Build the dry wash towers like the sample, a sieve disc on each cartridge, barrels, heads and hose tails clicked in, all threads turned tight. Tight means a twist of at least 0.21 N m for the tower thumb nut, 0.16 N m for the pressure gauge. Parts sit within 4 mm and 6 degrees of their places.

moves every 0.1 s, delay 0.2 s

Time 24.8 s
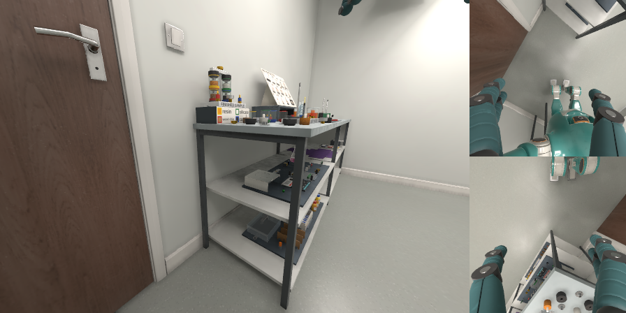C515 R560463314499600500401499512126t500425646i512574647m488574647e616429271 L459440328500600500599500488126t500575645i512426647m488426647e404418293 E506514

hold
R500498500 L500499500
R500493499e500499503 L500494499e500493498
R500487499e500496505 L500486499e500485496
R500481500501500500500e499490504 L500480499501500500500e501479495
R500477500e498487503 L500477499e502478496
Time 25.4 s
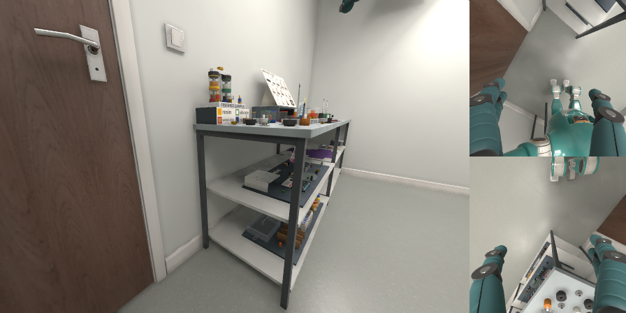C515 R559463314499600500401499512126t500425646i512574647m488574647e616430271 L459440328500600500599500488126t500575645i512426647m488426647e404419293 E506514

R500473500e496484503 L500473500e504477497
R500475500e497483502 L500475500e504478497
R500479500e498484501 L500479500e502480497
R500480500e498484501 L500480500e502480498
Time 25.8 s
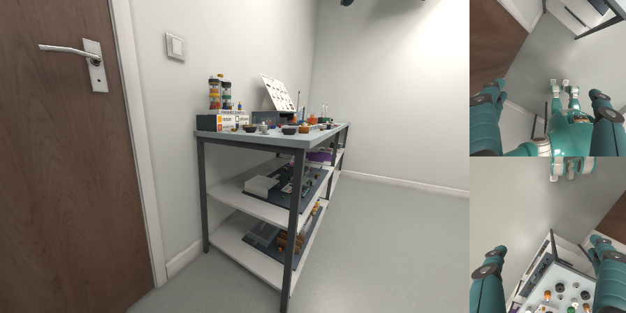C515 R559460313499600501401499512126t500425646i512574647m488574647e615433272 L459437327500600501599500488126t500575645i512426647m488426647e405418291 E506514

R500479500e498483500 L500479500e502479497
R500481500e498483500 L500480500e501480497
R500480499e498482499 L500480500e501480497
R500479500e498482499 L500479500e501480497
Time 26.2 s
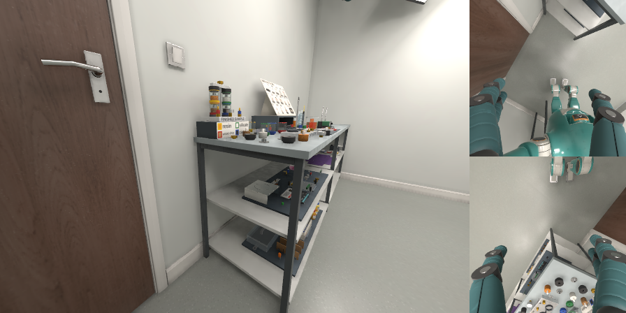C515 R559460313499600501401499512126t500425646i512574647m488574647e614434272 L459437326500600501599500488126t500575645i512426647m488426647e406417289 E506514

R500479500e498482499 L500479500e501480497
R500480500e498481499 L500480500e501480498
R500480500e498480498 L500480500e500479497
R499479500e498480498 L500479500e501479497
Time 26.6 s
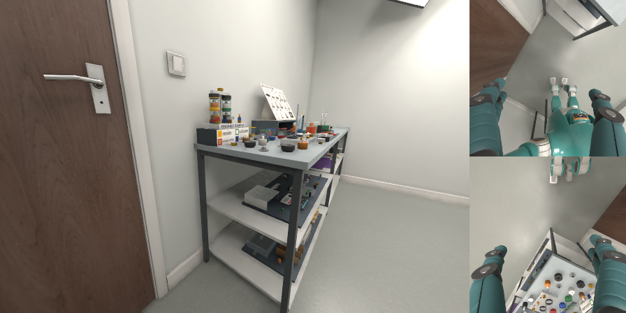C515 R559459312499600501401499512126t500425646i512574647m488574647e613435271 L459436325500600501599500488126t500575645i512426647m488426647e406417287 E506514

R500479500e498480498 L500480500e501480498
R500482501e498481498 L500482500e500480498
R500487501e499482497 L500486501e499480496
R500494501e500490498 L500493502e499487498
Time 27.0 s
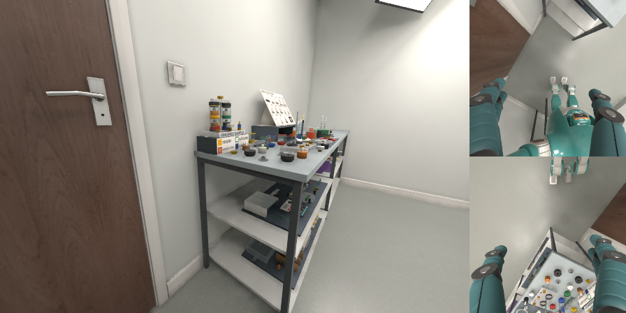C515 R559461310499600501401499512126t500425646i512574647m488574647e612437269 L459438324500600501599500488126t500575645i512426647m488426647e407418284 E506514

R500500501499500500500e500499501 L500500503499500500500
Re499503503 L500502502
hold
hold
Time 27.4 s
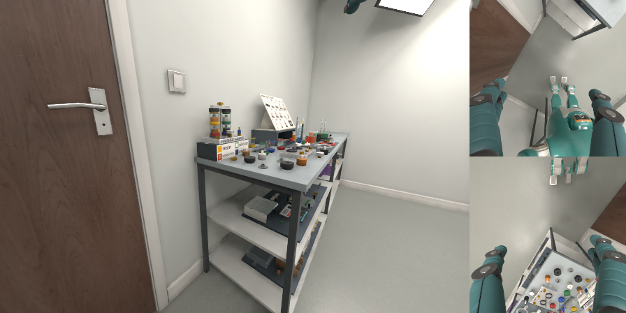C515 R559465310499600499401499512126t500425646i512574647m488574647e612439267 L459442324500600500599500488126t500575645i512426647m488426647e407419283 E506514

hold
hold
R499500500500499501500
R497501500500498502500
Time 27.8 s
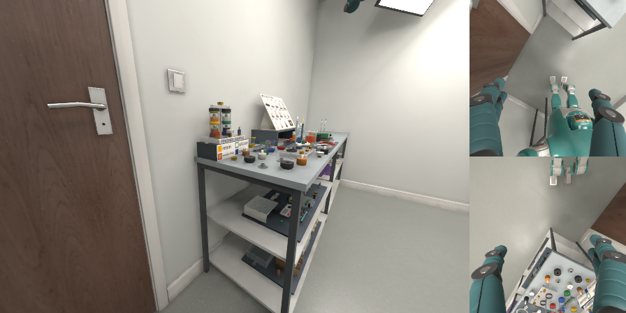C515 R559465310499600500401499512126t500425646i512574647m488574647e612439268 L459442324500600500599500488126t500575645i512426647m488426647e407419283 E506514

R495503498499496504500
R492504497499494506500
R489506497498492508500e504502497
R486507496498490511500
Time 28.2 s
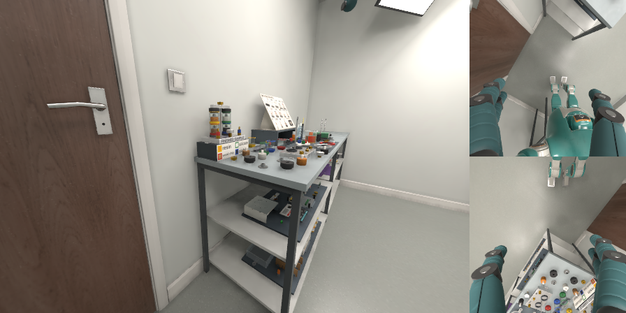C515 R557466309495600499400495507126t500425646i512574647m488574647e612440268 L459442324500600500599500488126t500575645i512426647m488426647e407419283 E506514

R484506494498488513500
R481506492498487515500e507507496
R478505492498487518500e507507496
R476503491499486521500e508510496
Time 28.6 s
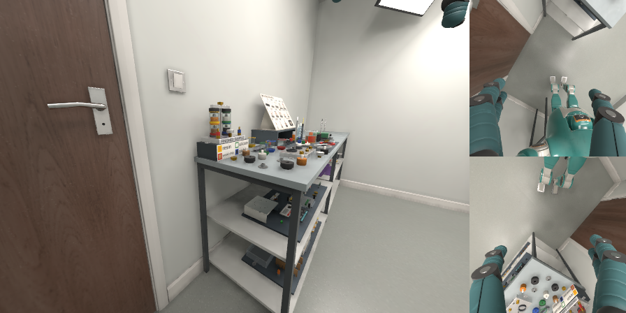C515 R550469307479597494403478492126t500425646i512574647m488574647e614442267 L459442324500600500599500488126t500575645i512426647m488426647e407419283 E506514

R475500490500486523500e511512493
R474497490501487525500e511511492
R474493490502488526500e510510492
R475489491503490528500e512512490
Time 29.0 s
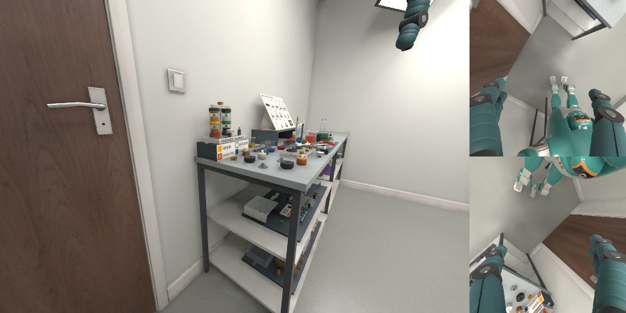C515 R539469303451586487418449473126t500425646i512574647m488574647e618446264 L459442324500600500599500488126t500575645i512426647m488426647e407419283 E506514

R476485494504492530500e512514490
R479480498506495531500e512512488
R482477503507500531500e512512487
R487474508508504531500e512512486
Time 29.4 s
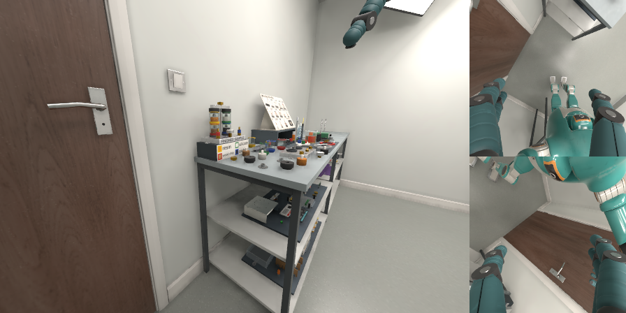C515 R527463300422560483450423459126t500425646i512574647m488574647e622451261 L459442324500600500599500488126t500575645i512426647m488426647e407419283 E506514

R493474514509508530500e512511484
R499475521509513528500e512510483
R506479528509518525500e511510483
R513485535508523521500e511510482
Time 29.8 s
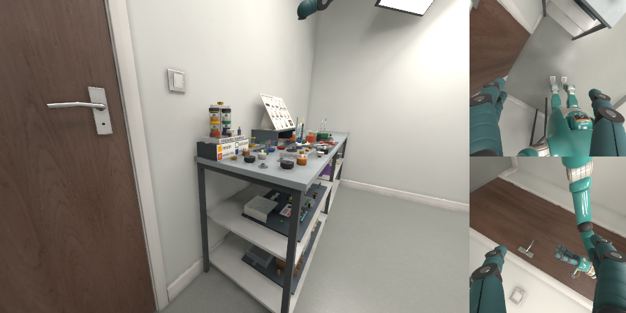C515 R522451305402521496483415450126t500425646i512574647m488574647e627456255 L459441324500600500599500488126t500575645i512426647m488426647e407419283 E506514

R521492539506526517500e510508482
R528503542505529511500e510506481
R535515543502532505500e509505480
R539523540500533499500e509502481
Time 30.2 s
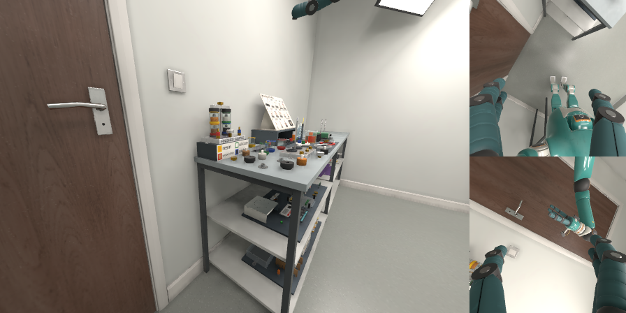C515 R530446322405492532488417446126t500425646i512574647m488574647e632460247 L459442324500600500599500488126t500575645i512426647m488426647e407419283 E506514

R537522534500531493500
R527505526503528488500
R517481517507524486500e498487499
R512467510509521485500e496484502
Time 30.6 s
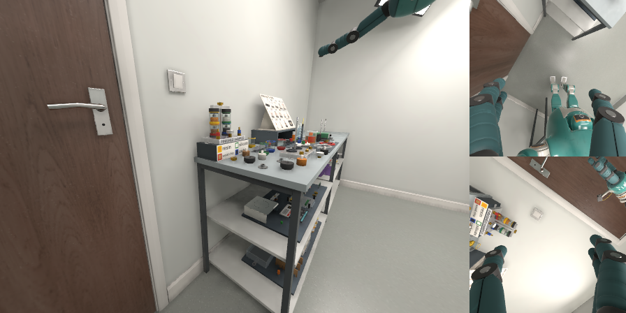C515 R547455338429496571461419456126t500425646i512574647m488574647e635461239 L459442324500600500599500488126t500575645i512426647m488426647e407419283 E506514

R511468504508520483500e496485503
R512472501506519482500e495486505
R511490503500517481500
R508508506494514478500
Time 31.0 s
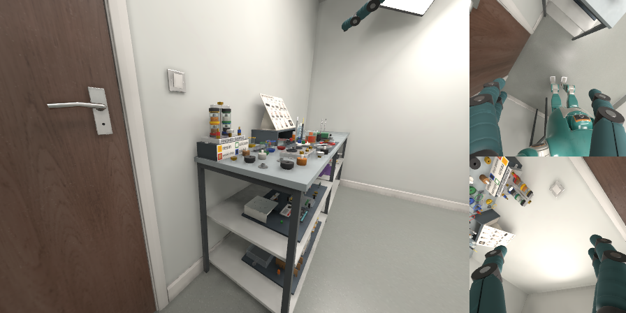C515 R553442342454501589430438465126t500425646i512574647m488574647e634454239 L459441324500600500599500488126t500575645i512426647m488426647e407419283 E506514

R505523506489511475500
R503530502486508473500
R501532496484505471500
R503533491482503471500
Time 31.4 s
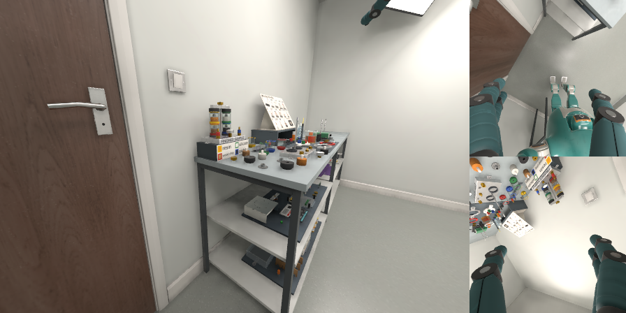C515 R557447344476524594408463485126t500425646i512574647m488574647e630450245 L459442324500600500599500488126t500575645i512426647m488426647e407419283 E506514

R511536487477503474500
R521540485473504481500
R527540484472504489500
R527537481472505494500
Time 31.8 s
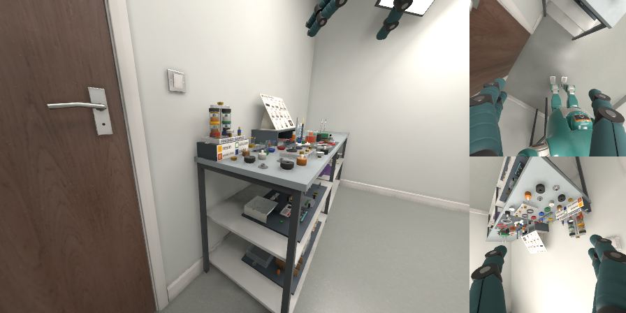C515 R560463339496558581400499495126t500425646i512574647m488574647e626446253 L459442324500600500599500488126t500575645i512426647m488426647e407419283 E506514

R524532478473504497500e499497499
R519527477475503498500
R516521476477502499500
R512517476478500500500
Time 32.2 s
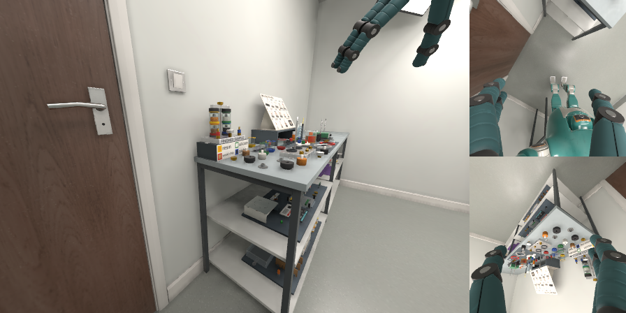C515 R571479329505586551400506500126t500425646i512574647m488574647e625445253 L459442324500600500599500488126t500575645i512426647m488426647e407419283 E506514

R510514478480499501500
R508510480483499501500
R506507481485499501500e500498499
R505505483487498501500e499496499
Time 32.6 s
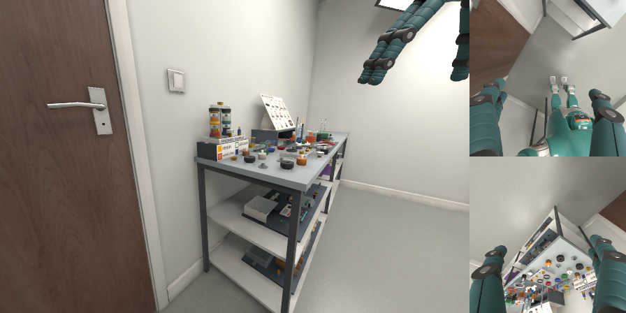C515 R576487318504597523400504498126t500425646i512574647m488574647e625446253 L459441324500600500599500488126t500575645i512426647m488426647e407419283 E506514

R504503487489498501500
R502502490492499502500
R501501493494499502500
R502500495
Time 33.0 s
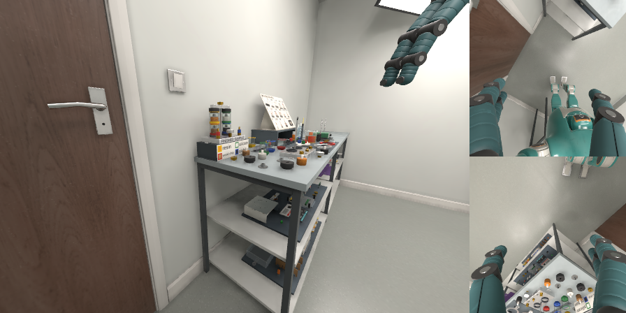C515 R578488311501600505400501495126t500425646i512574647m488574647e625445253 L459441324500600500599500488126t500575645i512426647m488426647e407419283 E506514

R500500497498500500500
R500500499
hold
hold
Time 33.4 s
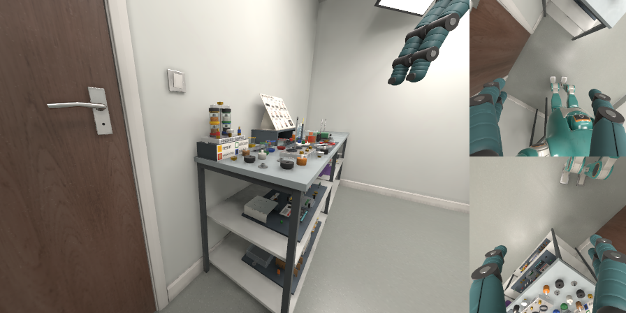C515 R578489309500600500400500494126t500425646i512574647m488574647e625445253 L459441324500600500599500488126t500575645i512426647m488426647e407419283 E506514

hold
B501499501
B504496504
B507491508
B511486512
B516482515
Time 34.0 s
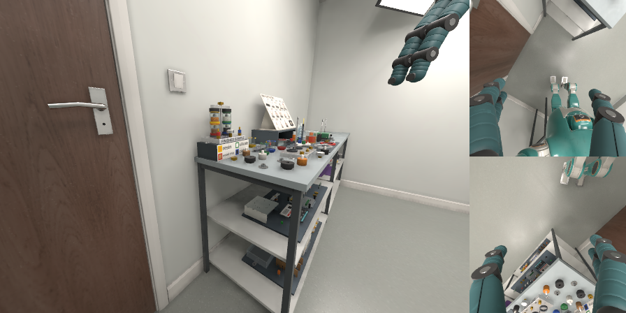C515 R578488309500600500400500494126t500425646i512574647m488574647e626446253 L459441324500600500599500488126t500575645i512426647m488426647e407419283 E506514

B520478519
B523475523
B525471526
B527469528
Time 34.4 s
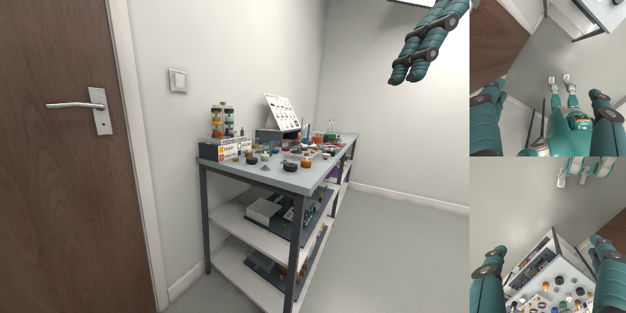C515 R578488309500600500400500494126t500425646i512574647m488574647e625446253 L459441324500600500599500488126t500575645i512426647m488426647e407419283 E506514

B530467530
B532465531
B532464532
B532463533
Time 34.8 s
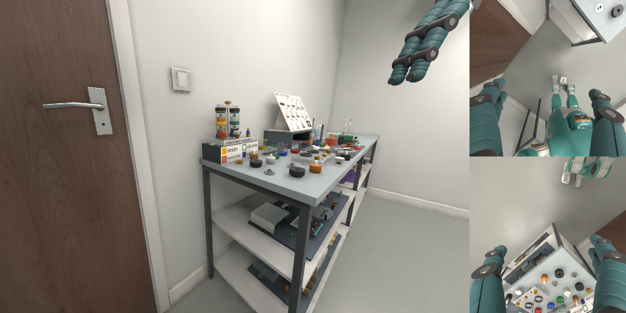C515 R578488309500600500400500494126t500425646i512574647m488574647e625446253 L459441324500600500599500488126t500575645i512426647m488426647e407419283 E506514

B533464533
B532464532
B531466531
B529467530
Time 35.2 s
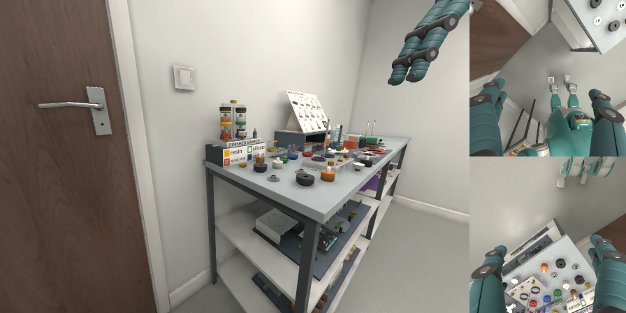C515 R578488309500600500400500494126t500425646i512574647m488574647e625446253 L459441324500600500599500488126t500575645i512426647m488426647e407419283 E506514

B527470527
B524473524
B521476521
B518479519
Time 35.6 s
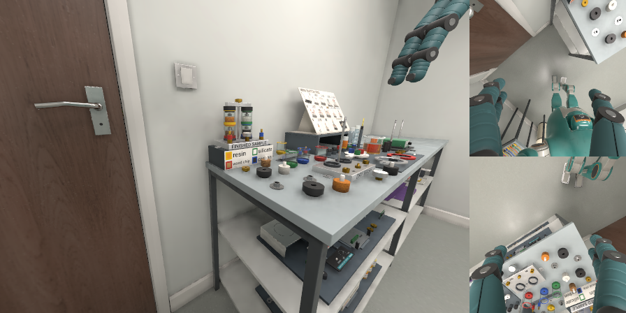C515 R578489309500600500400500494126t500425646i512574647m488574647e625445253 L459441324500600500599500488126t500575645i512426647m488426647e407419283 E506514

B515483515
B511488511
B506493506
B502497503
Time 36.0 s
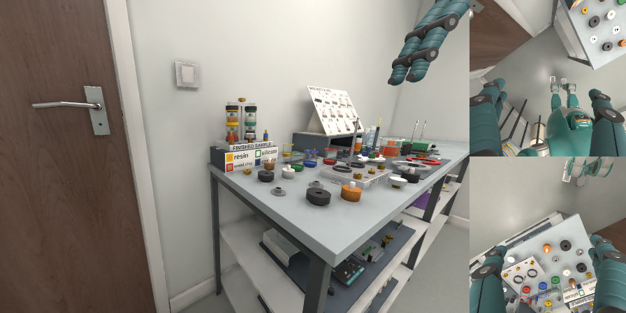C515 R578489309500600500400500494126t500425646i512574647m488574647e625445253 L459441324500600500599500488126t500575645i512426647m488426647e406419283 E506514

B501498502
B501495503
B503490506
B505486509
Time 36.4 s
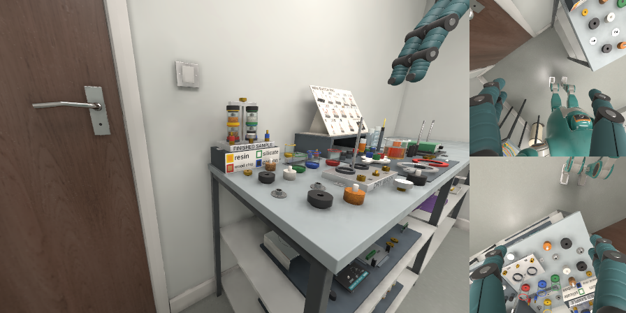C515 R578488309500600500400500494126t500425646i512574647m488574647e625445253 L459441324500600500599500488126t500575645i512426647m488426647e407419283 E506514

B506483512
B507479514
B508476517
B509473519
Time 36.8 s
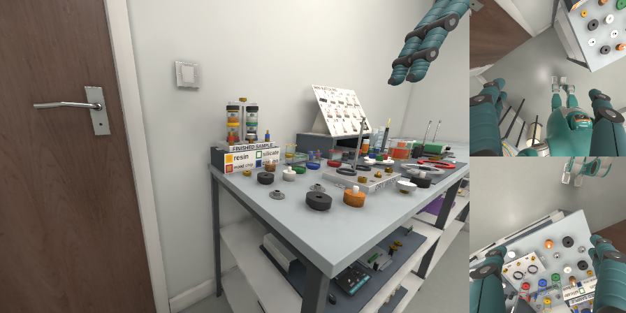C515 R578489309500600500400500494126t500425646i512574647m488574647e625445253 L459441324500600500599500488126t500575645i512426647m488426647e407419283 E506514

B510471520
B511468522
B512466524
B513465525
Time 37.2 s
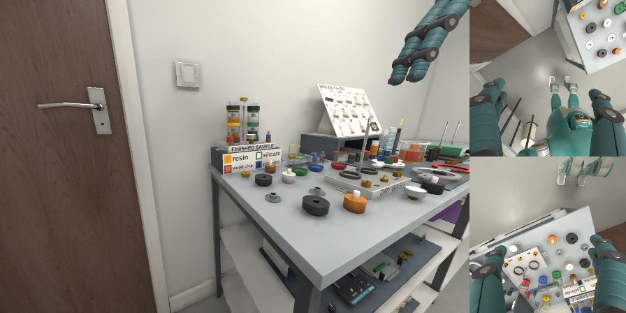C515 R578488309500600500400500494126t500425646i512574647m488574647e625445253 L459441324500600500599500488126t500575645i512426647m488426647e407419283 E506514

B513464525
B513462526
B513462526
B513462526
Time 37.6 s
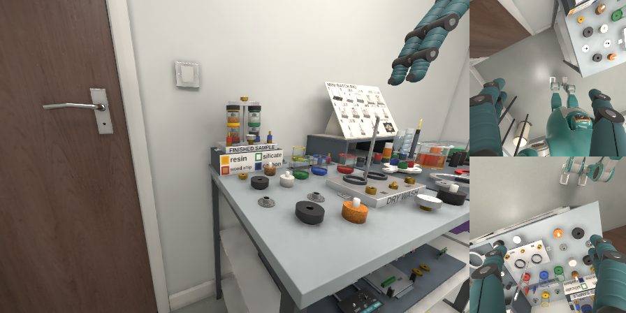C515 R578488309500600500400500494126t500425646i512574647m488574647e625445253 L459441324500600500599500488126t500575645i512426647m488426647e407419283 E506514

B513462526
B513463526
B513465525
B512466524
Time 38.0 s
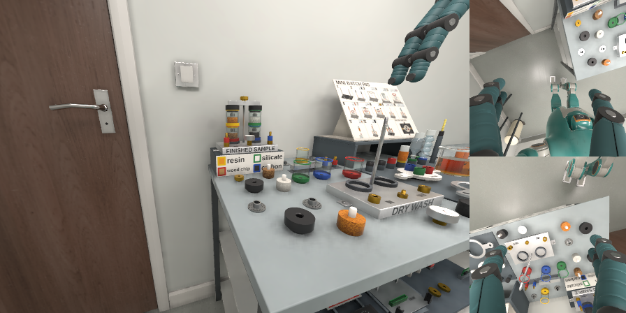C515 R578488309500600500400500494126t500425646i512574647m488574647e625445253 L459441324500600500599500488126t500575645i512426647m488426647e407419283 E506514

B511467522
B510470521
B510473519
B509476517
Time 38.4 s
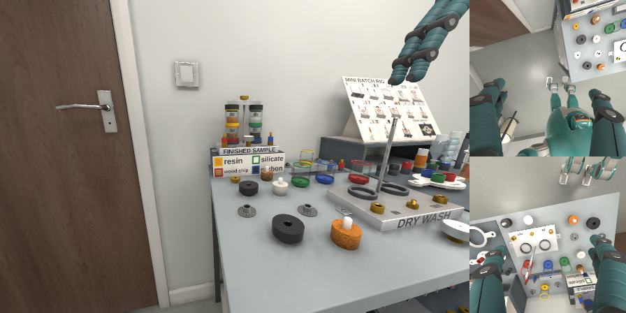C515 R578489309500600500400500494126t500425646i512574647m488574647e625445253 L459441324500600500599500488126t500575645i512426647m488426647e407419283 E506514

B507479514
B506482512
B505485510
B503489508
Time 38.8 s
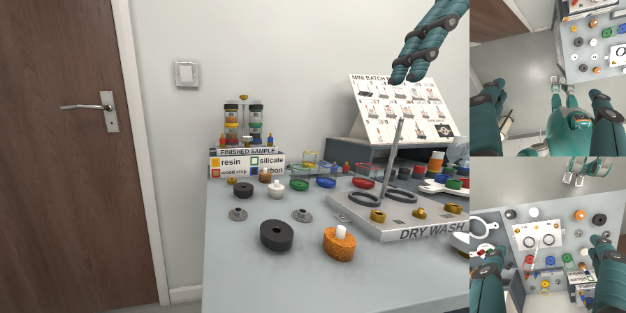C515 R578489309500600500400500494126t500425646i512574647m488574647e625445253 L459441324500600500599500488126t500575645i512426647m488426647e407419283 E506514

B502493505
hold
B500498501
B500496503
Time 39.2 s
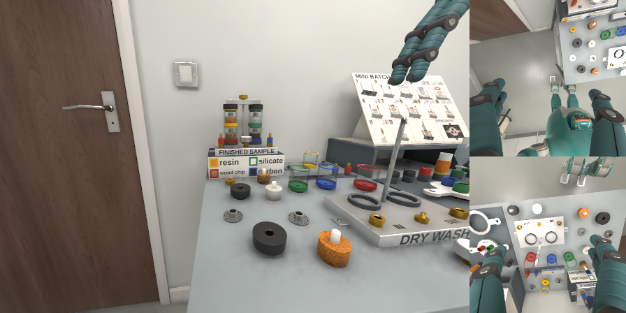C515 R578489309500600500400500494126t500425646i512574647m488574647e625445253 L459441324500600500599500488126t500575645i512426647m488426647e407419283 E506514

B500491506
B501487508
B501483511
B501480513
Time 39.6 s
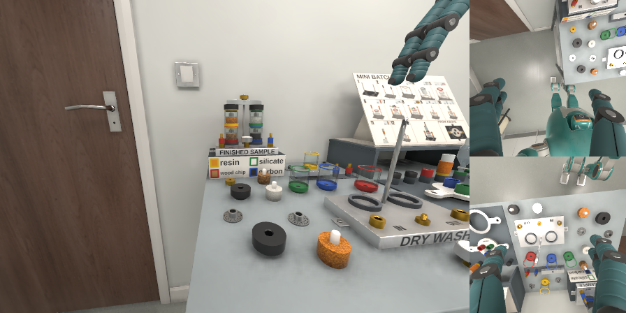C515 R578488309500600500400500494126t500425646i512574647m488574647e626445253 L459441324500600500599500488126t500575645i512426647m488426647e407419283 E506514

B500477515
B501475517
B501472519
B501469521
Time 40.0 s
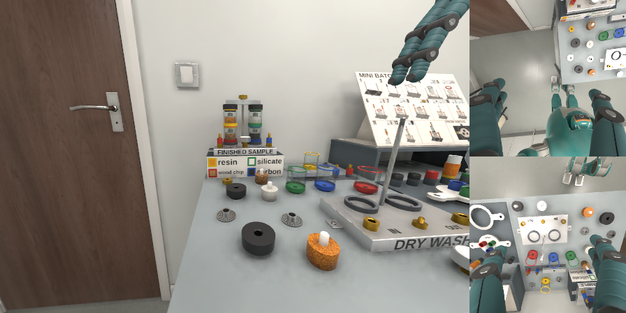C515 R578488309500600500400500494126t500425646i512574647m488574647e626445253 L459441324500600500599500488126t500575645i512426647m488426647e407419283 E506514

B501467522
B502465523
B502463524
B502462525
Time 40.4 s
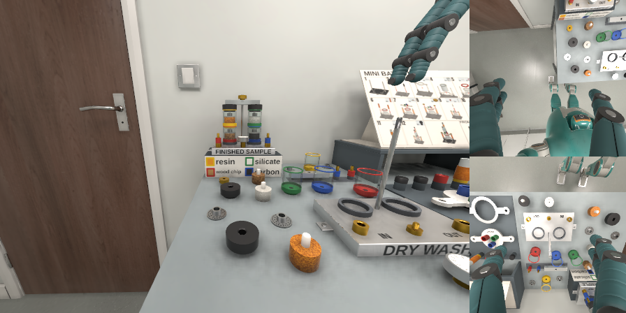C515 R578488309500600500400500494126t500425646i512574647m488574647e625445253 L459441324500600500599500488126t500575645i512426647m488426647e407419283 E506514

B502462526
B501462526
B501462525
B502462525
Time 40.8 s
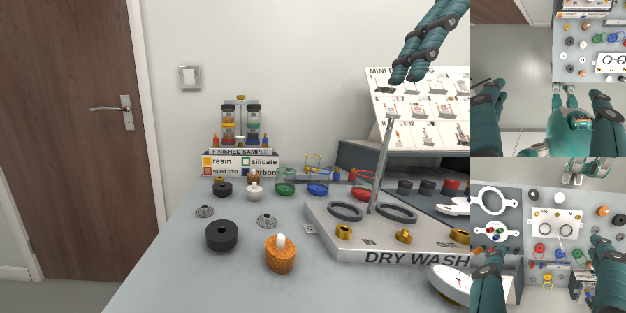C515 R578489309500600500400500494126t500425646i512574647m488574647e625445253 L459441324500600500599500488126t500575645i512426647m488426647e407419283 E506514

B502463525
B502464524
B501465523
B501467522
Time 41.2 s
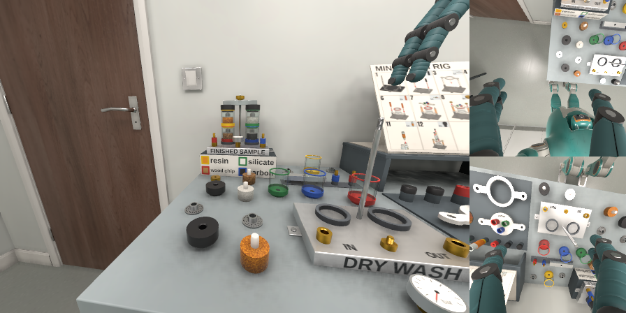C515 R578488309500600500400500494126t500425646i512574647m488574647e625445253 L459441324500600500599500488126t500575645i512426647m488426647e407419283 E506514

B501470520
B501473518
B501475517
B501478515
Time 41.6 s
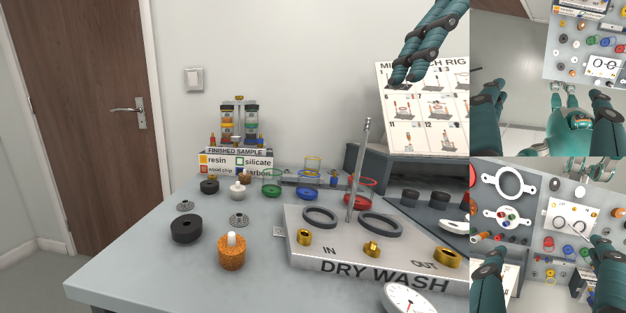C515 R578489309500600500400500494126t500425646i512574647m488574647e625445253 L459441324500600500599500488126t500575645i512426647m488426647e406419283 E506514

B501481513
B500484510
B500488508
B500492505
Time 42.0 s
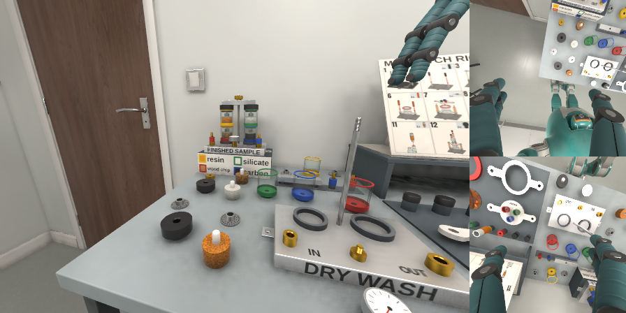C515 R578489309500600500400500494126t500425646i512574647m488574647e625445253 L459441324500600500599500488126t500575645i512426647m488426647e407419283 E506514

B500496503
hold
hold
hold
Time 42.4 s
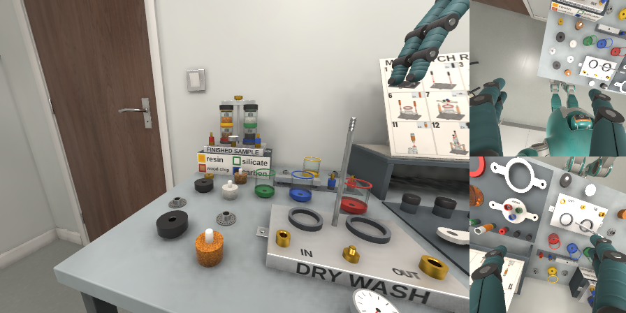C515 R578489309500600500400500494126t500425646i512574647m488574647e625445253 L459441324500600500599500488126t500575645i512426647m488426647e407419283 E506514

hold
hold
E492502
E470509
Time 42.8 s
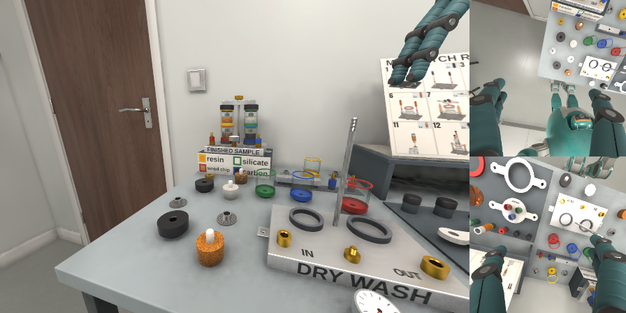C515 R578488309500600500400500494126t500425646i512574647m488574647e625445253 L459441324500600500599500488126t500575645i512426647m488426647e407419283 E506514

E437519
E404529
E379537
E368540
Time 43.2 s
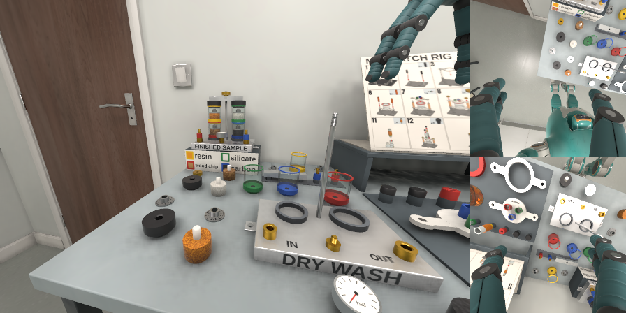C517 R569488317500600500401500484126t500425646i512574647m488574647e622445266 L449441319500600500600500498126t500575645i512426647m488426647e401418273 E500516

E373539
E393533
E425523
hold
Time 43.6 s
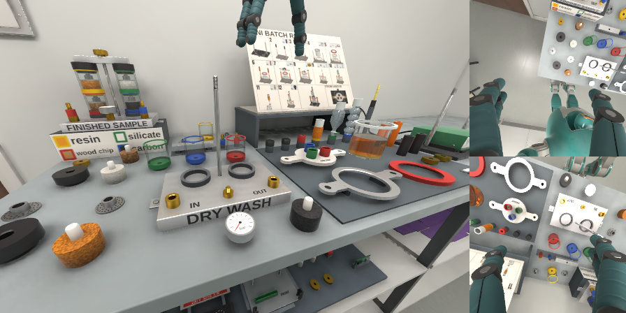C526 R515484339500600500423500436126t500425646i512574647m488574647e586441323 L410437280500600500587500550126t500575645i512426647m488426647e393415216 E469525

hold
hold
hold
hold
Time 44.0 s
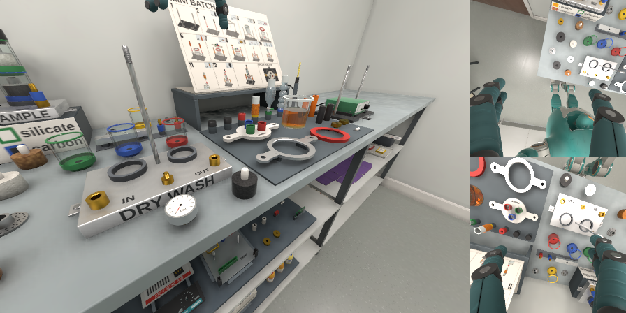C531 R486483339500600500442500418126t500425646i512574647m488574647e559440342 L400435256500600500571500570126t500575645i512426647m488426647e399413190 E454530

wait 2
R500505492t500508500i500492500m500492500 L498500498
R500512483t500512500i500488500m500488500 L495500495
R500521476500501500500t500511500i500489500m500489500 L492500492
R500529471499502500500t500508499i500490499m500490499 L491500490e500499490
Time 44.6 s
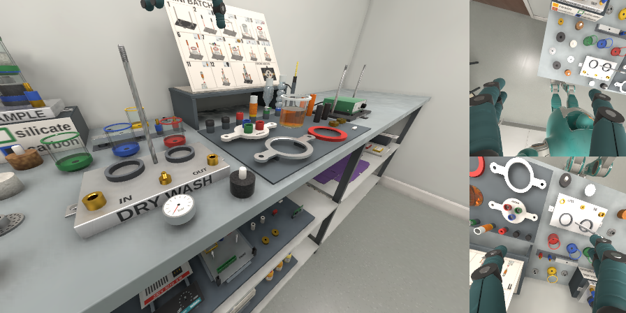C531 R485483338500600500443500418126t500427646i512571647m488571647e558440342 L399435255500600500571500570126t500575645i512426647m488426647e399413189 E454530

R500536466t500507500i500489500m500489500 L490500490e501498489
R500539463499502501500t500506500i500489500m500489500 L490500490e501499490
R500539462t500506500i500488500m500488500 L490501490e500500491
R500538462499502500500t500507500i500489500m500489500 L491500490e501499491
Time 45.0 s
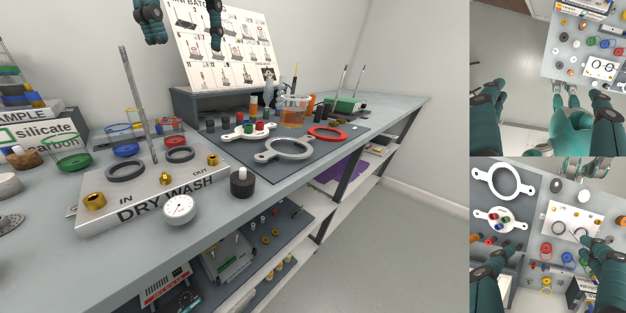C531 R485495326500600500441500419098t500440646i512556647m488556647e558442343 L396436251500600500571500570126t500575645i512426647m488426647e399413185 E454530

R500538461t500508500i500489500m500489500 L490499490e501499491
R500539461499501500500t500508500i500495500m500495500 L490500490e500501492
R499539462499502501500t500509500i500495500m500495500 L490500490e501500492
R500539463t500509500 L490501490e501500492
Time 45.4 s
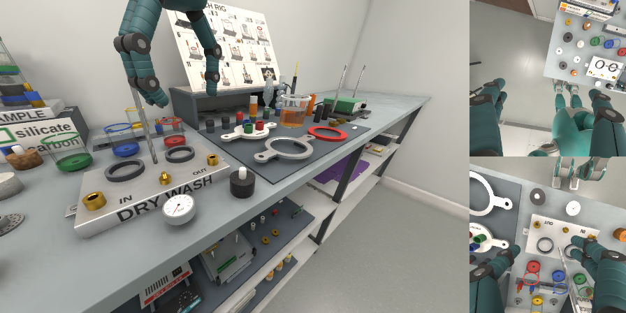C531 R485512309500600499439499421077t500449646i512542647m488542647e550448345 L391436247500600500571500570126t500575645i512426647m488426647e399413181 E454530

R500535468499501501500t500499500i500499500m500499500 L490500490e501500492
R500530475499502501500t500510499i500489499m500489499 L491499490e501499493
R500523484t500503500i500499500m500499500 L492500492e500500494
R500516492t500504500 L494500494e500500495
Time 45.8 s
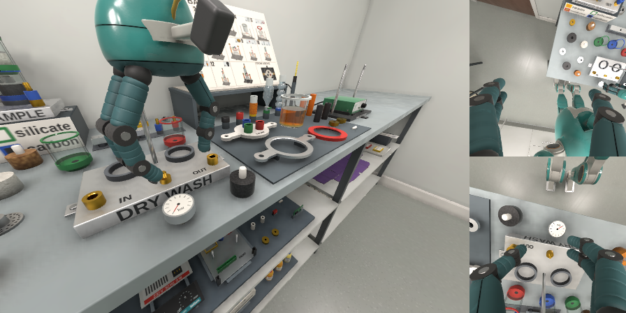C531 R484528293498600498437498422064t500457646i512538647m488538647e537457346 L387435242500600500571500570126t500575645i512426647m488426647e399413178 E454530

R500508497 L497500496
L499500499
hold
hold
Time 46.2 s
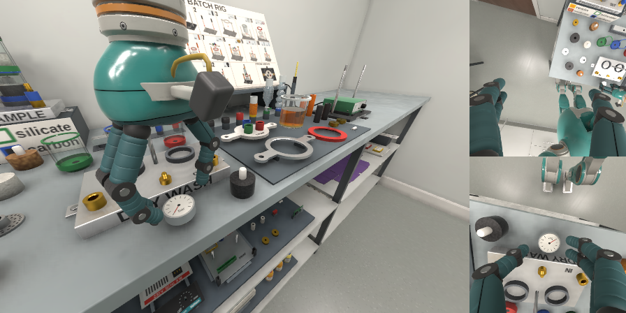C531 R484536289498600498436497423058t500461646i512536647m488536647e532463346 L384436240500600500571500570126t500575645i512426647m488426647e399413175 E454530

R499506500t500509500i500491500m500491500
R499512500t500512500i500488500m500488500
R499515500t500512500i500488500m500488500
R500513500t500502499i500498499m500498499
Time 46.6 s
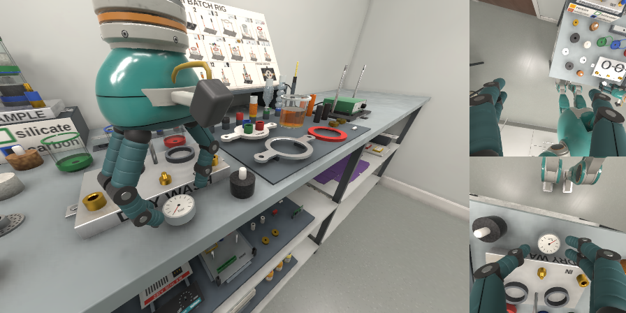C531 R484538289498600498436497423050t500466646i512533647m488533647e532463346 L384436240500600500571500570126t500575645i512426647m488426647e399413176 E454530

R500508500t500505499i500496499m500496499
Rt500511497i500491498m500492498
Rt500517495i500487497m500487497
hold
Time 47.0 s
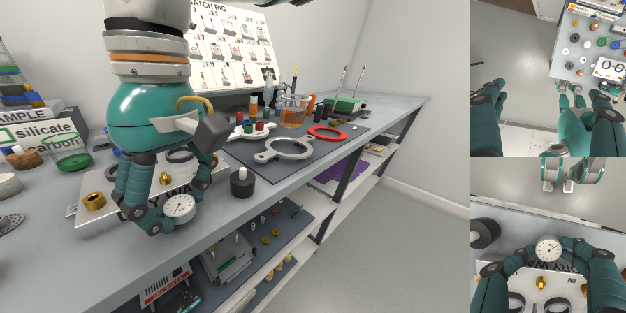C531 R484542288498600498436497423034t500474645i512526646m488525646e532467346 L384436240500600500571500570126t500575645i512426647m488426647e399413176 E454530

R500498501i500488497
R500494501m500489497
R500486500
R499481501499499500500
R492480510500493500500
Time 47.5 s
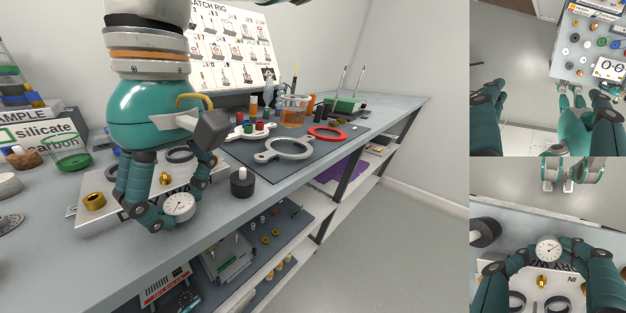C531 R484541289498600498436497423031t500476645i512524646m488524646e532466346 L384436240500600500571500570126t500575645i512426647m488426647e399413176 E454530

R485482520500484500500
R481483526500470500500
R481485526500459500500
R486492519501464500500e499492499
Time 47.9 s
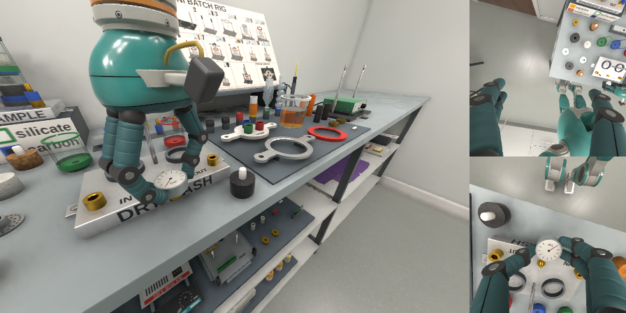C531 R481533293498600497446497416031t500476645i512524646m488524646e534460346 L384436240500600500571500570126t500575645i512426647m488426647e399413176 E454530

R492501511501476500500
R496504505500488500500
R499502502500496500500
hold
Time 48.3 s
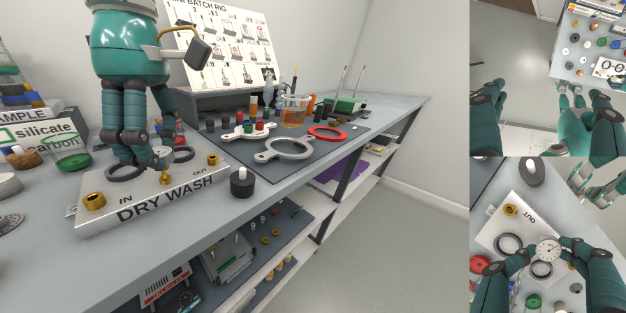C531 R475530301500600497492497400031t500476645i512524646m488524646e535457346 L384436240500600500571500570126t500575645i512426647m488426647e399413176 E454530

R500500500
hold
R500501499
R500503499
R500505499
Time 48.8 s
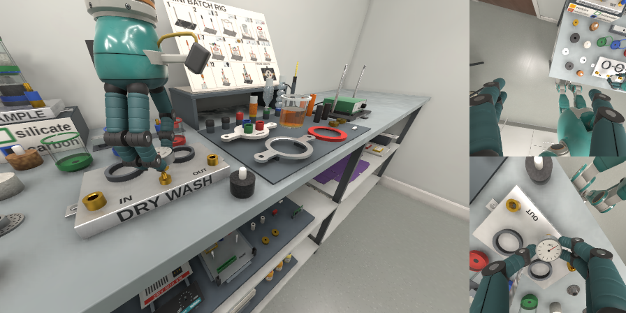C531 R474530302500600497495497400031t500476645i512524646m488524646e535458346 L384435240500600500571500570126t500575645i512426647m488426647e399413176 E454530

R500505499
R500505500
R500505500
R500506500
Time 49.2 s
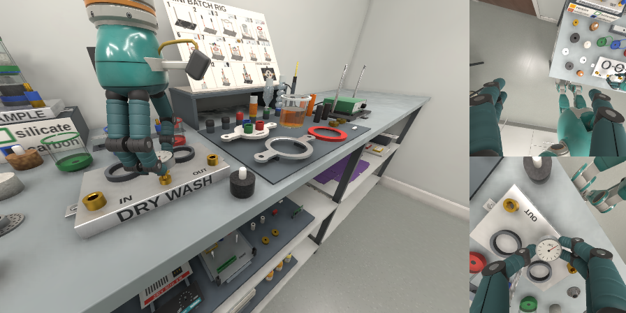C531 R474532302500600497495497400031t500476645i512524646m488524646e534459346 L384436240500600500571500570126t500575645i512426647m488426647e399413176 E454530

R500505500
R500500500
hold
hold
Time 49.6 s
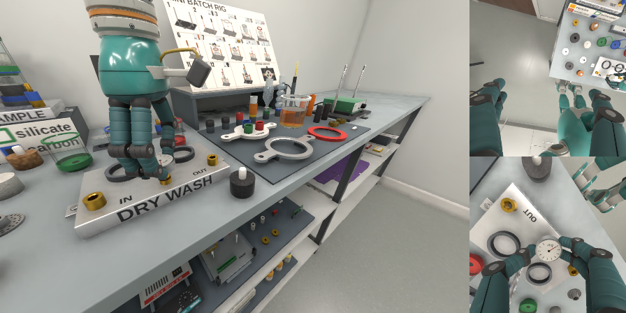C531 R474534302500600497495497400031t500476645i512524646m488524646e534460346 L384435240500600500571500570126t500575645i512426647m488426647e399413176 E454530

R500500500
hold
hold
R500500500500509500500t500516495i500487497m500488497
R500500500501521500500
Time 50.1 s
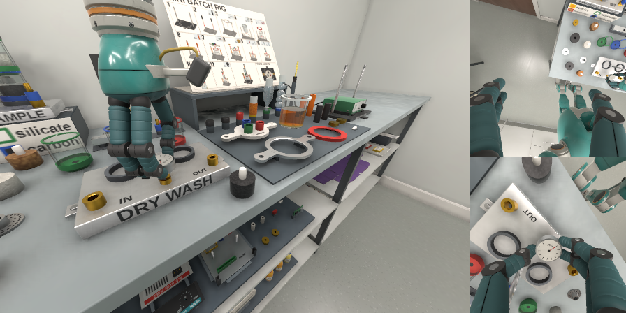C531 R474534302500600497495497400031t500476645i512524646m488524646e534460346 L384436240500600500571500570126t500575645i512426647m488426647e399413176 E454530

R500500500501533500500i500487496
R500501500501542500500m500487496
R500501500500547500500
R500501500500548499500e497499499
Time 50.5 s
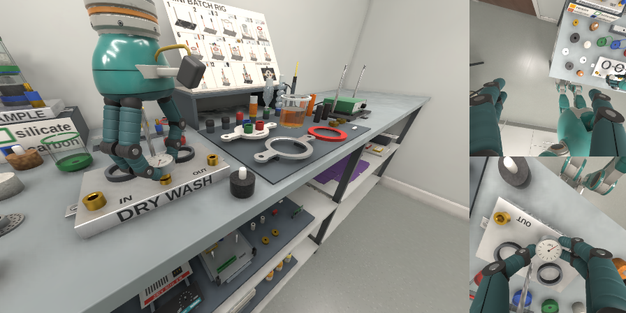C531 R475534302499600498459498409031t500476645i512524646m488524646e534460346 L384435240500600500571500570126t500575645i512426647m488426647e399413176 E454530

R500501500500548499500
R499501500500547499500
R499500500500547499500
R500501500500548499500
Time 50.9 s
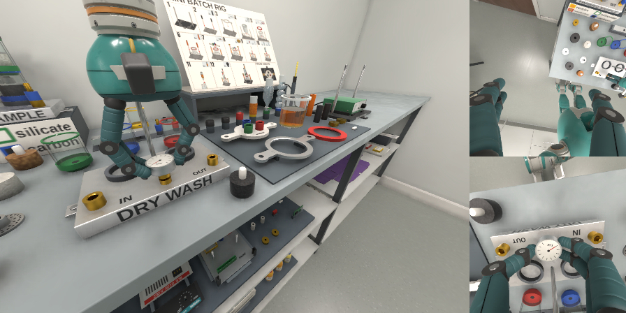C531 R475534301499600499410499457031t500475645i512524646m488523646e534460346 L384435240500600500571500570126t500575645i512426647m488426647e399413176 E454530

R499501500500548499500t500518494m500489497e498500500
R499500500500545500500
R499500500500528500500
R499501501499510500500
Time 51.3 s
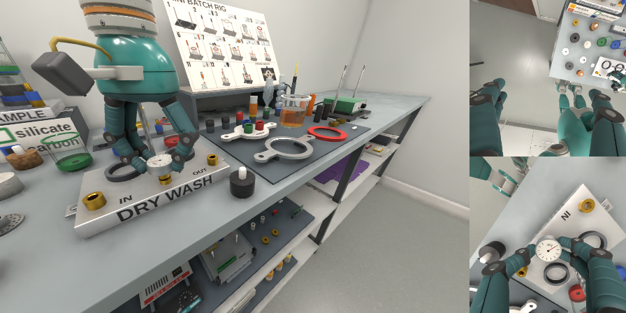C531 R475534301500600500403500526031t500475645i512523646m488523646e533461346 L384435240500600500571500570126t500575645i512426647m488426647e399413176 E454530

hold
R499500501500500500500
R500500500
hold
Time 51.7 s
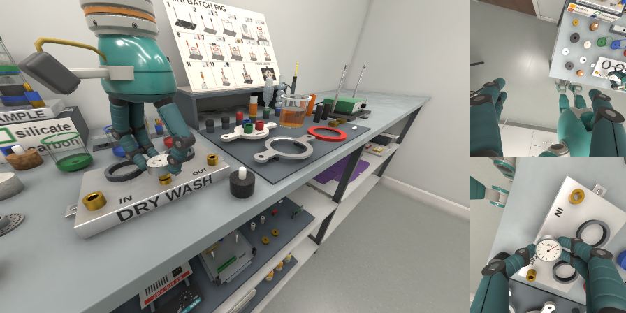C531 R475534301500600500409500542031t500475645i512523646m488523646e533461346 L384435240500600500571500570126t500575645i512426647m488426647e399413176 E454530

hold
hold
R499500500500499500500t500515495i500490498m500490498
R499501501500497500500t500506498i500496499m500496499
R499501501500494500500t500499500i500501500m500501500
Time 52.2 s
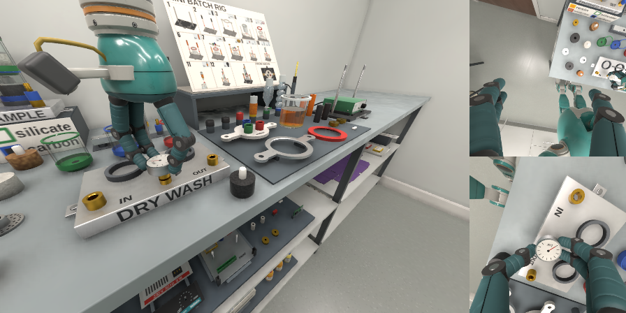C531 R475534301500600500409500541031t500475645i512523646m488523646e533461346 L384435240500600500571500570126t500575645i512426647m488426647e399413176 E454530

R500501501500487500500t500498500i500502500m500502500
R500500500500469500500t500498500i500503500m500503500
R500500500501452500500t500498500i500503500m500503500
R500499500501444500500e498496499
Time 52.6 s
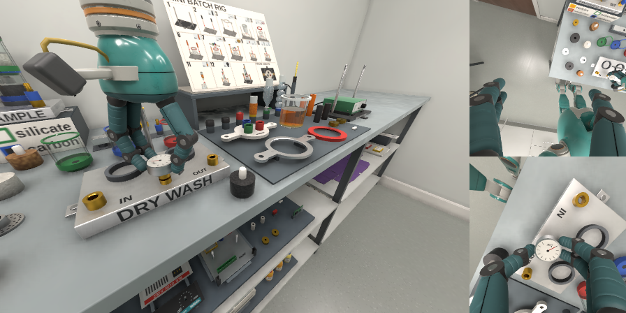C531 R475534301500600500403500526036t500472646i512525646m488525646e533462346 L384435240500600500571500570126t500575645i512426647m488426647e399413176 E454530

R500499500501442500500i500501500
R500500501501442500500t500499500i500501500m500501500
R500501500500442500500m500501500
R500500500500442500500e499497499
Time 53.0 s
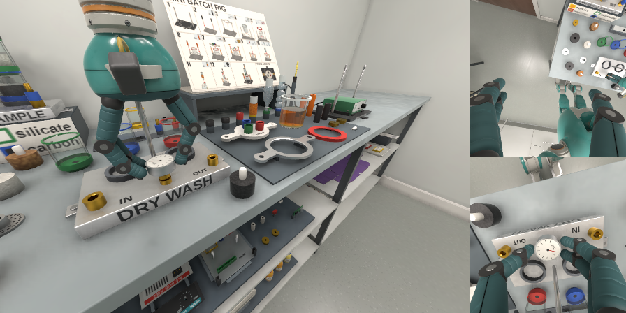C531 R474533301500600501415500447040t500471646i512528646m488527646e533461346 L384436240500600500571500570126t500575645i512426647m488426647e400413176 E454530

R500500500501442500500m500501501
R500500500501442500500
R499500500501446500500i500501500
R499500500500466500500
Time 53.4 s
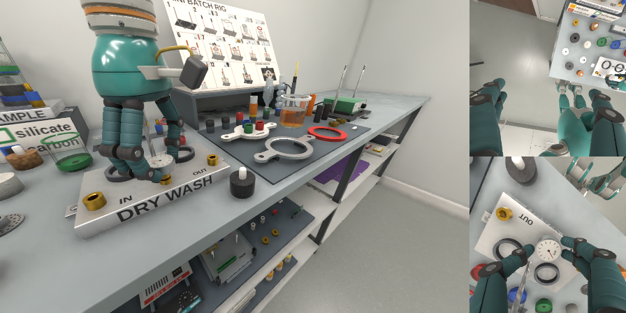C531 R475534301500600500486500401041t500470646i512528646m488528646e533460346 L384436240500600500571500570126t500575645i512426647m488426647e399413176 E454530

R500500500500488500500
R500500501500498500500
hold
R500500500
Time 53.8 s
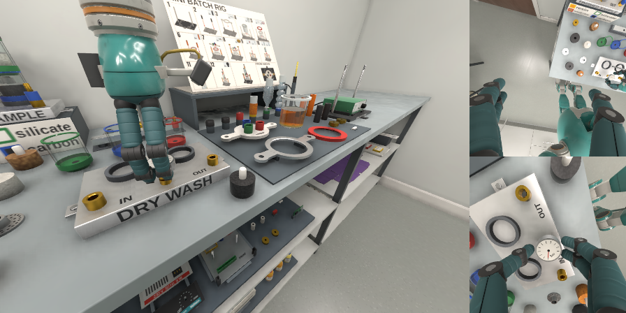C531 R474534301500600500527500404041t500470646i512529646m488529647e533460346 L384436240500600500571500570126t500575645i512426647m488426647e399413176 E454530

Rt500504500i500497501m500495500
R501500499500501500500t500505500i500496501m500494500
R501499499500503500500t500505500i500495500m500494500
R501499500500506500500t500502500i500494500m500499500e499496499
R500500500500513500500t500500499i500494500
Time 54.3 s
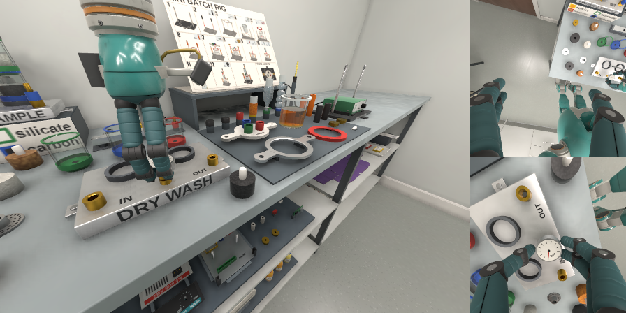C531 R474534301500600500526500404036t500473646i512527647m488526647e533460346 L384436240500600500571500570126t500575645i512426647m488426647e399413176 E454530

R500500500500531500500t500505499i500497499m500495499
R500500500500548500500t500511497i500494498m500490497
R500500500499556500500t500515496i500492497m500488497
R500500500499558500500i500491497e500500500
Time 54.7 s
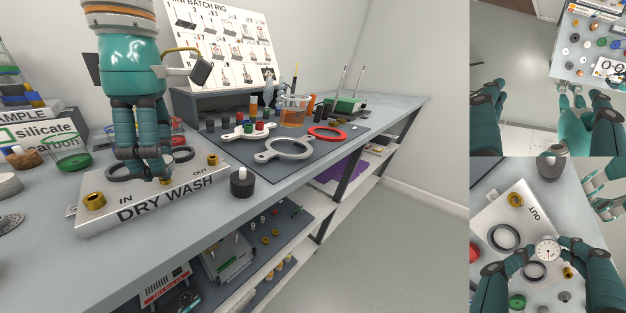C531 R475533301500600500502500400034t500473646i512524647m488525647e533460346 L384436240500600500571500570126t500575645i512426647m488426647e399413176 E454530

R500500500499558500500m500488497
R500500500500558500500
R500500500500558500500
R500500500499558500500i500490497e499500499
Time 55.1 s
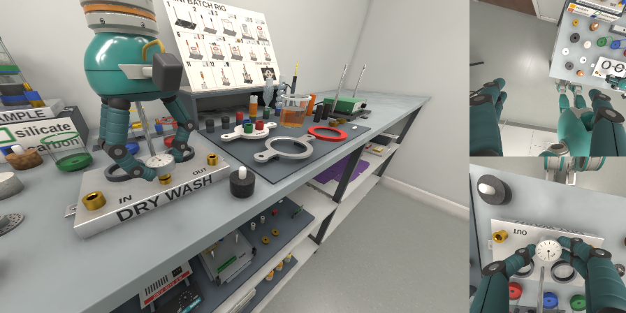C531 R475533301500600500426500432032t500475645i512523647m488524647e533460346 L384435240500600500571500570126t500575645i512426647m488426647e399413176 E454530

R500500500499558500500i500491497
R500500500499554500500
R500500500500534500500t500514495i500490497m500487496
R500500501500513500500t500513496i500491497m500488496
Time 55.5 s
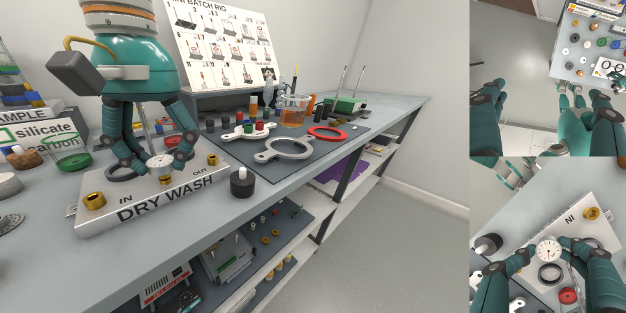C531 R475534301500600500401500512032t500475645i512524647m488524647e533461346 L384435240500600500571500570126t500575645i512426647m488426647e400413176 E454530

hold
Ri500490497
Rt500511497i500492498m500490498
R500500501500499500500t500504499i500497499m500497499
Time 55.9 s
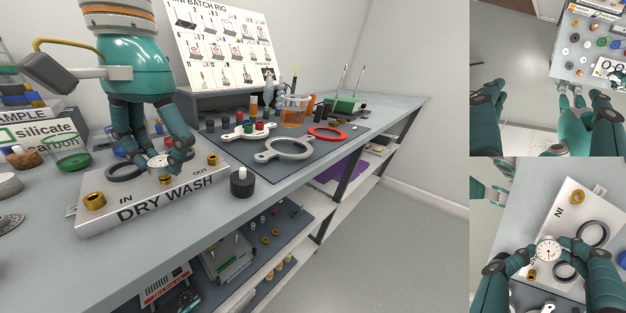C531 R475534301500600500409500542032t500475645i512523647m488524647e533462346 L384436240500600500571500570126t500575645i512426647m488426647e399413176 E454530

R500500501500497500500t500499500i500501500m500501500
R500500501500494500500t500498500i500502500m500502500
R500500501500487500500t500497500i500503500m500503500
R500500500500469500500t500497500i500503500m500504500
R500500500501452500500m500503500e499496500
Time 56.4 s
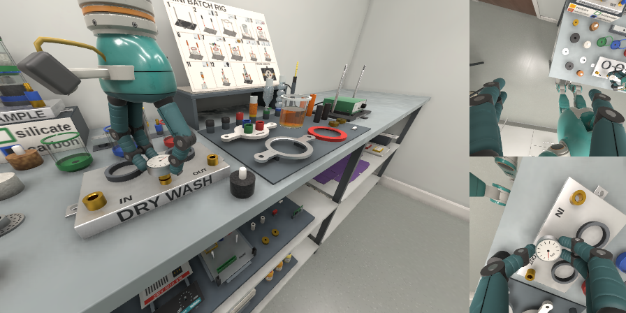C531 R475534301500600500407500537036t500473646i512525647m488526647e533462346 L384436240500600500571500570126t500575645i512426647m488426647e399413176 E454530

R500500500501444500500t500499500i500502500
R500500500500442500500
R500500500500442500500e501497500
R500500500500442500500
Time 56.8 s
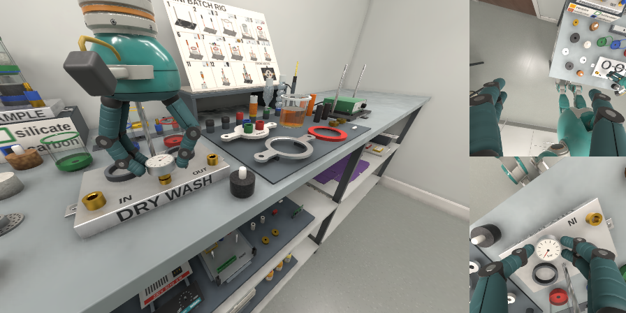C531 R475533301500600501403500477041t500470646i512528647m488529647e533461346 L384435240500600500571500570126t500575645i512426647m488426647e399413176 E454530

R500500500501442500500
R500501500501442500500
R499500500500442500500e500496500
R500500500500446500500
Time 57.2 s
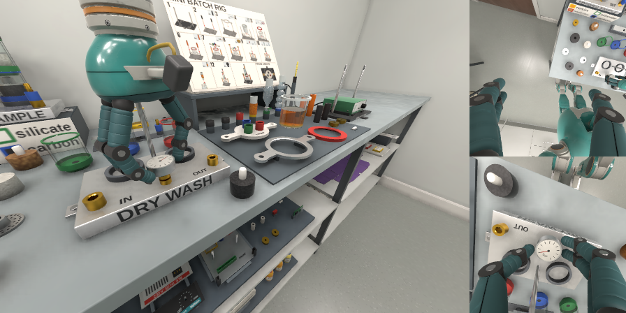C531 R475534301500600500455500411042t500470646i512529647m488529647e533461346 L384436240500600500571500570126t500575645i512426647m488426647e399413176 E454530

R500499500500466500500
R500500500500488500500
hold
hold
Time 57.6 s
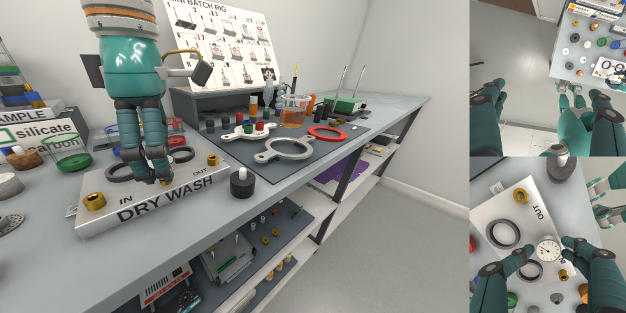C531 R475534301500600500525500403042t500470646i512529647m488529647e533460346 L384436240500600500571500570126t500575645i512426647m488426647e399413176 E454530

Rt500505500i500495500m500495500
R499499500500502500500m500494500
R499499500500506500500t500505500i500495500m500494500
R500500500500513500500t500501500i500499500m500494500
R500500500500531500500t500505499i500496499m500496499
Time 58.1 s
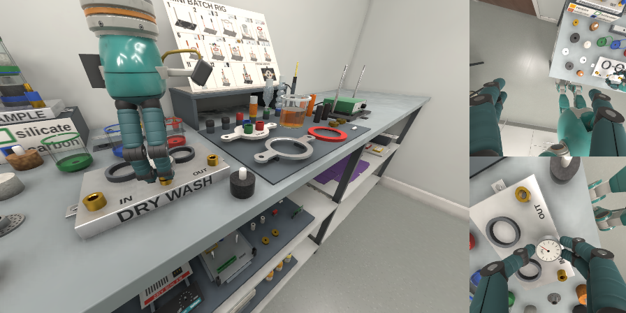C531 R474534301500600500525500403035t500473646i512526647m488526647e533460346 L384436240500600500571500570126t500575645i512426647m488426647e399413175 E454530

R500500500500548500500t500511496i500491497m500492497
R500500500500556500500t500518494i500487496m500487495e499499500
R500500500499558500500t500518493i500487496m500486495
R500500500499558500500t500518494i500486496
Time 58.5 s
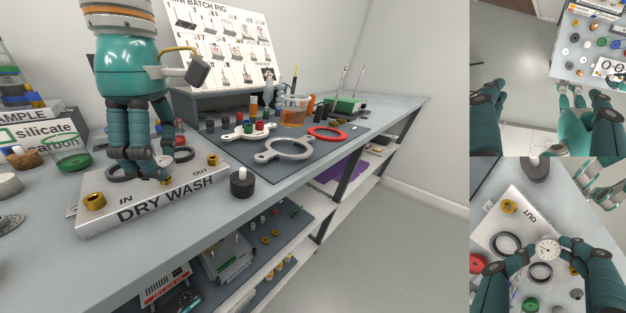C531 R474534301500600500482500402033t500474646i512524647m488524647e533461346 L384436240500600500571500570126t500575645i512426647m488426647e399413175 E454530

R500500500500558500500
R500500500500558500500e500500500
R500500500499558500500
R500500500499559500500
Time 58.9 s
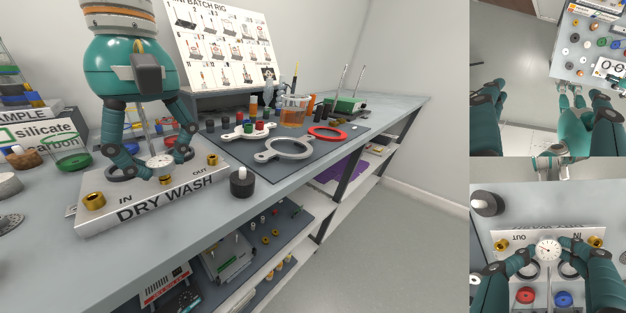C531 R475534301500600501414500450031t500475645i512524646m488523647e533461346 L384435240500600500571500570126t500575645i512426647m488426647e399413176 E454530

R499499500500554500500
R499499500500534500500
hold
R500500500500502500500
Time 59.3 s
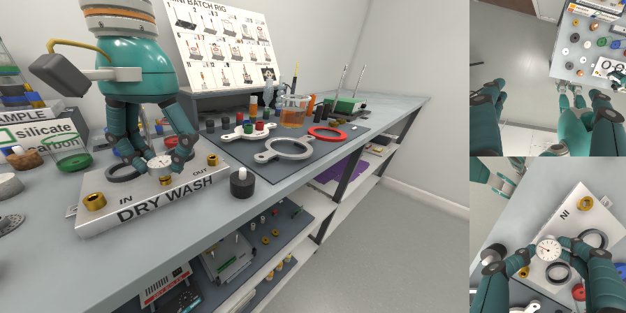C531 R475534301501600500405501531031t500475645i512523646m488523647e533462346 L384436240500600500571500570126t500575645i512426647m488426647e399413175 E454530

hold
hold
R499499500500499500500t500514495i500490497m500490497
R499499500500498500500t500505499i500497499m500497499
R500500500500494501500t500499500i500501500m500501500e499496499
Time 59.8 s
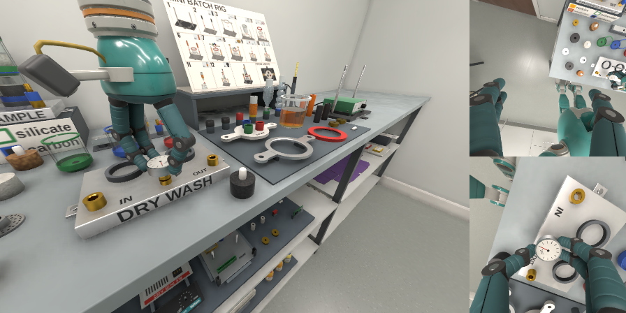C531 R475534301501600500409501541031t500475645i512523646m488523646e533463346 L384436240500600500571500570126t500575645i512426647m488426647e399413175 E454530

R500500500500487501500t500498500i500502500m500502500
R500500500500469500500t500497500i500503500m500503500
R500500500501452500500t500497500i500503500m500504500
R500500501501444500500m500503500
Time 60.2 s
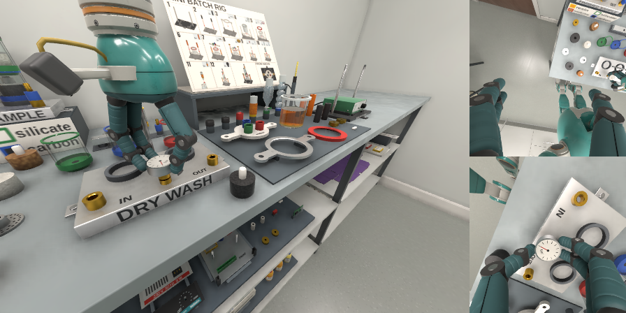C531 R475534301500600500405500532035t500473646i512525646m488525647e533461346 L384436240500600500571500570126t500575645i512426647m488426647e399413176 E454530

R500500501500442500500t500499500i500502500m500502500e501496500
R500500500500442500500
R500500500501442500500m500501500
R500500500501442500500
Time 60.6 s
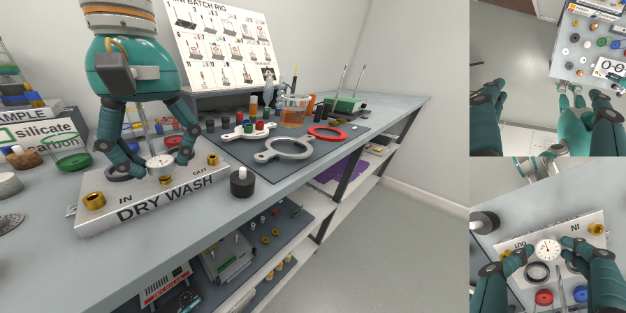C531 R475534301500600500410500456041t500470646i512528647m488528647e533461346 L384435240500600500571500570126t500575645i512426647m488426647e399413176 E454530

R500500500501442500500e500497500
R500500500501442500500
R499500500500446500500
R499500500500466500500
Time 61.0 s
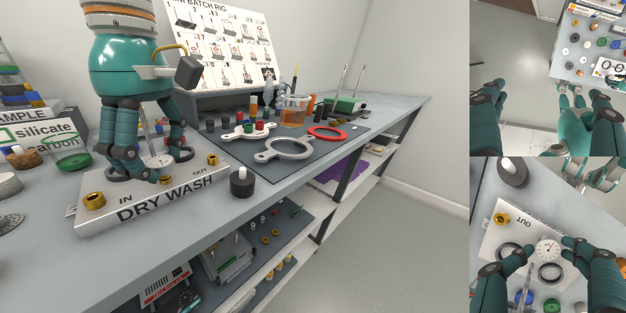C531 R474534301500600500475500403042t500470646i512529647m488529647e533460346 L384435240500600500571500570126t500575645i512426647m488426647e399413176 E454530

R500500500500487500500
hold
hold
R500500501500502500500t500504500i500496500m500496500
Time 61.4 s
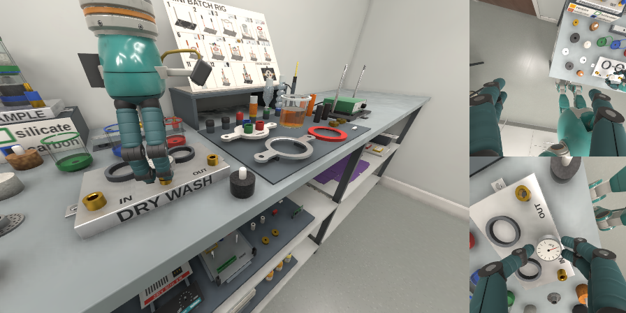C531 R474534301500600500527500404042t500470646i512529647m488529647e533460346 L384436240500600500571500570126t500575645i512426647m488426647e399413176 E454530

R500500501500503500500t500505500i500495500m500495500
R500500500500506500500t500505500i500495500m500495500
R500500500500513500500t500505500i500500501m500499500
R500500500500531500500t500504499i500497499m500497499e498497499
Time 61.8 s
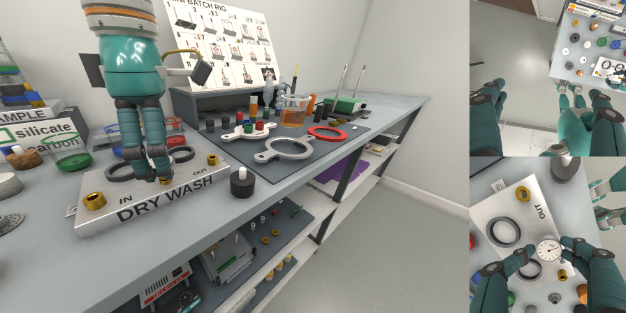C531 R474534302500600500525500403036t500473646i512526647m488526647e533460346 L384436240500600500571500570126t500575645i512426647m488426647e399413176 E454530

R500500500500548500500t500510497i500492498m500492498
R500500500500556500500t500516494i500486496m500487496
R500500500499558500500t500517494i500486496m500487496
R500499500499558500500t500518493i500485495m500486496
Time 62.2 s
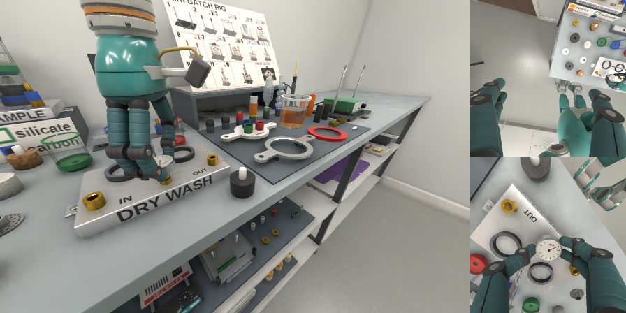C531 R474534302500600500482500402033t500475646i512526647m488525647e533460346 L384436240500600500571500570126t500575645i512426647m488426647e399413176 E454530

R500499500499558500500t500518494e500499500
R500500499500558500500t500517494
R499499500500558500500
R499499500499558500500
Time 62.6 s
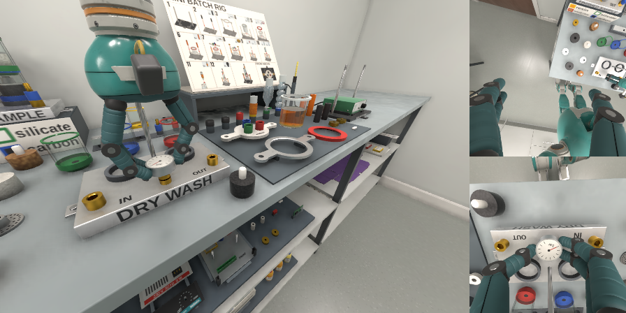C531 R475534301500600500414500450031t500476645i512525647m488524646e533461346 L384435240500600500571500570126t500575645i512426647m488426647e399413176 E454530

R499499500499554500500e501500500
R499499500500534500500
R499499500500513500500
hold
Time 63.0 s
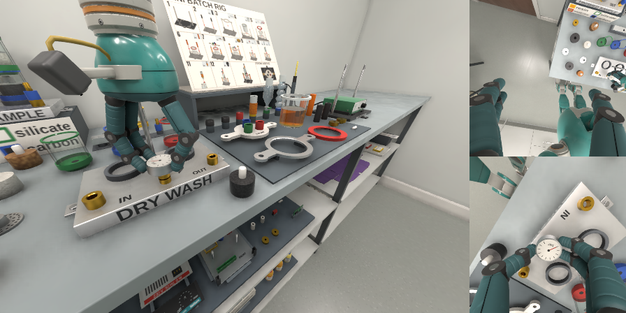C531 R475534301501600500405501531031t500475645i512524646m488523646e533462346 L384435240500600500571500570126t500575645i512426647m488426647e399413176 E454530

hold
R499499501500499501500t500514496i500489497m500491498
R499499501501497501500t500505499i500496499m500497499
R499499501501493500500t500499500i500501500m500501500
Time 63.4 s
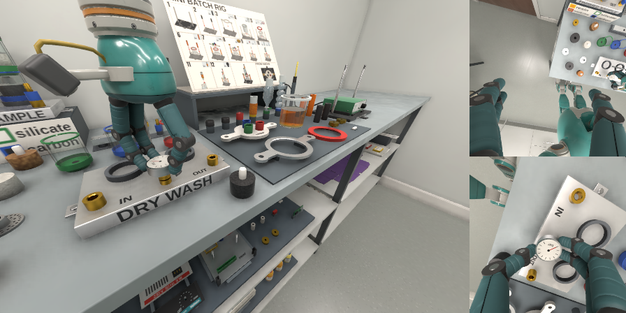C531 R475534301501600500409501542031t500475645i512524646m488523646e533462346 L384436240500600500571500570126t500575645i512426647m488426647e399413176 E454530

R499500500500487500500t500498500i500502500m500502500
R500500500500469500500t500498500i500503500m500504500
R500500501500452500500t500498500i500503500
R500500501500444500500e500496500
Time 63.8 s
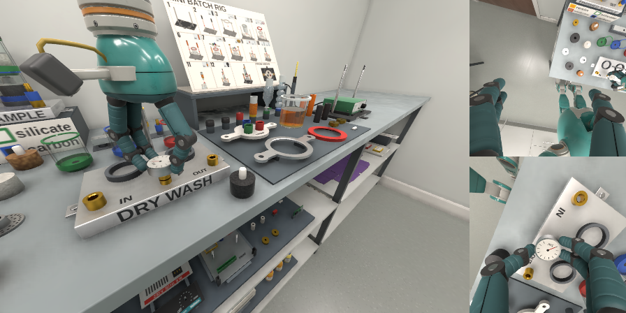C531 R475534301500600500405500532036t500472646i512525647m488525646e533462346 L384436240500600500571500570126t500575645i512426647m488426647e399413176 E454530

R500500500501442500500
R500500500501442500500m500501500
R500500500500442500500
R500500500500442500500i500501500m500501500e501497500
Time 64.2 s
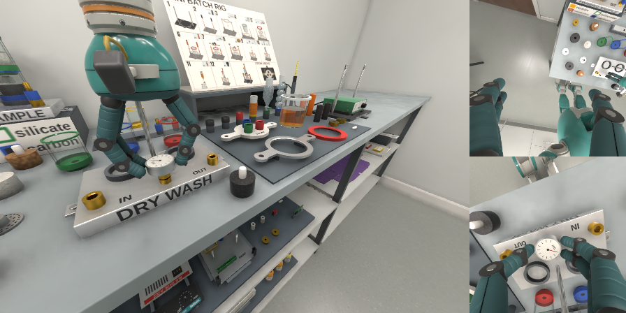C531 R474533302500600500410500456040t500471646i512528647m488528646e533460346 L384435240500600500571500570126t500575645i512426647m488426647e399413176 E454530

R500500500501442500500
R500500500501442500500
R500501500500446500500e499498499
R500500500500466500500
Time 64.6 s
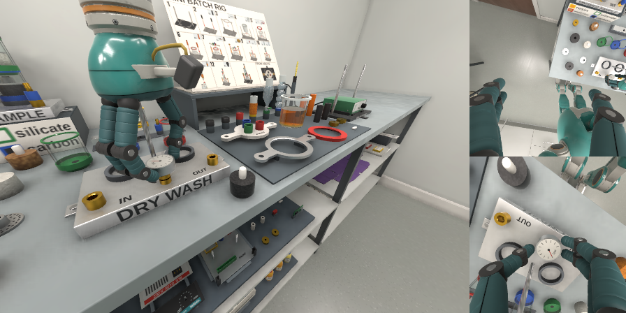C531 R474533302500600501475500403041t500470646i512529647m488529646e533460346 L384435240500600500571500570126t500575645i512426647m488426647e399413176 E454530

R500499500500487500500
R500500500
hold
Rt500505500i500496500m500496500
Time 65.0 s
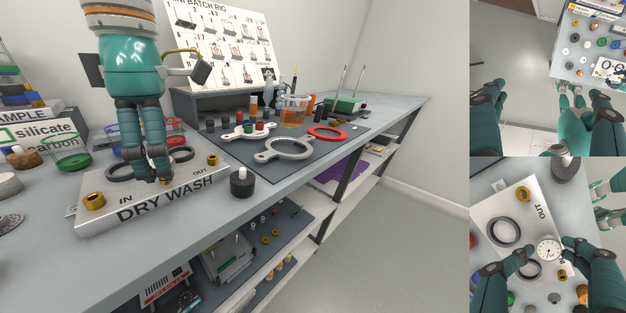C531 R474534301500600500527500404041t500470646i512529647m488529646e533459346 L384436240500600500571500570126t500575645i512426647m488426647e399413176 E454530

R500501500500502500500t500506500i500495500m500495500
R500501500500503500500t500506500i500495500
R500500500500506500500t500501500i500499500m500499500
R500500500500513500500t500507498i500495499m500496499
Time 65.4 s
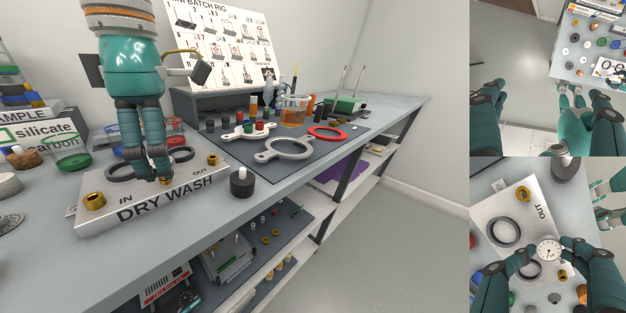C531 R474534302500600500526500403034t500474646i512526647m488526647e533459346 L384436240500600500571500570126t500575645i512426647m488426647e399413176 E454530

R500501500500531500500t500514495i500490497m500490497
R500500500500548500500t500519493i500487496m500486496
R500500500500556500500i500487496e501500501
R500500500499558500500i500487496
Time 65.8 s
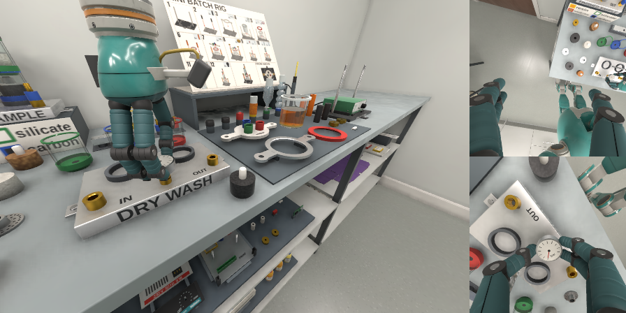C531 R474534302500600500492500400032t500476645i512525646m488525646e533460346 L384435240500600500571500570126t500575645i512426647m488426647e399413176 E454530

R500500500499558500500
R499500500500558500500
R499500500500558500500e499500500
R499500500500558500500
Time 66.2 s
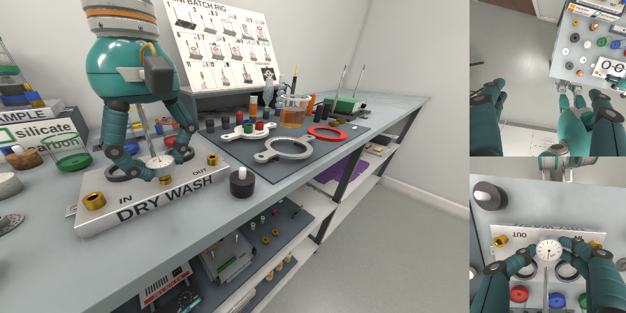C531 R475534302500600500419500441031t500476645i512525646m488524646e533461346 L384435240500600500571500570126t500575645i512426647m488426647e399413176 E454530

R499500500500558500500
R499500500499554500500
R498500501500534501500
R498500501500513501500
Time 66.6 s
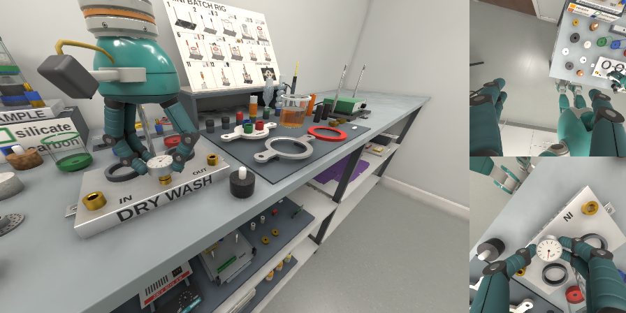C531 R475534301501600500402501522031t500476645i512524646m488524646e533462346 L384435240500600500571500570126t500575645i512426647m488426647e399413176 E454530

hold
hold
R500500500500500500500
hold
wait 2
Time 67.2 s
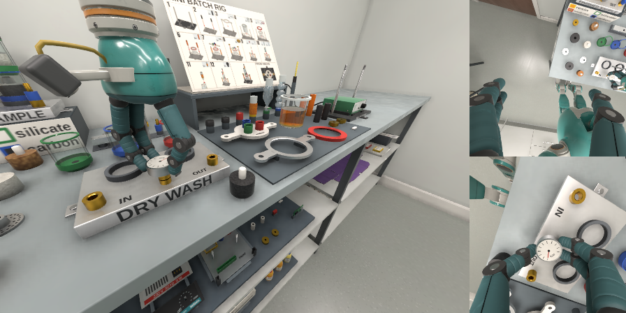C531 R475534301500600500409500542031t500476645i512524646m488524646e533463346 L384435240500600500571500570126t500575645i512426647m488426647e399413176 E454530

R499500501500499500500t500515495i500489497m500489497
R498500501500497500500t500506498i500495499m500495499
R498500501500494500500t500499500i500501500m500501500
R499500501500487500500t500499500i500502500m500502500
R500500501501469500500t500498500i500504500m500504500
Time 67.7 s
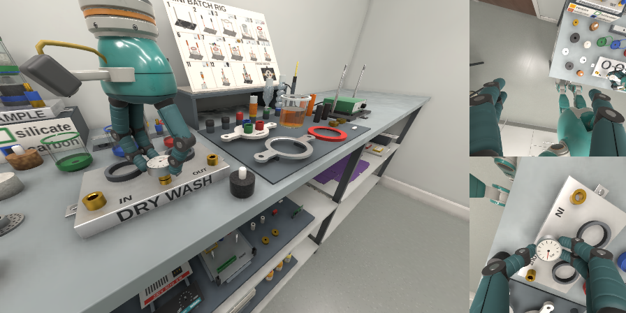C531 R475534301501600500408501539032t500475645i512524646m488524646e533463346 L384435240500600500571500570126t500575645i512426647m488426647e399413176 E454530

R500500501501452501500t500498500i500504500m500504500
R500500501500444500500i500502500m500502500e499496499
R500500500500442500500
R500500500501442500500t500499500
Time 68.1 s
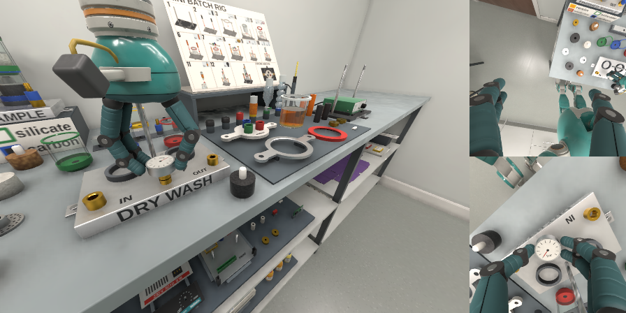C531 R475534301500600500401500487039t500472646i512528646m488528646e533463346 L384435240500600500571500570126t500575645i512426647m488426647e399413176 E454530

R500500500501442500500m500501500
R499500500500442500500e500496500
R499500500500442500500
R500499500501442500500i500501500
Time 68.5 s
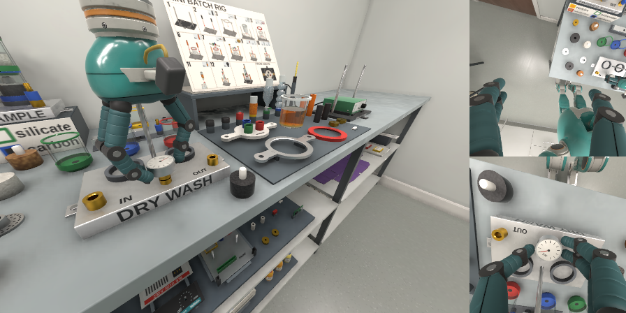C531 R475534302500600500446500416041t500471646i512528646m488528646e533462346 L384436240500600500571500570126t500575645i512426647m488426647e399413176 E454530

R500500500501446500500
R500500500500466500500
R500501500500487500500
hold
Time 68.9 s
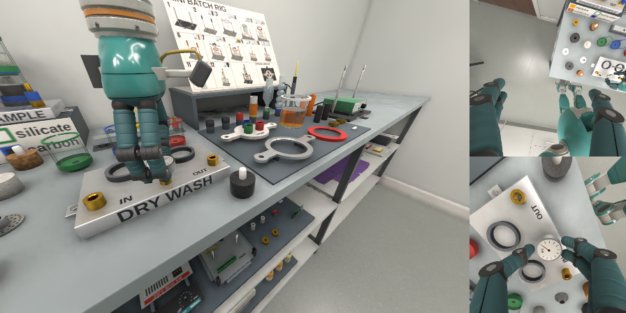C531 R474534302500600500522500402041t500471646i512529646m488529646e533461346 L384436240500600500571500570126t500575645i512426647m488426647e399413176 E454530

R500500500
Rt500505499i500496500m500497500
R500499500500502500500t500506499m500496500
R501499500500503500500t500505500i500496500m500496500
R501500500500506500500t500499500i500496500m500496500
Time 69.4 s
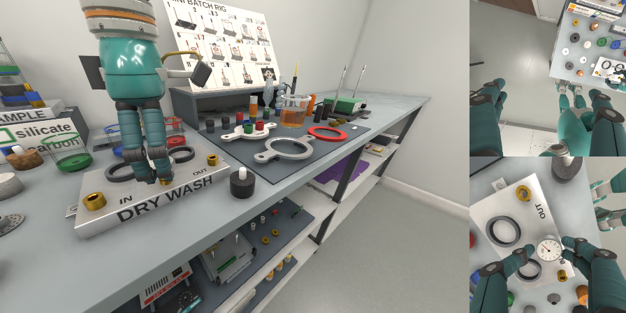C531 R474534302500600500527500404040t500471646i512529646m488528646e533461346 L384436240500600500571500570126t500575645i512426647m488426647e399413175 E454530

R500500499500513500500t500503500i500498500m500498500
R500500500499531500500t500510497i500494498m500493498e500498500
R500500500499548500500t500516495i500491497m500490497
R501500500500556500500t500512496i500493498m500493498
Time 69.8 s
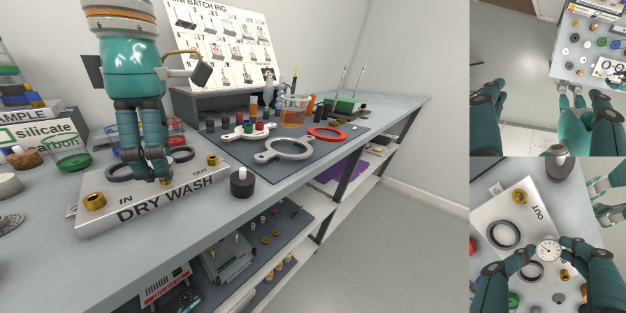C531 R475534301500600500516500401035t500473646i512525647m488526647e533461346 L384436240500600500571500570126t500575645i512426647m488426647e399413176 E454530

R500500499500557500500t500512496i500491498m500492498
R500500499499558500500e500500500
R500499499499558500500
R500499499499558500500t500514496i500490498m500490498
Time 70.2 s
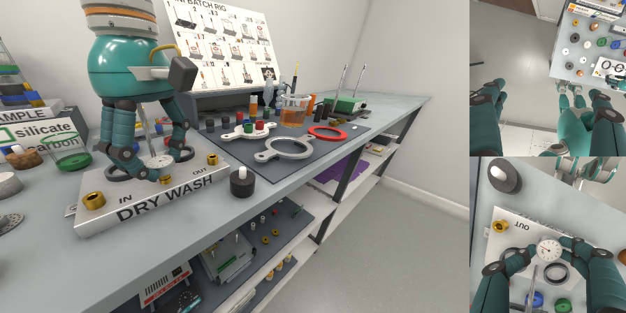C531 R475534302500600501443500418032t500476645i512525646m488525646e533462346 L384435240500600500571500570126t500575645i512426647m488426647e399413176 E454530

R499500500500558500500t500512496i500491498m500492498
R499500500500559500500t500513496m500491498e499501500
R499500500500555500500t500515495i500490497m500490497
R499500500500534500500t500517494i500488497m500489497
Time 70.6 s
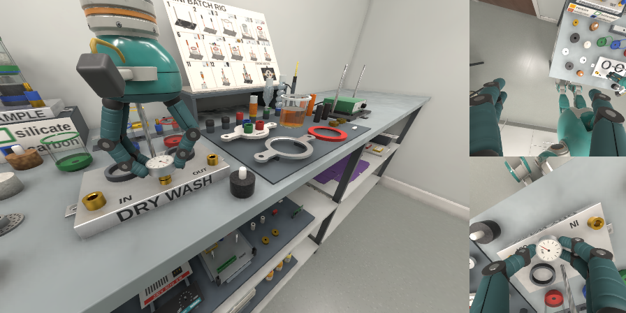C531 R475534301500600500400500490032t500476645i512524646m488524646e533462346 L384435240500600500571500570126t500575645i512426647m488426647e399413176 E454530

R499500500500512500500t500518494m500488497
hold
hold
Rt500513496i500491498m500491498
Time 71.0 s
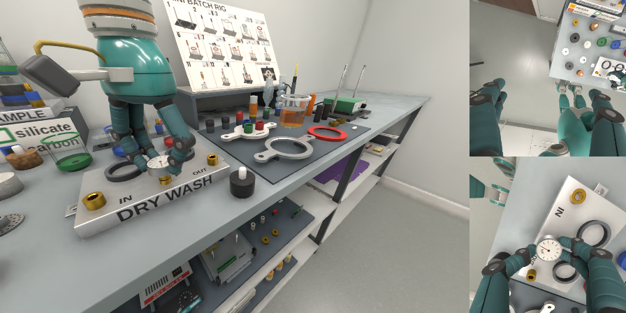C531 R475534301501600501409500542031t500476645i512524646m488524646e533463346 L384435240500600500571500570126t500575645i512426647m488426647e399413176 E454530

R499500501500497500500t500505499i500497499m500497499
R499500501500493500500t500499500i500501500m500501500
R500500501500487500500t500498500i500502500m500502500
R500500501500469500500t500497500i500503500m500504500
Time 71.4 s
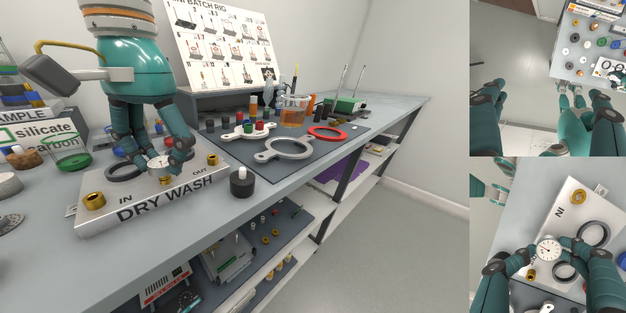C531 R475534301501600500408500539033t500475646i512525646m488524646e533463346 L384435240500600500571500570126t500575645i512426647m488426647e399413176 E454530

R500500500500452500500i500503500e500496500
R500500500500444500500m500502500
R500500500501442500500t500499500
R500500501501442500500t500499500m500501500
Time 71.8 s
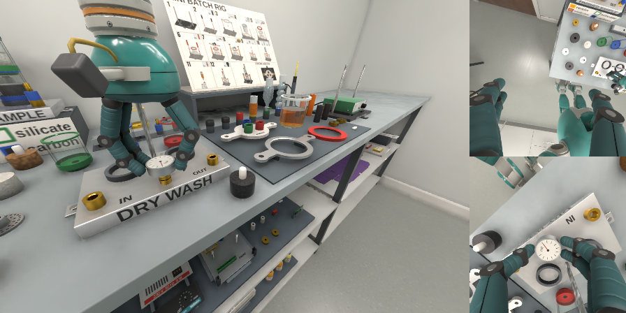C531 R475534301500600500401500487039t500471646i512528647m488528646e533462346 L384435240500600500571500570126t500575645i512426647m488426647e399413176 E454530

R500500500500442500500t500499500e501496500
R500500500500442500500
R499500500501442500500
R500501500501442500500
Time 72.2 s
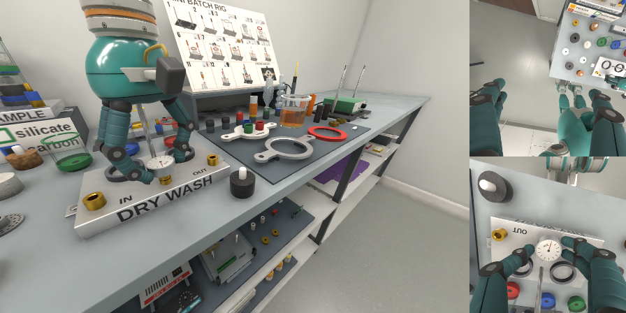C531 R475534301500600500446500416041t500470646i512529647m488529646e533462346 L384436240500600500571500570126t500575645i512426647m488426647e399413175 E454530

R500500500500446500500e500497500
R500500500500466500500
hold
R500499500500498500500
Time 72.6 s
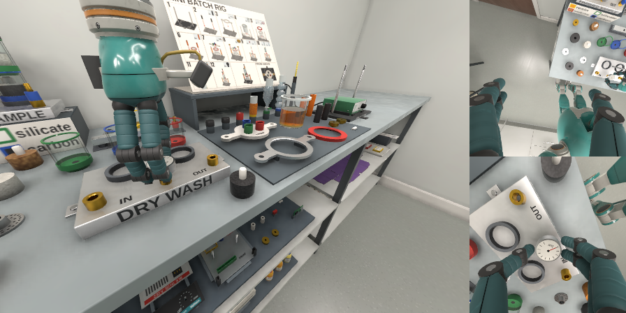C531 R474534301500600500522500402041t500470646i512529647m488529646e533461346 L384436240500600500571500570126t500575645i512426647m488426647e399413176 E454530

hold
hold
R499500501500501500500t500504500i500496500m500496500
R499500501500503500500t500505500i500495500
R500500500500506500500t500505500i500495500m500495500
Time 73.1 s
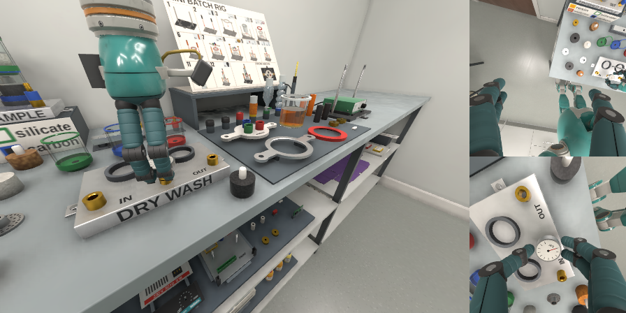C531 R475534301500600500527500404041t500470646i512529647m488529646e533460346 L384435240500600500571500570126t500575645i512426647m488426647e399413176 E454530

R500500500500513500500t500505500i500501500m500499500
R500500500500531500500t500504499i500497499m500498499
R500500500500548500500t500510497i500492498m500493498
R500501500499556500500t500516494i500486496m500487497e500500500
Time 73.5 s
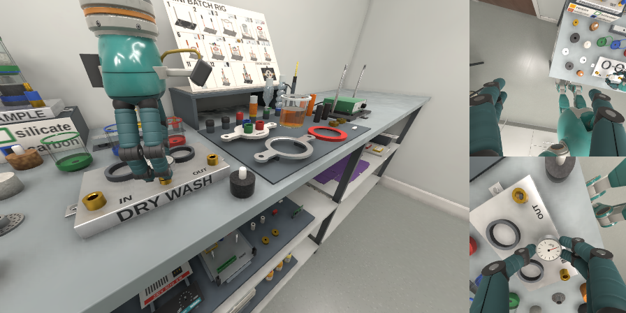C531 R474534302500600500516500401034t500474646i512526647m488526647e533460346 L384435240500600500571500570126t500575645i512426647m488426647e399413176 E454530

R500500500499558500500t500517494i500485496m500487497
R500500500499558500500t500518494i500485496m500487497
R500500499500558500500
R499500500500558500500
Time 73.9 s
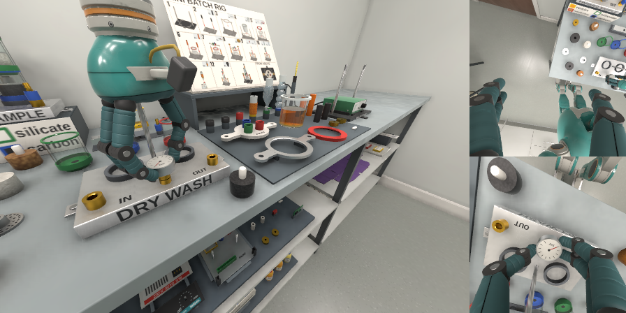C531 R474534302500600500442500418031t500476645i512525646m488524646e533461346 L384435240500600500571500570126t500575645i512426647m488426647e399413176 E454530

R499500500499558500500e500500500
R499500500499558500500
R499500500500554500500
R499500500500534500500
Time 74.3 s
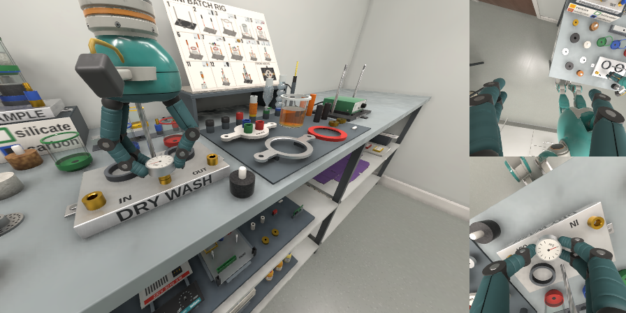C531 R475534301500600500400500491031t500476646i512524646m488523646e533462346 L384435240500600500571500570126t500575645i512426647m488426647e399413176 E454530

R499500500500513500500
hold
hold
R498500501500499501500t500514495i500490497m500491497
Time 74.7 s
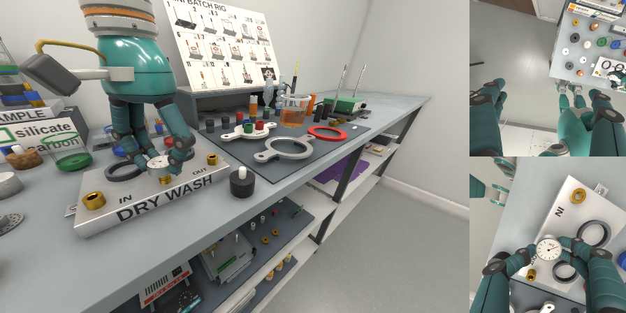C531 R475534301501600500409501541031t500475646i512524646m488523646e533463346 L384435240500600500571500570126t500575645i512426647m488426647e399413176 E454530

R499500501500497501500t500505498i500496499m500497499
R499500501500493500500t500499500i500501500m500501500
R499500500500486500500t500498500i500502500m500502500
R499500500500469500500t500498500i500504500m500504500
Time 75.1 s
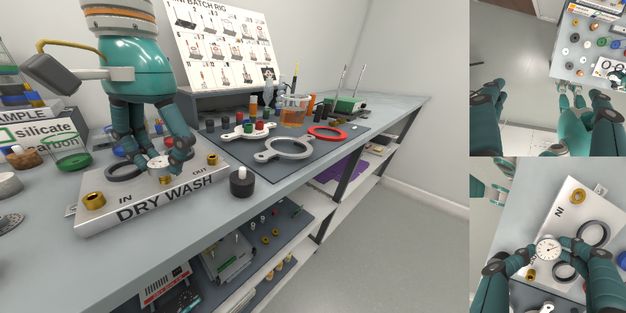C531 R475534301500600500408500539033t500474646i512524646m488524646e533463346 L384435240500600500571500570126t500575645i512426647m488426647e399413176 E454530

R500500501501452500500t500498500i500504500m500504500e500496500
R500500501501444500500t500498500i500502500
R500500500500442500500i500501500
R500501500500442500500e500497500
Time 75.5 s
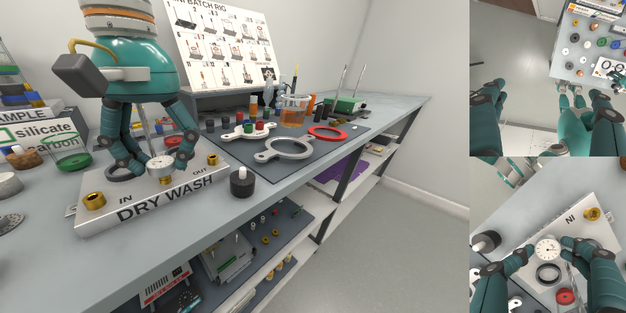C531 R474534302500600501401500487040t500471646i512528647m488528646e533462346 L384435240500600500571500570126t500575645i512426647m488426647e399413176 E454530

R500500501501442500500
R500499500501442500500
R500500500500442500500
R500501500500442500500e501497500
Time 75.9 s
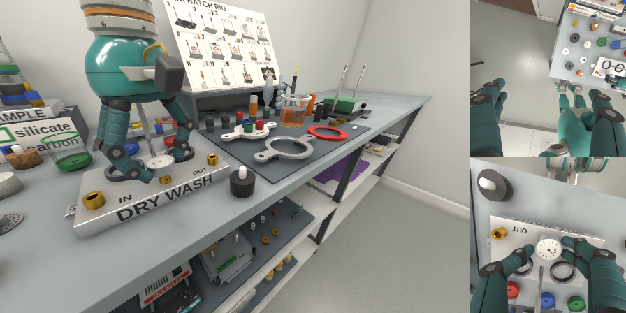C531 R474534302500600501446501416041t500470646i512529647m488528646e533461346 L384435240500600500571500570126t500575645i512426647m488426647e399413176 E454530

R500500500500446500500
R500500500501466500500
R500500500
R500500500500498500500
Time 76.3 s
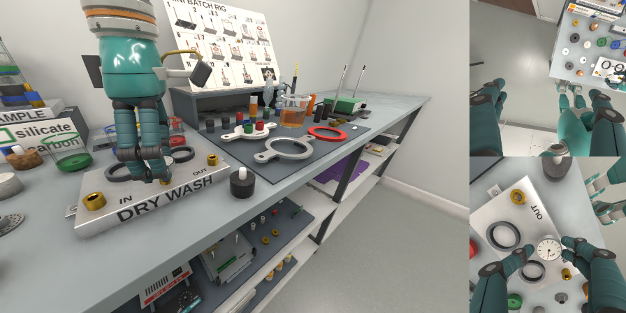C531 R474534302500600500522500403041t500470646i512529647m488528646e533460346 L384435240500600500571500570126t500575645i512426647m488426647e399413176 E454530

hold
hold
R500500500500501500500t500505500i500496500m500496500
R500500500500503500500t500506500i500495500
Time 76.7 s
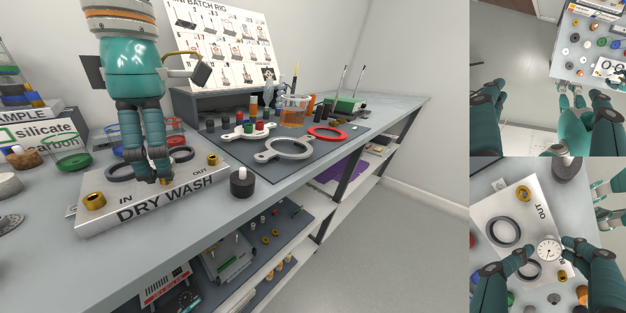C531 R474534302500600500527500404041t500470646i512529647m488528646e533461346 L384436240500600500571500570126t500575645i512426647m488426647e399413176 E454530

R500500499500507500500t500506500i500495500m500496500
R500500500500513500500t500506500i500501500m500501500
R500500500500530500500t500507498i500496499m500496499
R500500500499548500500t500513495i500490497m500491497e500500500
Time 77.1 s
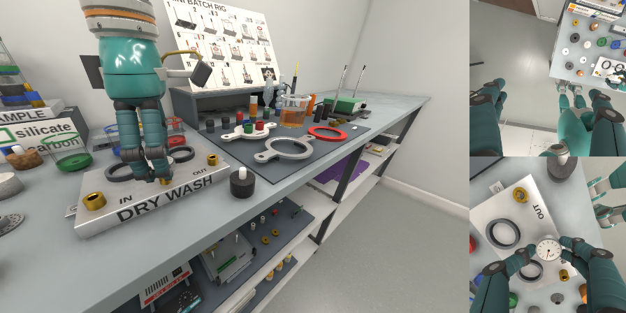C531 R474534301500600500519500402034t500474646i512526647m488526646e533461346 L384436240500600500571500570126t500575645i512426647m488426647e399413176 E454530

R501500499499556500500t500517493i500485495m500486496
R500500499499558500500i500486496
R500499499500558500500t500517494i500486496m500487497
R500499499500558500500e499500500
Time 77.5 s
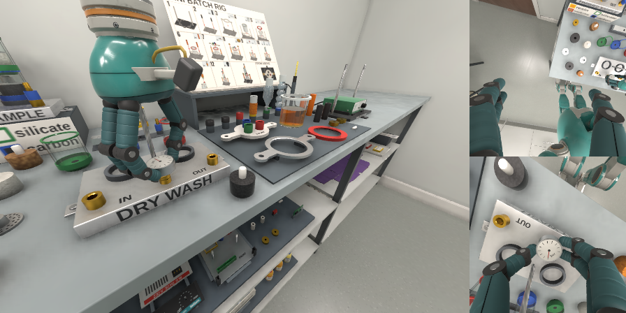C531 R475534302500600500452500412031t500476645i512525646m488524646e533461346 L384435240500600500571500570126t500575645i512426647m488426647e399413176 E454530

R499499499499558500500
R499499499499558500500
R499499499500558500500
R499500500500554500500e500500500
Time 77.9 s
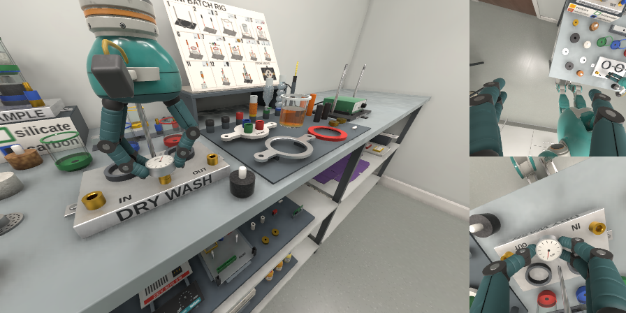C531 R475534301500600500402500480031t500476645i512524646m488524646e533462346 L384435240500600500571500570126t500575645i512426647m488426647e399413176 E454530

R499500500500534501500
R499499500500513501500
hold
hold
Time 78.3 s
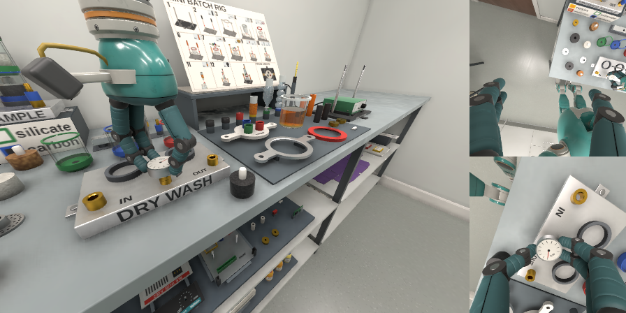C531 R475534301500600501409500541031t500476645i512524646m488524646e533463346 L384435240500600500571500570126t500575645i512426647m488426647e399413176 E454530

R498499500500499500500t500513496i500490498m500491498
R498499500500497500500t500505498i500497499m500497499
R499500501500493500500t500499500i500501500m500501500
R499500500500487500500t500498500i500502500m500502500
R499500500500469500500t500498500i500503500m500504500
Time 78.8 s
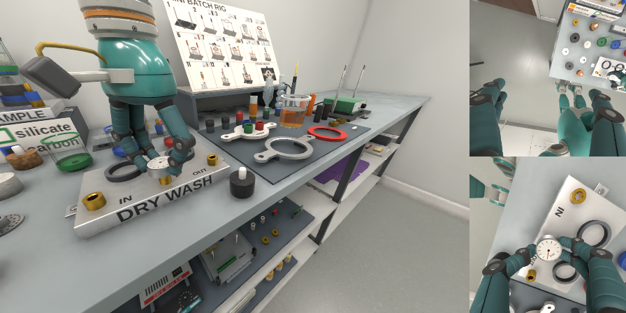C531 R475534301501600500408500540032t500475646i512524646m488524646e533463346 L384435240500600500571500570126t500575645i512426647m488426647e399413176 E454530

R500500501500452500500t500498500i500504500
R500500501500444500500i500502500m500502500e502496501
R500500501501442500500
R500500501501442500500
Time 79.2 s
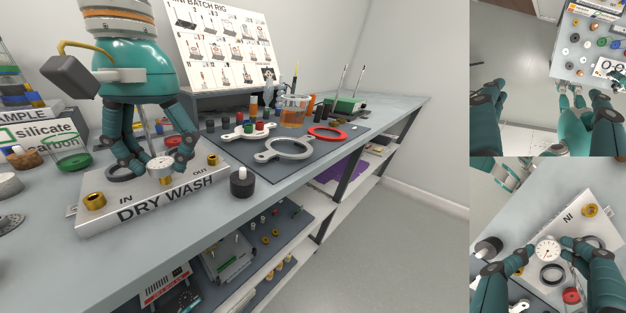C531 R475534301500600500400500498039t500472646i512528646m488527646e533463346 L384436240500600500571500570126t500575645i512426647m488426647e399413176 E454530

R500500500500442500500t500499500
R500500500500442500500m500501500e500496500
R500500500501442501500
R499499500501442501500
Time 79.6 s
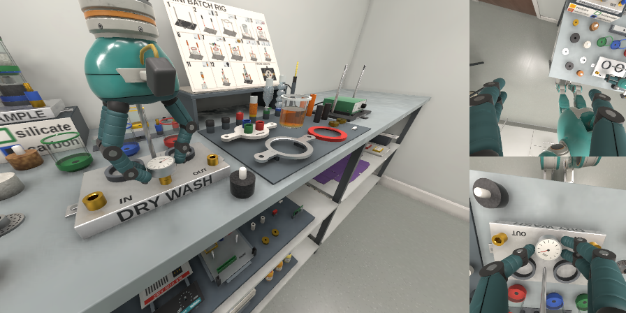C531 R475534301500600500437500423040t500471646i512528647m488528646e533462346 L384436240500600500571500570126t500575645i512426647m488426647e399413176 E454530

R500500500500446500500
R500500500500466499500
hold
R500500500500498500500
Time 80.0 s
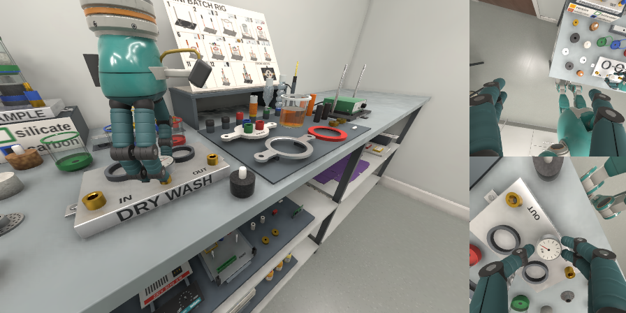C531 R474534302499600500516500401041t500470646i512528647m488529646e533461346 L384435240500600500571500570126t500575645i512426647m488426647e399413176 E454530

hold
hold
R500500500500501500500t500505499i500496500m500497500
R500500500500503500500t500506500i500495500m500496500
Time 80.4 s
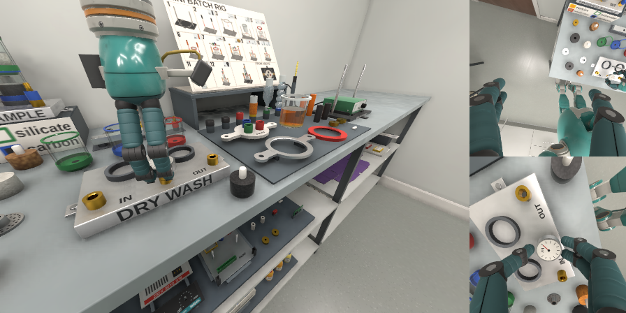C531 R474534302500600500527500404041t500470646i512528647m488529646e533461346 L384435240500600500571500570126t500575645i512426647m488426647e399413176 E454530

R500500500500506500500i500495500m500496500e500497500
R500500500500512500500t500499500i500500501m500496500
R501501500500527500500t500504498i500497499m500498499
R500501500500542500500t500512496i500491497m500493498
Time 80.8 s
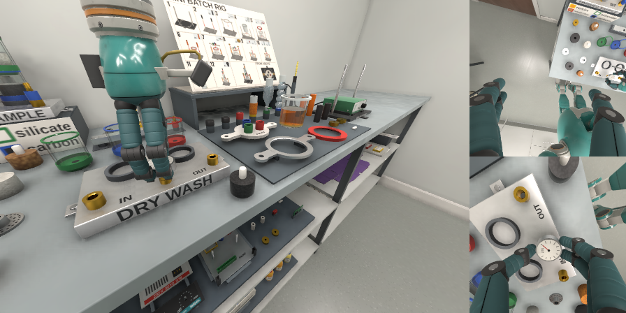C531 R474534302500600500522500403035t500474646i512526647m488526646e533461346 L384435240500600500571500570126t500575645i512426647m488426647e399413176 E454530

R500500500500548500500t500519493i500485495m500488496
R500500500500549500500t500519493i500485495m500486496e501499501
R500499500499550500500
R500499500499548500500
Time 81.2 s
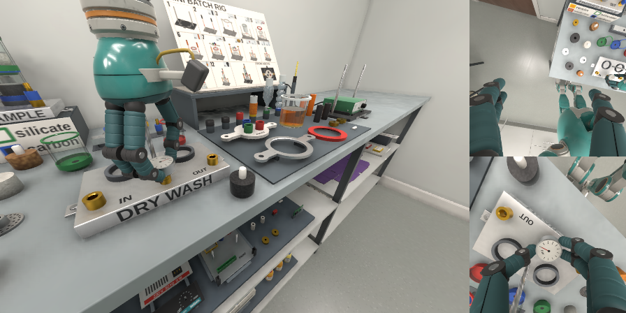C531 R475534302500600500469500405032t500476645i512524646m488525646e533462346 L384435240500600500571500570126t500575645i512426647m488426647e399413176 E454530

R499499500500537500500
R499499500500526500500
R499499500500521500500
R499499500500521500500
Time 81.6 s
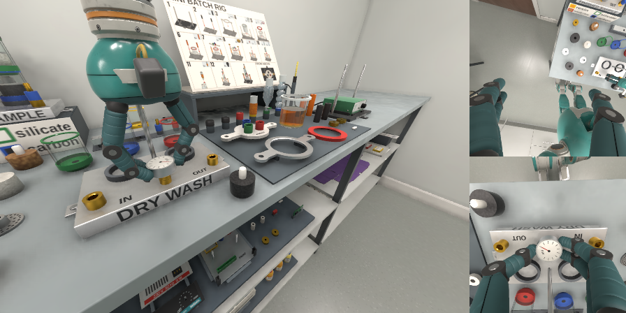C531 R475534301500600500417500444031t500476645i512524646m488524646e533462346 L384435240500600500571500570126t500575645i512426647m488426647e399413176 E454530

R499499500500520500500e500497500
R499499500500520500500
R499499500500520500500
R499499500500520501500
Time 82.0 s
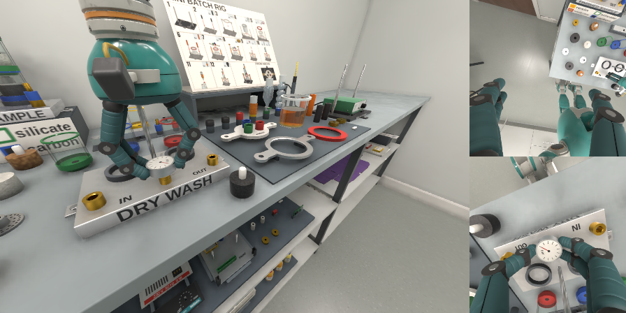C531 R475534301501600500404501473031t500476645i512524646m488524646e533462346 L384435240500600500571500570126t500575645i512426647m488426647e399413176 E454530

R499499500500520501500
R499499501500520500500
R499499501500520500500
R499499501500520500500
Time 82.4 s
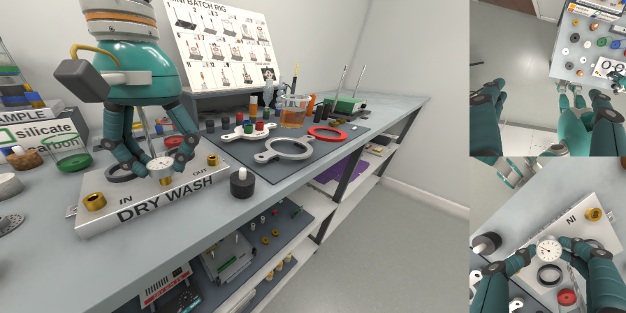C531 R475535301500600501400500503031t500476645i512524646m488524646e533463346 L384436240500600500571500570126t500575645i512426647m488426647e399413175 E454530

R499499501500520500500
R499499501500519500500
R499499501500512501500
hold
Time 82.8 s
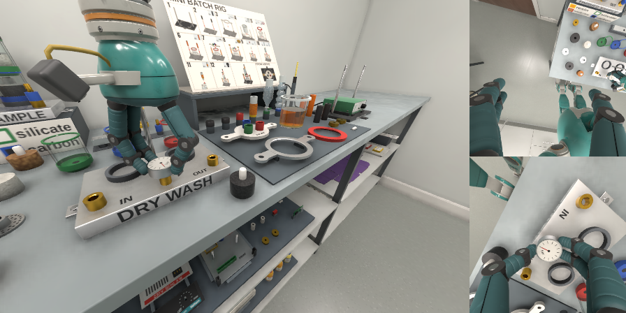C531 R475535301501600500405501532031t500476645i512524646m488524646e533464346 L384436240500600500571500570126t500575645i512426647m488426647e399413175 E454530

R500500500500499500500
hold
hold
hold
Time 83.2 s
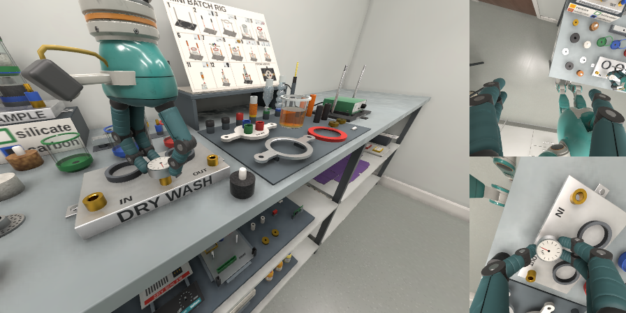C531 R475535301500600500408500540031t500476645i512524646m488524646e533464346 L384436240500600500571500570126t500575645i512426647m488426647e399413175 E454530

hold
Rt500513496i500490497m500491498
Rt500504499i500497499m500497499
Rt500499500i500501500m500501500
Rt500498500i500502500m500502500
Rt500497500i500503500m500503500
Rt500496500i500504500m500504500
Rt500492500i500507500m500507500
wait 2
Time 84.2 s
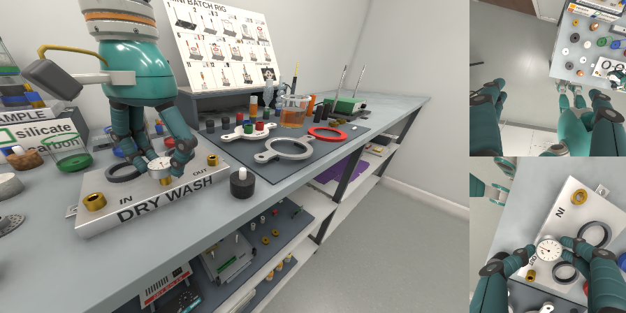C531 R475535301501600500408500540039t500472645i512528646m488528646e533464346 L384436240500600500571500570126t500575645i512426647m488426647e399413175 E454530

hold
Rm500501501
Rt500499501
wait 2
R500491500t500505500i500496500m500495500
R500481500t500512500i500489501m500488500
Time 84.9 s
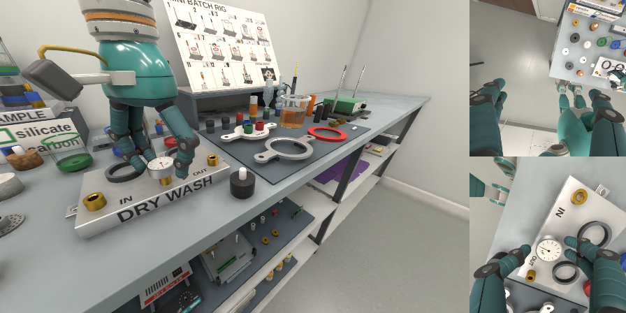C531 R475535301501600500408500540052t500465646i512533646m488534647e533464346 L384436240500600500571500570126t500575645i512426647m488426647e399413175 E454530

R500475500t500512497i500492499m500491498
R498473500t500502500i500498500m500498500
R486474502t500503499i500497499m500498499
R471479504t500518494i500485496m500485496
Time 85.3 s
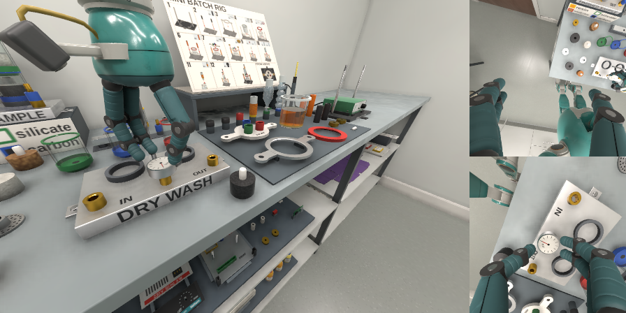C531 R475528301500600500408500540034t500474645i512526647m488526646e534460346 L384436240500600500571500570126t500575645i512426647m488426647e399413175 E454530

R457487509500499500500t500502501i500498501m500498501
R450493515t500507498i500494499m500494499
R450498524501498501500t500492503i500504502m500504502e472500491
R455500533i500503501m500503501e478501492
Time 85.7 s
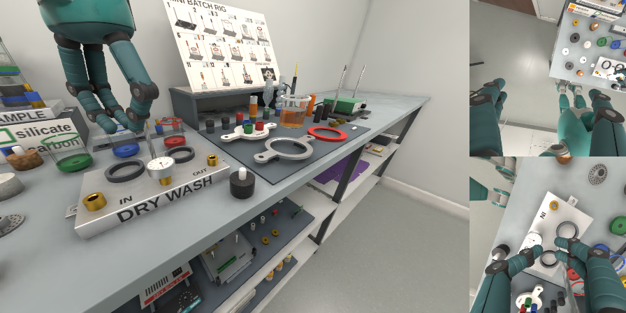C531 R464519303501600500408500539016t500485642i512518645m488518645e526457344 L384436240500600500571500570126t500575645i512426647m488426647e399413176 E454530

R464502542501498502500e486503495
R472504548501497502500e492504497
R481504553501497502500
R490504556501498502500
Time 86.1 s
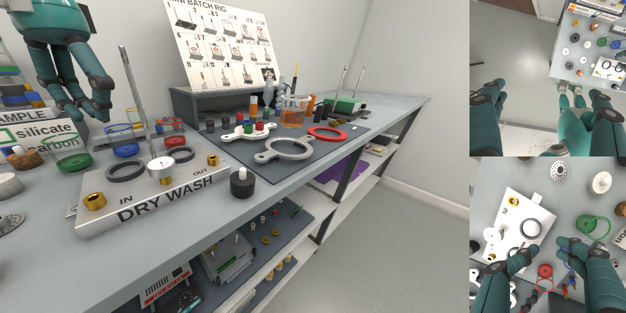C531 R445519317500600500407500537027t500478645i512521646m488521646e516458341 L384436240500600500571500570126t500575645i512426647m488426647e399413176 E454530

R499506557501498501500
R505505557501497501500
R513505555501497502500
R520506552501498502500
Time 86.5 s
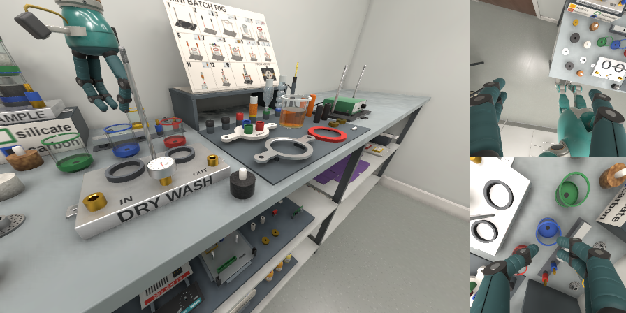C531 R440521341498600501406498533028t500477645i512522646m488522646e516460341 L384436240500600500571500570126t500575645i512426647m488426647e400413175 E454530

R527510548501498501500e522502507
R530515543501497501500e521503508
R526521533501497501500
R519527521500498501500
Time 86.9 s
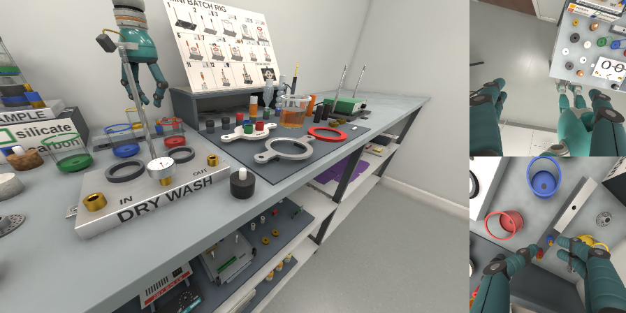C531 R449524363496600501405496530028t500477645i512522646m488522646e523463343 L384436240500600500571500570126t500575645i512426647m488426647e400413175 E454530

R510522510
R504517503500499500500
R501509501
hold
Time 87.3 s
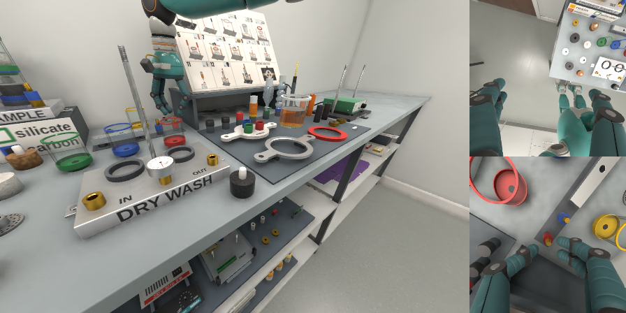C531 R457534373495600501404495527028t500477645i512522646m488522646e529466345 L384435240500600500571500570126t500575645i512426647m488426647e399413175 E454530

hold
hold
R499506497501500501500t500504500i500495500m500495500
R498512495
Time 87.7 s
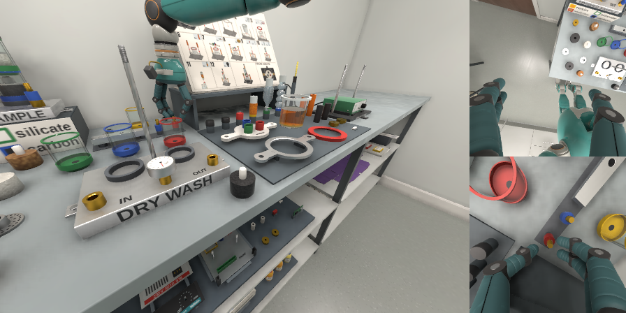C531 R458536374495600501404495526028t500477645i512522646m488522646e529468345 L384435240500600500571500570126t500575645i512426647m488426647e399413176 E454530

R499515497t500504500i500495500m500495500
R499513499t500504500i500495500m500495500
R500508500t500504500i500495500m500495500
Rt500504500i500495500m500495500
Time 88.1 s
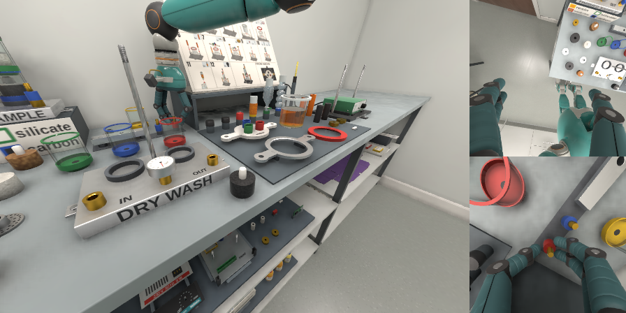C531 R457541372494600502404494526019t500481645i512517647m488517647e530470345 L384436240500600500571500570126t500575645i512426647m488426647e399413176 E454530

Rt500504500i500495500m500501500
Rt500502499i500498499m500497499
Rt500509496i500493497m500491497
Rt500513494i500490495m500488495
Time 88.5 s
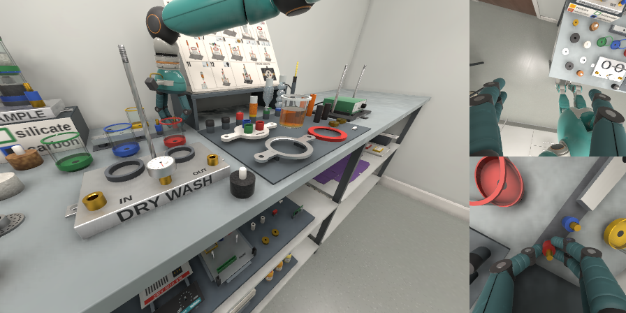C531 R457542372494600502404494526013t500484646i512513647m488515647e529471345 L384435240500600500571500570126t500575645i512426647m488426647e399413176 E454530

R500497500m500489496
R500491500i500490496m500489496
R500483500
R500477498
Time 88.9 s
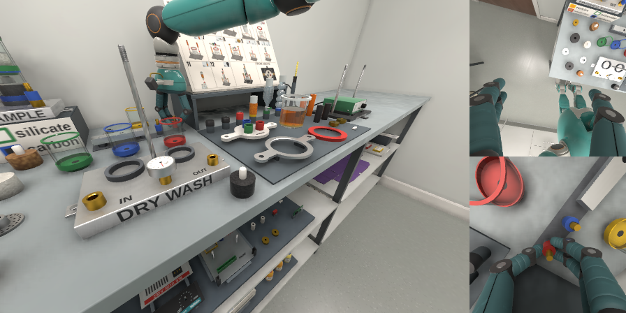C531 R457541372494600502404494526010t500486645i512512646m488513646e529470345 L384436240500600500571500570126t500575645i512426647m488426647e399413176 E454530

R498472491500499500500
R496471481500497500500e501482501
R491474466500495500500
R488479454500494500500
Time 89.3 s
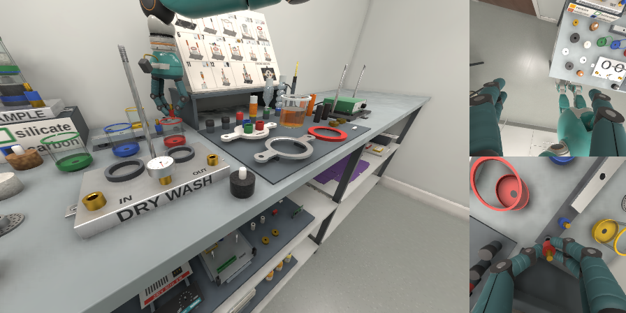C531 R457531370494600502403494525010t500486645i512512646m488513646e531466345 L384435240500600500571500570126t500575645i512426647m488426647e399413176 E454530

R486485448500493499500
R485489446499492499500
R485494445499492500500
R485498445499492500500e481495494
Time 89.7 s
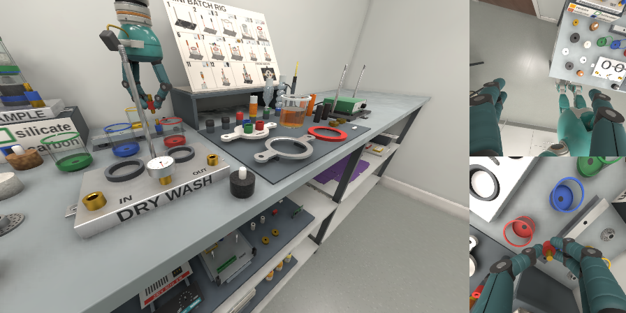C531 R451523350494600502401494515010t500486645i512512646m488513646e529461345 L384435240500600500571500570126t500575645i512426647m488426647e399413176 E454530

R486503444500493500500e479498493
R489506444500493500500e479503493
R498510445499492500500e483506494
R507511446499492500500
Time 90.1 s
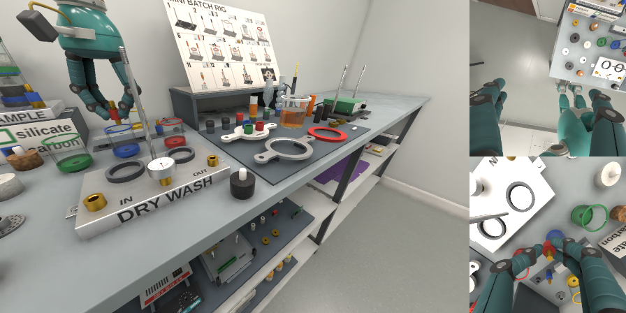C531 R444523326494600501400494504010t500486645i512512646m488513646e521460343 L384436240500600500571500570126t500575645i512426647m488426647e400413175 E454530

R517510448499493500500
R524510451499493500500
R525509459500492500500t500513495m500489496
R523509467500492499500t500512495i500491497m500490496
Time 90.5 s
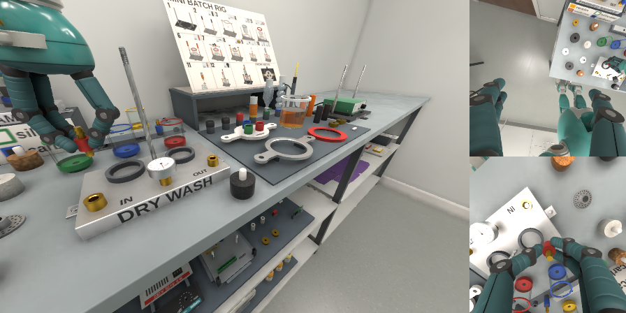C531 R448527303494600500400494493010t500486645i512512646m488513646e516463341 L384436240500600500571500570126t500575645i512426647m488426647e400413175 E454530

R516510479499495499500e497502499
R509510489499497500500e499502500
R504506496
hold
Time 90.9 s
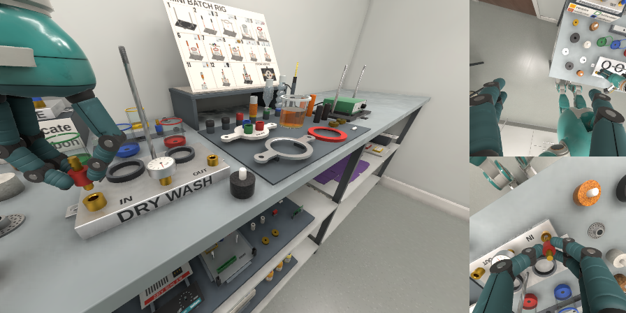C531 R456531290494600499402494483010t500486645i512512646m488513646e515464341 L384436240500600500571500570126t500575645i512426647m488426647e399413175 E454530

hold
hold
R500502499
R500504499
R500507499
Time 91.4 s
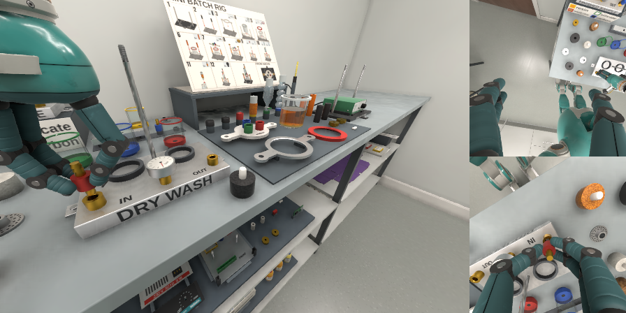C531 R457532290494600499402494482010t500486645i512512646m488513646e515465341 L384435240500600500571500570126t500575645i512426647m488426647e399413176 E454530

R500509500
R500510500
R500511501
R501510501
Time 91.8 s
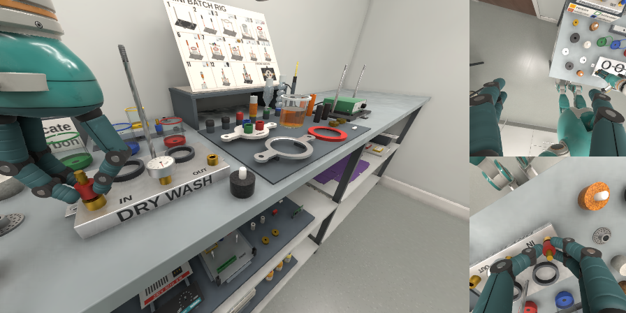C531 R457535289494600499402494482010t500486645i512512646m488513646e514467341 L384435240500600500571500570126t500575645i512426647m488426647e399413176 E454530

R502511501t500513495i500489496m500488496
R501511501t500515494i500488495m500487495
Rt500516493i500486494m500486494
hold
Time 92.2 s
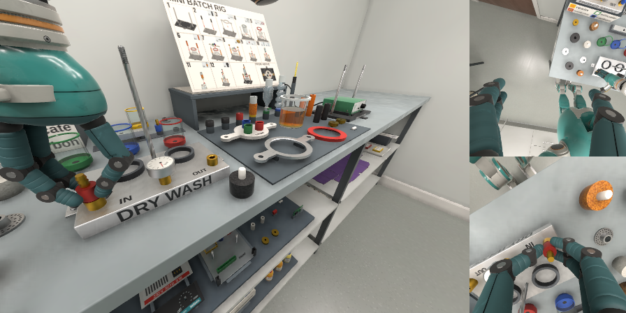C531 R456536289493600499402493482008t500487644i512512646m488513646e515468341 L384436240500600500571500570126t500575645i512426647m488426647e399413176 E454530

hold
R501504501t500508497i500493498m500493498
R501500500t500499500i500499500m500499500
R501499500t500498500i500501500m500501500
R501500500t500497500i500502500m500502500
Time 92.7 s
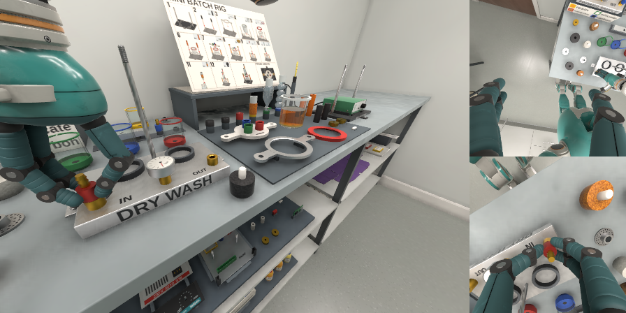C531 R457536289493600499402493482009t500487644i512512646m488513646e515468341 L384436240500600500571500570126t500575645i512426647m488426647e399413176 E454530

Rt500497500i500503500m500503500
Rt500493501i500508500m500507500
Ri500509500m500508500
Rt500495501
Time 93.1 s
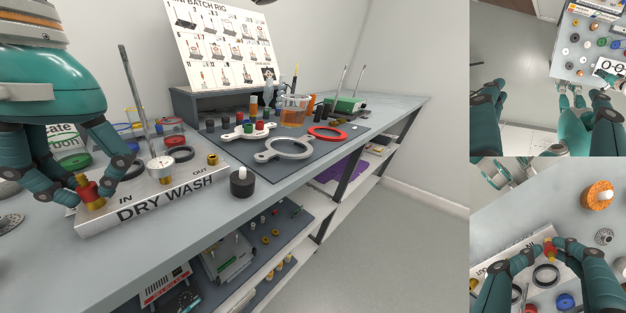C531 R457536289494600499402494482016t500483644i512516646m488517646e515468341 L384435240500600500571500570126t500575645i512426647m488426647e399413176 E454530

R500498500t500498501i500502500m500502500
R500491500m500499500
R499483500
R500475500
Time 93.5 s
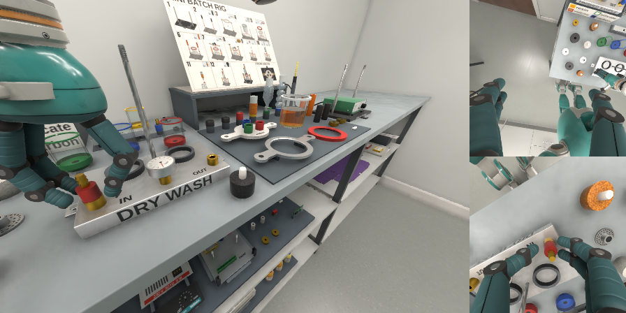C531 R457536289494600499402494482029t500477645i512523646m488523646e515468341 L384435240500600500571500570126t500575645i512426647m488426647e399413176 E454530

R498471502500499500500
R486473510501496500500
R474478522501491500500
R470485537500482499500
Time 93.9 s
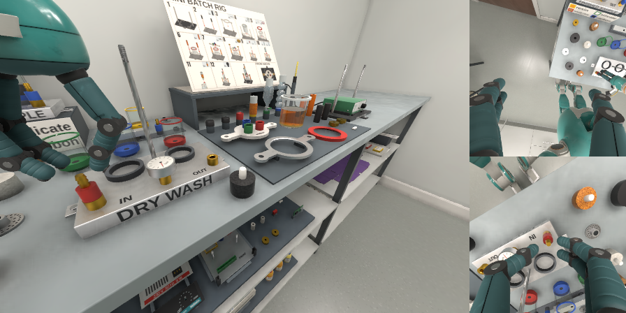C531 R456525290494600499402494481028t500477646i512522646m488522646e515462341 L384435240500600500571500570126t500575645i512426647m488426647e399413176 E454530

R472490550500474500500e504495501
R478495558500471500500
R483497561501470500500
R489502561501470500500
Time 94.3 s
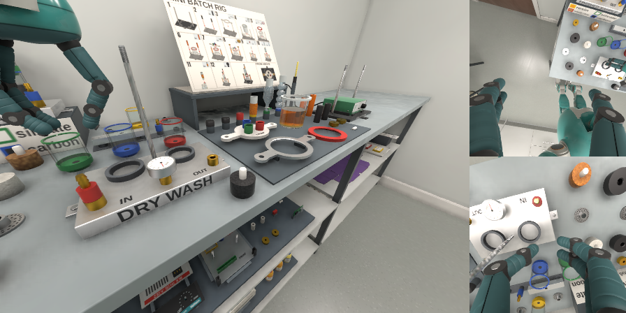C531 R444519308495600497412494453028t500477646i512522646m488522646e515459340 L384436240500600500571500570126t500575645i512426647m488426647e400413175 E454530

R492503561501470501500
R496507561501470501500
R500510561502469501500
R505516560502469500500e499506499
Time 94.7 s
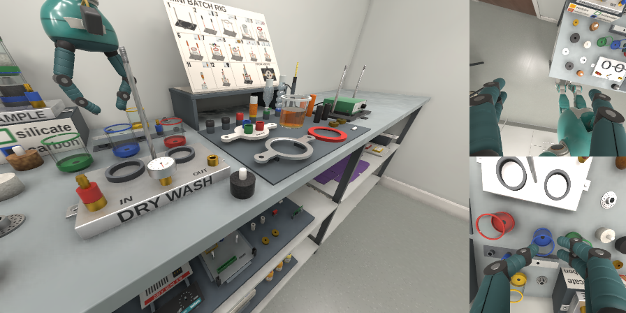C531 R440520334497600495440494420028t500477646i512522646m488522646e517461341 L384436240500600500571500570126t500575645i512426647m488426647e400413175 E454530

R509521556502470500500e497508499
R510524546502470500500e497511499
R510526534502471500500e496513499
R506523520501478500500
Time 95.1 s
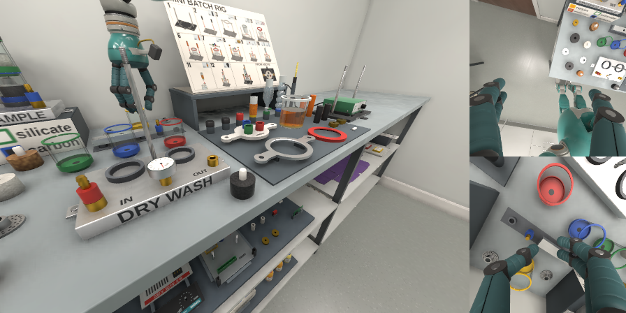C531 R444527359499600494481494402028t500477646i512522646m488522646e516465341 L384436240500600500571500570126t500575645i512426647m488426647e400413175 E454530

R503516510501486500500
R501509503
hold
R500501499
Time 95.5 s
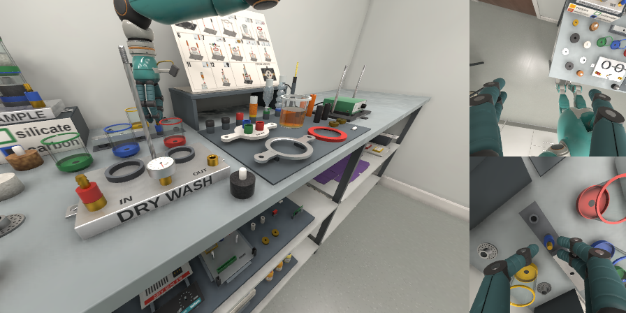C531 R447536367501600495509495401028t500477646i512522646m488522646e514469340 L384436240500600500571500570126t500575645i512426647m488426647e400413175 E454530

hold
R500501500t500504500i500496500m500496500
R500505500500500501500t500505500
R500511499t500505500i500496500m500496500
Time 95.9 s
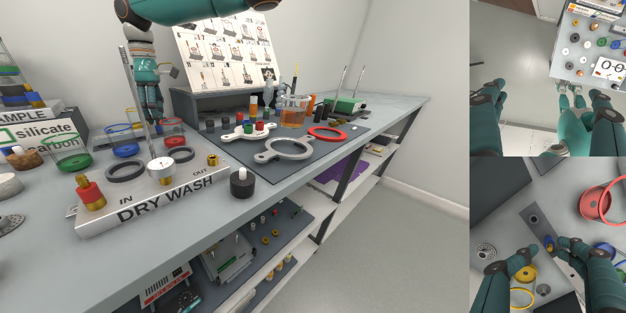C531 R447536367501600495509495401028t500477646i512522646m488522646e514470340 L384436240500600500571500570126t500575645i512426647m488426647e399413175 E454530

R500514500t500505500i500495500m500496500
R499514500t500505500m500496500
R500509500t500505500i500495500m500496500
Rt500505500i500495500m500495500
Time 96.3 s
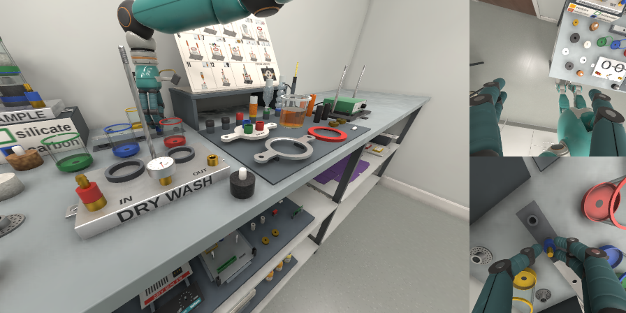C531 R446541367500600495509495401016t500484646i512517646m488517646e515472340 L384436240500600500571500570126t500575645i512426647m488426647e399413175 E454530

Rt500501500i500499500m500499500
Rt500508496i500495498m500494498
Rt500515492i500490495m500489495
R500500500t500519490i500486494m500486494
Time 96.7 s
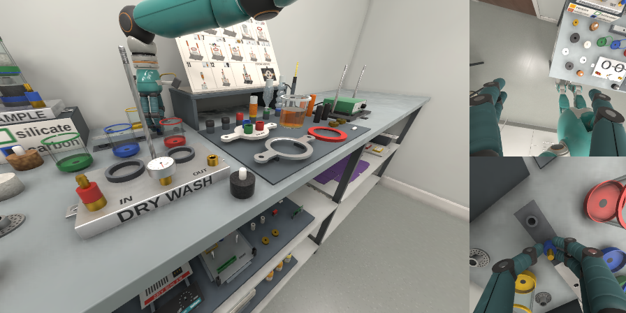C531 R446542367500600495509495401012t500486646i512515647m488515647e514473340 L384436240500600500571500570126t500575645i512426647m488426647e399413175 E454530

R500496500m500486494
R500491500m500485494
R500483500t500517492i500486494
R501477498
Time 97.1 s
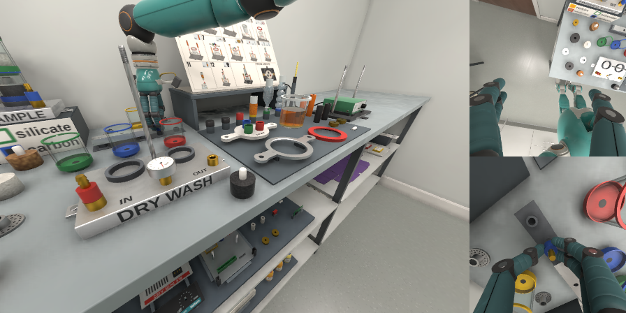C531 R447541367500600495509495401009t500488645i512514646m488514646e515473340 L384436240500600500571500570126t500575645i512426647m488426647e400413175 E454530

R508473491499502500500
R517471482499504500500e527481511
R527469471500508500500
R535471463499512500500
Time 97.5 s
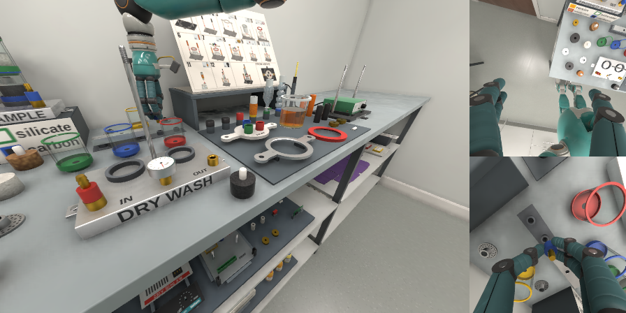C531 R449531364500600495507495400009t500488645i512514646m488514646e518469342 L384436240500600500571500570126t500575645i512426647m488426647e400413175 E454530

R539480458499514500500
R542491456499515499500
R543502455499515499500e541491502
R542510455498514499500e538493500
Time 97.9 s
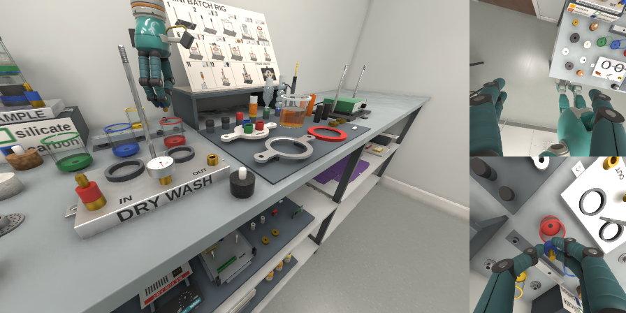C531 R463520348498600496490496401009t500488645i512514646m488514646e536461346 L384435240500600500571500570126t500575645i512426647m488426647e399413176 E454530

R542515455498514500500e534495498
R541516456499514500500
R536515461499515499500
R529515468499514499500
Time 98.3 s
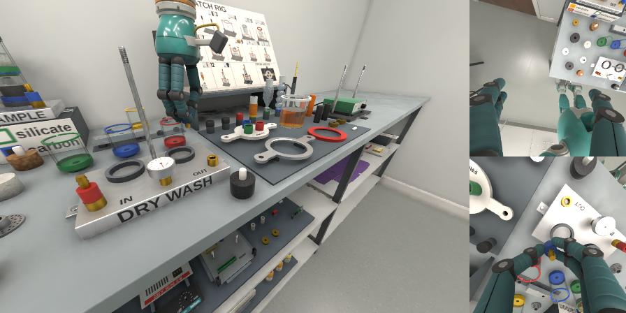C531 R481525328497600496469495405009t500488645i512514646m488514646e554458346 L384436240500600500571500570126t500575645i512426647m488426647e399413175 E454530

R519514479499510500500
R511512489499506500500
R505507496
R501502499499501499500
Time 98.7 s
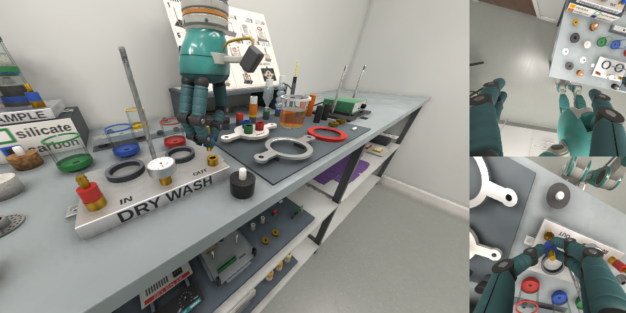C531 R492531316497600496453495412009t500488645i512514646m488514646e562458345 L384436240500600500571500570126t500575645i512426647m488426647e399413175 E454530

hold
R500500500
hold
R500503500
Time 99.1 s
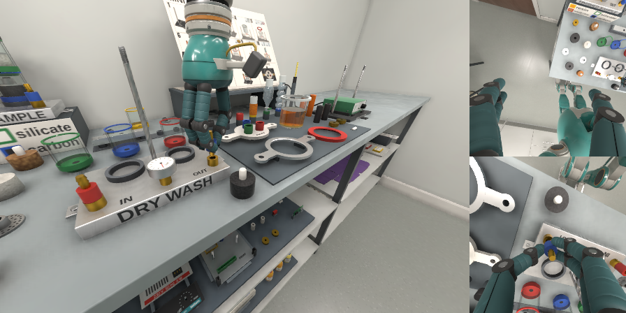C531 R493532315497600495451495413009t500488645i512514646m488514646e562459345 L384436240500600500571500570126t500575645i512426647m488426647e400413175 E454530

R500506501
R500508501
R500509500
R501511500
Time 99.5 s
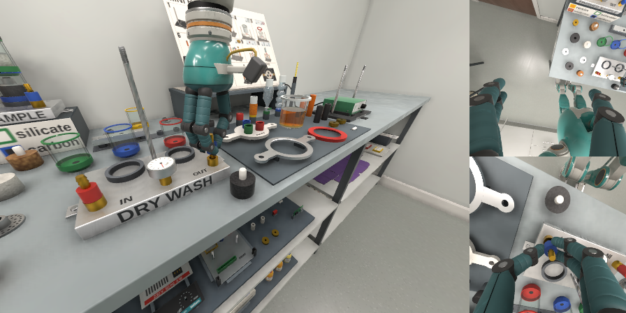C531 R493534316498600495451495413009t500488645i512514646m488514646e562460345 L384436240500600500571500570126t500575645i512426647m488426647e400413175 E454530

R501511500
R501510501
R502512501500500500500
hold
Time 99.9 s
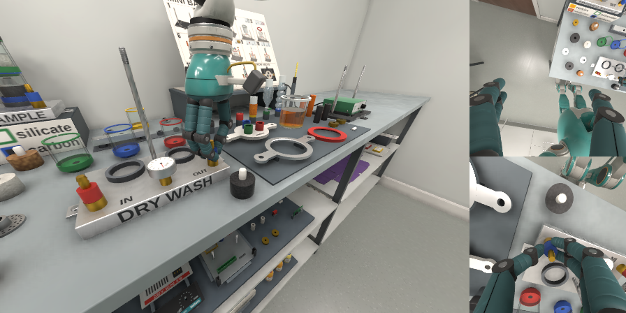C531 R493537316497600496451495413008t500488644i512513645m488514646e562461345 L384436240500600500571500570126t500575645i512426647m488426647e399413176 E454530

hold
R501506500t500513495i500490497m500489496
R500501499t500504498i500496499m500496499
R500501499t500499500i500501500m500501500
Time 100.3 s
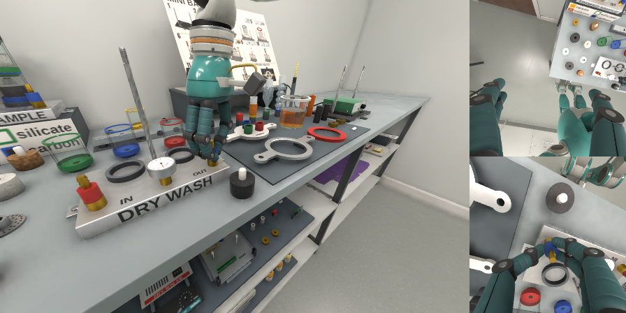C531 R493537316496600496451494413008t500489644i512514645m488514646e563462345 L384436240500600500571500570126t500575645i512426647m488426647e399413176 E454530

Rt500498500i500502500m500502500
Rt500497500i500503500m500503500
Rt500497500i500504500m500504500
Rt500491500i500507500m500507500
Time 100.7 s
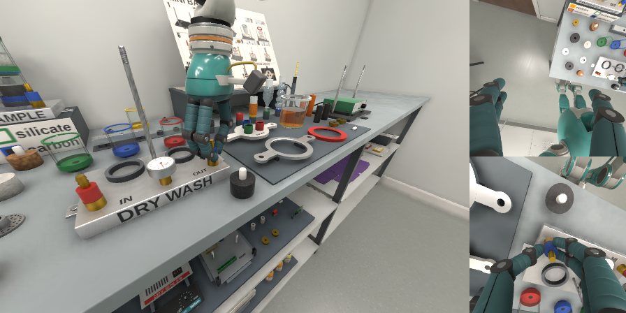C531 R493537315497600496451495413013t500486644i512516646m488517646e562461345 L384436240500600500571500570126t500575645i512426647m488426647e399413175 E454530

Rt500492501i500505501
Rt500494501m500503500
R500496500t500492501i500507501m500506501
R500488500t500485500i500514500m500513500
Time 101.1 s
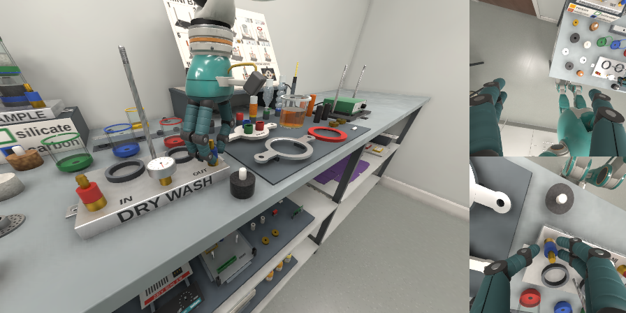C531 R493537315497600496451495413027t500478645i512522646m488523646e562462345 L384436240500600500571500570126t500575645i512426647m488426647e400413175 E454530

R500479500t500480500i500520500m500519500
R500472500
R496471506500503500500
R487475517500508500500
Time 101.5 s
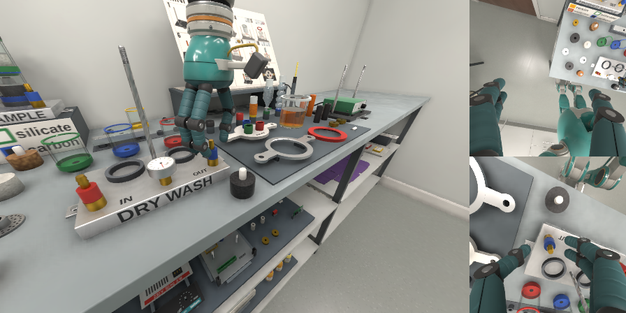C531 R493530315497600496451495413059t500461645i512537647m488537647e563459345 L384436240500600500571500570126t500575645i512426647m488426647e400413175 E454530

R477482528500519499500e488493502
R468491535500532499500
R463498539501541499500
R461503540501544499500
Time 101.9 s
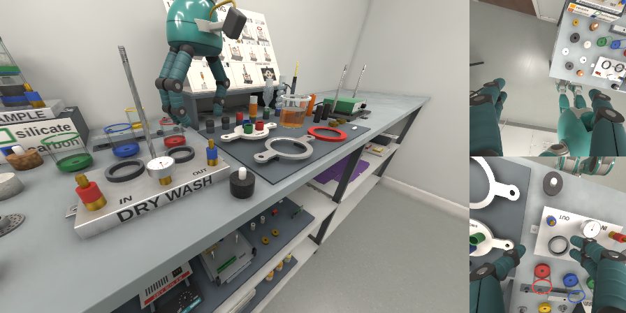C531 R486520324497600496434495425069t500456645i512543647m488543646e561455345 L384436240500600500571500570126t500575645i512426647m488426647e399413176 E454530

R463506538501544499500
R468509532501544499500e469505500
R476510524501539499500e475504499
R485510515501527500500
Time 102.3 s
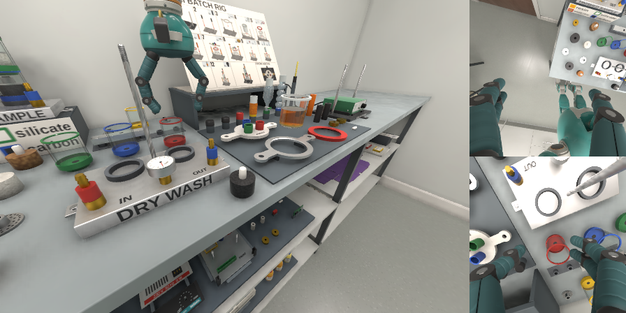C531 R470522341498600499402498481070t500456645i512543647m488543646e548458347 L384435240500600500571500570126t500575645i512426647m488426647e399413176 E454530

R494510507500515500500
R498504504500506501500
hold
hold
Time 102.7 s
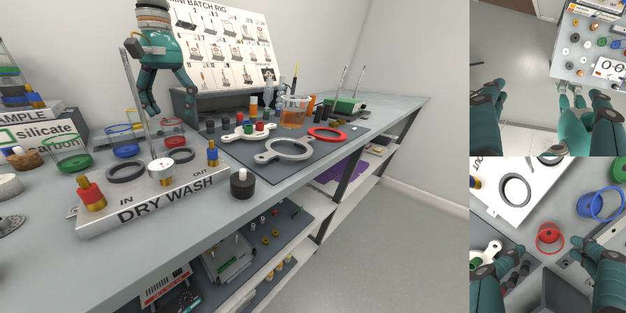C531 R465526347499600500401499516070t500456645i512543647m488543646e540461346 L384436240500600500571500570126t500575645i512426647m488426647e400413175 E454530

hold
R499509499t500508500i500492500m500492500
R499518498t500512500i500488500m500488500
R499522498t500512500i500488500m500488500
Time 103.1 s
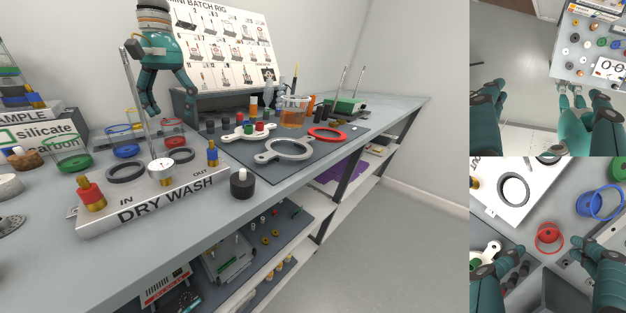C531 R465527347498600501401498516069t500456645i512543647m488542646e540461346 L384436240500600500571500570126t500575645i512426647m488426647e400413175 E454530

R499519500i500493500m500493500
R500512500t500511498i500492499m500491499
Rt500528490i500479494m500479494
Rt500542479i500467488m500467488
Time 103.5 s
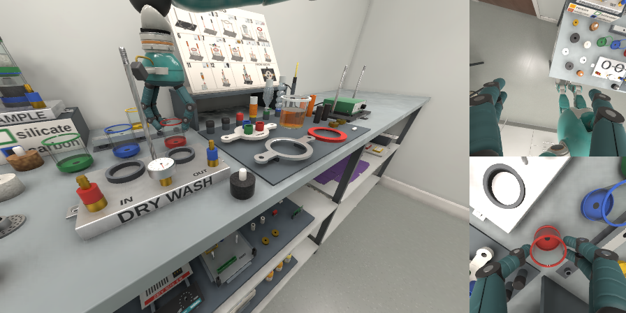C531 R464535347498600501401498516048t500467646i512532647m488532647e539465347 L384436240500600500571500570126t500575645i512426647m488426647e400413175 E454530

Rt500544477i500465486m500465486
Rt500544477i500463486m500463486
R500500500
R500497500
R500492500
R500483500
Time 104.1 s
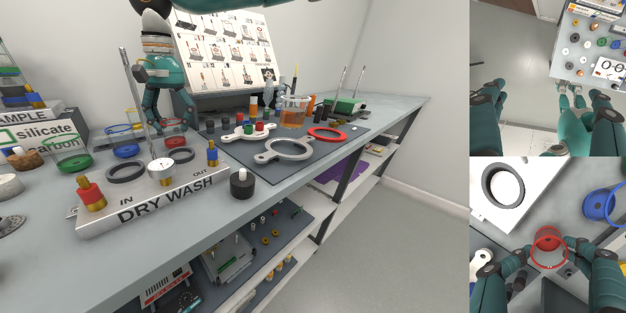C531 R464535346498600501401498516044t500470644i512531646m488531646e539465347 L384436240500600500571500570126t500575645i512426647m488426647e400413175 E454530

R499477499
R496473493500501500500
R491470486500502499500
R482468477500503500500e482486497
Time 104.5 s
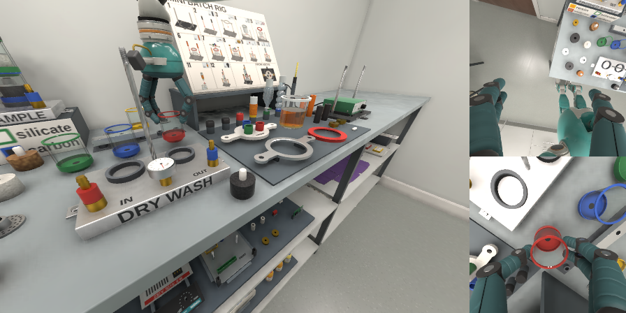C531 R464529346498600501401498516044t500470644i512531646m488531646e540463346 L384436240500600500571500570126t500575645i512426647m488426647e400413175 E454530

R475470471500504500500e473486495
R469476467499505500500e465489492
R466482465500506500500
R469493461500505500500
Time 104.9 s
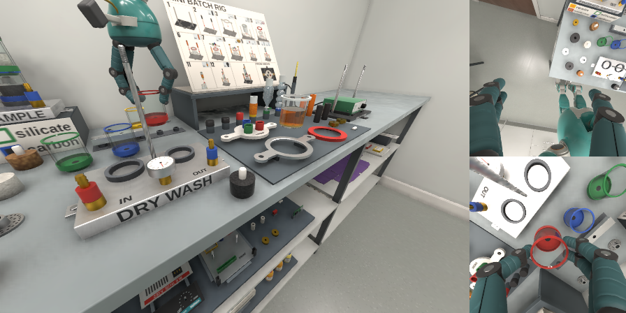C531 R457516338498600501402498521044t500470644i512531646m488531646e532456345 L384436240500600500571500570126t500575645i512426647m488426647e399413176 E454530

R477503459500505500500
R498514461500505500500
R519521465499505500500
R529523474499506500500e514507506
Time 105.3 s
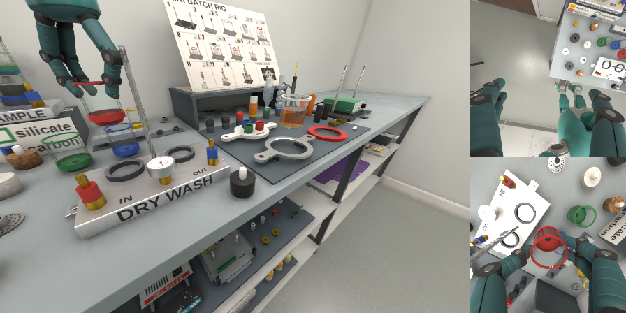C531 R444512321499600501404498528044t500470644i512531646m488531646e517455341 L384435240500600500571500570126t500575645i512426647m488426647e400413176 E454530

R527521483500505500500e515505506
R518518490499504500500
R509514495
R504507498
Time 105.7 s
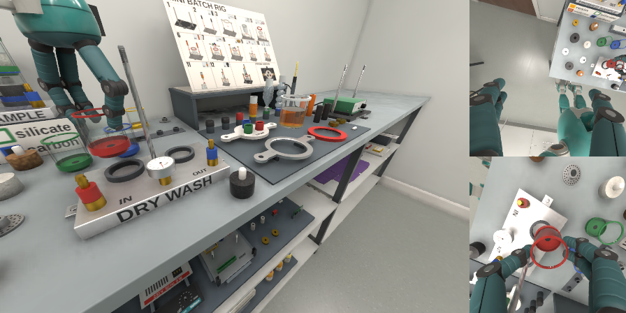C531 R453521309499600502407498536044t500470644i512531646m488531646e520458342 L384435240500600500571500570126t500575645i512426647m488426647e399413175 E454530

hold
hold
R499502501
R499505502
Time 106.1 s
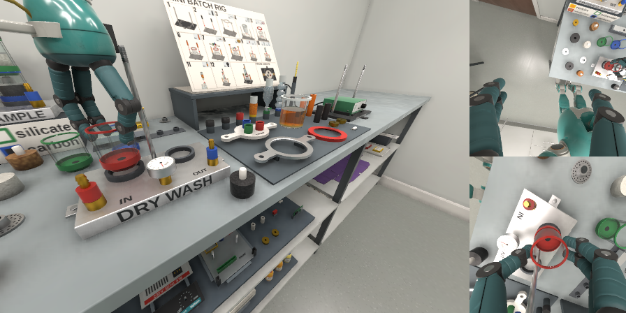C531 R456525308498600500407498538044t500470644i512531646m488531646e522460343 L384436240500600500571500570126t500575645i512426647m488426647e399413176 E454530

R499507501
R500508500
R501509500
R501509500
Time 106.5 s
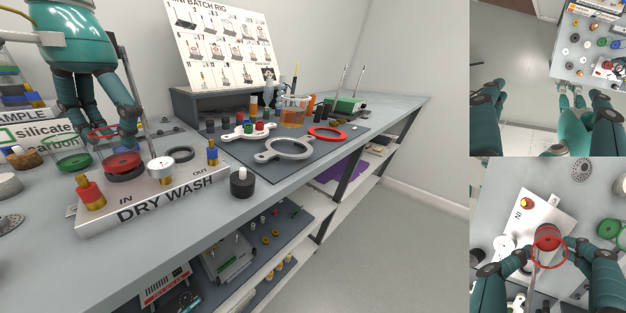C531 R455527308498600500407498538044t500470644i512531646m488531646e522461343 L384436240500600500571500570126t500575645i512426647m488426647e399413175 E454530

R502510501
R502512502
R502512502
R502512501
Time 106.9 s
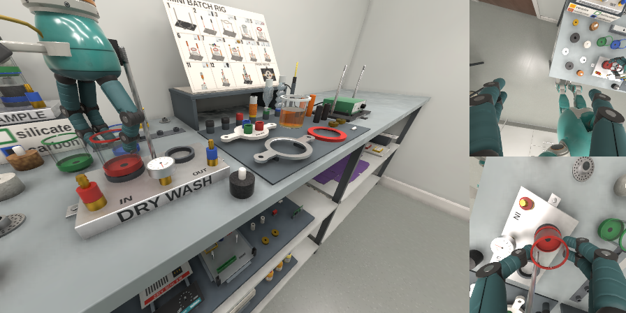C531 R455529308497600501407497538043t500471644i512531646m488531646e522463344 L384436240500600500571500570126t500575645i512426647m488426647e399413176 E454530

hold
hold
R501506501t500524492i500480495m500480495
R501501500t500499500i500499500m500499500
R500501500t500499500i500501500m500501500
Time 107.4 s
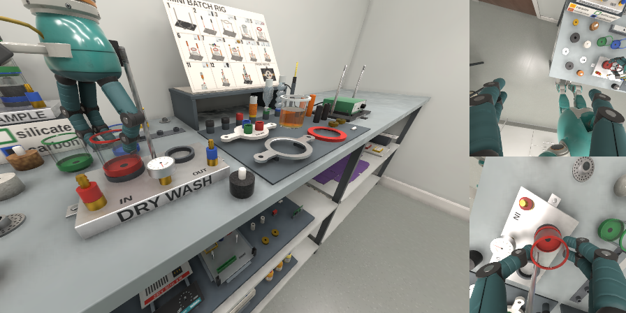C531 R455529308497600501407497538043t500471644i512531646m488531646e522463344 L384436240500600500571500570126t500575645i512426647m488426647e399413176 E454530

Rt500498500i500502500m500502500
R501501500t500498500i500503500m500503500
Rt500493500i500507500m500507500
Rt500488501i500512500m500512500
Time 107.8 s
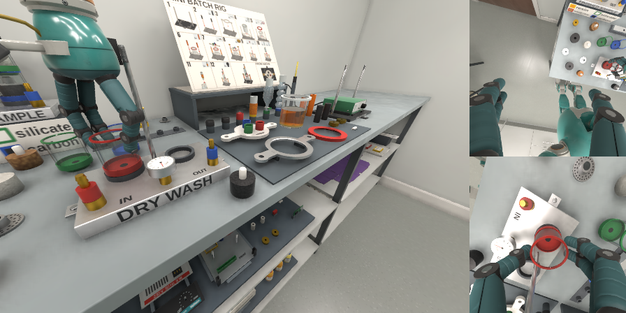C531 R455528308498600500407498538049t500467644i512534646m488534646e522463343 L384436240500600500571500570126t500575645i512426647m488426647e399413176 E454530

Rt500490501i500508500m500508500
hold
R500497500t500509500i500491500m500491500
R500491500t500512500i500488500m500488500
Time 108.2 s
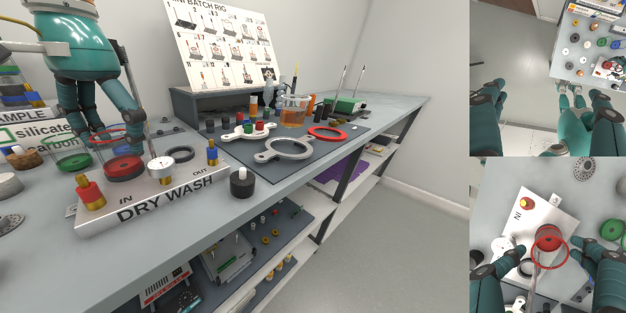C531 R456529308499600500407498538070t500456645i512543646m488543646e522463343 L384435240500600500571500570126t500575645i512426647m488426647e399413175 E454530

R500483500t500512500i500488500m500488500
R500476500t500512500i500488500m500488500
R500475500t500512500i500501500m500501500
R500479500i500497500m500497500e501486499
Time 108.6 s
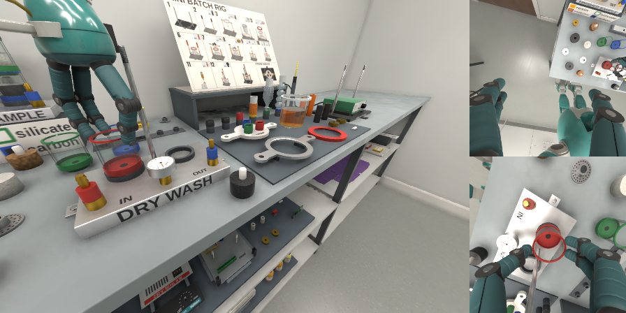C531 R456523308498600500407498538048t500468645i512533647m488533647e522461343 L384436240500600500571500570126t500575645i512426647m488426647e400413175 E454530

R500485500t500520492i500482495m500482495
R500489500t500503500i500494500m500494500
R500493500i500497501m500497501
R500496500i500499502m500499502
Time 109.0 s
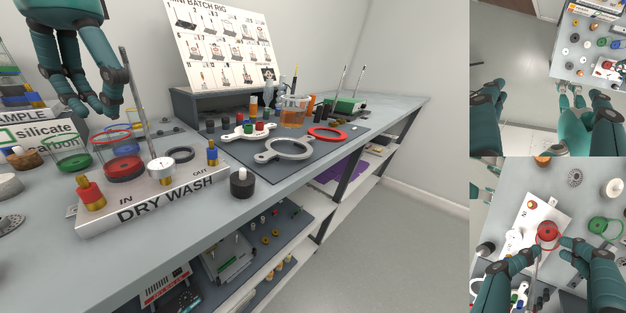C531 R456515308498600500407498538018t500486642i512521645m488521645e523456343 L384436240500600500571500570126t500575645i512426647m488426647e400413175 E454530

hold
Rt500511496i500492497m500492497
Rt500500501i500499500m500499500
Ri500500501m500500501 B500500502
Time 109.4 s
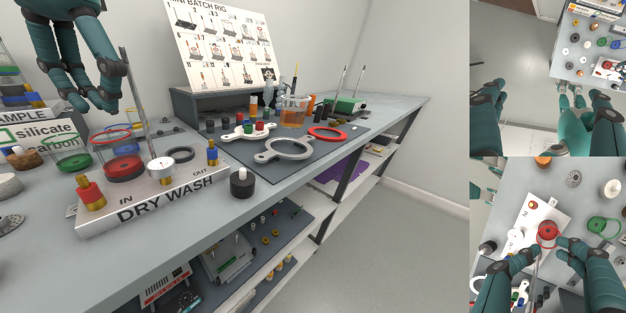C531 R456514308499600500407499538022t500481645i512520646m488519646e523455343 L384436240500600500571500570126t500575645i512426647m488426647e399413175 E454530

Rt500494502 B500500512
B501500527
Rt500499500 B502499542
B502499554
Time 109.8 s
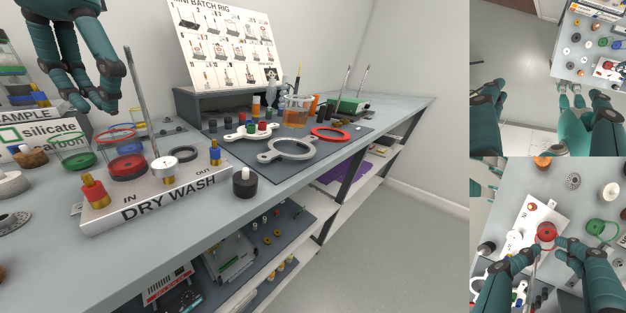C531 R456514308498600500407498538021t500481646i512519647m488518647e524455343 L384436240500600500571500570126t500575645i512426647m488426647e399413177 E454530

B502499563
B502500569
B502500570
B502499568
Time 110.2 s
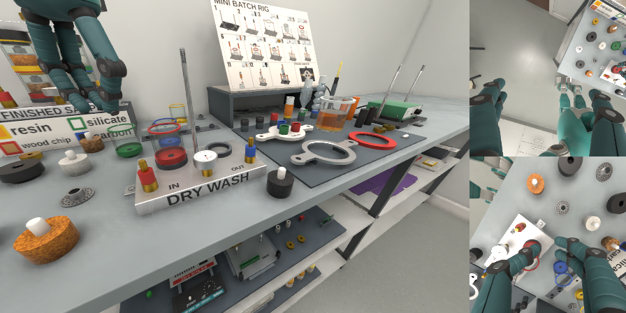C531 R456514308499600500407499538021t500480646i512519647m488518647e526455342 L384436240500600500571500570126t500575645i512426647m488426647e399413178 E454530

B502499562
B502499552
B501500539
B501500524
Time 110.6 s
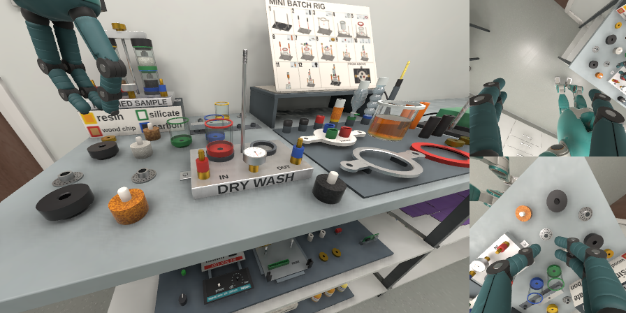C531 R456514308499600500407499538021t500480646i512519647m488518647e525455343 L384436240500600501571500570126t500575645i512426647m488426647e399413178 E454530

hold
hold
hold
hold
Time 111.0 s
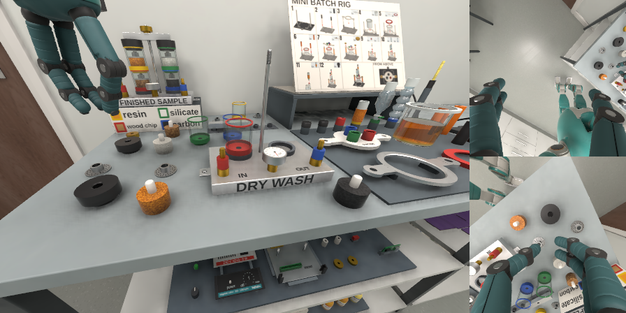C531 R456514308499600501407499538021t500480646i512519647m488518647e522455343 L384436240500600501571500570126t500575645i512426647m488426647e400413175 E454530

hold
R500500510500498500500
R499500522501496500500
R499503533502492501500
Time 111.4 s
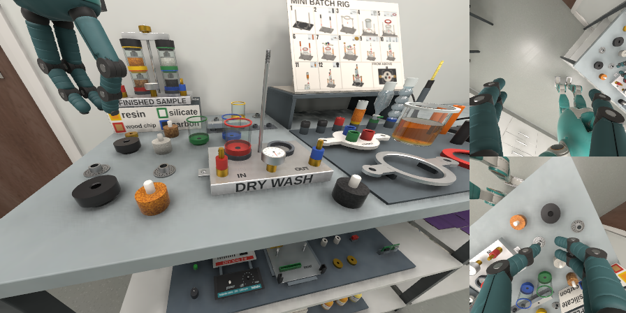C531 R456514308499600500407498537021t500480646i512519647m488518647e523455343 L384436240500600500571500570126t500575645i512426647m488426647e400413176 E454530

R498508540502489501500
R498512546502488501500
R498514551502487502500
R498515552502487502500
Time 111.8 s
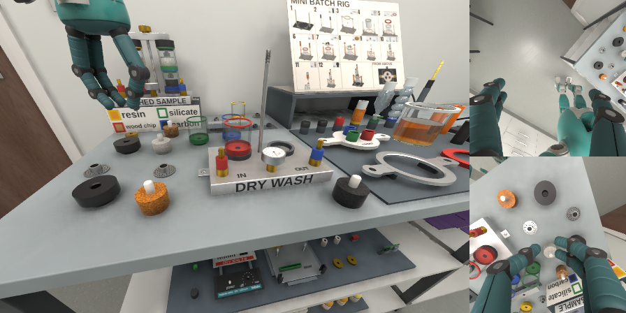C531 R455516323498600502403497525021t500480646i512519647m488518647e527456344 L384436240500600500571500570126t500575645i512426647m488426647e399413175 E454530

R498516552503487502500
R498516551503487502500e505505501
R497516550503487502500
R497515544502487502500
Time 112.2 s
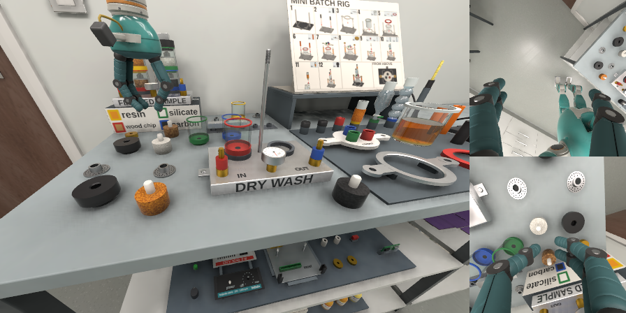C531 R455523346494600504400494506021t500480646i512519647m488518647e533460346 L384436240500600500571500570126t500575645i512426647m488426647e399413175 E454530

R499517536502487501500
R499513523502490502500
R500511511502494501500
R500506504
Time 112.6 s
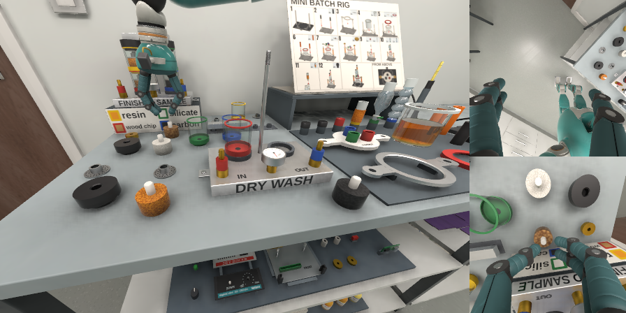C531 R455530364491600505401492487021t500480646i512519647m488518647e533464346 L384436240500600500571500570126t500575645i512426647m488426647e400413175 E454530

hold
R500500500500500501500
hold
hold
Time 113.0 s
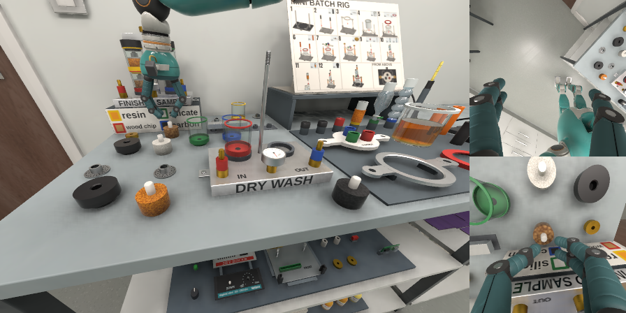C531 R455532365491599506402492483021t500480646i512519647m488518647e532466346 L384436240500600500571500570126t500575645i512426647m488426647e400413175 E454530

R503506501t500505500i500495500m500495500
R506512501i500494500
R505514501t500505500i500494500m500494500
R502512500t500505500i500494500m500494500
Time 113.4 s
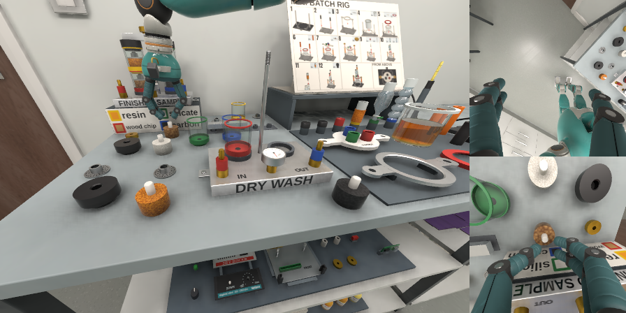C531 R456534366490599506402491483017t500483646i512516647m488516647e533466346 L384436240500600500571500570126t500575645i512426647m488426647e400413175 E454530

R500508499t500505500i500494500m500494500
Rt500505500i500494500m500494500
Rt500500499i500499499m500494499
Rt500503498i500496498m500498499
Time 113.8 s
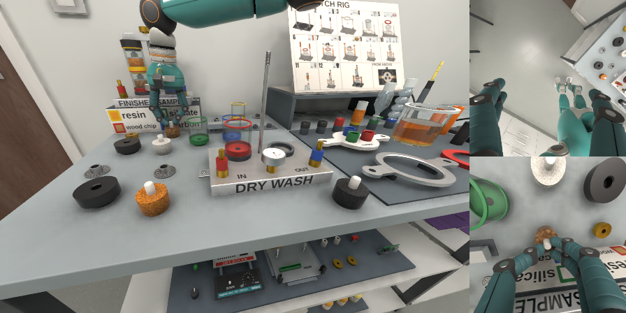C531 R456538366490599506402491483005t500488646i512511648m488509647e534469346 L384436240500600500571500570126t500575645i512426647m488426647e400413175 E454530

Rt500507497i500493497m500498498
Rt500508497m500498498
hold
Rt500506498i500492497
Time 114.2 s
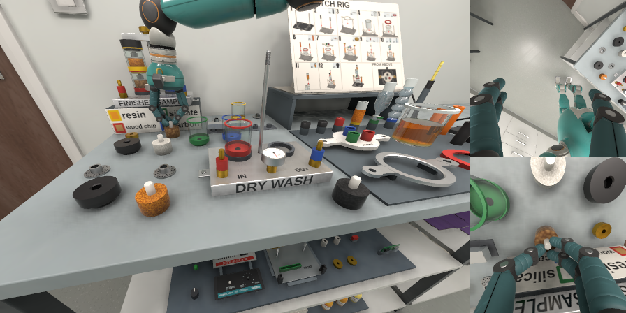C531 R456538366490599505402491483002t500489645i512511647m488505645e534469346 L384436240500600500571500570126t500575645i512426647m488426647e400413175 E454530

Rt500505498
hold
R500498500
R500494500
R500486500
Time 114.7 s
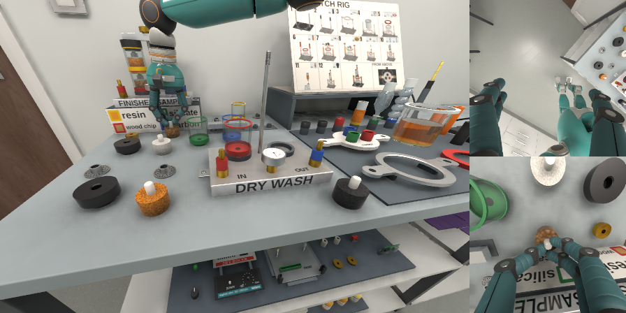C531 R456538366490599505402491483001t500489645i512511647m488504645e534469346 L384436240500600500571500570126t500575645i512426647m488426647e400413175 E454530

R501480499
R507475492500503500500
R515471484499508500500e518480502
R524467475499514500500
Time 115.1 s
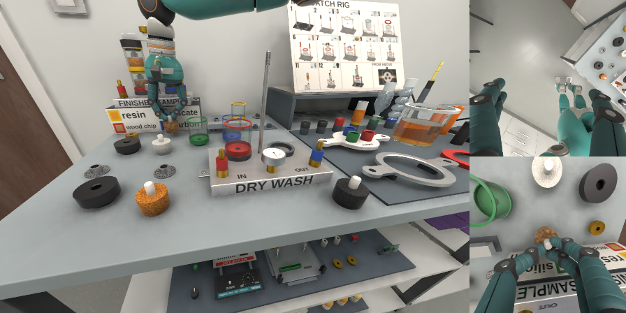C531 R457533365490599506402491483001t500490645i512511647m488504645e535466346 L384436240500600500571500570126t500575645i512426647m488426647e400413175 E454530

R532466468499520499500
R538467467499523499500
R543471468499524500500
R546478467499524500500
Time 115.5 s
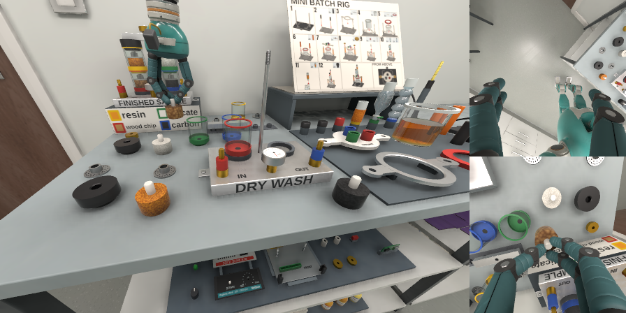C531 R466519355491599507400491503001t500490645i512511647m488504645e546457346 L384436240500600500571500570126t500575645i512426647m488426647e400413175 E454530

R548485466499524499500
R549491464499524499500
R548497464499524500500
R542504468499524500500
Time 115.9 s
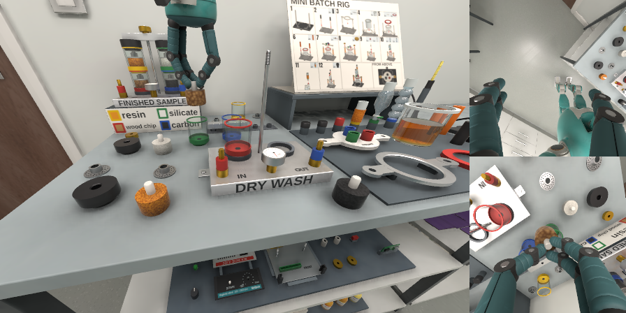C531 R485509341494599510408491537001t500490645i512511647m488504645e563450344 L384436240500600500571500570126t500575645i512426647m488426647e400413175 E454530

R534509473499523499500
R522511482499517499500
R511511491499511500500
R504507497
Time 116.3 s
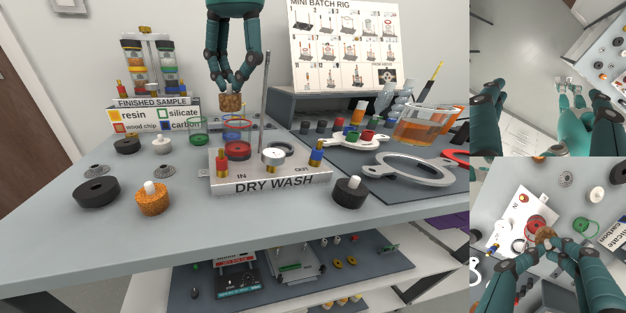C531 R503510327498599512426490567001t500490645i512511647m488504645e576446339 L384436240500600500571500570126t500575645i512426647m488426647e399413175 E454530

R501502499499502500500
hold
hold
R498501501
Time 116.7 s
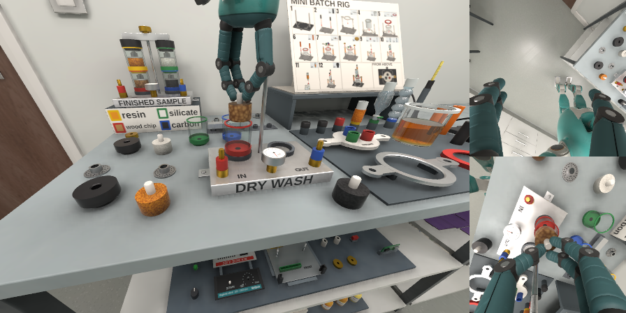C531 R506513324499599511434491574001t500490645i512511647m488504645e578447338 L384436240500600500571500570126t500575645i512426647m488426647e400413175 E454530

R497503502
R498504502
R499505501
R500513500e497502501
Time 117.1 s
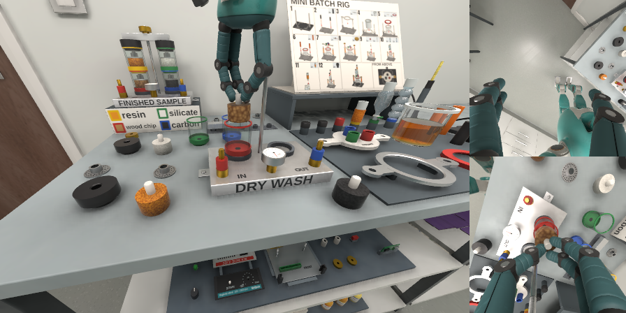C531 R505513325499599511434491575001t500490645i512511647m488504645e578447338 L384436240500600500571500570126t500575645i512426647m488426647e400413175 E454530

R500521500e496504502
R500521500e496505502
R500516500
R500508499
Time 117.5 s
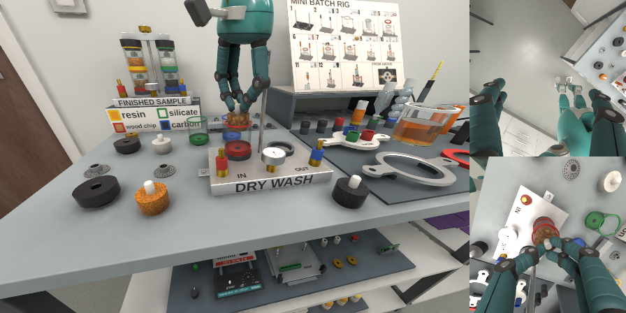C531 R505518325499599511434491574001t500490645i512511647m488504645e577448339 L384436240500600500571500570126t500575645i512426647m488426647e399413175 E454530

hold
R500500500
hold
Rt500503499i500493497
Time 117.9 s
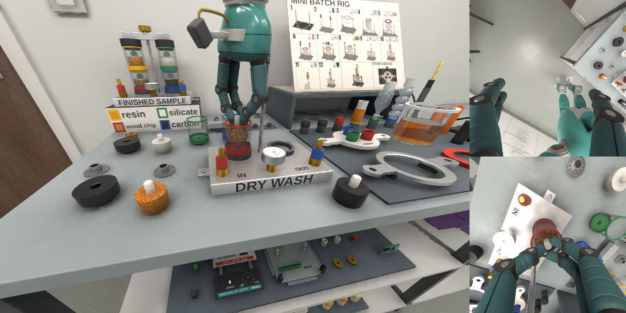C531 R505523325499599511434491574001t500490645i512511647m488504645e576449339 L384436240500600500571500570126t500575645i512426647m488426647e400413175 E454530

Rt500501500i500498499
Rt500499500i500501500m500501500
Rt500498500i500502500m500503500
Rt500497499i500503499m500504500
Rt500497499i500503499m500504500
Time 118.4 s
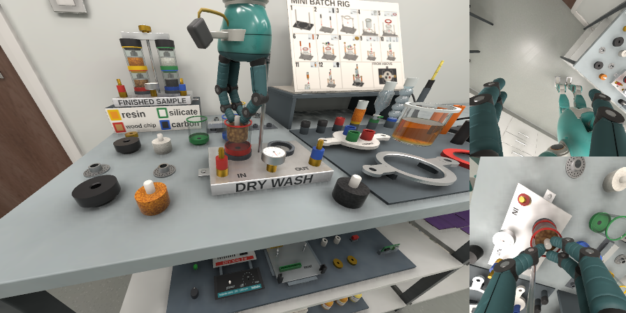C531 R505523325499599511434491574003t500488646i512512648m488504644e576449339 L384436240500600500571500570126t500575645i512426647m488426647e399413175 E454530

Rt500498500i500503500m500505501
Ri500501500m500505501
R500499500m500505502
R500496500
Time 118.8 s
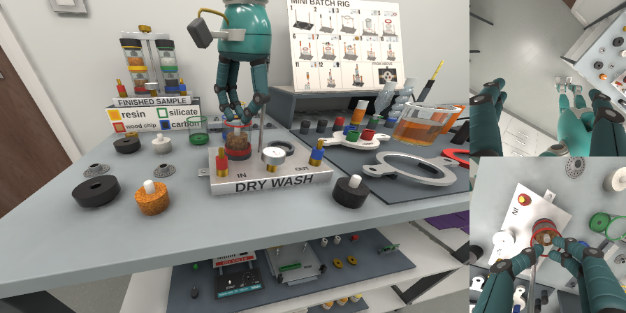C531 R505523325499599511434491574010t500485645i512515647m488509645e576449339 L384436240500600500571500570126t500575645i512426647m488426647e399413175 E454530

R500493500
R500494500i500499500
Rm500501500
hold
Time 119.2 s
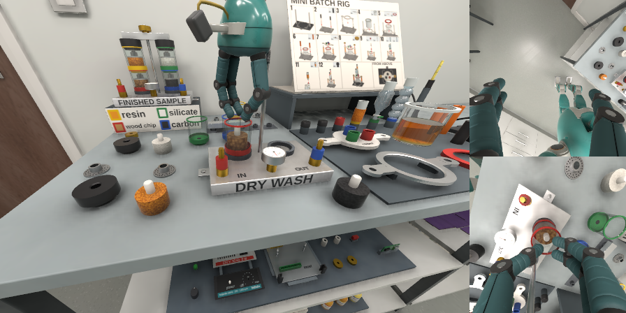C531 R505521325499599511434491574012t500485645i512515647m488513647e576449339 L384436240500600500571500570126t500575645i512426647m488426647e400413175 E454530

hold
R500493500t500492500i500507500m500508500
R499486502
R494487512t500494500
R488494523
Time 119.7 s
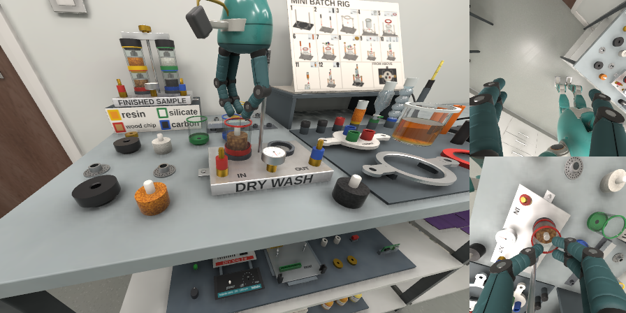C531 R505519325499599511434491574015t500483645i512516647m488516646e577448339 L384436240500600500571500570126t500575645i512426647m488426647e399413175 E454530

R481501535499499500500
R477506544498498500500
R480510549
R485513551499499500500
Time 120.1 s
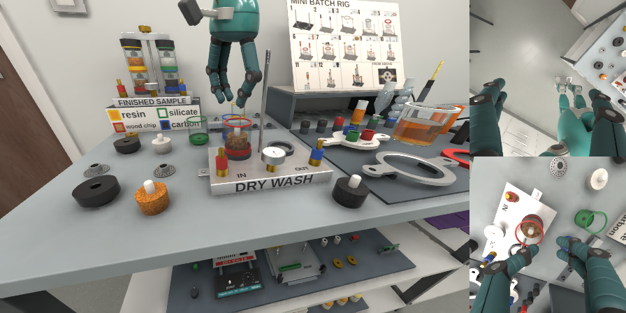C531 R500516334499599510433492574027t500477645i512521647m488522647e574448340 L384436240500600500571500570126t500575645i512426647m488426647e399413175 E454530

R490517553499499500500
R493519554499499501500e487509505
R493519554499499501500e484509505
R492518554
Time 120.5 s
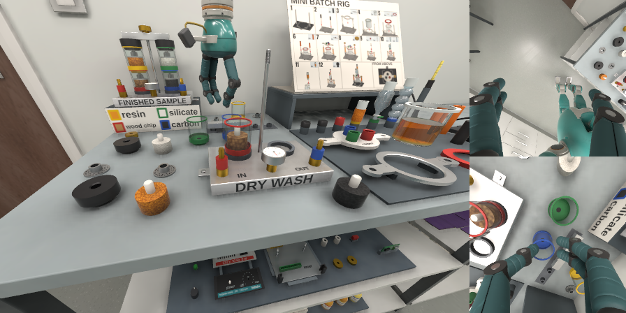C531 R494522356499600507432495573027t500477645i512521647m488522647e568453343 L384436240500600500571500570126t500575645i512426647m488426647e399413175 E454530

R492520554500499500500
R492521553499499500500
R493520547499499500500
R494518538500499500500
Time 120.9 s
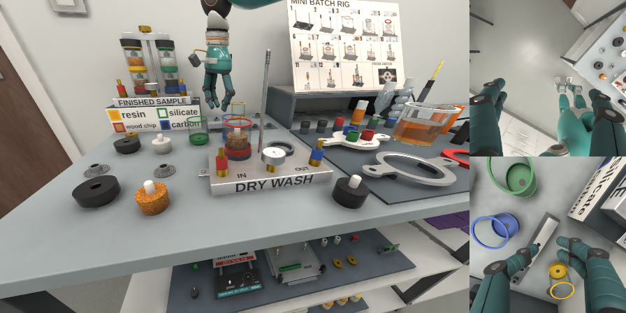C531 R491530379499600504431496572027t500477645i512521647m488522647e559459346 L384436240500600500571500570126t500575645i512426647m488426647e399413175 E454530

R495515525500499500500
R497511514
R498506506
R499502502
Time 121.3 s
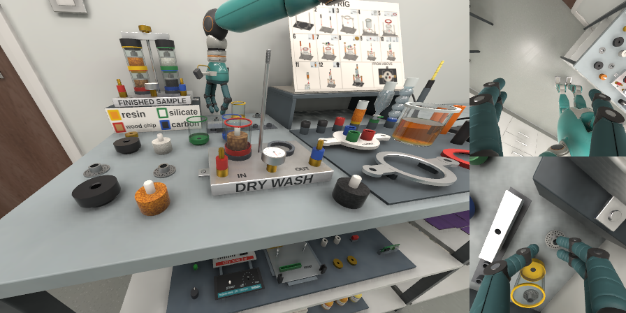C531 R489538395499600501430498571027t500477645i512521647m488522647e546467347 L384436240500600500571500570126t500575645i512426647m488426647e400413175 E454530

hold
hold
R498505501500500501500t500504500i500495500m500496500
R496510502t500505500m500495500
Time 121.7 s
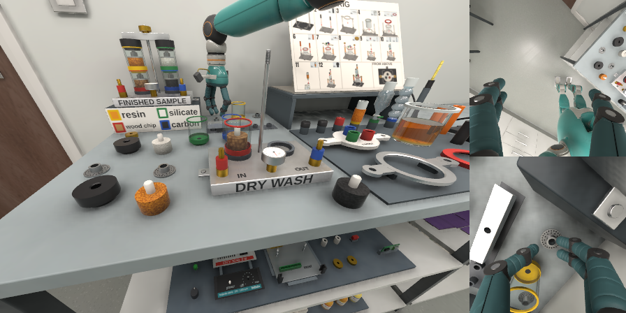C531 R489540397499600502430498571027t500477645i512521647m488522647e544468347 L384436240500600500571500570126t500575645i512426647m488426647e400413175 E454530

R497512501t500505500i500494500m500495500
R498510501t500505500i500494500m500495500
R499506500t500505500i500494500m500495500
Rt500505500i500494500m500495500
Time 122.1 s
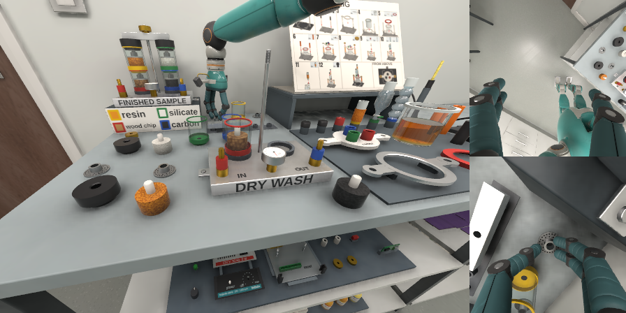C531 R488544398498600502430497571017t500482645i512516647m488517647e543470347 L384436240500600500571500570126t500575645i512426647m488426647e400413175 E454530

Rt500501500i500499500m500499500
R501501500t500504498i500497498m500497498
Rt500507497i500495497m500495498
Rt500509496i500493497m500493497
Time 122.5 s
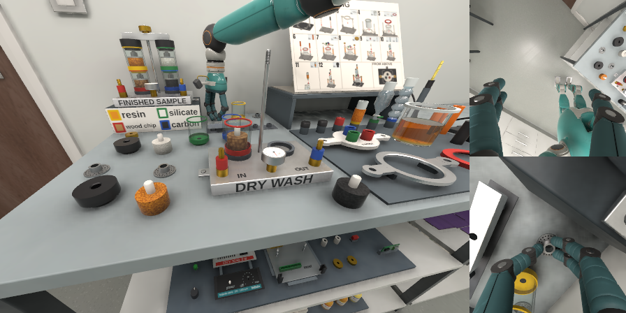C531 R488545398498600502430497571012t500485646i512513647m488515647e542471347 L384436240500600500571500570126t500575645i512426647m488426647e400413175 E454530

Rt500508497
hold
R500497500
R500494500
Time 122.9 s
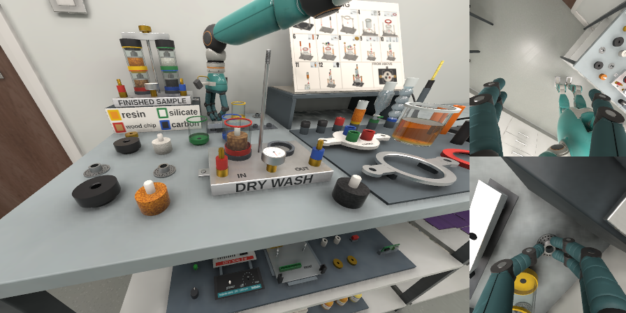C531 R488545398498600502430497571010t500486645i512512646m488514646e543471347 L384436240500600500571500570126t500575645i512426647m488426647e400413175 E454530

R499487500
R500480498
R502478487e514483501
R505479474
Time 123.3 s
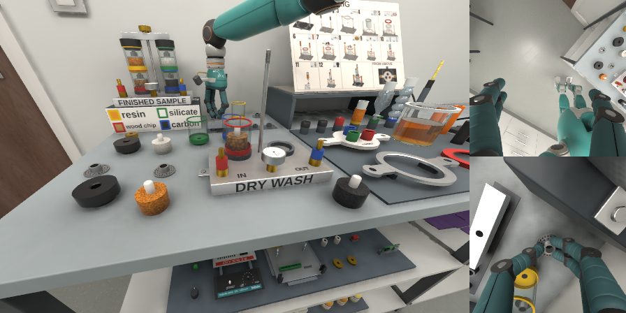C531 R488541398498600502430497571010t500486645i512512646m488514646e543470347 L384436240500600500571500570126t500575645i512426647m488426647e400413175 E454530

R508480460t500506497i500495498m500494498
R510479450499501500500t500505498i500496499m500495499
R510479446t500506497i500495498
R509479445499501500500t500508497i500494498m500494498
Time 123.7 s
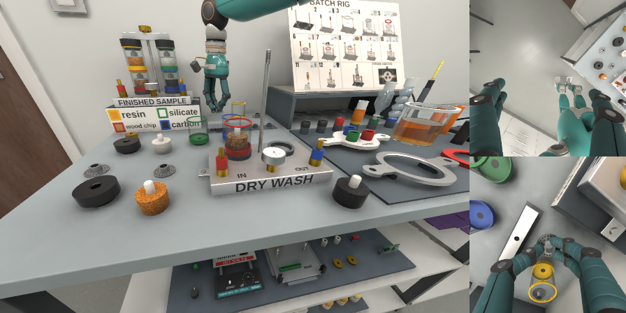C531 R490532385498600503430497571010t500486645i512512646m488514646e553462347 L384436240500600500571500570126t500575645i512426647m488426647e400413175 E454530

R508478445499501500500m500493497
R508478446499501500500
R508478446499501500500e516484493 Le500500500
R510480446499501500500e514485493
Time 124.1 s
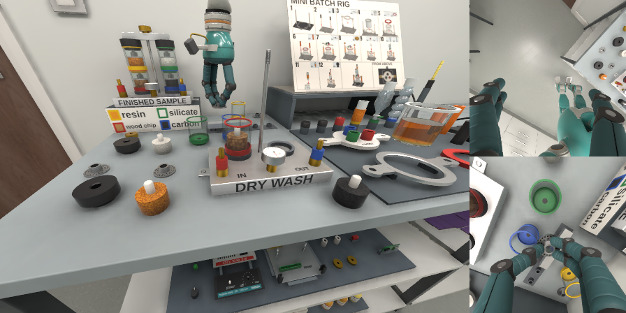C531 R493522361498600503431496572009t500486645i512512646m488514646e566455344 L384436240500600500571500570126t500575645i512426647m488426647e399413175 E454530

R515486446499501500500e515487492
R519493447499502499500
R520501454
R518507464499501500500
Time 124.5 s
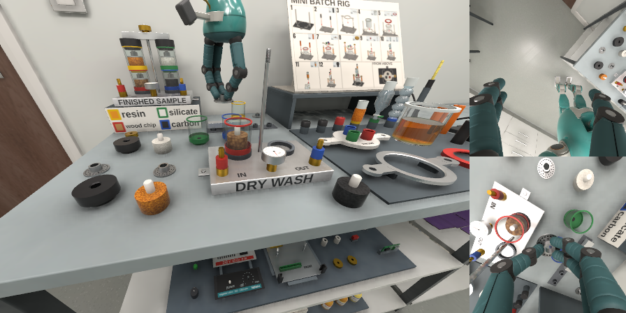C531 R498515338498600503432496574009t500486645i512512646m488514646e573448340 L384436240500600500571500570126t500575645i512426647m488426647e399413176 E454530

R513511477
R507511488
R502507495
R500502499499500500500
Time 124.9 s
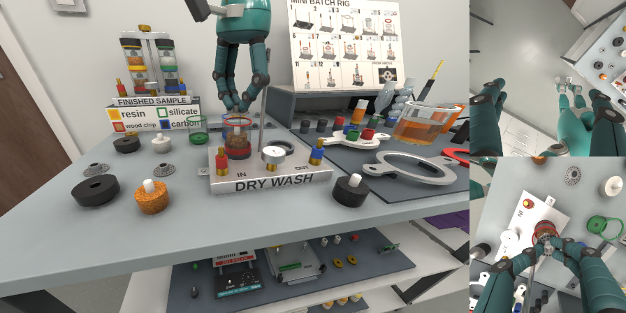C531 R505518324498600503434496575009t500486645i512512646m488514646e578447338 L384435240500600500571500570126t500575645i512426647m488426647e399413176 E454530

hold
hold
R499503500
R498505500
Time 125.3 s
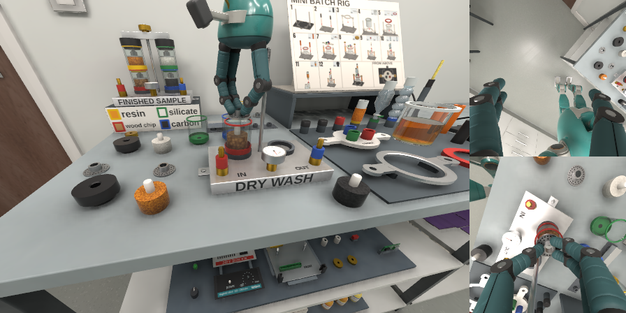C531 R505519323498600502434497575009t500486645i512512646m488514646e578447338 L384435240500600500571500570126t500575645i512426647m488426647e399413176 E454530

R498506500
R499506500
hold
hold
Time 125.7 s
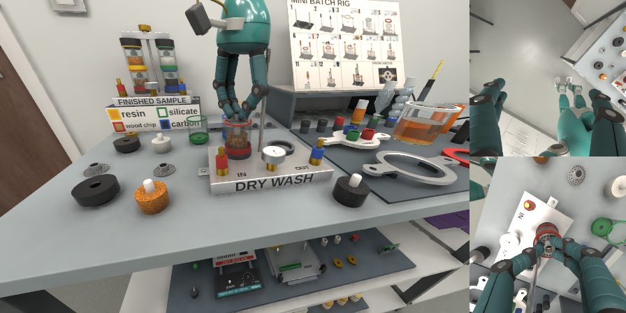C531 R504521323498600502434497575009t500486645i512512646m488514646e578448339 L384435240500600500571500570126t500575645i512426647m488426647e399413176 E454530

hold
Rt500504499i500497499m500497499
R500499500t500501500i500499500m500499500
R500496500t500499500i500502500m500501500
R500492500t500498500i500503500m500503500
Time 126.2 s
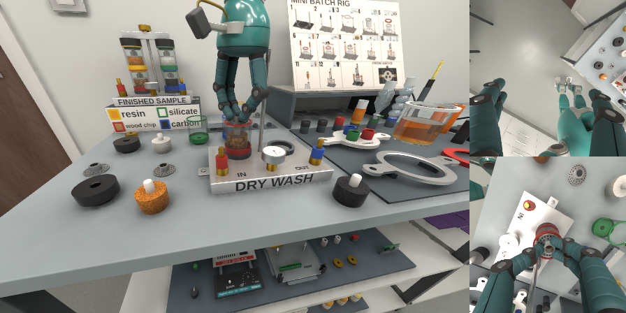C531 R504521323498600502434497575010t500486645i512512646m488514646e577448339 L384435240500600500571500570126t500575645i512426647m488426647e399413176 E454530

Rt500496500i500504500m500504500
R500498500
Ri500504500
hold
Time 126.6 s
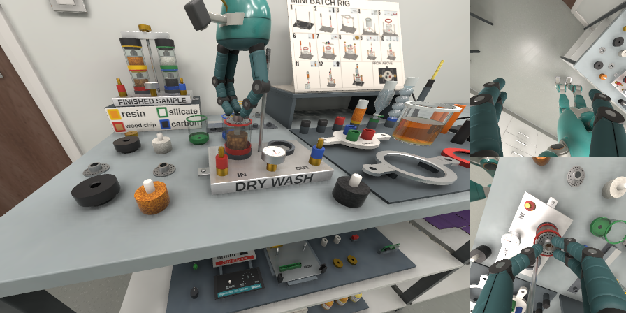C531 R504519323498600502434497575016t500483645i512515647m488517647e578448338 L384435240500600500571500570126t500575645i512426647m488426647e399413176 E454530

R500499500t500497500i500505500m500503500
R500492500t500488500i500512500m500511500
R499486502t500481500i500520500m500519500
R492489510t500479500i500521500m500521500
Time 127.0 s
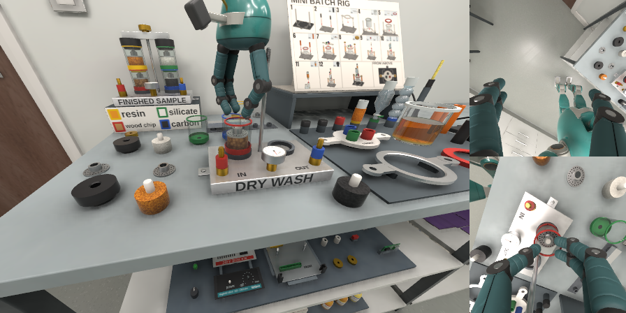C531 R504519323498600502434497575022t500480646i512519647m488519647e578448338 L384435240500600500571500570126t500575645i512426647m488426647e399413176 E454530

R484496520
R482503534
R486508546
R495509554
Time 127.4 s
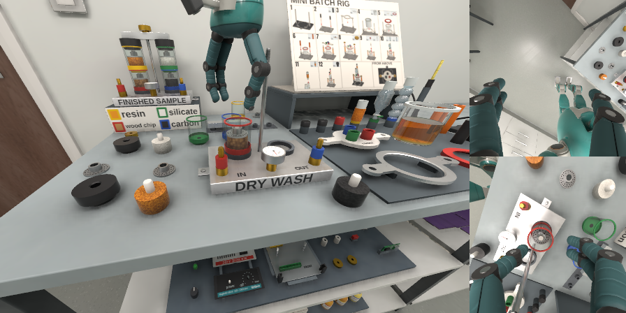C531 R501515328498600502434497575064t500458646i512540647m488540647e576448339 L384435240500600500571500570126t500575645i512426647m488426647e399413176 E454530

R503507557501500500500
R509505558
R511504558e499499500
R512503558e496502502
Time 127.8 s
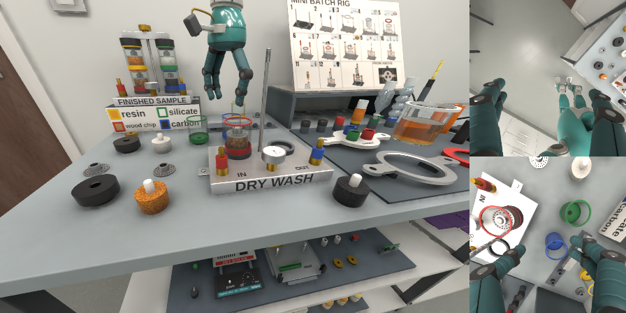C531 R499518350498600501434498575069t500456646i512543647m488542647e574450341 L384435240500600500571500570126t500575645i512426647m488426647e399413176 E454530

R512503558e492506504
R512505557501500499500e487508506
R510503557
R507506550
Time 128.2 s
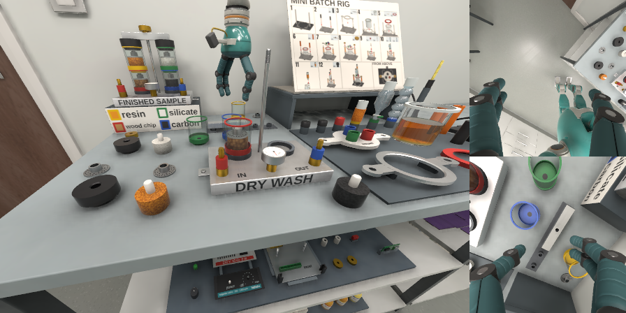C531 R504520375498600501434498575069t500456646i512543647m488542647e572452342 L384436240500600500571500570126t500575645i512426647m488426647e399413176 E454530

R504509541
R501510527
R500510514
R500507506
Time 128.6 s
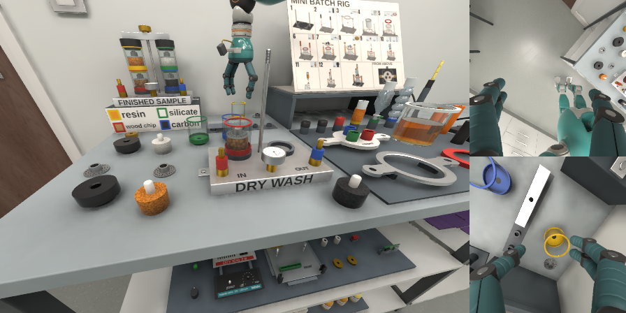C531 R508523396499600501434498575069t500456646i512543647m488542647e563457345 L384436240500600500571500570126t500575645i512426647m488426647e399413175 E454530

hold
hold
hold
R499508499t500508500i500492500m500492500
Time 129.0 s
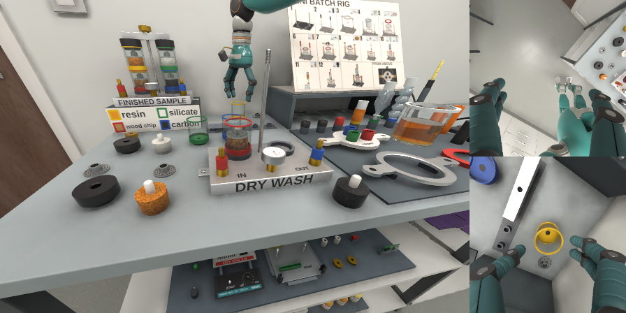C531 R508526400499600502434498575069t500456646i512543647m488542647e560459345 L384436240500600500571500570126t500575645i512426647m488426647e399413175 E454530

R499517498t500512500i500488500m500488500
R499521499t500512500i500488500m500488500
R500519500t500504500i500497500m500497500
R500512500t500513497i500490498m500490498
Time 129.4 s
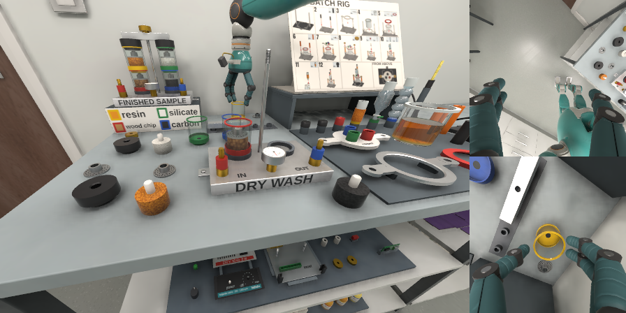C531 R508531400499600502434498575053t500465646i512535647m488534647e560460346 L384436240500600500571500570126t500575645i512426647m488426647e399413175 E454530

Rt500531488i500477493m500477493
Rt500544478i500465487m500464487
R500501500t500544477i500465486m500464486
Ri500463486m500463486
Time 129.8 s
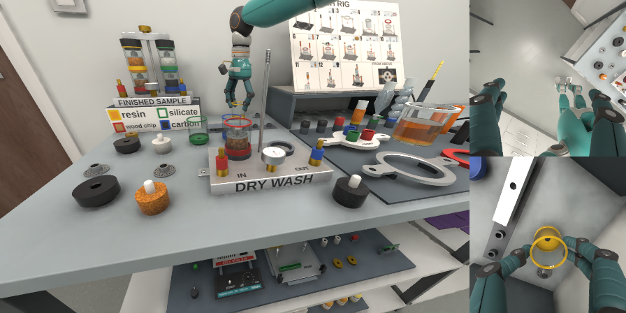C531 R508535400499600502434498575045t500469645i512531646m488531646e560463346 L384436240500600500571500570126t500575645i512426647m488426647e399413176 E454530

R500500500t500543478
R500497500
R500492500
R500483500
R500477498
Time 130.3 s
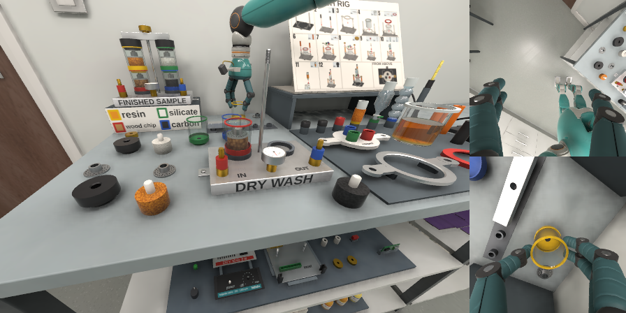C531 R508535400499600502434498575044t500470644i512531646m488531646e560463346 L384436240500600500571500570126t500575645i512426647m488426647e399413175 E454530

R499477485
R498479471e518482495
R496478457499500500500
R494478447
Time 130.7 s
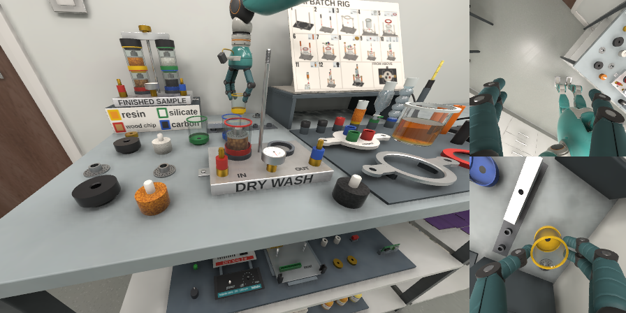C531 R508526397499600502434498575044t500470644i512531646m488531646e563459345 L384436240500600500571500570126t500575645i512426647m488426647e400413175 E454530

R493477444
R492476445
R491475446
R490474446
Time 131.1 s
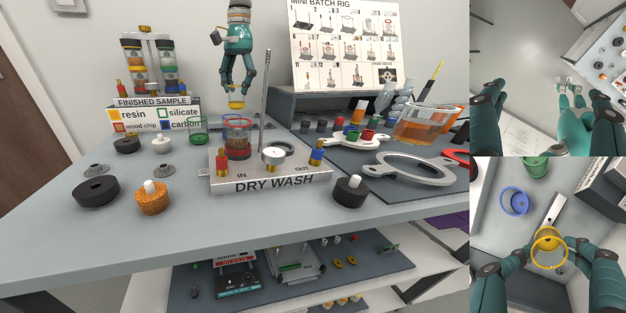C531 R505517376499600502434498575044t500470644i512531646m488531646e572451341 L384436240500600500571500570126t500575645i512426647m488426647e399413175 E454530

R492475445
R494478443
R500486442
R505495444e503491496
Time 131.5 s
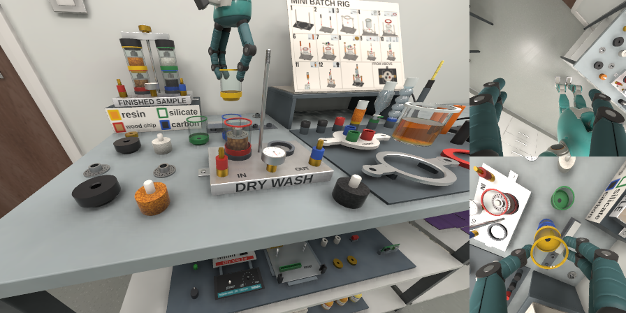C531 R501506353499600502434497575044t500470644i512531646m488531646e575447339 L384436240500600500571500570126t500575645i512426647m488426647e400413175 E454530

R510507453
R512516464
R510519478
R505515490
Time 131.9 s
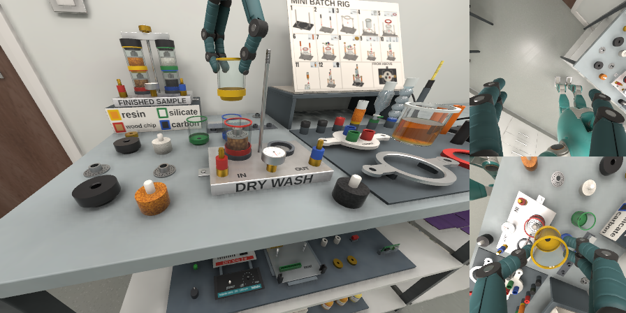C531 R502503330499600503434497575044t500470644i512531646m488531646e577444338 L384436240500600500571500570126t500575645i512426647m488426647e400413176 E454530

R501508496
R500503499499500500500
hold
hold
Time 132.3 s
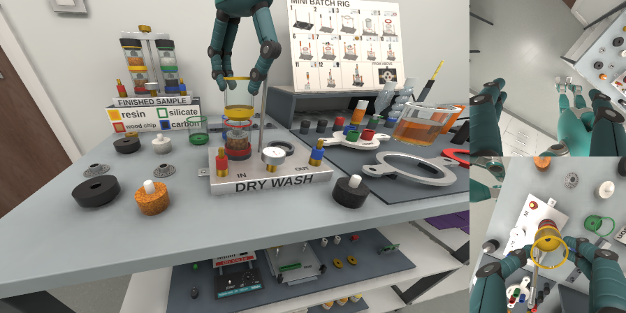C531 R505509323499600502434498575044t500470644i512531646m488531646e579445337 L384436240500600500571500570126t500575645i512426647m488426647e399413175 E454530

R500501501
R499504502
R499507501
R500508500
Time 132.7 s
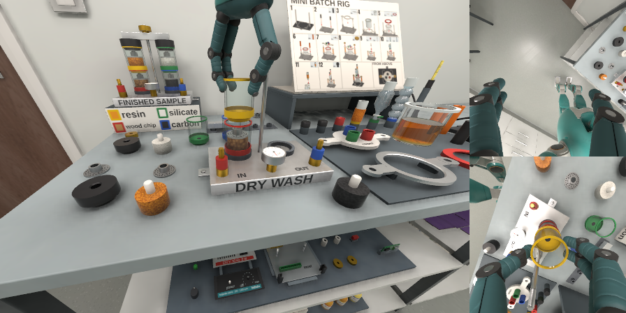C531 R505510323499600501434498575044t500470644i512531646m488531646e579445337 L384436240500600500571500570126t500575645i512426647m488426647e399413175 E454530

R501508500
R501509500
R502510501
R502512501
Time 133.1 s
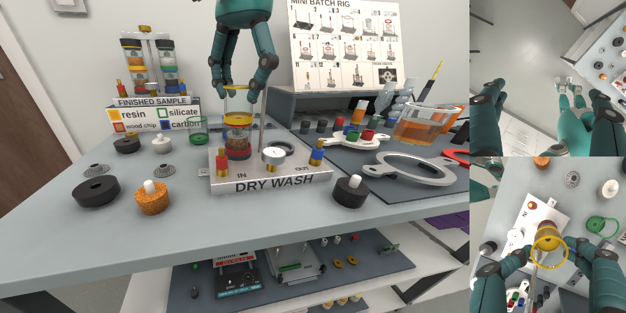C531 R505513324498600501434498575044t500470644i512531646m488531646e578446338 L384436240500600500571500570126t500575645i512426647m488426647e400413175 E454530

R502512501
hold
hold
hold
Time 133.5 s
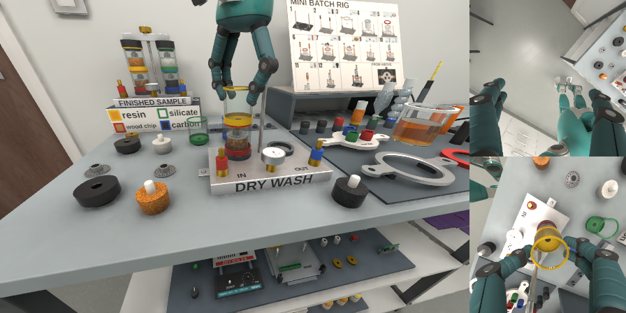C531 R505513324498600502434497575044t500470644i512532646m488532646e579446338 L384436240500600500571500570126t500575645i512426647m488426647e399413176 E454530

R502513501
R502514500
R503514501
R503514501499500498500
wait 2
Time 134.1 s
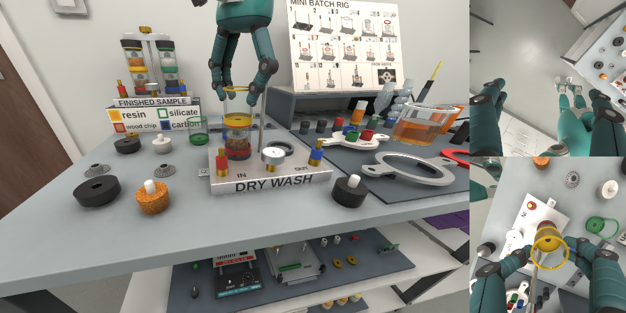C530 R505514324497600502434496575044t500470644i512532646m488531646e579446338 L384436240500600500571500570126t500575645i512426647m488426647e399413176 E454530

R501507501t500524492i500480495m500480495
R500501500t500501500i500499500m500499500
R500500500t500499500i500501500m500501500
Rt500498500i500502500m500502500
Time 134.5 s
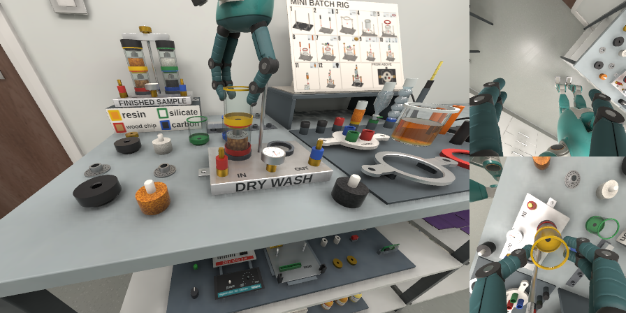C531 R505513324498600502433497575045t500470644i512532646m488532646e579446338 L384436240500600500571500570126t500575645i512426647m488426647e399413176 E454530

Rt500498500i500503500m500503500
Rt500492500i500507500m500507500
Rt500489501i500510501m500510501
Ri500507500m500507500
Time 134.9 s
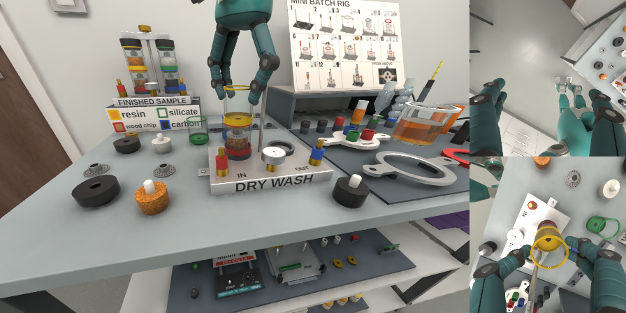C531 R505513323499600502434498575051t500467644i512535646m488535646e578446338 L384435240500600500571500570126t500575645i512426647m488426647e400413176 E454530

Rm500504500
R500497500t500510501i500491500m500491500
R500490500t500512500i500488500m500488500
R500482500t500512500i500488500m500488500
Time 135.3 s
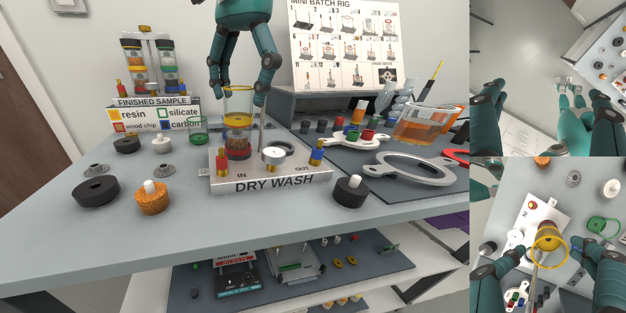C531 R505513323499600501434498575070t500456645i512543646m488543646e578446338 L384436240500600500571500570126t500575645i512426647m488426647e400413175 E454530

R500476500t500512500i500488500m500488500
R496475496t500503500i500499500m500499500
R488478490t500507498i500495499m500495499
R480492482t500508498i500494499m500494499
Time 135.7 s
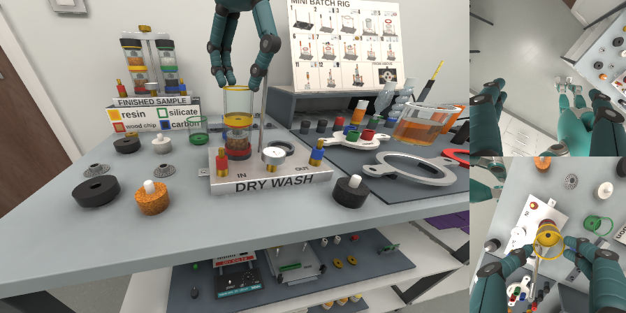C531 R505506323499600501434498575043t500470646i512530647m488530647e579444337 L384436240500600500571500570126t500575645i512426647m488426647e400413175 E454530

R474514474501500501500t500504500i500493500m500493500
R472531470t500502501e454511514
R471537469501500502500t500502501i500496500m500496500
R471537469502500502500i500496500m500496500
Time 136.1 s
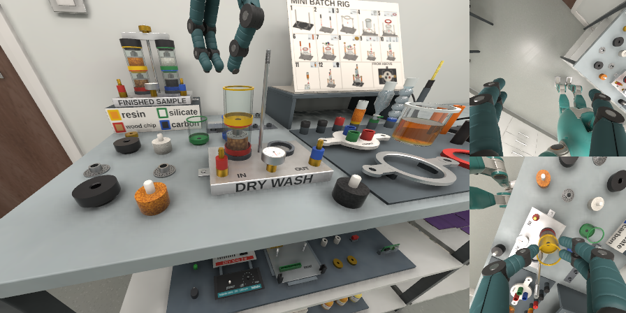C531 R497503316498600502434497575029t500478644i512524646m488524646e568445341 L384436240500600500571500570126t500575645i512426647m488426647e399413175 E454530

R471538469t500513495i500489497m500489497
R472535471501499502500t500501500i500498500m500499500
R476531475501499502500t500509497i500493498m500493498
R483525482501500502500t500495503i500503502m500503502
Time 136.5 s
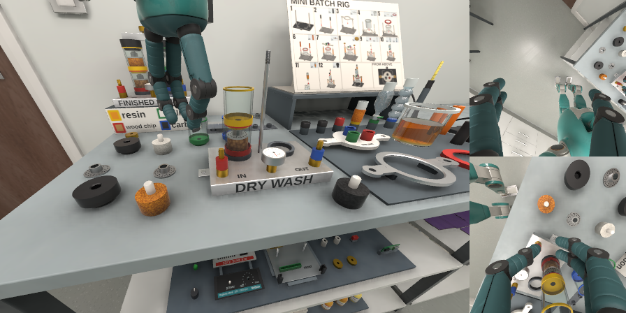C531 R484520303497600505434494575019t500483644i512518646m488518646e544454346 L384436240500600500571500570126t500575645i512426647m488426647e400413175 E454530

R490519490t500495502
R495512495501500501500
hold
hold
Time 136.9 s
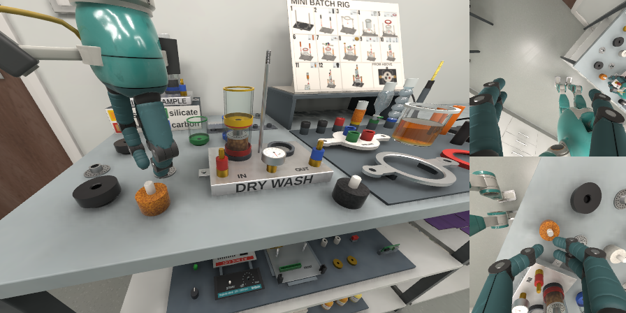C531 R476531295495600506434492574017t500483645i512517646m488517646e530463345 L384436240500600500571500570126t500575645i512426647m488426647e400413175 E454530

hold
hold
R497506501t500503500i500496500m500496500e498501500
R494512502499500500500t500505500i500494500m500494500e498504500
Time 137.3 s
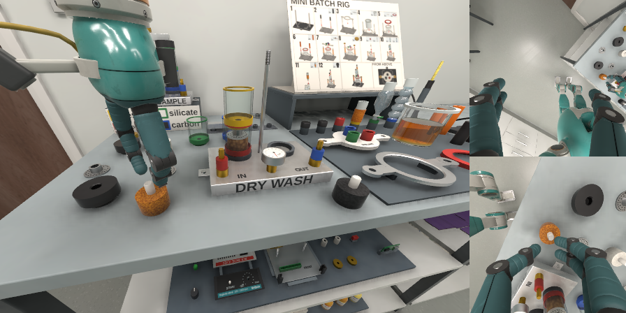C531 R475532294494600507433491574021t500481645i512518647m488518647e529464345 L384436240500600500571500570126t500575645i512426647m488426647e400413175 E454530

R496514502
R499513501t500505500i500494500m500494500
R500508500t500505500i500494500m500494500
Rt500505500i500494499m500494499
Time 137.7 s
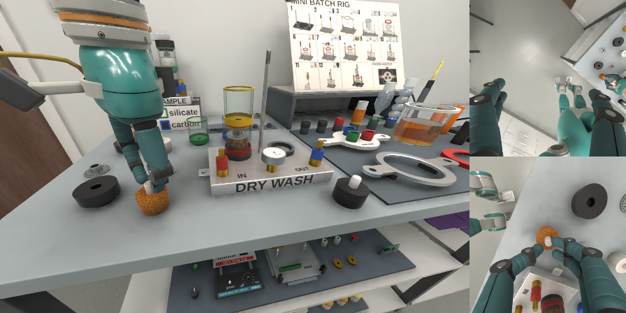C531 R474537295494600506434492574011t500485645i512513647m488513647e528466345 L384436240500600500571500570126t500575645i512426647m488426647e400413175 E454530

Rt500499500i500499499m500494499
Rt500502499i500496498m500498499
Rt500505498i500494498m500498499
Rt500507497i500493497m500498498
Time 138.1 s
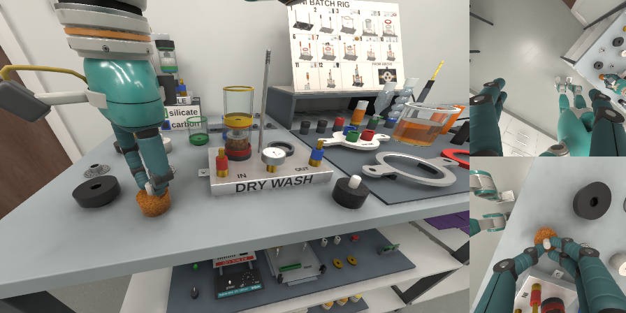C531 R474538295494600506433492574004t500487646i512511647m488506646e528467345 L384436240500600500571500570126t500575645i512426647m488426647e400413175 E454530

Ri500493498m500498499
hold
Rm500499500
Rt500505498i500492497
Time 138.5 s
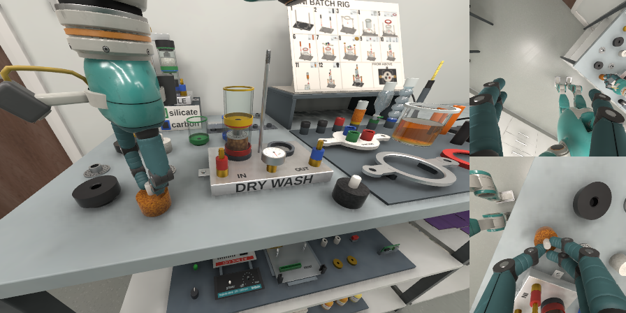C531 R474538295494600506433492574001t500489645i512511647m488504645e528467345 L384436240500600500571500570126t500575645i512426647m488426647e400413175 E454530

R500498500
R500494500
R500487500
R501480500
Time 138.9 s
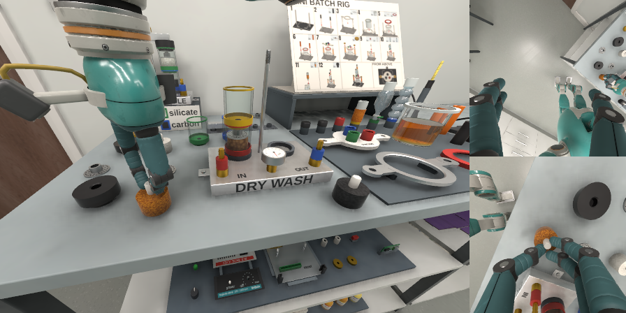C531 R474537295494600506433492574001t500489645i512511647m488504645e528467345 L384436240500600500571500570126t500575645i512426647m488426647e400413175 E454530

R506473503
R511468507
R518461511
R523456513500500500500
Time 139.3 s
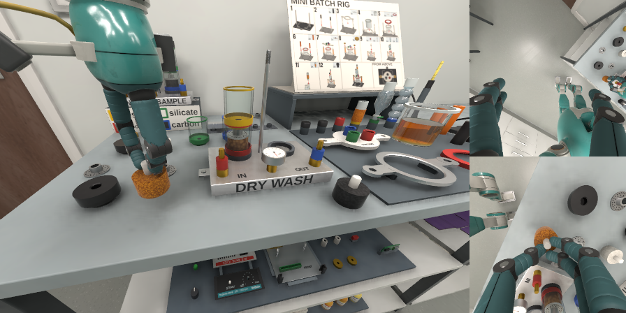C531 R475528296494600506433492574001t500489645i512511647m488504645e530462345 L384436240500600500571500570126t500575645i512426647m488426647e400413175 E454530

R525453515
R526453517
R526455520e547474492
R526459524e548478489
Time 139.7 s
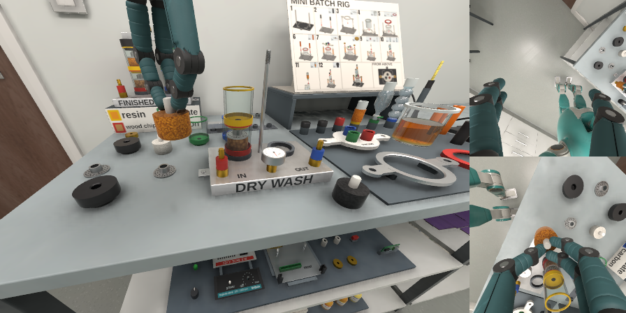C531 R485508302494600506433491574001t500489645i512511647m488504645e545450345 L384436240500600500571500570126t500575645i512426647m488426647e400413175 E454530

R526470532
R527483539
R526499536
R523508529501500500500
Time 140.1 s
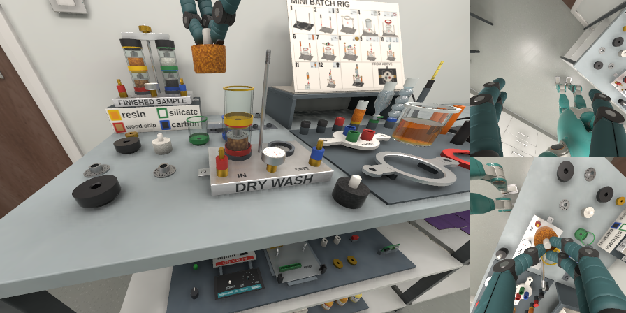C531 R497493314494600506433491574001t500489645i512511647m488504645e566441341 L384436240500600500571500570126t500575645i512426647m488426647e400413175 E454530

R516512518
R508512509
R502508503
hold
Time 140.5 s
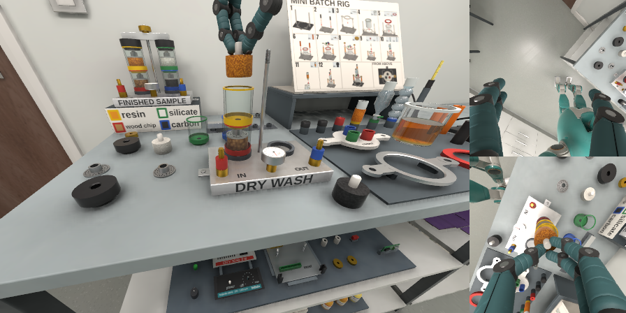C531 R506496324494600506433491574001t500489645i512511647m488504645e582442334 L384436240500600500571500570126t500575645i512426647m488426647e399413175 E454530

hold
hold
R499503500
R498508501
R498516501
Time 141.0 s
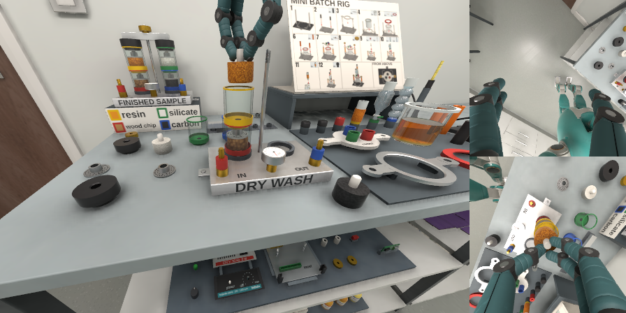C531 R506497325494600507433491574001t500489645i512511647m488504645e583442334 L384436240500600500571500570126t500575645i512426647m488426647e399413175 E454530

R499521500
R500521500
R500516500
R500508500
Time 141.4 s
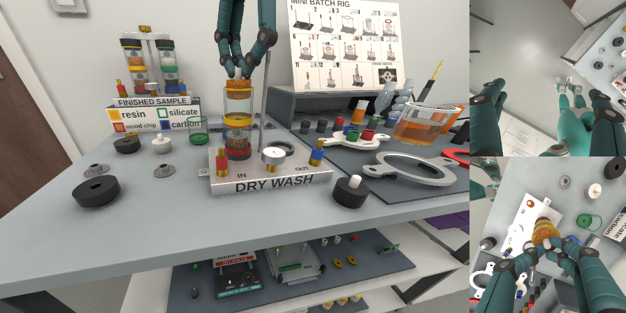C531 R506505325494600506433491574001t500489645i512511647m488504645e583443335 L384436240500600500571500570126t500575645i512426647m488426647e399413175 E454530

hold
hold
Rt500503499i500494498
Rt500501500i500498499
Rt500499500i500501500m500501500
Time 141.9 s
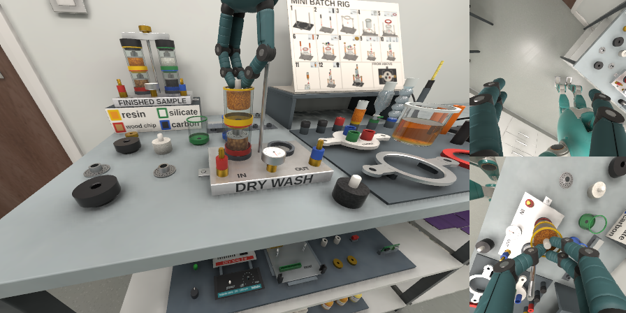C531 R506508325494600506433491574001t500489645i512511647m488504645e582444335 L384436240500600500571500570126t500575645i512426647m488426647e400413175 E454530

Rt500498500i500502500m500502500
Rt500497500i500503500m500504500
Ri500503500
Rm500504501
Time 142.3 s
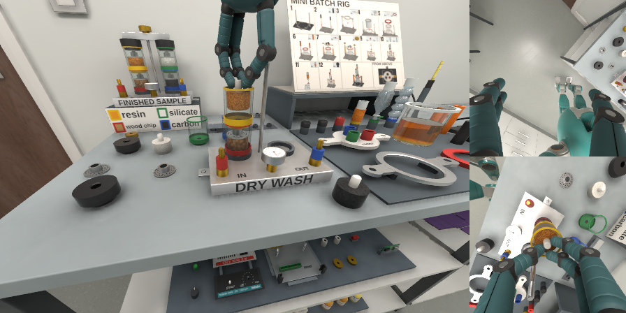C531 R506508325494600506433491574004t500487645i512512648m488504645e583444335 L384436240500600500571500570126t500575645i512426647m488426647e400413175 E454530

Rt500499500m500504501
Rm500504501
R500496500m500504501
R500493500
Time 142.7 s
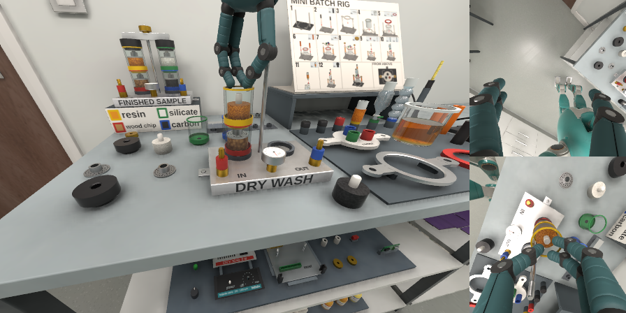C531 R506508325494600507433491574008t500486645i512515648m488507644e583444335 L384436240500600500571500570126t500575645i512426647m488426647e400413175 E454530

R500495500m500504501
R500498500i500500499m500504501
hold
Rm500503501
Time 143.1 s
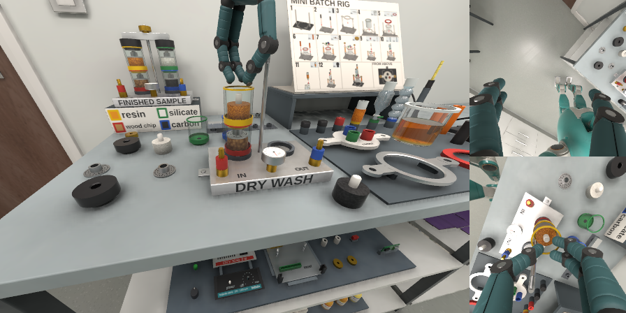C531 R506506325494600507433491574011t500485645i512515648m488511645e583444335 L384436240500600500571500570126t500575645i512426647m488426647e400413175 E454530

R500499500t500495500i500504500m500506501
R500493500t500492500i500507500m500509501
R499487502
R493490512
R485497523501501499500
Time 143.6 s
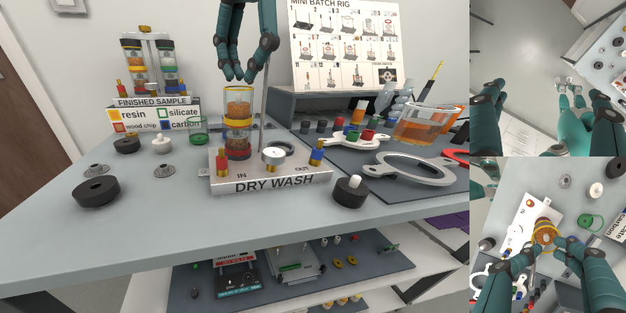C531 R506504325494600506433491574020t500481645i512518647m488517647e583443335 L384436240500600500571500570126t500575645i512426647m488426647e399413175 E454530

R479506536503501498500
R477513545504500497500e475507512
R480517551505500497500e476509511
R486518554506501497500e481511509
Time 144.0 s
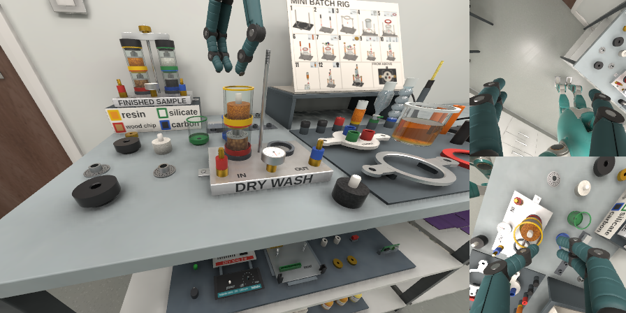C531 R500503335495600508434491574027t500477645i512522647m488522647e577445338 L384436240500600500571500570126t500575645i512426647m488426647e399413175 E454530

R496521555505501497500e489510506
R506524554505500497500
R517523551506500498500
R527524548506501497500
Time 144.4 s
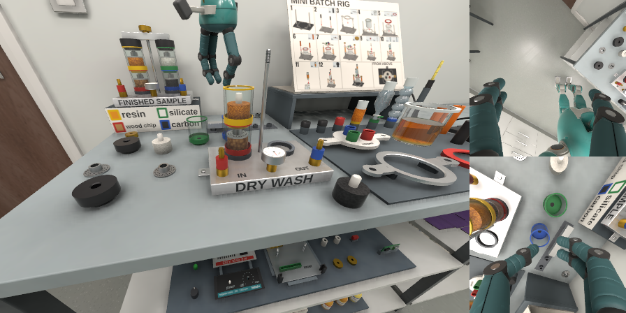C531 R495511357501599514434490574027t500477645i512522647m488522647e569449342 L384436240500600500571500570126t500575645i512426647m488426647e399413175 E454530

R534522546505501497500
R536521544505501497500
R536520543505501497500
R535520544505501497500
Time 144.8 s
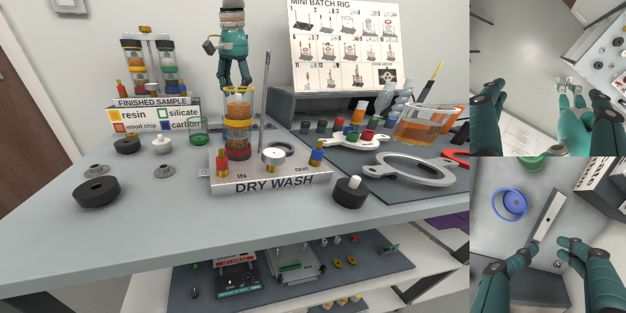C531 R506521378506598521434488574027t500477645i512522647m488522647e572453341 L384436240500600500571500570126t500575645i512426647m488426647e400413175 E454530

R532520546505500497500e501505501
R528519547505500497500e495507503
R521518543505501497500e489509505
R516518535505501497500e489512505
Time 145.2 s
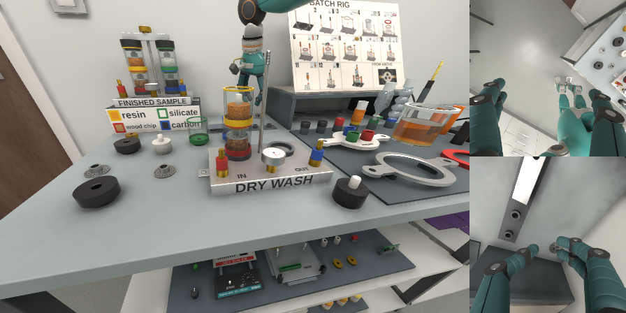C531 R522530398510596527434486574027t500477645i512522647m488522647e575455341 L384436240500600500571500570126t500575645i512426647m488426647e400413175 E454530

R509514524505500498500
R505514512
R501507505
hold
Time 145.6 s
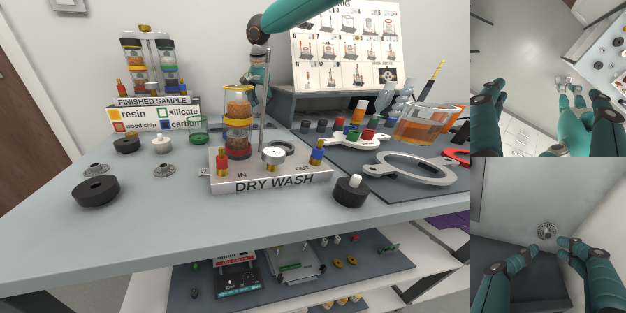C531 R529537413515593533434485574027t500477645i512522647m488522647e571459343 L384436240500600500571500570126t500575645i512426647m488426647e399413176 E454530

hold
hold
R499503499
R499506499
R499509499
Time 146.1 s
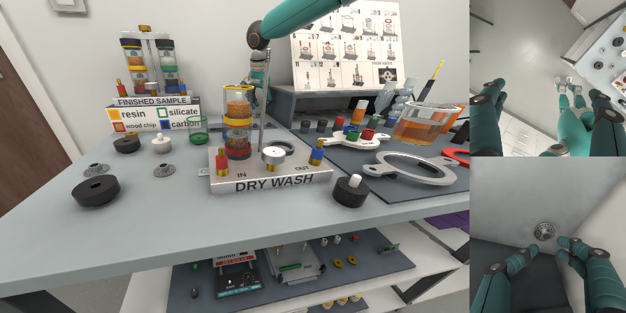C531 R530539414515593534434484573027t500477645i512522647m488522647e570460343 L384435240500600500571500570126t500575645i512426647m488426647e399413176 E454530

R500509500
R500508500
R500506500
hold
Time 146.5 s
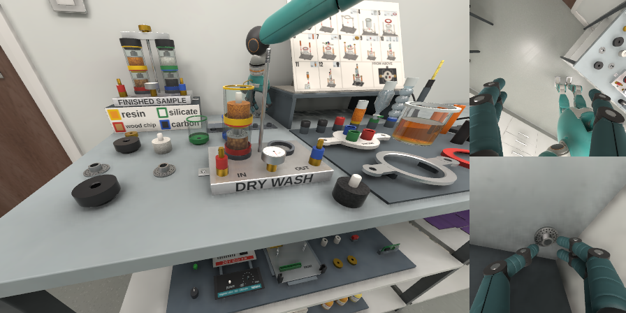C531 R530543414515593534434484573027t500477645i512522647m488522647e569462344 L384435240500600500571500570126t500575645i512426647m488426647e399413176 E454530

R500501500
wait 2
Rt500504501i500495500m500494500
hold
Rt500505500i500495500m500494500
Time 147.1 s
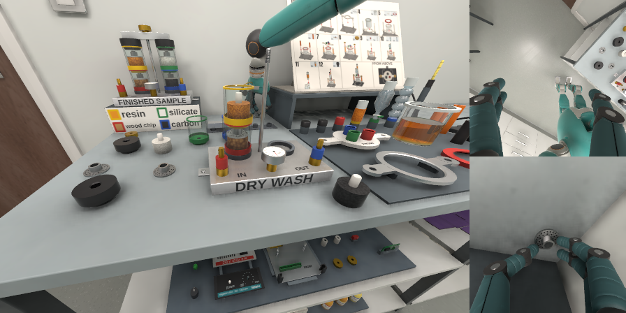C531 R530544414515593534434484573027t500477645i512522647m488522647e569462344 L384435240500600500571500570126t500575645i512426647m488426647e399413176 E454530

Rt500506500i500494500m500494500
Rt500506500i500494500m500494500
Rt500501499i500499499m500494499
Rm500494500
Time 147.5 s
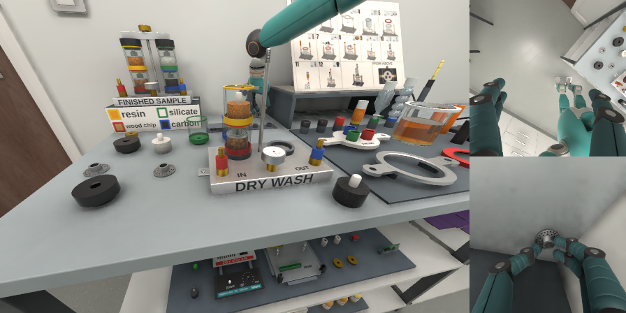C531 R529544414515593534434484573016t500482646i512517647m488514647e569462344 L384435240500600500571500570126t500575645i512426647m488426647e399413176 E454530

Rm500494500
Rm500495500
Rt500503499i500498499m500499499
Rt500507498i500495499m500498498
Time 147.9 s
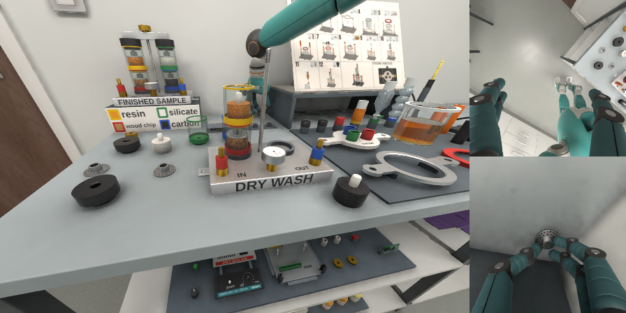C531 R529544414515593534434484573014t500482646i512517647m488507647e569462344 L384435240500600500571500570126t500575645i512426647m488426647e399413176 E454530

Rt500510497i500493498m500496497
Ri500492498
Ri500491497
hold
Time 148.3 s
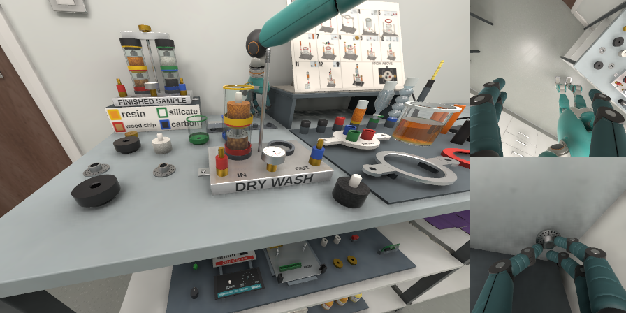C531 R529544414515593534434484573010t500484645i512518647m488504645e569462344 L384435240500600500571500570126t500575645i512426647m488426647e399413176 E454530

Ri500490497
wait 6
R498500498
R496500495
R494500493
R494500492
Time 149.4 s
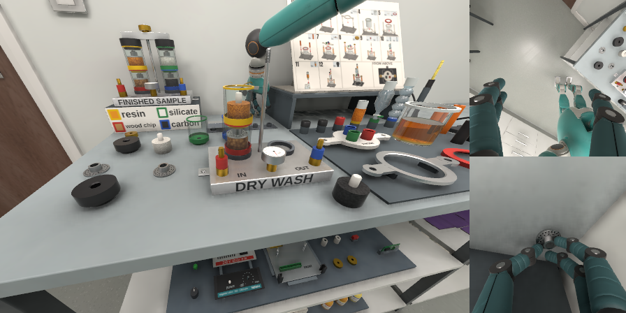C531 R529544413515593534434484573009t500484645i512518647m488502644e569462344 L384435240500600500571500570126t500575645i512426647m488426647e399413176 E454530

R494500492t500507497i500493498m500499500
R495499493i500493498
R496500494
R498500497i500492497
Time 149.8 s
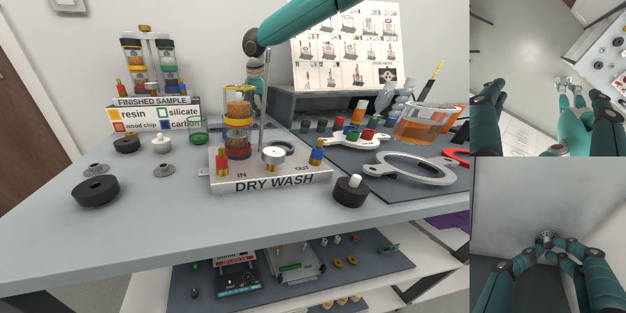C531 R526544410515593534434484573005t500487644i512516647m488502644e569462344 L384435240500600500571500570126t500575645i512426647m488426647e399413176 E454530

R499500499
hold
hold
R500499500t500503499i500496499
R500498500t500500501i500500501
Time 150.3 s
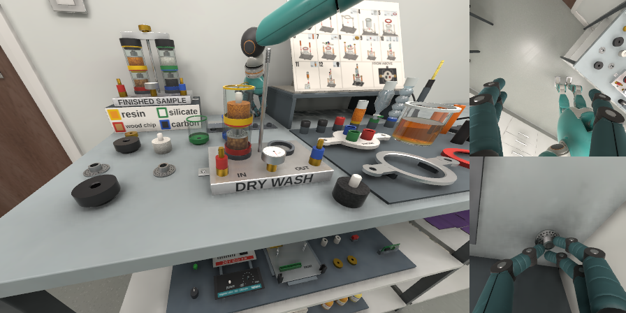C531 R525544409515593534434484573005t500487644i512516647m488501644e569462344 L384435240500600500571500570126t500575645i512426647m488426647e399413176 E454530

Rt500498500i500501500m500502500
Rt500497499i500502499m500503500
Rt500496499i500503499m500505500
Rt500492500i500508499m500514501
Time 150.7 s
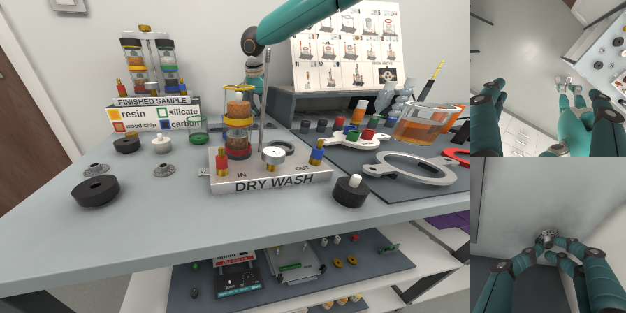C531 R525543409515593534434484573008t500485645i512518647m488502644e570462343 L384435240500600500571500570126t500575645i512426647m488426647e399413176 E454530

Rt500492501i500506500m500518502
Ri500503500m500515502
Rt500497501m500509502
Rm500505501
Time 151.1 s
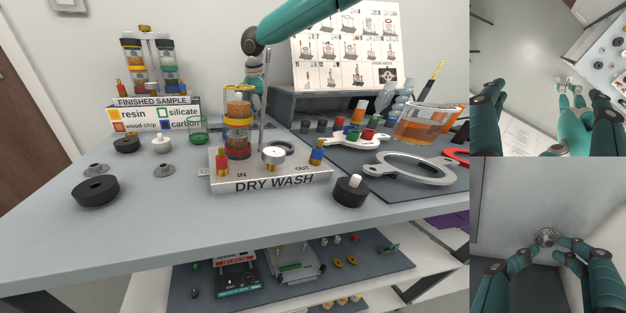C531 R525543409515593534434484573026t500477645i512524646m488517645e570462343 L384435240500600500571500570126t500575645i512426647m488426647e399413176 E454530

Re495492501
Re493487501
Re492486501
Re493489501
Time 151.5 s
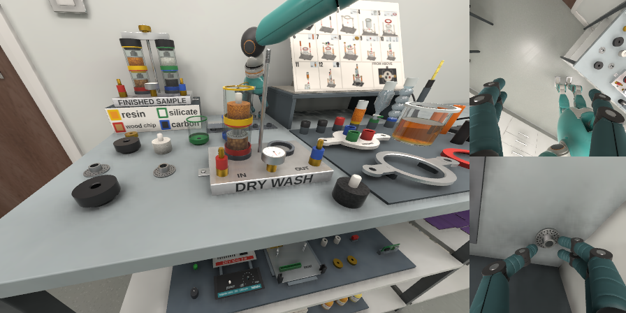C531 R525544409515593534434484573031t500475645i512524646m488523646e569461343 L384436240500600500571500570126t500575645i512426647m488426647e399413175 E454530

Re493490501
Re492489501
R500499500500501500500e492487500
Re491489501
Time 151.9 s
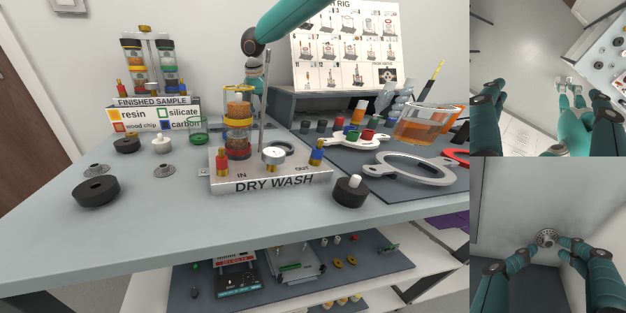C531 R525543409515593534434484573031t500475645i512524646m488524646e566455344 L384436240500600500571500570126t500575645i512426647m488426647e399413175 E454530

Re491488500
Re489489500 Le501498499
R500501500e489488500 Le501500500
Re487489499
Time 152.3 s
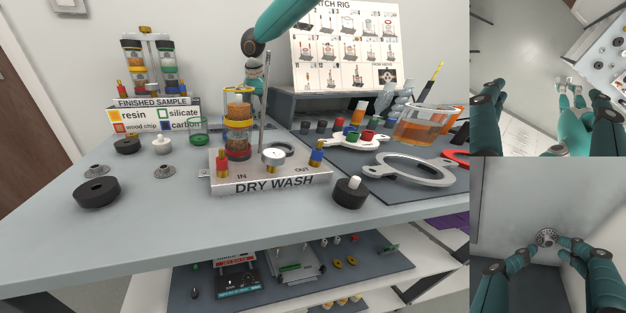C531 R525544409515593534434484574031t500475645i512524646m488524646e562451344 L384436240500600500571500570126t500575645i512426647m488426647e400413175 E454530

Re488489499
Re486489499
Re486490499
R500499500
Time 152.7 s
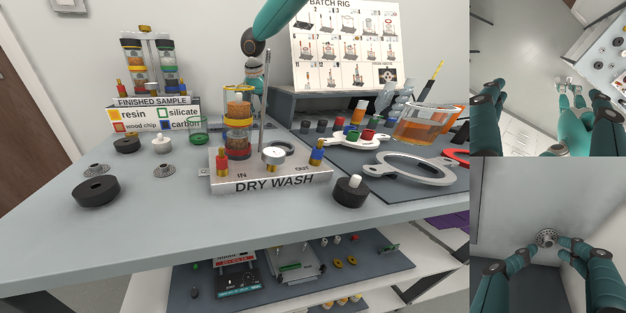C531 R525543409515593534434484574031t500475645i512524646m488524646e557445344 L384436240500600500571500570126t500575645i512426647m488426647e400413175 E454530

hold
hold
hold
R500494500
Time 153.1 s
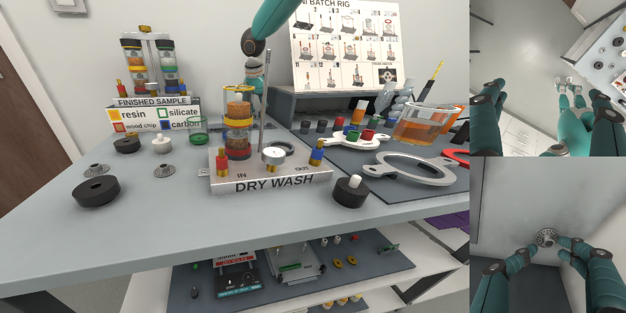C531 R525543409515593534434484574031t500475645i512524646m488524646e554442343 L384436240500600500571500570126t500575645i512426647m488426647e400413175 E454530

R501488500500499500500t500507498i500495499m500495499
R501483500t500502500i500498500m500498500e513497498
R501482500499500500500t500508498i500494499m500494499e514499498
R500487500497499500500t500499501i500501501m500501501e511502499
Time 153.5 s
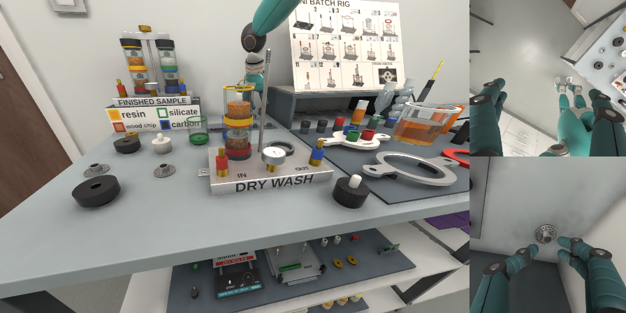C531 R526540409515593534434484573026t500479645i512522646m488522646e555441343 L384436240500600500571500570126t500575645i512426647m488426647e400413175 E454530

R499494500495498502500t500498501i500501501m500501501e507504500
R499501500490498504500t500496501e507511501
R499506500486497506500m500501500
R501508501484496507500e501521505
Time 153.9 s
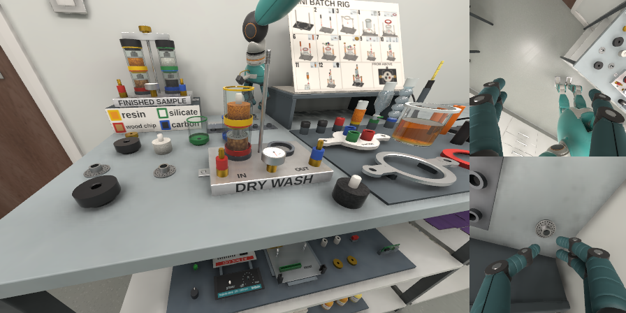C531 R525536409512595528433487573025t500479645i512521647m488521647e560442342 L384436240500600500571500570126t500575645i512426647m488426647e400412175 E454530

R501509501485496507500
R501507501488497506500
R499504501493498504500
R499502501
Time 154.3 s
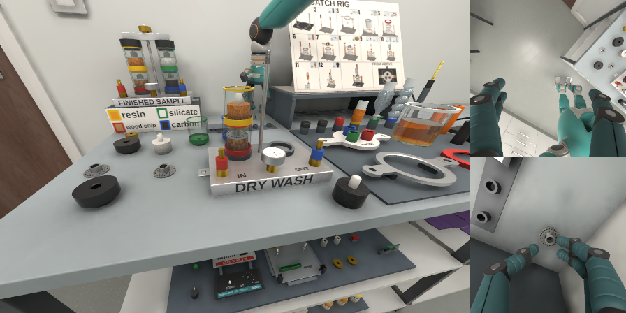C531 R525539408501600507430496572027t500477645i512521647m488522647e560451344 L384436240500600500571500570126t500575645i512426647m488426647e400413175 E454530

R500501500499500500500
hold
hold
R499505501t500504500i500495500m500496500
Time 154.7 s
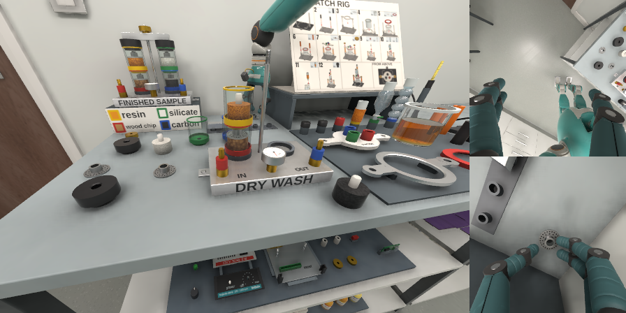C531 R525540408499600502430498571027t500477645i512521647m488522647e558454345 L384436240500600500571500570126t500575645i512426647m488426647e400413175 E454530

R499510501t500505500m500495500
R499512500i500494500m500495500
R499511500t500505500i500494500m500495500
R500506500t500505500i500494500m500495500
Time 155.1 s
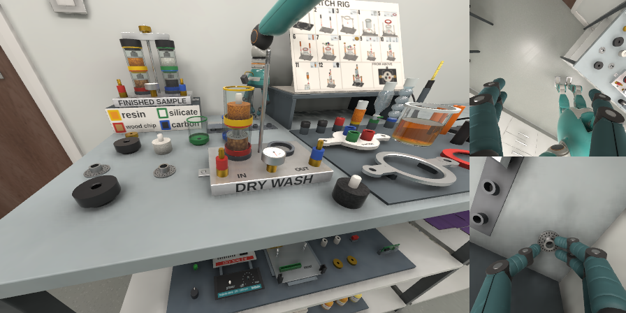C531 R525543408499600502430498571020t500481645i512518647m488518647e557455345 L384436240500600500571500570126t500575645i512426647m488426647e400413175 E454530

R501502500t500505500i500494500m500495500
Rt500500501i500498500m500499500
Rt500503498i500496498m500497498
Rt500506497i500494497m500495498
Rt500509496i500493496m500493497
Rt500508497i500494497m500494498
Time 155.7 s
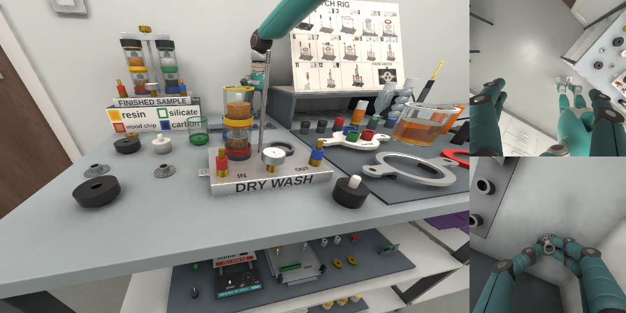C531 R525545408499600502430498571012t500485646i512513647m488514647e556456346 L384436240500600500571500570126t500575645i512426647m488426647e400413175 E454530

Ri500493498
R500498500
R500494500
R500486500
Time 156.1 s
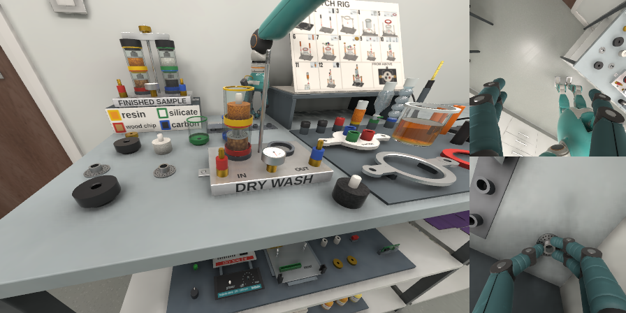C531 R525545408499600502430498571010t500486645i512512646m488513646e556457346 L384436240500600500571500570126t500575645i512426647m488426647e400413175 E454530

R499480498
R496477487
R493475475
R489472461500501501500e526474490
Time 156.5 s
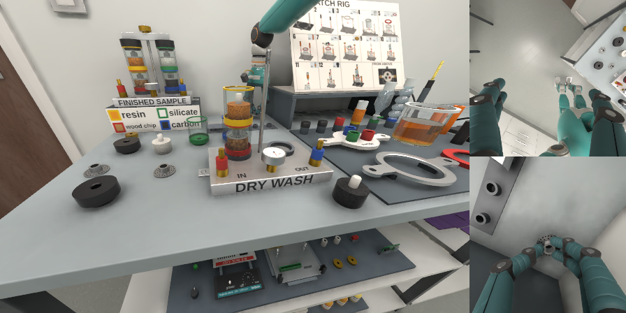C531 R525540408499600502430498571010t500486645i512512647m488513646e558454345 L384436240500600500571500570126t500575645i512426647m488426647e400413175 E454530

R485470452
R483470448499501500500
R482471448
R480471449499501500500
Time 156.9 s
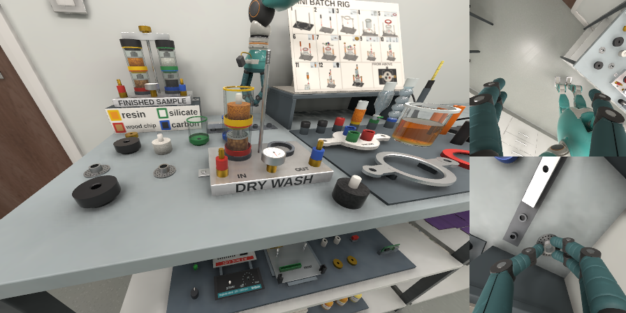C531 R520528393498600503430496572010t500486645i512512647m488513646e569443340 L384436240500600500571500570126t500575645i512426647m488426647e400413175 E454530

R479470449
R479470450499501500500
R479471450e499489496
R481473448498501500500
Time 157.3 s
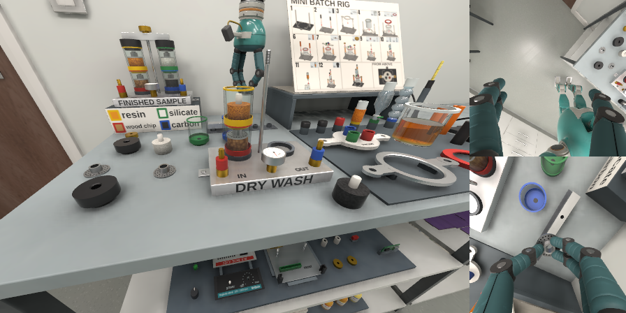C531 R511515371498600503431497573010t500486645i512512647m488513646e577439336 L384436240500600500571500570126t500575645i512426647m488426647e400413175 E454530

R485475445
R493481443499501500500
R501488442
R507497449499501500500
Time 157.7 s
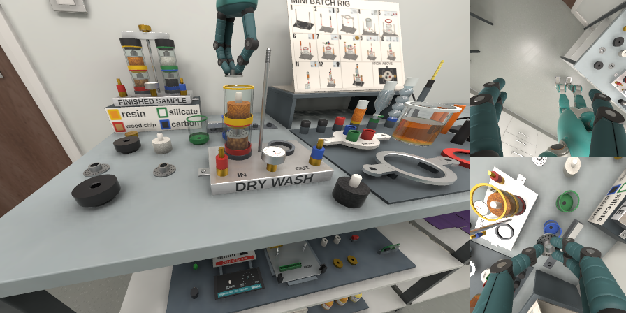C531 R503502349498600502432497573010t500486645i512512647m488513646e577435335 L384435240500600500571500570126t500575645i512426647m488426647e400413175 E454530

R509506459499502500500
R507512474
R504513488
R502508496
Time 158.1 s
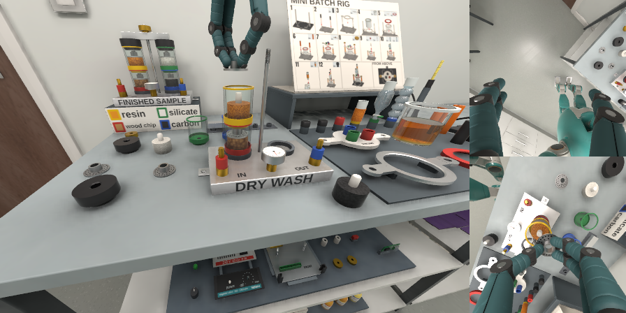C531 R504500327498600503434497575010t500486645i512512647m488513646e579434333 L384435240500600500571500570126t500575645i512426647m488426647e400413175 E454530

hold
hold
hold
R499504501
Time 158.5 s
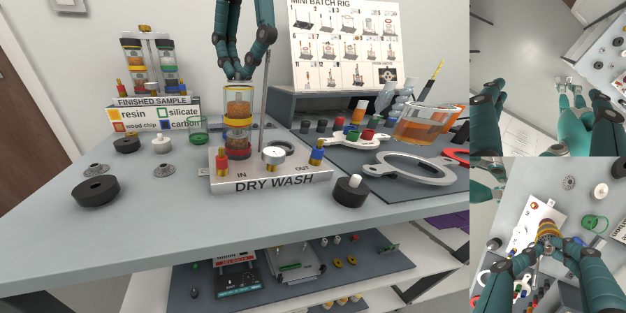C531 R505504323498600502434497575010t500486645i512512647m488513646e580435333 L384436240500600500571500570126t500575645i512426647m488426647e400413175 E454530

R499506501
R500507501
R501506501
hold
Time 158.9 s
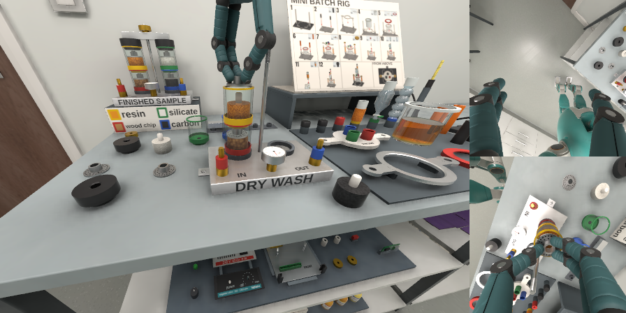C531 R505506324498600502434497575010t500486645i512512647m488513646e579435334 L384436240500600500571500570126t500575645i512426647m488426647e400413175 E454530

hold
hold
Rt500504499i500497499m500497500
Rt500501500i500499500m500499500
R500496500t500499500i500501500m500501500
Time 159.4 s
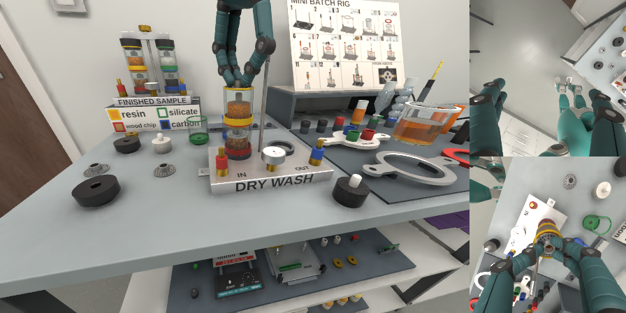C531 R505507324498600502434497575010t500486645i512512647m488513646e579436334 L384436240500600500571500570126t500575645i512426647m488426647e400413175 E454530

R500493500t500497500i500503500m500503500
R500494500t500496499i500504499m500504499
hold
Rt500498500i500505500
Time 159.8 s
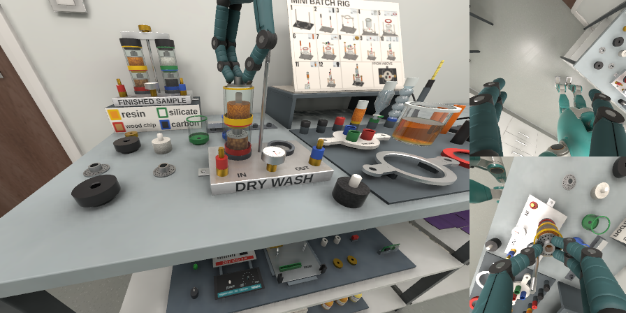C531 R505505324498600502434497575015t500483645i512514647m488515647e579435334 L384436240500600500571500570126t500575645i512426647m488426647e400413175 E454530

Ri500503500m500502500
R499499500500499500500t500495501i500506500m500505501
R498498500500495500500t500492501i500509500m500509501e498495499
R497496499500488500500
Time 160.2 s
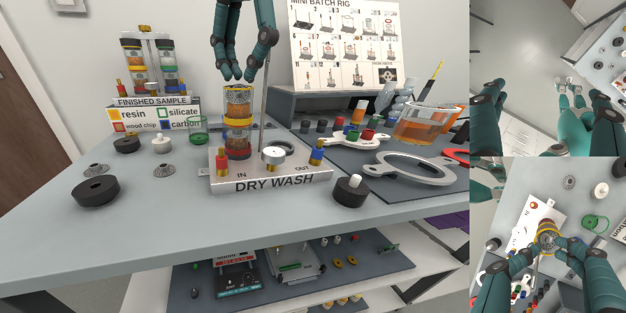C531 R505505324498600502434497575021t500480645i512519647m488518646e580435334 L384436240500600500571500570126t500575645i512426647m488426647e400413175 E454530

R494496498500477500500m500505500
R491498497500468499500t500498500
R488500497501463499500
R486501496501462500500
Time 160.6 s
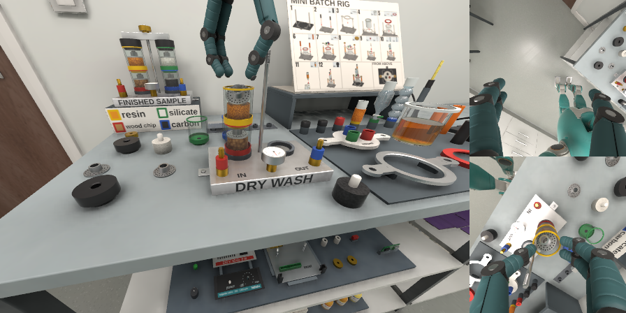C531 R503503323498600501417497556037t500473646i512527647m488526647e578434334 L384436240500600500571500570126t500575645i512426647m488426647e400413175 E454530

R486502496500462500500
R488502496500462500500e485493502
R494502497500462500500e491496501
R500500498501462500500
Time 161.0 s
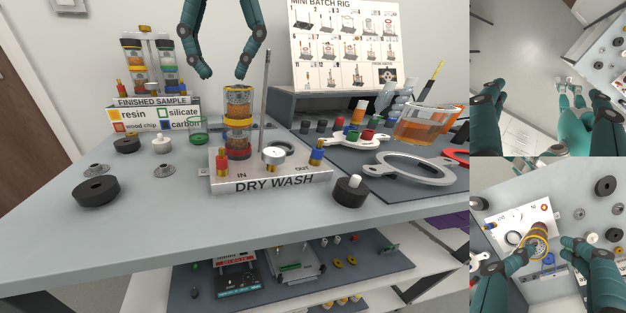C531 R497504322498600500400498503038t500472646i512527647m488527647e571432336 L384436240500600500571500570126t500575645i512426647m488426647e400413175 E454530

R507498499501463499500
R511496499501463500500
R513496499501462500500
R513498499501462499500
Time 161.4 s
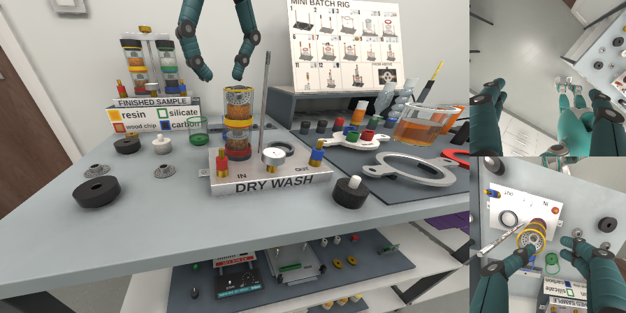C531 R498504321499600500414499449038t500472646i512527647m488527647e570432336 L384436240500600500571500570126t500575645i512426647m488426647e400413175 E454530

R510501500501462499500
R507505500500464500500
R504506500500472500500
R501504500501483500500e500498499
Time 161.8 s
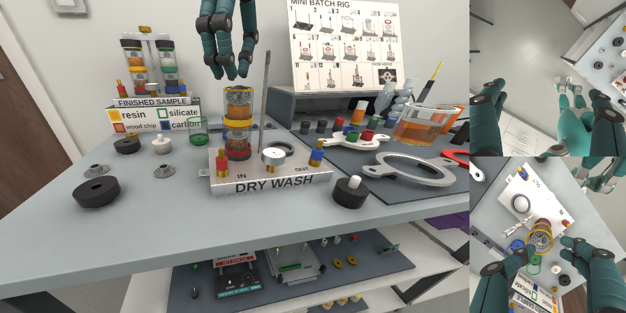C531 R503504321499600500455500411038t500472646i512527647m488527647e576435335 L384436240500600500571500570126t500575645i512426647m488426647e400413175 E454530

R500502500501492500500
hold
hold
hold
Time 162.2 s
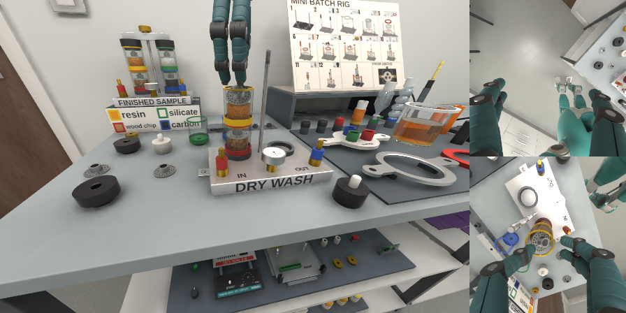C531 R503505320499600500476500403038t500472646i512527647m488527647e576435335 L384436240500600500571500570126t500575645i512426647m488426647e400413175 E454530

R500503500
R500505500
R500506500
R500506500
R500506500
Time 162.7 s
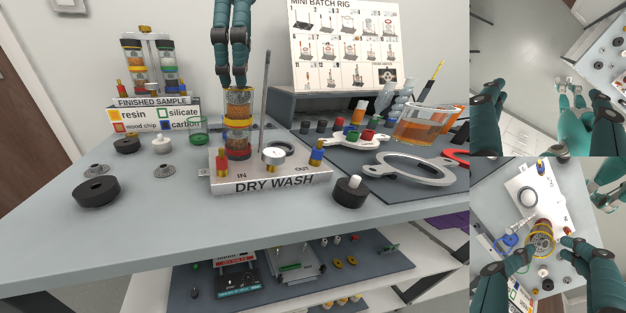C531 R504506321500600500476500403038t500472646i512527647m488527647e576435335 L384436240500600500571500570126t500575645i512426647m488426647e400413175 E454530

R500505500
R500505499
R500500500
hold
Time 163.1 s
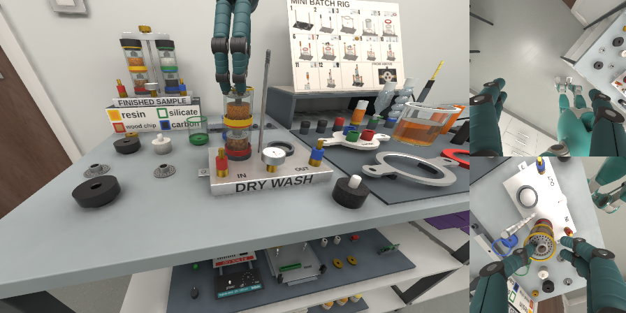C531 R504508321499600501476500403039t500471646i512527647m488527647e576435335 L384436240500600500571500570126t500575645i512426647m488426647e400413175 E454530

Rt500502499
hold
hold
hold
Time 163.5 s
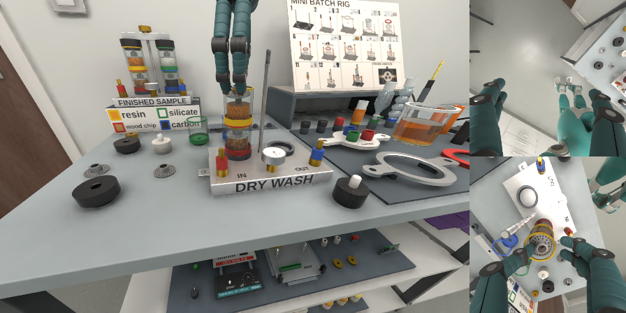C531 R504508321500600500476500403039t500471646i512527647m488527647e576435335 L384436240500600500571500570126t500575645i512426647m488426647e400413175 E454530

R500499499
R500497498499500500500
R500494497499500499500t500502500
R501491498
R500490499t500501500
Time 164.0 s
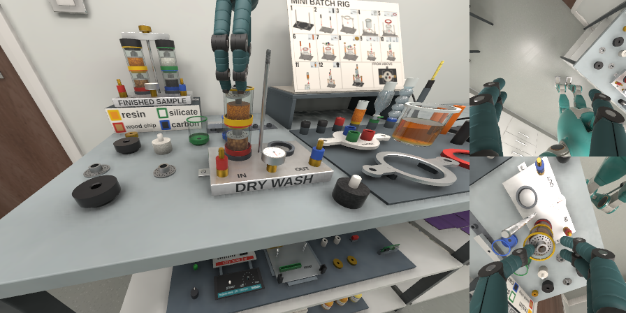C531 R504507320500600500476499403039t500471645i512527647m488527647e576435335 L384436240500600500571500570126t500575645i512426647m488426647e400413175 E454530

R500494500
R500498500t500499500
hold
hold
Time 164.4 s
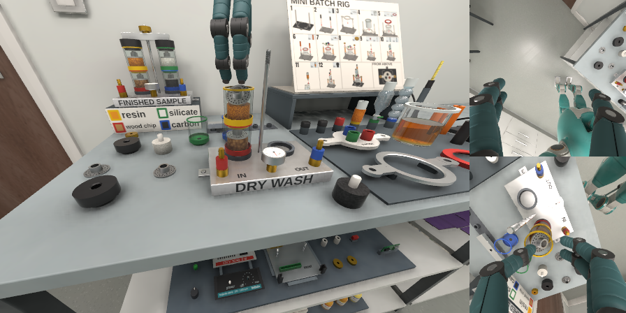C531 R504504320500600499476499403038t500472645i512527647m488527647e576435335 L384436240500600500571500570126t500575645i512426647m488426647e400413175 E454530

R501501509499500501500t500504500i500495500m500495500
R502502516497500502500
R502502512t500504500i500495500m500495500
R501502504t500504500i500495500m500495500
Rt500504500i500495500m500495500
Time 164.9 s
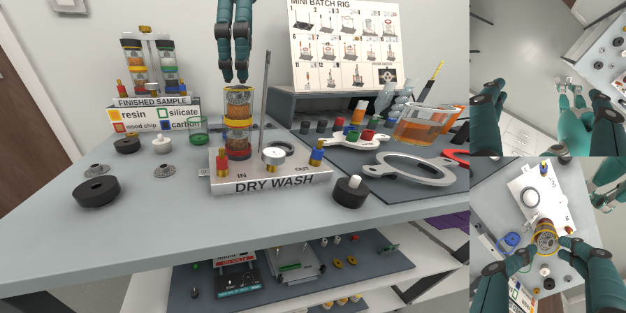C531 R504505324499600497476496403031t500475645i512523647m488523647e579436334 L384436240500600500571500570126t500575645i512426647m488426647e400413175 E454530

Rt500504500i500495500m500495500
Rt500504500i500495500m500495500
Rt500504500i500495500m500495500
Rt500504500i500495500m500495500
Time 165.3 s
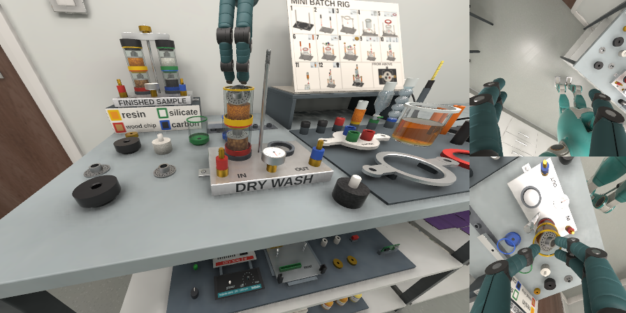C531 R505505324499600497476496403020t500480645i512518647m488517647e579436334 L384436240500600500571500570126t500575645i512426647m488426647e400413175 E454530

R500501500t500504500i500495500m500494500
R500503500t500504500i500495500m500494500
R500505500t500504500i500495500m500494500
R500506500t500504501i500494500m500494500
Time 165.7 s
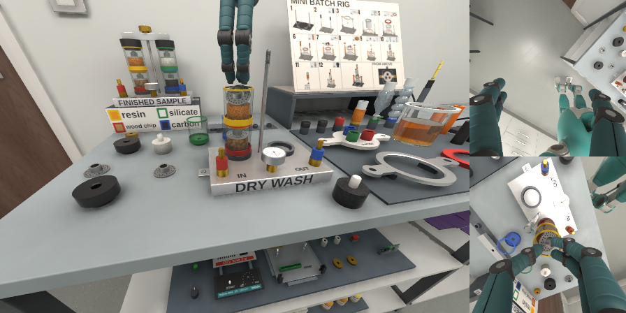C531 R505505324499600497476497403010t500485645i512512647m488511647e579436334 L384436240500600500571500570126t500575645i512426647m488426647e400413175 E454530

R500506500t500504501i500494500
R500500500t500501499i500499499m500498499
Rt500505497i500497498m500496498
Rt500505497i500497498m500496498
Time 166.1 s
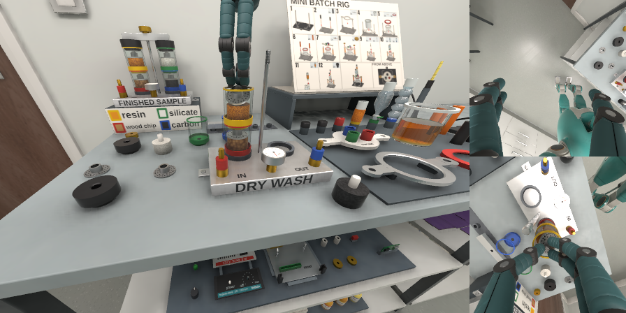C531 R504507324499600497476497403003t500487647i512507647m488507647e579437335 L384436240500600500571500570126t500575645i512426647m488426647e400413175 E454530

hold
hold
hold
R502502500
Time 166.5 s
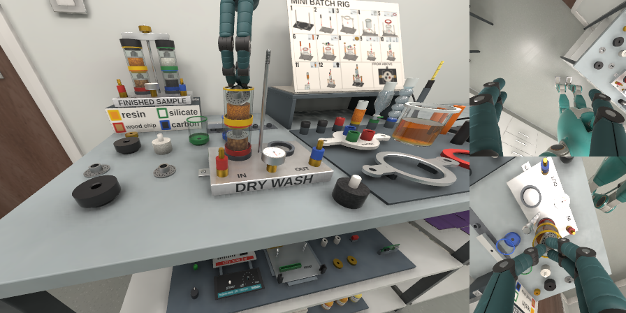C531 R504506324499600497476497403000t500489645i512504645m488506647e579437334 L384436240500600500571500570126t500575645i512426647m488426647e400413175 E454530

R502503500499500499500t500501499i500503500m500500499
R502500500t500496500i500509501m500507500
R502496500t500492501i500514501m500512500
R501494500t500492501i500512501
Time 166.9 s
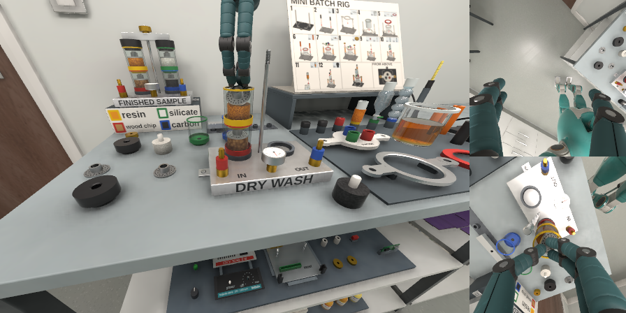C531 R505507324499600496476496403000t500489644i512506645m488507646e579437334 L384436240500600500571500570126t500575645i512426647m488426647e400413175 E454530

R500495500m500507500
hold
Rt500499500
hold
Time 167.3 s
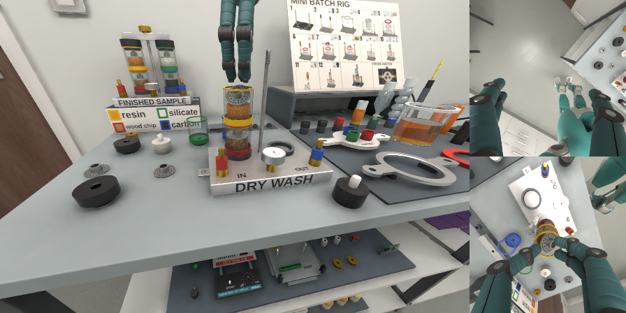C531 R505505324499600496476496403020t500481645i512518646m488518646e579437334 L384436240500600500571500570126t500575645i512426647m488426647e400413175 E454530

hold
R498499495503502500500t500492500i500508500m500508500
R497499491504504500500
R496500490503505500500m500507500
R496502492501505500500t500497500
R498502495
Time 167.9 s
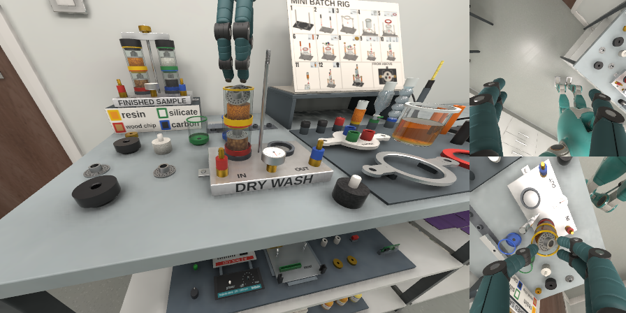C531 R504504322499600499473499404032t500475645i512524647m488524646e578436334 L384436240500600500571500570126t500575645i512426647m488426647e400413175 E454530

hold
hold
hold
R500501500
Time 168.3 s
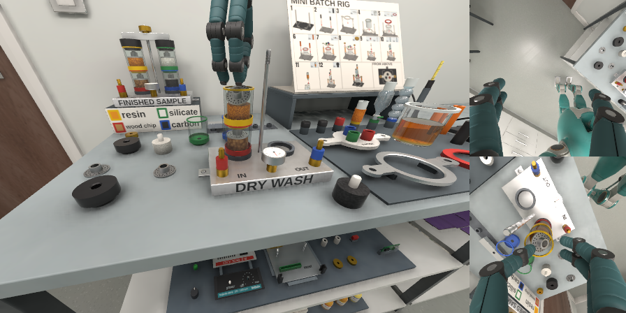C531 R503505320499600500469500405038t500472645i512527647m488527647e576435335 L384436240500600500571500570126t500575645i512426647m488426647e400413175 E454530

R500504500
R500506500
R500506500
R500506500
R500506500
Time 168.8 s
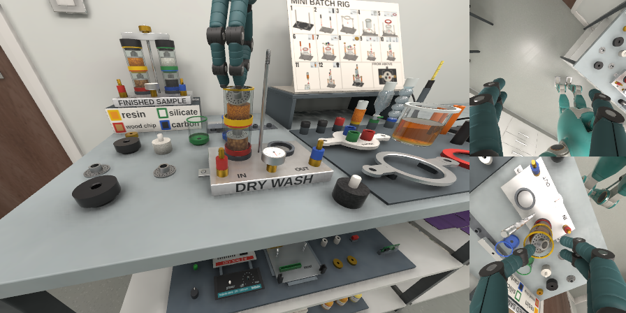C531 R503506320499600500469500405038t500472645i512527647m488527647e576436335 L384436240500600500571500570126t500575645i512426647m488426647e400413175 E454530

R500506500
R500500500
Rt500502500
Rt500503500
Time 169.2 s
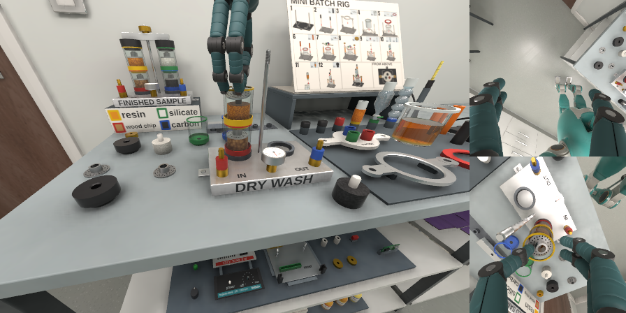C531 R503508320499600501469501405040t500470645i512527647m488527647e576436336 L384436240500600500571500570126t500575645i512426647m488426647e400413175 E454530

hold
hold
hold
R499498499t500503499
R499495499499500499500
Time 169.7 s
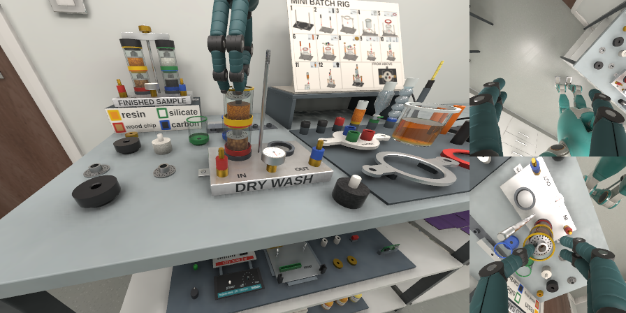C531 R503508320500600501469500405039t500471646i512527647m488527647e576436335 L384436240500600500571500570126t500575645i512426647m488426647e400413175 E454530

R500492499
R500491499
R500493500t500499500
hold
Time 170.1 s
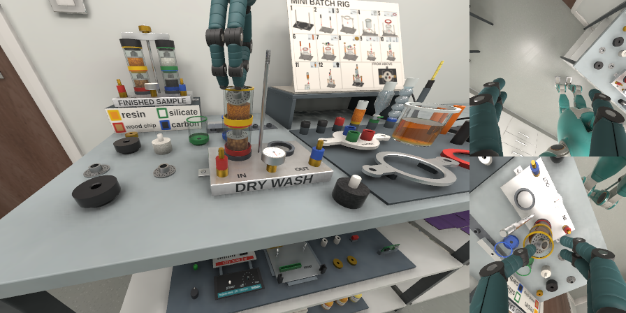C531 R503506320500600500469500405037t500473645i512527647m488527647e576435335 L384436240500600500571500570126t500575645i512426647m488426647e400413175 E454530

hold
hold
R496500501500509500500
R491500501500521500500
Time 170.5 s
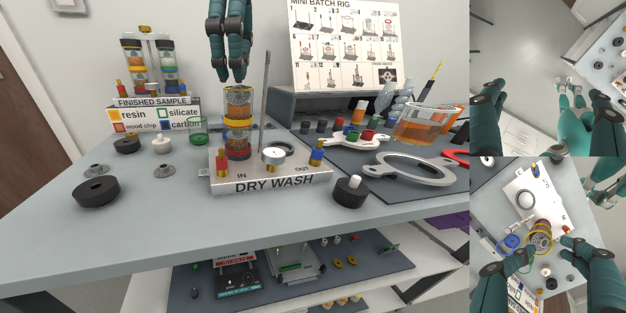C531 R503504320500600500469500405037t500472645i512527647m488527647e576435335 L384436240500600500571500570126t500575645i512426647m488426647e400413175 E454530

R488500502500534500500
R487499503500545500500
R488499503500552500500e488494502
R491500504500555500500e491492500
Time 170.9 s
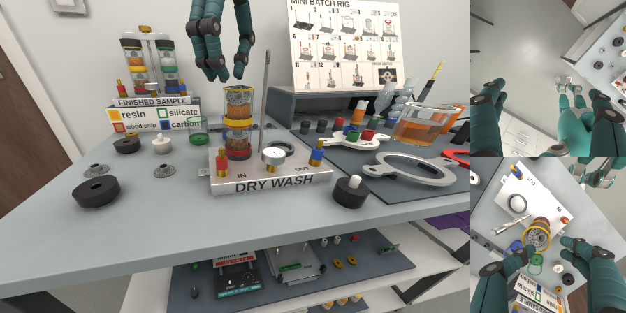C531 R499504321500600500436500423037t500472645i512527647m488527647e572434336 L384436240500600500571500570126t500575645i512426647m488426647e400413175 E454530

R495500505500556501500
R499501506499556501500
R503501506499556500500
R505501506499555500500
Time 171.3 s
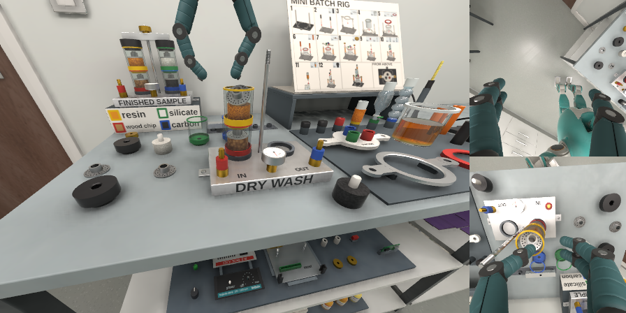C531 R496504323500600501400500494037t500472645i512527647m488527647e568432337 L384436240500600500571500570126t500575645i512426647m488426647e400413175 E454530

R506501506500547500500e507499497
R506502505500537500500
R503505502500523500500
R501508501500511500500
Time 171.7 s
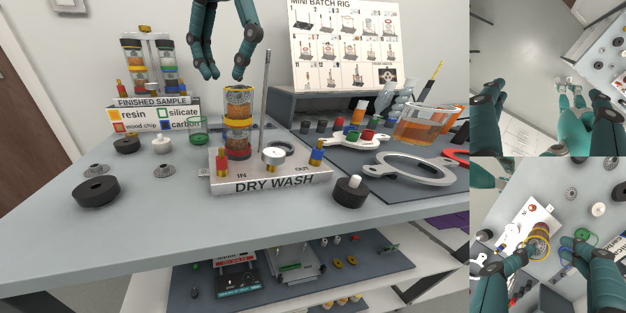C531 R498504325500600500423500564037t500472645i512527647m488527647e571433336 L384436240500600500571500570126t500575645i512426647m488426647e400413175 E454530

R500506500
hold
R500500500500500500500
R500500500
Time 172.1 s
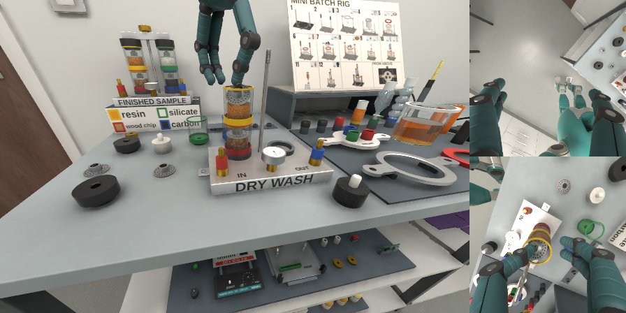C531 R499507326500600500434500575037t500472645i512527647m488527647e571433336 L384436240500600500571500570126t500575645i512426647m488426647e400413175 E454530

hold
R500503500
R500505501
R500505501
R500503502
R501501503
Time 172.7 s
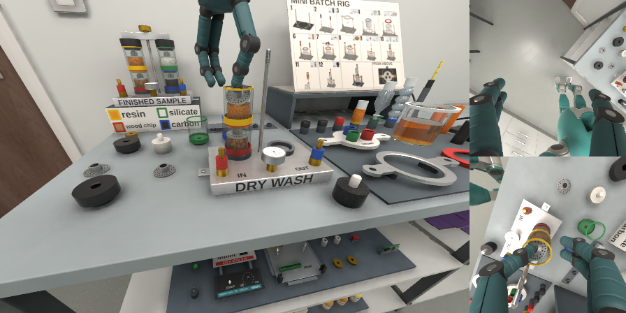C531 R499508326500600500434500575037t500472645i512527647m488527647e571433336 L384436240500600500571500570126t500575645i512426647m488426647e400413175 E454530

R501500504t500499501
R501500504
R501500504
R502500505t500501500
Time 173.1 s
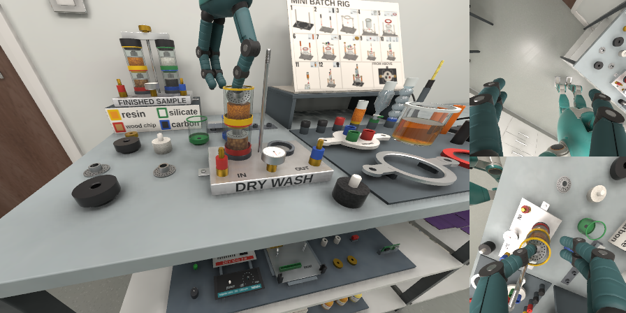C531 R499508327500600500434500575038t500472645i512527647m488527647e572434336 L384436240500600500571500570126t500575645i512426647m488426647e400413175 E454530

R502501506
R502502506
R500500500500500500500t500502499
R499500498
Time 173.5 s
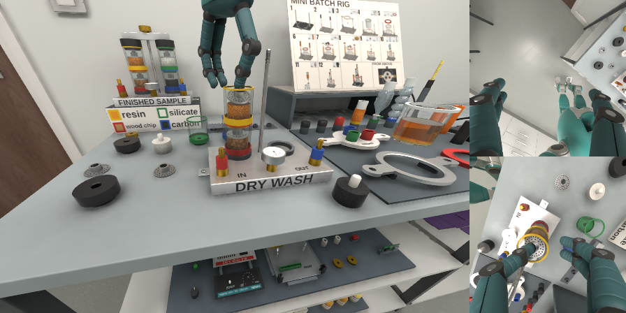C531 R500508329500600500434500575039t500471646i512527647m488527647e573434336 L384436240500600500571500570126t500575645i512426647m488426647e400413175 E454530

hold
hold
Rt500499500
hold
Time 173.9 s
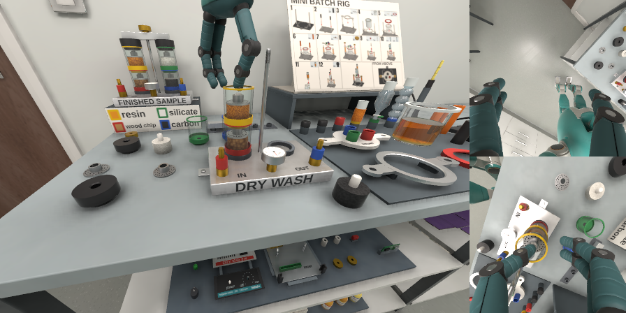C531 R500508329500600500434500575037t500473645i512527647m488527647e573434336 L384436240500600500571500570126t500575645i512426647m488426647e400413175 E454530

Rt500497500i500502500m500502500
R500496499t500489500i500511500m500510500
R500491499t500485500i500516500m500516500
R500485500i500513500m500513500
R500481500
R500486500
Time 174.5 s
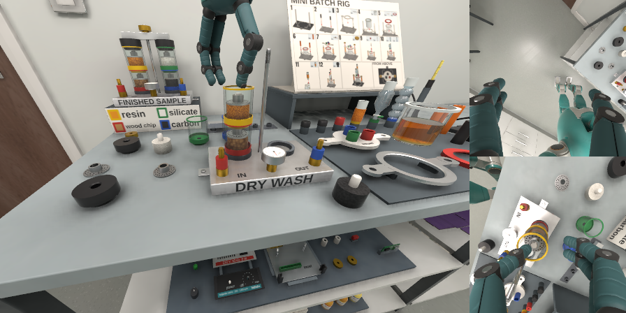C531 R500506328500600500434500575056t500463645i512536647m488535647e573434336 L384436240500600500571500570126t500575645i512426647m488426647e400413175 E454530

R500494500
hold
hold
hold
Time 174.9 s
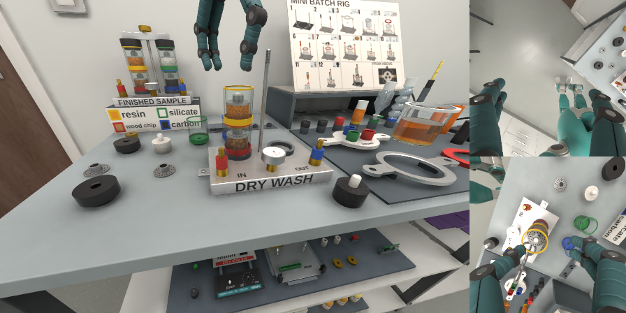C531 R500501328500600500434500575069t500457645i512542647m488542647e574433335 L384436240500600500571500570126t500575645i512426647m488426647e400413175 E454530

B501502498
B502506494
B504511488
B507516481
B509521476
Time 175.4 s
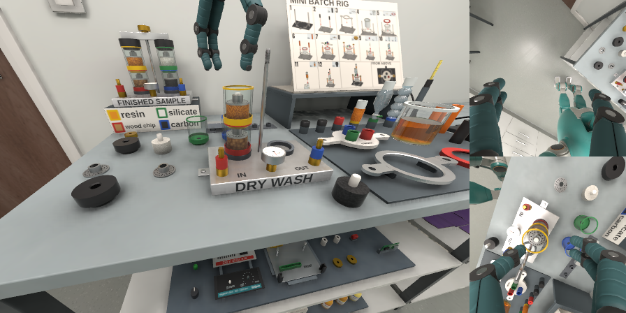C531 R500501329500600500434500575069t500457645i512543647m488542647e573433335 L384435240500600500571500570126t500575645i512426647m488426647e399413175 E454530

B511525471
B513528467
B514531464
B515534462
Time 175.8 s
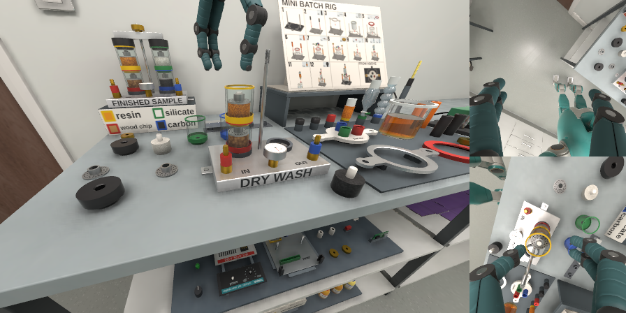C531 R500501328500600500434500575069t500457645i512543647m488542647e574433335 L384436240500600500571500570126t500575645i512426647m488426647e400413175 E454530

B516535459
B517536458
B517536458
B516535459
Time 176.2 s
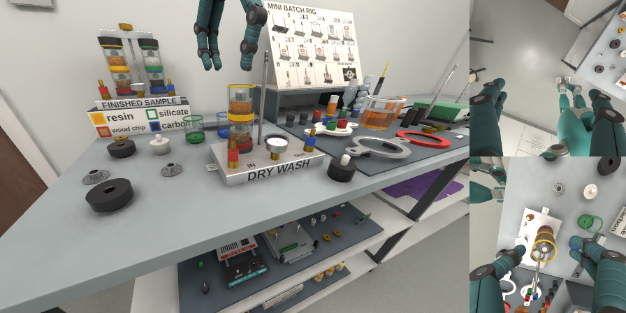C531 R500501328500600500434500575069t500457645i512543647m488542647e574433335 L384436240500600500571500570126t500575645i512426647m488426647e400413176 E454530

B515534461
B514532463
B513529466
B512526470
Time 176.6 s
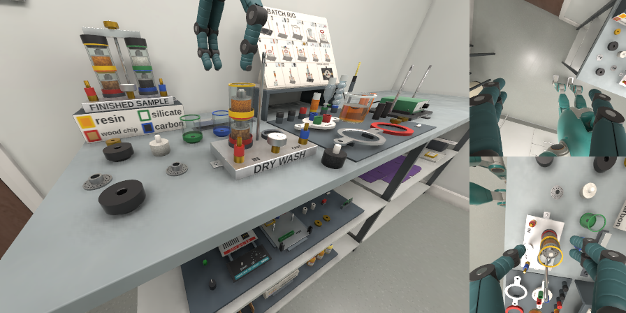C531 R500501328500600500434500575069t500457645i512543647m488542647e574433335 L384436240500600500571500570126t500575645i512426647m488426647e400413175 E454530

B510522475
B507517480
B505512486
B503507492
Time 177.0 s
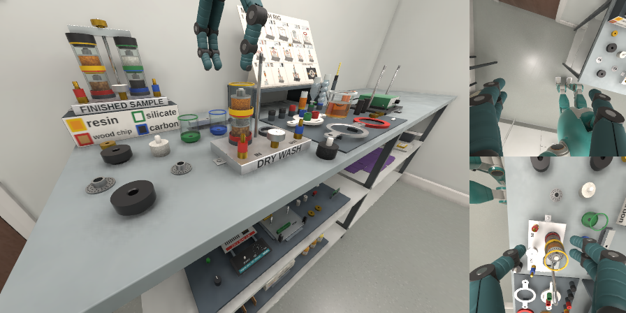C531 R500501328500600500434500575069t500457645i512543647m488542647e574433335 L384436240500600500571500570126t500575645i512426647m488426647e400413175 E454530

hold
hold
hold
hold
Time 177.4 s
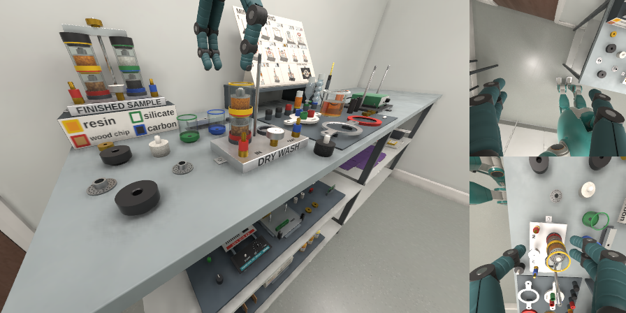C531 R500501328500600500434500575069t500457645i512543647m488542647e574433335 L384436240500600500571500570126t500575645i512426647m488426647e400413175 E454530

hold
hold
hold
R494502493500499500500
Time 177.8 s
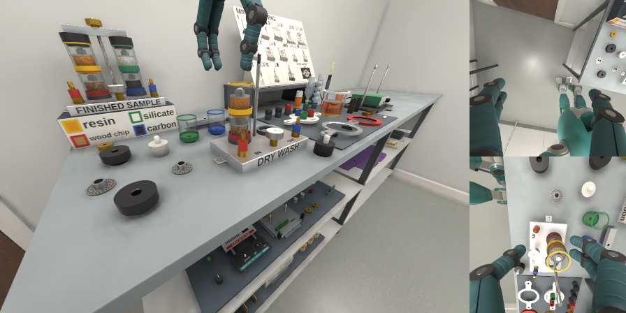C531 R500501328500600500434500575069t500457645i512543647m488542647e574433335 L384436240500600500571500570126t500575645i512426647m488426647e400413175 E454530

R487505486500498500500
R481512480500497500500
R477520475500496501500
R475526471501495501500
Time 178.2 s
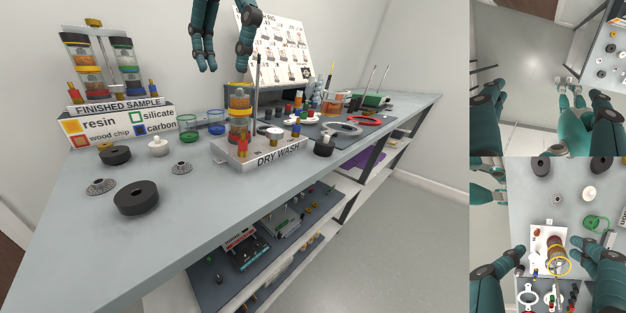C531 R497502326500600500433500574069t500457645i512543647m488542647e570432336 L384436240500600500571500570126t500575645i512426647m488426647e400413175 E454530

R473529469501494501500e452496505
R473530469500494501500
R473531469500495501500
R474533470500495501500
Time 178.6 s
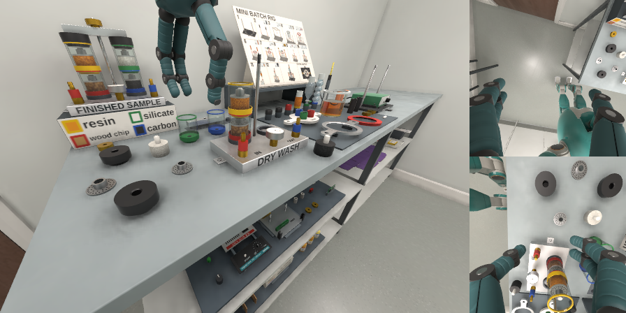C531 R486512314499600501428499569069t500457645i512543647m488543647e552431339 L384436240500600500571500570126t500575645i512426647m488426647e400413175 E454530

R475533472500495501500
R478530476500494501500e456511494
R482527481500495501500
R489520488500496501500
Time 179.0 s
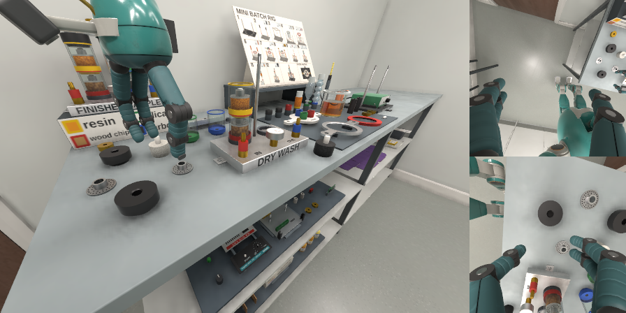C531 R474527301499600502422498563069t500457645i512543647m488543647e530435340 L384436240500600500571500570126t500575645i512426647m488426647e400413175 E454530

R495514494
R499507498
R500502499
hold
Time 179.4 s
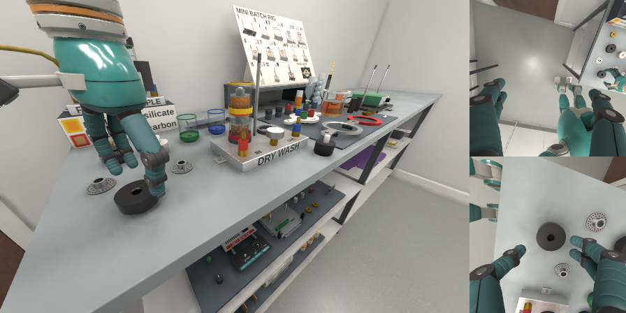C531 R469536295498600501419497558069t500457645i512543647m488543647e518439338 L384435240500600500571500570126t500575645i512426647m488426647e400412176 E454530

R500500500500499500500
hold
hold
R497496499500498500500
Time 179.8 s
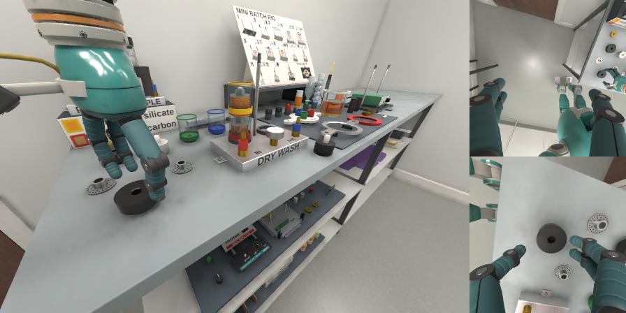C531 R469536295498600501418497558069t500457645i512543647m488543647e518439338 L384435240500600500571500570126t500575645i512426647m488426647e400413176 E454530

R494493499501496500500
R495498499501495500500
R497505500500495500500
R499505500500496500500
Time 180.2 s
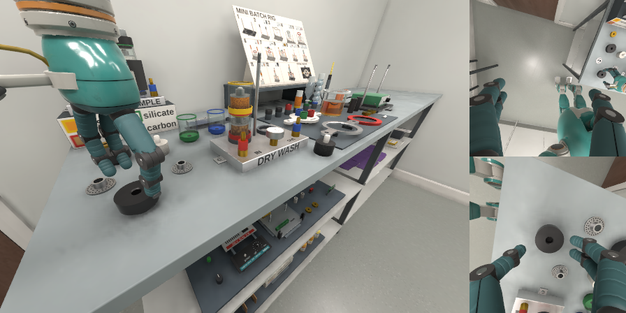C531 R467534295497600502416497554069t500457645i512543647m488543647e517439337 L384435240500600500571500570126t500575645i512426647m488426647e400413176 E454530

R500502500
hold
hold
R501507499t500509501i500492500m500492500
R501514499499500500500t500512500i500488500m500488500
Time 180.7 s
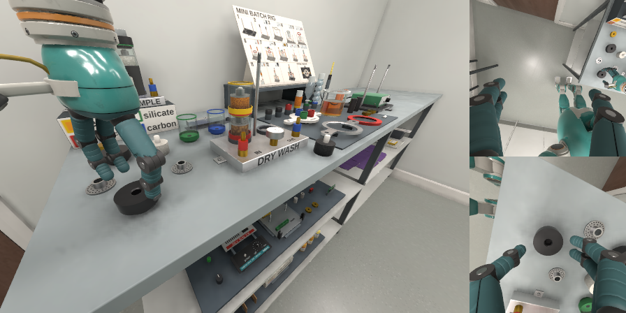C531 R467536295497600502414497551069t500457645i512543647m488543647e516440337 L384435240500600500571500570126t500575645i512426647m488426647e400413176 E454530

R500517500t500512500i500488500m500488500
R500515500t500503500i500497500m500497500
R500509500t500505499i500497499m500497499
R500504500t500506499i500496499m500496499
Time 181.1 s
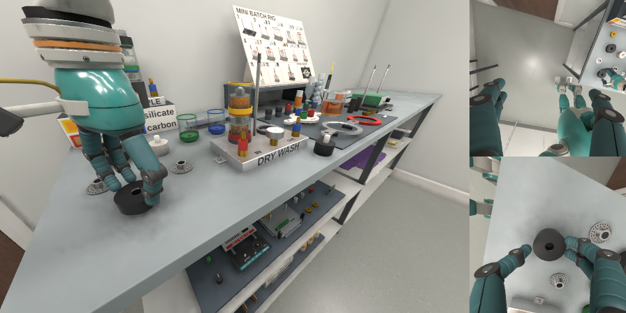C531 R467541294497600501414497550049t500467645i512533647m488533647e515443338 L384435240500600500571500570126t500575645i512426647m488426647e400413176 E454530

Rt500508498i500494499m500493499
Rt500509498i500493499m500493499
Rt500510498m500492499
R500500500t500510498i500492499
R500497500t500511498i500491499m500491499
R500492500
R500483500t500513497i500490498m500489498e505486498
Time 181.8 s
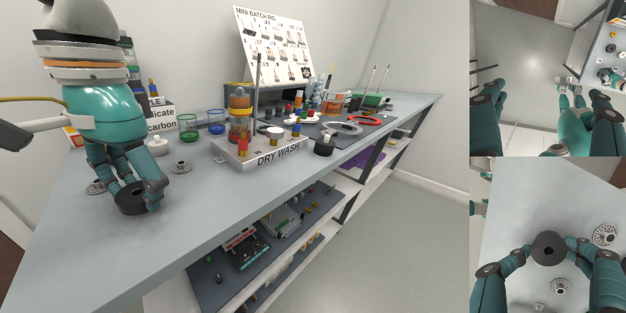C531 R467543294497600501414497551048t500468645i512532646m488533646e514444338 L384435240500600500571500570126t500575645i512426647m488426647e400413176 E454530

R501477501
R507473507t500515497i500488498m500488498
R515473513t500516496m500487497
R522467521500499500500
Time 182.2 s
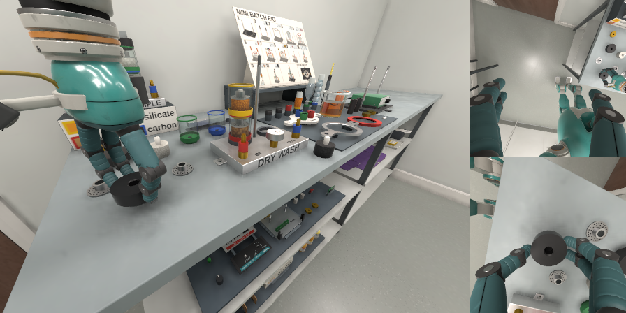C531 R467538295497600501414497551047t500468645i512532646m488532647e517441337 L384436240500600501571500570126t500575645i512426647m488426647e400413175 E454530

R527464525500498500500t500518495i500487497m500486497
R529463527500497500500
R529464528500497500500t500520495i500485497m500485497
R529465529500498500500
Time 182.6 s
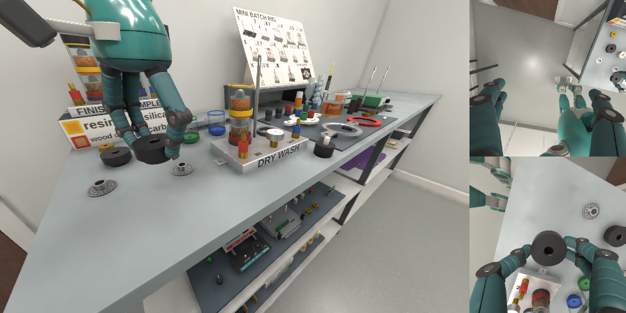C531 R476524303497600501413497549047t500468645i512532647m488532646e534434340 L384436240500600500571500570126t500575645i512426647m488426647e400413175 E454530

R529466530501498500500t500521494i500484496m500483496
R529468531501497499500
R529470534500497499500t500522493i500483496m500482496
R527479539500498500500t500523493i500482496m500481496
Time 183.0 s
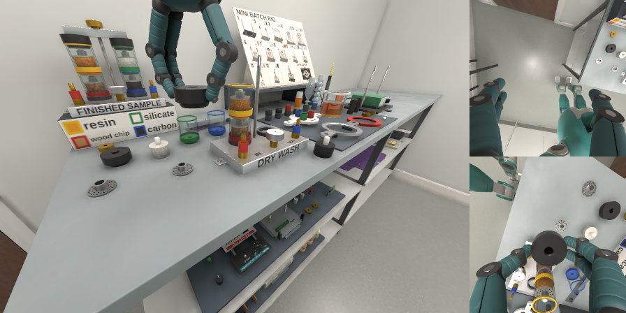C531 R489508315496600501411496546046t500469645i512532647m488532646e560432338 L384436240500600500571500570126t500575645i512426647m488426647e400413175 E454530

R525489543500498500500t500524492i500481495m500480495
R521501540501498499500
R517509533501498499500t500526492i500480495m500479495
R511513521501498499500
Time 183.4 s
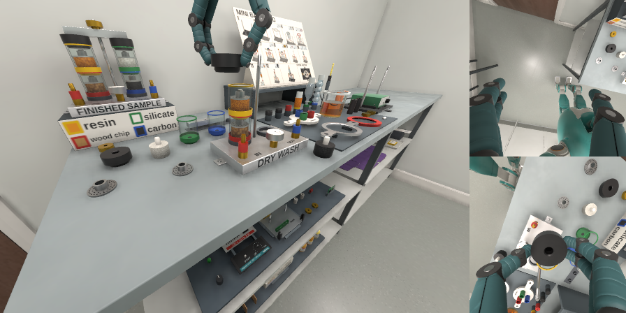C531 R501499331496600500410496543046t500469645i512531646m488532646e578436334 L384436240500600500571500570126t500575645i512426647m488426647e400413175 E454530

R505512510t500527490i500479494m500478494
R501507503
Rt500529490i500477494m500476494
hold
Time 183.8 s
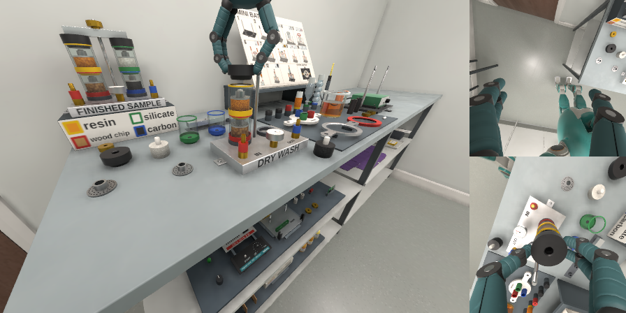C531 R507503341497600501409497540046t500469645i512531646m488532646e583439333 L384436240500600500571500570126t500575645i512426647m488426647e400413175 E454530

Rt500530489i500476493m500475493
hold
R499502499t500531488i500475493m500474492
R499505498t500532487i500474492m500473492
R500508499
R500509500t500533486i500473491m500472491
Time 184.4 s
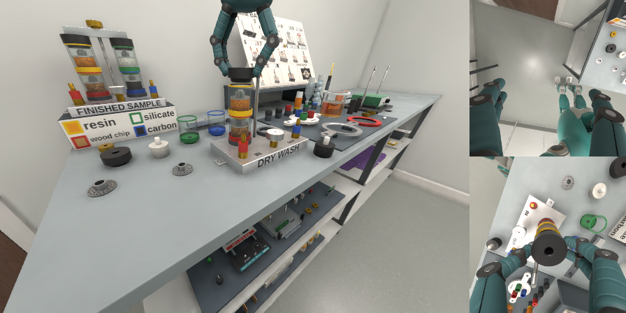C531 R507504341497600501409497540045t500469645i512531646m488532646e583439333 L384436240500600500571500570126t500575645i512426647m488426647e400413175 E454530

R501509500
R501510500t500535485i500472491m500470490
R502513500
R502515500499500500500t500536484i500471490
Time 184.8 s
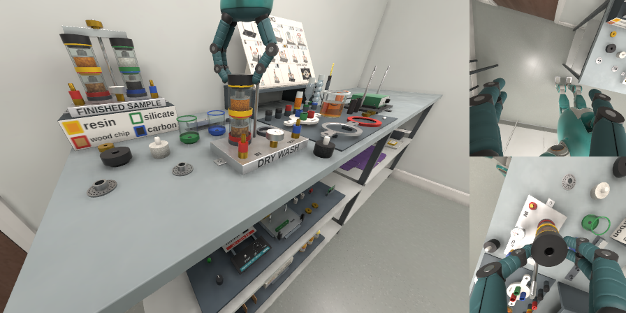C531 R507507341497600502409497540045t500470645i512531646m488532646e582439333 L384436240500600500571500570126t500575645i512426647m488426647e400413175 E454530

R502515500
Rt500537484i500469490m500468490
hold
Rt500537483i500468490
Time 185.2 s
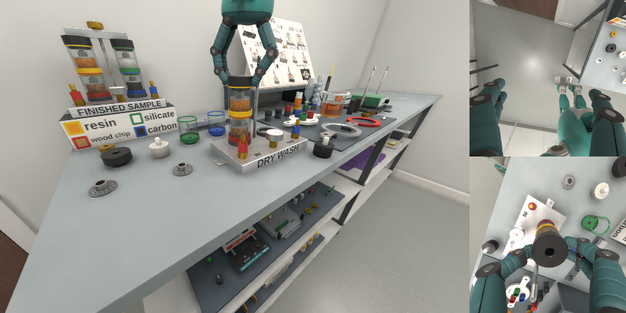C530 R507508341496600502409495540045t500471644i512532646m488533646e583440334 L384437240500600500571500570126t500575645i512426647m488426647e400413175 E454530

R502513501t500530489i500475494m500474494
R501507501t500511498i500491499m500491499
R501501501t500499500i500501500m500501500
R500501501t500498500i500502500m500502500
R500501500t500497500i500502500m500503500
Rt500497500i500503500m500503500
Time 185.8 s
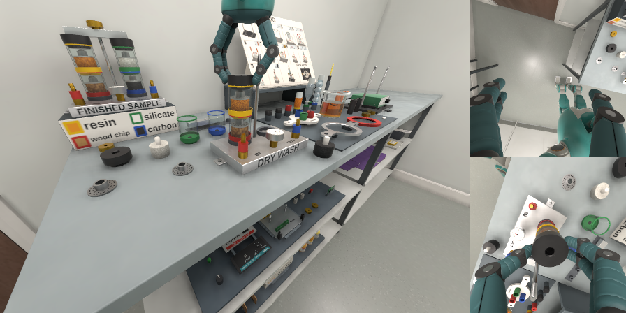C531 R507508341496600501409496540047t500469644i512533646m488534646e583440333 L384437240500600500571500570126t500575645i512426647m488426647e400413175 E454530

Rt500488501i500510500m500509500
Rt500489501i500509500m500507500
Rt500492501i500505500
hold
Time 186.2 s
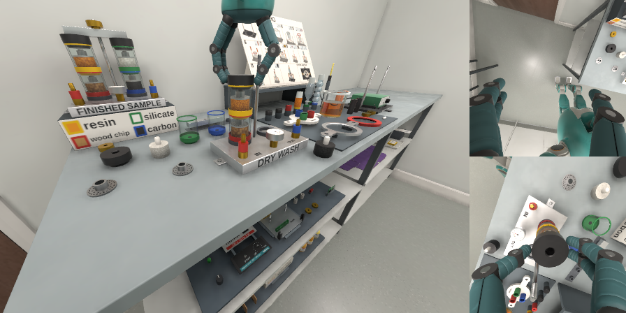C531 R507508341497600501409496540058t500463644i512538646m488539646e583440333 L384436240500600500571500570126t500575645i512426647m488426647e400413175 E454530

R500496500
R500490500
R500483500
R500478500
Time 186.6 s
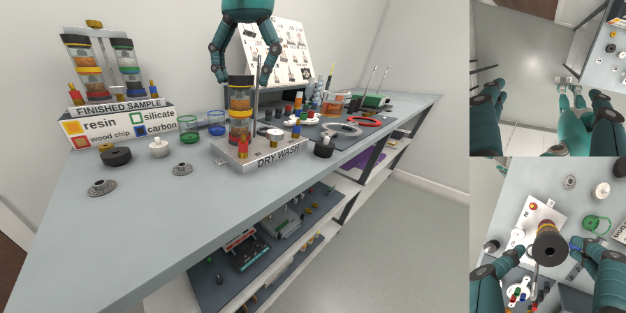C531 R507507341497600501409497540070t500456645i512543646m488543646e583439333 L384436240500600500571500570126t500575645i512426647m488426647e400413175 E454530

R498474505
R492470514500499500500
R485477522500498499500
R479490529500497499500
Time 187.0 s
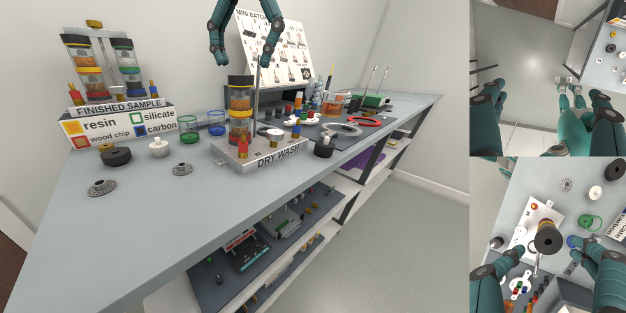C531 R507498341496600501409496540070t500456645i512543646m488543646e583438333 L384436240500600500571500570126t500575645i512426647m488426647e400413175 E454530

R478511531500496500500
R481534530500496500500e478502509
R485549528501496500500
R486553527501496500500
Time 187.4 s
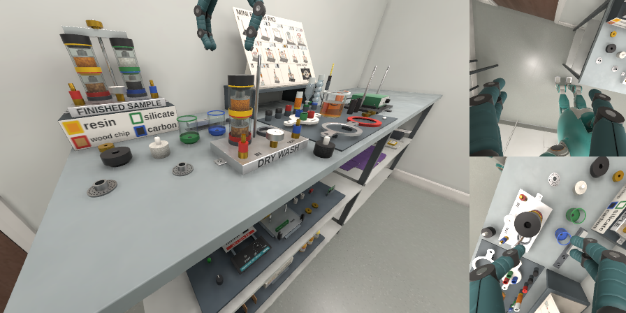C531 R499494353497600500407497536070t500456645i512543646m488543646e574437336 L384436240500600500571500570126t500575645i512426647m488426647e400413175 E454530

R487551524500496500500
R489544521501495500500
R493534515501496500500
R496524508
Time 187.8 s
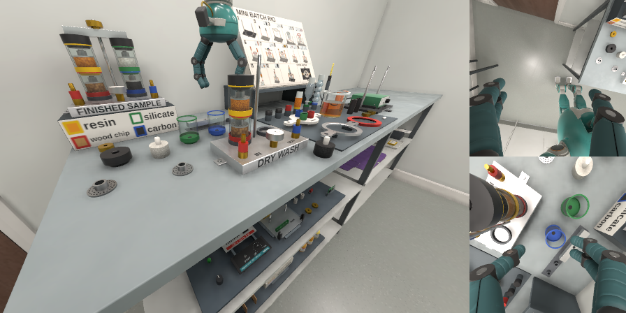C531 R493515364498600500405498531070t500456645i512543646m488543646e564441341 L384436240500600500571500570126t500575645i512426647m488426647e400413175 E454530

R499514504500499500500e494501501
Re497498500
hold
hold
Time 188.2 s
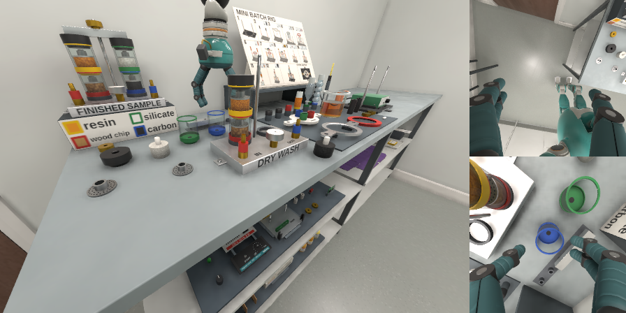C531 R491527369498600500404498527070t500456645i512543646m488543646e558445343 L384436240500600500571500570126t500575645i512426647m488426647e400413175 E454530

R500500500
R499505500t500509500i500491500m500491500
R498514499501500500500t500512500i500488500m500488500
R498520499t500512500i500488500m500488500
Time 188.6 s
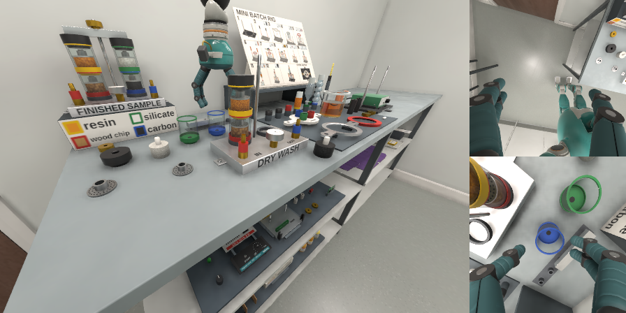C531 R491527369498600500404498527070t500456645i512543646m488543646e558445343 L384436240500600500571500570126t500575645i512426647m488426647e400413175 E454530

R499521499t500504500i500497500m500497500
R500516499t500505499i500497500m500497500
R501508500t500505499i500497500m500497500
Rt500508498i500494499m500494499
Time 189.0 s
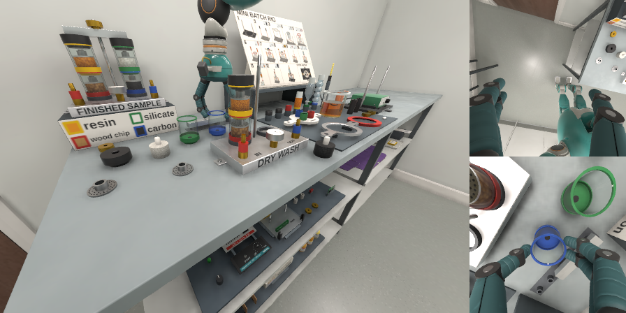C531 R490535369498600501404498527049t500466645i512533646m488533646e557447344 L384436240500600500571500570126t500575645i512426647m488426647e400413175 E454530

Rt500508499i500493499m500492499
R500501500t500509499i500492499
Rm500491499
R500499500t500511498i500491499
R500495500m500490498
R500488500t500513497i500490498
R500480500
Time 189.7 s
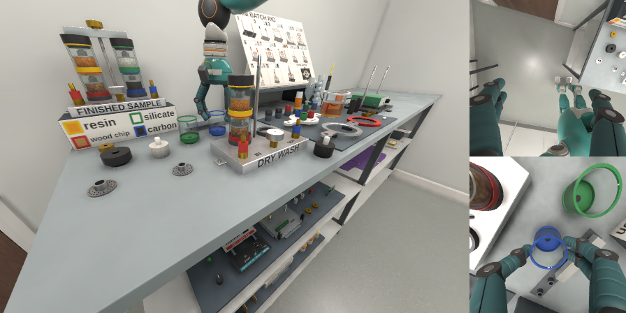C531 R490536369498600501404498527046t500468645i512531646m488532646e556448344 L384436240500600500571500570126t500575645i512426647m488426647e400413175 E454530

R504477500500497500500t500514497i500489498m500488498
R512478501500492500500t500515496
R522481502500483500500t500516496i500488497m500487497
R532485502500472500500
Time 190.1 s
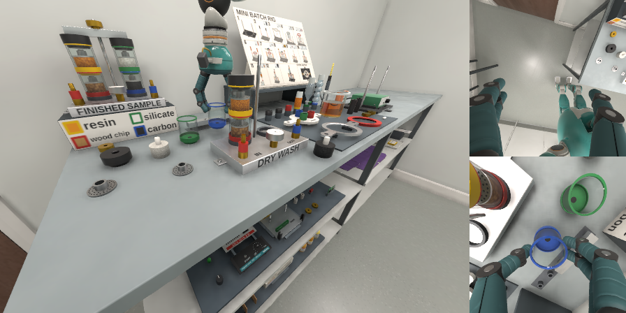C531 R491528369498600501403498525046t500468645i512531646m488532646e559446343 L384436240500600500571500570126t500575645i512426647m488426647e400413175 E454530

R539489503501465500500t500518495i500486497m500486497e534494489
R542493503501463499500
R541495503500462499500t500520494m500485496
R541498503500462499500i500485496m500484496
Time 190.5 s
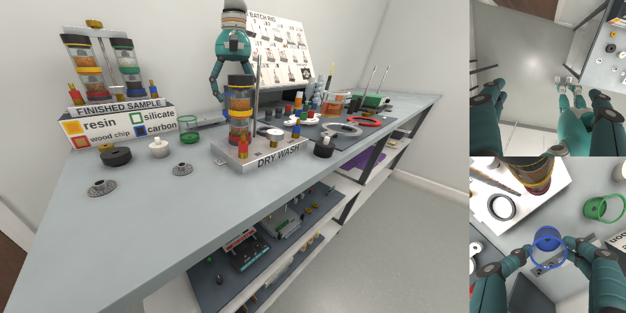C531 R504522369498600500401498488046t500468645i512531646m488531646e571443339 L384436240500600500571500570126t500575645i512426647m488426647e400413175 E454530

R542500501500462500500
R542501497501462500500t500522494i500483496m500483496
R532502487501463500500
R516503474500463499500t500523492i500482495m500481495
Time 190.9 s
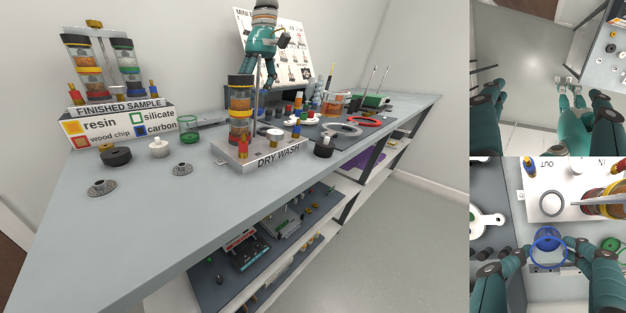C531 R522520370498600499423498436045t500469645i512531646m488531646e586444333 L384436240500600500571500570126t500575645i512426647m488426647e400413175 E454530

R500505470500462499500t500524492i500481495
R489508473500462499500
R487509480500468500500t500526491i500480494m500479494
R491509489500478500500
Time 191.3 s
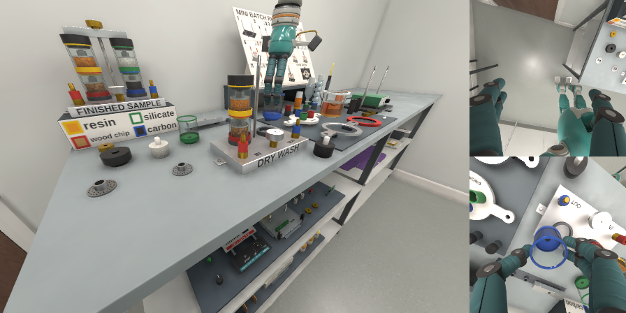C531 R530522361499600498469498405045t500469645i512531646m488531646e594444327 L384436240500600500571500570126t500575645i512426647m488426647e400413175 E454530

R496507495500488500500t500527490i500479494m500478494
hold
Rt500529490i500477494m500477494
Rt500529489i500477493m500476493
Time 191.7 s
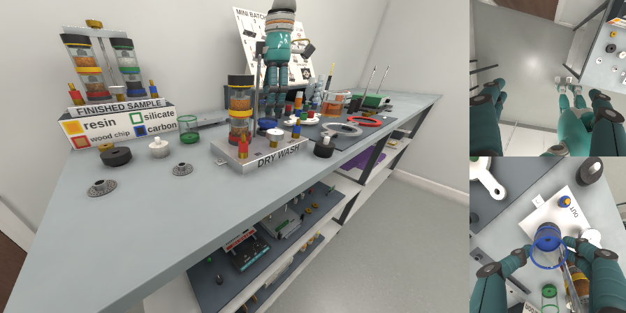C531 R526525355500600498504498400045t500469645i512531646m488531646e592444329 L384436240500600500571500570126t500575645i512426647m488426647e400413175 E454530

hold
R501501500t500531488i500475492m500475492
R502503500
R502506499t500532487i500474492m500473492
R501508500
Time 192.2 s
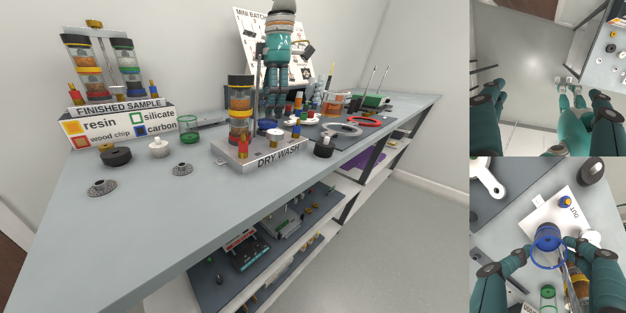C531 R526526355500600498504498400044t500469645i512531646m488531646e592444329 L384436240500600500571500570126t500575645i512426647m488426647e400413175 E454530

R500509500t500533486i500473491m500472491
R500510500
R502511499t500535485i500472490m500471490
R503514499
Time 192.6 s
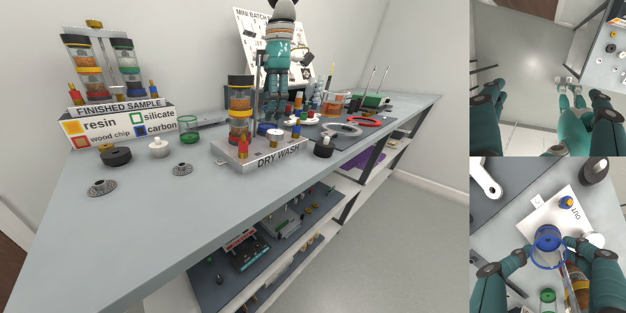C531 R527529355500600498504498400044t500470645i512531646m488531646e592444329 L384436240500600500571500570126t500575645i512426647m488426647e400413175 E454530

R503515500t500536484i500471491m500470491
hold
Rt500538483i500470491m500470491
hold
Rt500539482i500469491m500469490
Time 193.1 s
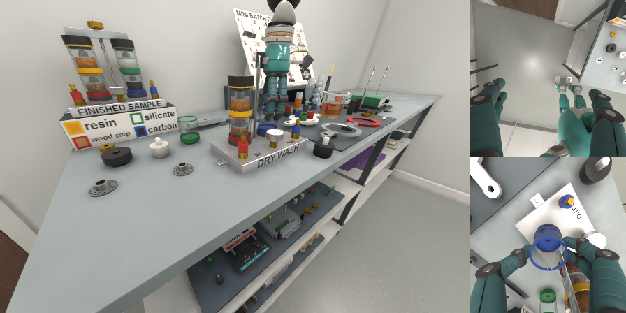C530 R526530355499600498504498400044t500470644i512530645m488531645e592445330 L384437240500600500571500570126t500575645i512426647m488426647e400413176 E454530

R503510499t500521494i500484497m500483497
R502503500t500499500i500499500m500499500
R501500500t500499500i500501500m500501500
R501500500t500498500i500502500m500502500
Rt500498500i500503500m500503500
Rt500492500i500508500m500508500
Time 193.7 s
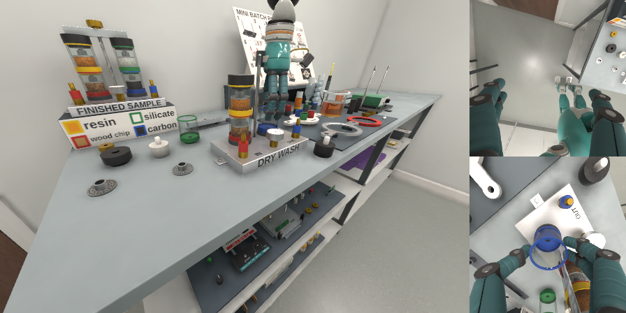C531 R527529355500600497504498400048t500467644i512532645m488532646e592444329 L384436240500600500571500570126t500575645i512426647m488426647e400413175 E454530

Rt500488501i500510501m500512501
Rt500491501m500508501
hold
R500499500t500505500i500495500m500495500
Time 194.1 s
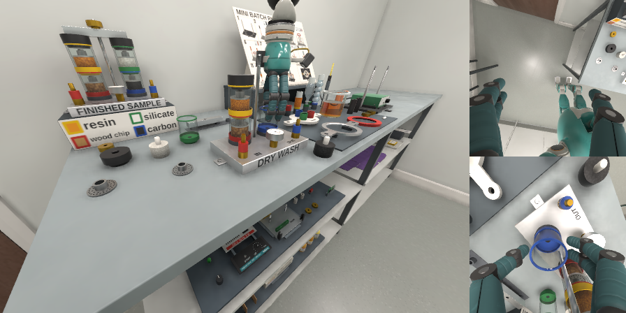C531 R527529355500600498504498400062t500460645i512539646m488540646e592445329 L384436240500600500571500570126t500575645i512426647m488426647e400413175 E454530

R500493500t500512500i500488500m500488500
R500485500t500512500i500488500m500488500
R500478500t500512500i500488500m500488500
R501474499t500512500i500489500m500488500
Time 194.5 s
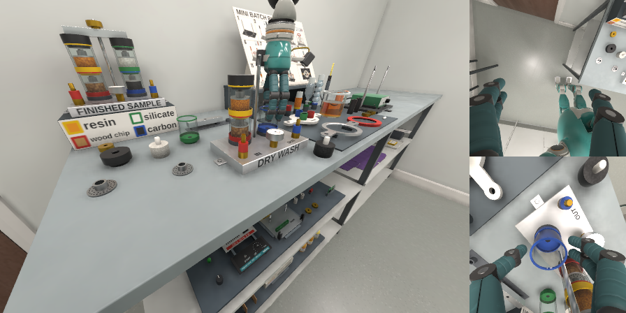C531 R527528355500600498504498400060t500461645i512537646m488539647e592444329 L384436240500600500571500570126t500575645i512426647m488426647e400413175 E454530

R511477493t500506499i500496500m500495499
R522484485t500507498i500495499m500494499e524502481
R531500479498500500500t500503500i500498500m500497500e529506476
R536516476497500500500t500503501i500496501m500496501
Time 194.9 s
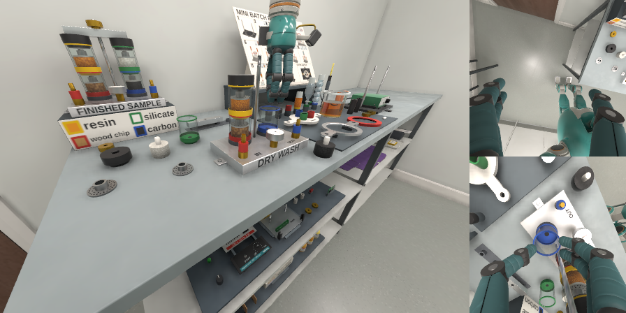C531 R529518353500600498504498400034t500474645i512525646m488525646e596443326 L384436240500600500571500570126t500575645i512426647m488426647e400413175 E454530

R539524474497500500500t500502501i500497501m500496501
R538525474498500500500t500503500i500496500m500496500
R533523478498500500500t500517493i500486495m500486495
R526520482497500500500t500501500i500498500m500498500e514502479
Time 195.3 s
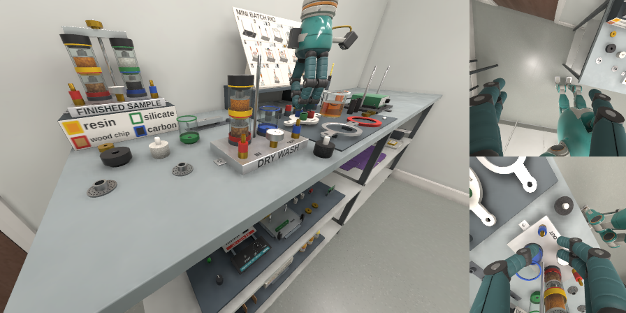C531 R543522343500600495504495400026t500478645i512522647m488522647e608446313 L384436240500600500571500570126t500575645i512426647m488426647e400413175 E454530

R516517489t500509497i500492498m500492498e507502489
R508513495499500499500t500493503i500505502m500505502e502501497
R503507498
R501503499
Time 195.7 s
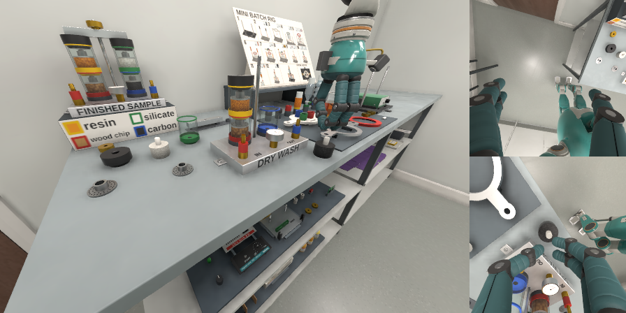C531 R555531335499600492504492400011t500486643i512514645m488514645e615446304 L384436240500600500571500570126t500575645i512426647m488426647e400413175 E454530

Rt500497501
hold
Rt500503500i500496500m500496500
R499505500t500504500m500495500
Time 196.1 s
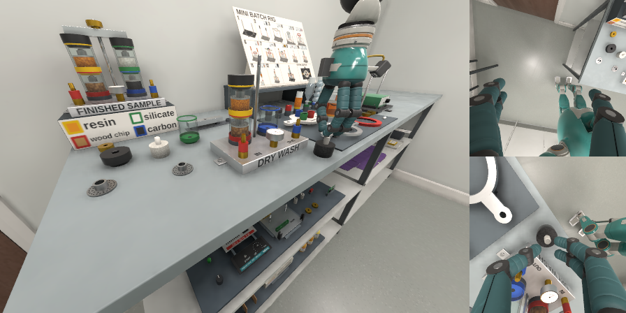C531 R556533334500600491504491400020t500481645i512518646m488518646e615446304 L384436240500600500571500570126t500575645i512426647m488426647e400413175 E454530

R499510500t500504500i500495500m500495500
R499512501t500504500i500495500m500495500
R500511500t500504500i500495500m500495500
R500507500t500504500i500495500m500495500
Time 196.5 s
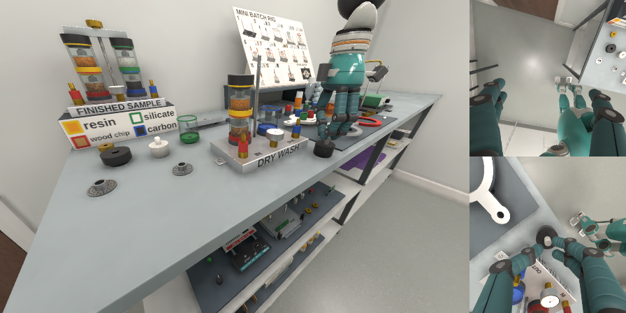C531 R555536334500600491504491400012t500485645i512514646m488513647e614446305 L384436240500600500571500570126t500575645i512426647m488426647e400413175 E454530

Rt500502500i500495500m500495500
Rt500499500i500501500m500495500
Rt500502499i500498499m500499499
Rt500505498i500495498m500498498
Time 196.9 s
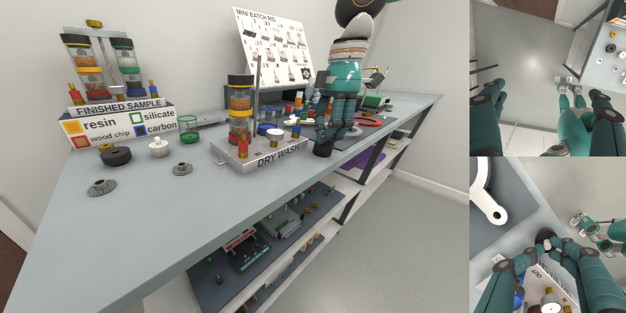C531 R555538334500600492504492400005t500487646i512511647m488508647e613445307 L384436240500600500571500570126t500575645i512426647m488426647e400413175 E454530

Rt500507497i500494497m500498498
Rt500506498i500494498
hold
hold
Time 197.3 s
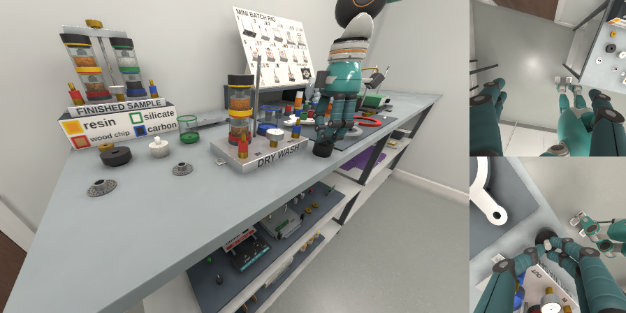C531 R555538334500600492504492400002t500489645i512511647m488505645e613445307 L384436240500600500571500570126t500575645i512426647m488426647e400413175 E454530

Ri500493497
R500498500
R500494500
R500487500
R499480501
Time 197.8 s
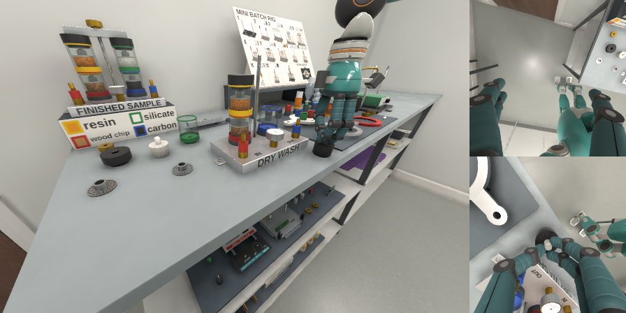C531 R555538334500600491504491400001t500489645i512511647m488505645e613445307 L384436240500600500571500570126t500575645i512426647m488426647e400413175 E454530

R494475503
R488472506e498503504
R480467510499500500500e493503513
R474463514e487501520
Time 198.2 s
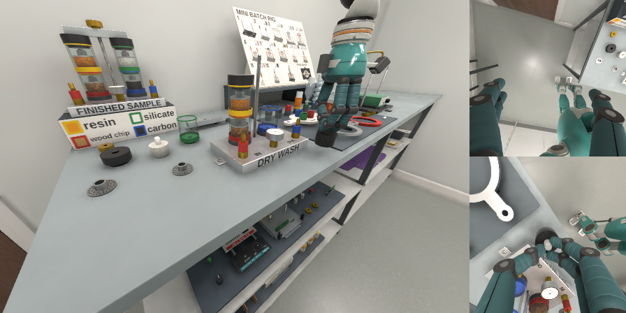C531 R554530335500600492504492400001t500489645i512511647m488505645e614445304 L384436240500600500571500570126t500575645i512426647m488426647e400413175 E454530

R470463517
R469466519
R466475523
R465486527
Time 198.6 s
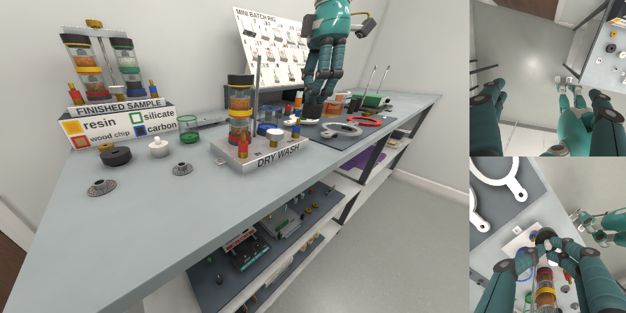C531 R544514341500600491504491400001t500489645i512511647m488505645e609445312 L384436240500600500571500570126t500575645i512426647m488426647e400413175 E454530

R467499525
R473509520
R483513512
R493512506
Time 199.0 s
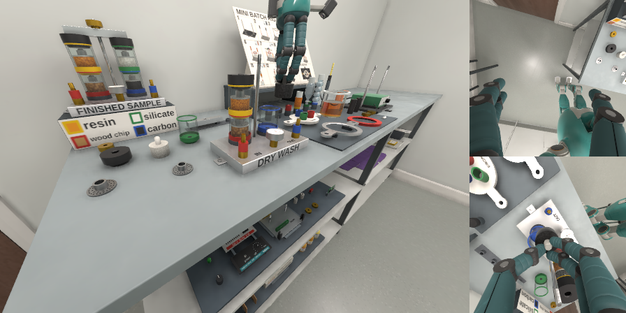C531 R529508351500600490504490401001t500489645i512511647m488505645e597443325 L384436240500600500571500570126t500575645i512426647m488426647e400413175 E454530

R498507502
hold
hold
hold
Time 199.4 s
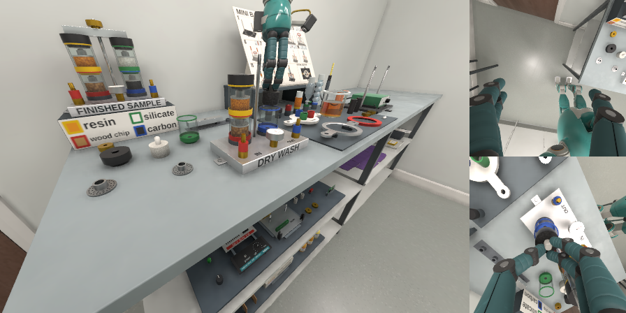C531 R525512355500600491504491401001t500489645i512511647m488505645e592443329 L384436240500600500571500570126t500575645i512426647m488426647e400413175 E454530

R501503499
R501508499
R501516499
R501522500
R500522500
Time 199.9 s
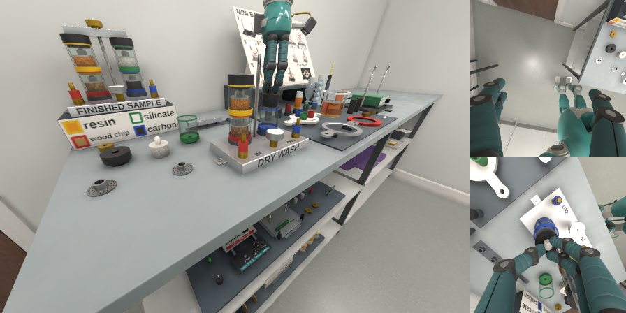C531 R525514355500600491504491400001t500489645i512511647m488505645e592443329 L384436240500600500571500570126t500575645i512426647m488426647e400413175 E454530

R500516500
R500508500
hold
hold
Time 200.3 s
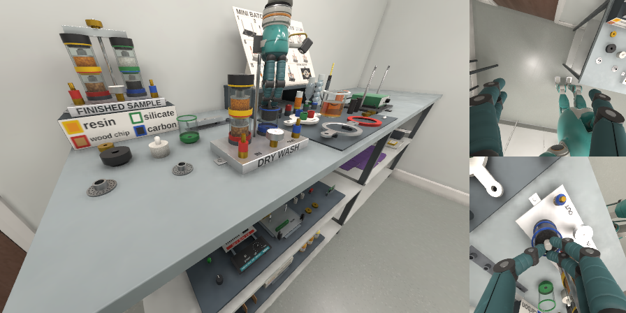C531 R525523355500600491504491401001t500489645i512511647m488505645e591444330 L384436240500600500571500570126t500575645i512426647m488426647e400413175 E454530

R500500500
Rt500503499i500495498
Rt500501500i500498500
Rt500499500i500501500m500501500
Rt500498500i500502500m500503500
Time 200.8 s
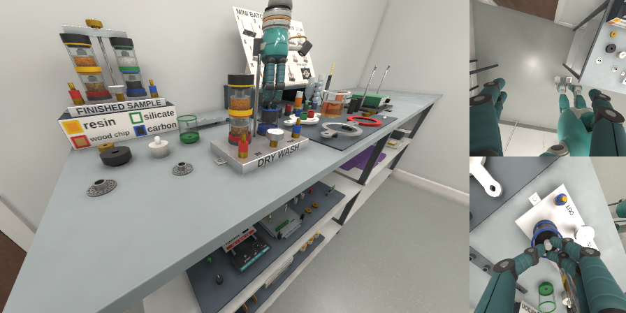C531 R525523355500600491504491401002t500489645i512511647m488505645e590444330 L384436240500600500571500570126t500575645i512426647m488426647e400413175 E454530

Rt500497499i500503499m500504500
hold
Rt500499500m500505501
Rt500499500m500505501
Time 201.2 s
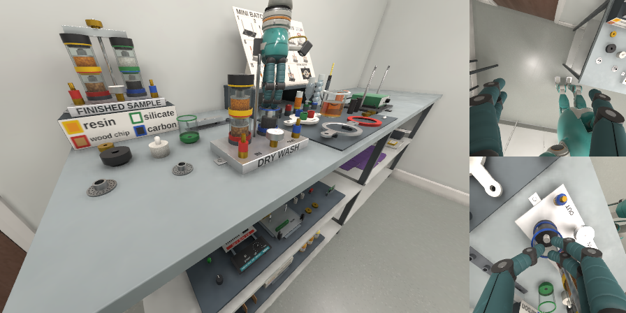C531 R525523355500600491504491401007t500486645i512514647m488507645e590444330 L384436240500600500571500570126t500575645i512426647m488426647e400413175 E454530

R500499500t500499501m500505501
R500496500
R500493500m500502501
R500494500m500501501
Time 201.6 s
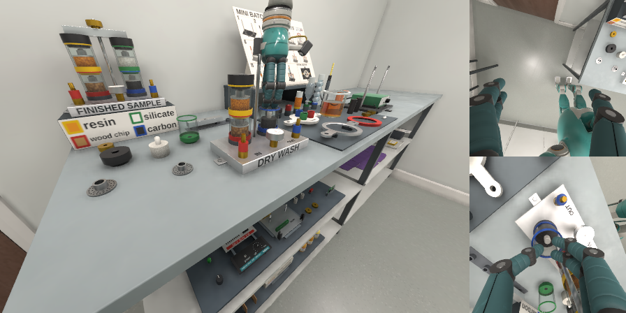C531 R525523355500600491504491401011t500485645i512515646m488512645e590444330 L384436240500600500571500570126t500575645i512426647m488426647e400413175 E454530

Rm500501501
hold
hold
R500492500t500493500i500507500m500507500
R500484500
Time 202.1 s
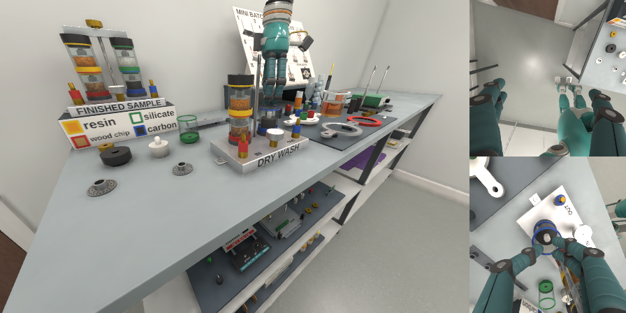C531 R525521355500600491504491401013t500485645i512515646m488514647e591444330 L384436240500600500571500570126t500575645i512426647m488426647e400413175 E454530

R500476500
R500469500
R500459500501499500500
R500450499
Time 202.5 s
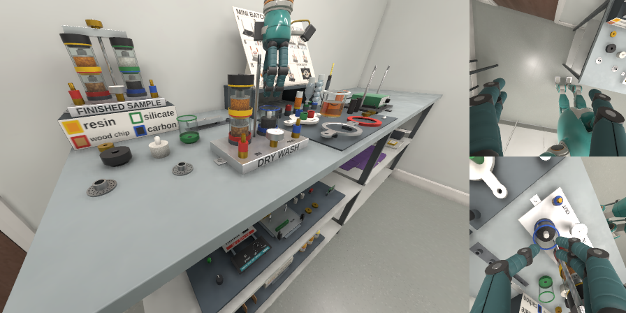C531 R525515355500600491504491400025t500478646i512521646m488520647e592443329 L384436240500600500571500570126t500575645i512426647m488426647e400413175 E454530

R499445498501500500500
R496449495
R481473484
R466499473501500499500e479493511
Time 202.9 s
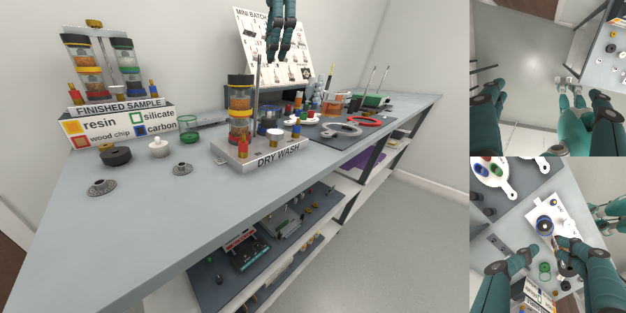C531 R525494355500600492504492400026t500478645i512522646m488521647e593441327 L384436240500600500571500570126t500575645i512426647m488426647e400413175 E454530

R457513469
R455515468
R457522469500500500500
R459527471
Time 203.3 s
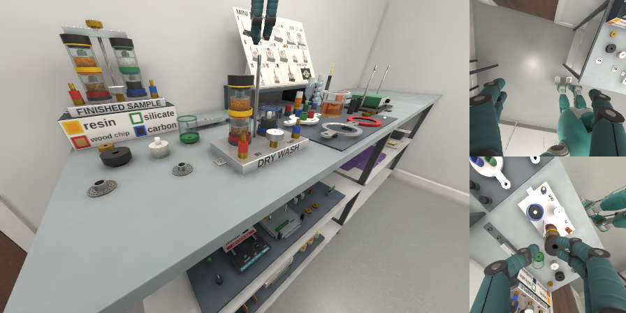C531 R512490345500600494504494400027t500478645i512522646m488521647e585439332 L384436240500600500571500570126t500575645i512426647m488426647e400413175 E454530

R463533474501500501500e464499512
R467539476e463500510
R471543479e464507510
R475548481e465513510
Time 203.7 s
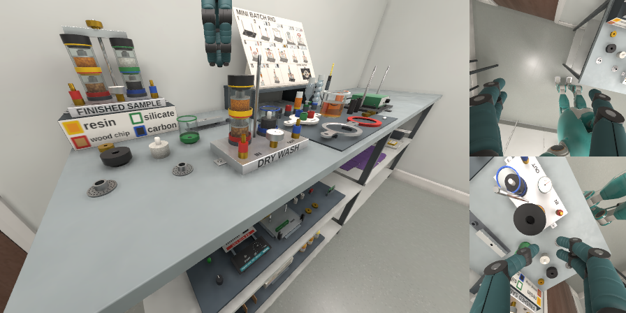C531 R494501333501600495504495400027t500478645i512522646m488521647e568438339 L384436240500600500571500570126t500575645i512426647m488426647e400413175 E454530

R478550483501500501500
R480549484
R484545487501500500500
R488538491
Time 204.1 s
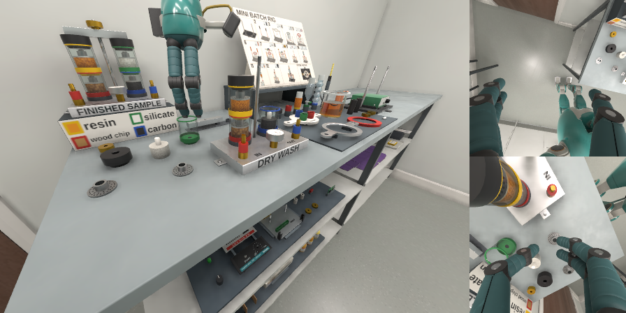C531 R482522324500600496504496400027t500478645i512522646m488521647e552443343 L384436240500600500571500570126t500575645i512426647m488426647e400413175 E454530

R493528494
R497518497e492507501
R499508499e496501500
hold
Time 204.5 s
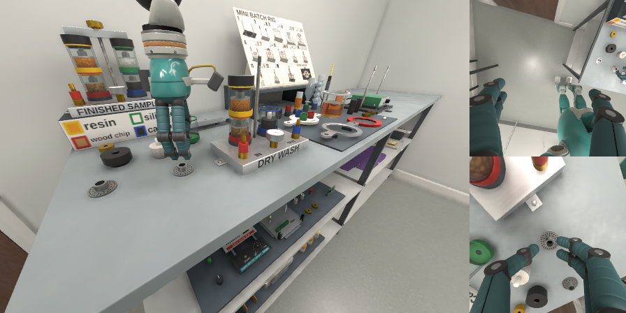C531 R477539320501600497505497400027t500478645i512522646m488521647e542451345 L384437240500600500571500570126t500575645i512426647m488426647e400413175 E454530

hold
R500500500
R499501500t500504500i500496500m500496500
R497505500t500505500m500495500
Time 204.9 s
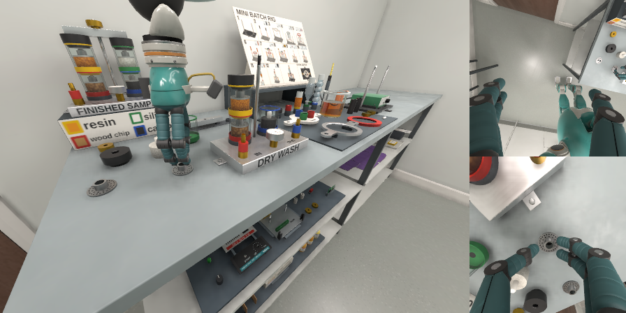C531 R477540320500600497504497400027t500478645i512522646m488521647e541451345 L384436240500600500571500570126t500575645i512426647m488426647e400413175 E454530

R496509500501500501500t500505500i500495500m500495500
R498512500t500505500i500495500m500495500
R499511500t500505500i500495500m500495500
R500506500t500505500i500495500m500495500
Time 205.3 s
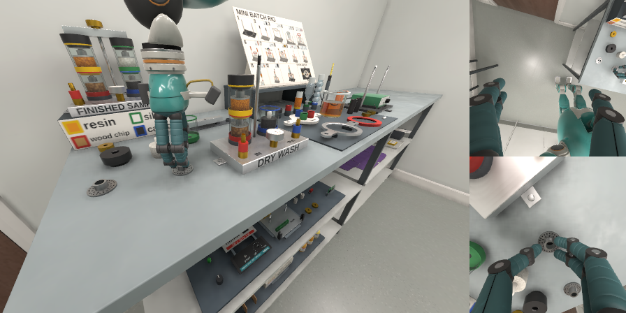C531 R476543320499600498505498400017t500483645i512517646m488516647e539452345 L384436240500600500571500570126t500575645i512426647m488426647e400413175 E454530

Rt500501500i500499500m500499500
Rt500503499i500498499m500497499
Rt500507497i500495498m500495498
R500501500t500509496i500493497m500493497
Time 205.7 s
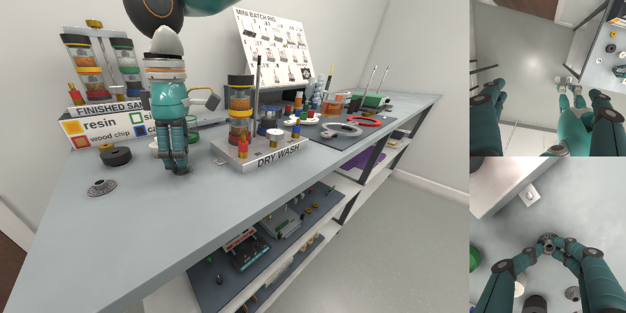C531 R475545320499600498504498400012t500485646i512515647m488514647e539454346 L384436240500600500571500570126t500575645i512426647m488426647e400413175 E454530

R500501500
Ri500493498
hold
R500498500
R500495500
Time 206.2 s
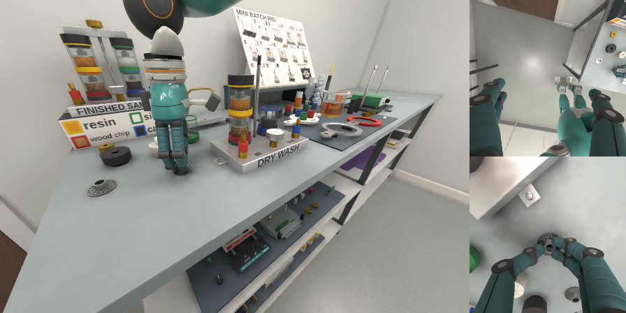C531 R475545320499600498504498400009t500487645i512514646m488512646e538454346 L384436240500600500571500570126t500575645i512426647m488426647e400413175 E454530

R500487500
R501479500
R505472503
R509466505
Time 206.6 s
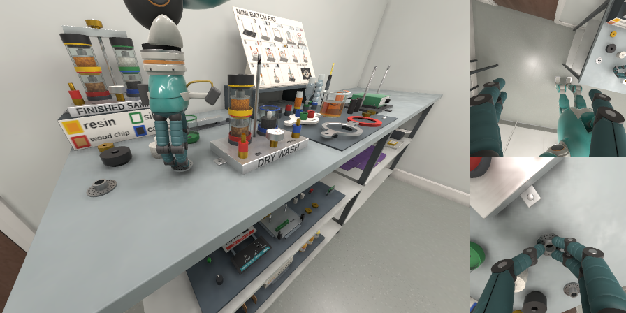C531 R476541320499600498505498400009t500487645i512514647m488512646e539453345 L384436240500600500571500570126t500575645i512426647m488426647e400413175 E454530

R515458508e526477496
R520452511
R523449513
R526452515
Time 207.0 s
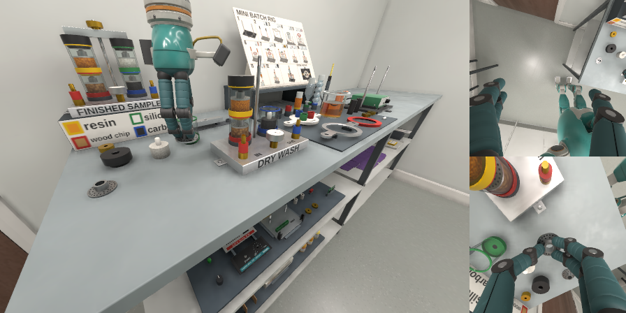C531 R481526322499600498504498400009t500487645i512514647m488512646e548446344 L384437240500600500571500570126t500575645i512426647m488426647e400413175 E454530

R527452517
R529455518
R532459521
R536464525
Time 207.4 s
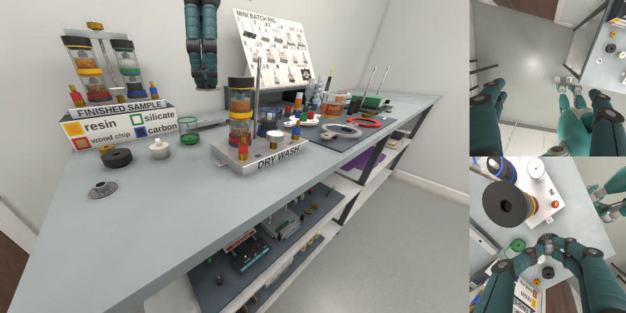C531 R492505329499600498504498400009t500487645i512514647m488512646e565439340 L384437240500600500571500570126t500575645i512426647m488426647e400413175 E454530

R539469528
R540475530
R541483534
R540493535i500492497
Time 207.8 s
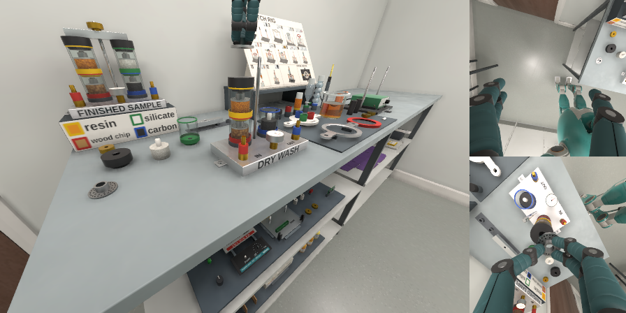C531 R508490340499600498504498400009t500487645i512514647m488512646e581438334 L384437240500600500571500570126t500575645i512426647m488426647e400413175 E454530

R532516529
R521538521e516510492
R511552512e508510496
R504554506
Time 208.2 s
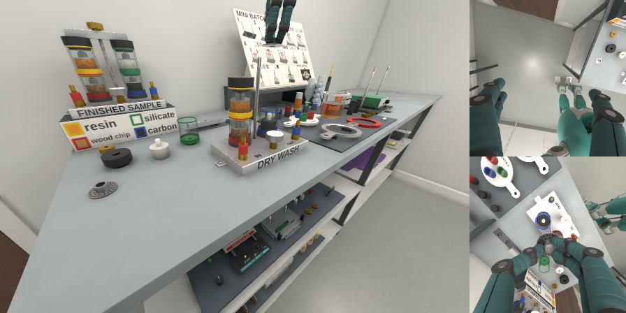C531 R524492353499600497504497400009t500487645i512514646m488512646e593441327 L384437240500600500571500570126t500575645i512426647m488426647e400413175 E454530

R502548503
R501542501
R500530500
R499519500
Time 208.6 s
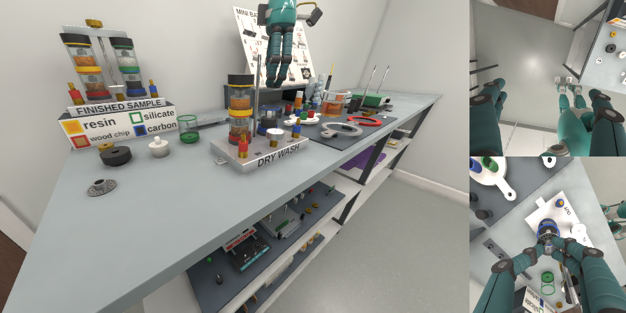C531 R526512355500600497504497400009t500487645i512514646m488512646e594443327 L384436240500600500571500570126t500575645i512426647m488426647e400413175 E454530

R500509500
hold
R500499500
hold
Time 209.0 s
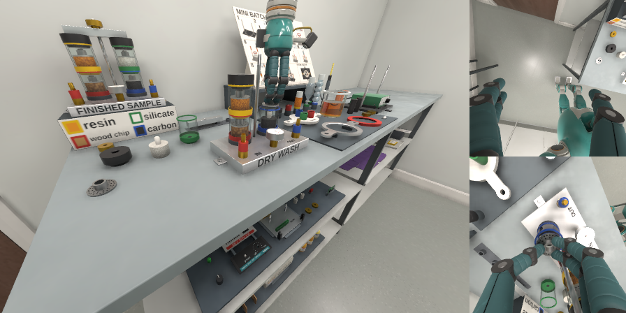C531 R526520355500600498505498400009t500487645i512514646m488512646e593443328 L384436240500600500571500570126t500575645i512426647m488426647e400413175 E454530

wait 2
R499502500
R499505500
R499507499
R500506499
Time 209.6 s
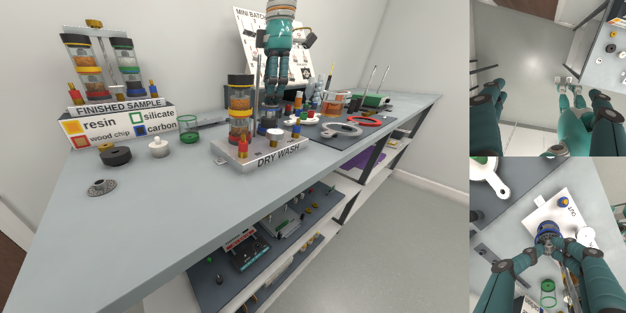C531 R526520355500600498505498400009t500487645i512514646m488512646e593444328 L384436240500600500571500570126t500575645i512426647m488426647e400413175 E454530

hold
R501501500
hold
hold
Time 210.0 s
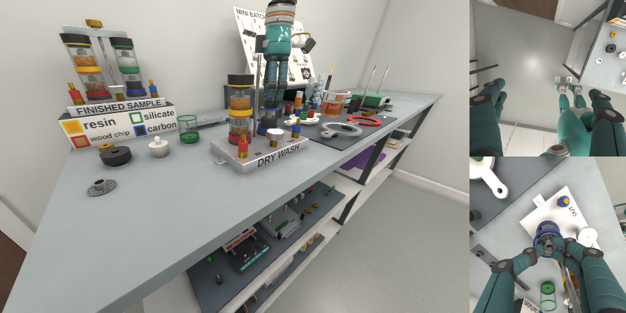C531 R526522355500600498505498400009t500487645i512514646m488512646e593444328 L384436240500600500571500570126t500575645i512426647m488426647e400413175 E454530

Rt500506498i500494498m500496499
Rt500502499i500498499m500499499
Rt500499500i500501500m500501500
Rt500498500i500502500m500502500
Rt500497500i500503500m500503500
Rt500496500i500504500m500504500
Ri500502500m500504500
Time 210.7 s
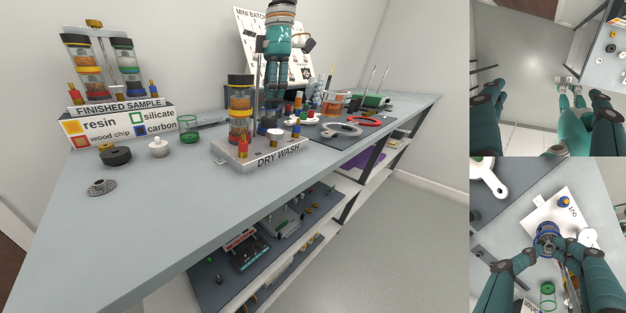C531 R526522355500600498504498400013t500485645i512516647m488514647e593444328 L384436240500600500571500570126t500575645i512426647m488426647e400413175 E454530

Ri500501500
R500499500t500498500
R500496500t500499500
R500493500t500499500
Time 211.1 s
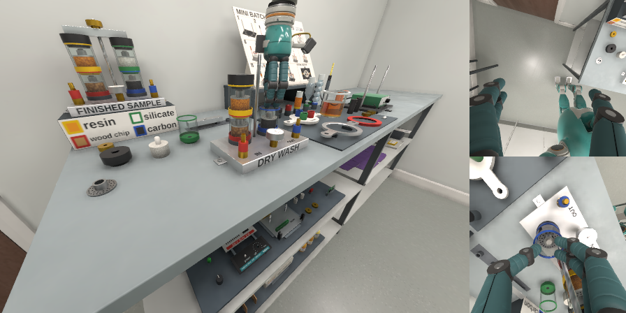C531 R526522355500600498504498400020t500482645i512519647m488518647e593444328 L384436240500600500571500570126t500575645i512426647m488426647e400413175 E454530

R500494500
hold
hold
hold
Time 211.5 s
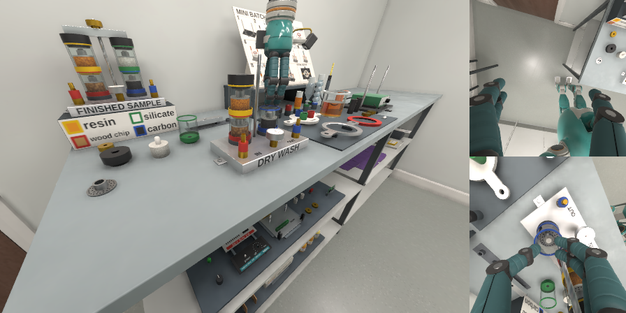C531 R526520355500600498504498400021t500480645i512519647m488519647e593444328 L384436240500600500571500570126t500575645i512426647m488426647e400413175 E454530

R500493500t500492500i500509500m500509500
R500484500t500483500i500517500m500517500
R500475500t500477500i500523500m500523500
R499467500t500483500m500517500
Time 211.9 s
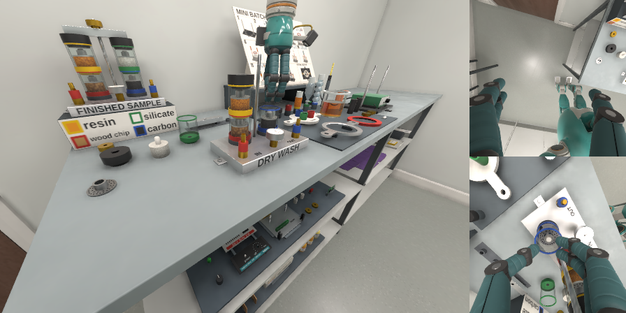C531 R526518355500600498505498400030t500476645i512523647m488523647e593443328 L384436240500600500571500570126t500575645i512426647m488426647e400413175 E454530

R497458499
R494450499
R485448498
R475454498
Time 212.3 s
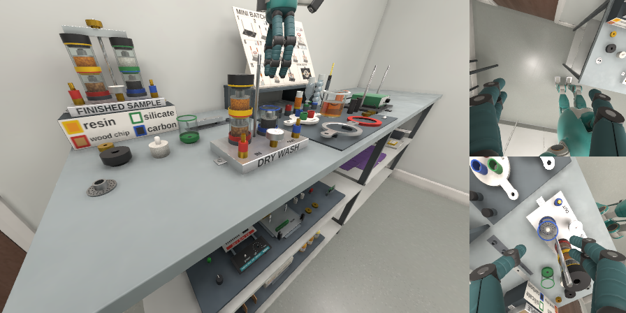C531 R525502355499600498504498400069t500456646i512542647m488542647e594442327 L384436240500600500571500570126t500575645i512426647m488426647e400413175 E454530

R461478503
R451504507e457496522
R450525508
R453534507501500500500
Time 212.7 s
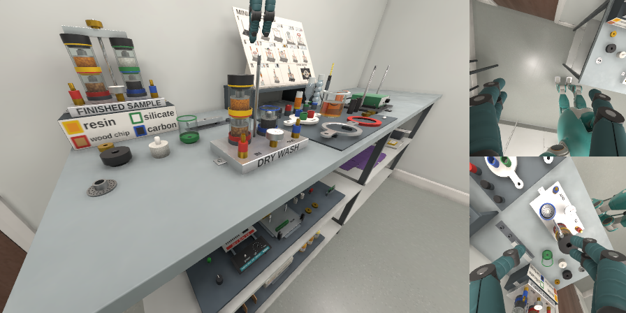C531 R512488356499600498504498400070t500456646i512543647m488543647e585440332 L384436240500600500571500570126t500575645i512426647m488426647e400413175 E454530

R456540503
R457541500
R459543498
R461543495e463514509
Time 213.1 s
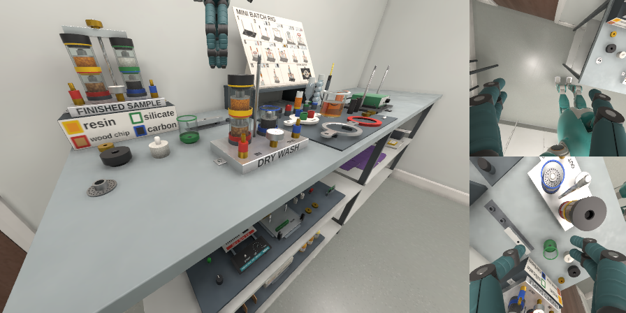C531 R492503358500600498504498400070t500456646i512543647m488543647e566442341 L384436240500600500571500570126t500575645i512426647m488426647e400413175 E454530

R466539494e467511505
R474533495e474511503
R484524497e483510502
R491517498e492507501
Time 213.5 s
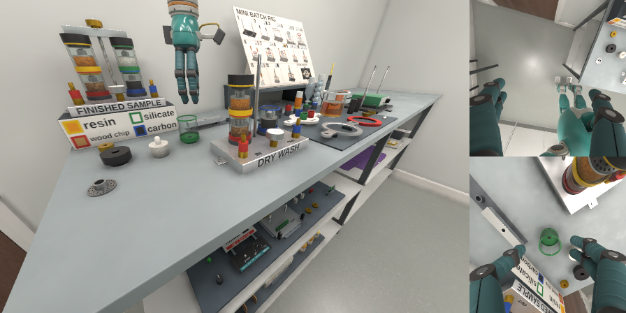C531 R476520356500600498504498400070t500456646i512543647m488543647e550448345 L384436240500600500571500570126t500575645i512426647m488426647e400413175 E454530

R497509499e497505501
hold
hold
R500499500
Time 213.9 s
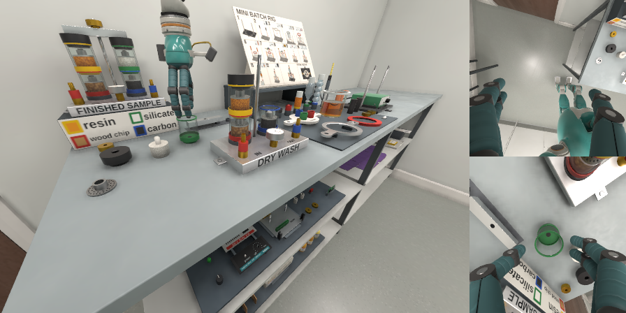C531 R472527356500600498504498400070t500456646i512543647m488543647e544451346 L384436240500600500571500570126t500575645i512426647m488426647e400413175 E454530

R500502500t500504500i500496500m500496500
R498509500501500500500t500512500i500488500m500488500
R496517499t500512500i500488500m500488500
R497520499t500512500i500488500m500488500
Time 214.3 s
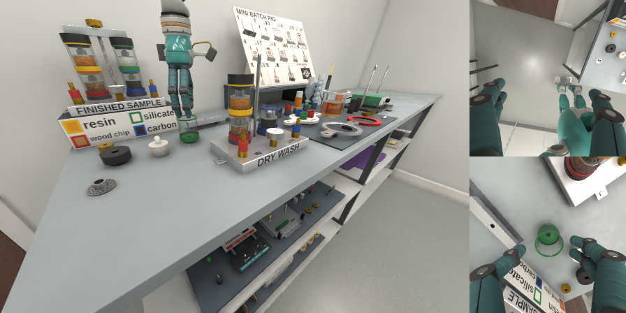C531 R472527356500600498504499400066t500458646i512541647m488541647e545451346 L384436240500600500571500570126t500575645i512426647m488426647e400413175 E454530

R500519501t500505499i500496499m500496499
R500512501t500519494i500485496m500485496
R501507500t500536485i500472491m500472491
Rt500544477i500464486m500464486
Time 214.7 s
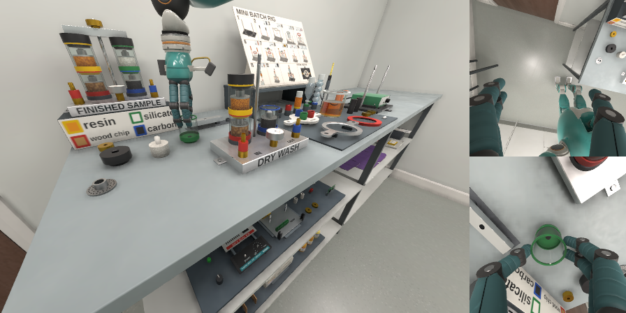C531 R471534356500600499505499400047t500468645i512532647m488532647e543455346 L384436240500600500571500570126t500575645i512426647m488426647e400413175 E454530

Rt500543478m500465487
Rt500544477i500463486m500463486
R501502500
R501499500
R500494500
R500485500
R502477501
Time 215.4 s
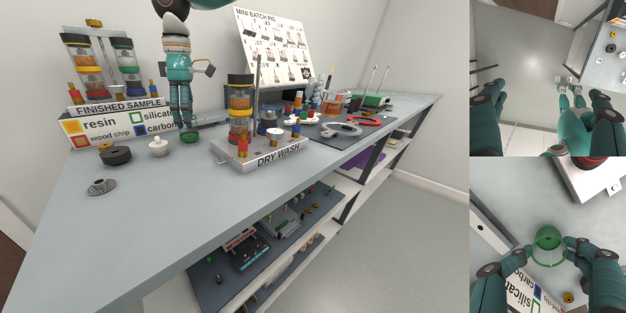C531 R471534356500600499505499400044t500470644i512531646m488531646e543455346 L384436240500600500571500570126t500575645i512426647m488426647e400413175 E454530

R513474505
R525474510
R539476516e536484497
R548477521
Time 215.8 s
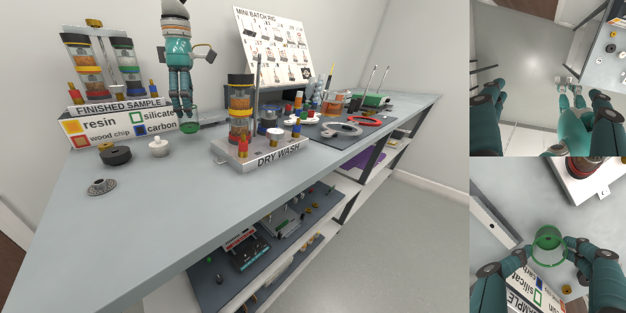C531 R474526356500600499504499400044t500470644i512531646m488531646e546452346 L384436240500600500571500570126t500575645i512426647m488426647e400413175 E454530

R552478523
R553479522
R554477520
R553474515
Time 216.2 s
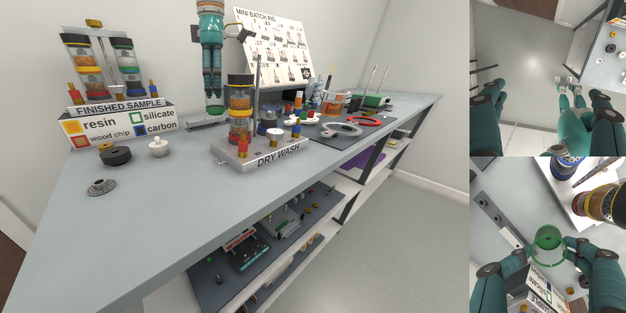C531 R493516364500600499504499400044t500470644i512531646m488531646e564446343 L384436240500600500571500570126t500575645i512426647m488426647e400413175 E454530

R549469503
R544466490
R533475473
R522491461
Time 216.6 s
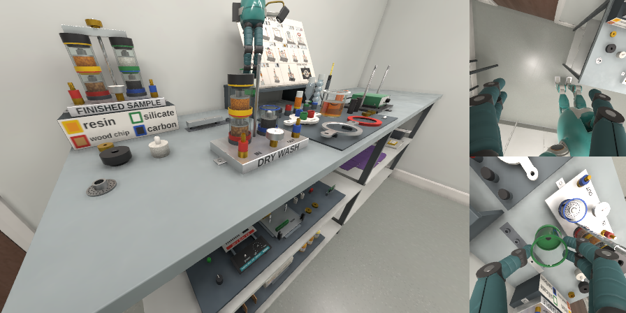C531 R516504370499600499504499400043t500470644i512531646m488531646e582443335 L384436240500600500571500570126t500575645i512426647m488426647e400413175 E454530

R512514469
R504531483
R500530494499501500500
R499520498
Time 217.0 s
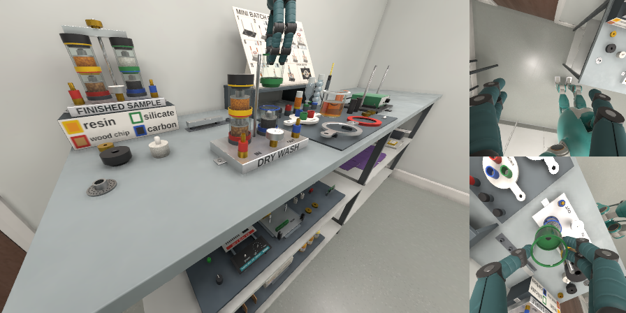C531 R526500357500600500505500400043t500470644i512531646m488531646e595442326 L384436240500600500571500570126t500575645i512426647m488426647e400413175 E454530

R499510499
hold
hold
R500500501
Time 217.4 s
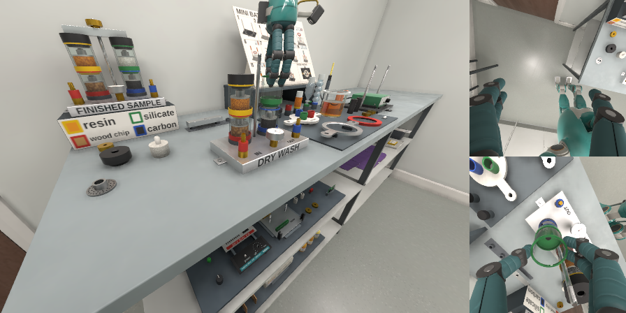C531 R526510355500600499504499400043t500470644i512531646m488531646e595442326 L384436240500600500571500570126t500575645i512426647m488426647e400413175 E454530

hold
R500501501
R500502500
R500505500
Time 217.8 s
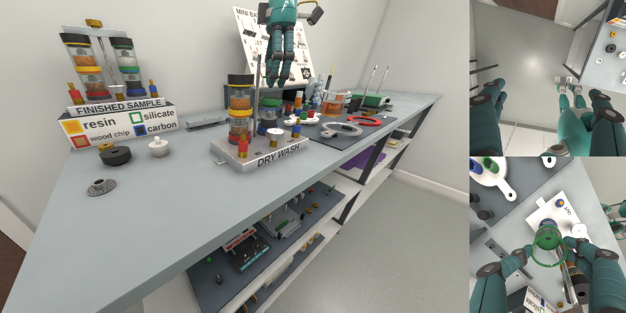C531 R526510355500600499504499400043t500470644i512531646m488531646e595442326 L384436240500600500571500570126t500575645i512426647m488426647e400413175 E454530

R501508500
R501509500
R501509500
R502512500
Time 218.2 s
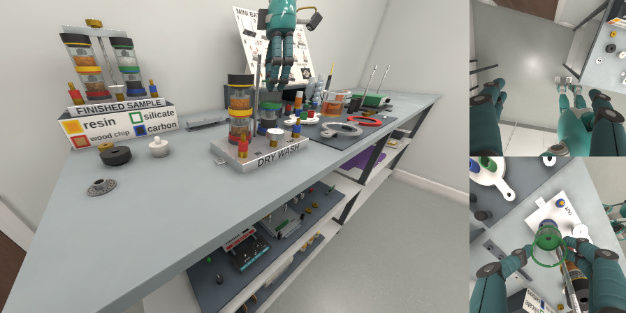C531 R526512355500600499504499400043t500470644i512531646m488531646e595442327 L384436240500600500571500570126t500575645i512426647m488426647e400413175 E454530

R503515500
R503515500
hold
hold
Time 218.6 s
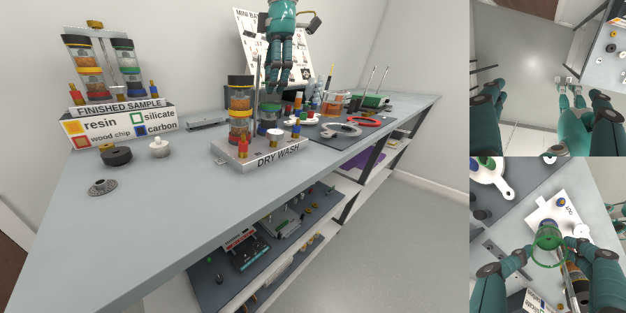C530 R526513355499600499504500400043t500471644i512531646m488531646e595443327 L384436240500600500571500570126t500575645i512426647m488426647e400413176 E454530

hold
R502507500t500524492i500480495m500480495
R501501501t500499500i500499500m500499500
R500500501t500499500i500501500m500501500
Rt500498500i500502500m500502500
Rt500497500i500503500m500503500
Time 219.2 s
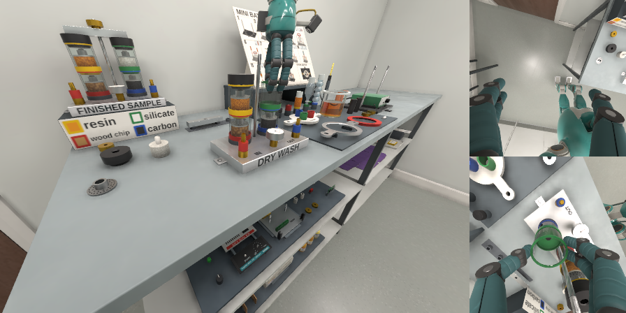C531 R526513355499600499504499400045t500469644i512532646m488532646e594443327 L384436240500600500571500570126t500575645i512426647m488426647e400413175 E454530

Rt500492500i500507500m500507500
Rt500488501i500511501m500511501
Rt500491501i500507501m500508501
Rm500504500
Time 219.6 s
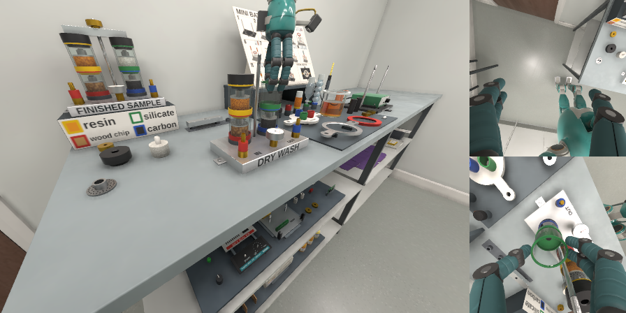C531 R526513355500600499504499400054t500465644i512536646m488536646e594443327 L384436240500600500571500570126t500575645i512426647m488426647e400413175 E454530

Rt500502501i500498500m500498500
R500495500t500511500i500490500m500489500
R500488500t500512500i500488500m500488500
R500480500t500512500i500488500m500488500
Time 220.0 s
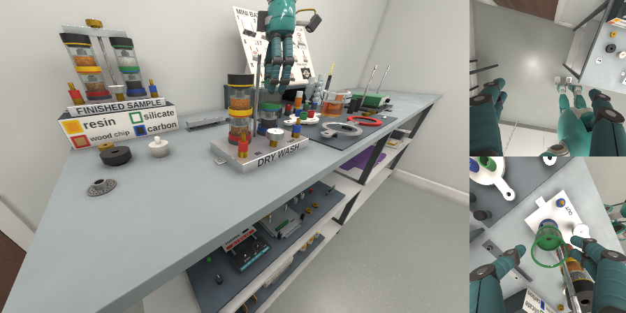C531 R526513355500600499504499400069t500457645i512543647m488543647e594443327 L384436240500600500571500570126t500575645i512426647m488426647e400413175 E454530

R500474500t500512500i500488500m500488500
R500469494t500512500i500501500m500501500
R498465486t500507498i500494498m500494498
R488466476499500500500t500501500i500498500m500498500
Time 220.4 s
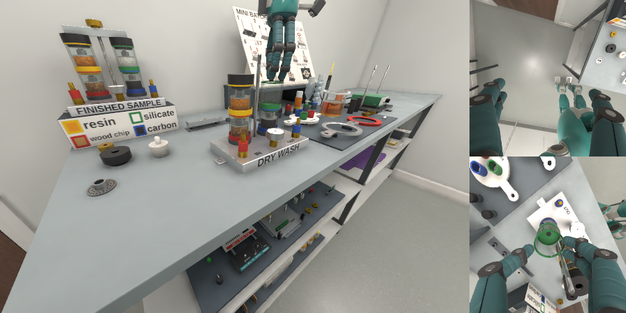C531 R526505355499600499504499400040t500472646i512529647m488529647e595442326 L384436240500600500571500570126t500575645i512426647m488426647e400413175 E454530

R476471469t500502500i500490500m500492500
R462487476498500499500t500502501i500496501m500496501
R450505490i500495500m500495500e456497526
R445520498498500500500t500506498i500494498m500494498e450497525
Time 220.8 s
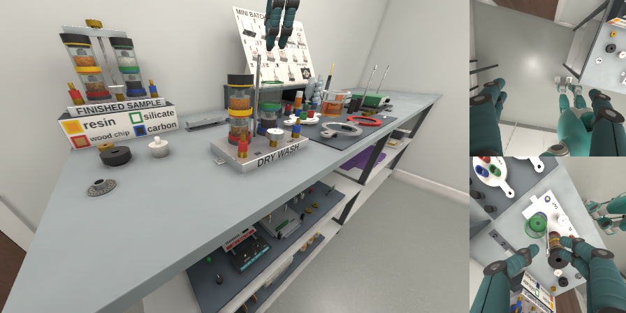C531 R521491346499600499504499400030t500478645i512525647m488525647e593441327 L384436240500600500571500570126t500575645i512426647m488426647e400413175 E454530

R445526498t500521491i500482494m500483494
R449532495498500500500t500501500i500499500m500499500
R451534494t500493503m500503502
R452535493499500500500
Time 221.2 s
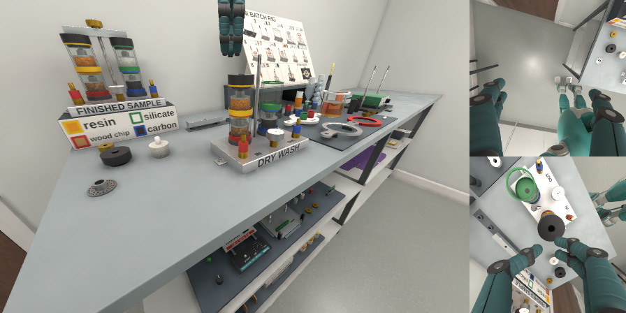C531 R498497343500600496504496400011t500487643i512515645m488515645e573440338 L384436240500600500571500570126t500575645i512426647m488426647e400413175 E454530

R452536492499500501500
R453537491499500501500
R454537490499500501500e453516502
R460535491499500501500
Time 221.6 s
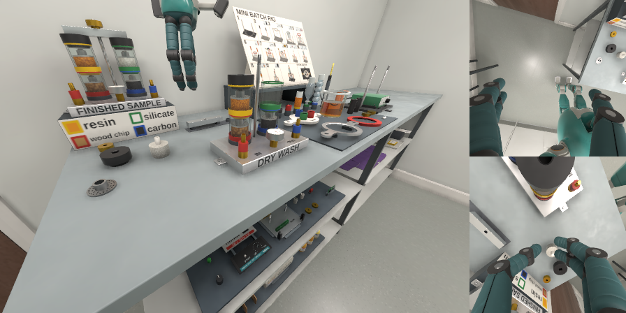C531 R477512340501600494504494400020t500481645i512518646m488518646e551446344 L384436240500600500571500570126t500575645i512426647m488426647e400413175 E454530

R467531493499500501500
R477525495499500500500
R486518497
R494510499
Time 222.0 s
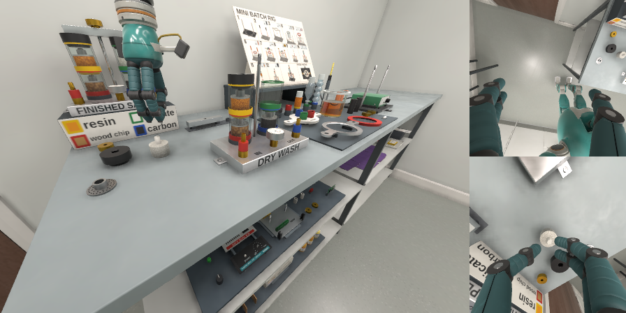C531 R459527337500600492504492400020t500481646i512518646m488518646e532454345 L384436240500600500571500570126t500575645i512426647m488426647e400413175 E454530

hold
hold
hold
R502505499t500505500i500496500m500495500
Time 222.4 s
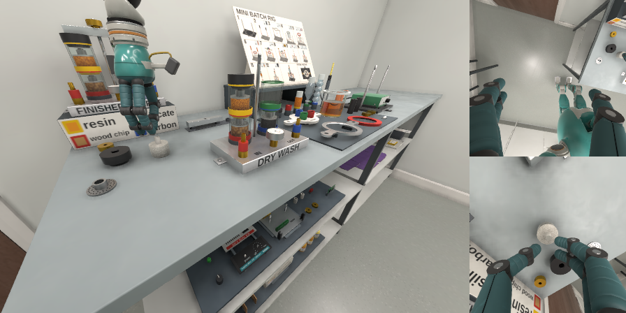C531 R456532336501600491504491400020t500481646i512518646m488518646e528457344 L384436240500600500571500570126t500575645i512426647m488426647e400413175 E454530

R504511499499500501500
R503513499t500505500i500496500m500495500
R501512500t500505500i500496500m500495500
R500508500t500505500i500496500m500495500
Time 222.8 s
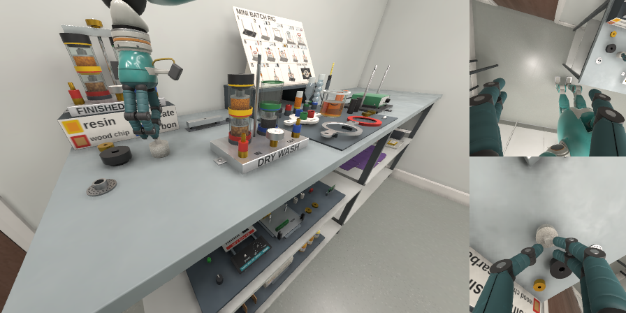C531 R457535336500600491504491400013t500485646i512515646m488514647e529458345 L384436240500600500571500570126t500575645i512426647m488426647e400413175 E454530

Rt500505500i500496500m500495500
Rt500501500i500501500m500495500
Ri500501500m500495500
Rt500504498i500497499m500499499
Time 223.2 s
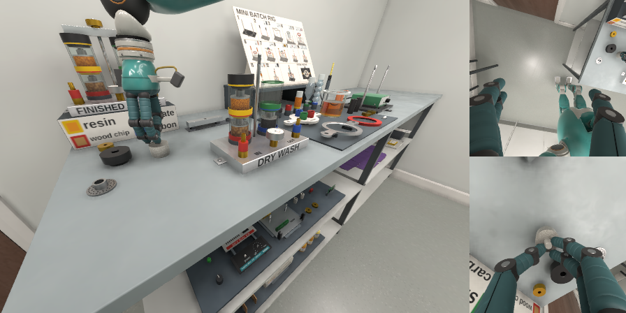C531 R457538336500600491504491401005t500489646i512513647m488509647e529460345 L384436240500600500571500570126t500575645i512426647m488426647e400413175 E454530

Rt500507497i500494498m500498498
Rt500508497i500493498m500498498
hold
Rt500505498
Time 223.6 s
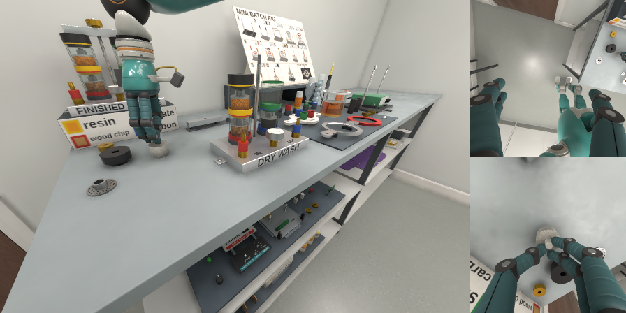C531 R457538336500600491504491401001t500491645i512513647m488505645e529460345 L384436240500600500571500570126t500575645i512426647m488426647e400413175 E454530

hold
R500498500i500492497
R500494500
R500486500e500489499
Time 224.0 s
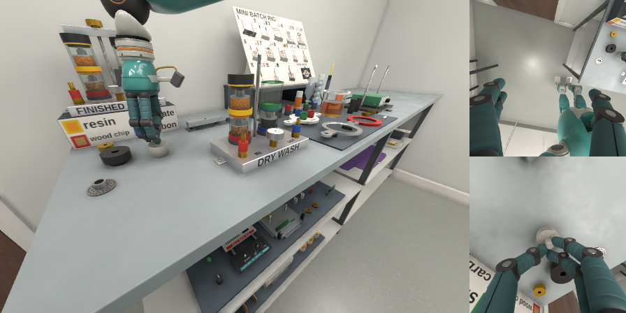C531 R457538336500600491504491401000t500492645i512514647m488504645e529460345 L384436240500600500571500570126t500575645i512426647m488426647e400413175 E454530

R502480501e502485499
R511475505e513486501
R523474511
R534469517
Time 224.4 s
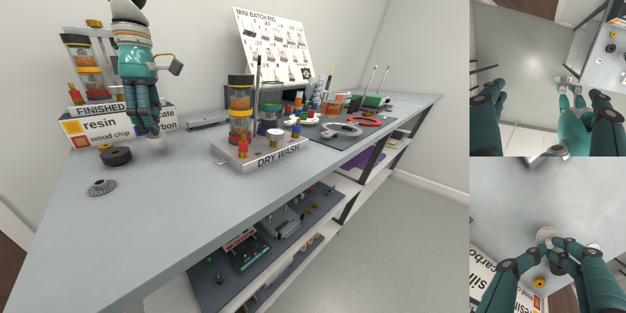C531 R457532336500600491504491400000t500492645i512514647m488504645e530456345 L384436240500600500571500570126t500575645i512426647m488426647e400413175 E454530

R542466521
R545465523
R546466523
R546466524
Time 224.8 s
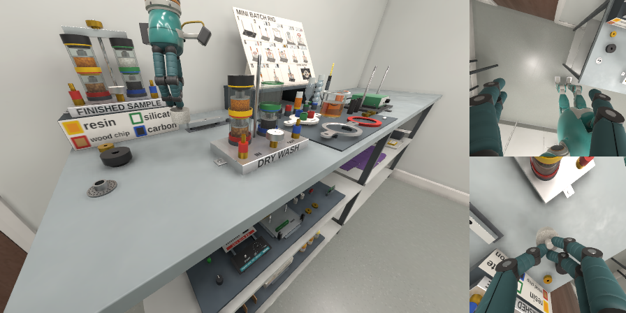C531 R473518344499600491504491400000t500492645i512514647m488504645e545450345 L384437240500600500571500570126t500575645i512426647m488426647e400413175 E454530

R545465525
R545466525e536486488
R546467524
R550473514
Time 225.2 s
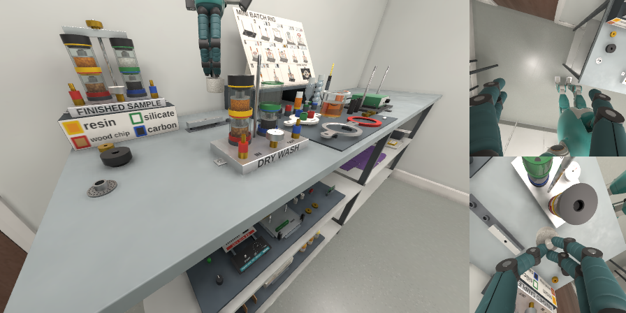C531 R493503354499600491504491401000t500492645i512514647m488504645e564445342 L384436240500600500571500570126t500575645i512426647m488426647e400413175 E454530

R554482503
R550495495
R540506491
R525512492500499499500
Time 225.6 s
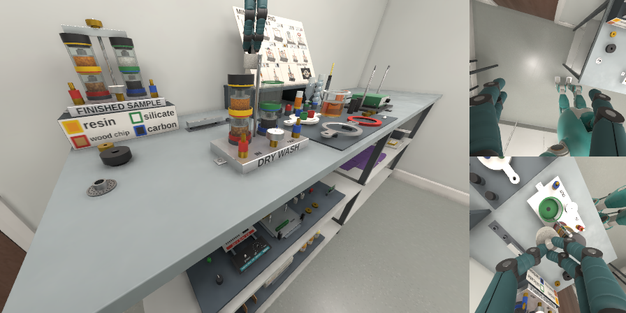C531 R515492358499600491504491401000t500492645i512514647m488504645e582441334 L384436240500600500571500570126t500575645i512426647m488426647e400413175 E454530

R511513496
R503509498
hold
hold
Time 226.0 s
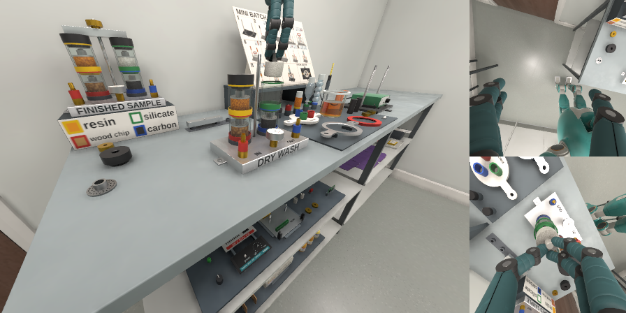C531 R525497355500600491505491401000t500492645i512514647m488504645e592442328 L384436240500600500571500570126t500575645i512426647m488426647e400413175 E454530

hold
R500504501
R500508502
R501516501t500503499
R500522501
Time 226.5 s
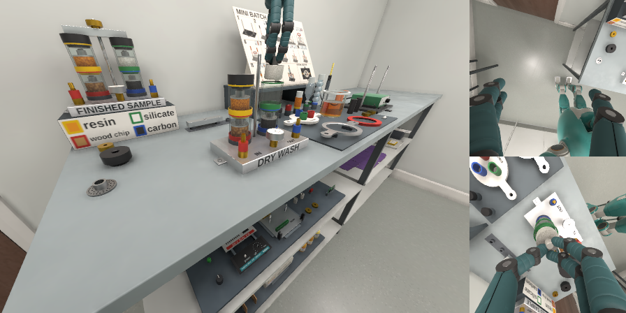C531 R525498355500600491505491401000t500492645i512514647m488504645e592442328 L384436240500600500571500570126t500575645i512426647m488426647e400413175 E454530

R500521500
R500516500
R500509500
hold
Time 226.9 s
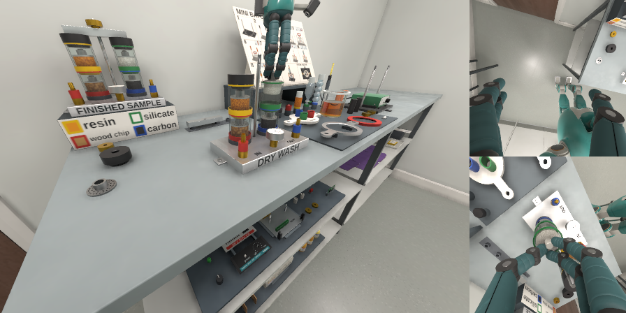C531 R525507355500600491505491401000t500491645i512513647m488504645e592442328 L384436240500600500571500570126t500575645i512426647m488426647e400413175 E454530

hold
hold
Rt500502499i500496499
Rt500499500i500499500
Rt500499500i500502500m500502500
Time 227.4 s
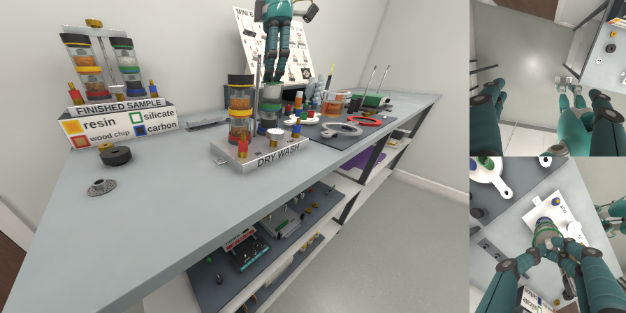C531 R525508355500600491505491401000t500491645i512513647m488504645e592443329 L384436240500600500571500570126t500575645i512426647m488426647e400413175 E454530

Rt500497500i500503500m500503500
Rt500497500i500504500m500505501
Rt500497500
Rt500497500i500500499m500505501
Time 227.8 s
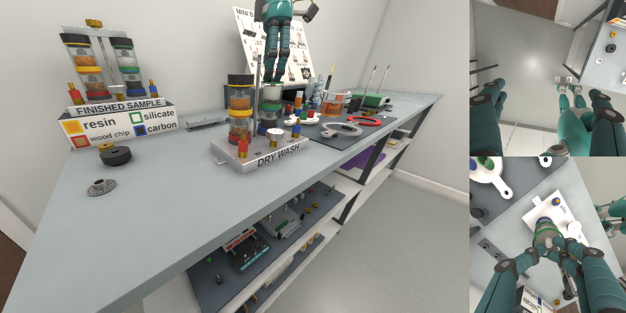C531 R525508355500600491505491401005t500489646i512516647m488506645e592443329 L384436240500600500571500570126t500575645i512426647m488426647e400413175 E454530

Rt500496500i500497500
R500497500i500497500
R500494500t500496500
R500493500t500498500m500501500
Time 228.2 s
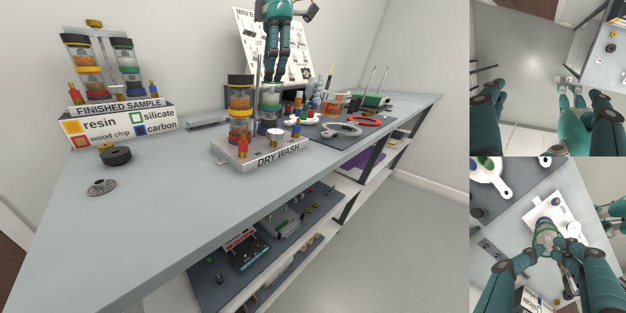C531 R525508355500600491505491401010t500486645i512516647m488511646e592443329 L384436240500600500571500570126t500575645i512426647m488426647e400413175 E454530

Rt500500501m500502500
Rt500501501
Rt500501500m500502501
hold
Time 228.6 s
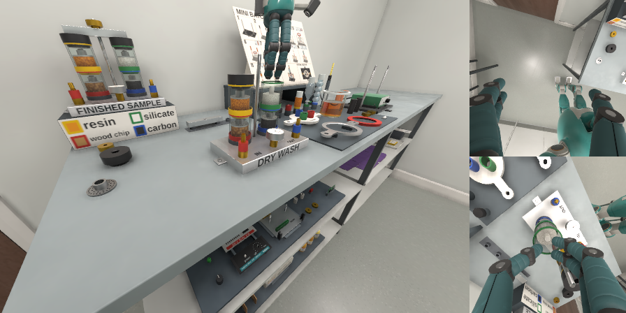C531 R525506355500600491505491401013t500484646i512514647m488513646e592442328 L384436240500600500571500570126t500575645i512426647m488426647e400413175 E454530

R500496500t500493500i500507500m500508501
R500489500t500493500
R501486493m500506500
R502491480500501500500
R501498466501502500500
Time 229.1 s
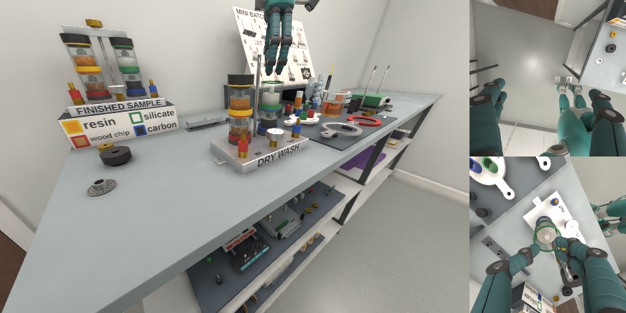C531 R525503355500600491504491401024t500479646i512520647m488520647e592442328 L384436240500600500571500570126t500575645i512426647m488426647e400413175 E454530

R498504454501503500500
R494510448500503500500
R487514446500503500500
R478517450500503500500
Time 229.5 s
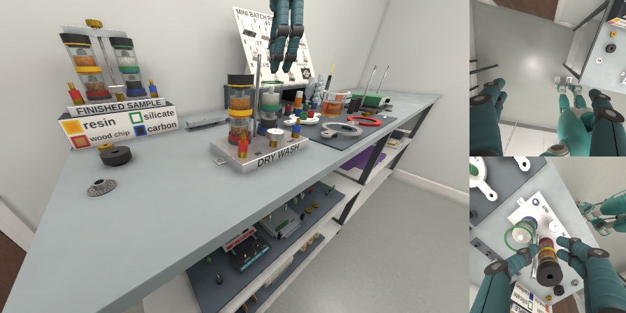C531 R524503339500600492501492400027t500478646i512521647m488521647e596441325 L384436240500600500571500570126t500575645i512426647m488426647e400413175 E454530

R468519456500503500500
R460520464500503500500e452503531
R454520472500503500500
R450520479501503501500
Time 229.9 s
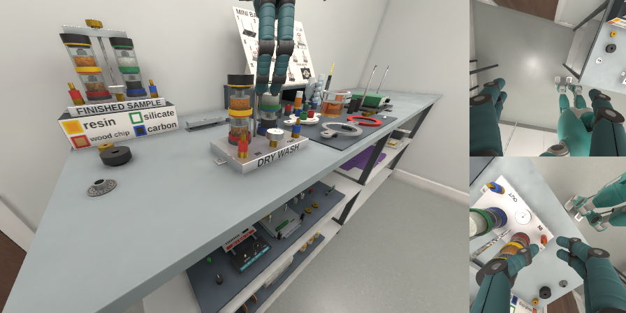C531 R513510319500600494497494400027t500478646i512521647m488521647e589442330 L384436240500600500571500570126t500575645i512426647m488426647e400413175 E454530

R448521483500504501500
R446520486500504500500e431511515
R445519489501503500500e434511508
R445519492501503501500e438512501
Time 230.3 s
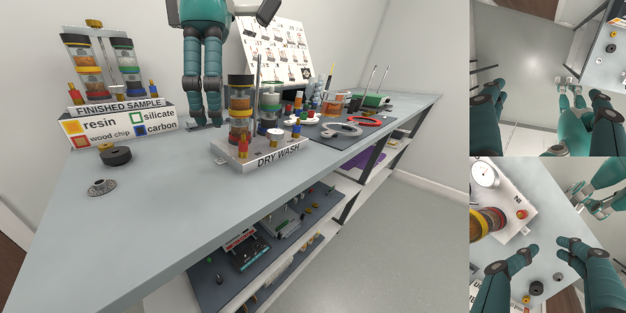C531 R491519310500600494492494400027t500478646i512521647m488521647e562445343 L384436240500600500571500570126t500575645i512426647m488426647e400413175 E454530

R446520493501503501500
R446520494501503500500
R446521495501503500500
R449520497501503501500
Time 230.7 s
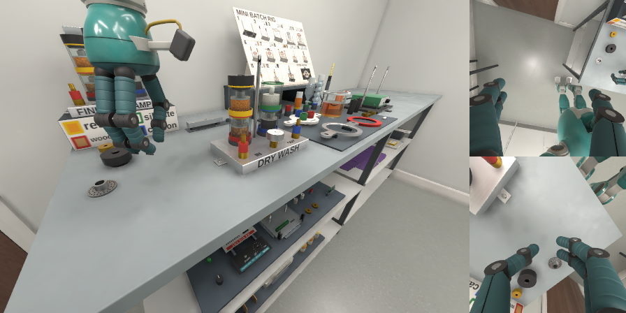C531 R467528307500600496487496401027t500478646i512521647m488521647e534451345 L384436240500600500571500570126t500575645i512426647m488426647e400413175 E454530

R457520498501503501500
R469518499501503501500
R481514500
R491509500501501501500
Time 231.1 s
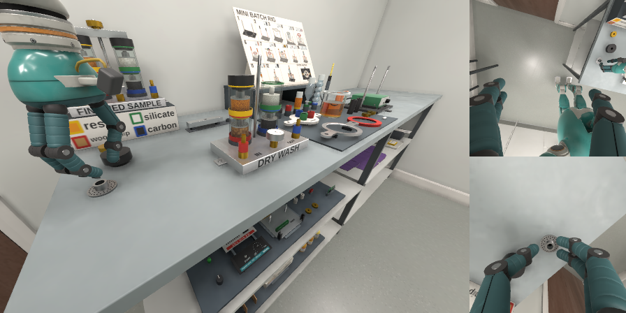C531 R447537306500600497483497402027t500478646i512521647m488521647e513459340 L384436240500600500571500570126t500575645i512426647m488426647e400413175 E454530

R497504500
hold
hold
R503505501t500505500i500495500m500495500
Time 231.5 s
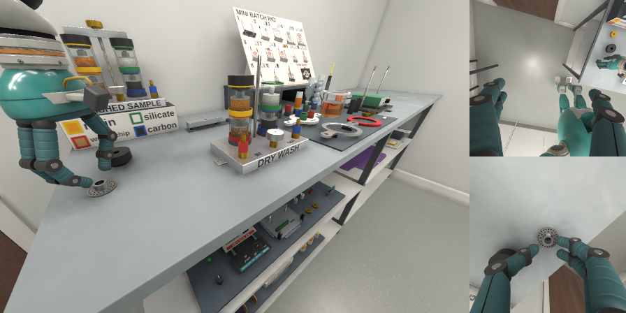C531 R443541306499600498481498402027t500478646i512521647m488521647e509462337 L384436240500600500571500570126t500575645i512426647m488426647e400413175 E454530

R506509501e503501502
R505511501t500506500i500495500m500494500
R501510500499500500500t500506500i500494500m500494500
R500507500t500505500i500495500m500494500
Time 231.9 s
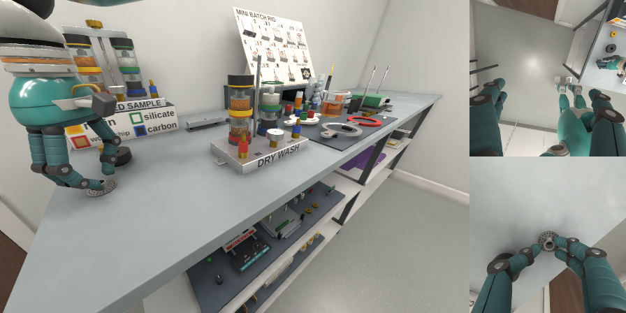C531 R444543306499600498481498402019t500482646i512517647m488518647e509462338 L384436240500600500571500570126t500575645i512426647m488426647e400413175 E454530

Rt500506500i500494500m500494500
Rt500502499i500498499m500498499
Rt500505498i500495498m500496498
Rt500509496i500493497m500494497
Rt500509496i500493497
Rt500510496i500492497m500493497
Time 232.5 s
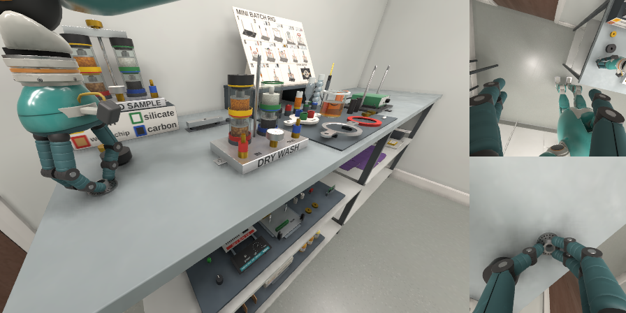C531 R444545306499600497481497402010t500486646i512514647m488513647e509464338 L384436240500600500571500570126t500575645i512426647m488426647e400413175 E454530

hold
R500498500t500509497
R500494500
R499486500
R501480501
R510476506500499500500
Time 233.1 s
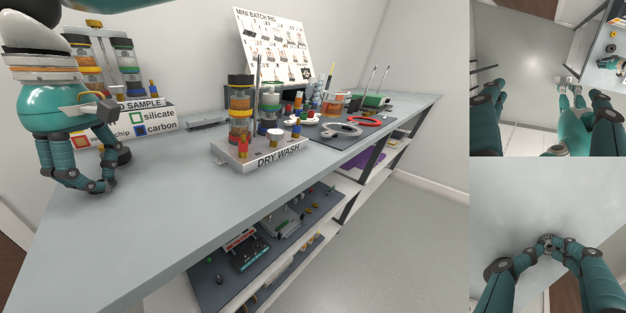C531 R444544306499600497481497402009t500487646i512514647m488512646e510463338 L384436240500600500571500570126t500575645i512426647m488426647e400413175 E454530

R521474514
R531470521500498500500e537478513
R538466525500497500500e546477513
R541465528500497500500e550478510
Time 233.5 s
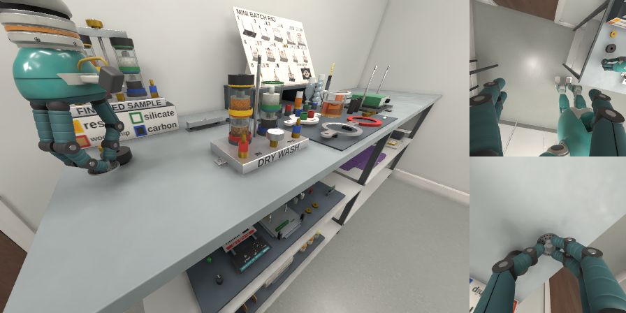C531 R449534309499600498482497402009t500487646i512514647m488512646e516458340 L384436240500600500571500570126t500575645i512426647m488426647e400413175 E454530

R541466528500497499500
R542467528500497499500
R542467528500497500500
R541466528500497500500
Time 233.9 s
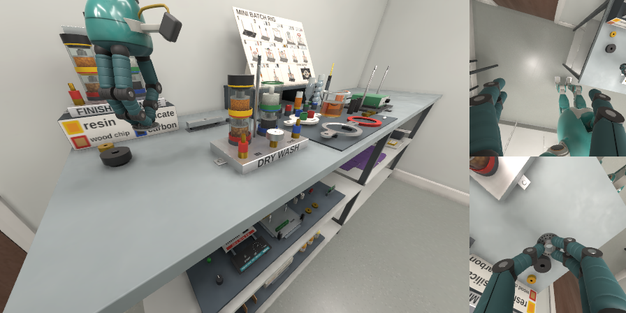C531 R466520320499600498487497401009t500487646i512514647m488512646e537448344 L384436240500600500571500570126t500575645i512426647m488426647e400413175 E454530

R541466528500497499500
R541467528500497499500
R541467529500497499500
R542467529500497499500
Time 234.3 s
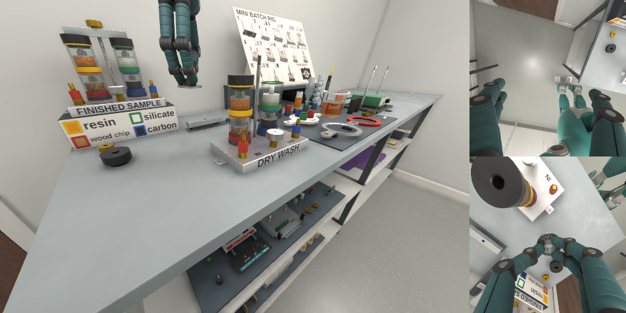C531 R485505332499600497491497400009t500487646i512514647m488512646e559443343 L384436240500600500571500570126t500575645i512426647m488426647e400413175 E454530

R543468528501496500500
R546473528501496500500
R548482527500497499500
R545503524500497499500
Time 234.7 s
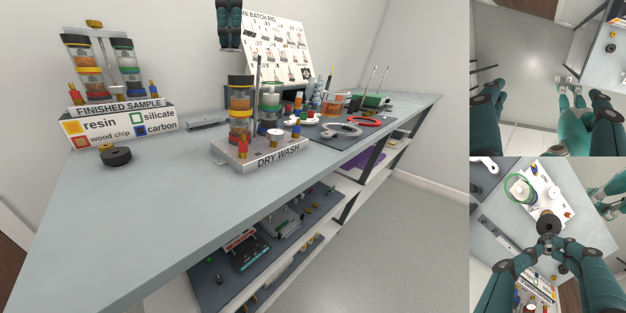C531 R503490344499600498496497400009t500487646i512514647m488512646e578440336 L384436240500600500571500570126t500575645i512426647m488426647e400413175 E454530

R539524519500497500500
R526536512500497500500
R512538506501497499500
R503531502501498499500
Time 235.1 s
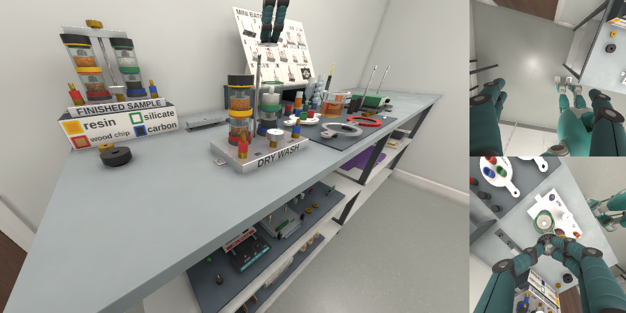C531 R523491354499600497501497400009t500487646i512514647m488512646e592441328 L384436240500600500571500570126t500575645i512426647m488426647e400413175 E454530

R501520500500499500500
R500510500
R500503500t500509496i500491497m500495498
hold
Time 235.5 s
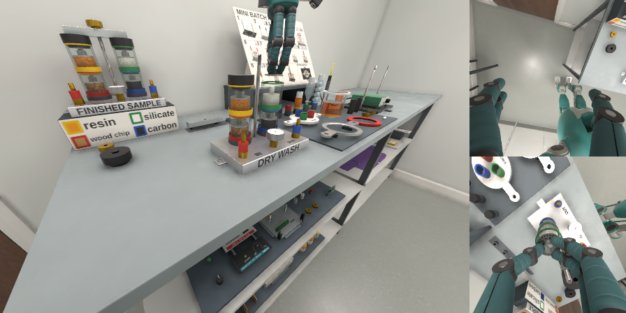C531 R526504355500600497504497400009t500487646i512514647m488512646e595442326 L384436240500600500571500570126t500575645i512426647m488426647e400413175 E454530

hold
R499502499
R499505499
R500507500
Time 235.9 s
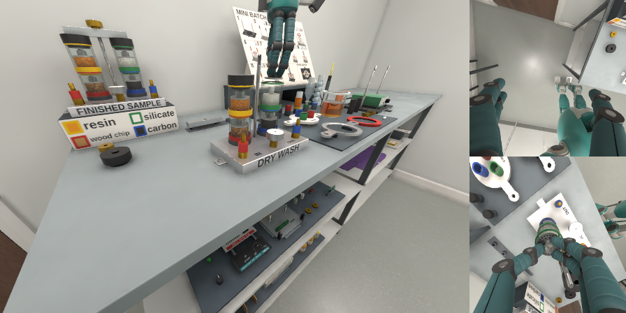C531 R526505355500600497504497400009t500487645i512514647m488513646e595442326 L384436240500600500571500570126t500575645i512426647m488426647e400413175 E454530

R500506500
R500503500
hold
hold
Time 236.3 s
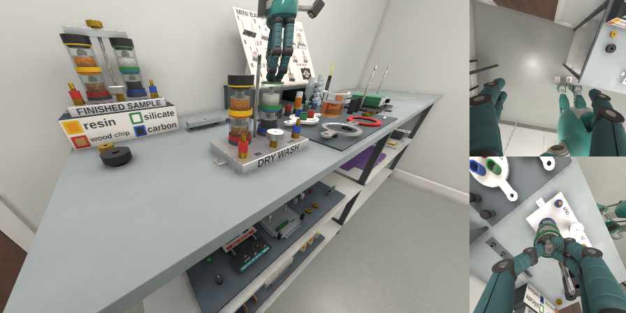C531 R526507355500600497504497400009t500487645i512514647m488513646e594442326 L384436240500600500571500570126t500575645i512426647m488426647e400413175 E454530

Rt500504498i500495498m500497499
Rt500499500i500499500m500499500
Rt500499500i500502500m500502500
Rt500498500i500503500m500503500
Rt500497500i500504500m500504500
Rt500495500i500505500m500505500
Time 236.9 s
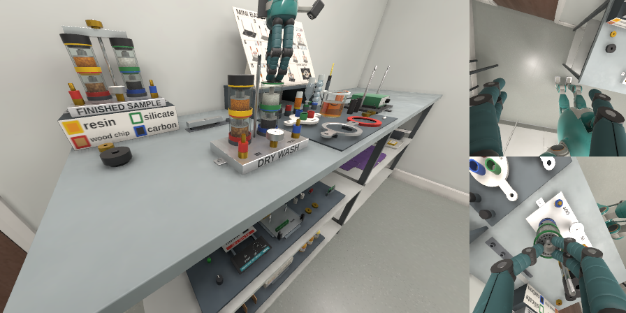C531 R526507355500600497504497400012t500485646i512515647m488513647e594442326 L384436240500600500571500570126t500575645i512426647m488426647e400413175 E454530

Ri500503500
Rm500502500
hold
hold
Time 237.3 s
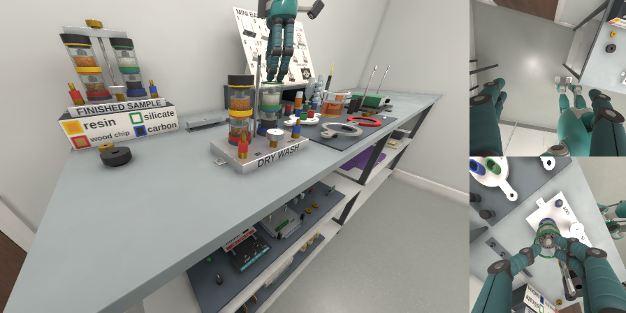C531 R526507355500600497504497400021t500481646i512519647m488518647e594442326 L384436240500600500571500570126t500575645i512426647m488426647e400413175 E454530

R500498500
R500494500
R500493500
hold
hold
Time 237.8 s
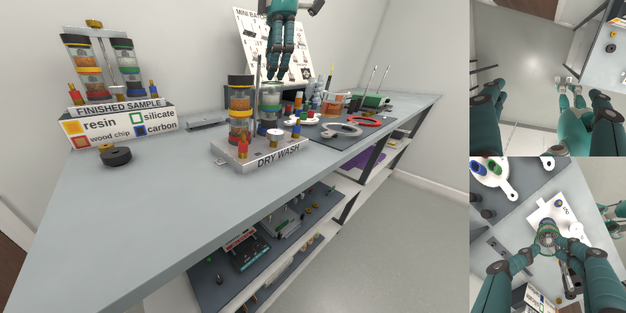C531 R526506355500600497504497400022t500480646i512520647m488519647e595442326 L384436240500600500571500570126t500575645i512426647m488426647e400413175 E454530

hold
R500492500t500492500i500507500m500508500
R500483500t500484500i500516500m500516500
R498475499t500478500i500522500m500523500
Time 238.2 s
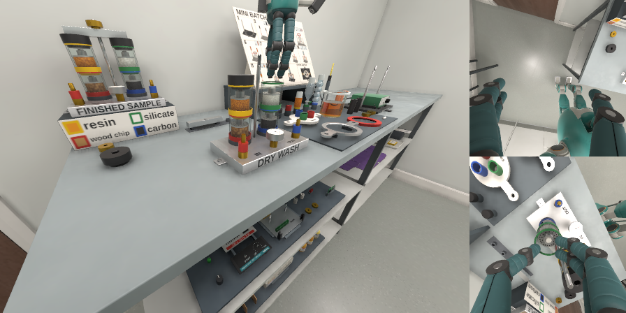C531 R526505355500600497504497400023t500479646i512520647m488519647e595442326 L384436240500600500571500570126t500575645i512426647m488426647e400413175 E454530

R493470497m500517500
R477471492i500510499
R461480486
R451499482
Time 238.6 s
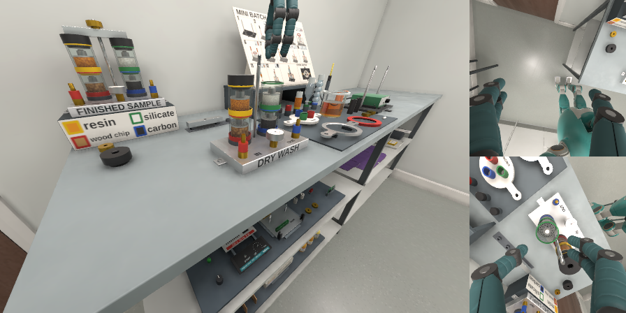C531 R524493354500600497504497400065t500458646i512540647m488541647e594441327 L384436240500600500571500570126t500575645i512426647m488426647e400413175 E454530

R447516481
R448526481e455507521
R449531482e454508518
R450532483e452509515
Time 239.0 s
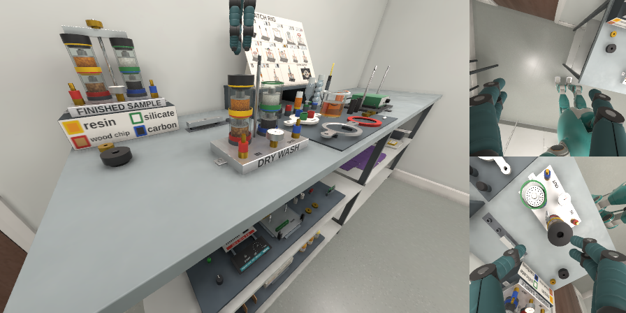C531 R502495347500600497504497400069t500456646i512543646m488542647e578443337 L384436240500600500571500570126t500575645i512426647m488426647e400413175 E454530

R450533483
R449531483
R448530484
R448530485
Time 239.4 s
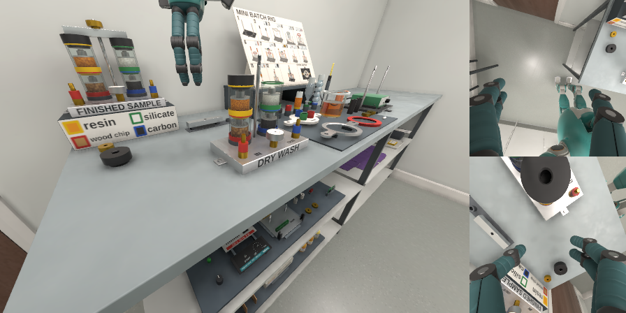C531 R480509340500600497504497400069t500456646i512543646m488542647e557447344 L384436240500600500571500570126t500575645i512426647m488426647e400413175 E454530

R448530485e448517497
R448530484e447516492
R450530485e450518489
R456529487e456519487
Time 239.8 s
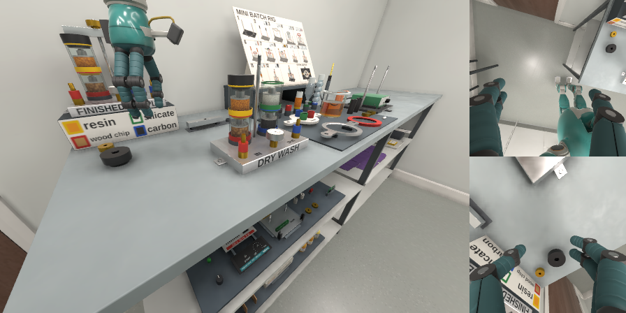C531 R457522334500600497504497400069t500456646i512543646m488542647e534455345 L384436240500600500571500570126t500575645i512426647m488426647e400413175 E454530

R465527489e465517487
R476519493
R487515496
R495508499
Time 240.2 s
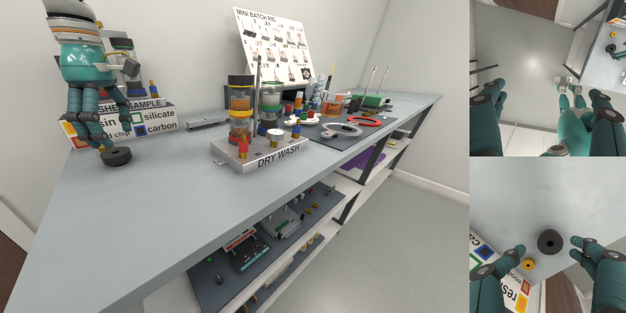C531 R440534328500600497504497400069t500456646i512543646m488542647e514463340 L384436240500600500571500570126t500575645i512426647m488426647e400413175 E454530

R499502500
R500499500499500500500
hold
hold
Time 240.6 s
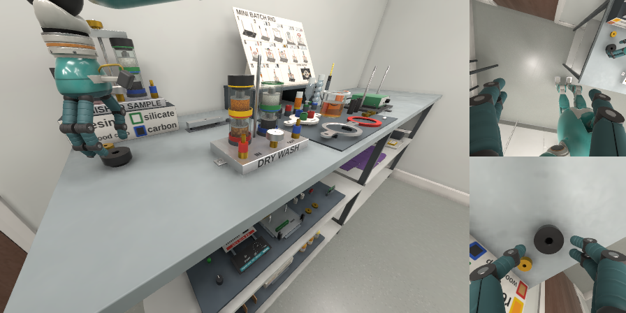C531 R437537328500600497504497400069t500456646i512543646m488542647e510465338 L384436240500600500571500570126t500575645i512426647m488426647e400413175 E454530

R502507500t500504500i500496500m500496500
R503514500t500512500i500488500m500488500
R503518500i500488500
R501516500t500512500i500488500m500488500
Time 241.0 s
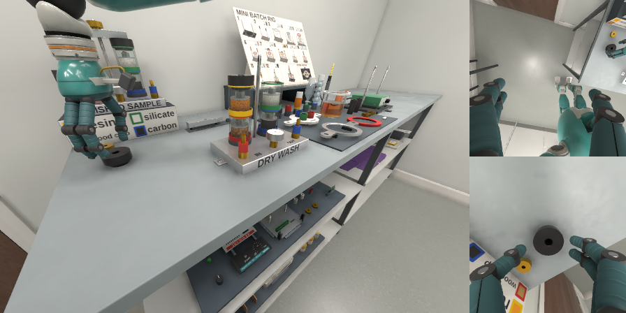C531 R438539328500600497504497400065t500458646i512541646m488541647e510466338 L384436240500600500571500570126t500575645i512426647m488426647e400413175 E454530

R500510501t500505499i500497500m500496499
R500504501501500500500t500522493i500484496m500484496
Rt500537483i500471490m500471490
Rt500544477i500464486m500464486
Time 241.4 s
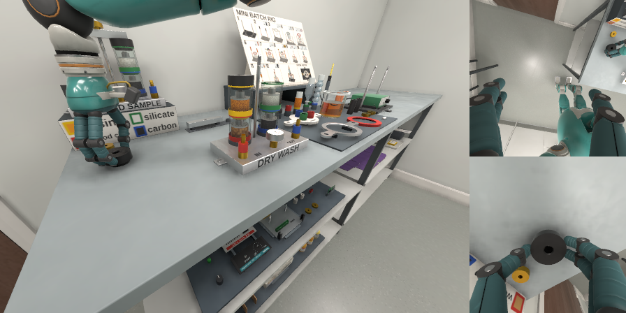C531 R438544328500600497504497400048t500468646i512533647m488532647e510469338 L384436240500600500571500570126t500575645i512426647m488426647e400413175 E454530

R501502500t500542478
R501501500t500544477i500462486m500463486
R501498500t500543477
R501493500
R500484500
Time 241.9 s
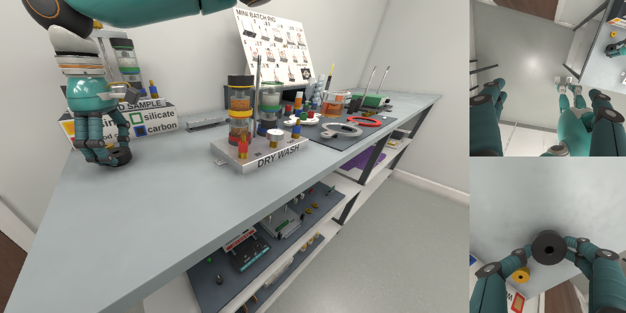C531 R438544328500600497504497400044t500470645i512532646m488531646e510469338 L384436240500600500571500570126t500575645i512426647m488426647e400413175 E454530

R502477501
R510473506
R521472512e523481510
R533471518e535479513
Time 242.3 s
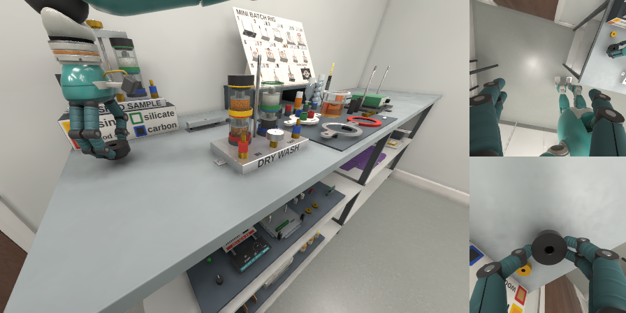C531 R438538328500600497504497400044t500470644i512532646m488531646e512466339 L384436240500600500571500570126t500575645i512426647m488426647e400413175 E454530

R541469522e543479513
R544468524e547482511
R545469524e546481507
R545471524
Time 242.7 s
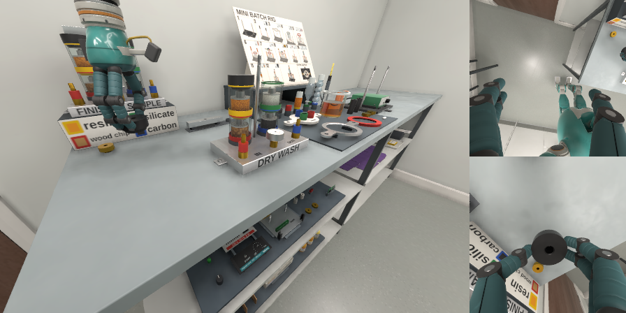C531 R452525335500600498504498400044t500470644i512532646m488531646e526458344 L384436240500600500571500570126t500575645i512426647m488426647e400413175 E454530

R545472524
R547474524
R548473524
R548474523
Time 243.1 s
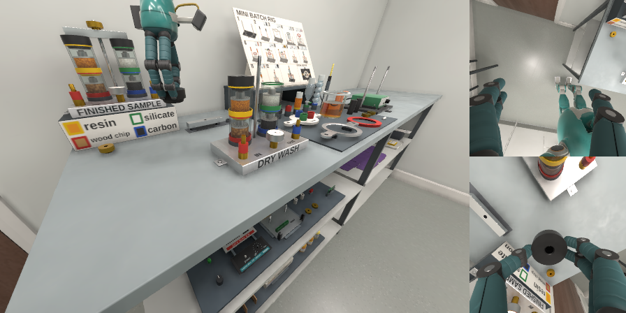C531 R471513345499600498504498400044t500470644i512532646m488531646e546451345 L384437240500600500571500570126t500575645i512426647m488426647e400413175 E454530

R548475522
R549474520
R550474518
R550474512t500543478i500461485
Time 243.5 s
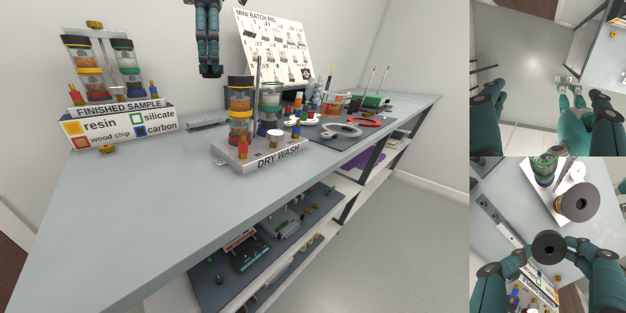C531 R493501355500600497504497400044t500470644i512532646m488531646e566446342 L384437240500600500571500570126t500575645i512426647m488426647e400413175 E454530

R550476506
R547491496
R540509487
R524526488
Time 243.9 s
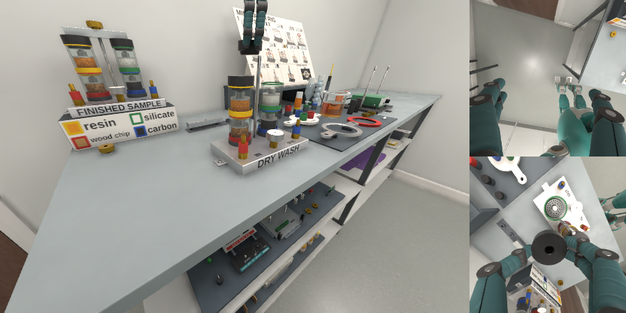C531 R515490360500600497504497400044t500470644i512532646m488531646e584442334 L384437240500600500571500570126t500575645i512426647m488426647e400413175 E454530

R510534493
R502530498
R500520500
R499509500
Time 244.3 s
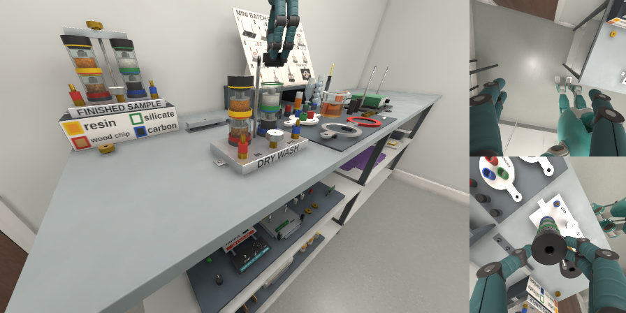C531 R526499355500600497504497400044t500470644i512532646m488531646e594441326 L384437240500600500571500570126t500575645i512426647m488426647e400413175 E454530

hold
R500500500
hold
hold
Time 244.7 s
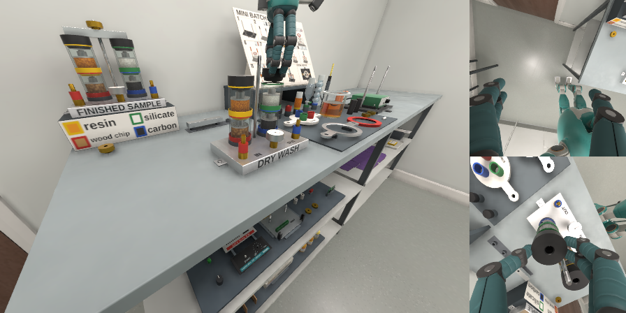C531 R526504355500600497504497400044t500470644i512532646m488531646e594442326 L384437240500600500571500570126t500575645i512426647m488426647e400413175 E454530

R500502500
R500504500
R500506500
R500508500
R501510499
R502510499
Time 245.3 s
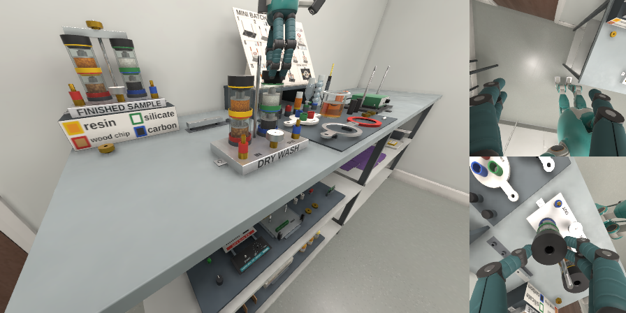C531 R526506355500600497504497400044t500470644i512532646m488531646e594442326 L384437240500600500571500570126t500575645i512426647m488426647e400413175 E454530

R502513499
R503516500t500544477i500463486
hold
hold
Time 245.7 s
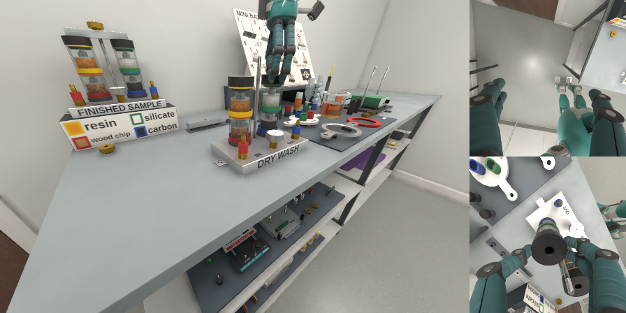C531 R526508355499600498504498400044t500470644i512532646m488531646e595442326 L384437240500600500571500570126t500575645i512426647m488426647e400413175 E454530

hold
hold
R501508500t500524492i500480496m500480496
R500502500t500499500i500499500m500499500
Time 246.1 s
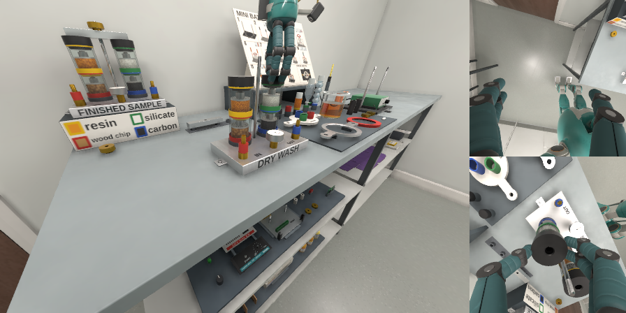C530 R526508355499600498504498400044t500470644i512532646m488531646e595442327 L384437240500600500571500570126t500575645i512426647m488426647e400413175 E454530

R500501501t500499500i500501500m500501500
Rt500498500i500502500m500502500
Rt500498500i500503500m500503500
Rt500492500i500507500m500507500
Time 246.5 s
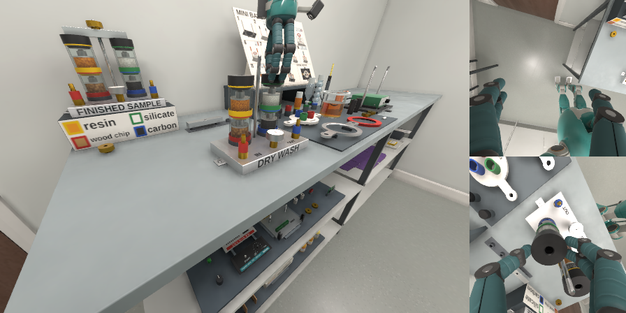C531 R526507355500600497504497400049t500468645i512534646m488533646e594442327 L384437240500600500571500570126t500575645i512426647m488426647e400413175 E454530

Rt500488500i500510500m500512500
Rt500490501i500507501m500508501
Rt500495501i500503501
Rt500502500i500498500m500498500
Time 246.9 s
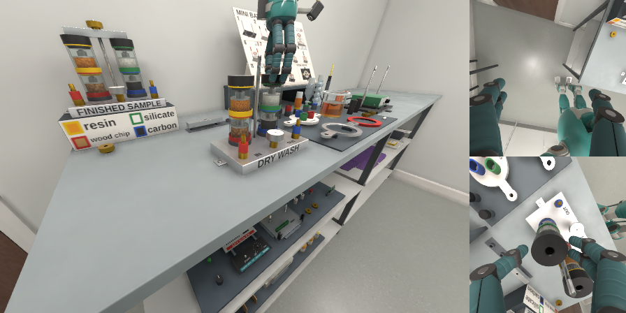C531 R526508355500600497504497400066t500458645i512542646m488542646e594442327 L384437240500600500571500570126t500575645i512426647m488426647e400413175 E454530

R500495500t500512500i500489500m500489500
R500488500t500512500i500488500m500488500
R500481500t500503500i500497500m500497500
R500477500t500514497i500489498m500489498
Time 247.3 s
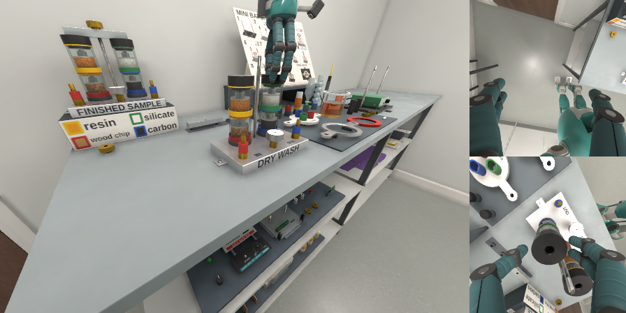C531 R526506355500600497504497400058t500462645i512538647m488538647e594442326 L384437240500600500571500570126t500575645i512426647m488426647e400413175 E454530

R498481510500498500500t500530490i500476494m500476494
R495489524500497500500t500500501i500499500m500499500
R488500536500494500500t500492503i500503502m500503502
R479508544500491500500t500485505i500509503m500509503e468508522
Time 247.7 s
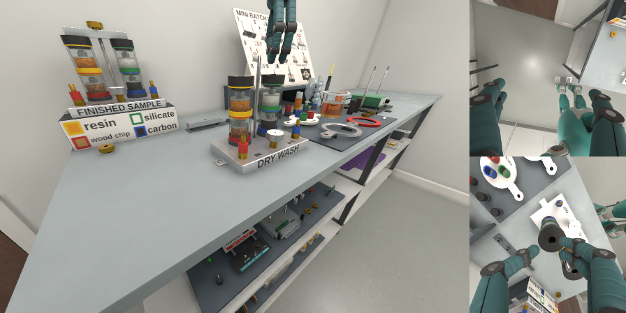C531 R525498358500600497506497400019t500484641i512521644m488521644e594441327 L384437240500600500571500570126t500575645i512426647m488426647e400413175 E454530

R469514540500490500500t500494501
R460517530501489500500i500502500m500502500
R456523520501489499500
R454526514501489500500
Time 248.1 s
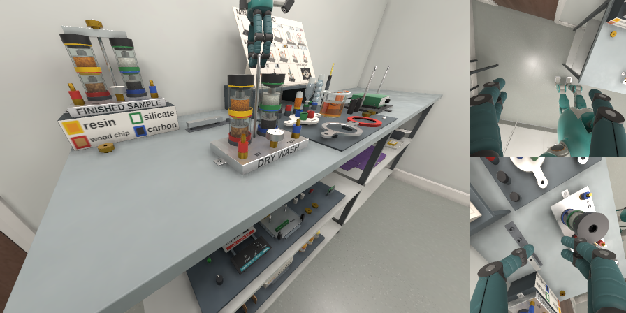C531 R515501375500600496519496402042t500469646i512529647m488529647e581444336 L384436240500600500571500570126t500575645i512426647m488426647e400413175 E454530

R454530511501489500500e457514513
R457533509501489500500e457514510
R460536508501489500500
R463538508501489501500
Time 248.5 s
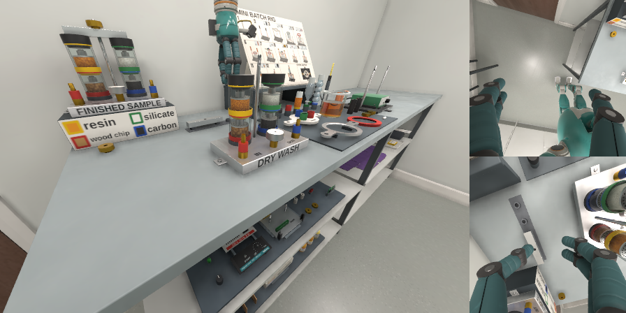C531 R496514381501600496535496406044t500469645i512530647m488530647e561451344 L384436240500600500571500570126t500575645i512426647m488426647e400413175 E454530

R468538508500489501500
R474534507500489500500
R483527504501491500500
R491518502501494500500
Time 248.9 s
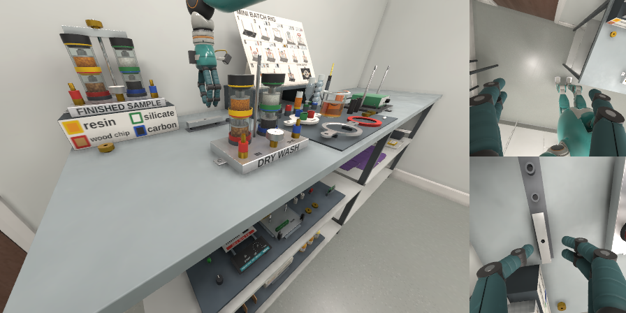C531 R481530385502600496550496414044t500469645i512530647m488530647e544460346 L384436240500600500571500570126t500575645i512426647m488426647e400413175 E454530

R497510501
hold
hold
R502506499t500501500i500498500m500498500
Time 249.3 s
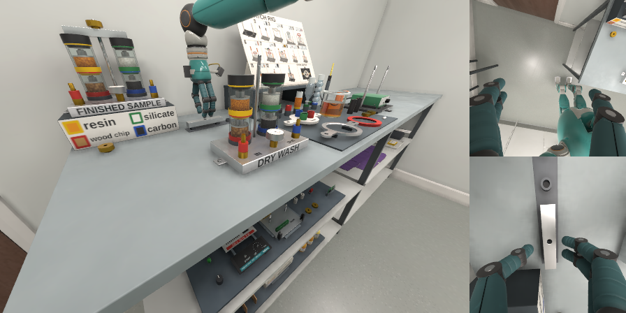C531 R477537386502600497557496418044t500469645i512530647m488530647e537465346 L384436240500600500571500570126t500575645i512426647m488426647e400413175 E454530

R503512499501499501500t500510500i500490500m500490500
R502515499t500512500i500488500m500488500
R500513500t500512500i500488500m500488500
R500509500t500502499i500498499m500498499
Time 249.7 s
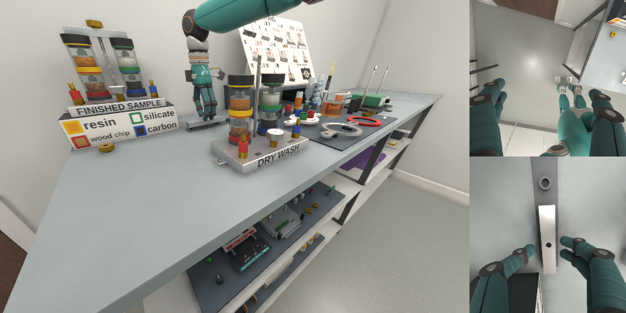C531 R478540386501600497557497418033t500474645i512525647m488525647e538466346 L384436240500600500571500570126t500575645i512426647m488426647e400413175 E454530

Rt500506498i500495498m500495498
Rt500512495i500491496m500490496
Rt500515494i500488496m500488496
hold
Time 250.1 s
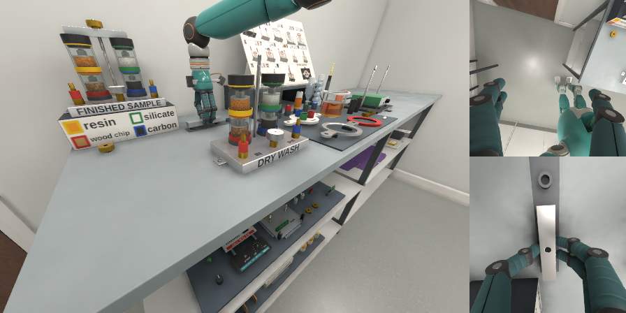C531 R478543385501600498557497418021t500481645i512519646m488519646e538468346 L384436240500600500571500570126t500575645i512426647m488426647e400413175 E454530

R500499500
R500496500t500513495
R500491500e499493501
R500483500e499488501
R501476499
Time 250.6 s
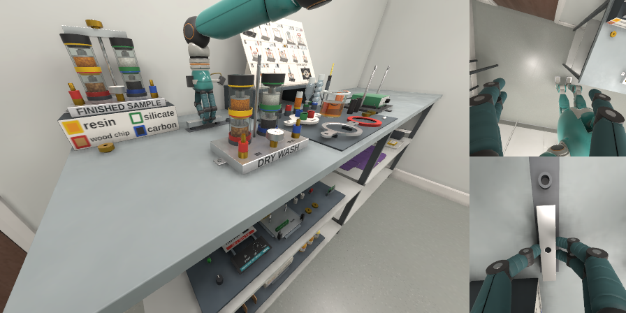C531 R478543385501600498557497418019t500482644i512518646m488518646e538468346 L384436240500600500571500570126t500575645i512426647m488426647e400413175 E454530

R504470493
R509467486
R514461480
R517457476
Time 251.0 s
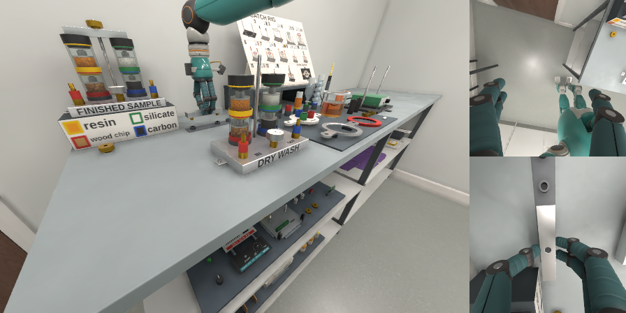C531 R479533384501600498557498418019t500482644i512518646m488518646e541462346 L384436240500600500571500570126t500575645i512426647m488426647e400413175 E454530

R518454474499500500500
R518453474e525476495
R518453474
R519454475
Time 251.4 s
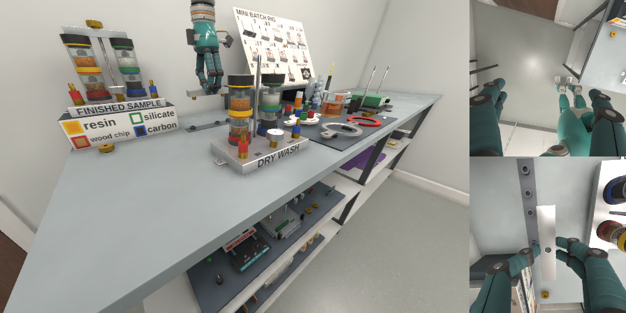C531 R485515375501600498557498418019t500482644i512518646m488518646e553453345 L384436240500600500571500570126t500575645i512426647m488426647e400413175 E454530

R524457474
R530463473
R538474472499501499500
R542485472
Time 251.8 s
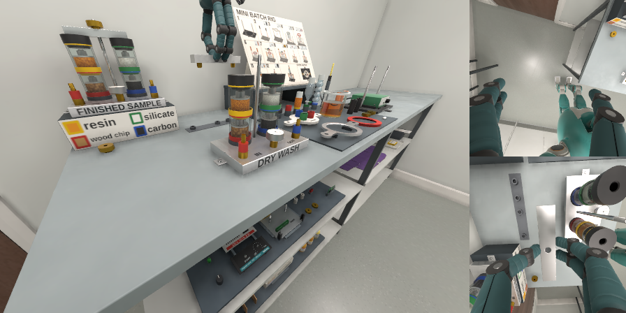C531 R494495363501600498557498418019t500482644i512518646m488518646e564444342 L384436240500600500571500570126t500575645i512426647m488426647e400413175 E454530

R540497475
R533507480
R521512488
R510512495
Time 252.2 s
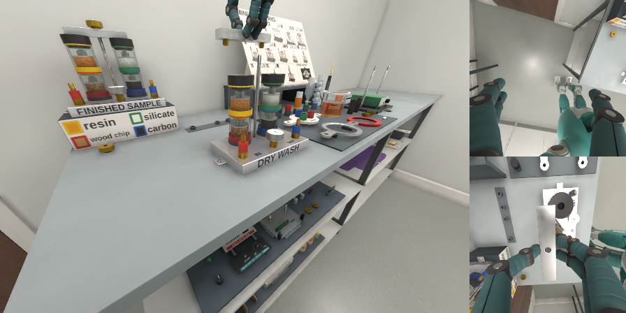C531 R511488351501600498557498418019t500482644i512518646m488518646e581441335 L384436240500600500571500570126t500575645i512426647m488426647e400413175 E454530

R503508499
hold
hold
hold
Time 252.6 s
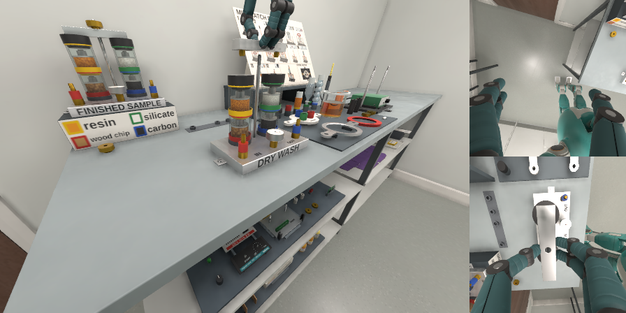C531 R516492348501600497557497418019t500482644i512518646m488518646e588441331 L384436240500600500571500570126t500575645i512426647m488426647e400413175 E454530

hold
R499500499500499500500
R499502499
R499504499500499500500
R500505500
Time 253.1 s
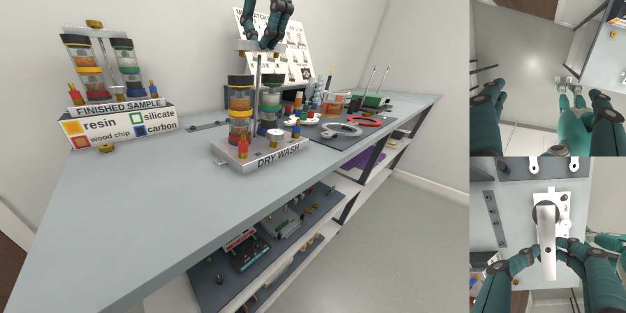C531 R516493348502600497557497418019t500482644i512518646m488518646e588441331 L384436240500600500571500570126t500575645i512426647m488426647e400413175 E454530

R500505500
R500505500
R500505500
R500505500
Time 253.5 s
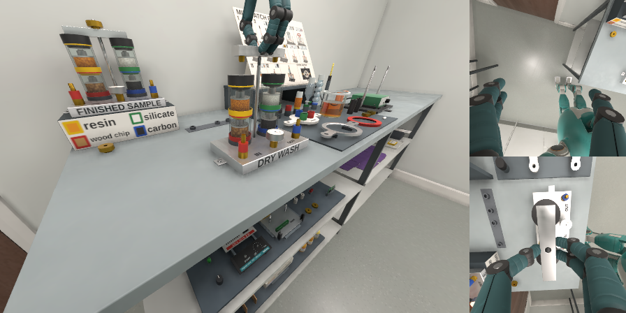C531 R516495348502600497558497418019t500482644i512518646m488518646e588442331 L384436240500600500571500570126t500575645i512426647m488426647e400413175 E454530

R500506500
R500506500
R500505500
R500505500
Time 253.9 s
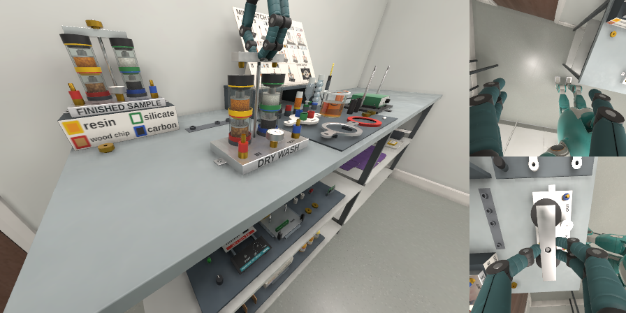C531 R516497348502600497558497418019t500482644i512518646m488518646e588442331 L384436240500600500571500570126t500575645i512426647m488426647e400413175 E454530

R500505500
R500505500
R500505500
R500506500
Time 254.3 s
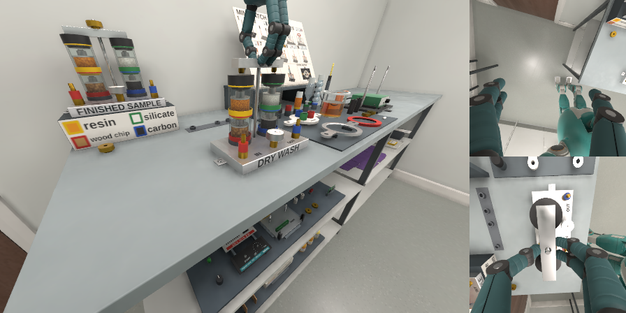C531 R516500348502600497558497418019t500482644i512518646m488518646e588442331 L384436240500600500571500570126t500575645i512426647m488426647e400413175 E454530

R500506500
R500505500
R500505500
hold
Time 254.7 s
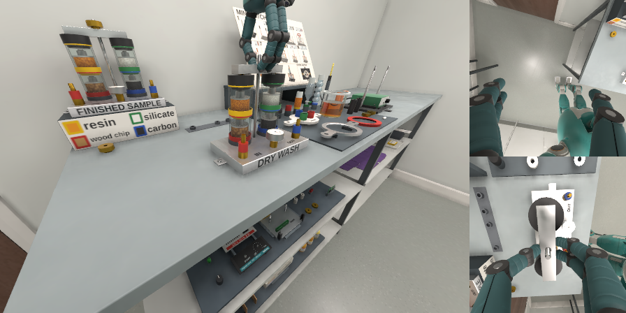C531 R516502348502600497558497418019t500482644i512518646m488518646e588443331 L384436240500600500571500570126t500575645i512426647m488426647e400413175 E454530

R500500500
hold
R500500500
hold
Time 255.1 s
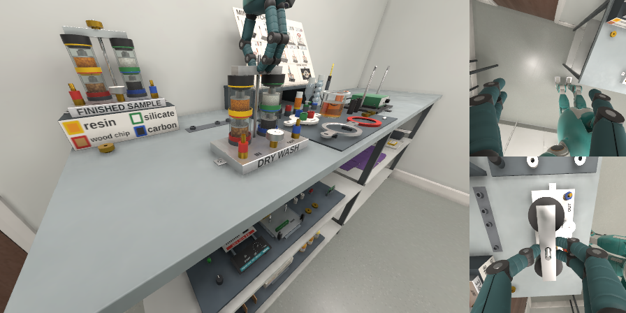C531 R516503348502600497558497418019t500482644i512518646m488518646e588443331 L384436240500600500571500570126t500575645i512426647m488426647e400413175 E454530

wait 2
Rt500511496i500491498m500491497
Rt500504499i500497499m500496499
Rt500499500i500501500m500501500
Rt500498500i500502500m500502500
Rt500497500i500503500m500503500
Rt500496500i500504500m500504500
Rt500492500i500507500m500508500
Ri500507500m500507500
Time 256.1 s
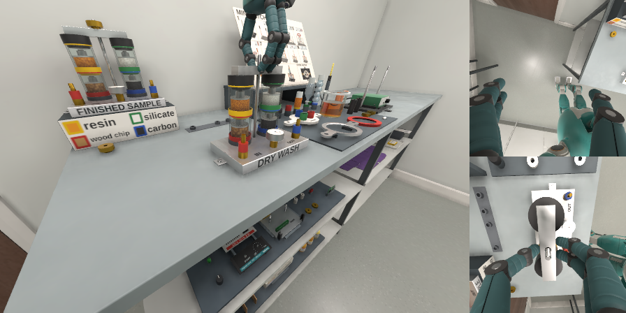C531 R516503348502600497558497418024t500479645i512520646m488520646e588443331 L384436240500600500571500570126t500575645i512426647m488426647e400413175 E454530

Rt500495500m500505500
Rm500503500
Rt500498501
hold
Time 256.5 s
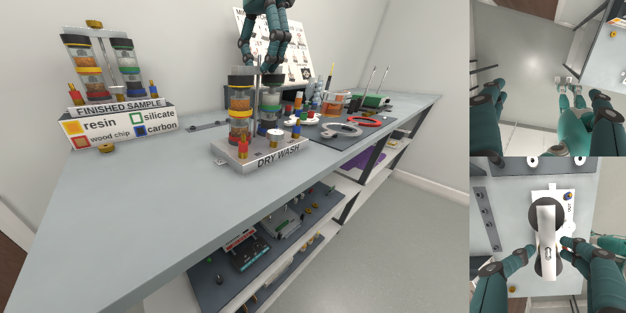C531 R516503348502600497558497418039t500472645i512527646m488527646e588443331 L384436240500600500571500570126t500575645i512426647m488426647e400413175 E454530

hold
R500490500t500499500i500502500m500501500
R500480500
R500473500
R498471499
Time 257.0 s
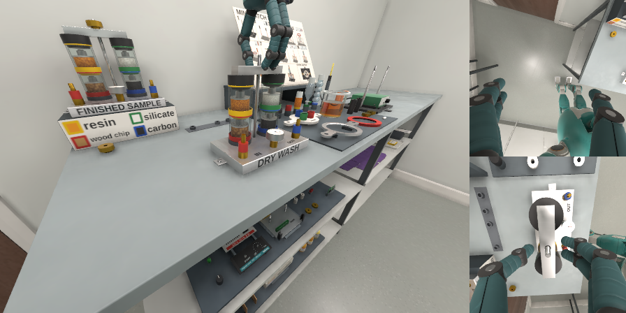C531 R516500348502600497558497418043t500469646i512529646m488529646e588443331 L384436240500600500571500570126t500575645i512426647m488426647e400413175 E454530

R485474497500503500500
R470482495500506500500
R456497494500511500500
R448512494499516500500
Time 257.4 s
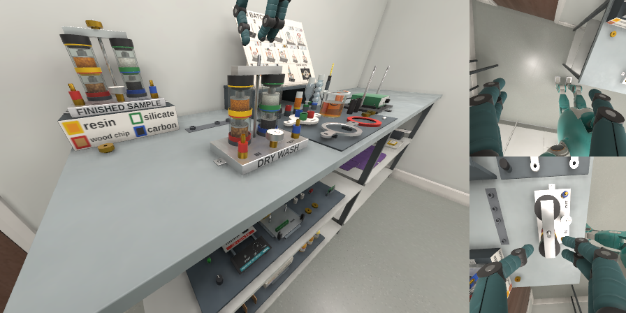C531 R512488347501600497555497417044t500469646i512530646m488530646e585442333 L384436240500600500571500570126t500575645i512426647m488426647e400413175 E454530

R446522495499519500500e452506517
R448527496500519500500
R449529496500519500500
R450532496500519500500
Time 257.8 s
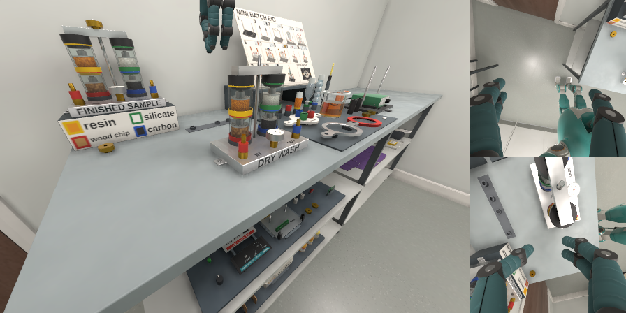C531 R490494345501600496534496406044t500469646i512530646m488530646e566444341 L384436240500600500571500570126t500575645i512426647m488426647e400413175 E454530

R451532497500519501500
R451531497500519501500
R451531496500519501500
R450531496500519501500e453515494
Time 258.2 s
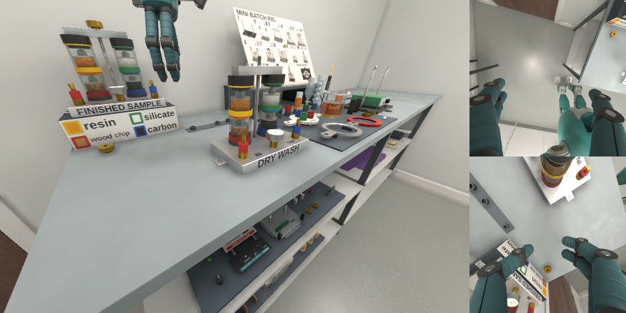C531 R468508344500600496506496400044t500469646i512530646m488530646e545450345 L384437240500600500571500570126t500575645i512426647m488426647e400413175 E454530

R450530497500519501500e451513490
R450530497500518501500e452517487
R451531496500518501500e452520483
R452531497500519500500
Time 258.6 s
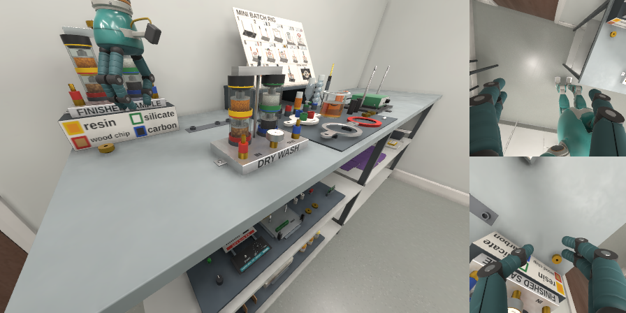C531 R446522343499600496477496403044t500469646i512530646m488530646e524457343 L384437240500600500571500570126t500575645i512426647m488426647e400413175 E454530

R458527497500519501500
R467526497500518501500
R478520499501513501500
R487514500501508501500
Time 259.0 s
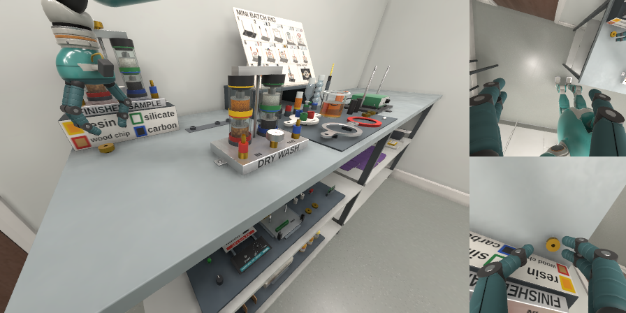C531 R427535341498600496451495413044t500469646i512530646m488530646e503466334 L384437240500600500571500570126t500575645i512426647m488426647e400413175 E454530

R494507500
R499502500500501500500
R500500500
hold
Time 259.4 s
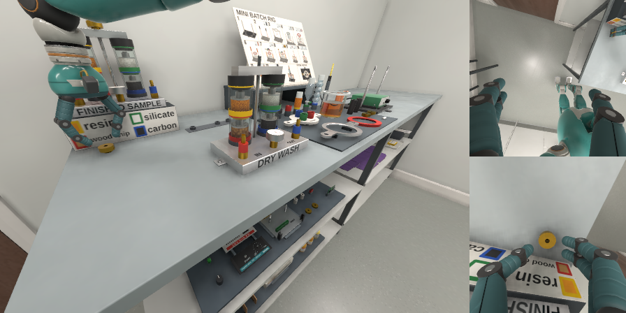C531 R422540341497600497442496418044t500469646i512530646m488530646e496470329 L384437240500600500571500570126t500575645i512426647m488426647e400413175 E454530

hold
R503505500500500501500t500504500i500497501m500496501
R505510501t500512500i500489501m500489501
R504513501t500512500i500489500m500488500
R501512500t500512500i500487500m500488500
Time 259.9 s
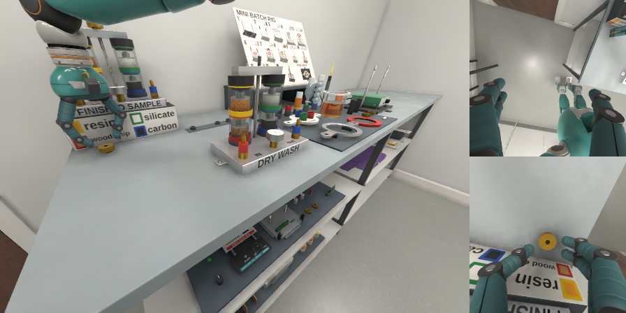C531 R423542341497600497442495419040t500471646i512529647m488528647e497471330 L384437240500600500571500570126t500575645i512426647m488426647e400413175 E454530

R500508500t500504499i500496499m500496499
Rt500504498i500497499m500496499
R501505501m500497498
Rm500497499
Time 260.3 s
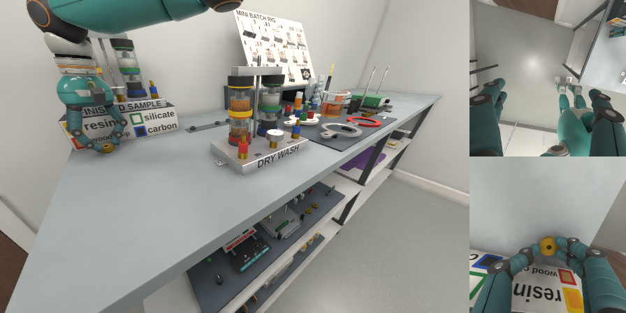C531 R423545341496600497442495419021t500480646i512519647m488518647e497473330 L384437240500600500571500570126t500575645i512426647m488426647e400413175 E454530

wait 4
R501501501
R501498501
R500490501
R502481500t500504499i500497499m500496499
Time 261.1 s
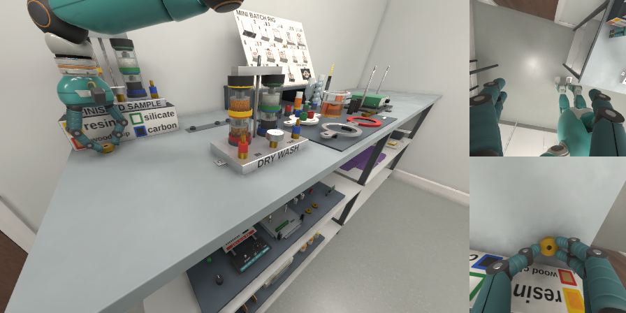C531 R423544341496600496442495419021t500481645i512519646m488518646e498473330 L384437240500600500571500570126t500575645i512426647m488426647e400413175 E454530

R512474500500497500500t500503499i500497499m500496499e513482512
R523473502500492500500t500504499i500496499m500496499e525479518
R526476503500489500500t500500502i500498501m500499501
R515487501t500501500i500499500m500499500
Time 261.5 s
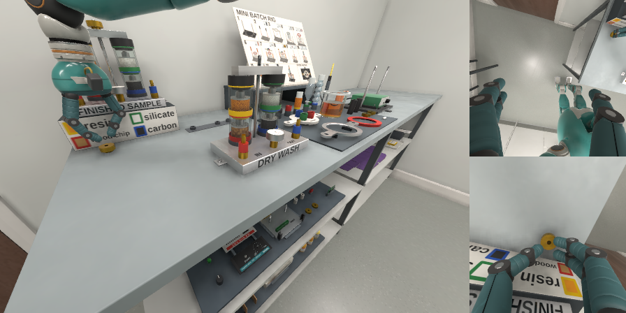C531 R425537341497600497444495418014t500485644i512516646m488515645e501468333 L384436240500600500571500570126t500575645i512426647m488426647e400413175 E454530

R504498500t500497501i500502501m500502501
Rt500501500i500499500m500499500
Rt500507498i500495499m500495499
Rt500513495i500490497m500491497
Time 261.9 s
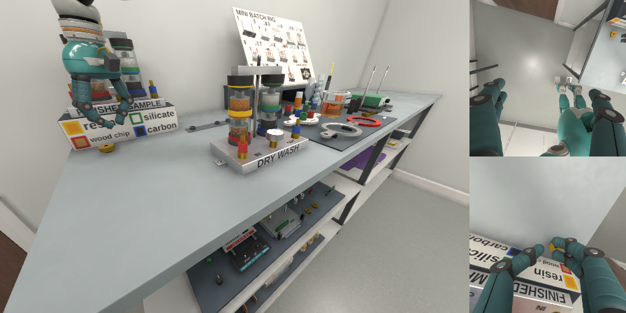C531 R432531342497600496452495412011t500486644i512515646m488514646e508464337 L384436240500600500571500570126t500575645i512426647m488426647e400413175 E454530

R498501500t500490501i500508501m500509501
R491503499500501500500t500477503i500519502m500520502
R484507499500503500500m500520502
R478513498500507500500
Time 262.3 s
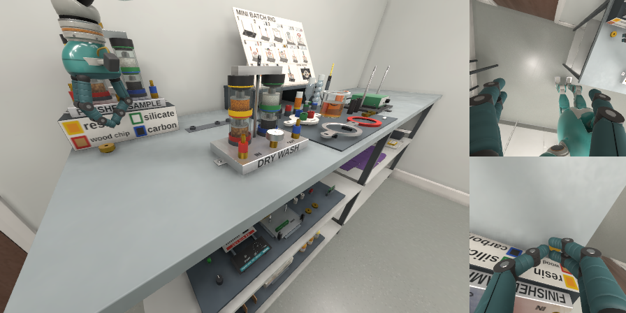C531 R432531342497600496452495413002t500491642i512510645m488510645e507464337 L384436240500600500571500570126t500575645i512426647m488426647e400413175 E454530

R478518498500508500500i500505500
R486518499500506500500
R494513500500504500500
R499506500
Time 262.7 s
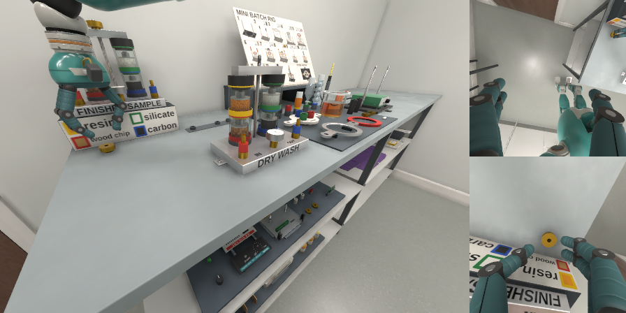C531 R423536341497600496445495417042t500470646i512529647m488529647e498468331 L384436240500600500571500570126t500575645i512426647m488426647e400413175 E454530

hold
R500500500
hold
R501502500t500506500i500494500m500494500
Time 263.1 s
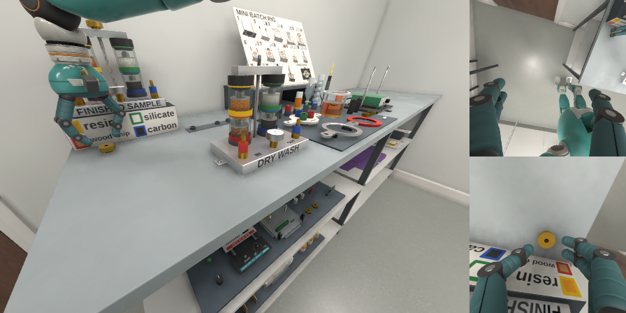C531 R422540341497600496442495419044t500469646i512530647m488530647e497470329 L384436240500600500571500570126t500575645i512426647m488426647e400413175 E454530

R503507501t500512500i500488500m500488500
R505511501t500512500i500488500m500488500
R504513501500500499500t500506500i500495500m500495500
R501512501t500505499i500495499m500496499
R500507500t500504500i500498500m500495500
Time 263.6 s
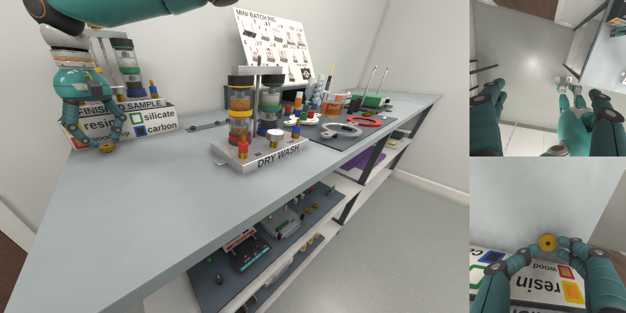C531 R423542341497600496442495419024t500479646i512521647m488521647e498471330 L384436240500600500571500570126t500575645i512426647m488426647e400413175 E454530

Rt500505498i500496499m500497499
Rt500506498m500497499
hold
hold
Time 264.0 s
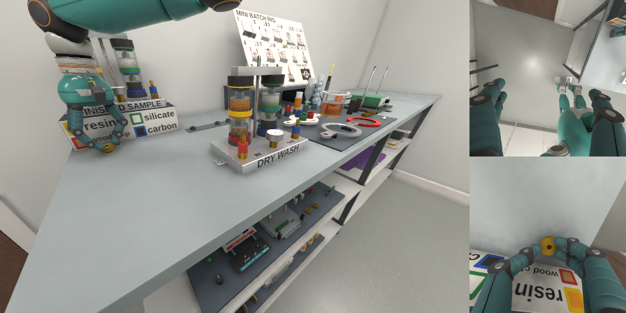C531 R423544341497600496442495419019t500481646i512518646m488518646e497473330 L384437240500600500571500570126t500575645i512426647m488426647e400413175 E454530

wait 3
R500503500
R500498500
R500489500
R504480500501499500500m500496499
R514474501501496500500t500503499i500497499m500497499e517481513
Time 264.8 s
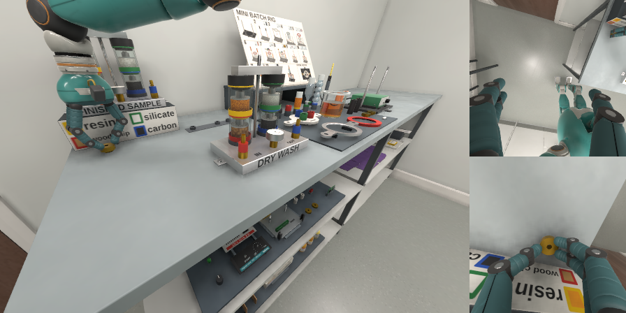C531 R423543341498600496442495419016t500484645i512517646m488517646e497472330 L384437240500600500571500570126t500575645i512426647m488426647e400413175 E454530

R526472502500490500500t500503499i500496499m500497499e527479519
R533472503500485500500t500498502i500500502m500499502e534480521
R522483502499489500500t500501500i500499500m500500501
Rt500497502i500501501m500501501
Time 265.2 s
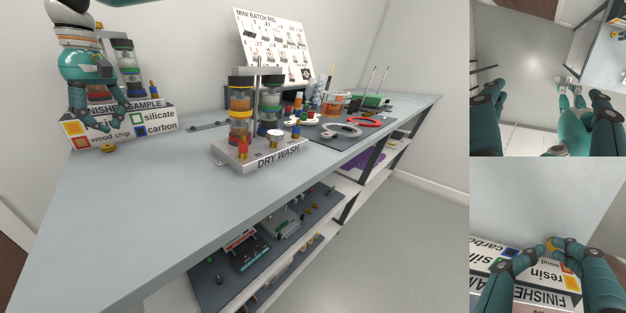C531 R431532342498600497451496413008t500488643i512513645m488513645e504466335 L384437240500600500571500570126t500575645i512426647m488426647e400413175 E454530

hold
R499501500500500500500t500494501i500505501m500504501
R493504500500502500500t500487500i500513500m500512500
R484509499500504500500t500485500i500516500m500515500
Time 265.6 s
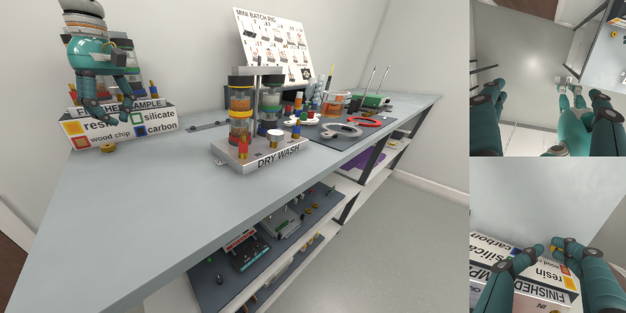C531 R435529342498600496457495410012t500485645i512514646m488514646e510463338 L384437240500600500571500570126t500575645i512426647m488426647e400413175 E454530

R474516497500508500500i500512500
R470521497500511500500t500494500
R477520498500509500500
R488516499500506500500
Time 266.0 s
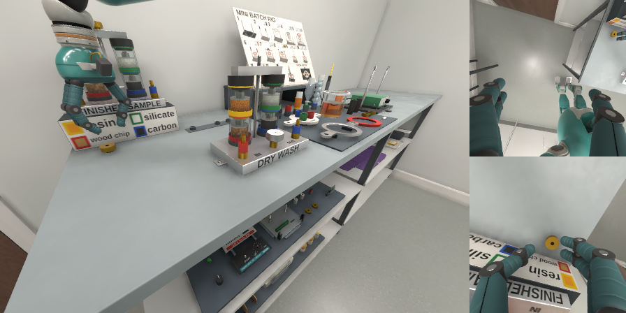C531 R427534342497600496449495414041t500470646i512529647m488528646e503466334 L384437240500600500571500570126t500575645i512426647m488426647e400413175 E454530

R496509500
R499503500501501500500
hold
hold
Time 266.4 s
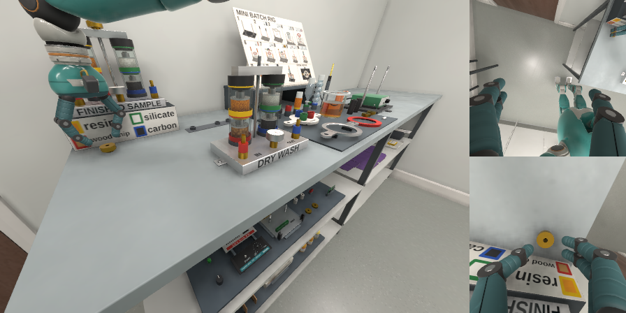C531 R422540341497600496442495418044t500469646i512530647m488530646e496470329 L384437240500600500571500570126t500575645i512426647m488426647e400413175 E454530

R503500501
R505500502
R505500501
R504500501
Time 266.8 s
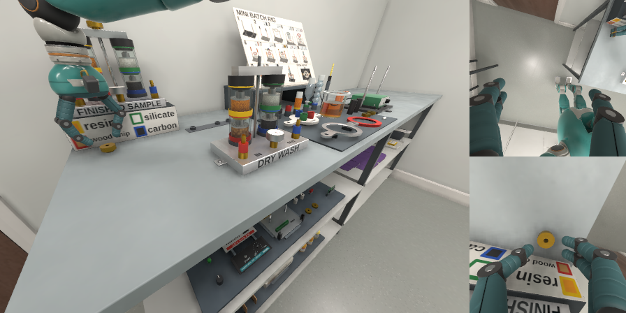C531 R423540341498600497442496418044t500469646i512530647m488530646e496470329 L384437240500600500571500570126t500575645i512426647m488426647e400413175 E454530

hold
hold
hold
R500507499499500500500t500509500i500492500m500492500
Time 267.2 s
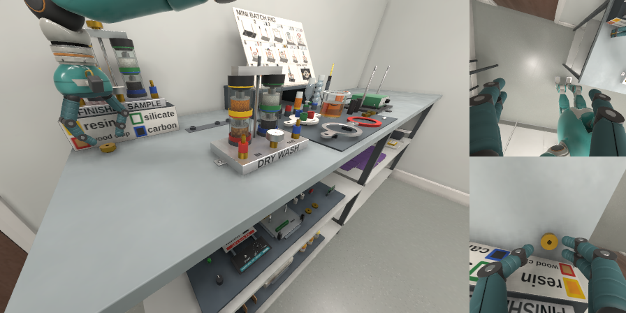C531 R424540342497600497442496419044t500469646i512530647m488530646e498470331 L384437240500600500571500570126t500575645i512426647m488426647e400413175 E454530

R500513499t500512500i500488500m500488500
R500516500t500512500i500488500m500488500
R499514501t500501500i500499500m500499500
R500509500t500505498i500497499m500497499
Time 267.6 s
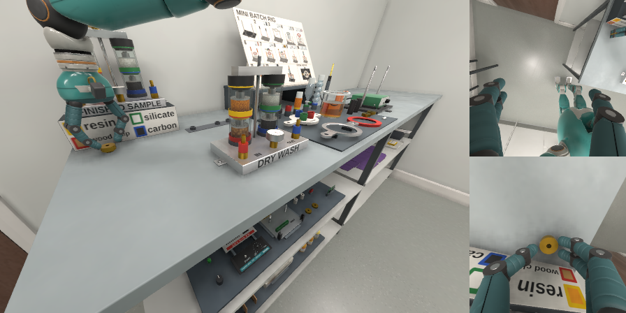C531 R424544341497600496442495418027t500478646i512522647m488522647e498472330 L384437240500600500571500570126t500575645i512426647m488426647e400413175 E454530

Rt500507498i500496499m500496499
Ri500494499m500494499
Rt500507498i500493498m500493498
Rt500508498m500492498
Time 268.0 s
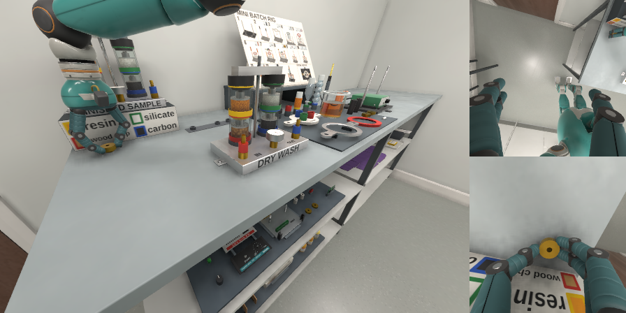C531 R424546342497600496442495419024t500480645i512521647m488521647e497474330 L384437240500600500571500570126t500575645i512426647m488426647e400413175 E454530

Rt500509497i500492498
Rm500491498
Rt500510496i500491497m500491497
R500499500
R500495500t500512496i500490497m500489497
R500487500
R502479500t500514495i500489497e504485505
R512475501500497500500t500515494i500489496m500488496
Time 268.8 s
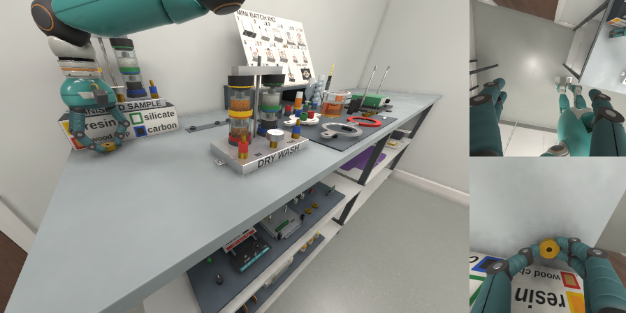C531 R424545342498600496442495419023t500480645i512520646m488520647e498473330 L384437240500600500571500570126t500575645i512426647m488426647e400413175 E454530

R524473503500492500500
R536470504500485500500
R544467505500478500500
R548465505500475500500
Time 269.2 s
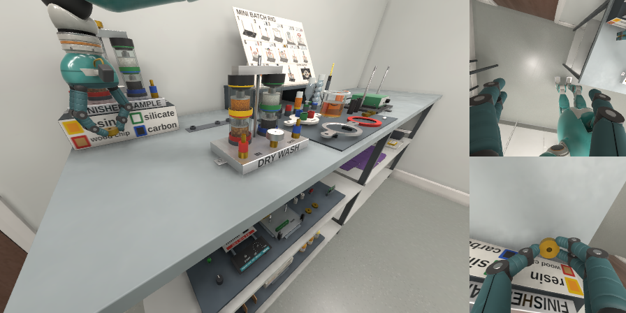C531 R431534342497600496449495414022t500481645i512520646m488520647e504467335 L384436240500600500571500570126t500575645i512426647m488426647e400413175 E454530

R549465505500474499500e546478515
R549466504499474499500e545478511
R548466504499474499500
R549468505500475499500
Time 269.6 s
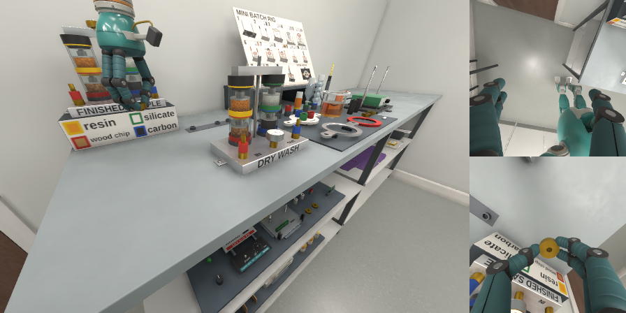C531 R451519344499600496484496401022t500481645i512520646m488520647e524458343 L384437240500600500571500570126t500575645i512426647m488426647e400413175 E454530

R548466505500475500500
R549467505500474499500
R549467505500474499500
R549467504500475499500
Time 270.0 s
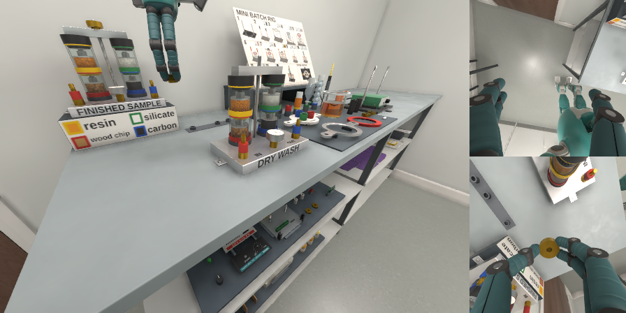C531 R473504346501600495522495402022t500481645i512520646m488520647e545450345 L384437240500600500571500570126t500575645i512426647m488426647e400413175 E454530

R550468504500475500500
R551473504500475500500
R552480503500475499500
R548494503500475499500
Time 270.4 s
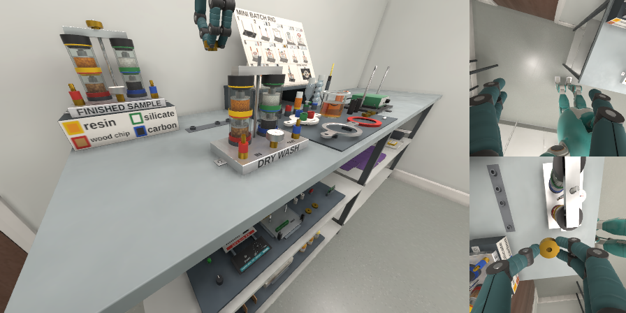C531 R494490347502600496556496418022t500481645i512520646m488520647e564445342 L384437240500600500571500570126t500575645i512426647m488426647e400413175 E454530

R539506503500476499500
R525512502500481499500
R512513501500488500500
R504508501
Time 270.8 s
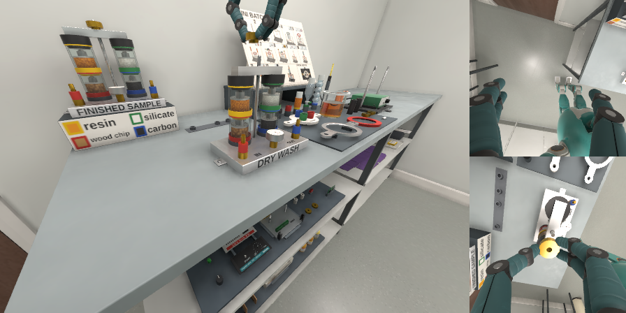C531 R514489348504600497582495443022t500481645i512520646m488520647e582442335 L384437240500600500571500570126t500575645i512426647m488426647e400413175 E454530

R501502501500499499500
R500500500
R499500500500500500500
hold
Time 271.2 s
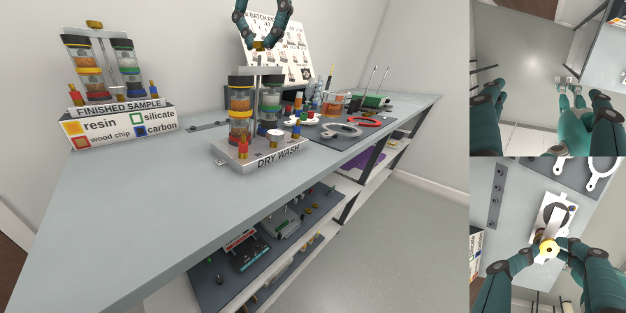C531 R516492348505600497586495449022t500481645i512520646m488520647e585442333 L384437240500600500571500570126t500575645i512426647m488426647e400413175 E454530

R500501500
R500503500
R500504500
R500505500
R500505500
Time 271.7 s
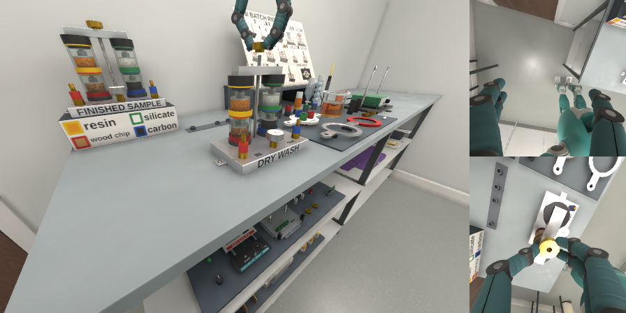C531 R515492348504600497586495449022t500481645i512520646m488520647e585443333 L384437240500600500571500570126t500575645i512426647m488426647e400413175 E454530

R500505500
R500506500
R500506500
R500505500
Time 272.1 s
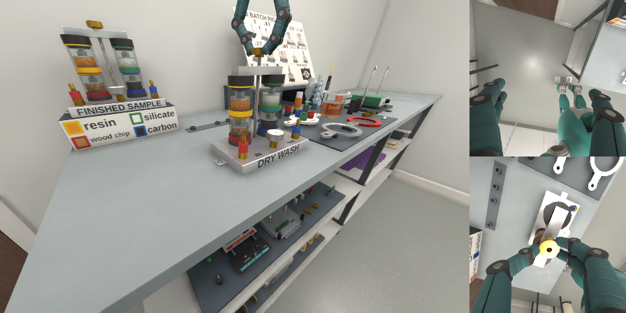C531 R515495348505600497586495449022t500481645i512520646m488520647e585443333 L384437240500600500571500570126t500575645i512426647m488426647e400413175 E454530

R500505500
R500506500
R499505500
R500500500
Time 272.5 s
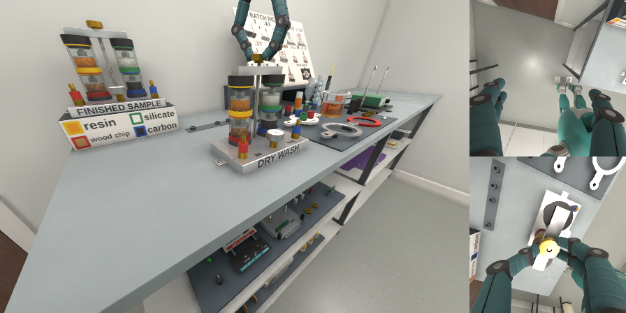C531 R515497348505600497586495449022t500481645i512520646m488520647e586443333 L384437240500600500571500570126t500575645i512426647m488426647e400413175 E454530

hold
hold
hold
hold
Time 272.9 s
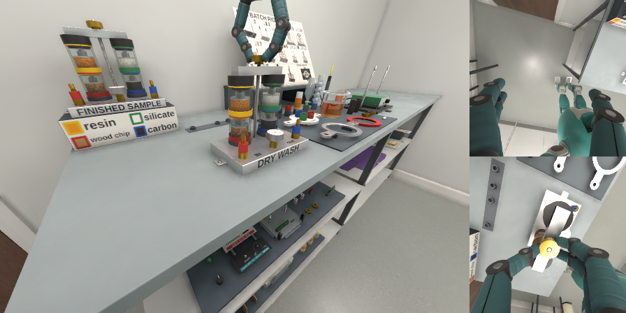C531 R516498348505600497586495449022t500481645i512520646m488520646e586443333 L384437240500600500571500570126t500575645i512426647m488426647e400413175 E454530

hold
R499500500500510500500
R500500500500521501500t500515494i500488496m500486495
R500500500500536501500i500487496
R500500500501549501500t500516494
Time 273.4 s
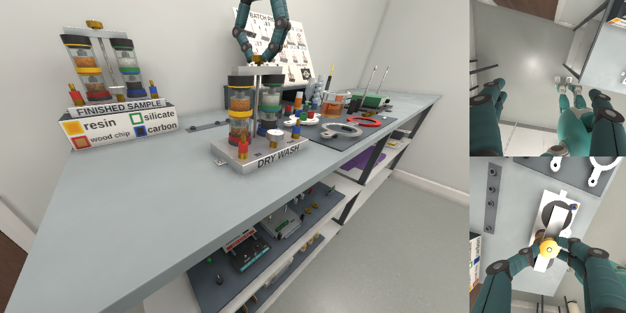C531 R516498348504600497580495440022t500481645i512520646m488520646e586443333 L384437240500600500571500570126t500575645i512426647m488426647e400413175 E454530

R500500500501554501500
R500500500501555501500
R500501499500556501500
R500501499500556500500
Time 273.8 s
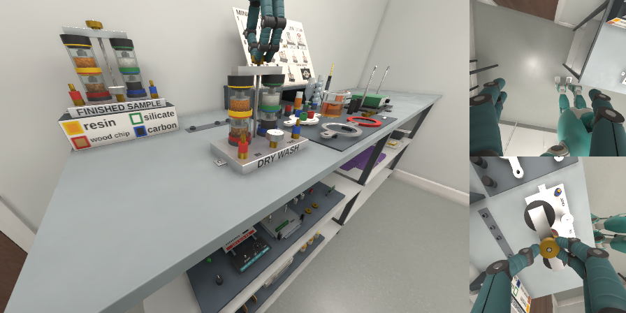C531 R516498348501600497522497402022t500481645i512520646m488520646e587443332 L384437240500600500571500570126t500575645i512426647m488426647e400413175 E454530

R500500499501556500500
R500500499501555500500
R499501499500555500500
R499501499499556499500
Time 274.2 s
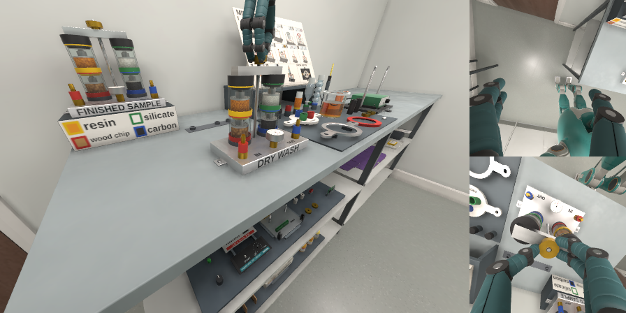C531 R516498348499600499443499418022t500480645i512519646m488519646e589442330 L384437240500600500571500570126t500575645i512426647m488426647e400413175 E454530

R499501499499556499500
R499501499500555500500
R499500499500555500500
R499500499499556500500
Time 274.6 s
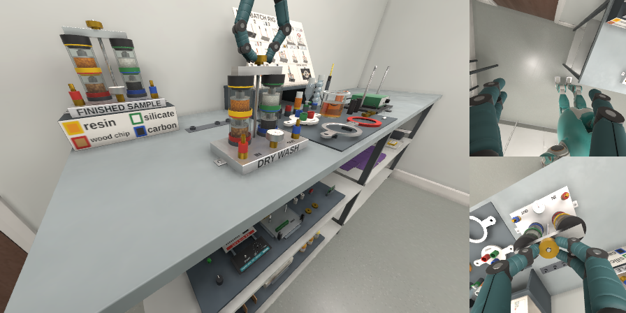C531 R516498348500600500401500487022t500480645i512519646m488519646e589443331 L384437240500600500571500570126t500575645i512426647m488426647e400413175 E454530

R498501499499556500500
R498501499499556500500
R498501500499555501500
R498501500500555501500
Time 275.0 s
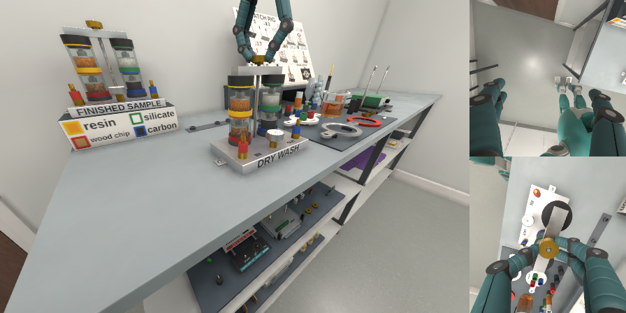C531 R516498347500600500423500564022t500480645i512519646m488519646e589443331 L384437240500600500571500570126t500575645i512426647m488426647e400413175 E454530

R498500500500556500500
R498501500499556500500
R498501500499556500500e498498500
R498500500499555500500
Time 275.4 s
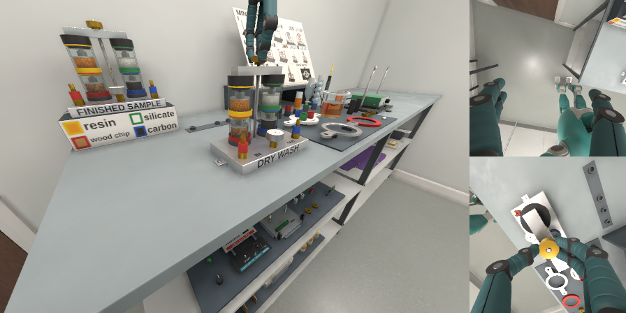C531 R516498347500600500496500600022t500480645i512519646m488519646e589443331 L384437240500600500571500570126t500575645i512426647m488426647e400413175 E454530

R498501501499555501500
R498501501499556501500
R499501501499556500500
R499501501499552500500
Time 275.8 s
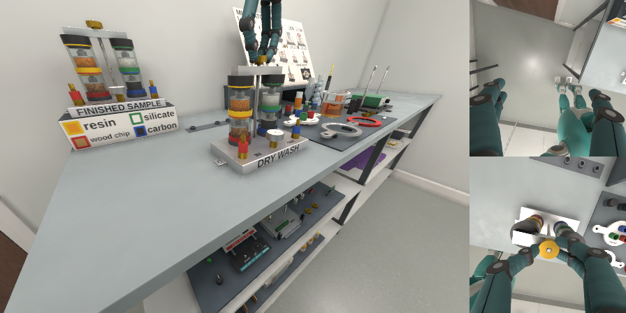C531 R516498348500600500571500571022t500480645i512519646m488520646e588442331 L384437240500600500571500570126t500575645i512426647m488426647e400413175 E454530

R499501501500532500500
R499500500500512500500
hold
hold
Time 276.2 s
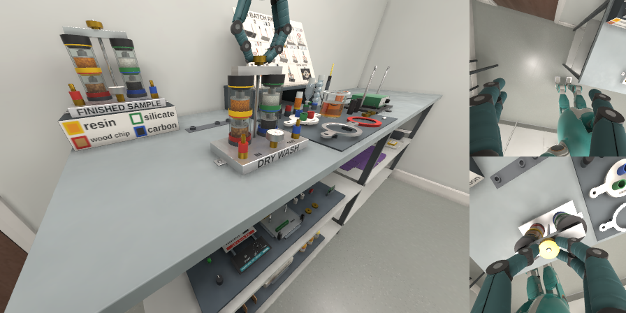C531 R516498348500600500598500519022t500480645i512519646m488520646e588443331 L384437240500600500571500570126t500575645i512426647m488426647e400413175 E454530

R499501500500498501500t500513495i500491497m500490497
R499501500500497501500t500504498i500497499m500496499
R499501500500493500500t500499500i500501500m500501500
R499501500500486500500t500498500i500502500m500502500
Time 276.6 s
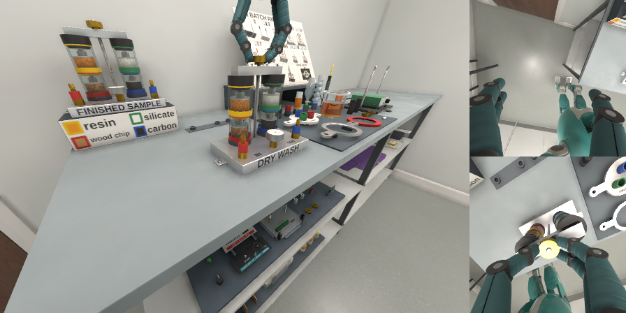C531 R516498348500600500598500519022t500480645i512519646m488520646e588443331 L384437240500600500571500570126t500575645i512426647m488426647e400413175 E454530

R499500500501469500500t500497500i500503500m500503500
R500500500501452500500t500496500i500503500m500503500
R500500499501444500500
R500499499501443500500t500498500i500501500
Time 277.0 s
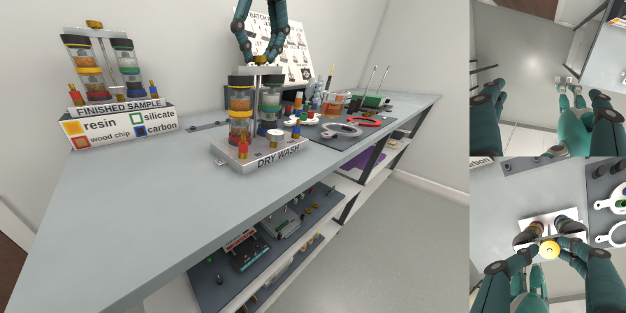C531 R515498348500600500587500550029t500477645i512523646m488524646e588443331 L384437240500600500571500570126t500575645i512426647m488426647e400413175 E454530

R501499499500443500500
R501500500500443500500t500499500
R501500500501443500500
R501500500501443500500i500501500
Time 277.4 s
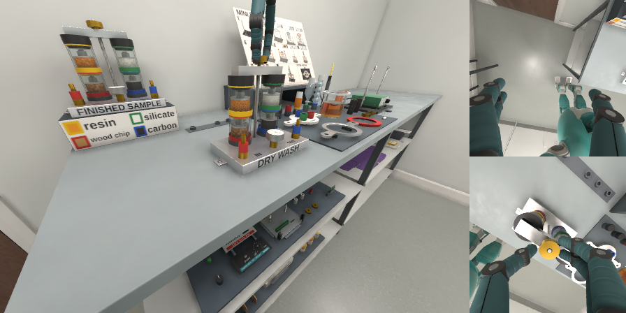C531 R516498347500600500519500598033t500475645i512524646m488525646e588443331 L384437240500600500571500570126t500575645i512426647m488426647e400413175 E454530

R501500500501443500500
R501500501501443500500
R501501501501443499500
R501500501501443499500
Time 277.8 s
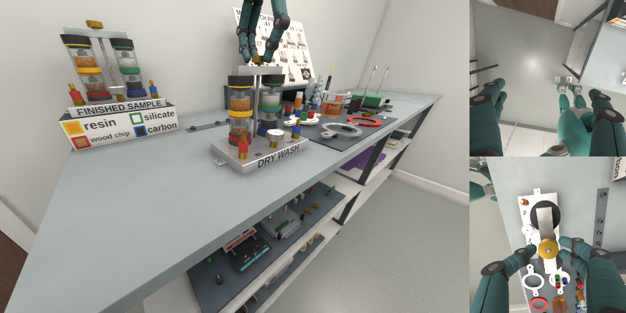C531 R516498347500600500439500579034t500474646i512525647m488525646e589443331 L384437240500600500571500570126t500575645i512426647m488426647e400413175 E454530

R500500500501443500500e500497498
R501500500500443500500
R500499501501442500500
R500501501501442499500
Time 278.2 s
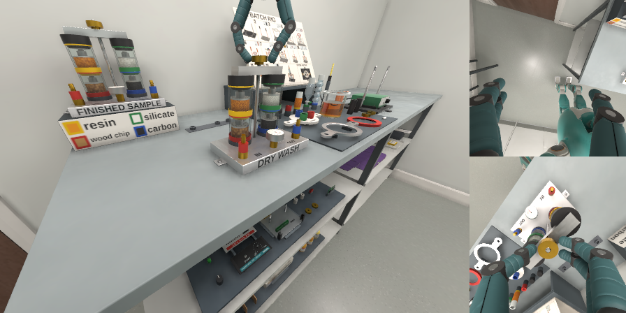C531 R516498348500600500400500506034t500474646i512525647m488525646e589443330 L384437240500600500571500570126t500575645i512426647m488426647e400413175 E454530

R499501501501443500500
R499500501501443500500
R500500501501443500500
R500500500501443499500
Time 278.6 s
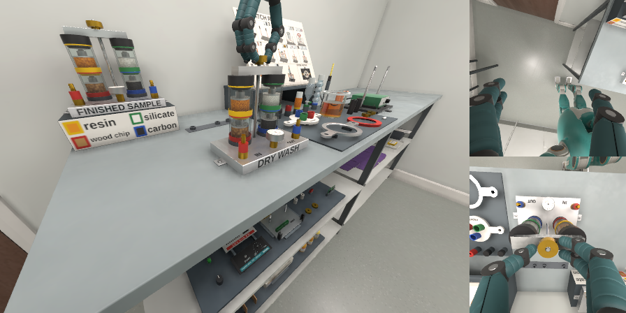C531 R516498348500600500430500429034t500474646i512525647m488525646e589442331 L384437240500600500571500570126t500575645i512426647m488426647e400413175 E454530

R499500500501443499500
R499500500500443500500
R499500501500443500500
R499500500501443500500
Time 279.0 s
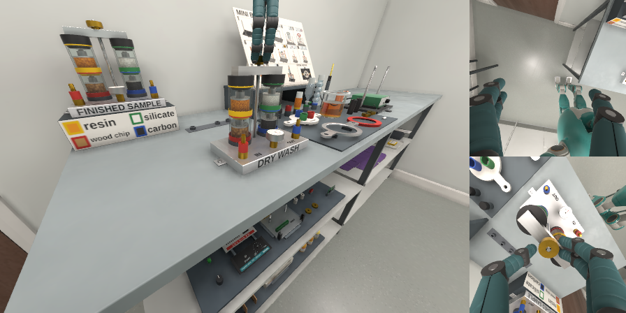C531 R516498348500600500508500400034t500474646i512525647m488525646e589443331 L384437240500600500571500570126t500575645i512426647m488426647e400413175 E454530

R499500500501442500500
R499499500501446500500
R500500500501467500500
R500500499500488500500
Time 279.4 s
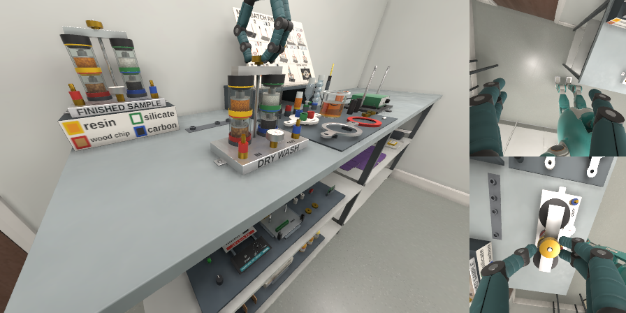C531 R515498348500600500580500440034t500474646i512525647m488525646e588443331 L384437240500600500571500570126t500575645i512426647m488426647e400413175 E454530

R500500500500498500500
R500500500
Rt500504500i500496500m500497500
R500500500500501500500t500505500i500495500m500496500
R501500500500503500500t500505500i500495500m500496500
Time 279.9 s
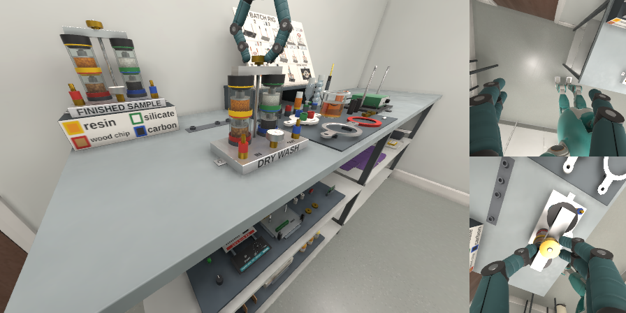C531 R515498348500600500590500457034t500474646i512525647m488525646e588443331 L384437240500600500571500570126t500575645i512426647m488426647e400413175 E454530

R501499501500506500500t500505500i500499500m500499500
R500499501500513500500t500501500
R500500500500530500500t500507498i500495499m500495499
R501500500499547500500t500512495i500489497m500489497
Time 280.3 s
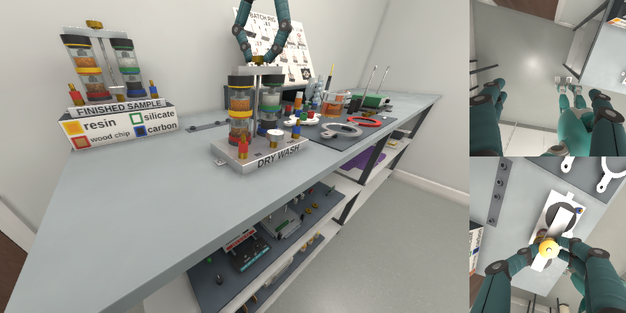C531 R516498348500600500588500453026t500479646i512522647m488522647e589443331 L384437240500600500571500570126t500575645i512426647m488426647e400413175 E454530

R501500500499556500500t500514494i500488496m500487496
R501500500499557500500
R501500500499557500500t500514494i500488496m500488496
R501500500499557500500
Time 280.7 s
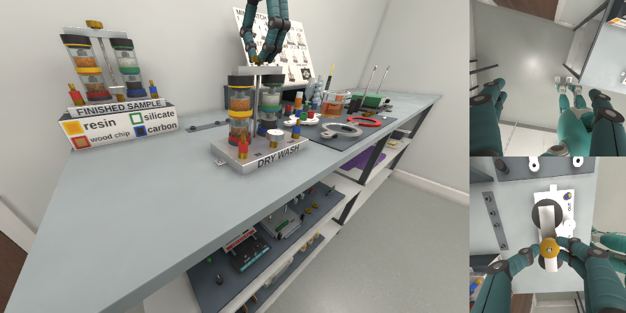C531 R516498348500600500545500411023t500481645i512520647m488521646e589443331 L384437240500600500571500570126t500575645i512426647m488426647e400413175 E454530

R500500500500558500500t500515494i500488496
R500500499500558500500
R500500499499557501500t500516494i500486496m500487496
R500500499499557501500
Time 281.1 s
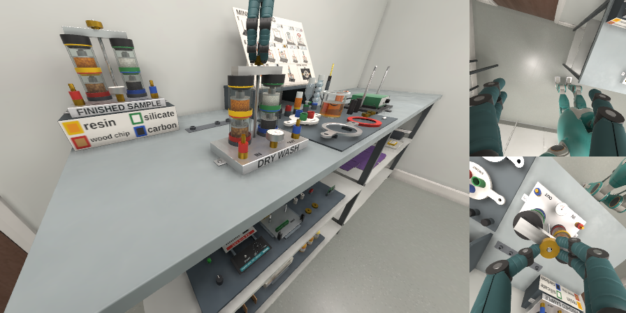C531 R516498348500600500462500407022t500481645i512520646m488521646e589443331 L384437240500600500571500570126t500575645i512426647m488426647e400413175 E454530

R499500499499557500500
R499500499499557500500
R499500500500557500500
R499500500500558500500
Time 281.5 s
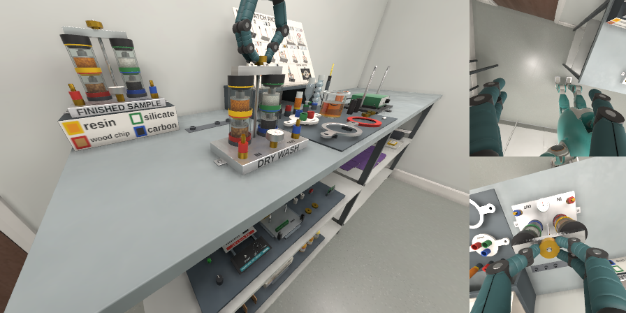C531 R517498348500600500405500468022t500481645i512519647m488520646e589443331 L384437240500600500571500570126t500575645i512426647m488426647e400413175 E454530

R499500500499558500500
R499500500499557501500
R499500500500557501500
R499500500500557500500
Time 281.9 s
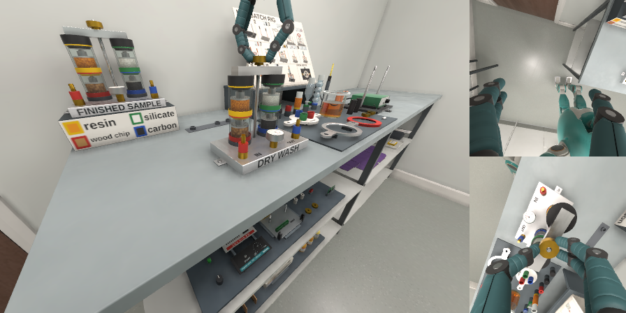C531 R516498347501600500414501550022t500480645i512519647m488520646e589444331 L384437240500600500571500570126t500575645i512426647m488426647e400413175 E454530

R498500501499557500500
R499500501499558500500
R499500501500558501500e500498499
R499500501500557500500
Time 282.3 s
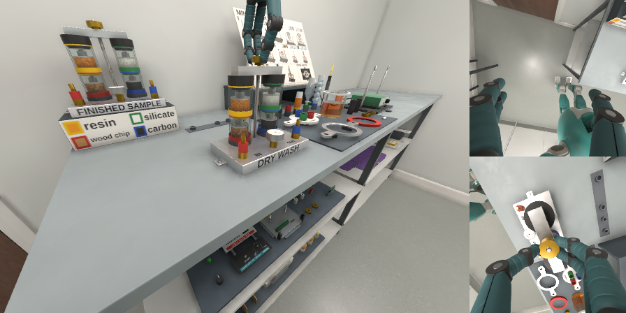C531 R516498347500600500480500598022t500480645i512519647m488520646e589444331 L384437240500600500571500570126t500575645i512426647m488426647e400413175 E454530

R499500501499557500500
R499500501499557501500
R499500501500557501500
R500500501500554500500
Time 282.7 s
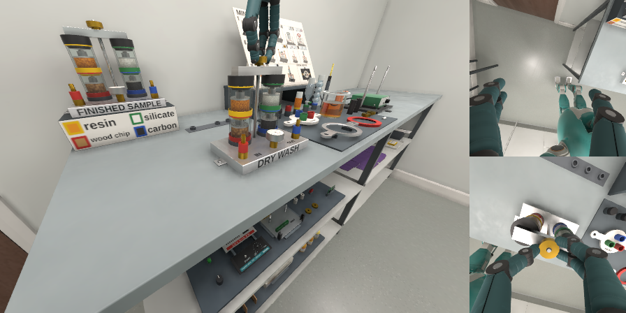C531 R516498348500600500561500579022t500480645i512519647m488520646e588444331 L384437240500600500571500570126t500575645i512426647m488426647e400413175 E454530

R500500501499534500500
hold
R500500501500502500500
hold
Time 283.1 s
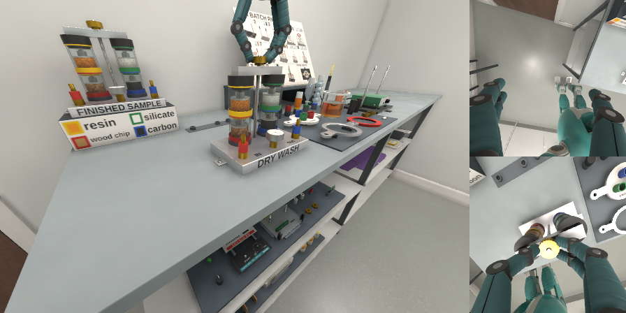C531 R516498348500600500598500520022t500480645i512519647m488520646e589444331 L384437240500600500571500570126t500575645i512426647m488426647e400413175 E454530

hold
R500500500500499500500t500513495i500490496m500491497
R500500500500497500500t500504499i500497499m500497499
R500500500500493500500t500499500i500501500m500501500
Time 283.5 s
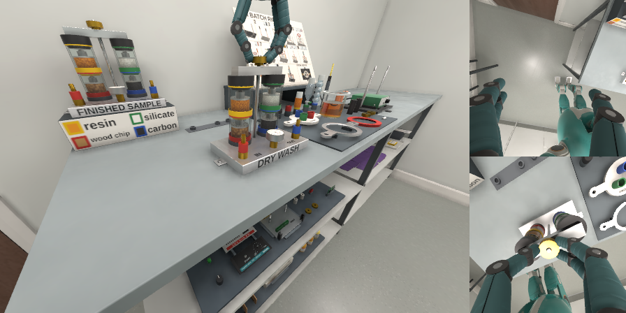C531 R516498348500600500598500518022t500480645i512519647m488520646e589444331 L384437240500600500571500570126t500575645i512426647m488426647e400413175 E454530

R500500500500487500500t500498500i500502500m500502500
R500500500500470500500t500497500i500503500m500503500
R500500500501453500500t500497500i500503500m500503500
R500500499501445500500
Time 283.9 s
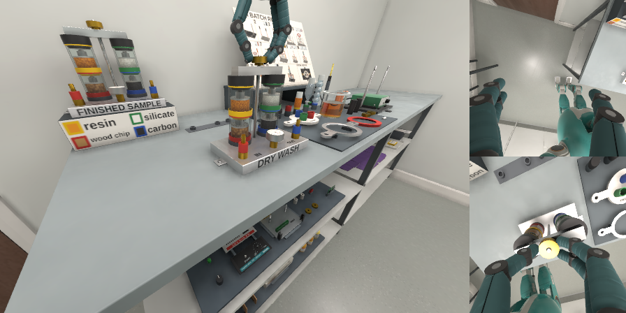C531 R516498348500600500594500534027t500478645i512522647m488522646e589444331 L384437240500600500571500570126t500575645i512426647m488426647e400413175 E454530

R500500499501443500500t500498500i500502500m500501500
R501500499501443499500
R501500500501442499500
R501500500500442500500
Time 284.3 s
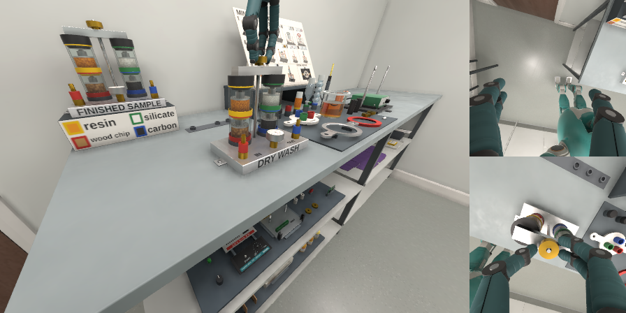C531 R516498348500600500540500592032t500475646i512524647m488524646e589444331 L384437240500600500571500570126t500575645i512426647m488426647e400413175 E454530

R501500500500443500500
R501500500501443500500
R501500500501443500500
R501500500501443499500
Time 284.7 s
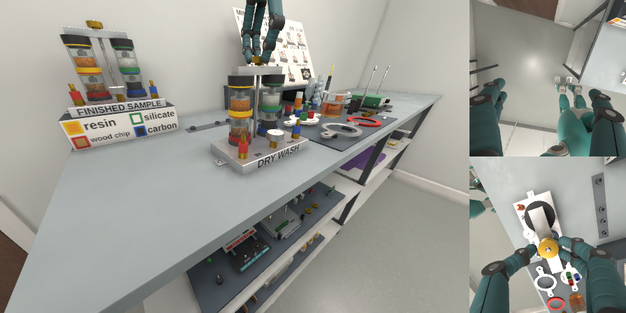C531 R516498347500600500457500590033t500474646i512525647m488524646e589444331 L384437240500600500571500570126t500575645i512426647m488426647e400413175 E454530

R501500501501443499500
R500500501500443500500
R500500501500443500500
R500500501501443500500
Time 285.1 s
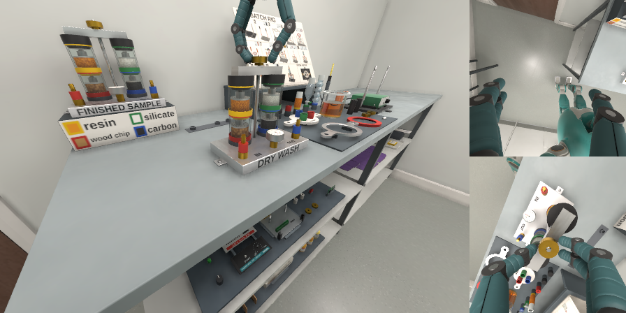C531 R516498348500600500404500527033t500474646i512525647m488524646e589444331 L384437240500600500571500570126t500575645i512426647m488426647e400413175 E454530

R500500501501442500500
R500500501501443500500
R500500501501443500500
R499500501501443499500e499498500
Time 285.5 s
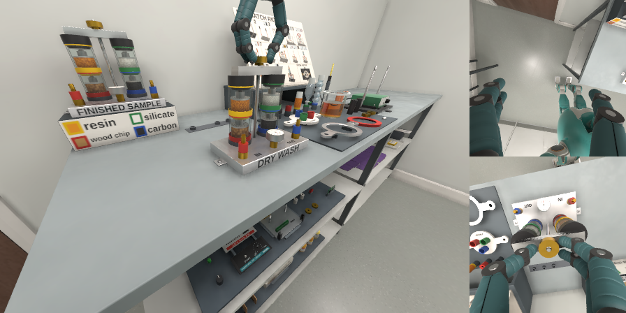C531 R516498348500600500417500445033t500474646i512525647m488524646e589444331 L384437240500600500571500570126t500575645i512426647m488426647e400413175 E454530

R499500500501443499500
R499500500501443500500
R500501500501443500500
R499500500501443500500
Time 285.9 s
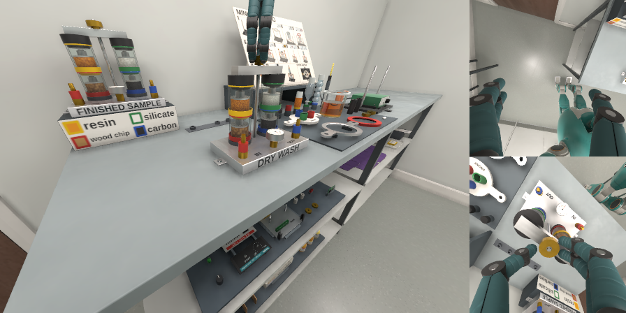C531 R516498348500600500486500401033t500474646i512525647m488524646e589444331 L384436240500600500571500570126t500575645i512426647m488426647e400413175 E454530

R499500500501443499500
R499500500501443499500
R499500500500446500500
R499500500500466500500
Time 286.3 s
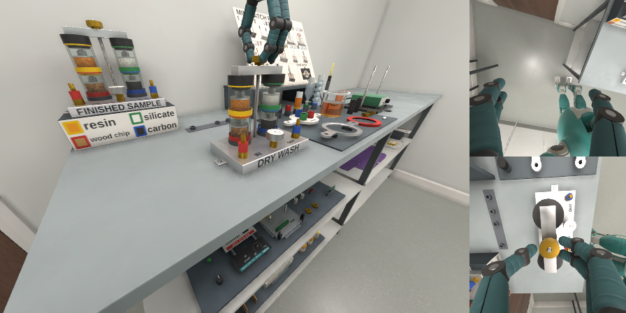C531 R516498348500600501566500425033t500474646i512525647m488524646e589444331 L384436240500600500571500570126t500575645i512426647m488426647e400413175 E454530

R500500500500488500500
hold
hold
R500500499500501500500t500504500i500495500m500496500
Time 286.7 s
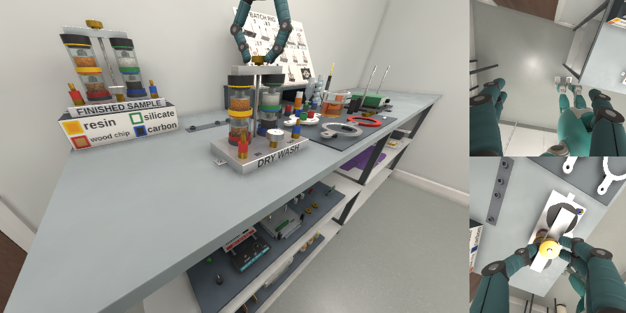C531 R516498348500600500590500457033t500474646i512525647m488524646e588444331 L384436240500600500571500570126t500575645i512426647m488426647e400413175 E454530

R500499499500502500500t500505500i500494500
R500499500500506500500t500505500i500494500m500496500
R500500500500513500500t500505500i500494500m500495500
R500500500500531500500t500503499i500497499m500498500
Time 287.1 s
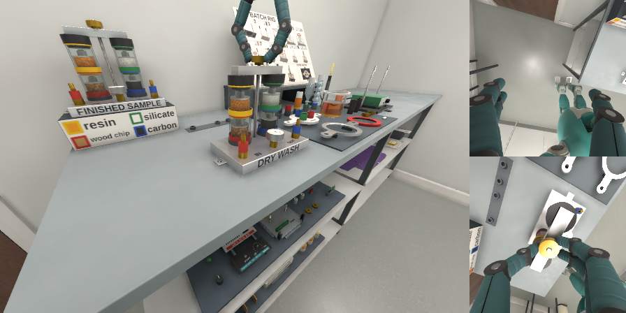C531 R516498348500600500589500455026t500478646i512521647m488522646e588444331 L384436240500600500571500570126t500575645i512426647m488426647e400413175 E454530

R500500501499548500500t500510496i500492497m500493498
R500500501499555501500t500516493i500487495m500488496
R501500500500557500500t500517493i500486495m500487495
R501500500500557500500i500485495m500486495
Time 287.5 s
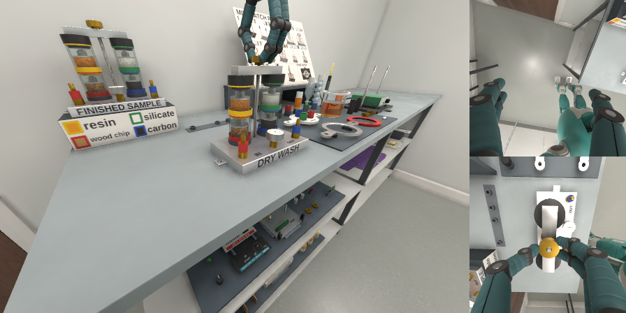C531 R516498348500600500554500416023t500480645i512520647m488521647e588444331 L384436240500600500571500570126t500575645i512426647m488426647e400413175 E454530

R500500500499557500500t500517494
R500499499499557501500
R500499499499557501500
R500500499499558500500
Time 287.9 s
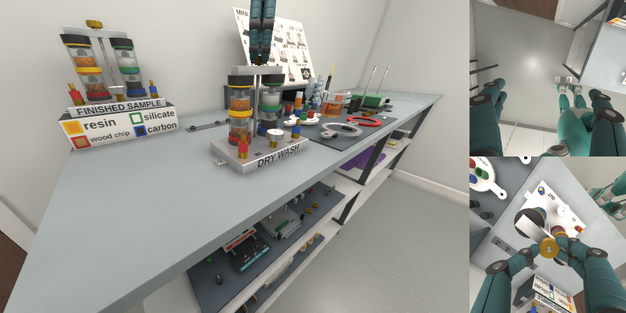C531 R516498348500600500473500404022t500480645i512519647m488520646e589444331 L384436240500600500571500570126t500575645i512426647m488426647e400413175 E454530

R500500499499558500500
R500500499499557500500
R500500499499557500500
R499500499499557500500
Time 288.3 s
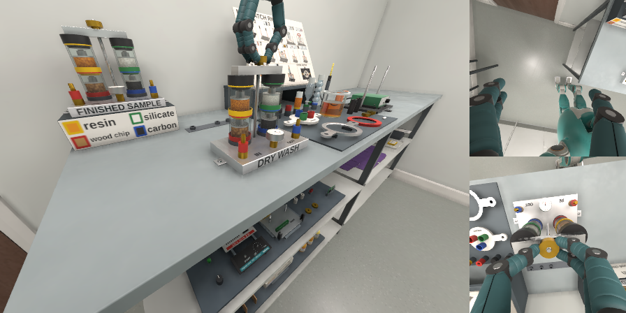C531 R517498348500600500409500458022t500480645i512519647m488520646e589444331 L384436240500600500571500570126t500575645i512426647m488426647e400413175 E454530

R499500499500557500500t500514495i500488496m500489497
R499500499500557500500t500512496i500490497m500491498
R499500500499558501500
R499500500499558501500m500491497e500497499
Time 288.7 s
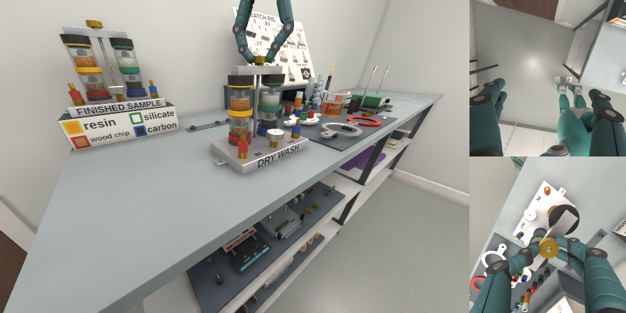C531 R516498347501600500408501540022t500480645i512519647m488520646e589444331 L384436240500600500571500570126t500575645i512426647m488426647e400413175 E454530

R499500500499557500500
R499500500500557500500
R499500500500557500500
R499500500499557501500
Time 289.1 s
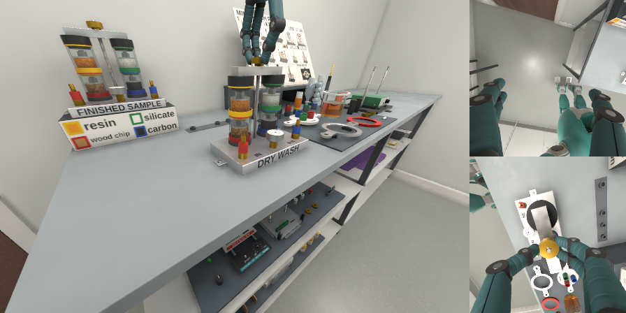C531 R516498347500600499470501595023t500480645i512519647m488520647e589444331 L384437240500600500571500570126t500575645i512426647m488426647e400413175 E454530

R499500501499558501500
R499500501499558500500
R499500501499557500500
R499500501500557500500
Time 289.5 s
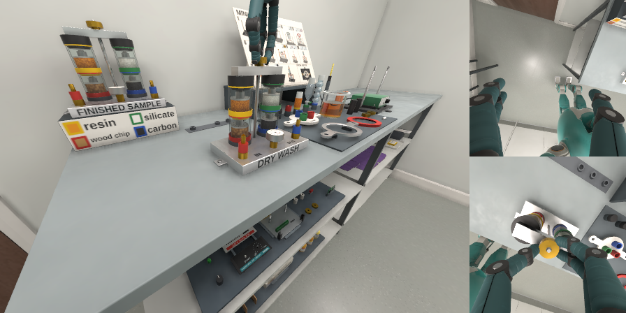C531 R516498347500600500553501585023t500480645i512519647m488520647e589444331 L384437240500600500571500570126t500575645i512426647m488426647e400413175 E454530

R499500501500553500500
R499500501500533500500t500513495m500490496
R500500500500513500500t500515494i500488496m500489496
Rt500516493i500487495m500487495
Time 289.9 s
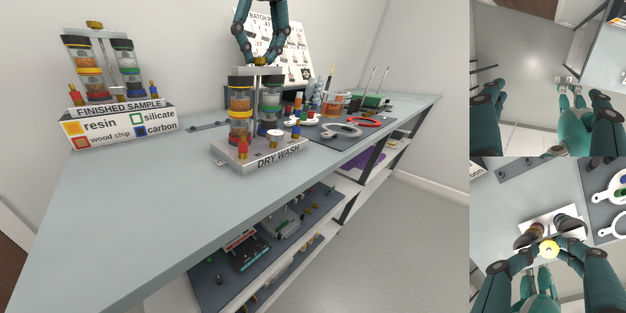C531 R516498348500600500597500523023t500480645i512519647m488520647e588444331 L384437240500600500571500570126t500575645i512426647m488426647e400413175 E454530

Rt500514495i500488496m500489497
Rt500511496i500491497m500491497
R500500500500498500500t500504499i500497499m500497499
R500500500500497500500t500499500i500501500m500501500
R500500500500494500500t500498500i500502500m500502500
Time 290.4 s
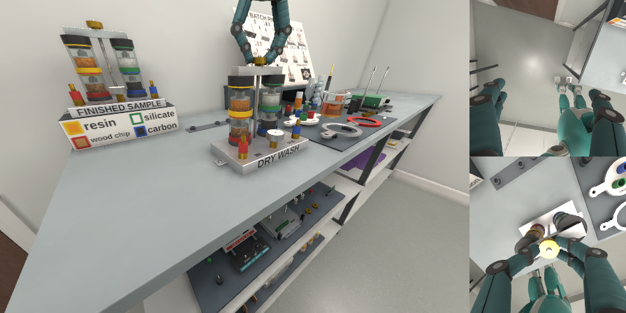C531 R516498348500600500598500518023t500480645i512519647m488520646e589444331 L384437240500600500571500570126t500575645i512426647m488426647e400413175 E454530

R500500500500487500500t500497500i500503500m500503500
R500500500500470500500t500497500i500503500m500504500
R500500499500453500500t500497500m500503500
R500500499500445500500i500503500m500501500
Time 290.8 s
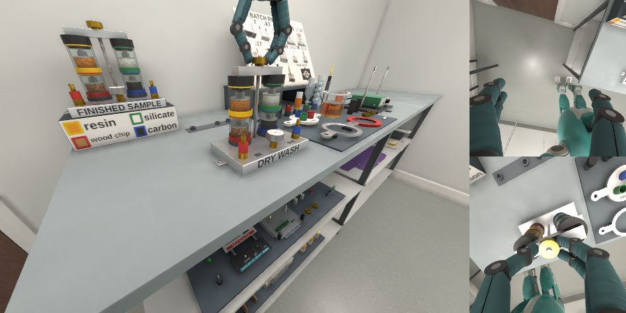C531 R516498348500600500596500529028t500477645i512522647m488523646e589444331 L384437240500600500571500570126t500575645i512426647m488426647e400413175 E454530

R500500499501443500500i500502500e500497499
R501500500501442500500t500499500
R501499500501443500500i500500499
R501501500501443499500
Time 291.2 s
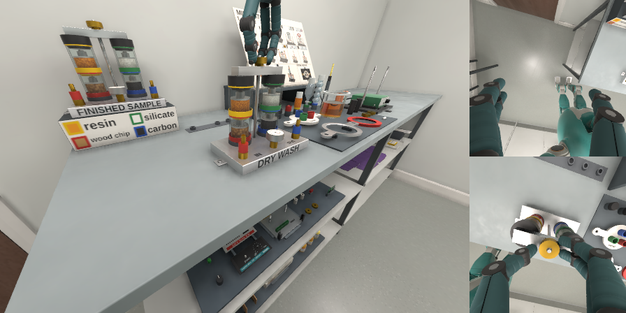C531 R516499347500600500549500587033t500475646i512525647m488525646e589444331 L384437240500600500571500570126t500575645i512426647m488426647e400413175 E454530

R501500500501443500500
R501500500501443500500
R501500500501443500500
R501500500501442499500
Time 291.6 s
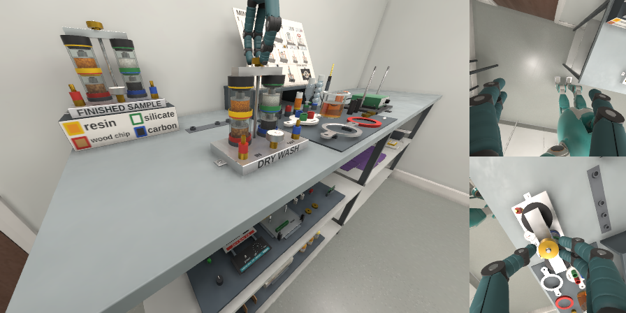C531 R516499347500600500467500594034t500474646i512525646m488525646e589444331 L384437240500600500571500570126t500575645i512426647m488426647e400413175 E454530

R501500501501442499500
R500500501500443500500
R500500501500443500500
R500500501501443500500
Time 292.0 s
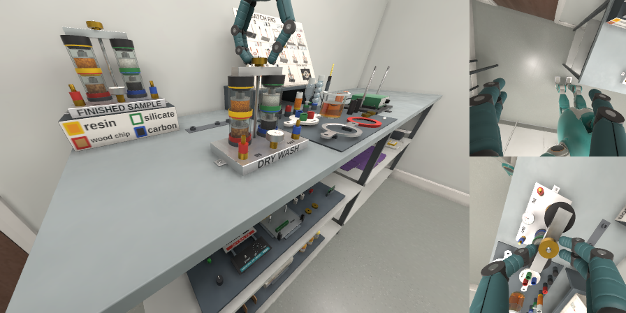C531 R516499347500600500407500537034t500474646i512525646m488525646e589444331 L384437240500600500571500570126t500575645i512426647m488426647e400413175 E454530

R500500501501443499500
R500500501501443499500
R500500501501443500500
R499500501501443500500
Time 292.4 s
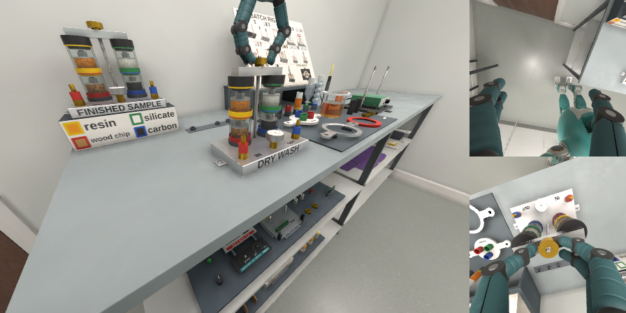C531 R516499348500600500411500454034t500474646i512525646m488525646e589445331 L384437240500600500571500570126t500575645i512426647m488426647e400413175 E454530

R499500500501443500500e499497499
R499500500500443500500
R499499500500443500500
R500500500501442499500
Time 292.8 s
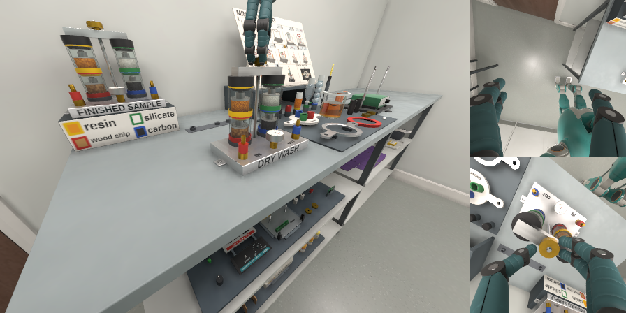C531 R516499348500600500476500403034t500474646i512525646m488525646e589444331 L384437240500600500571500570126t500575645i512426647m488426647e400413175 E454530

R500500500501442500500
R499500500501443500500
R499500500501447500500
R499500499501466500500
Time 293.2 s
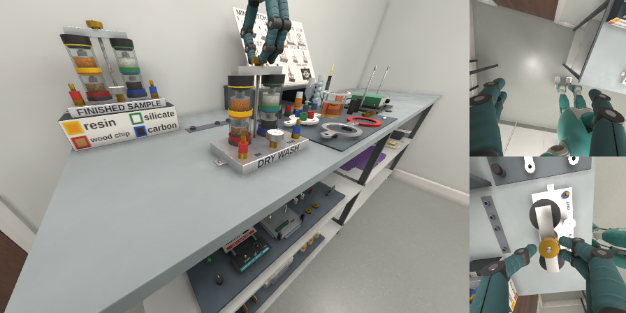C531 R516498348500600500558500418034t500474646i512525646m488525646e589444331 L384437240500600500571500570126t500575645i512426647m488426647e400413175 E454530

R500500500500488500500
R500500500
hold
Rt500504500i500497500m500496500
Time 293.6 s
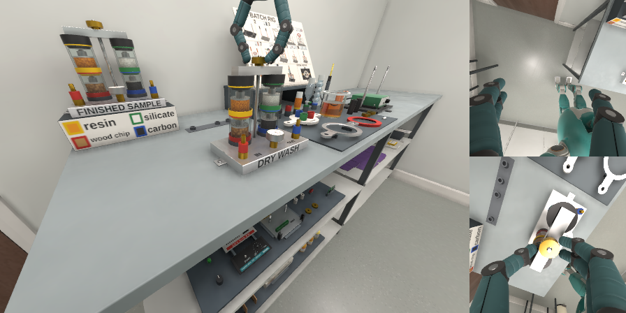C531 R516498348500600500590500457034t500474646i512525646m488525646e589444331 L384437240500600500571500570126t500575645i512426647m488426647e400413175 E454530

R500500500500501500500t500505500i500496500m500495500
R500500500500503500500t500505500i500496500
R500500500500506500500t500505500i500496500m500501500
R500500500500512500500t500501500i500500501m500499500
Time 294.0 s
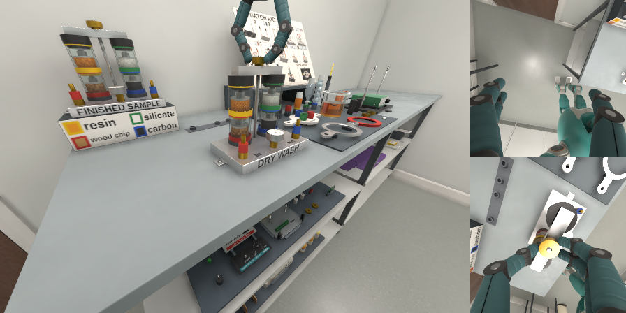C531 R516498348500600500590500456028t500478646i512523646m488522647e589445331 L384437240500600500571500570126t500575645i512426647m488426647e400413175 E454530

R500501500500528500500t500511496i500493498m500491497
R501501500499544500500t500520491i500485494m500483494
R501500500499552500500m500485495
R501499500499553500500t500519492i500485495m500485495
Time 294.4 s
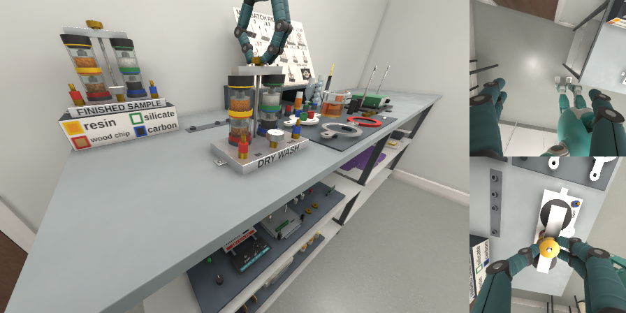C531 R516498348500600500572500431023t500480645i512521646m488521646e589444331 L384437240500600500571500570126t500575645i512426647m488426647e400413175 E454530

R501499500500553500500t500519492m500485495
R501499499500553500500t500520492i500485495
R501499499499553500500t500520491i500484495m500484495
R501500499499553501500t500521491
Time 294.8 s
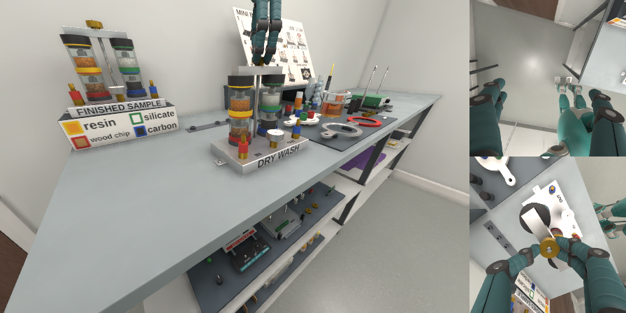C531 R516498348500600500501500400022t500481645i512520646m488520646e589445331 L384437240500600500571500570126t500575645i512426647m488426647e400413175 E454530

R500500499499553500500t500524489i500482493m500482493
R500499499499553500500t500525488i500481493m500481493
R500500499499553500500t500526487i500480492m500480492
R500500498500553500500
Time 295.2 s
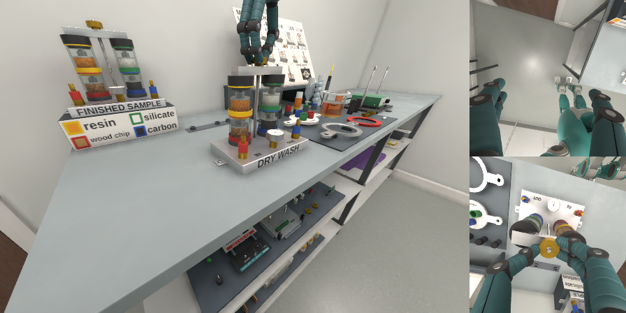C531 R516499348500600500430500429021t500481645i512520646m488519646e589444331 L384437240500600500571500570126t500575645i512426647m488426647e400413175 E454530

R499499498500553500500
R499499499499553501500
R499500499499553501500
R498500499500552500500
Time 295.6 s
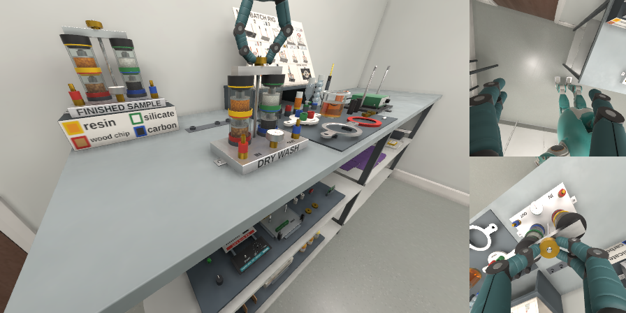C531 R517499348501600500400501500021t500481645i512519646m488519646e589444331 L384437240500600500571500570126t500575645i512426647m488426647e400413175 E454530

R498499499500546500500
R498499499499539501500e500495498
R498499500499536501500
R498499500500536500500
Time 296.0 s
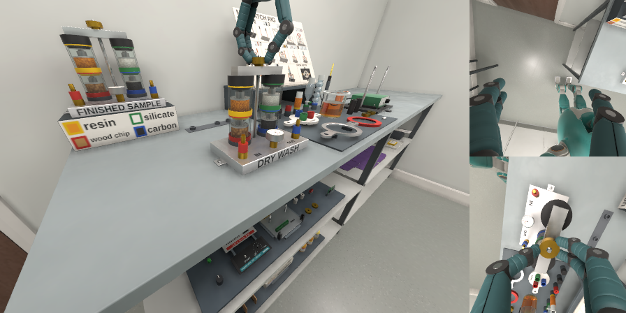C531 R516499347501600500424501565021t500481645i512519646m488519646e589445331 L384437240500600500571500570126t500575645i512426647m488426647e400413175 E454530

R498499500500536500500
R498499500500535501500
R499499501500527501500
R499499501500517500500
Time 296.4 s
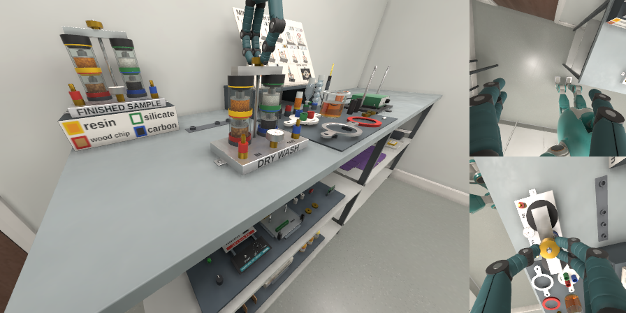C531 R516499347500600500467501594021t500481645i512519646m488520646e589444331 L384437240500600500571500570126t500575645i512426647m488426647e400413175 E454530

R499499501500513500500
R499499501500513500500
R500500500500499500500
hold
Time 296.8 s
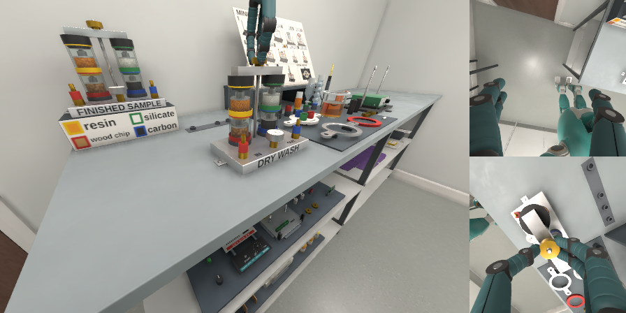C531 R516499347500600500493500600021t500481645i512519646m488520646e589444331 L384437240500600500571500570126t500575645i512426647m488426647e400413175 E454530

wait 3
Rt500522491i500484494m500482494
Rt500509497i500493498m500492498
Rt500499500i500501500m500501500
Rt500498500i500502500m500502500
R500500500t500498500i500503500m500503500
Rt500497500i500503500m500503500
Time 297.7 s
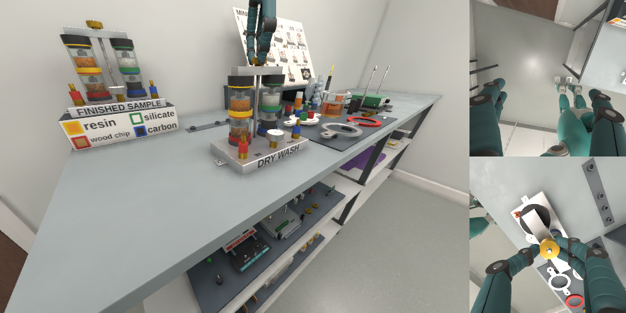C531 R516499347500600500489500599025t500479645i512520646m488522646e589444331 L384437240500600500571500570126t500575645i512426647m488426647e400413175 E454530

Rt500491500i500508500m500508500
Rm500506500
hold
hold
hold
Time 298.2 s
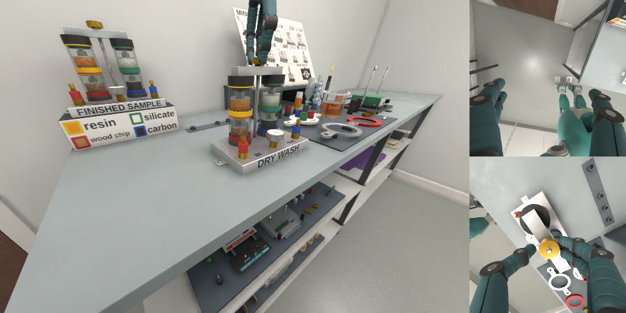C531 R516498347500600500489500599039t500471645i512527646m488528647e589444331 L384437240500600500571500570126t500575645i512426647m488426647e400413175 E454530

Ri500501500
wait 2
R500490500
R500480500
R500472500
R501468498
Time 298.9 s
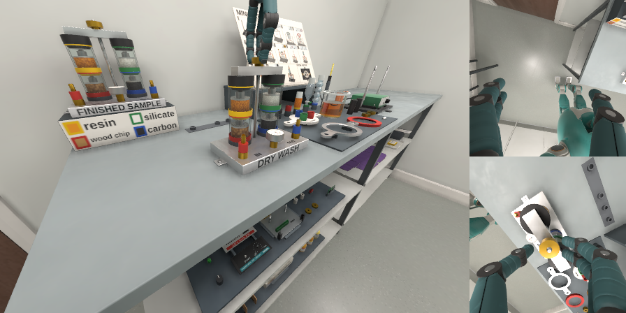C531 R516497347500600500489500599043t500469645i512530646m488530647e589443331 L384437240500600500571500570126t500575645i512426647m488426647e400413175 E454530

R504467490
R508469480
R512475474
R512482474
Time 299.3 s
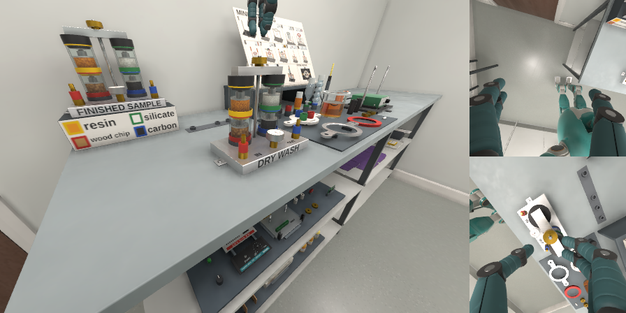C531 R517484345500600500489500599043t500469645i512530646m488530647e588442331 L384437240500600500571500570126t500575645i512426647m488426647e400413175 E454530

R507491483
hold
R500500500
hold
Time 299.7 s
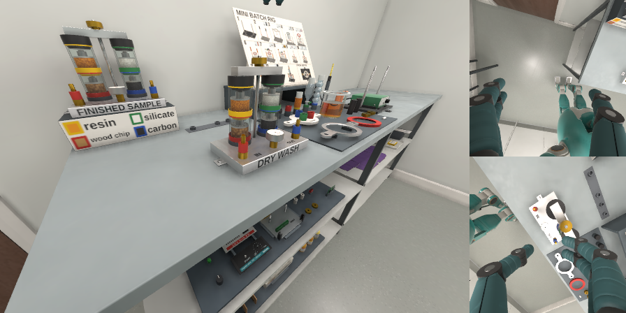C531 R521476336500600500489500599043t500469645i512530646m488530647e591439328 L384437240500600500571500570126t500575645i512426647m488426647e400413175 E454530

hold
hold
hold
hold
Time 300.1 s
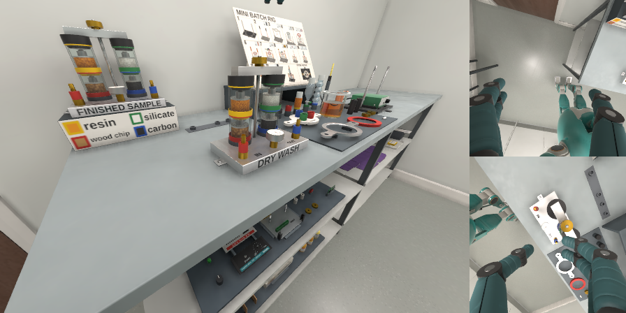C531 R521475336500600500489500599043t500469645i512530646m488530647e592439328 L384437240500600500571500570126t500575645i512426647m488426647e400413175 E454530

hold
hold
hold
hold
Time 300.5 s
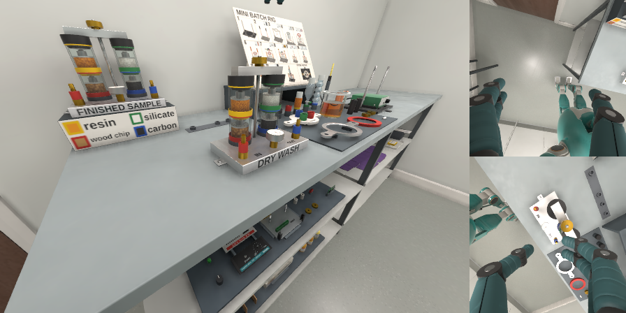C531 R521476336500600500489500599043t500469645i512530646m488530647e591439328 L384437240500600500571500570126t500575645i512426647m488426647e400413175 E454530

hold
hold
hold
hold
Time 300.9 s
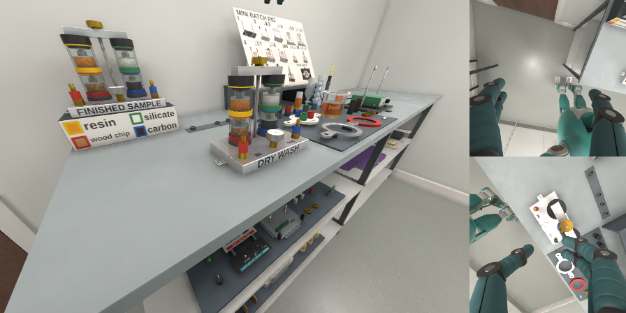C531 R521476336500600500489500599043t500469645i512530646m488530647e591439328 L384437240500600500571500570126t500575645i512426647m488426647e400413175 E454530

done
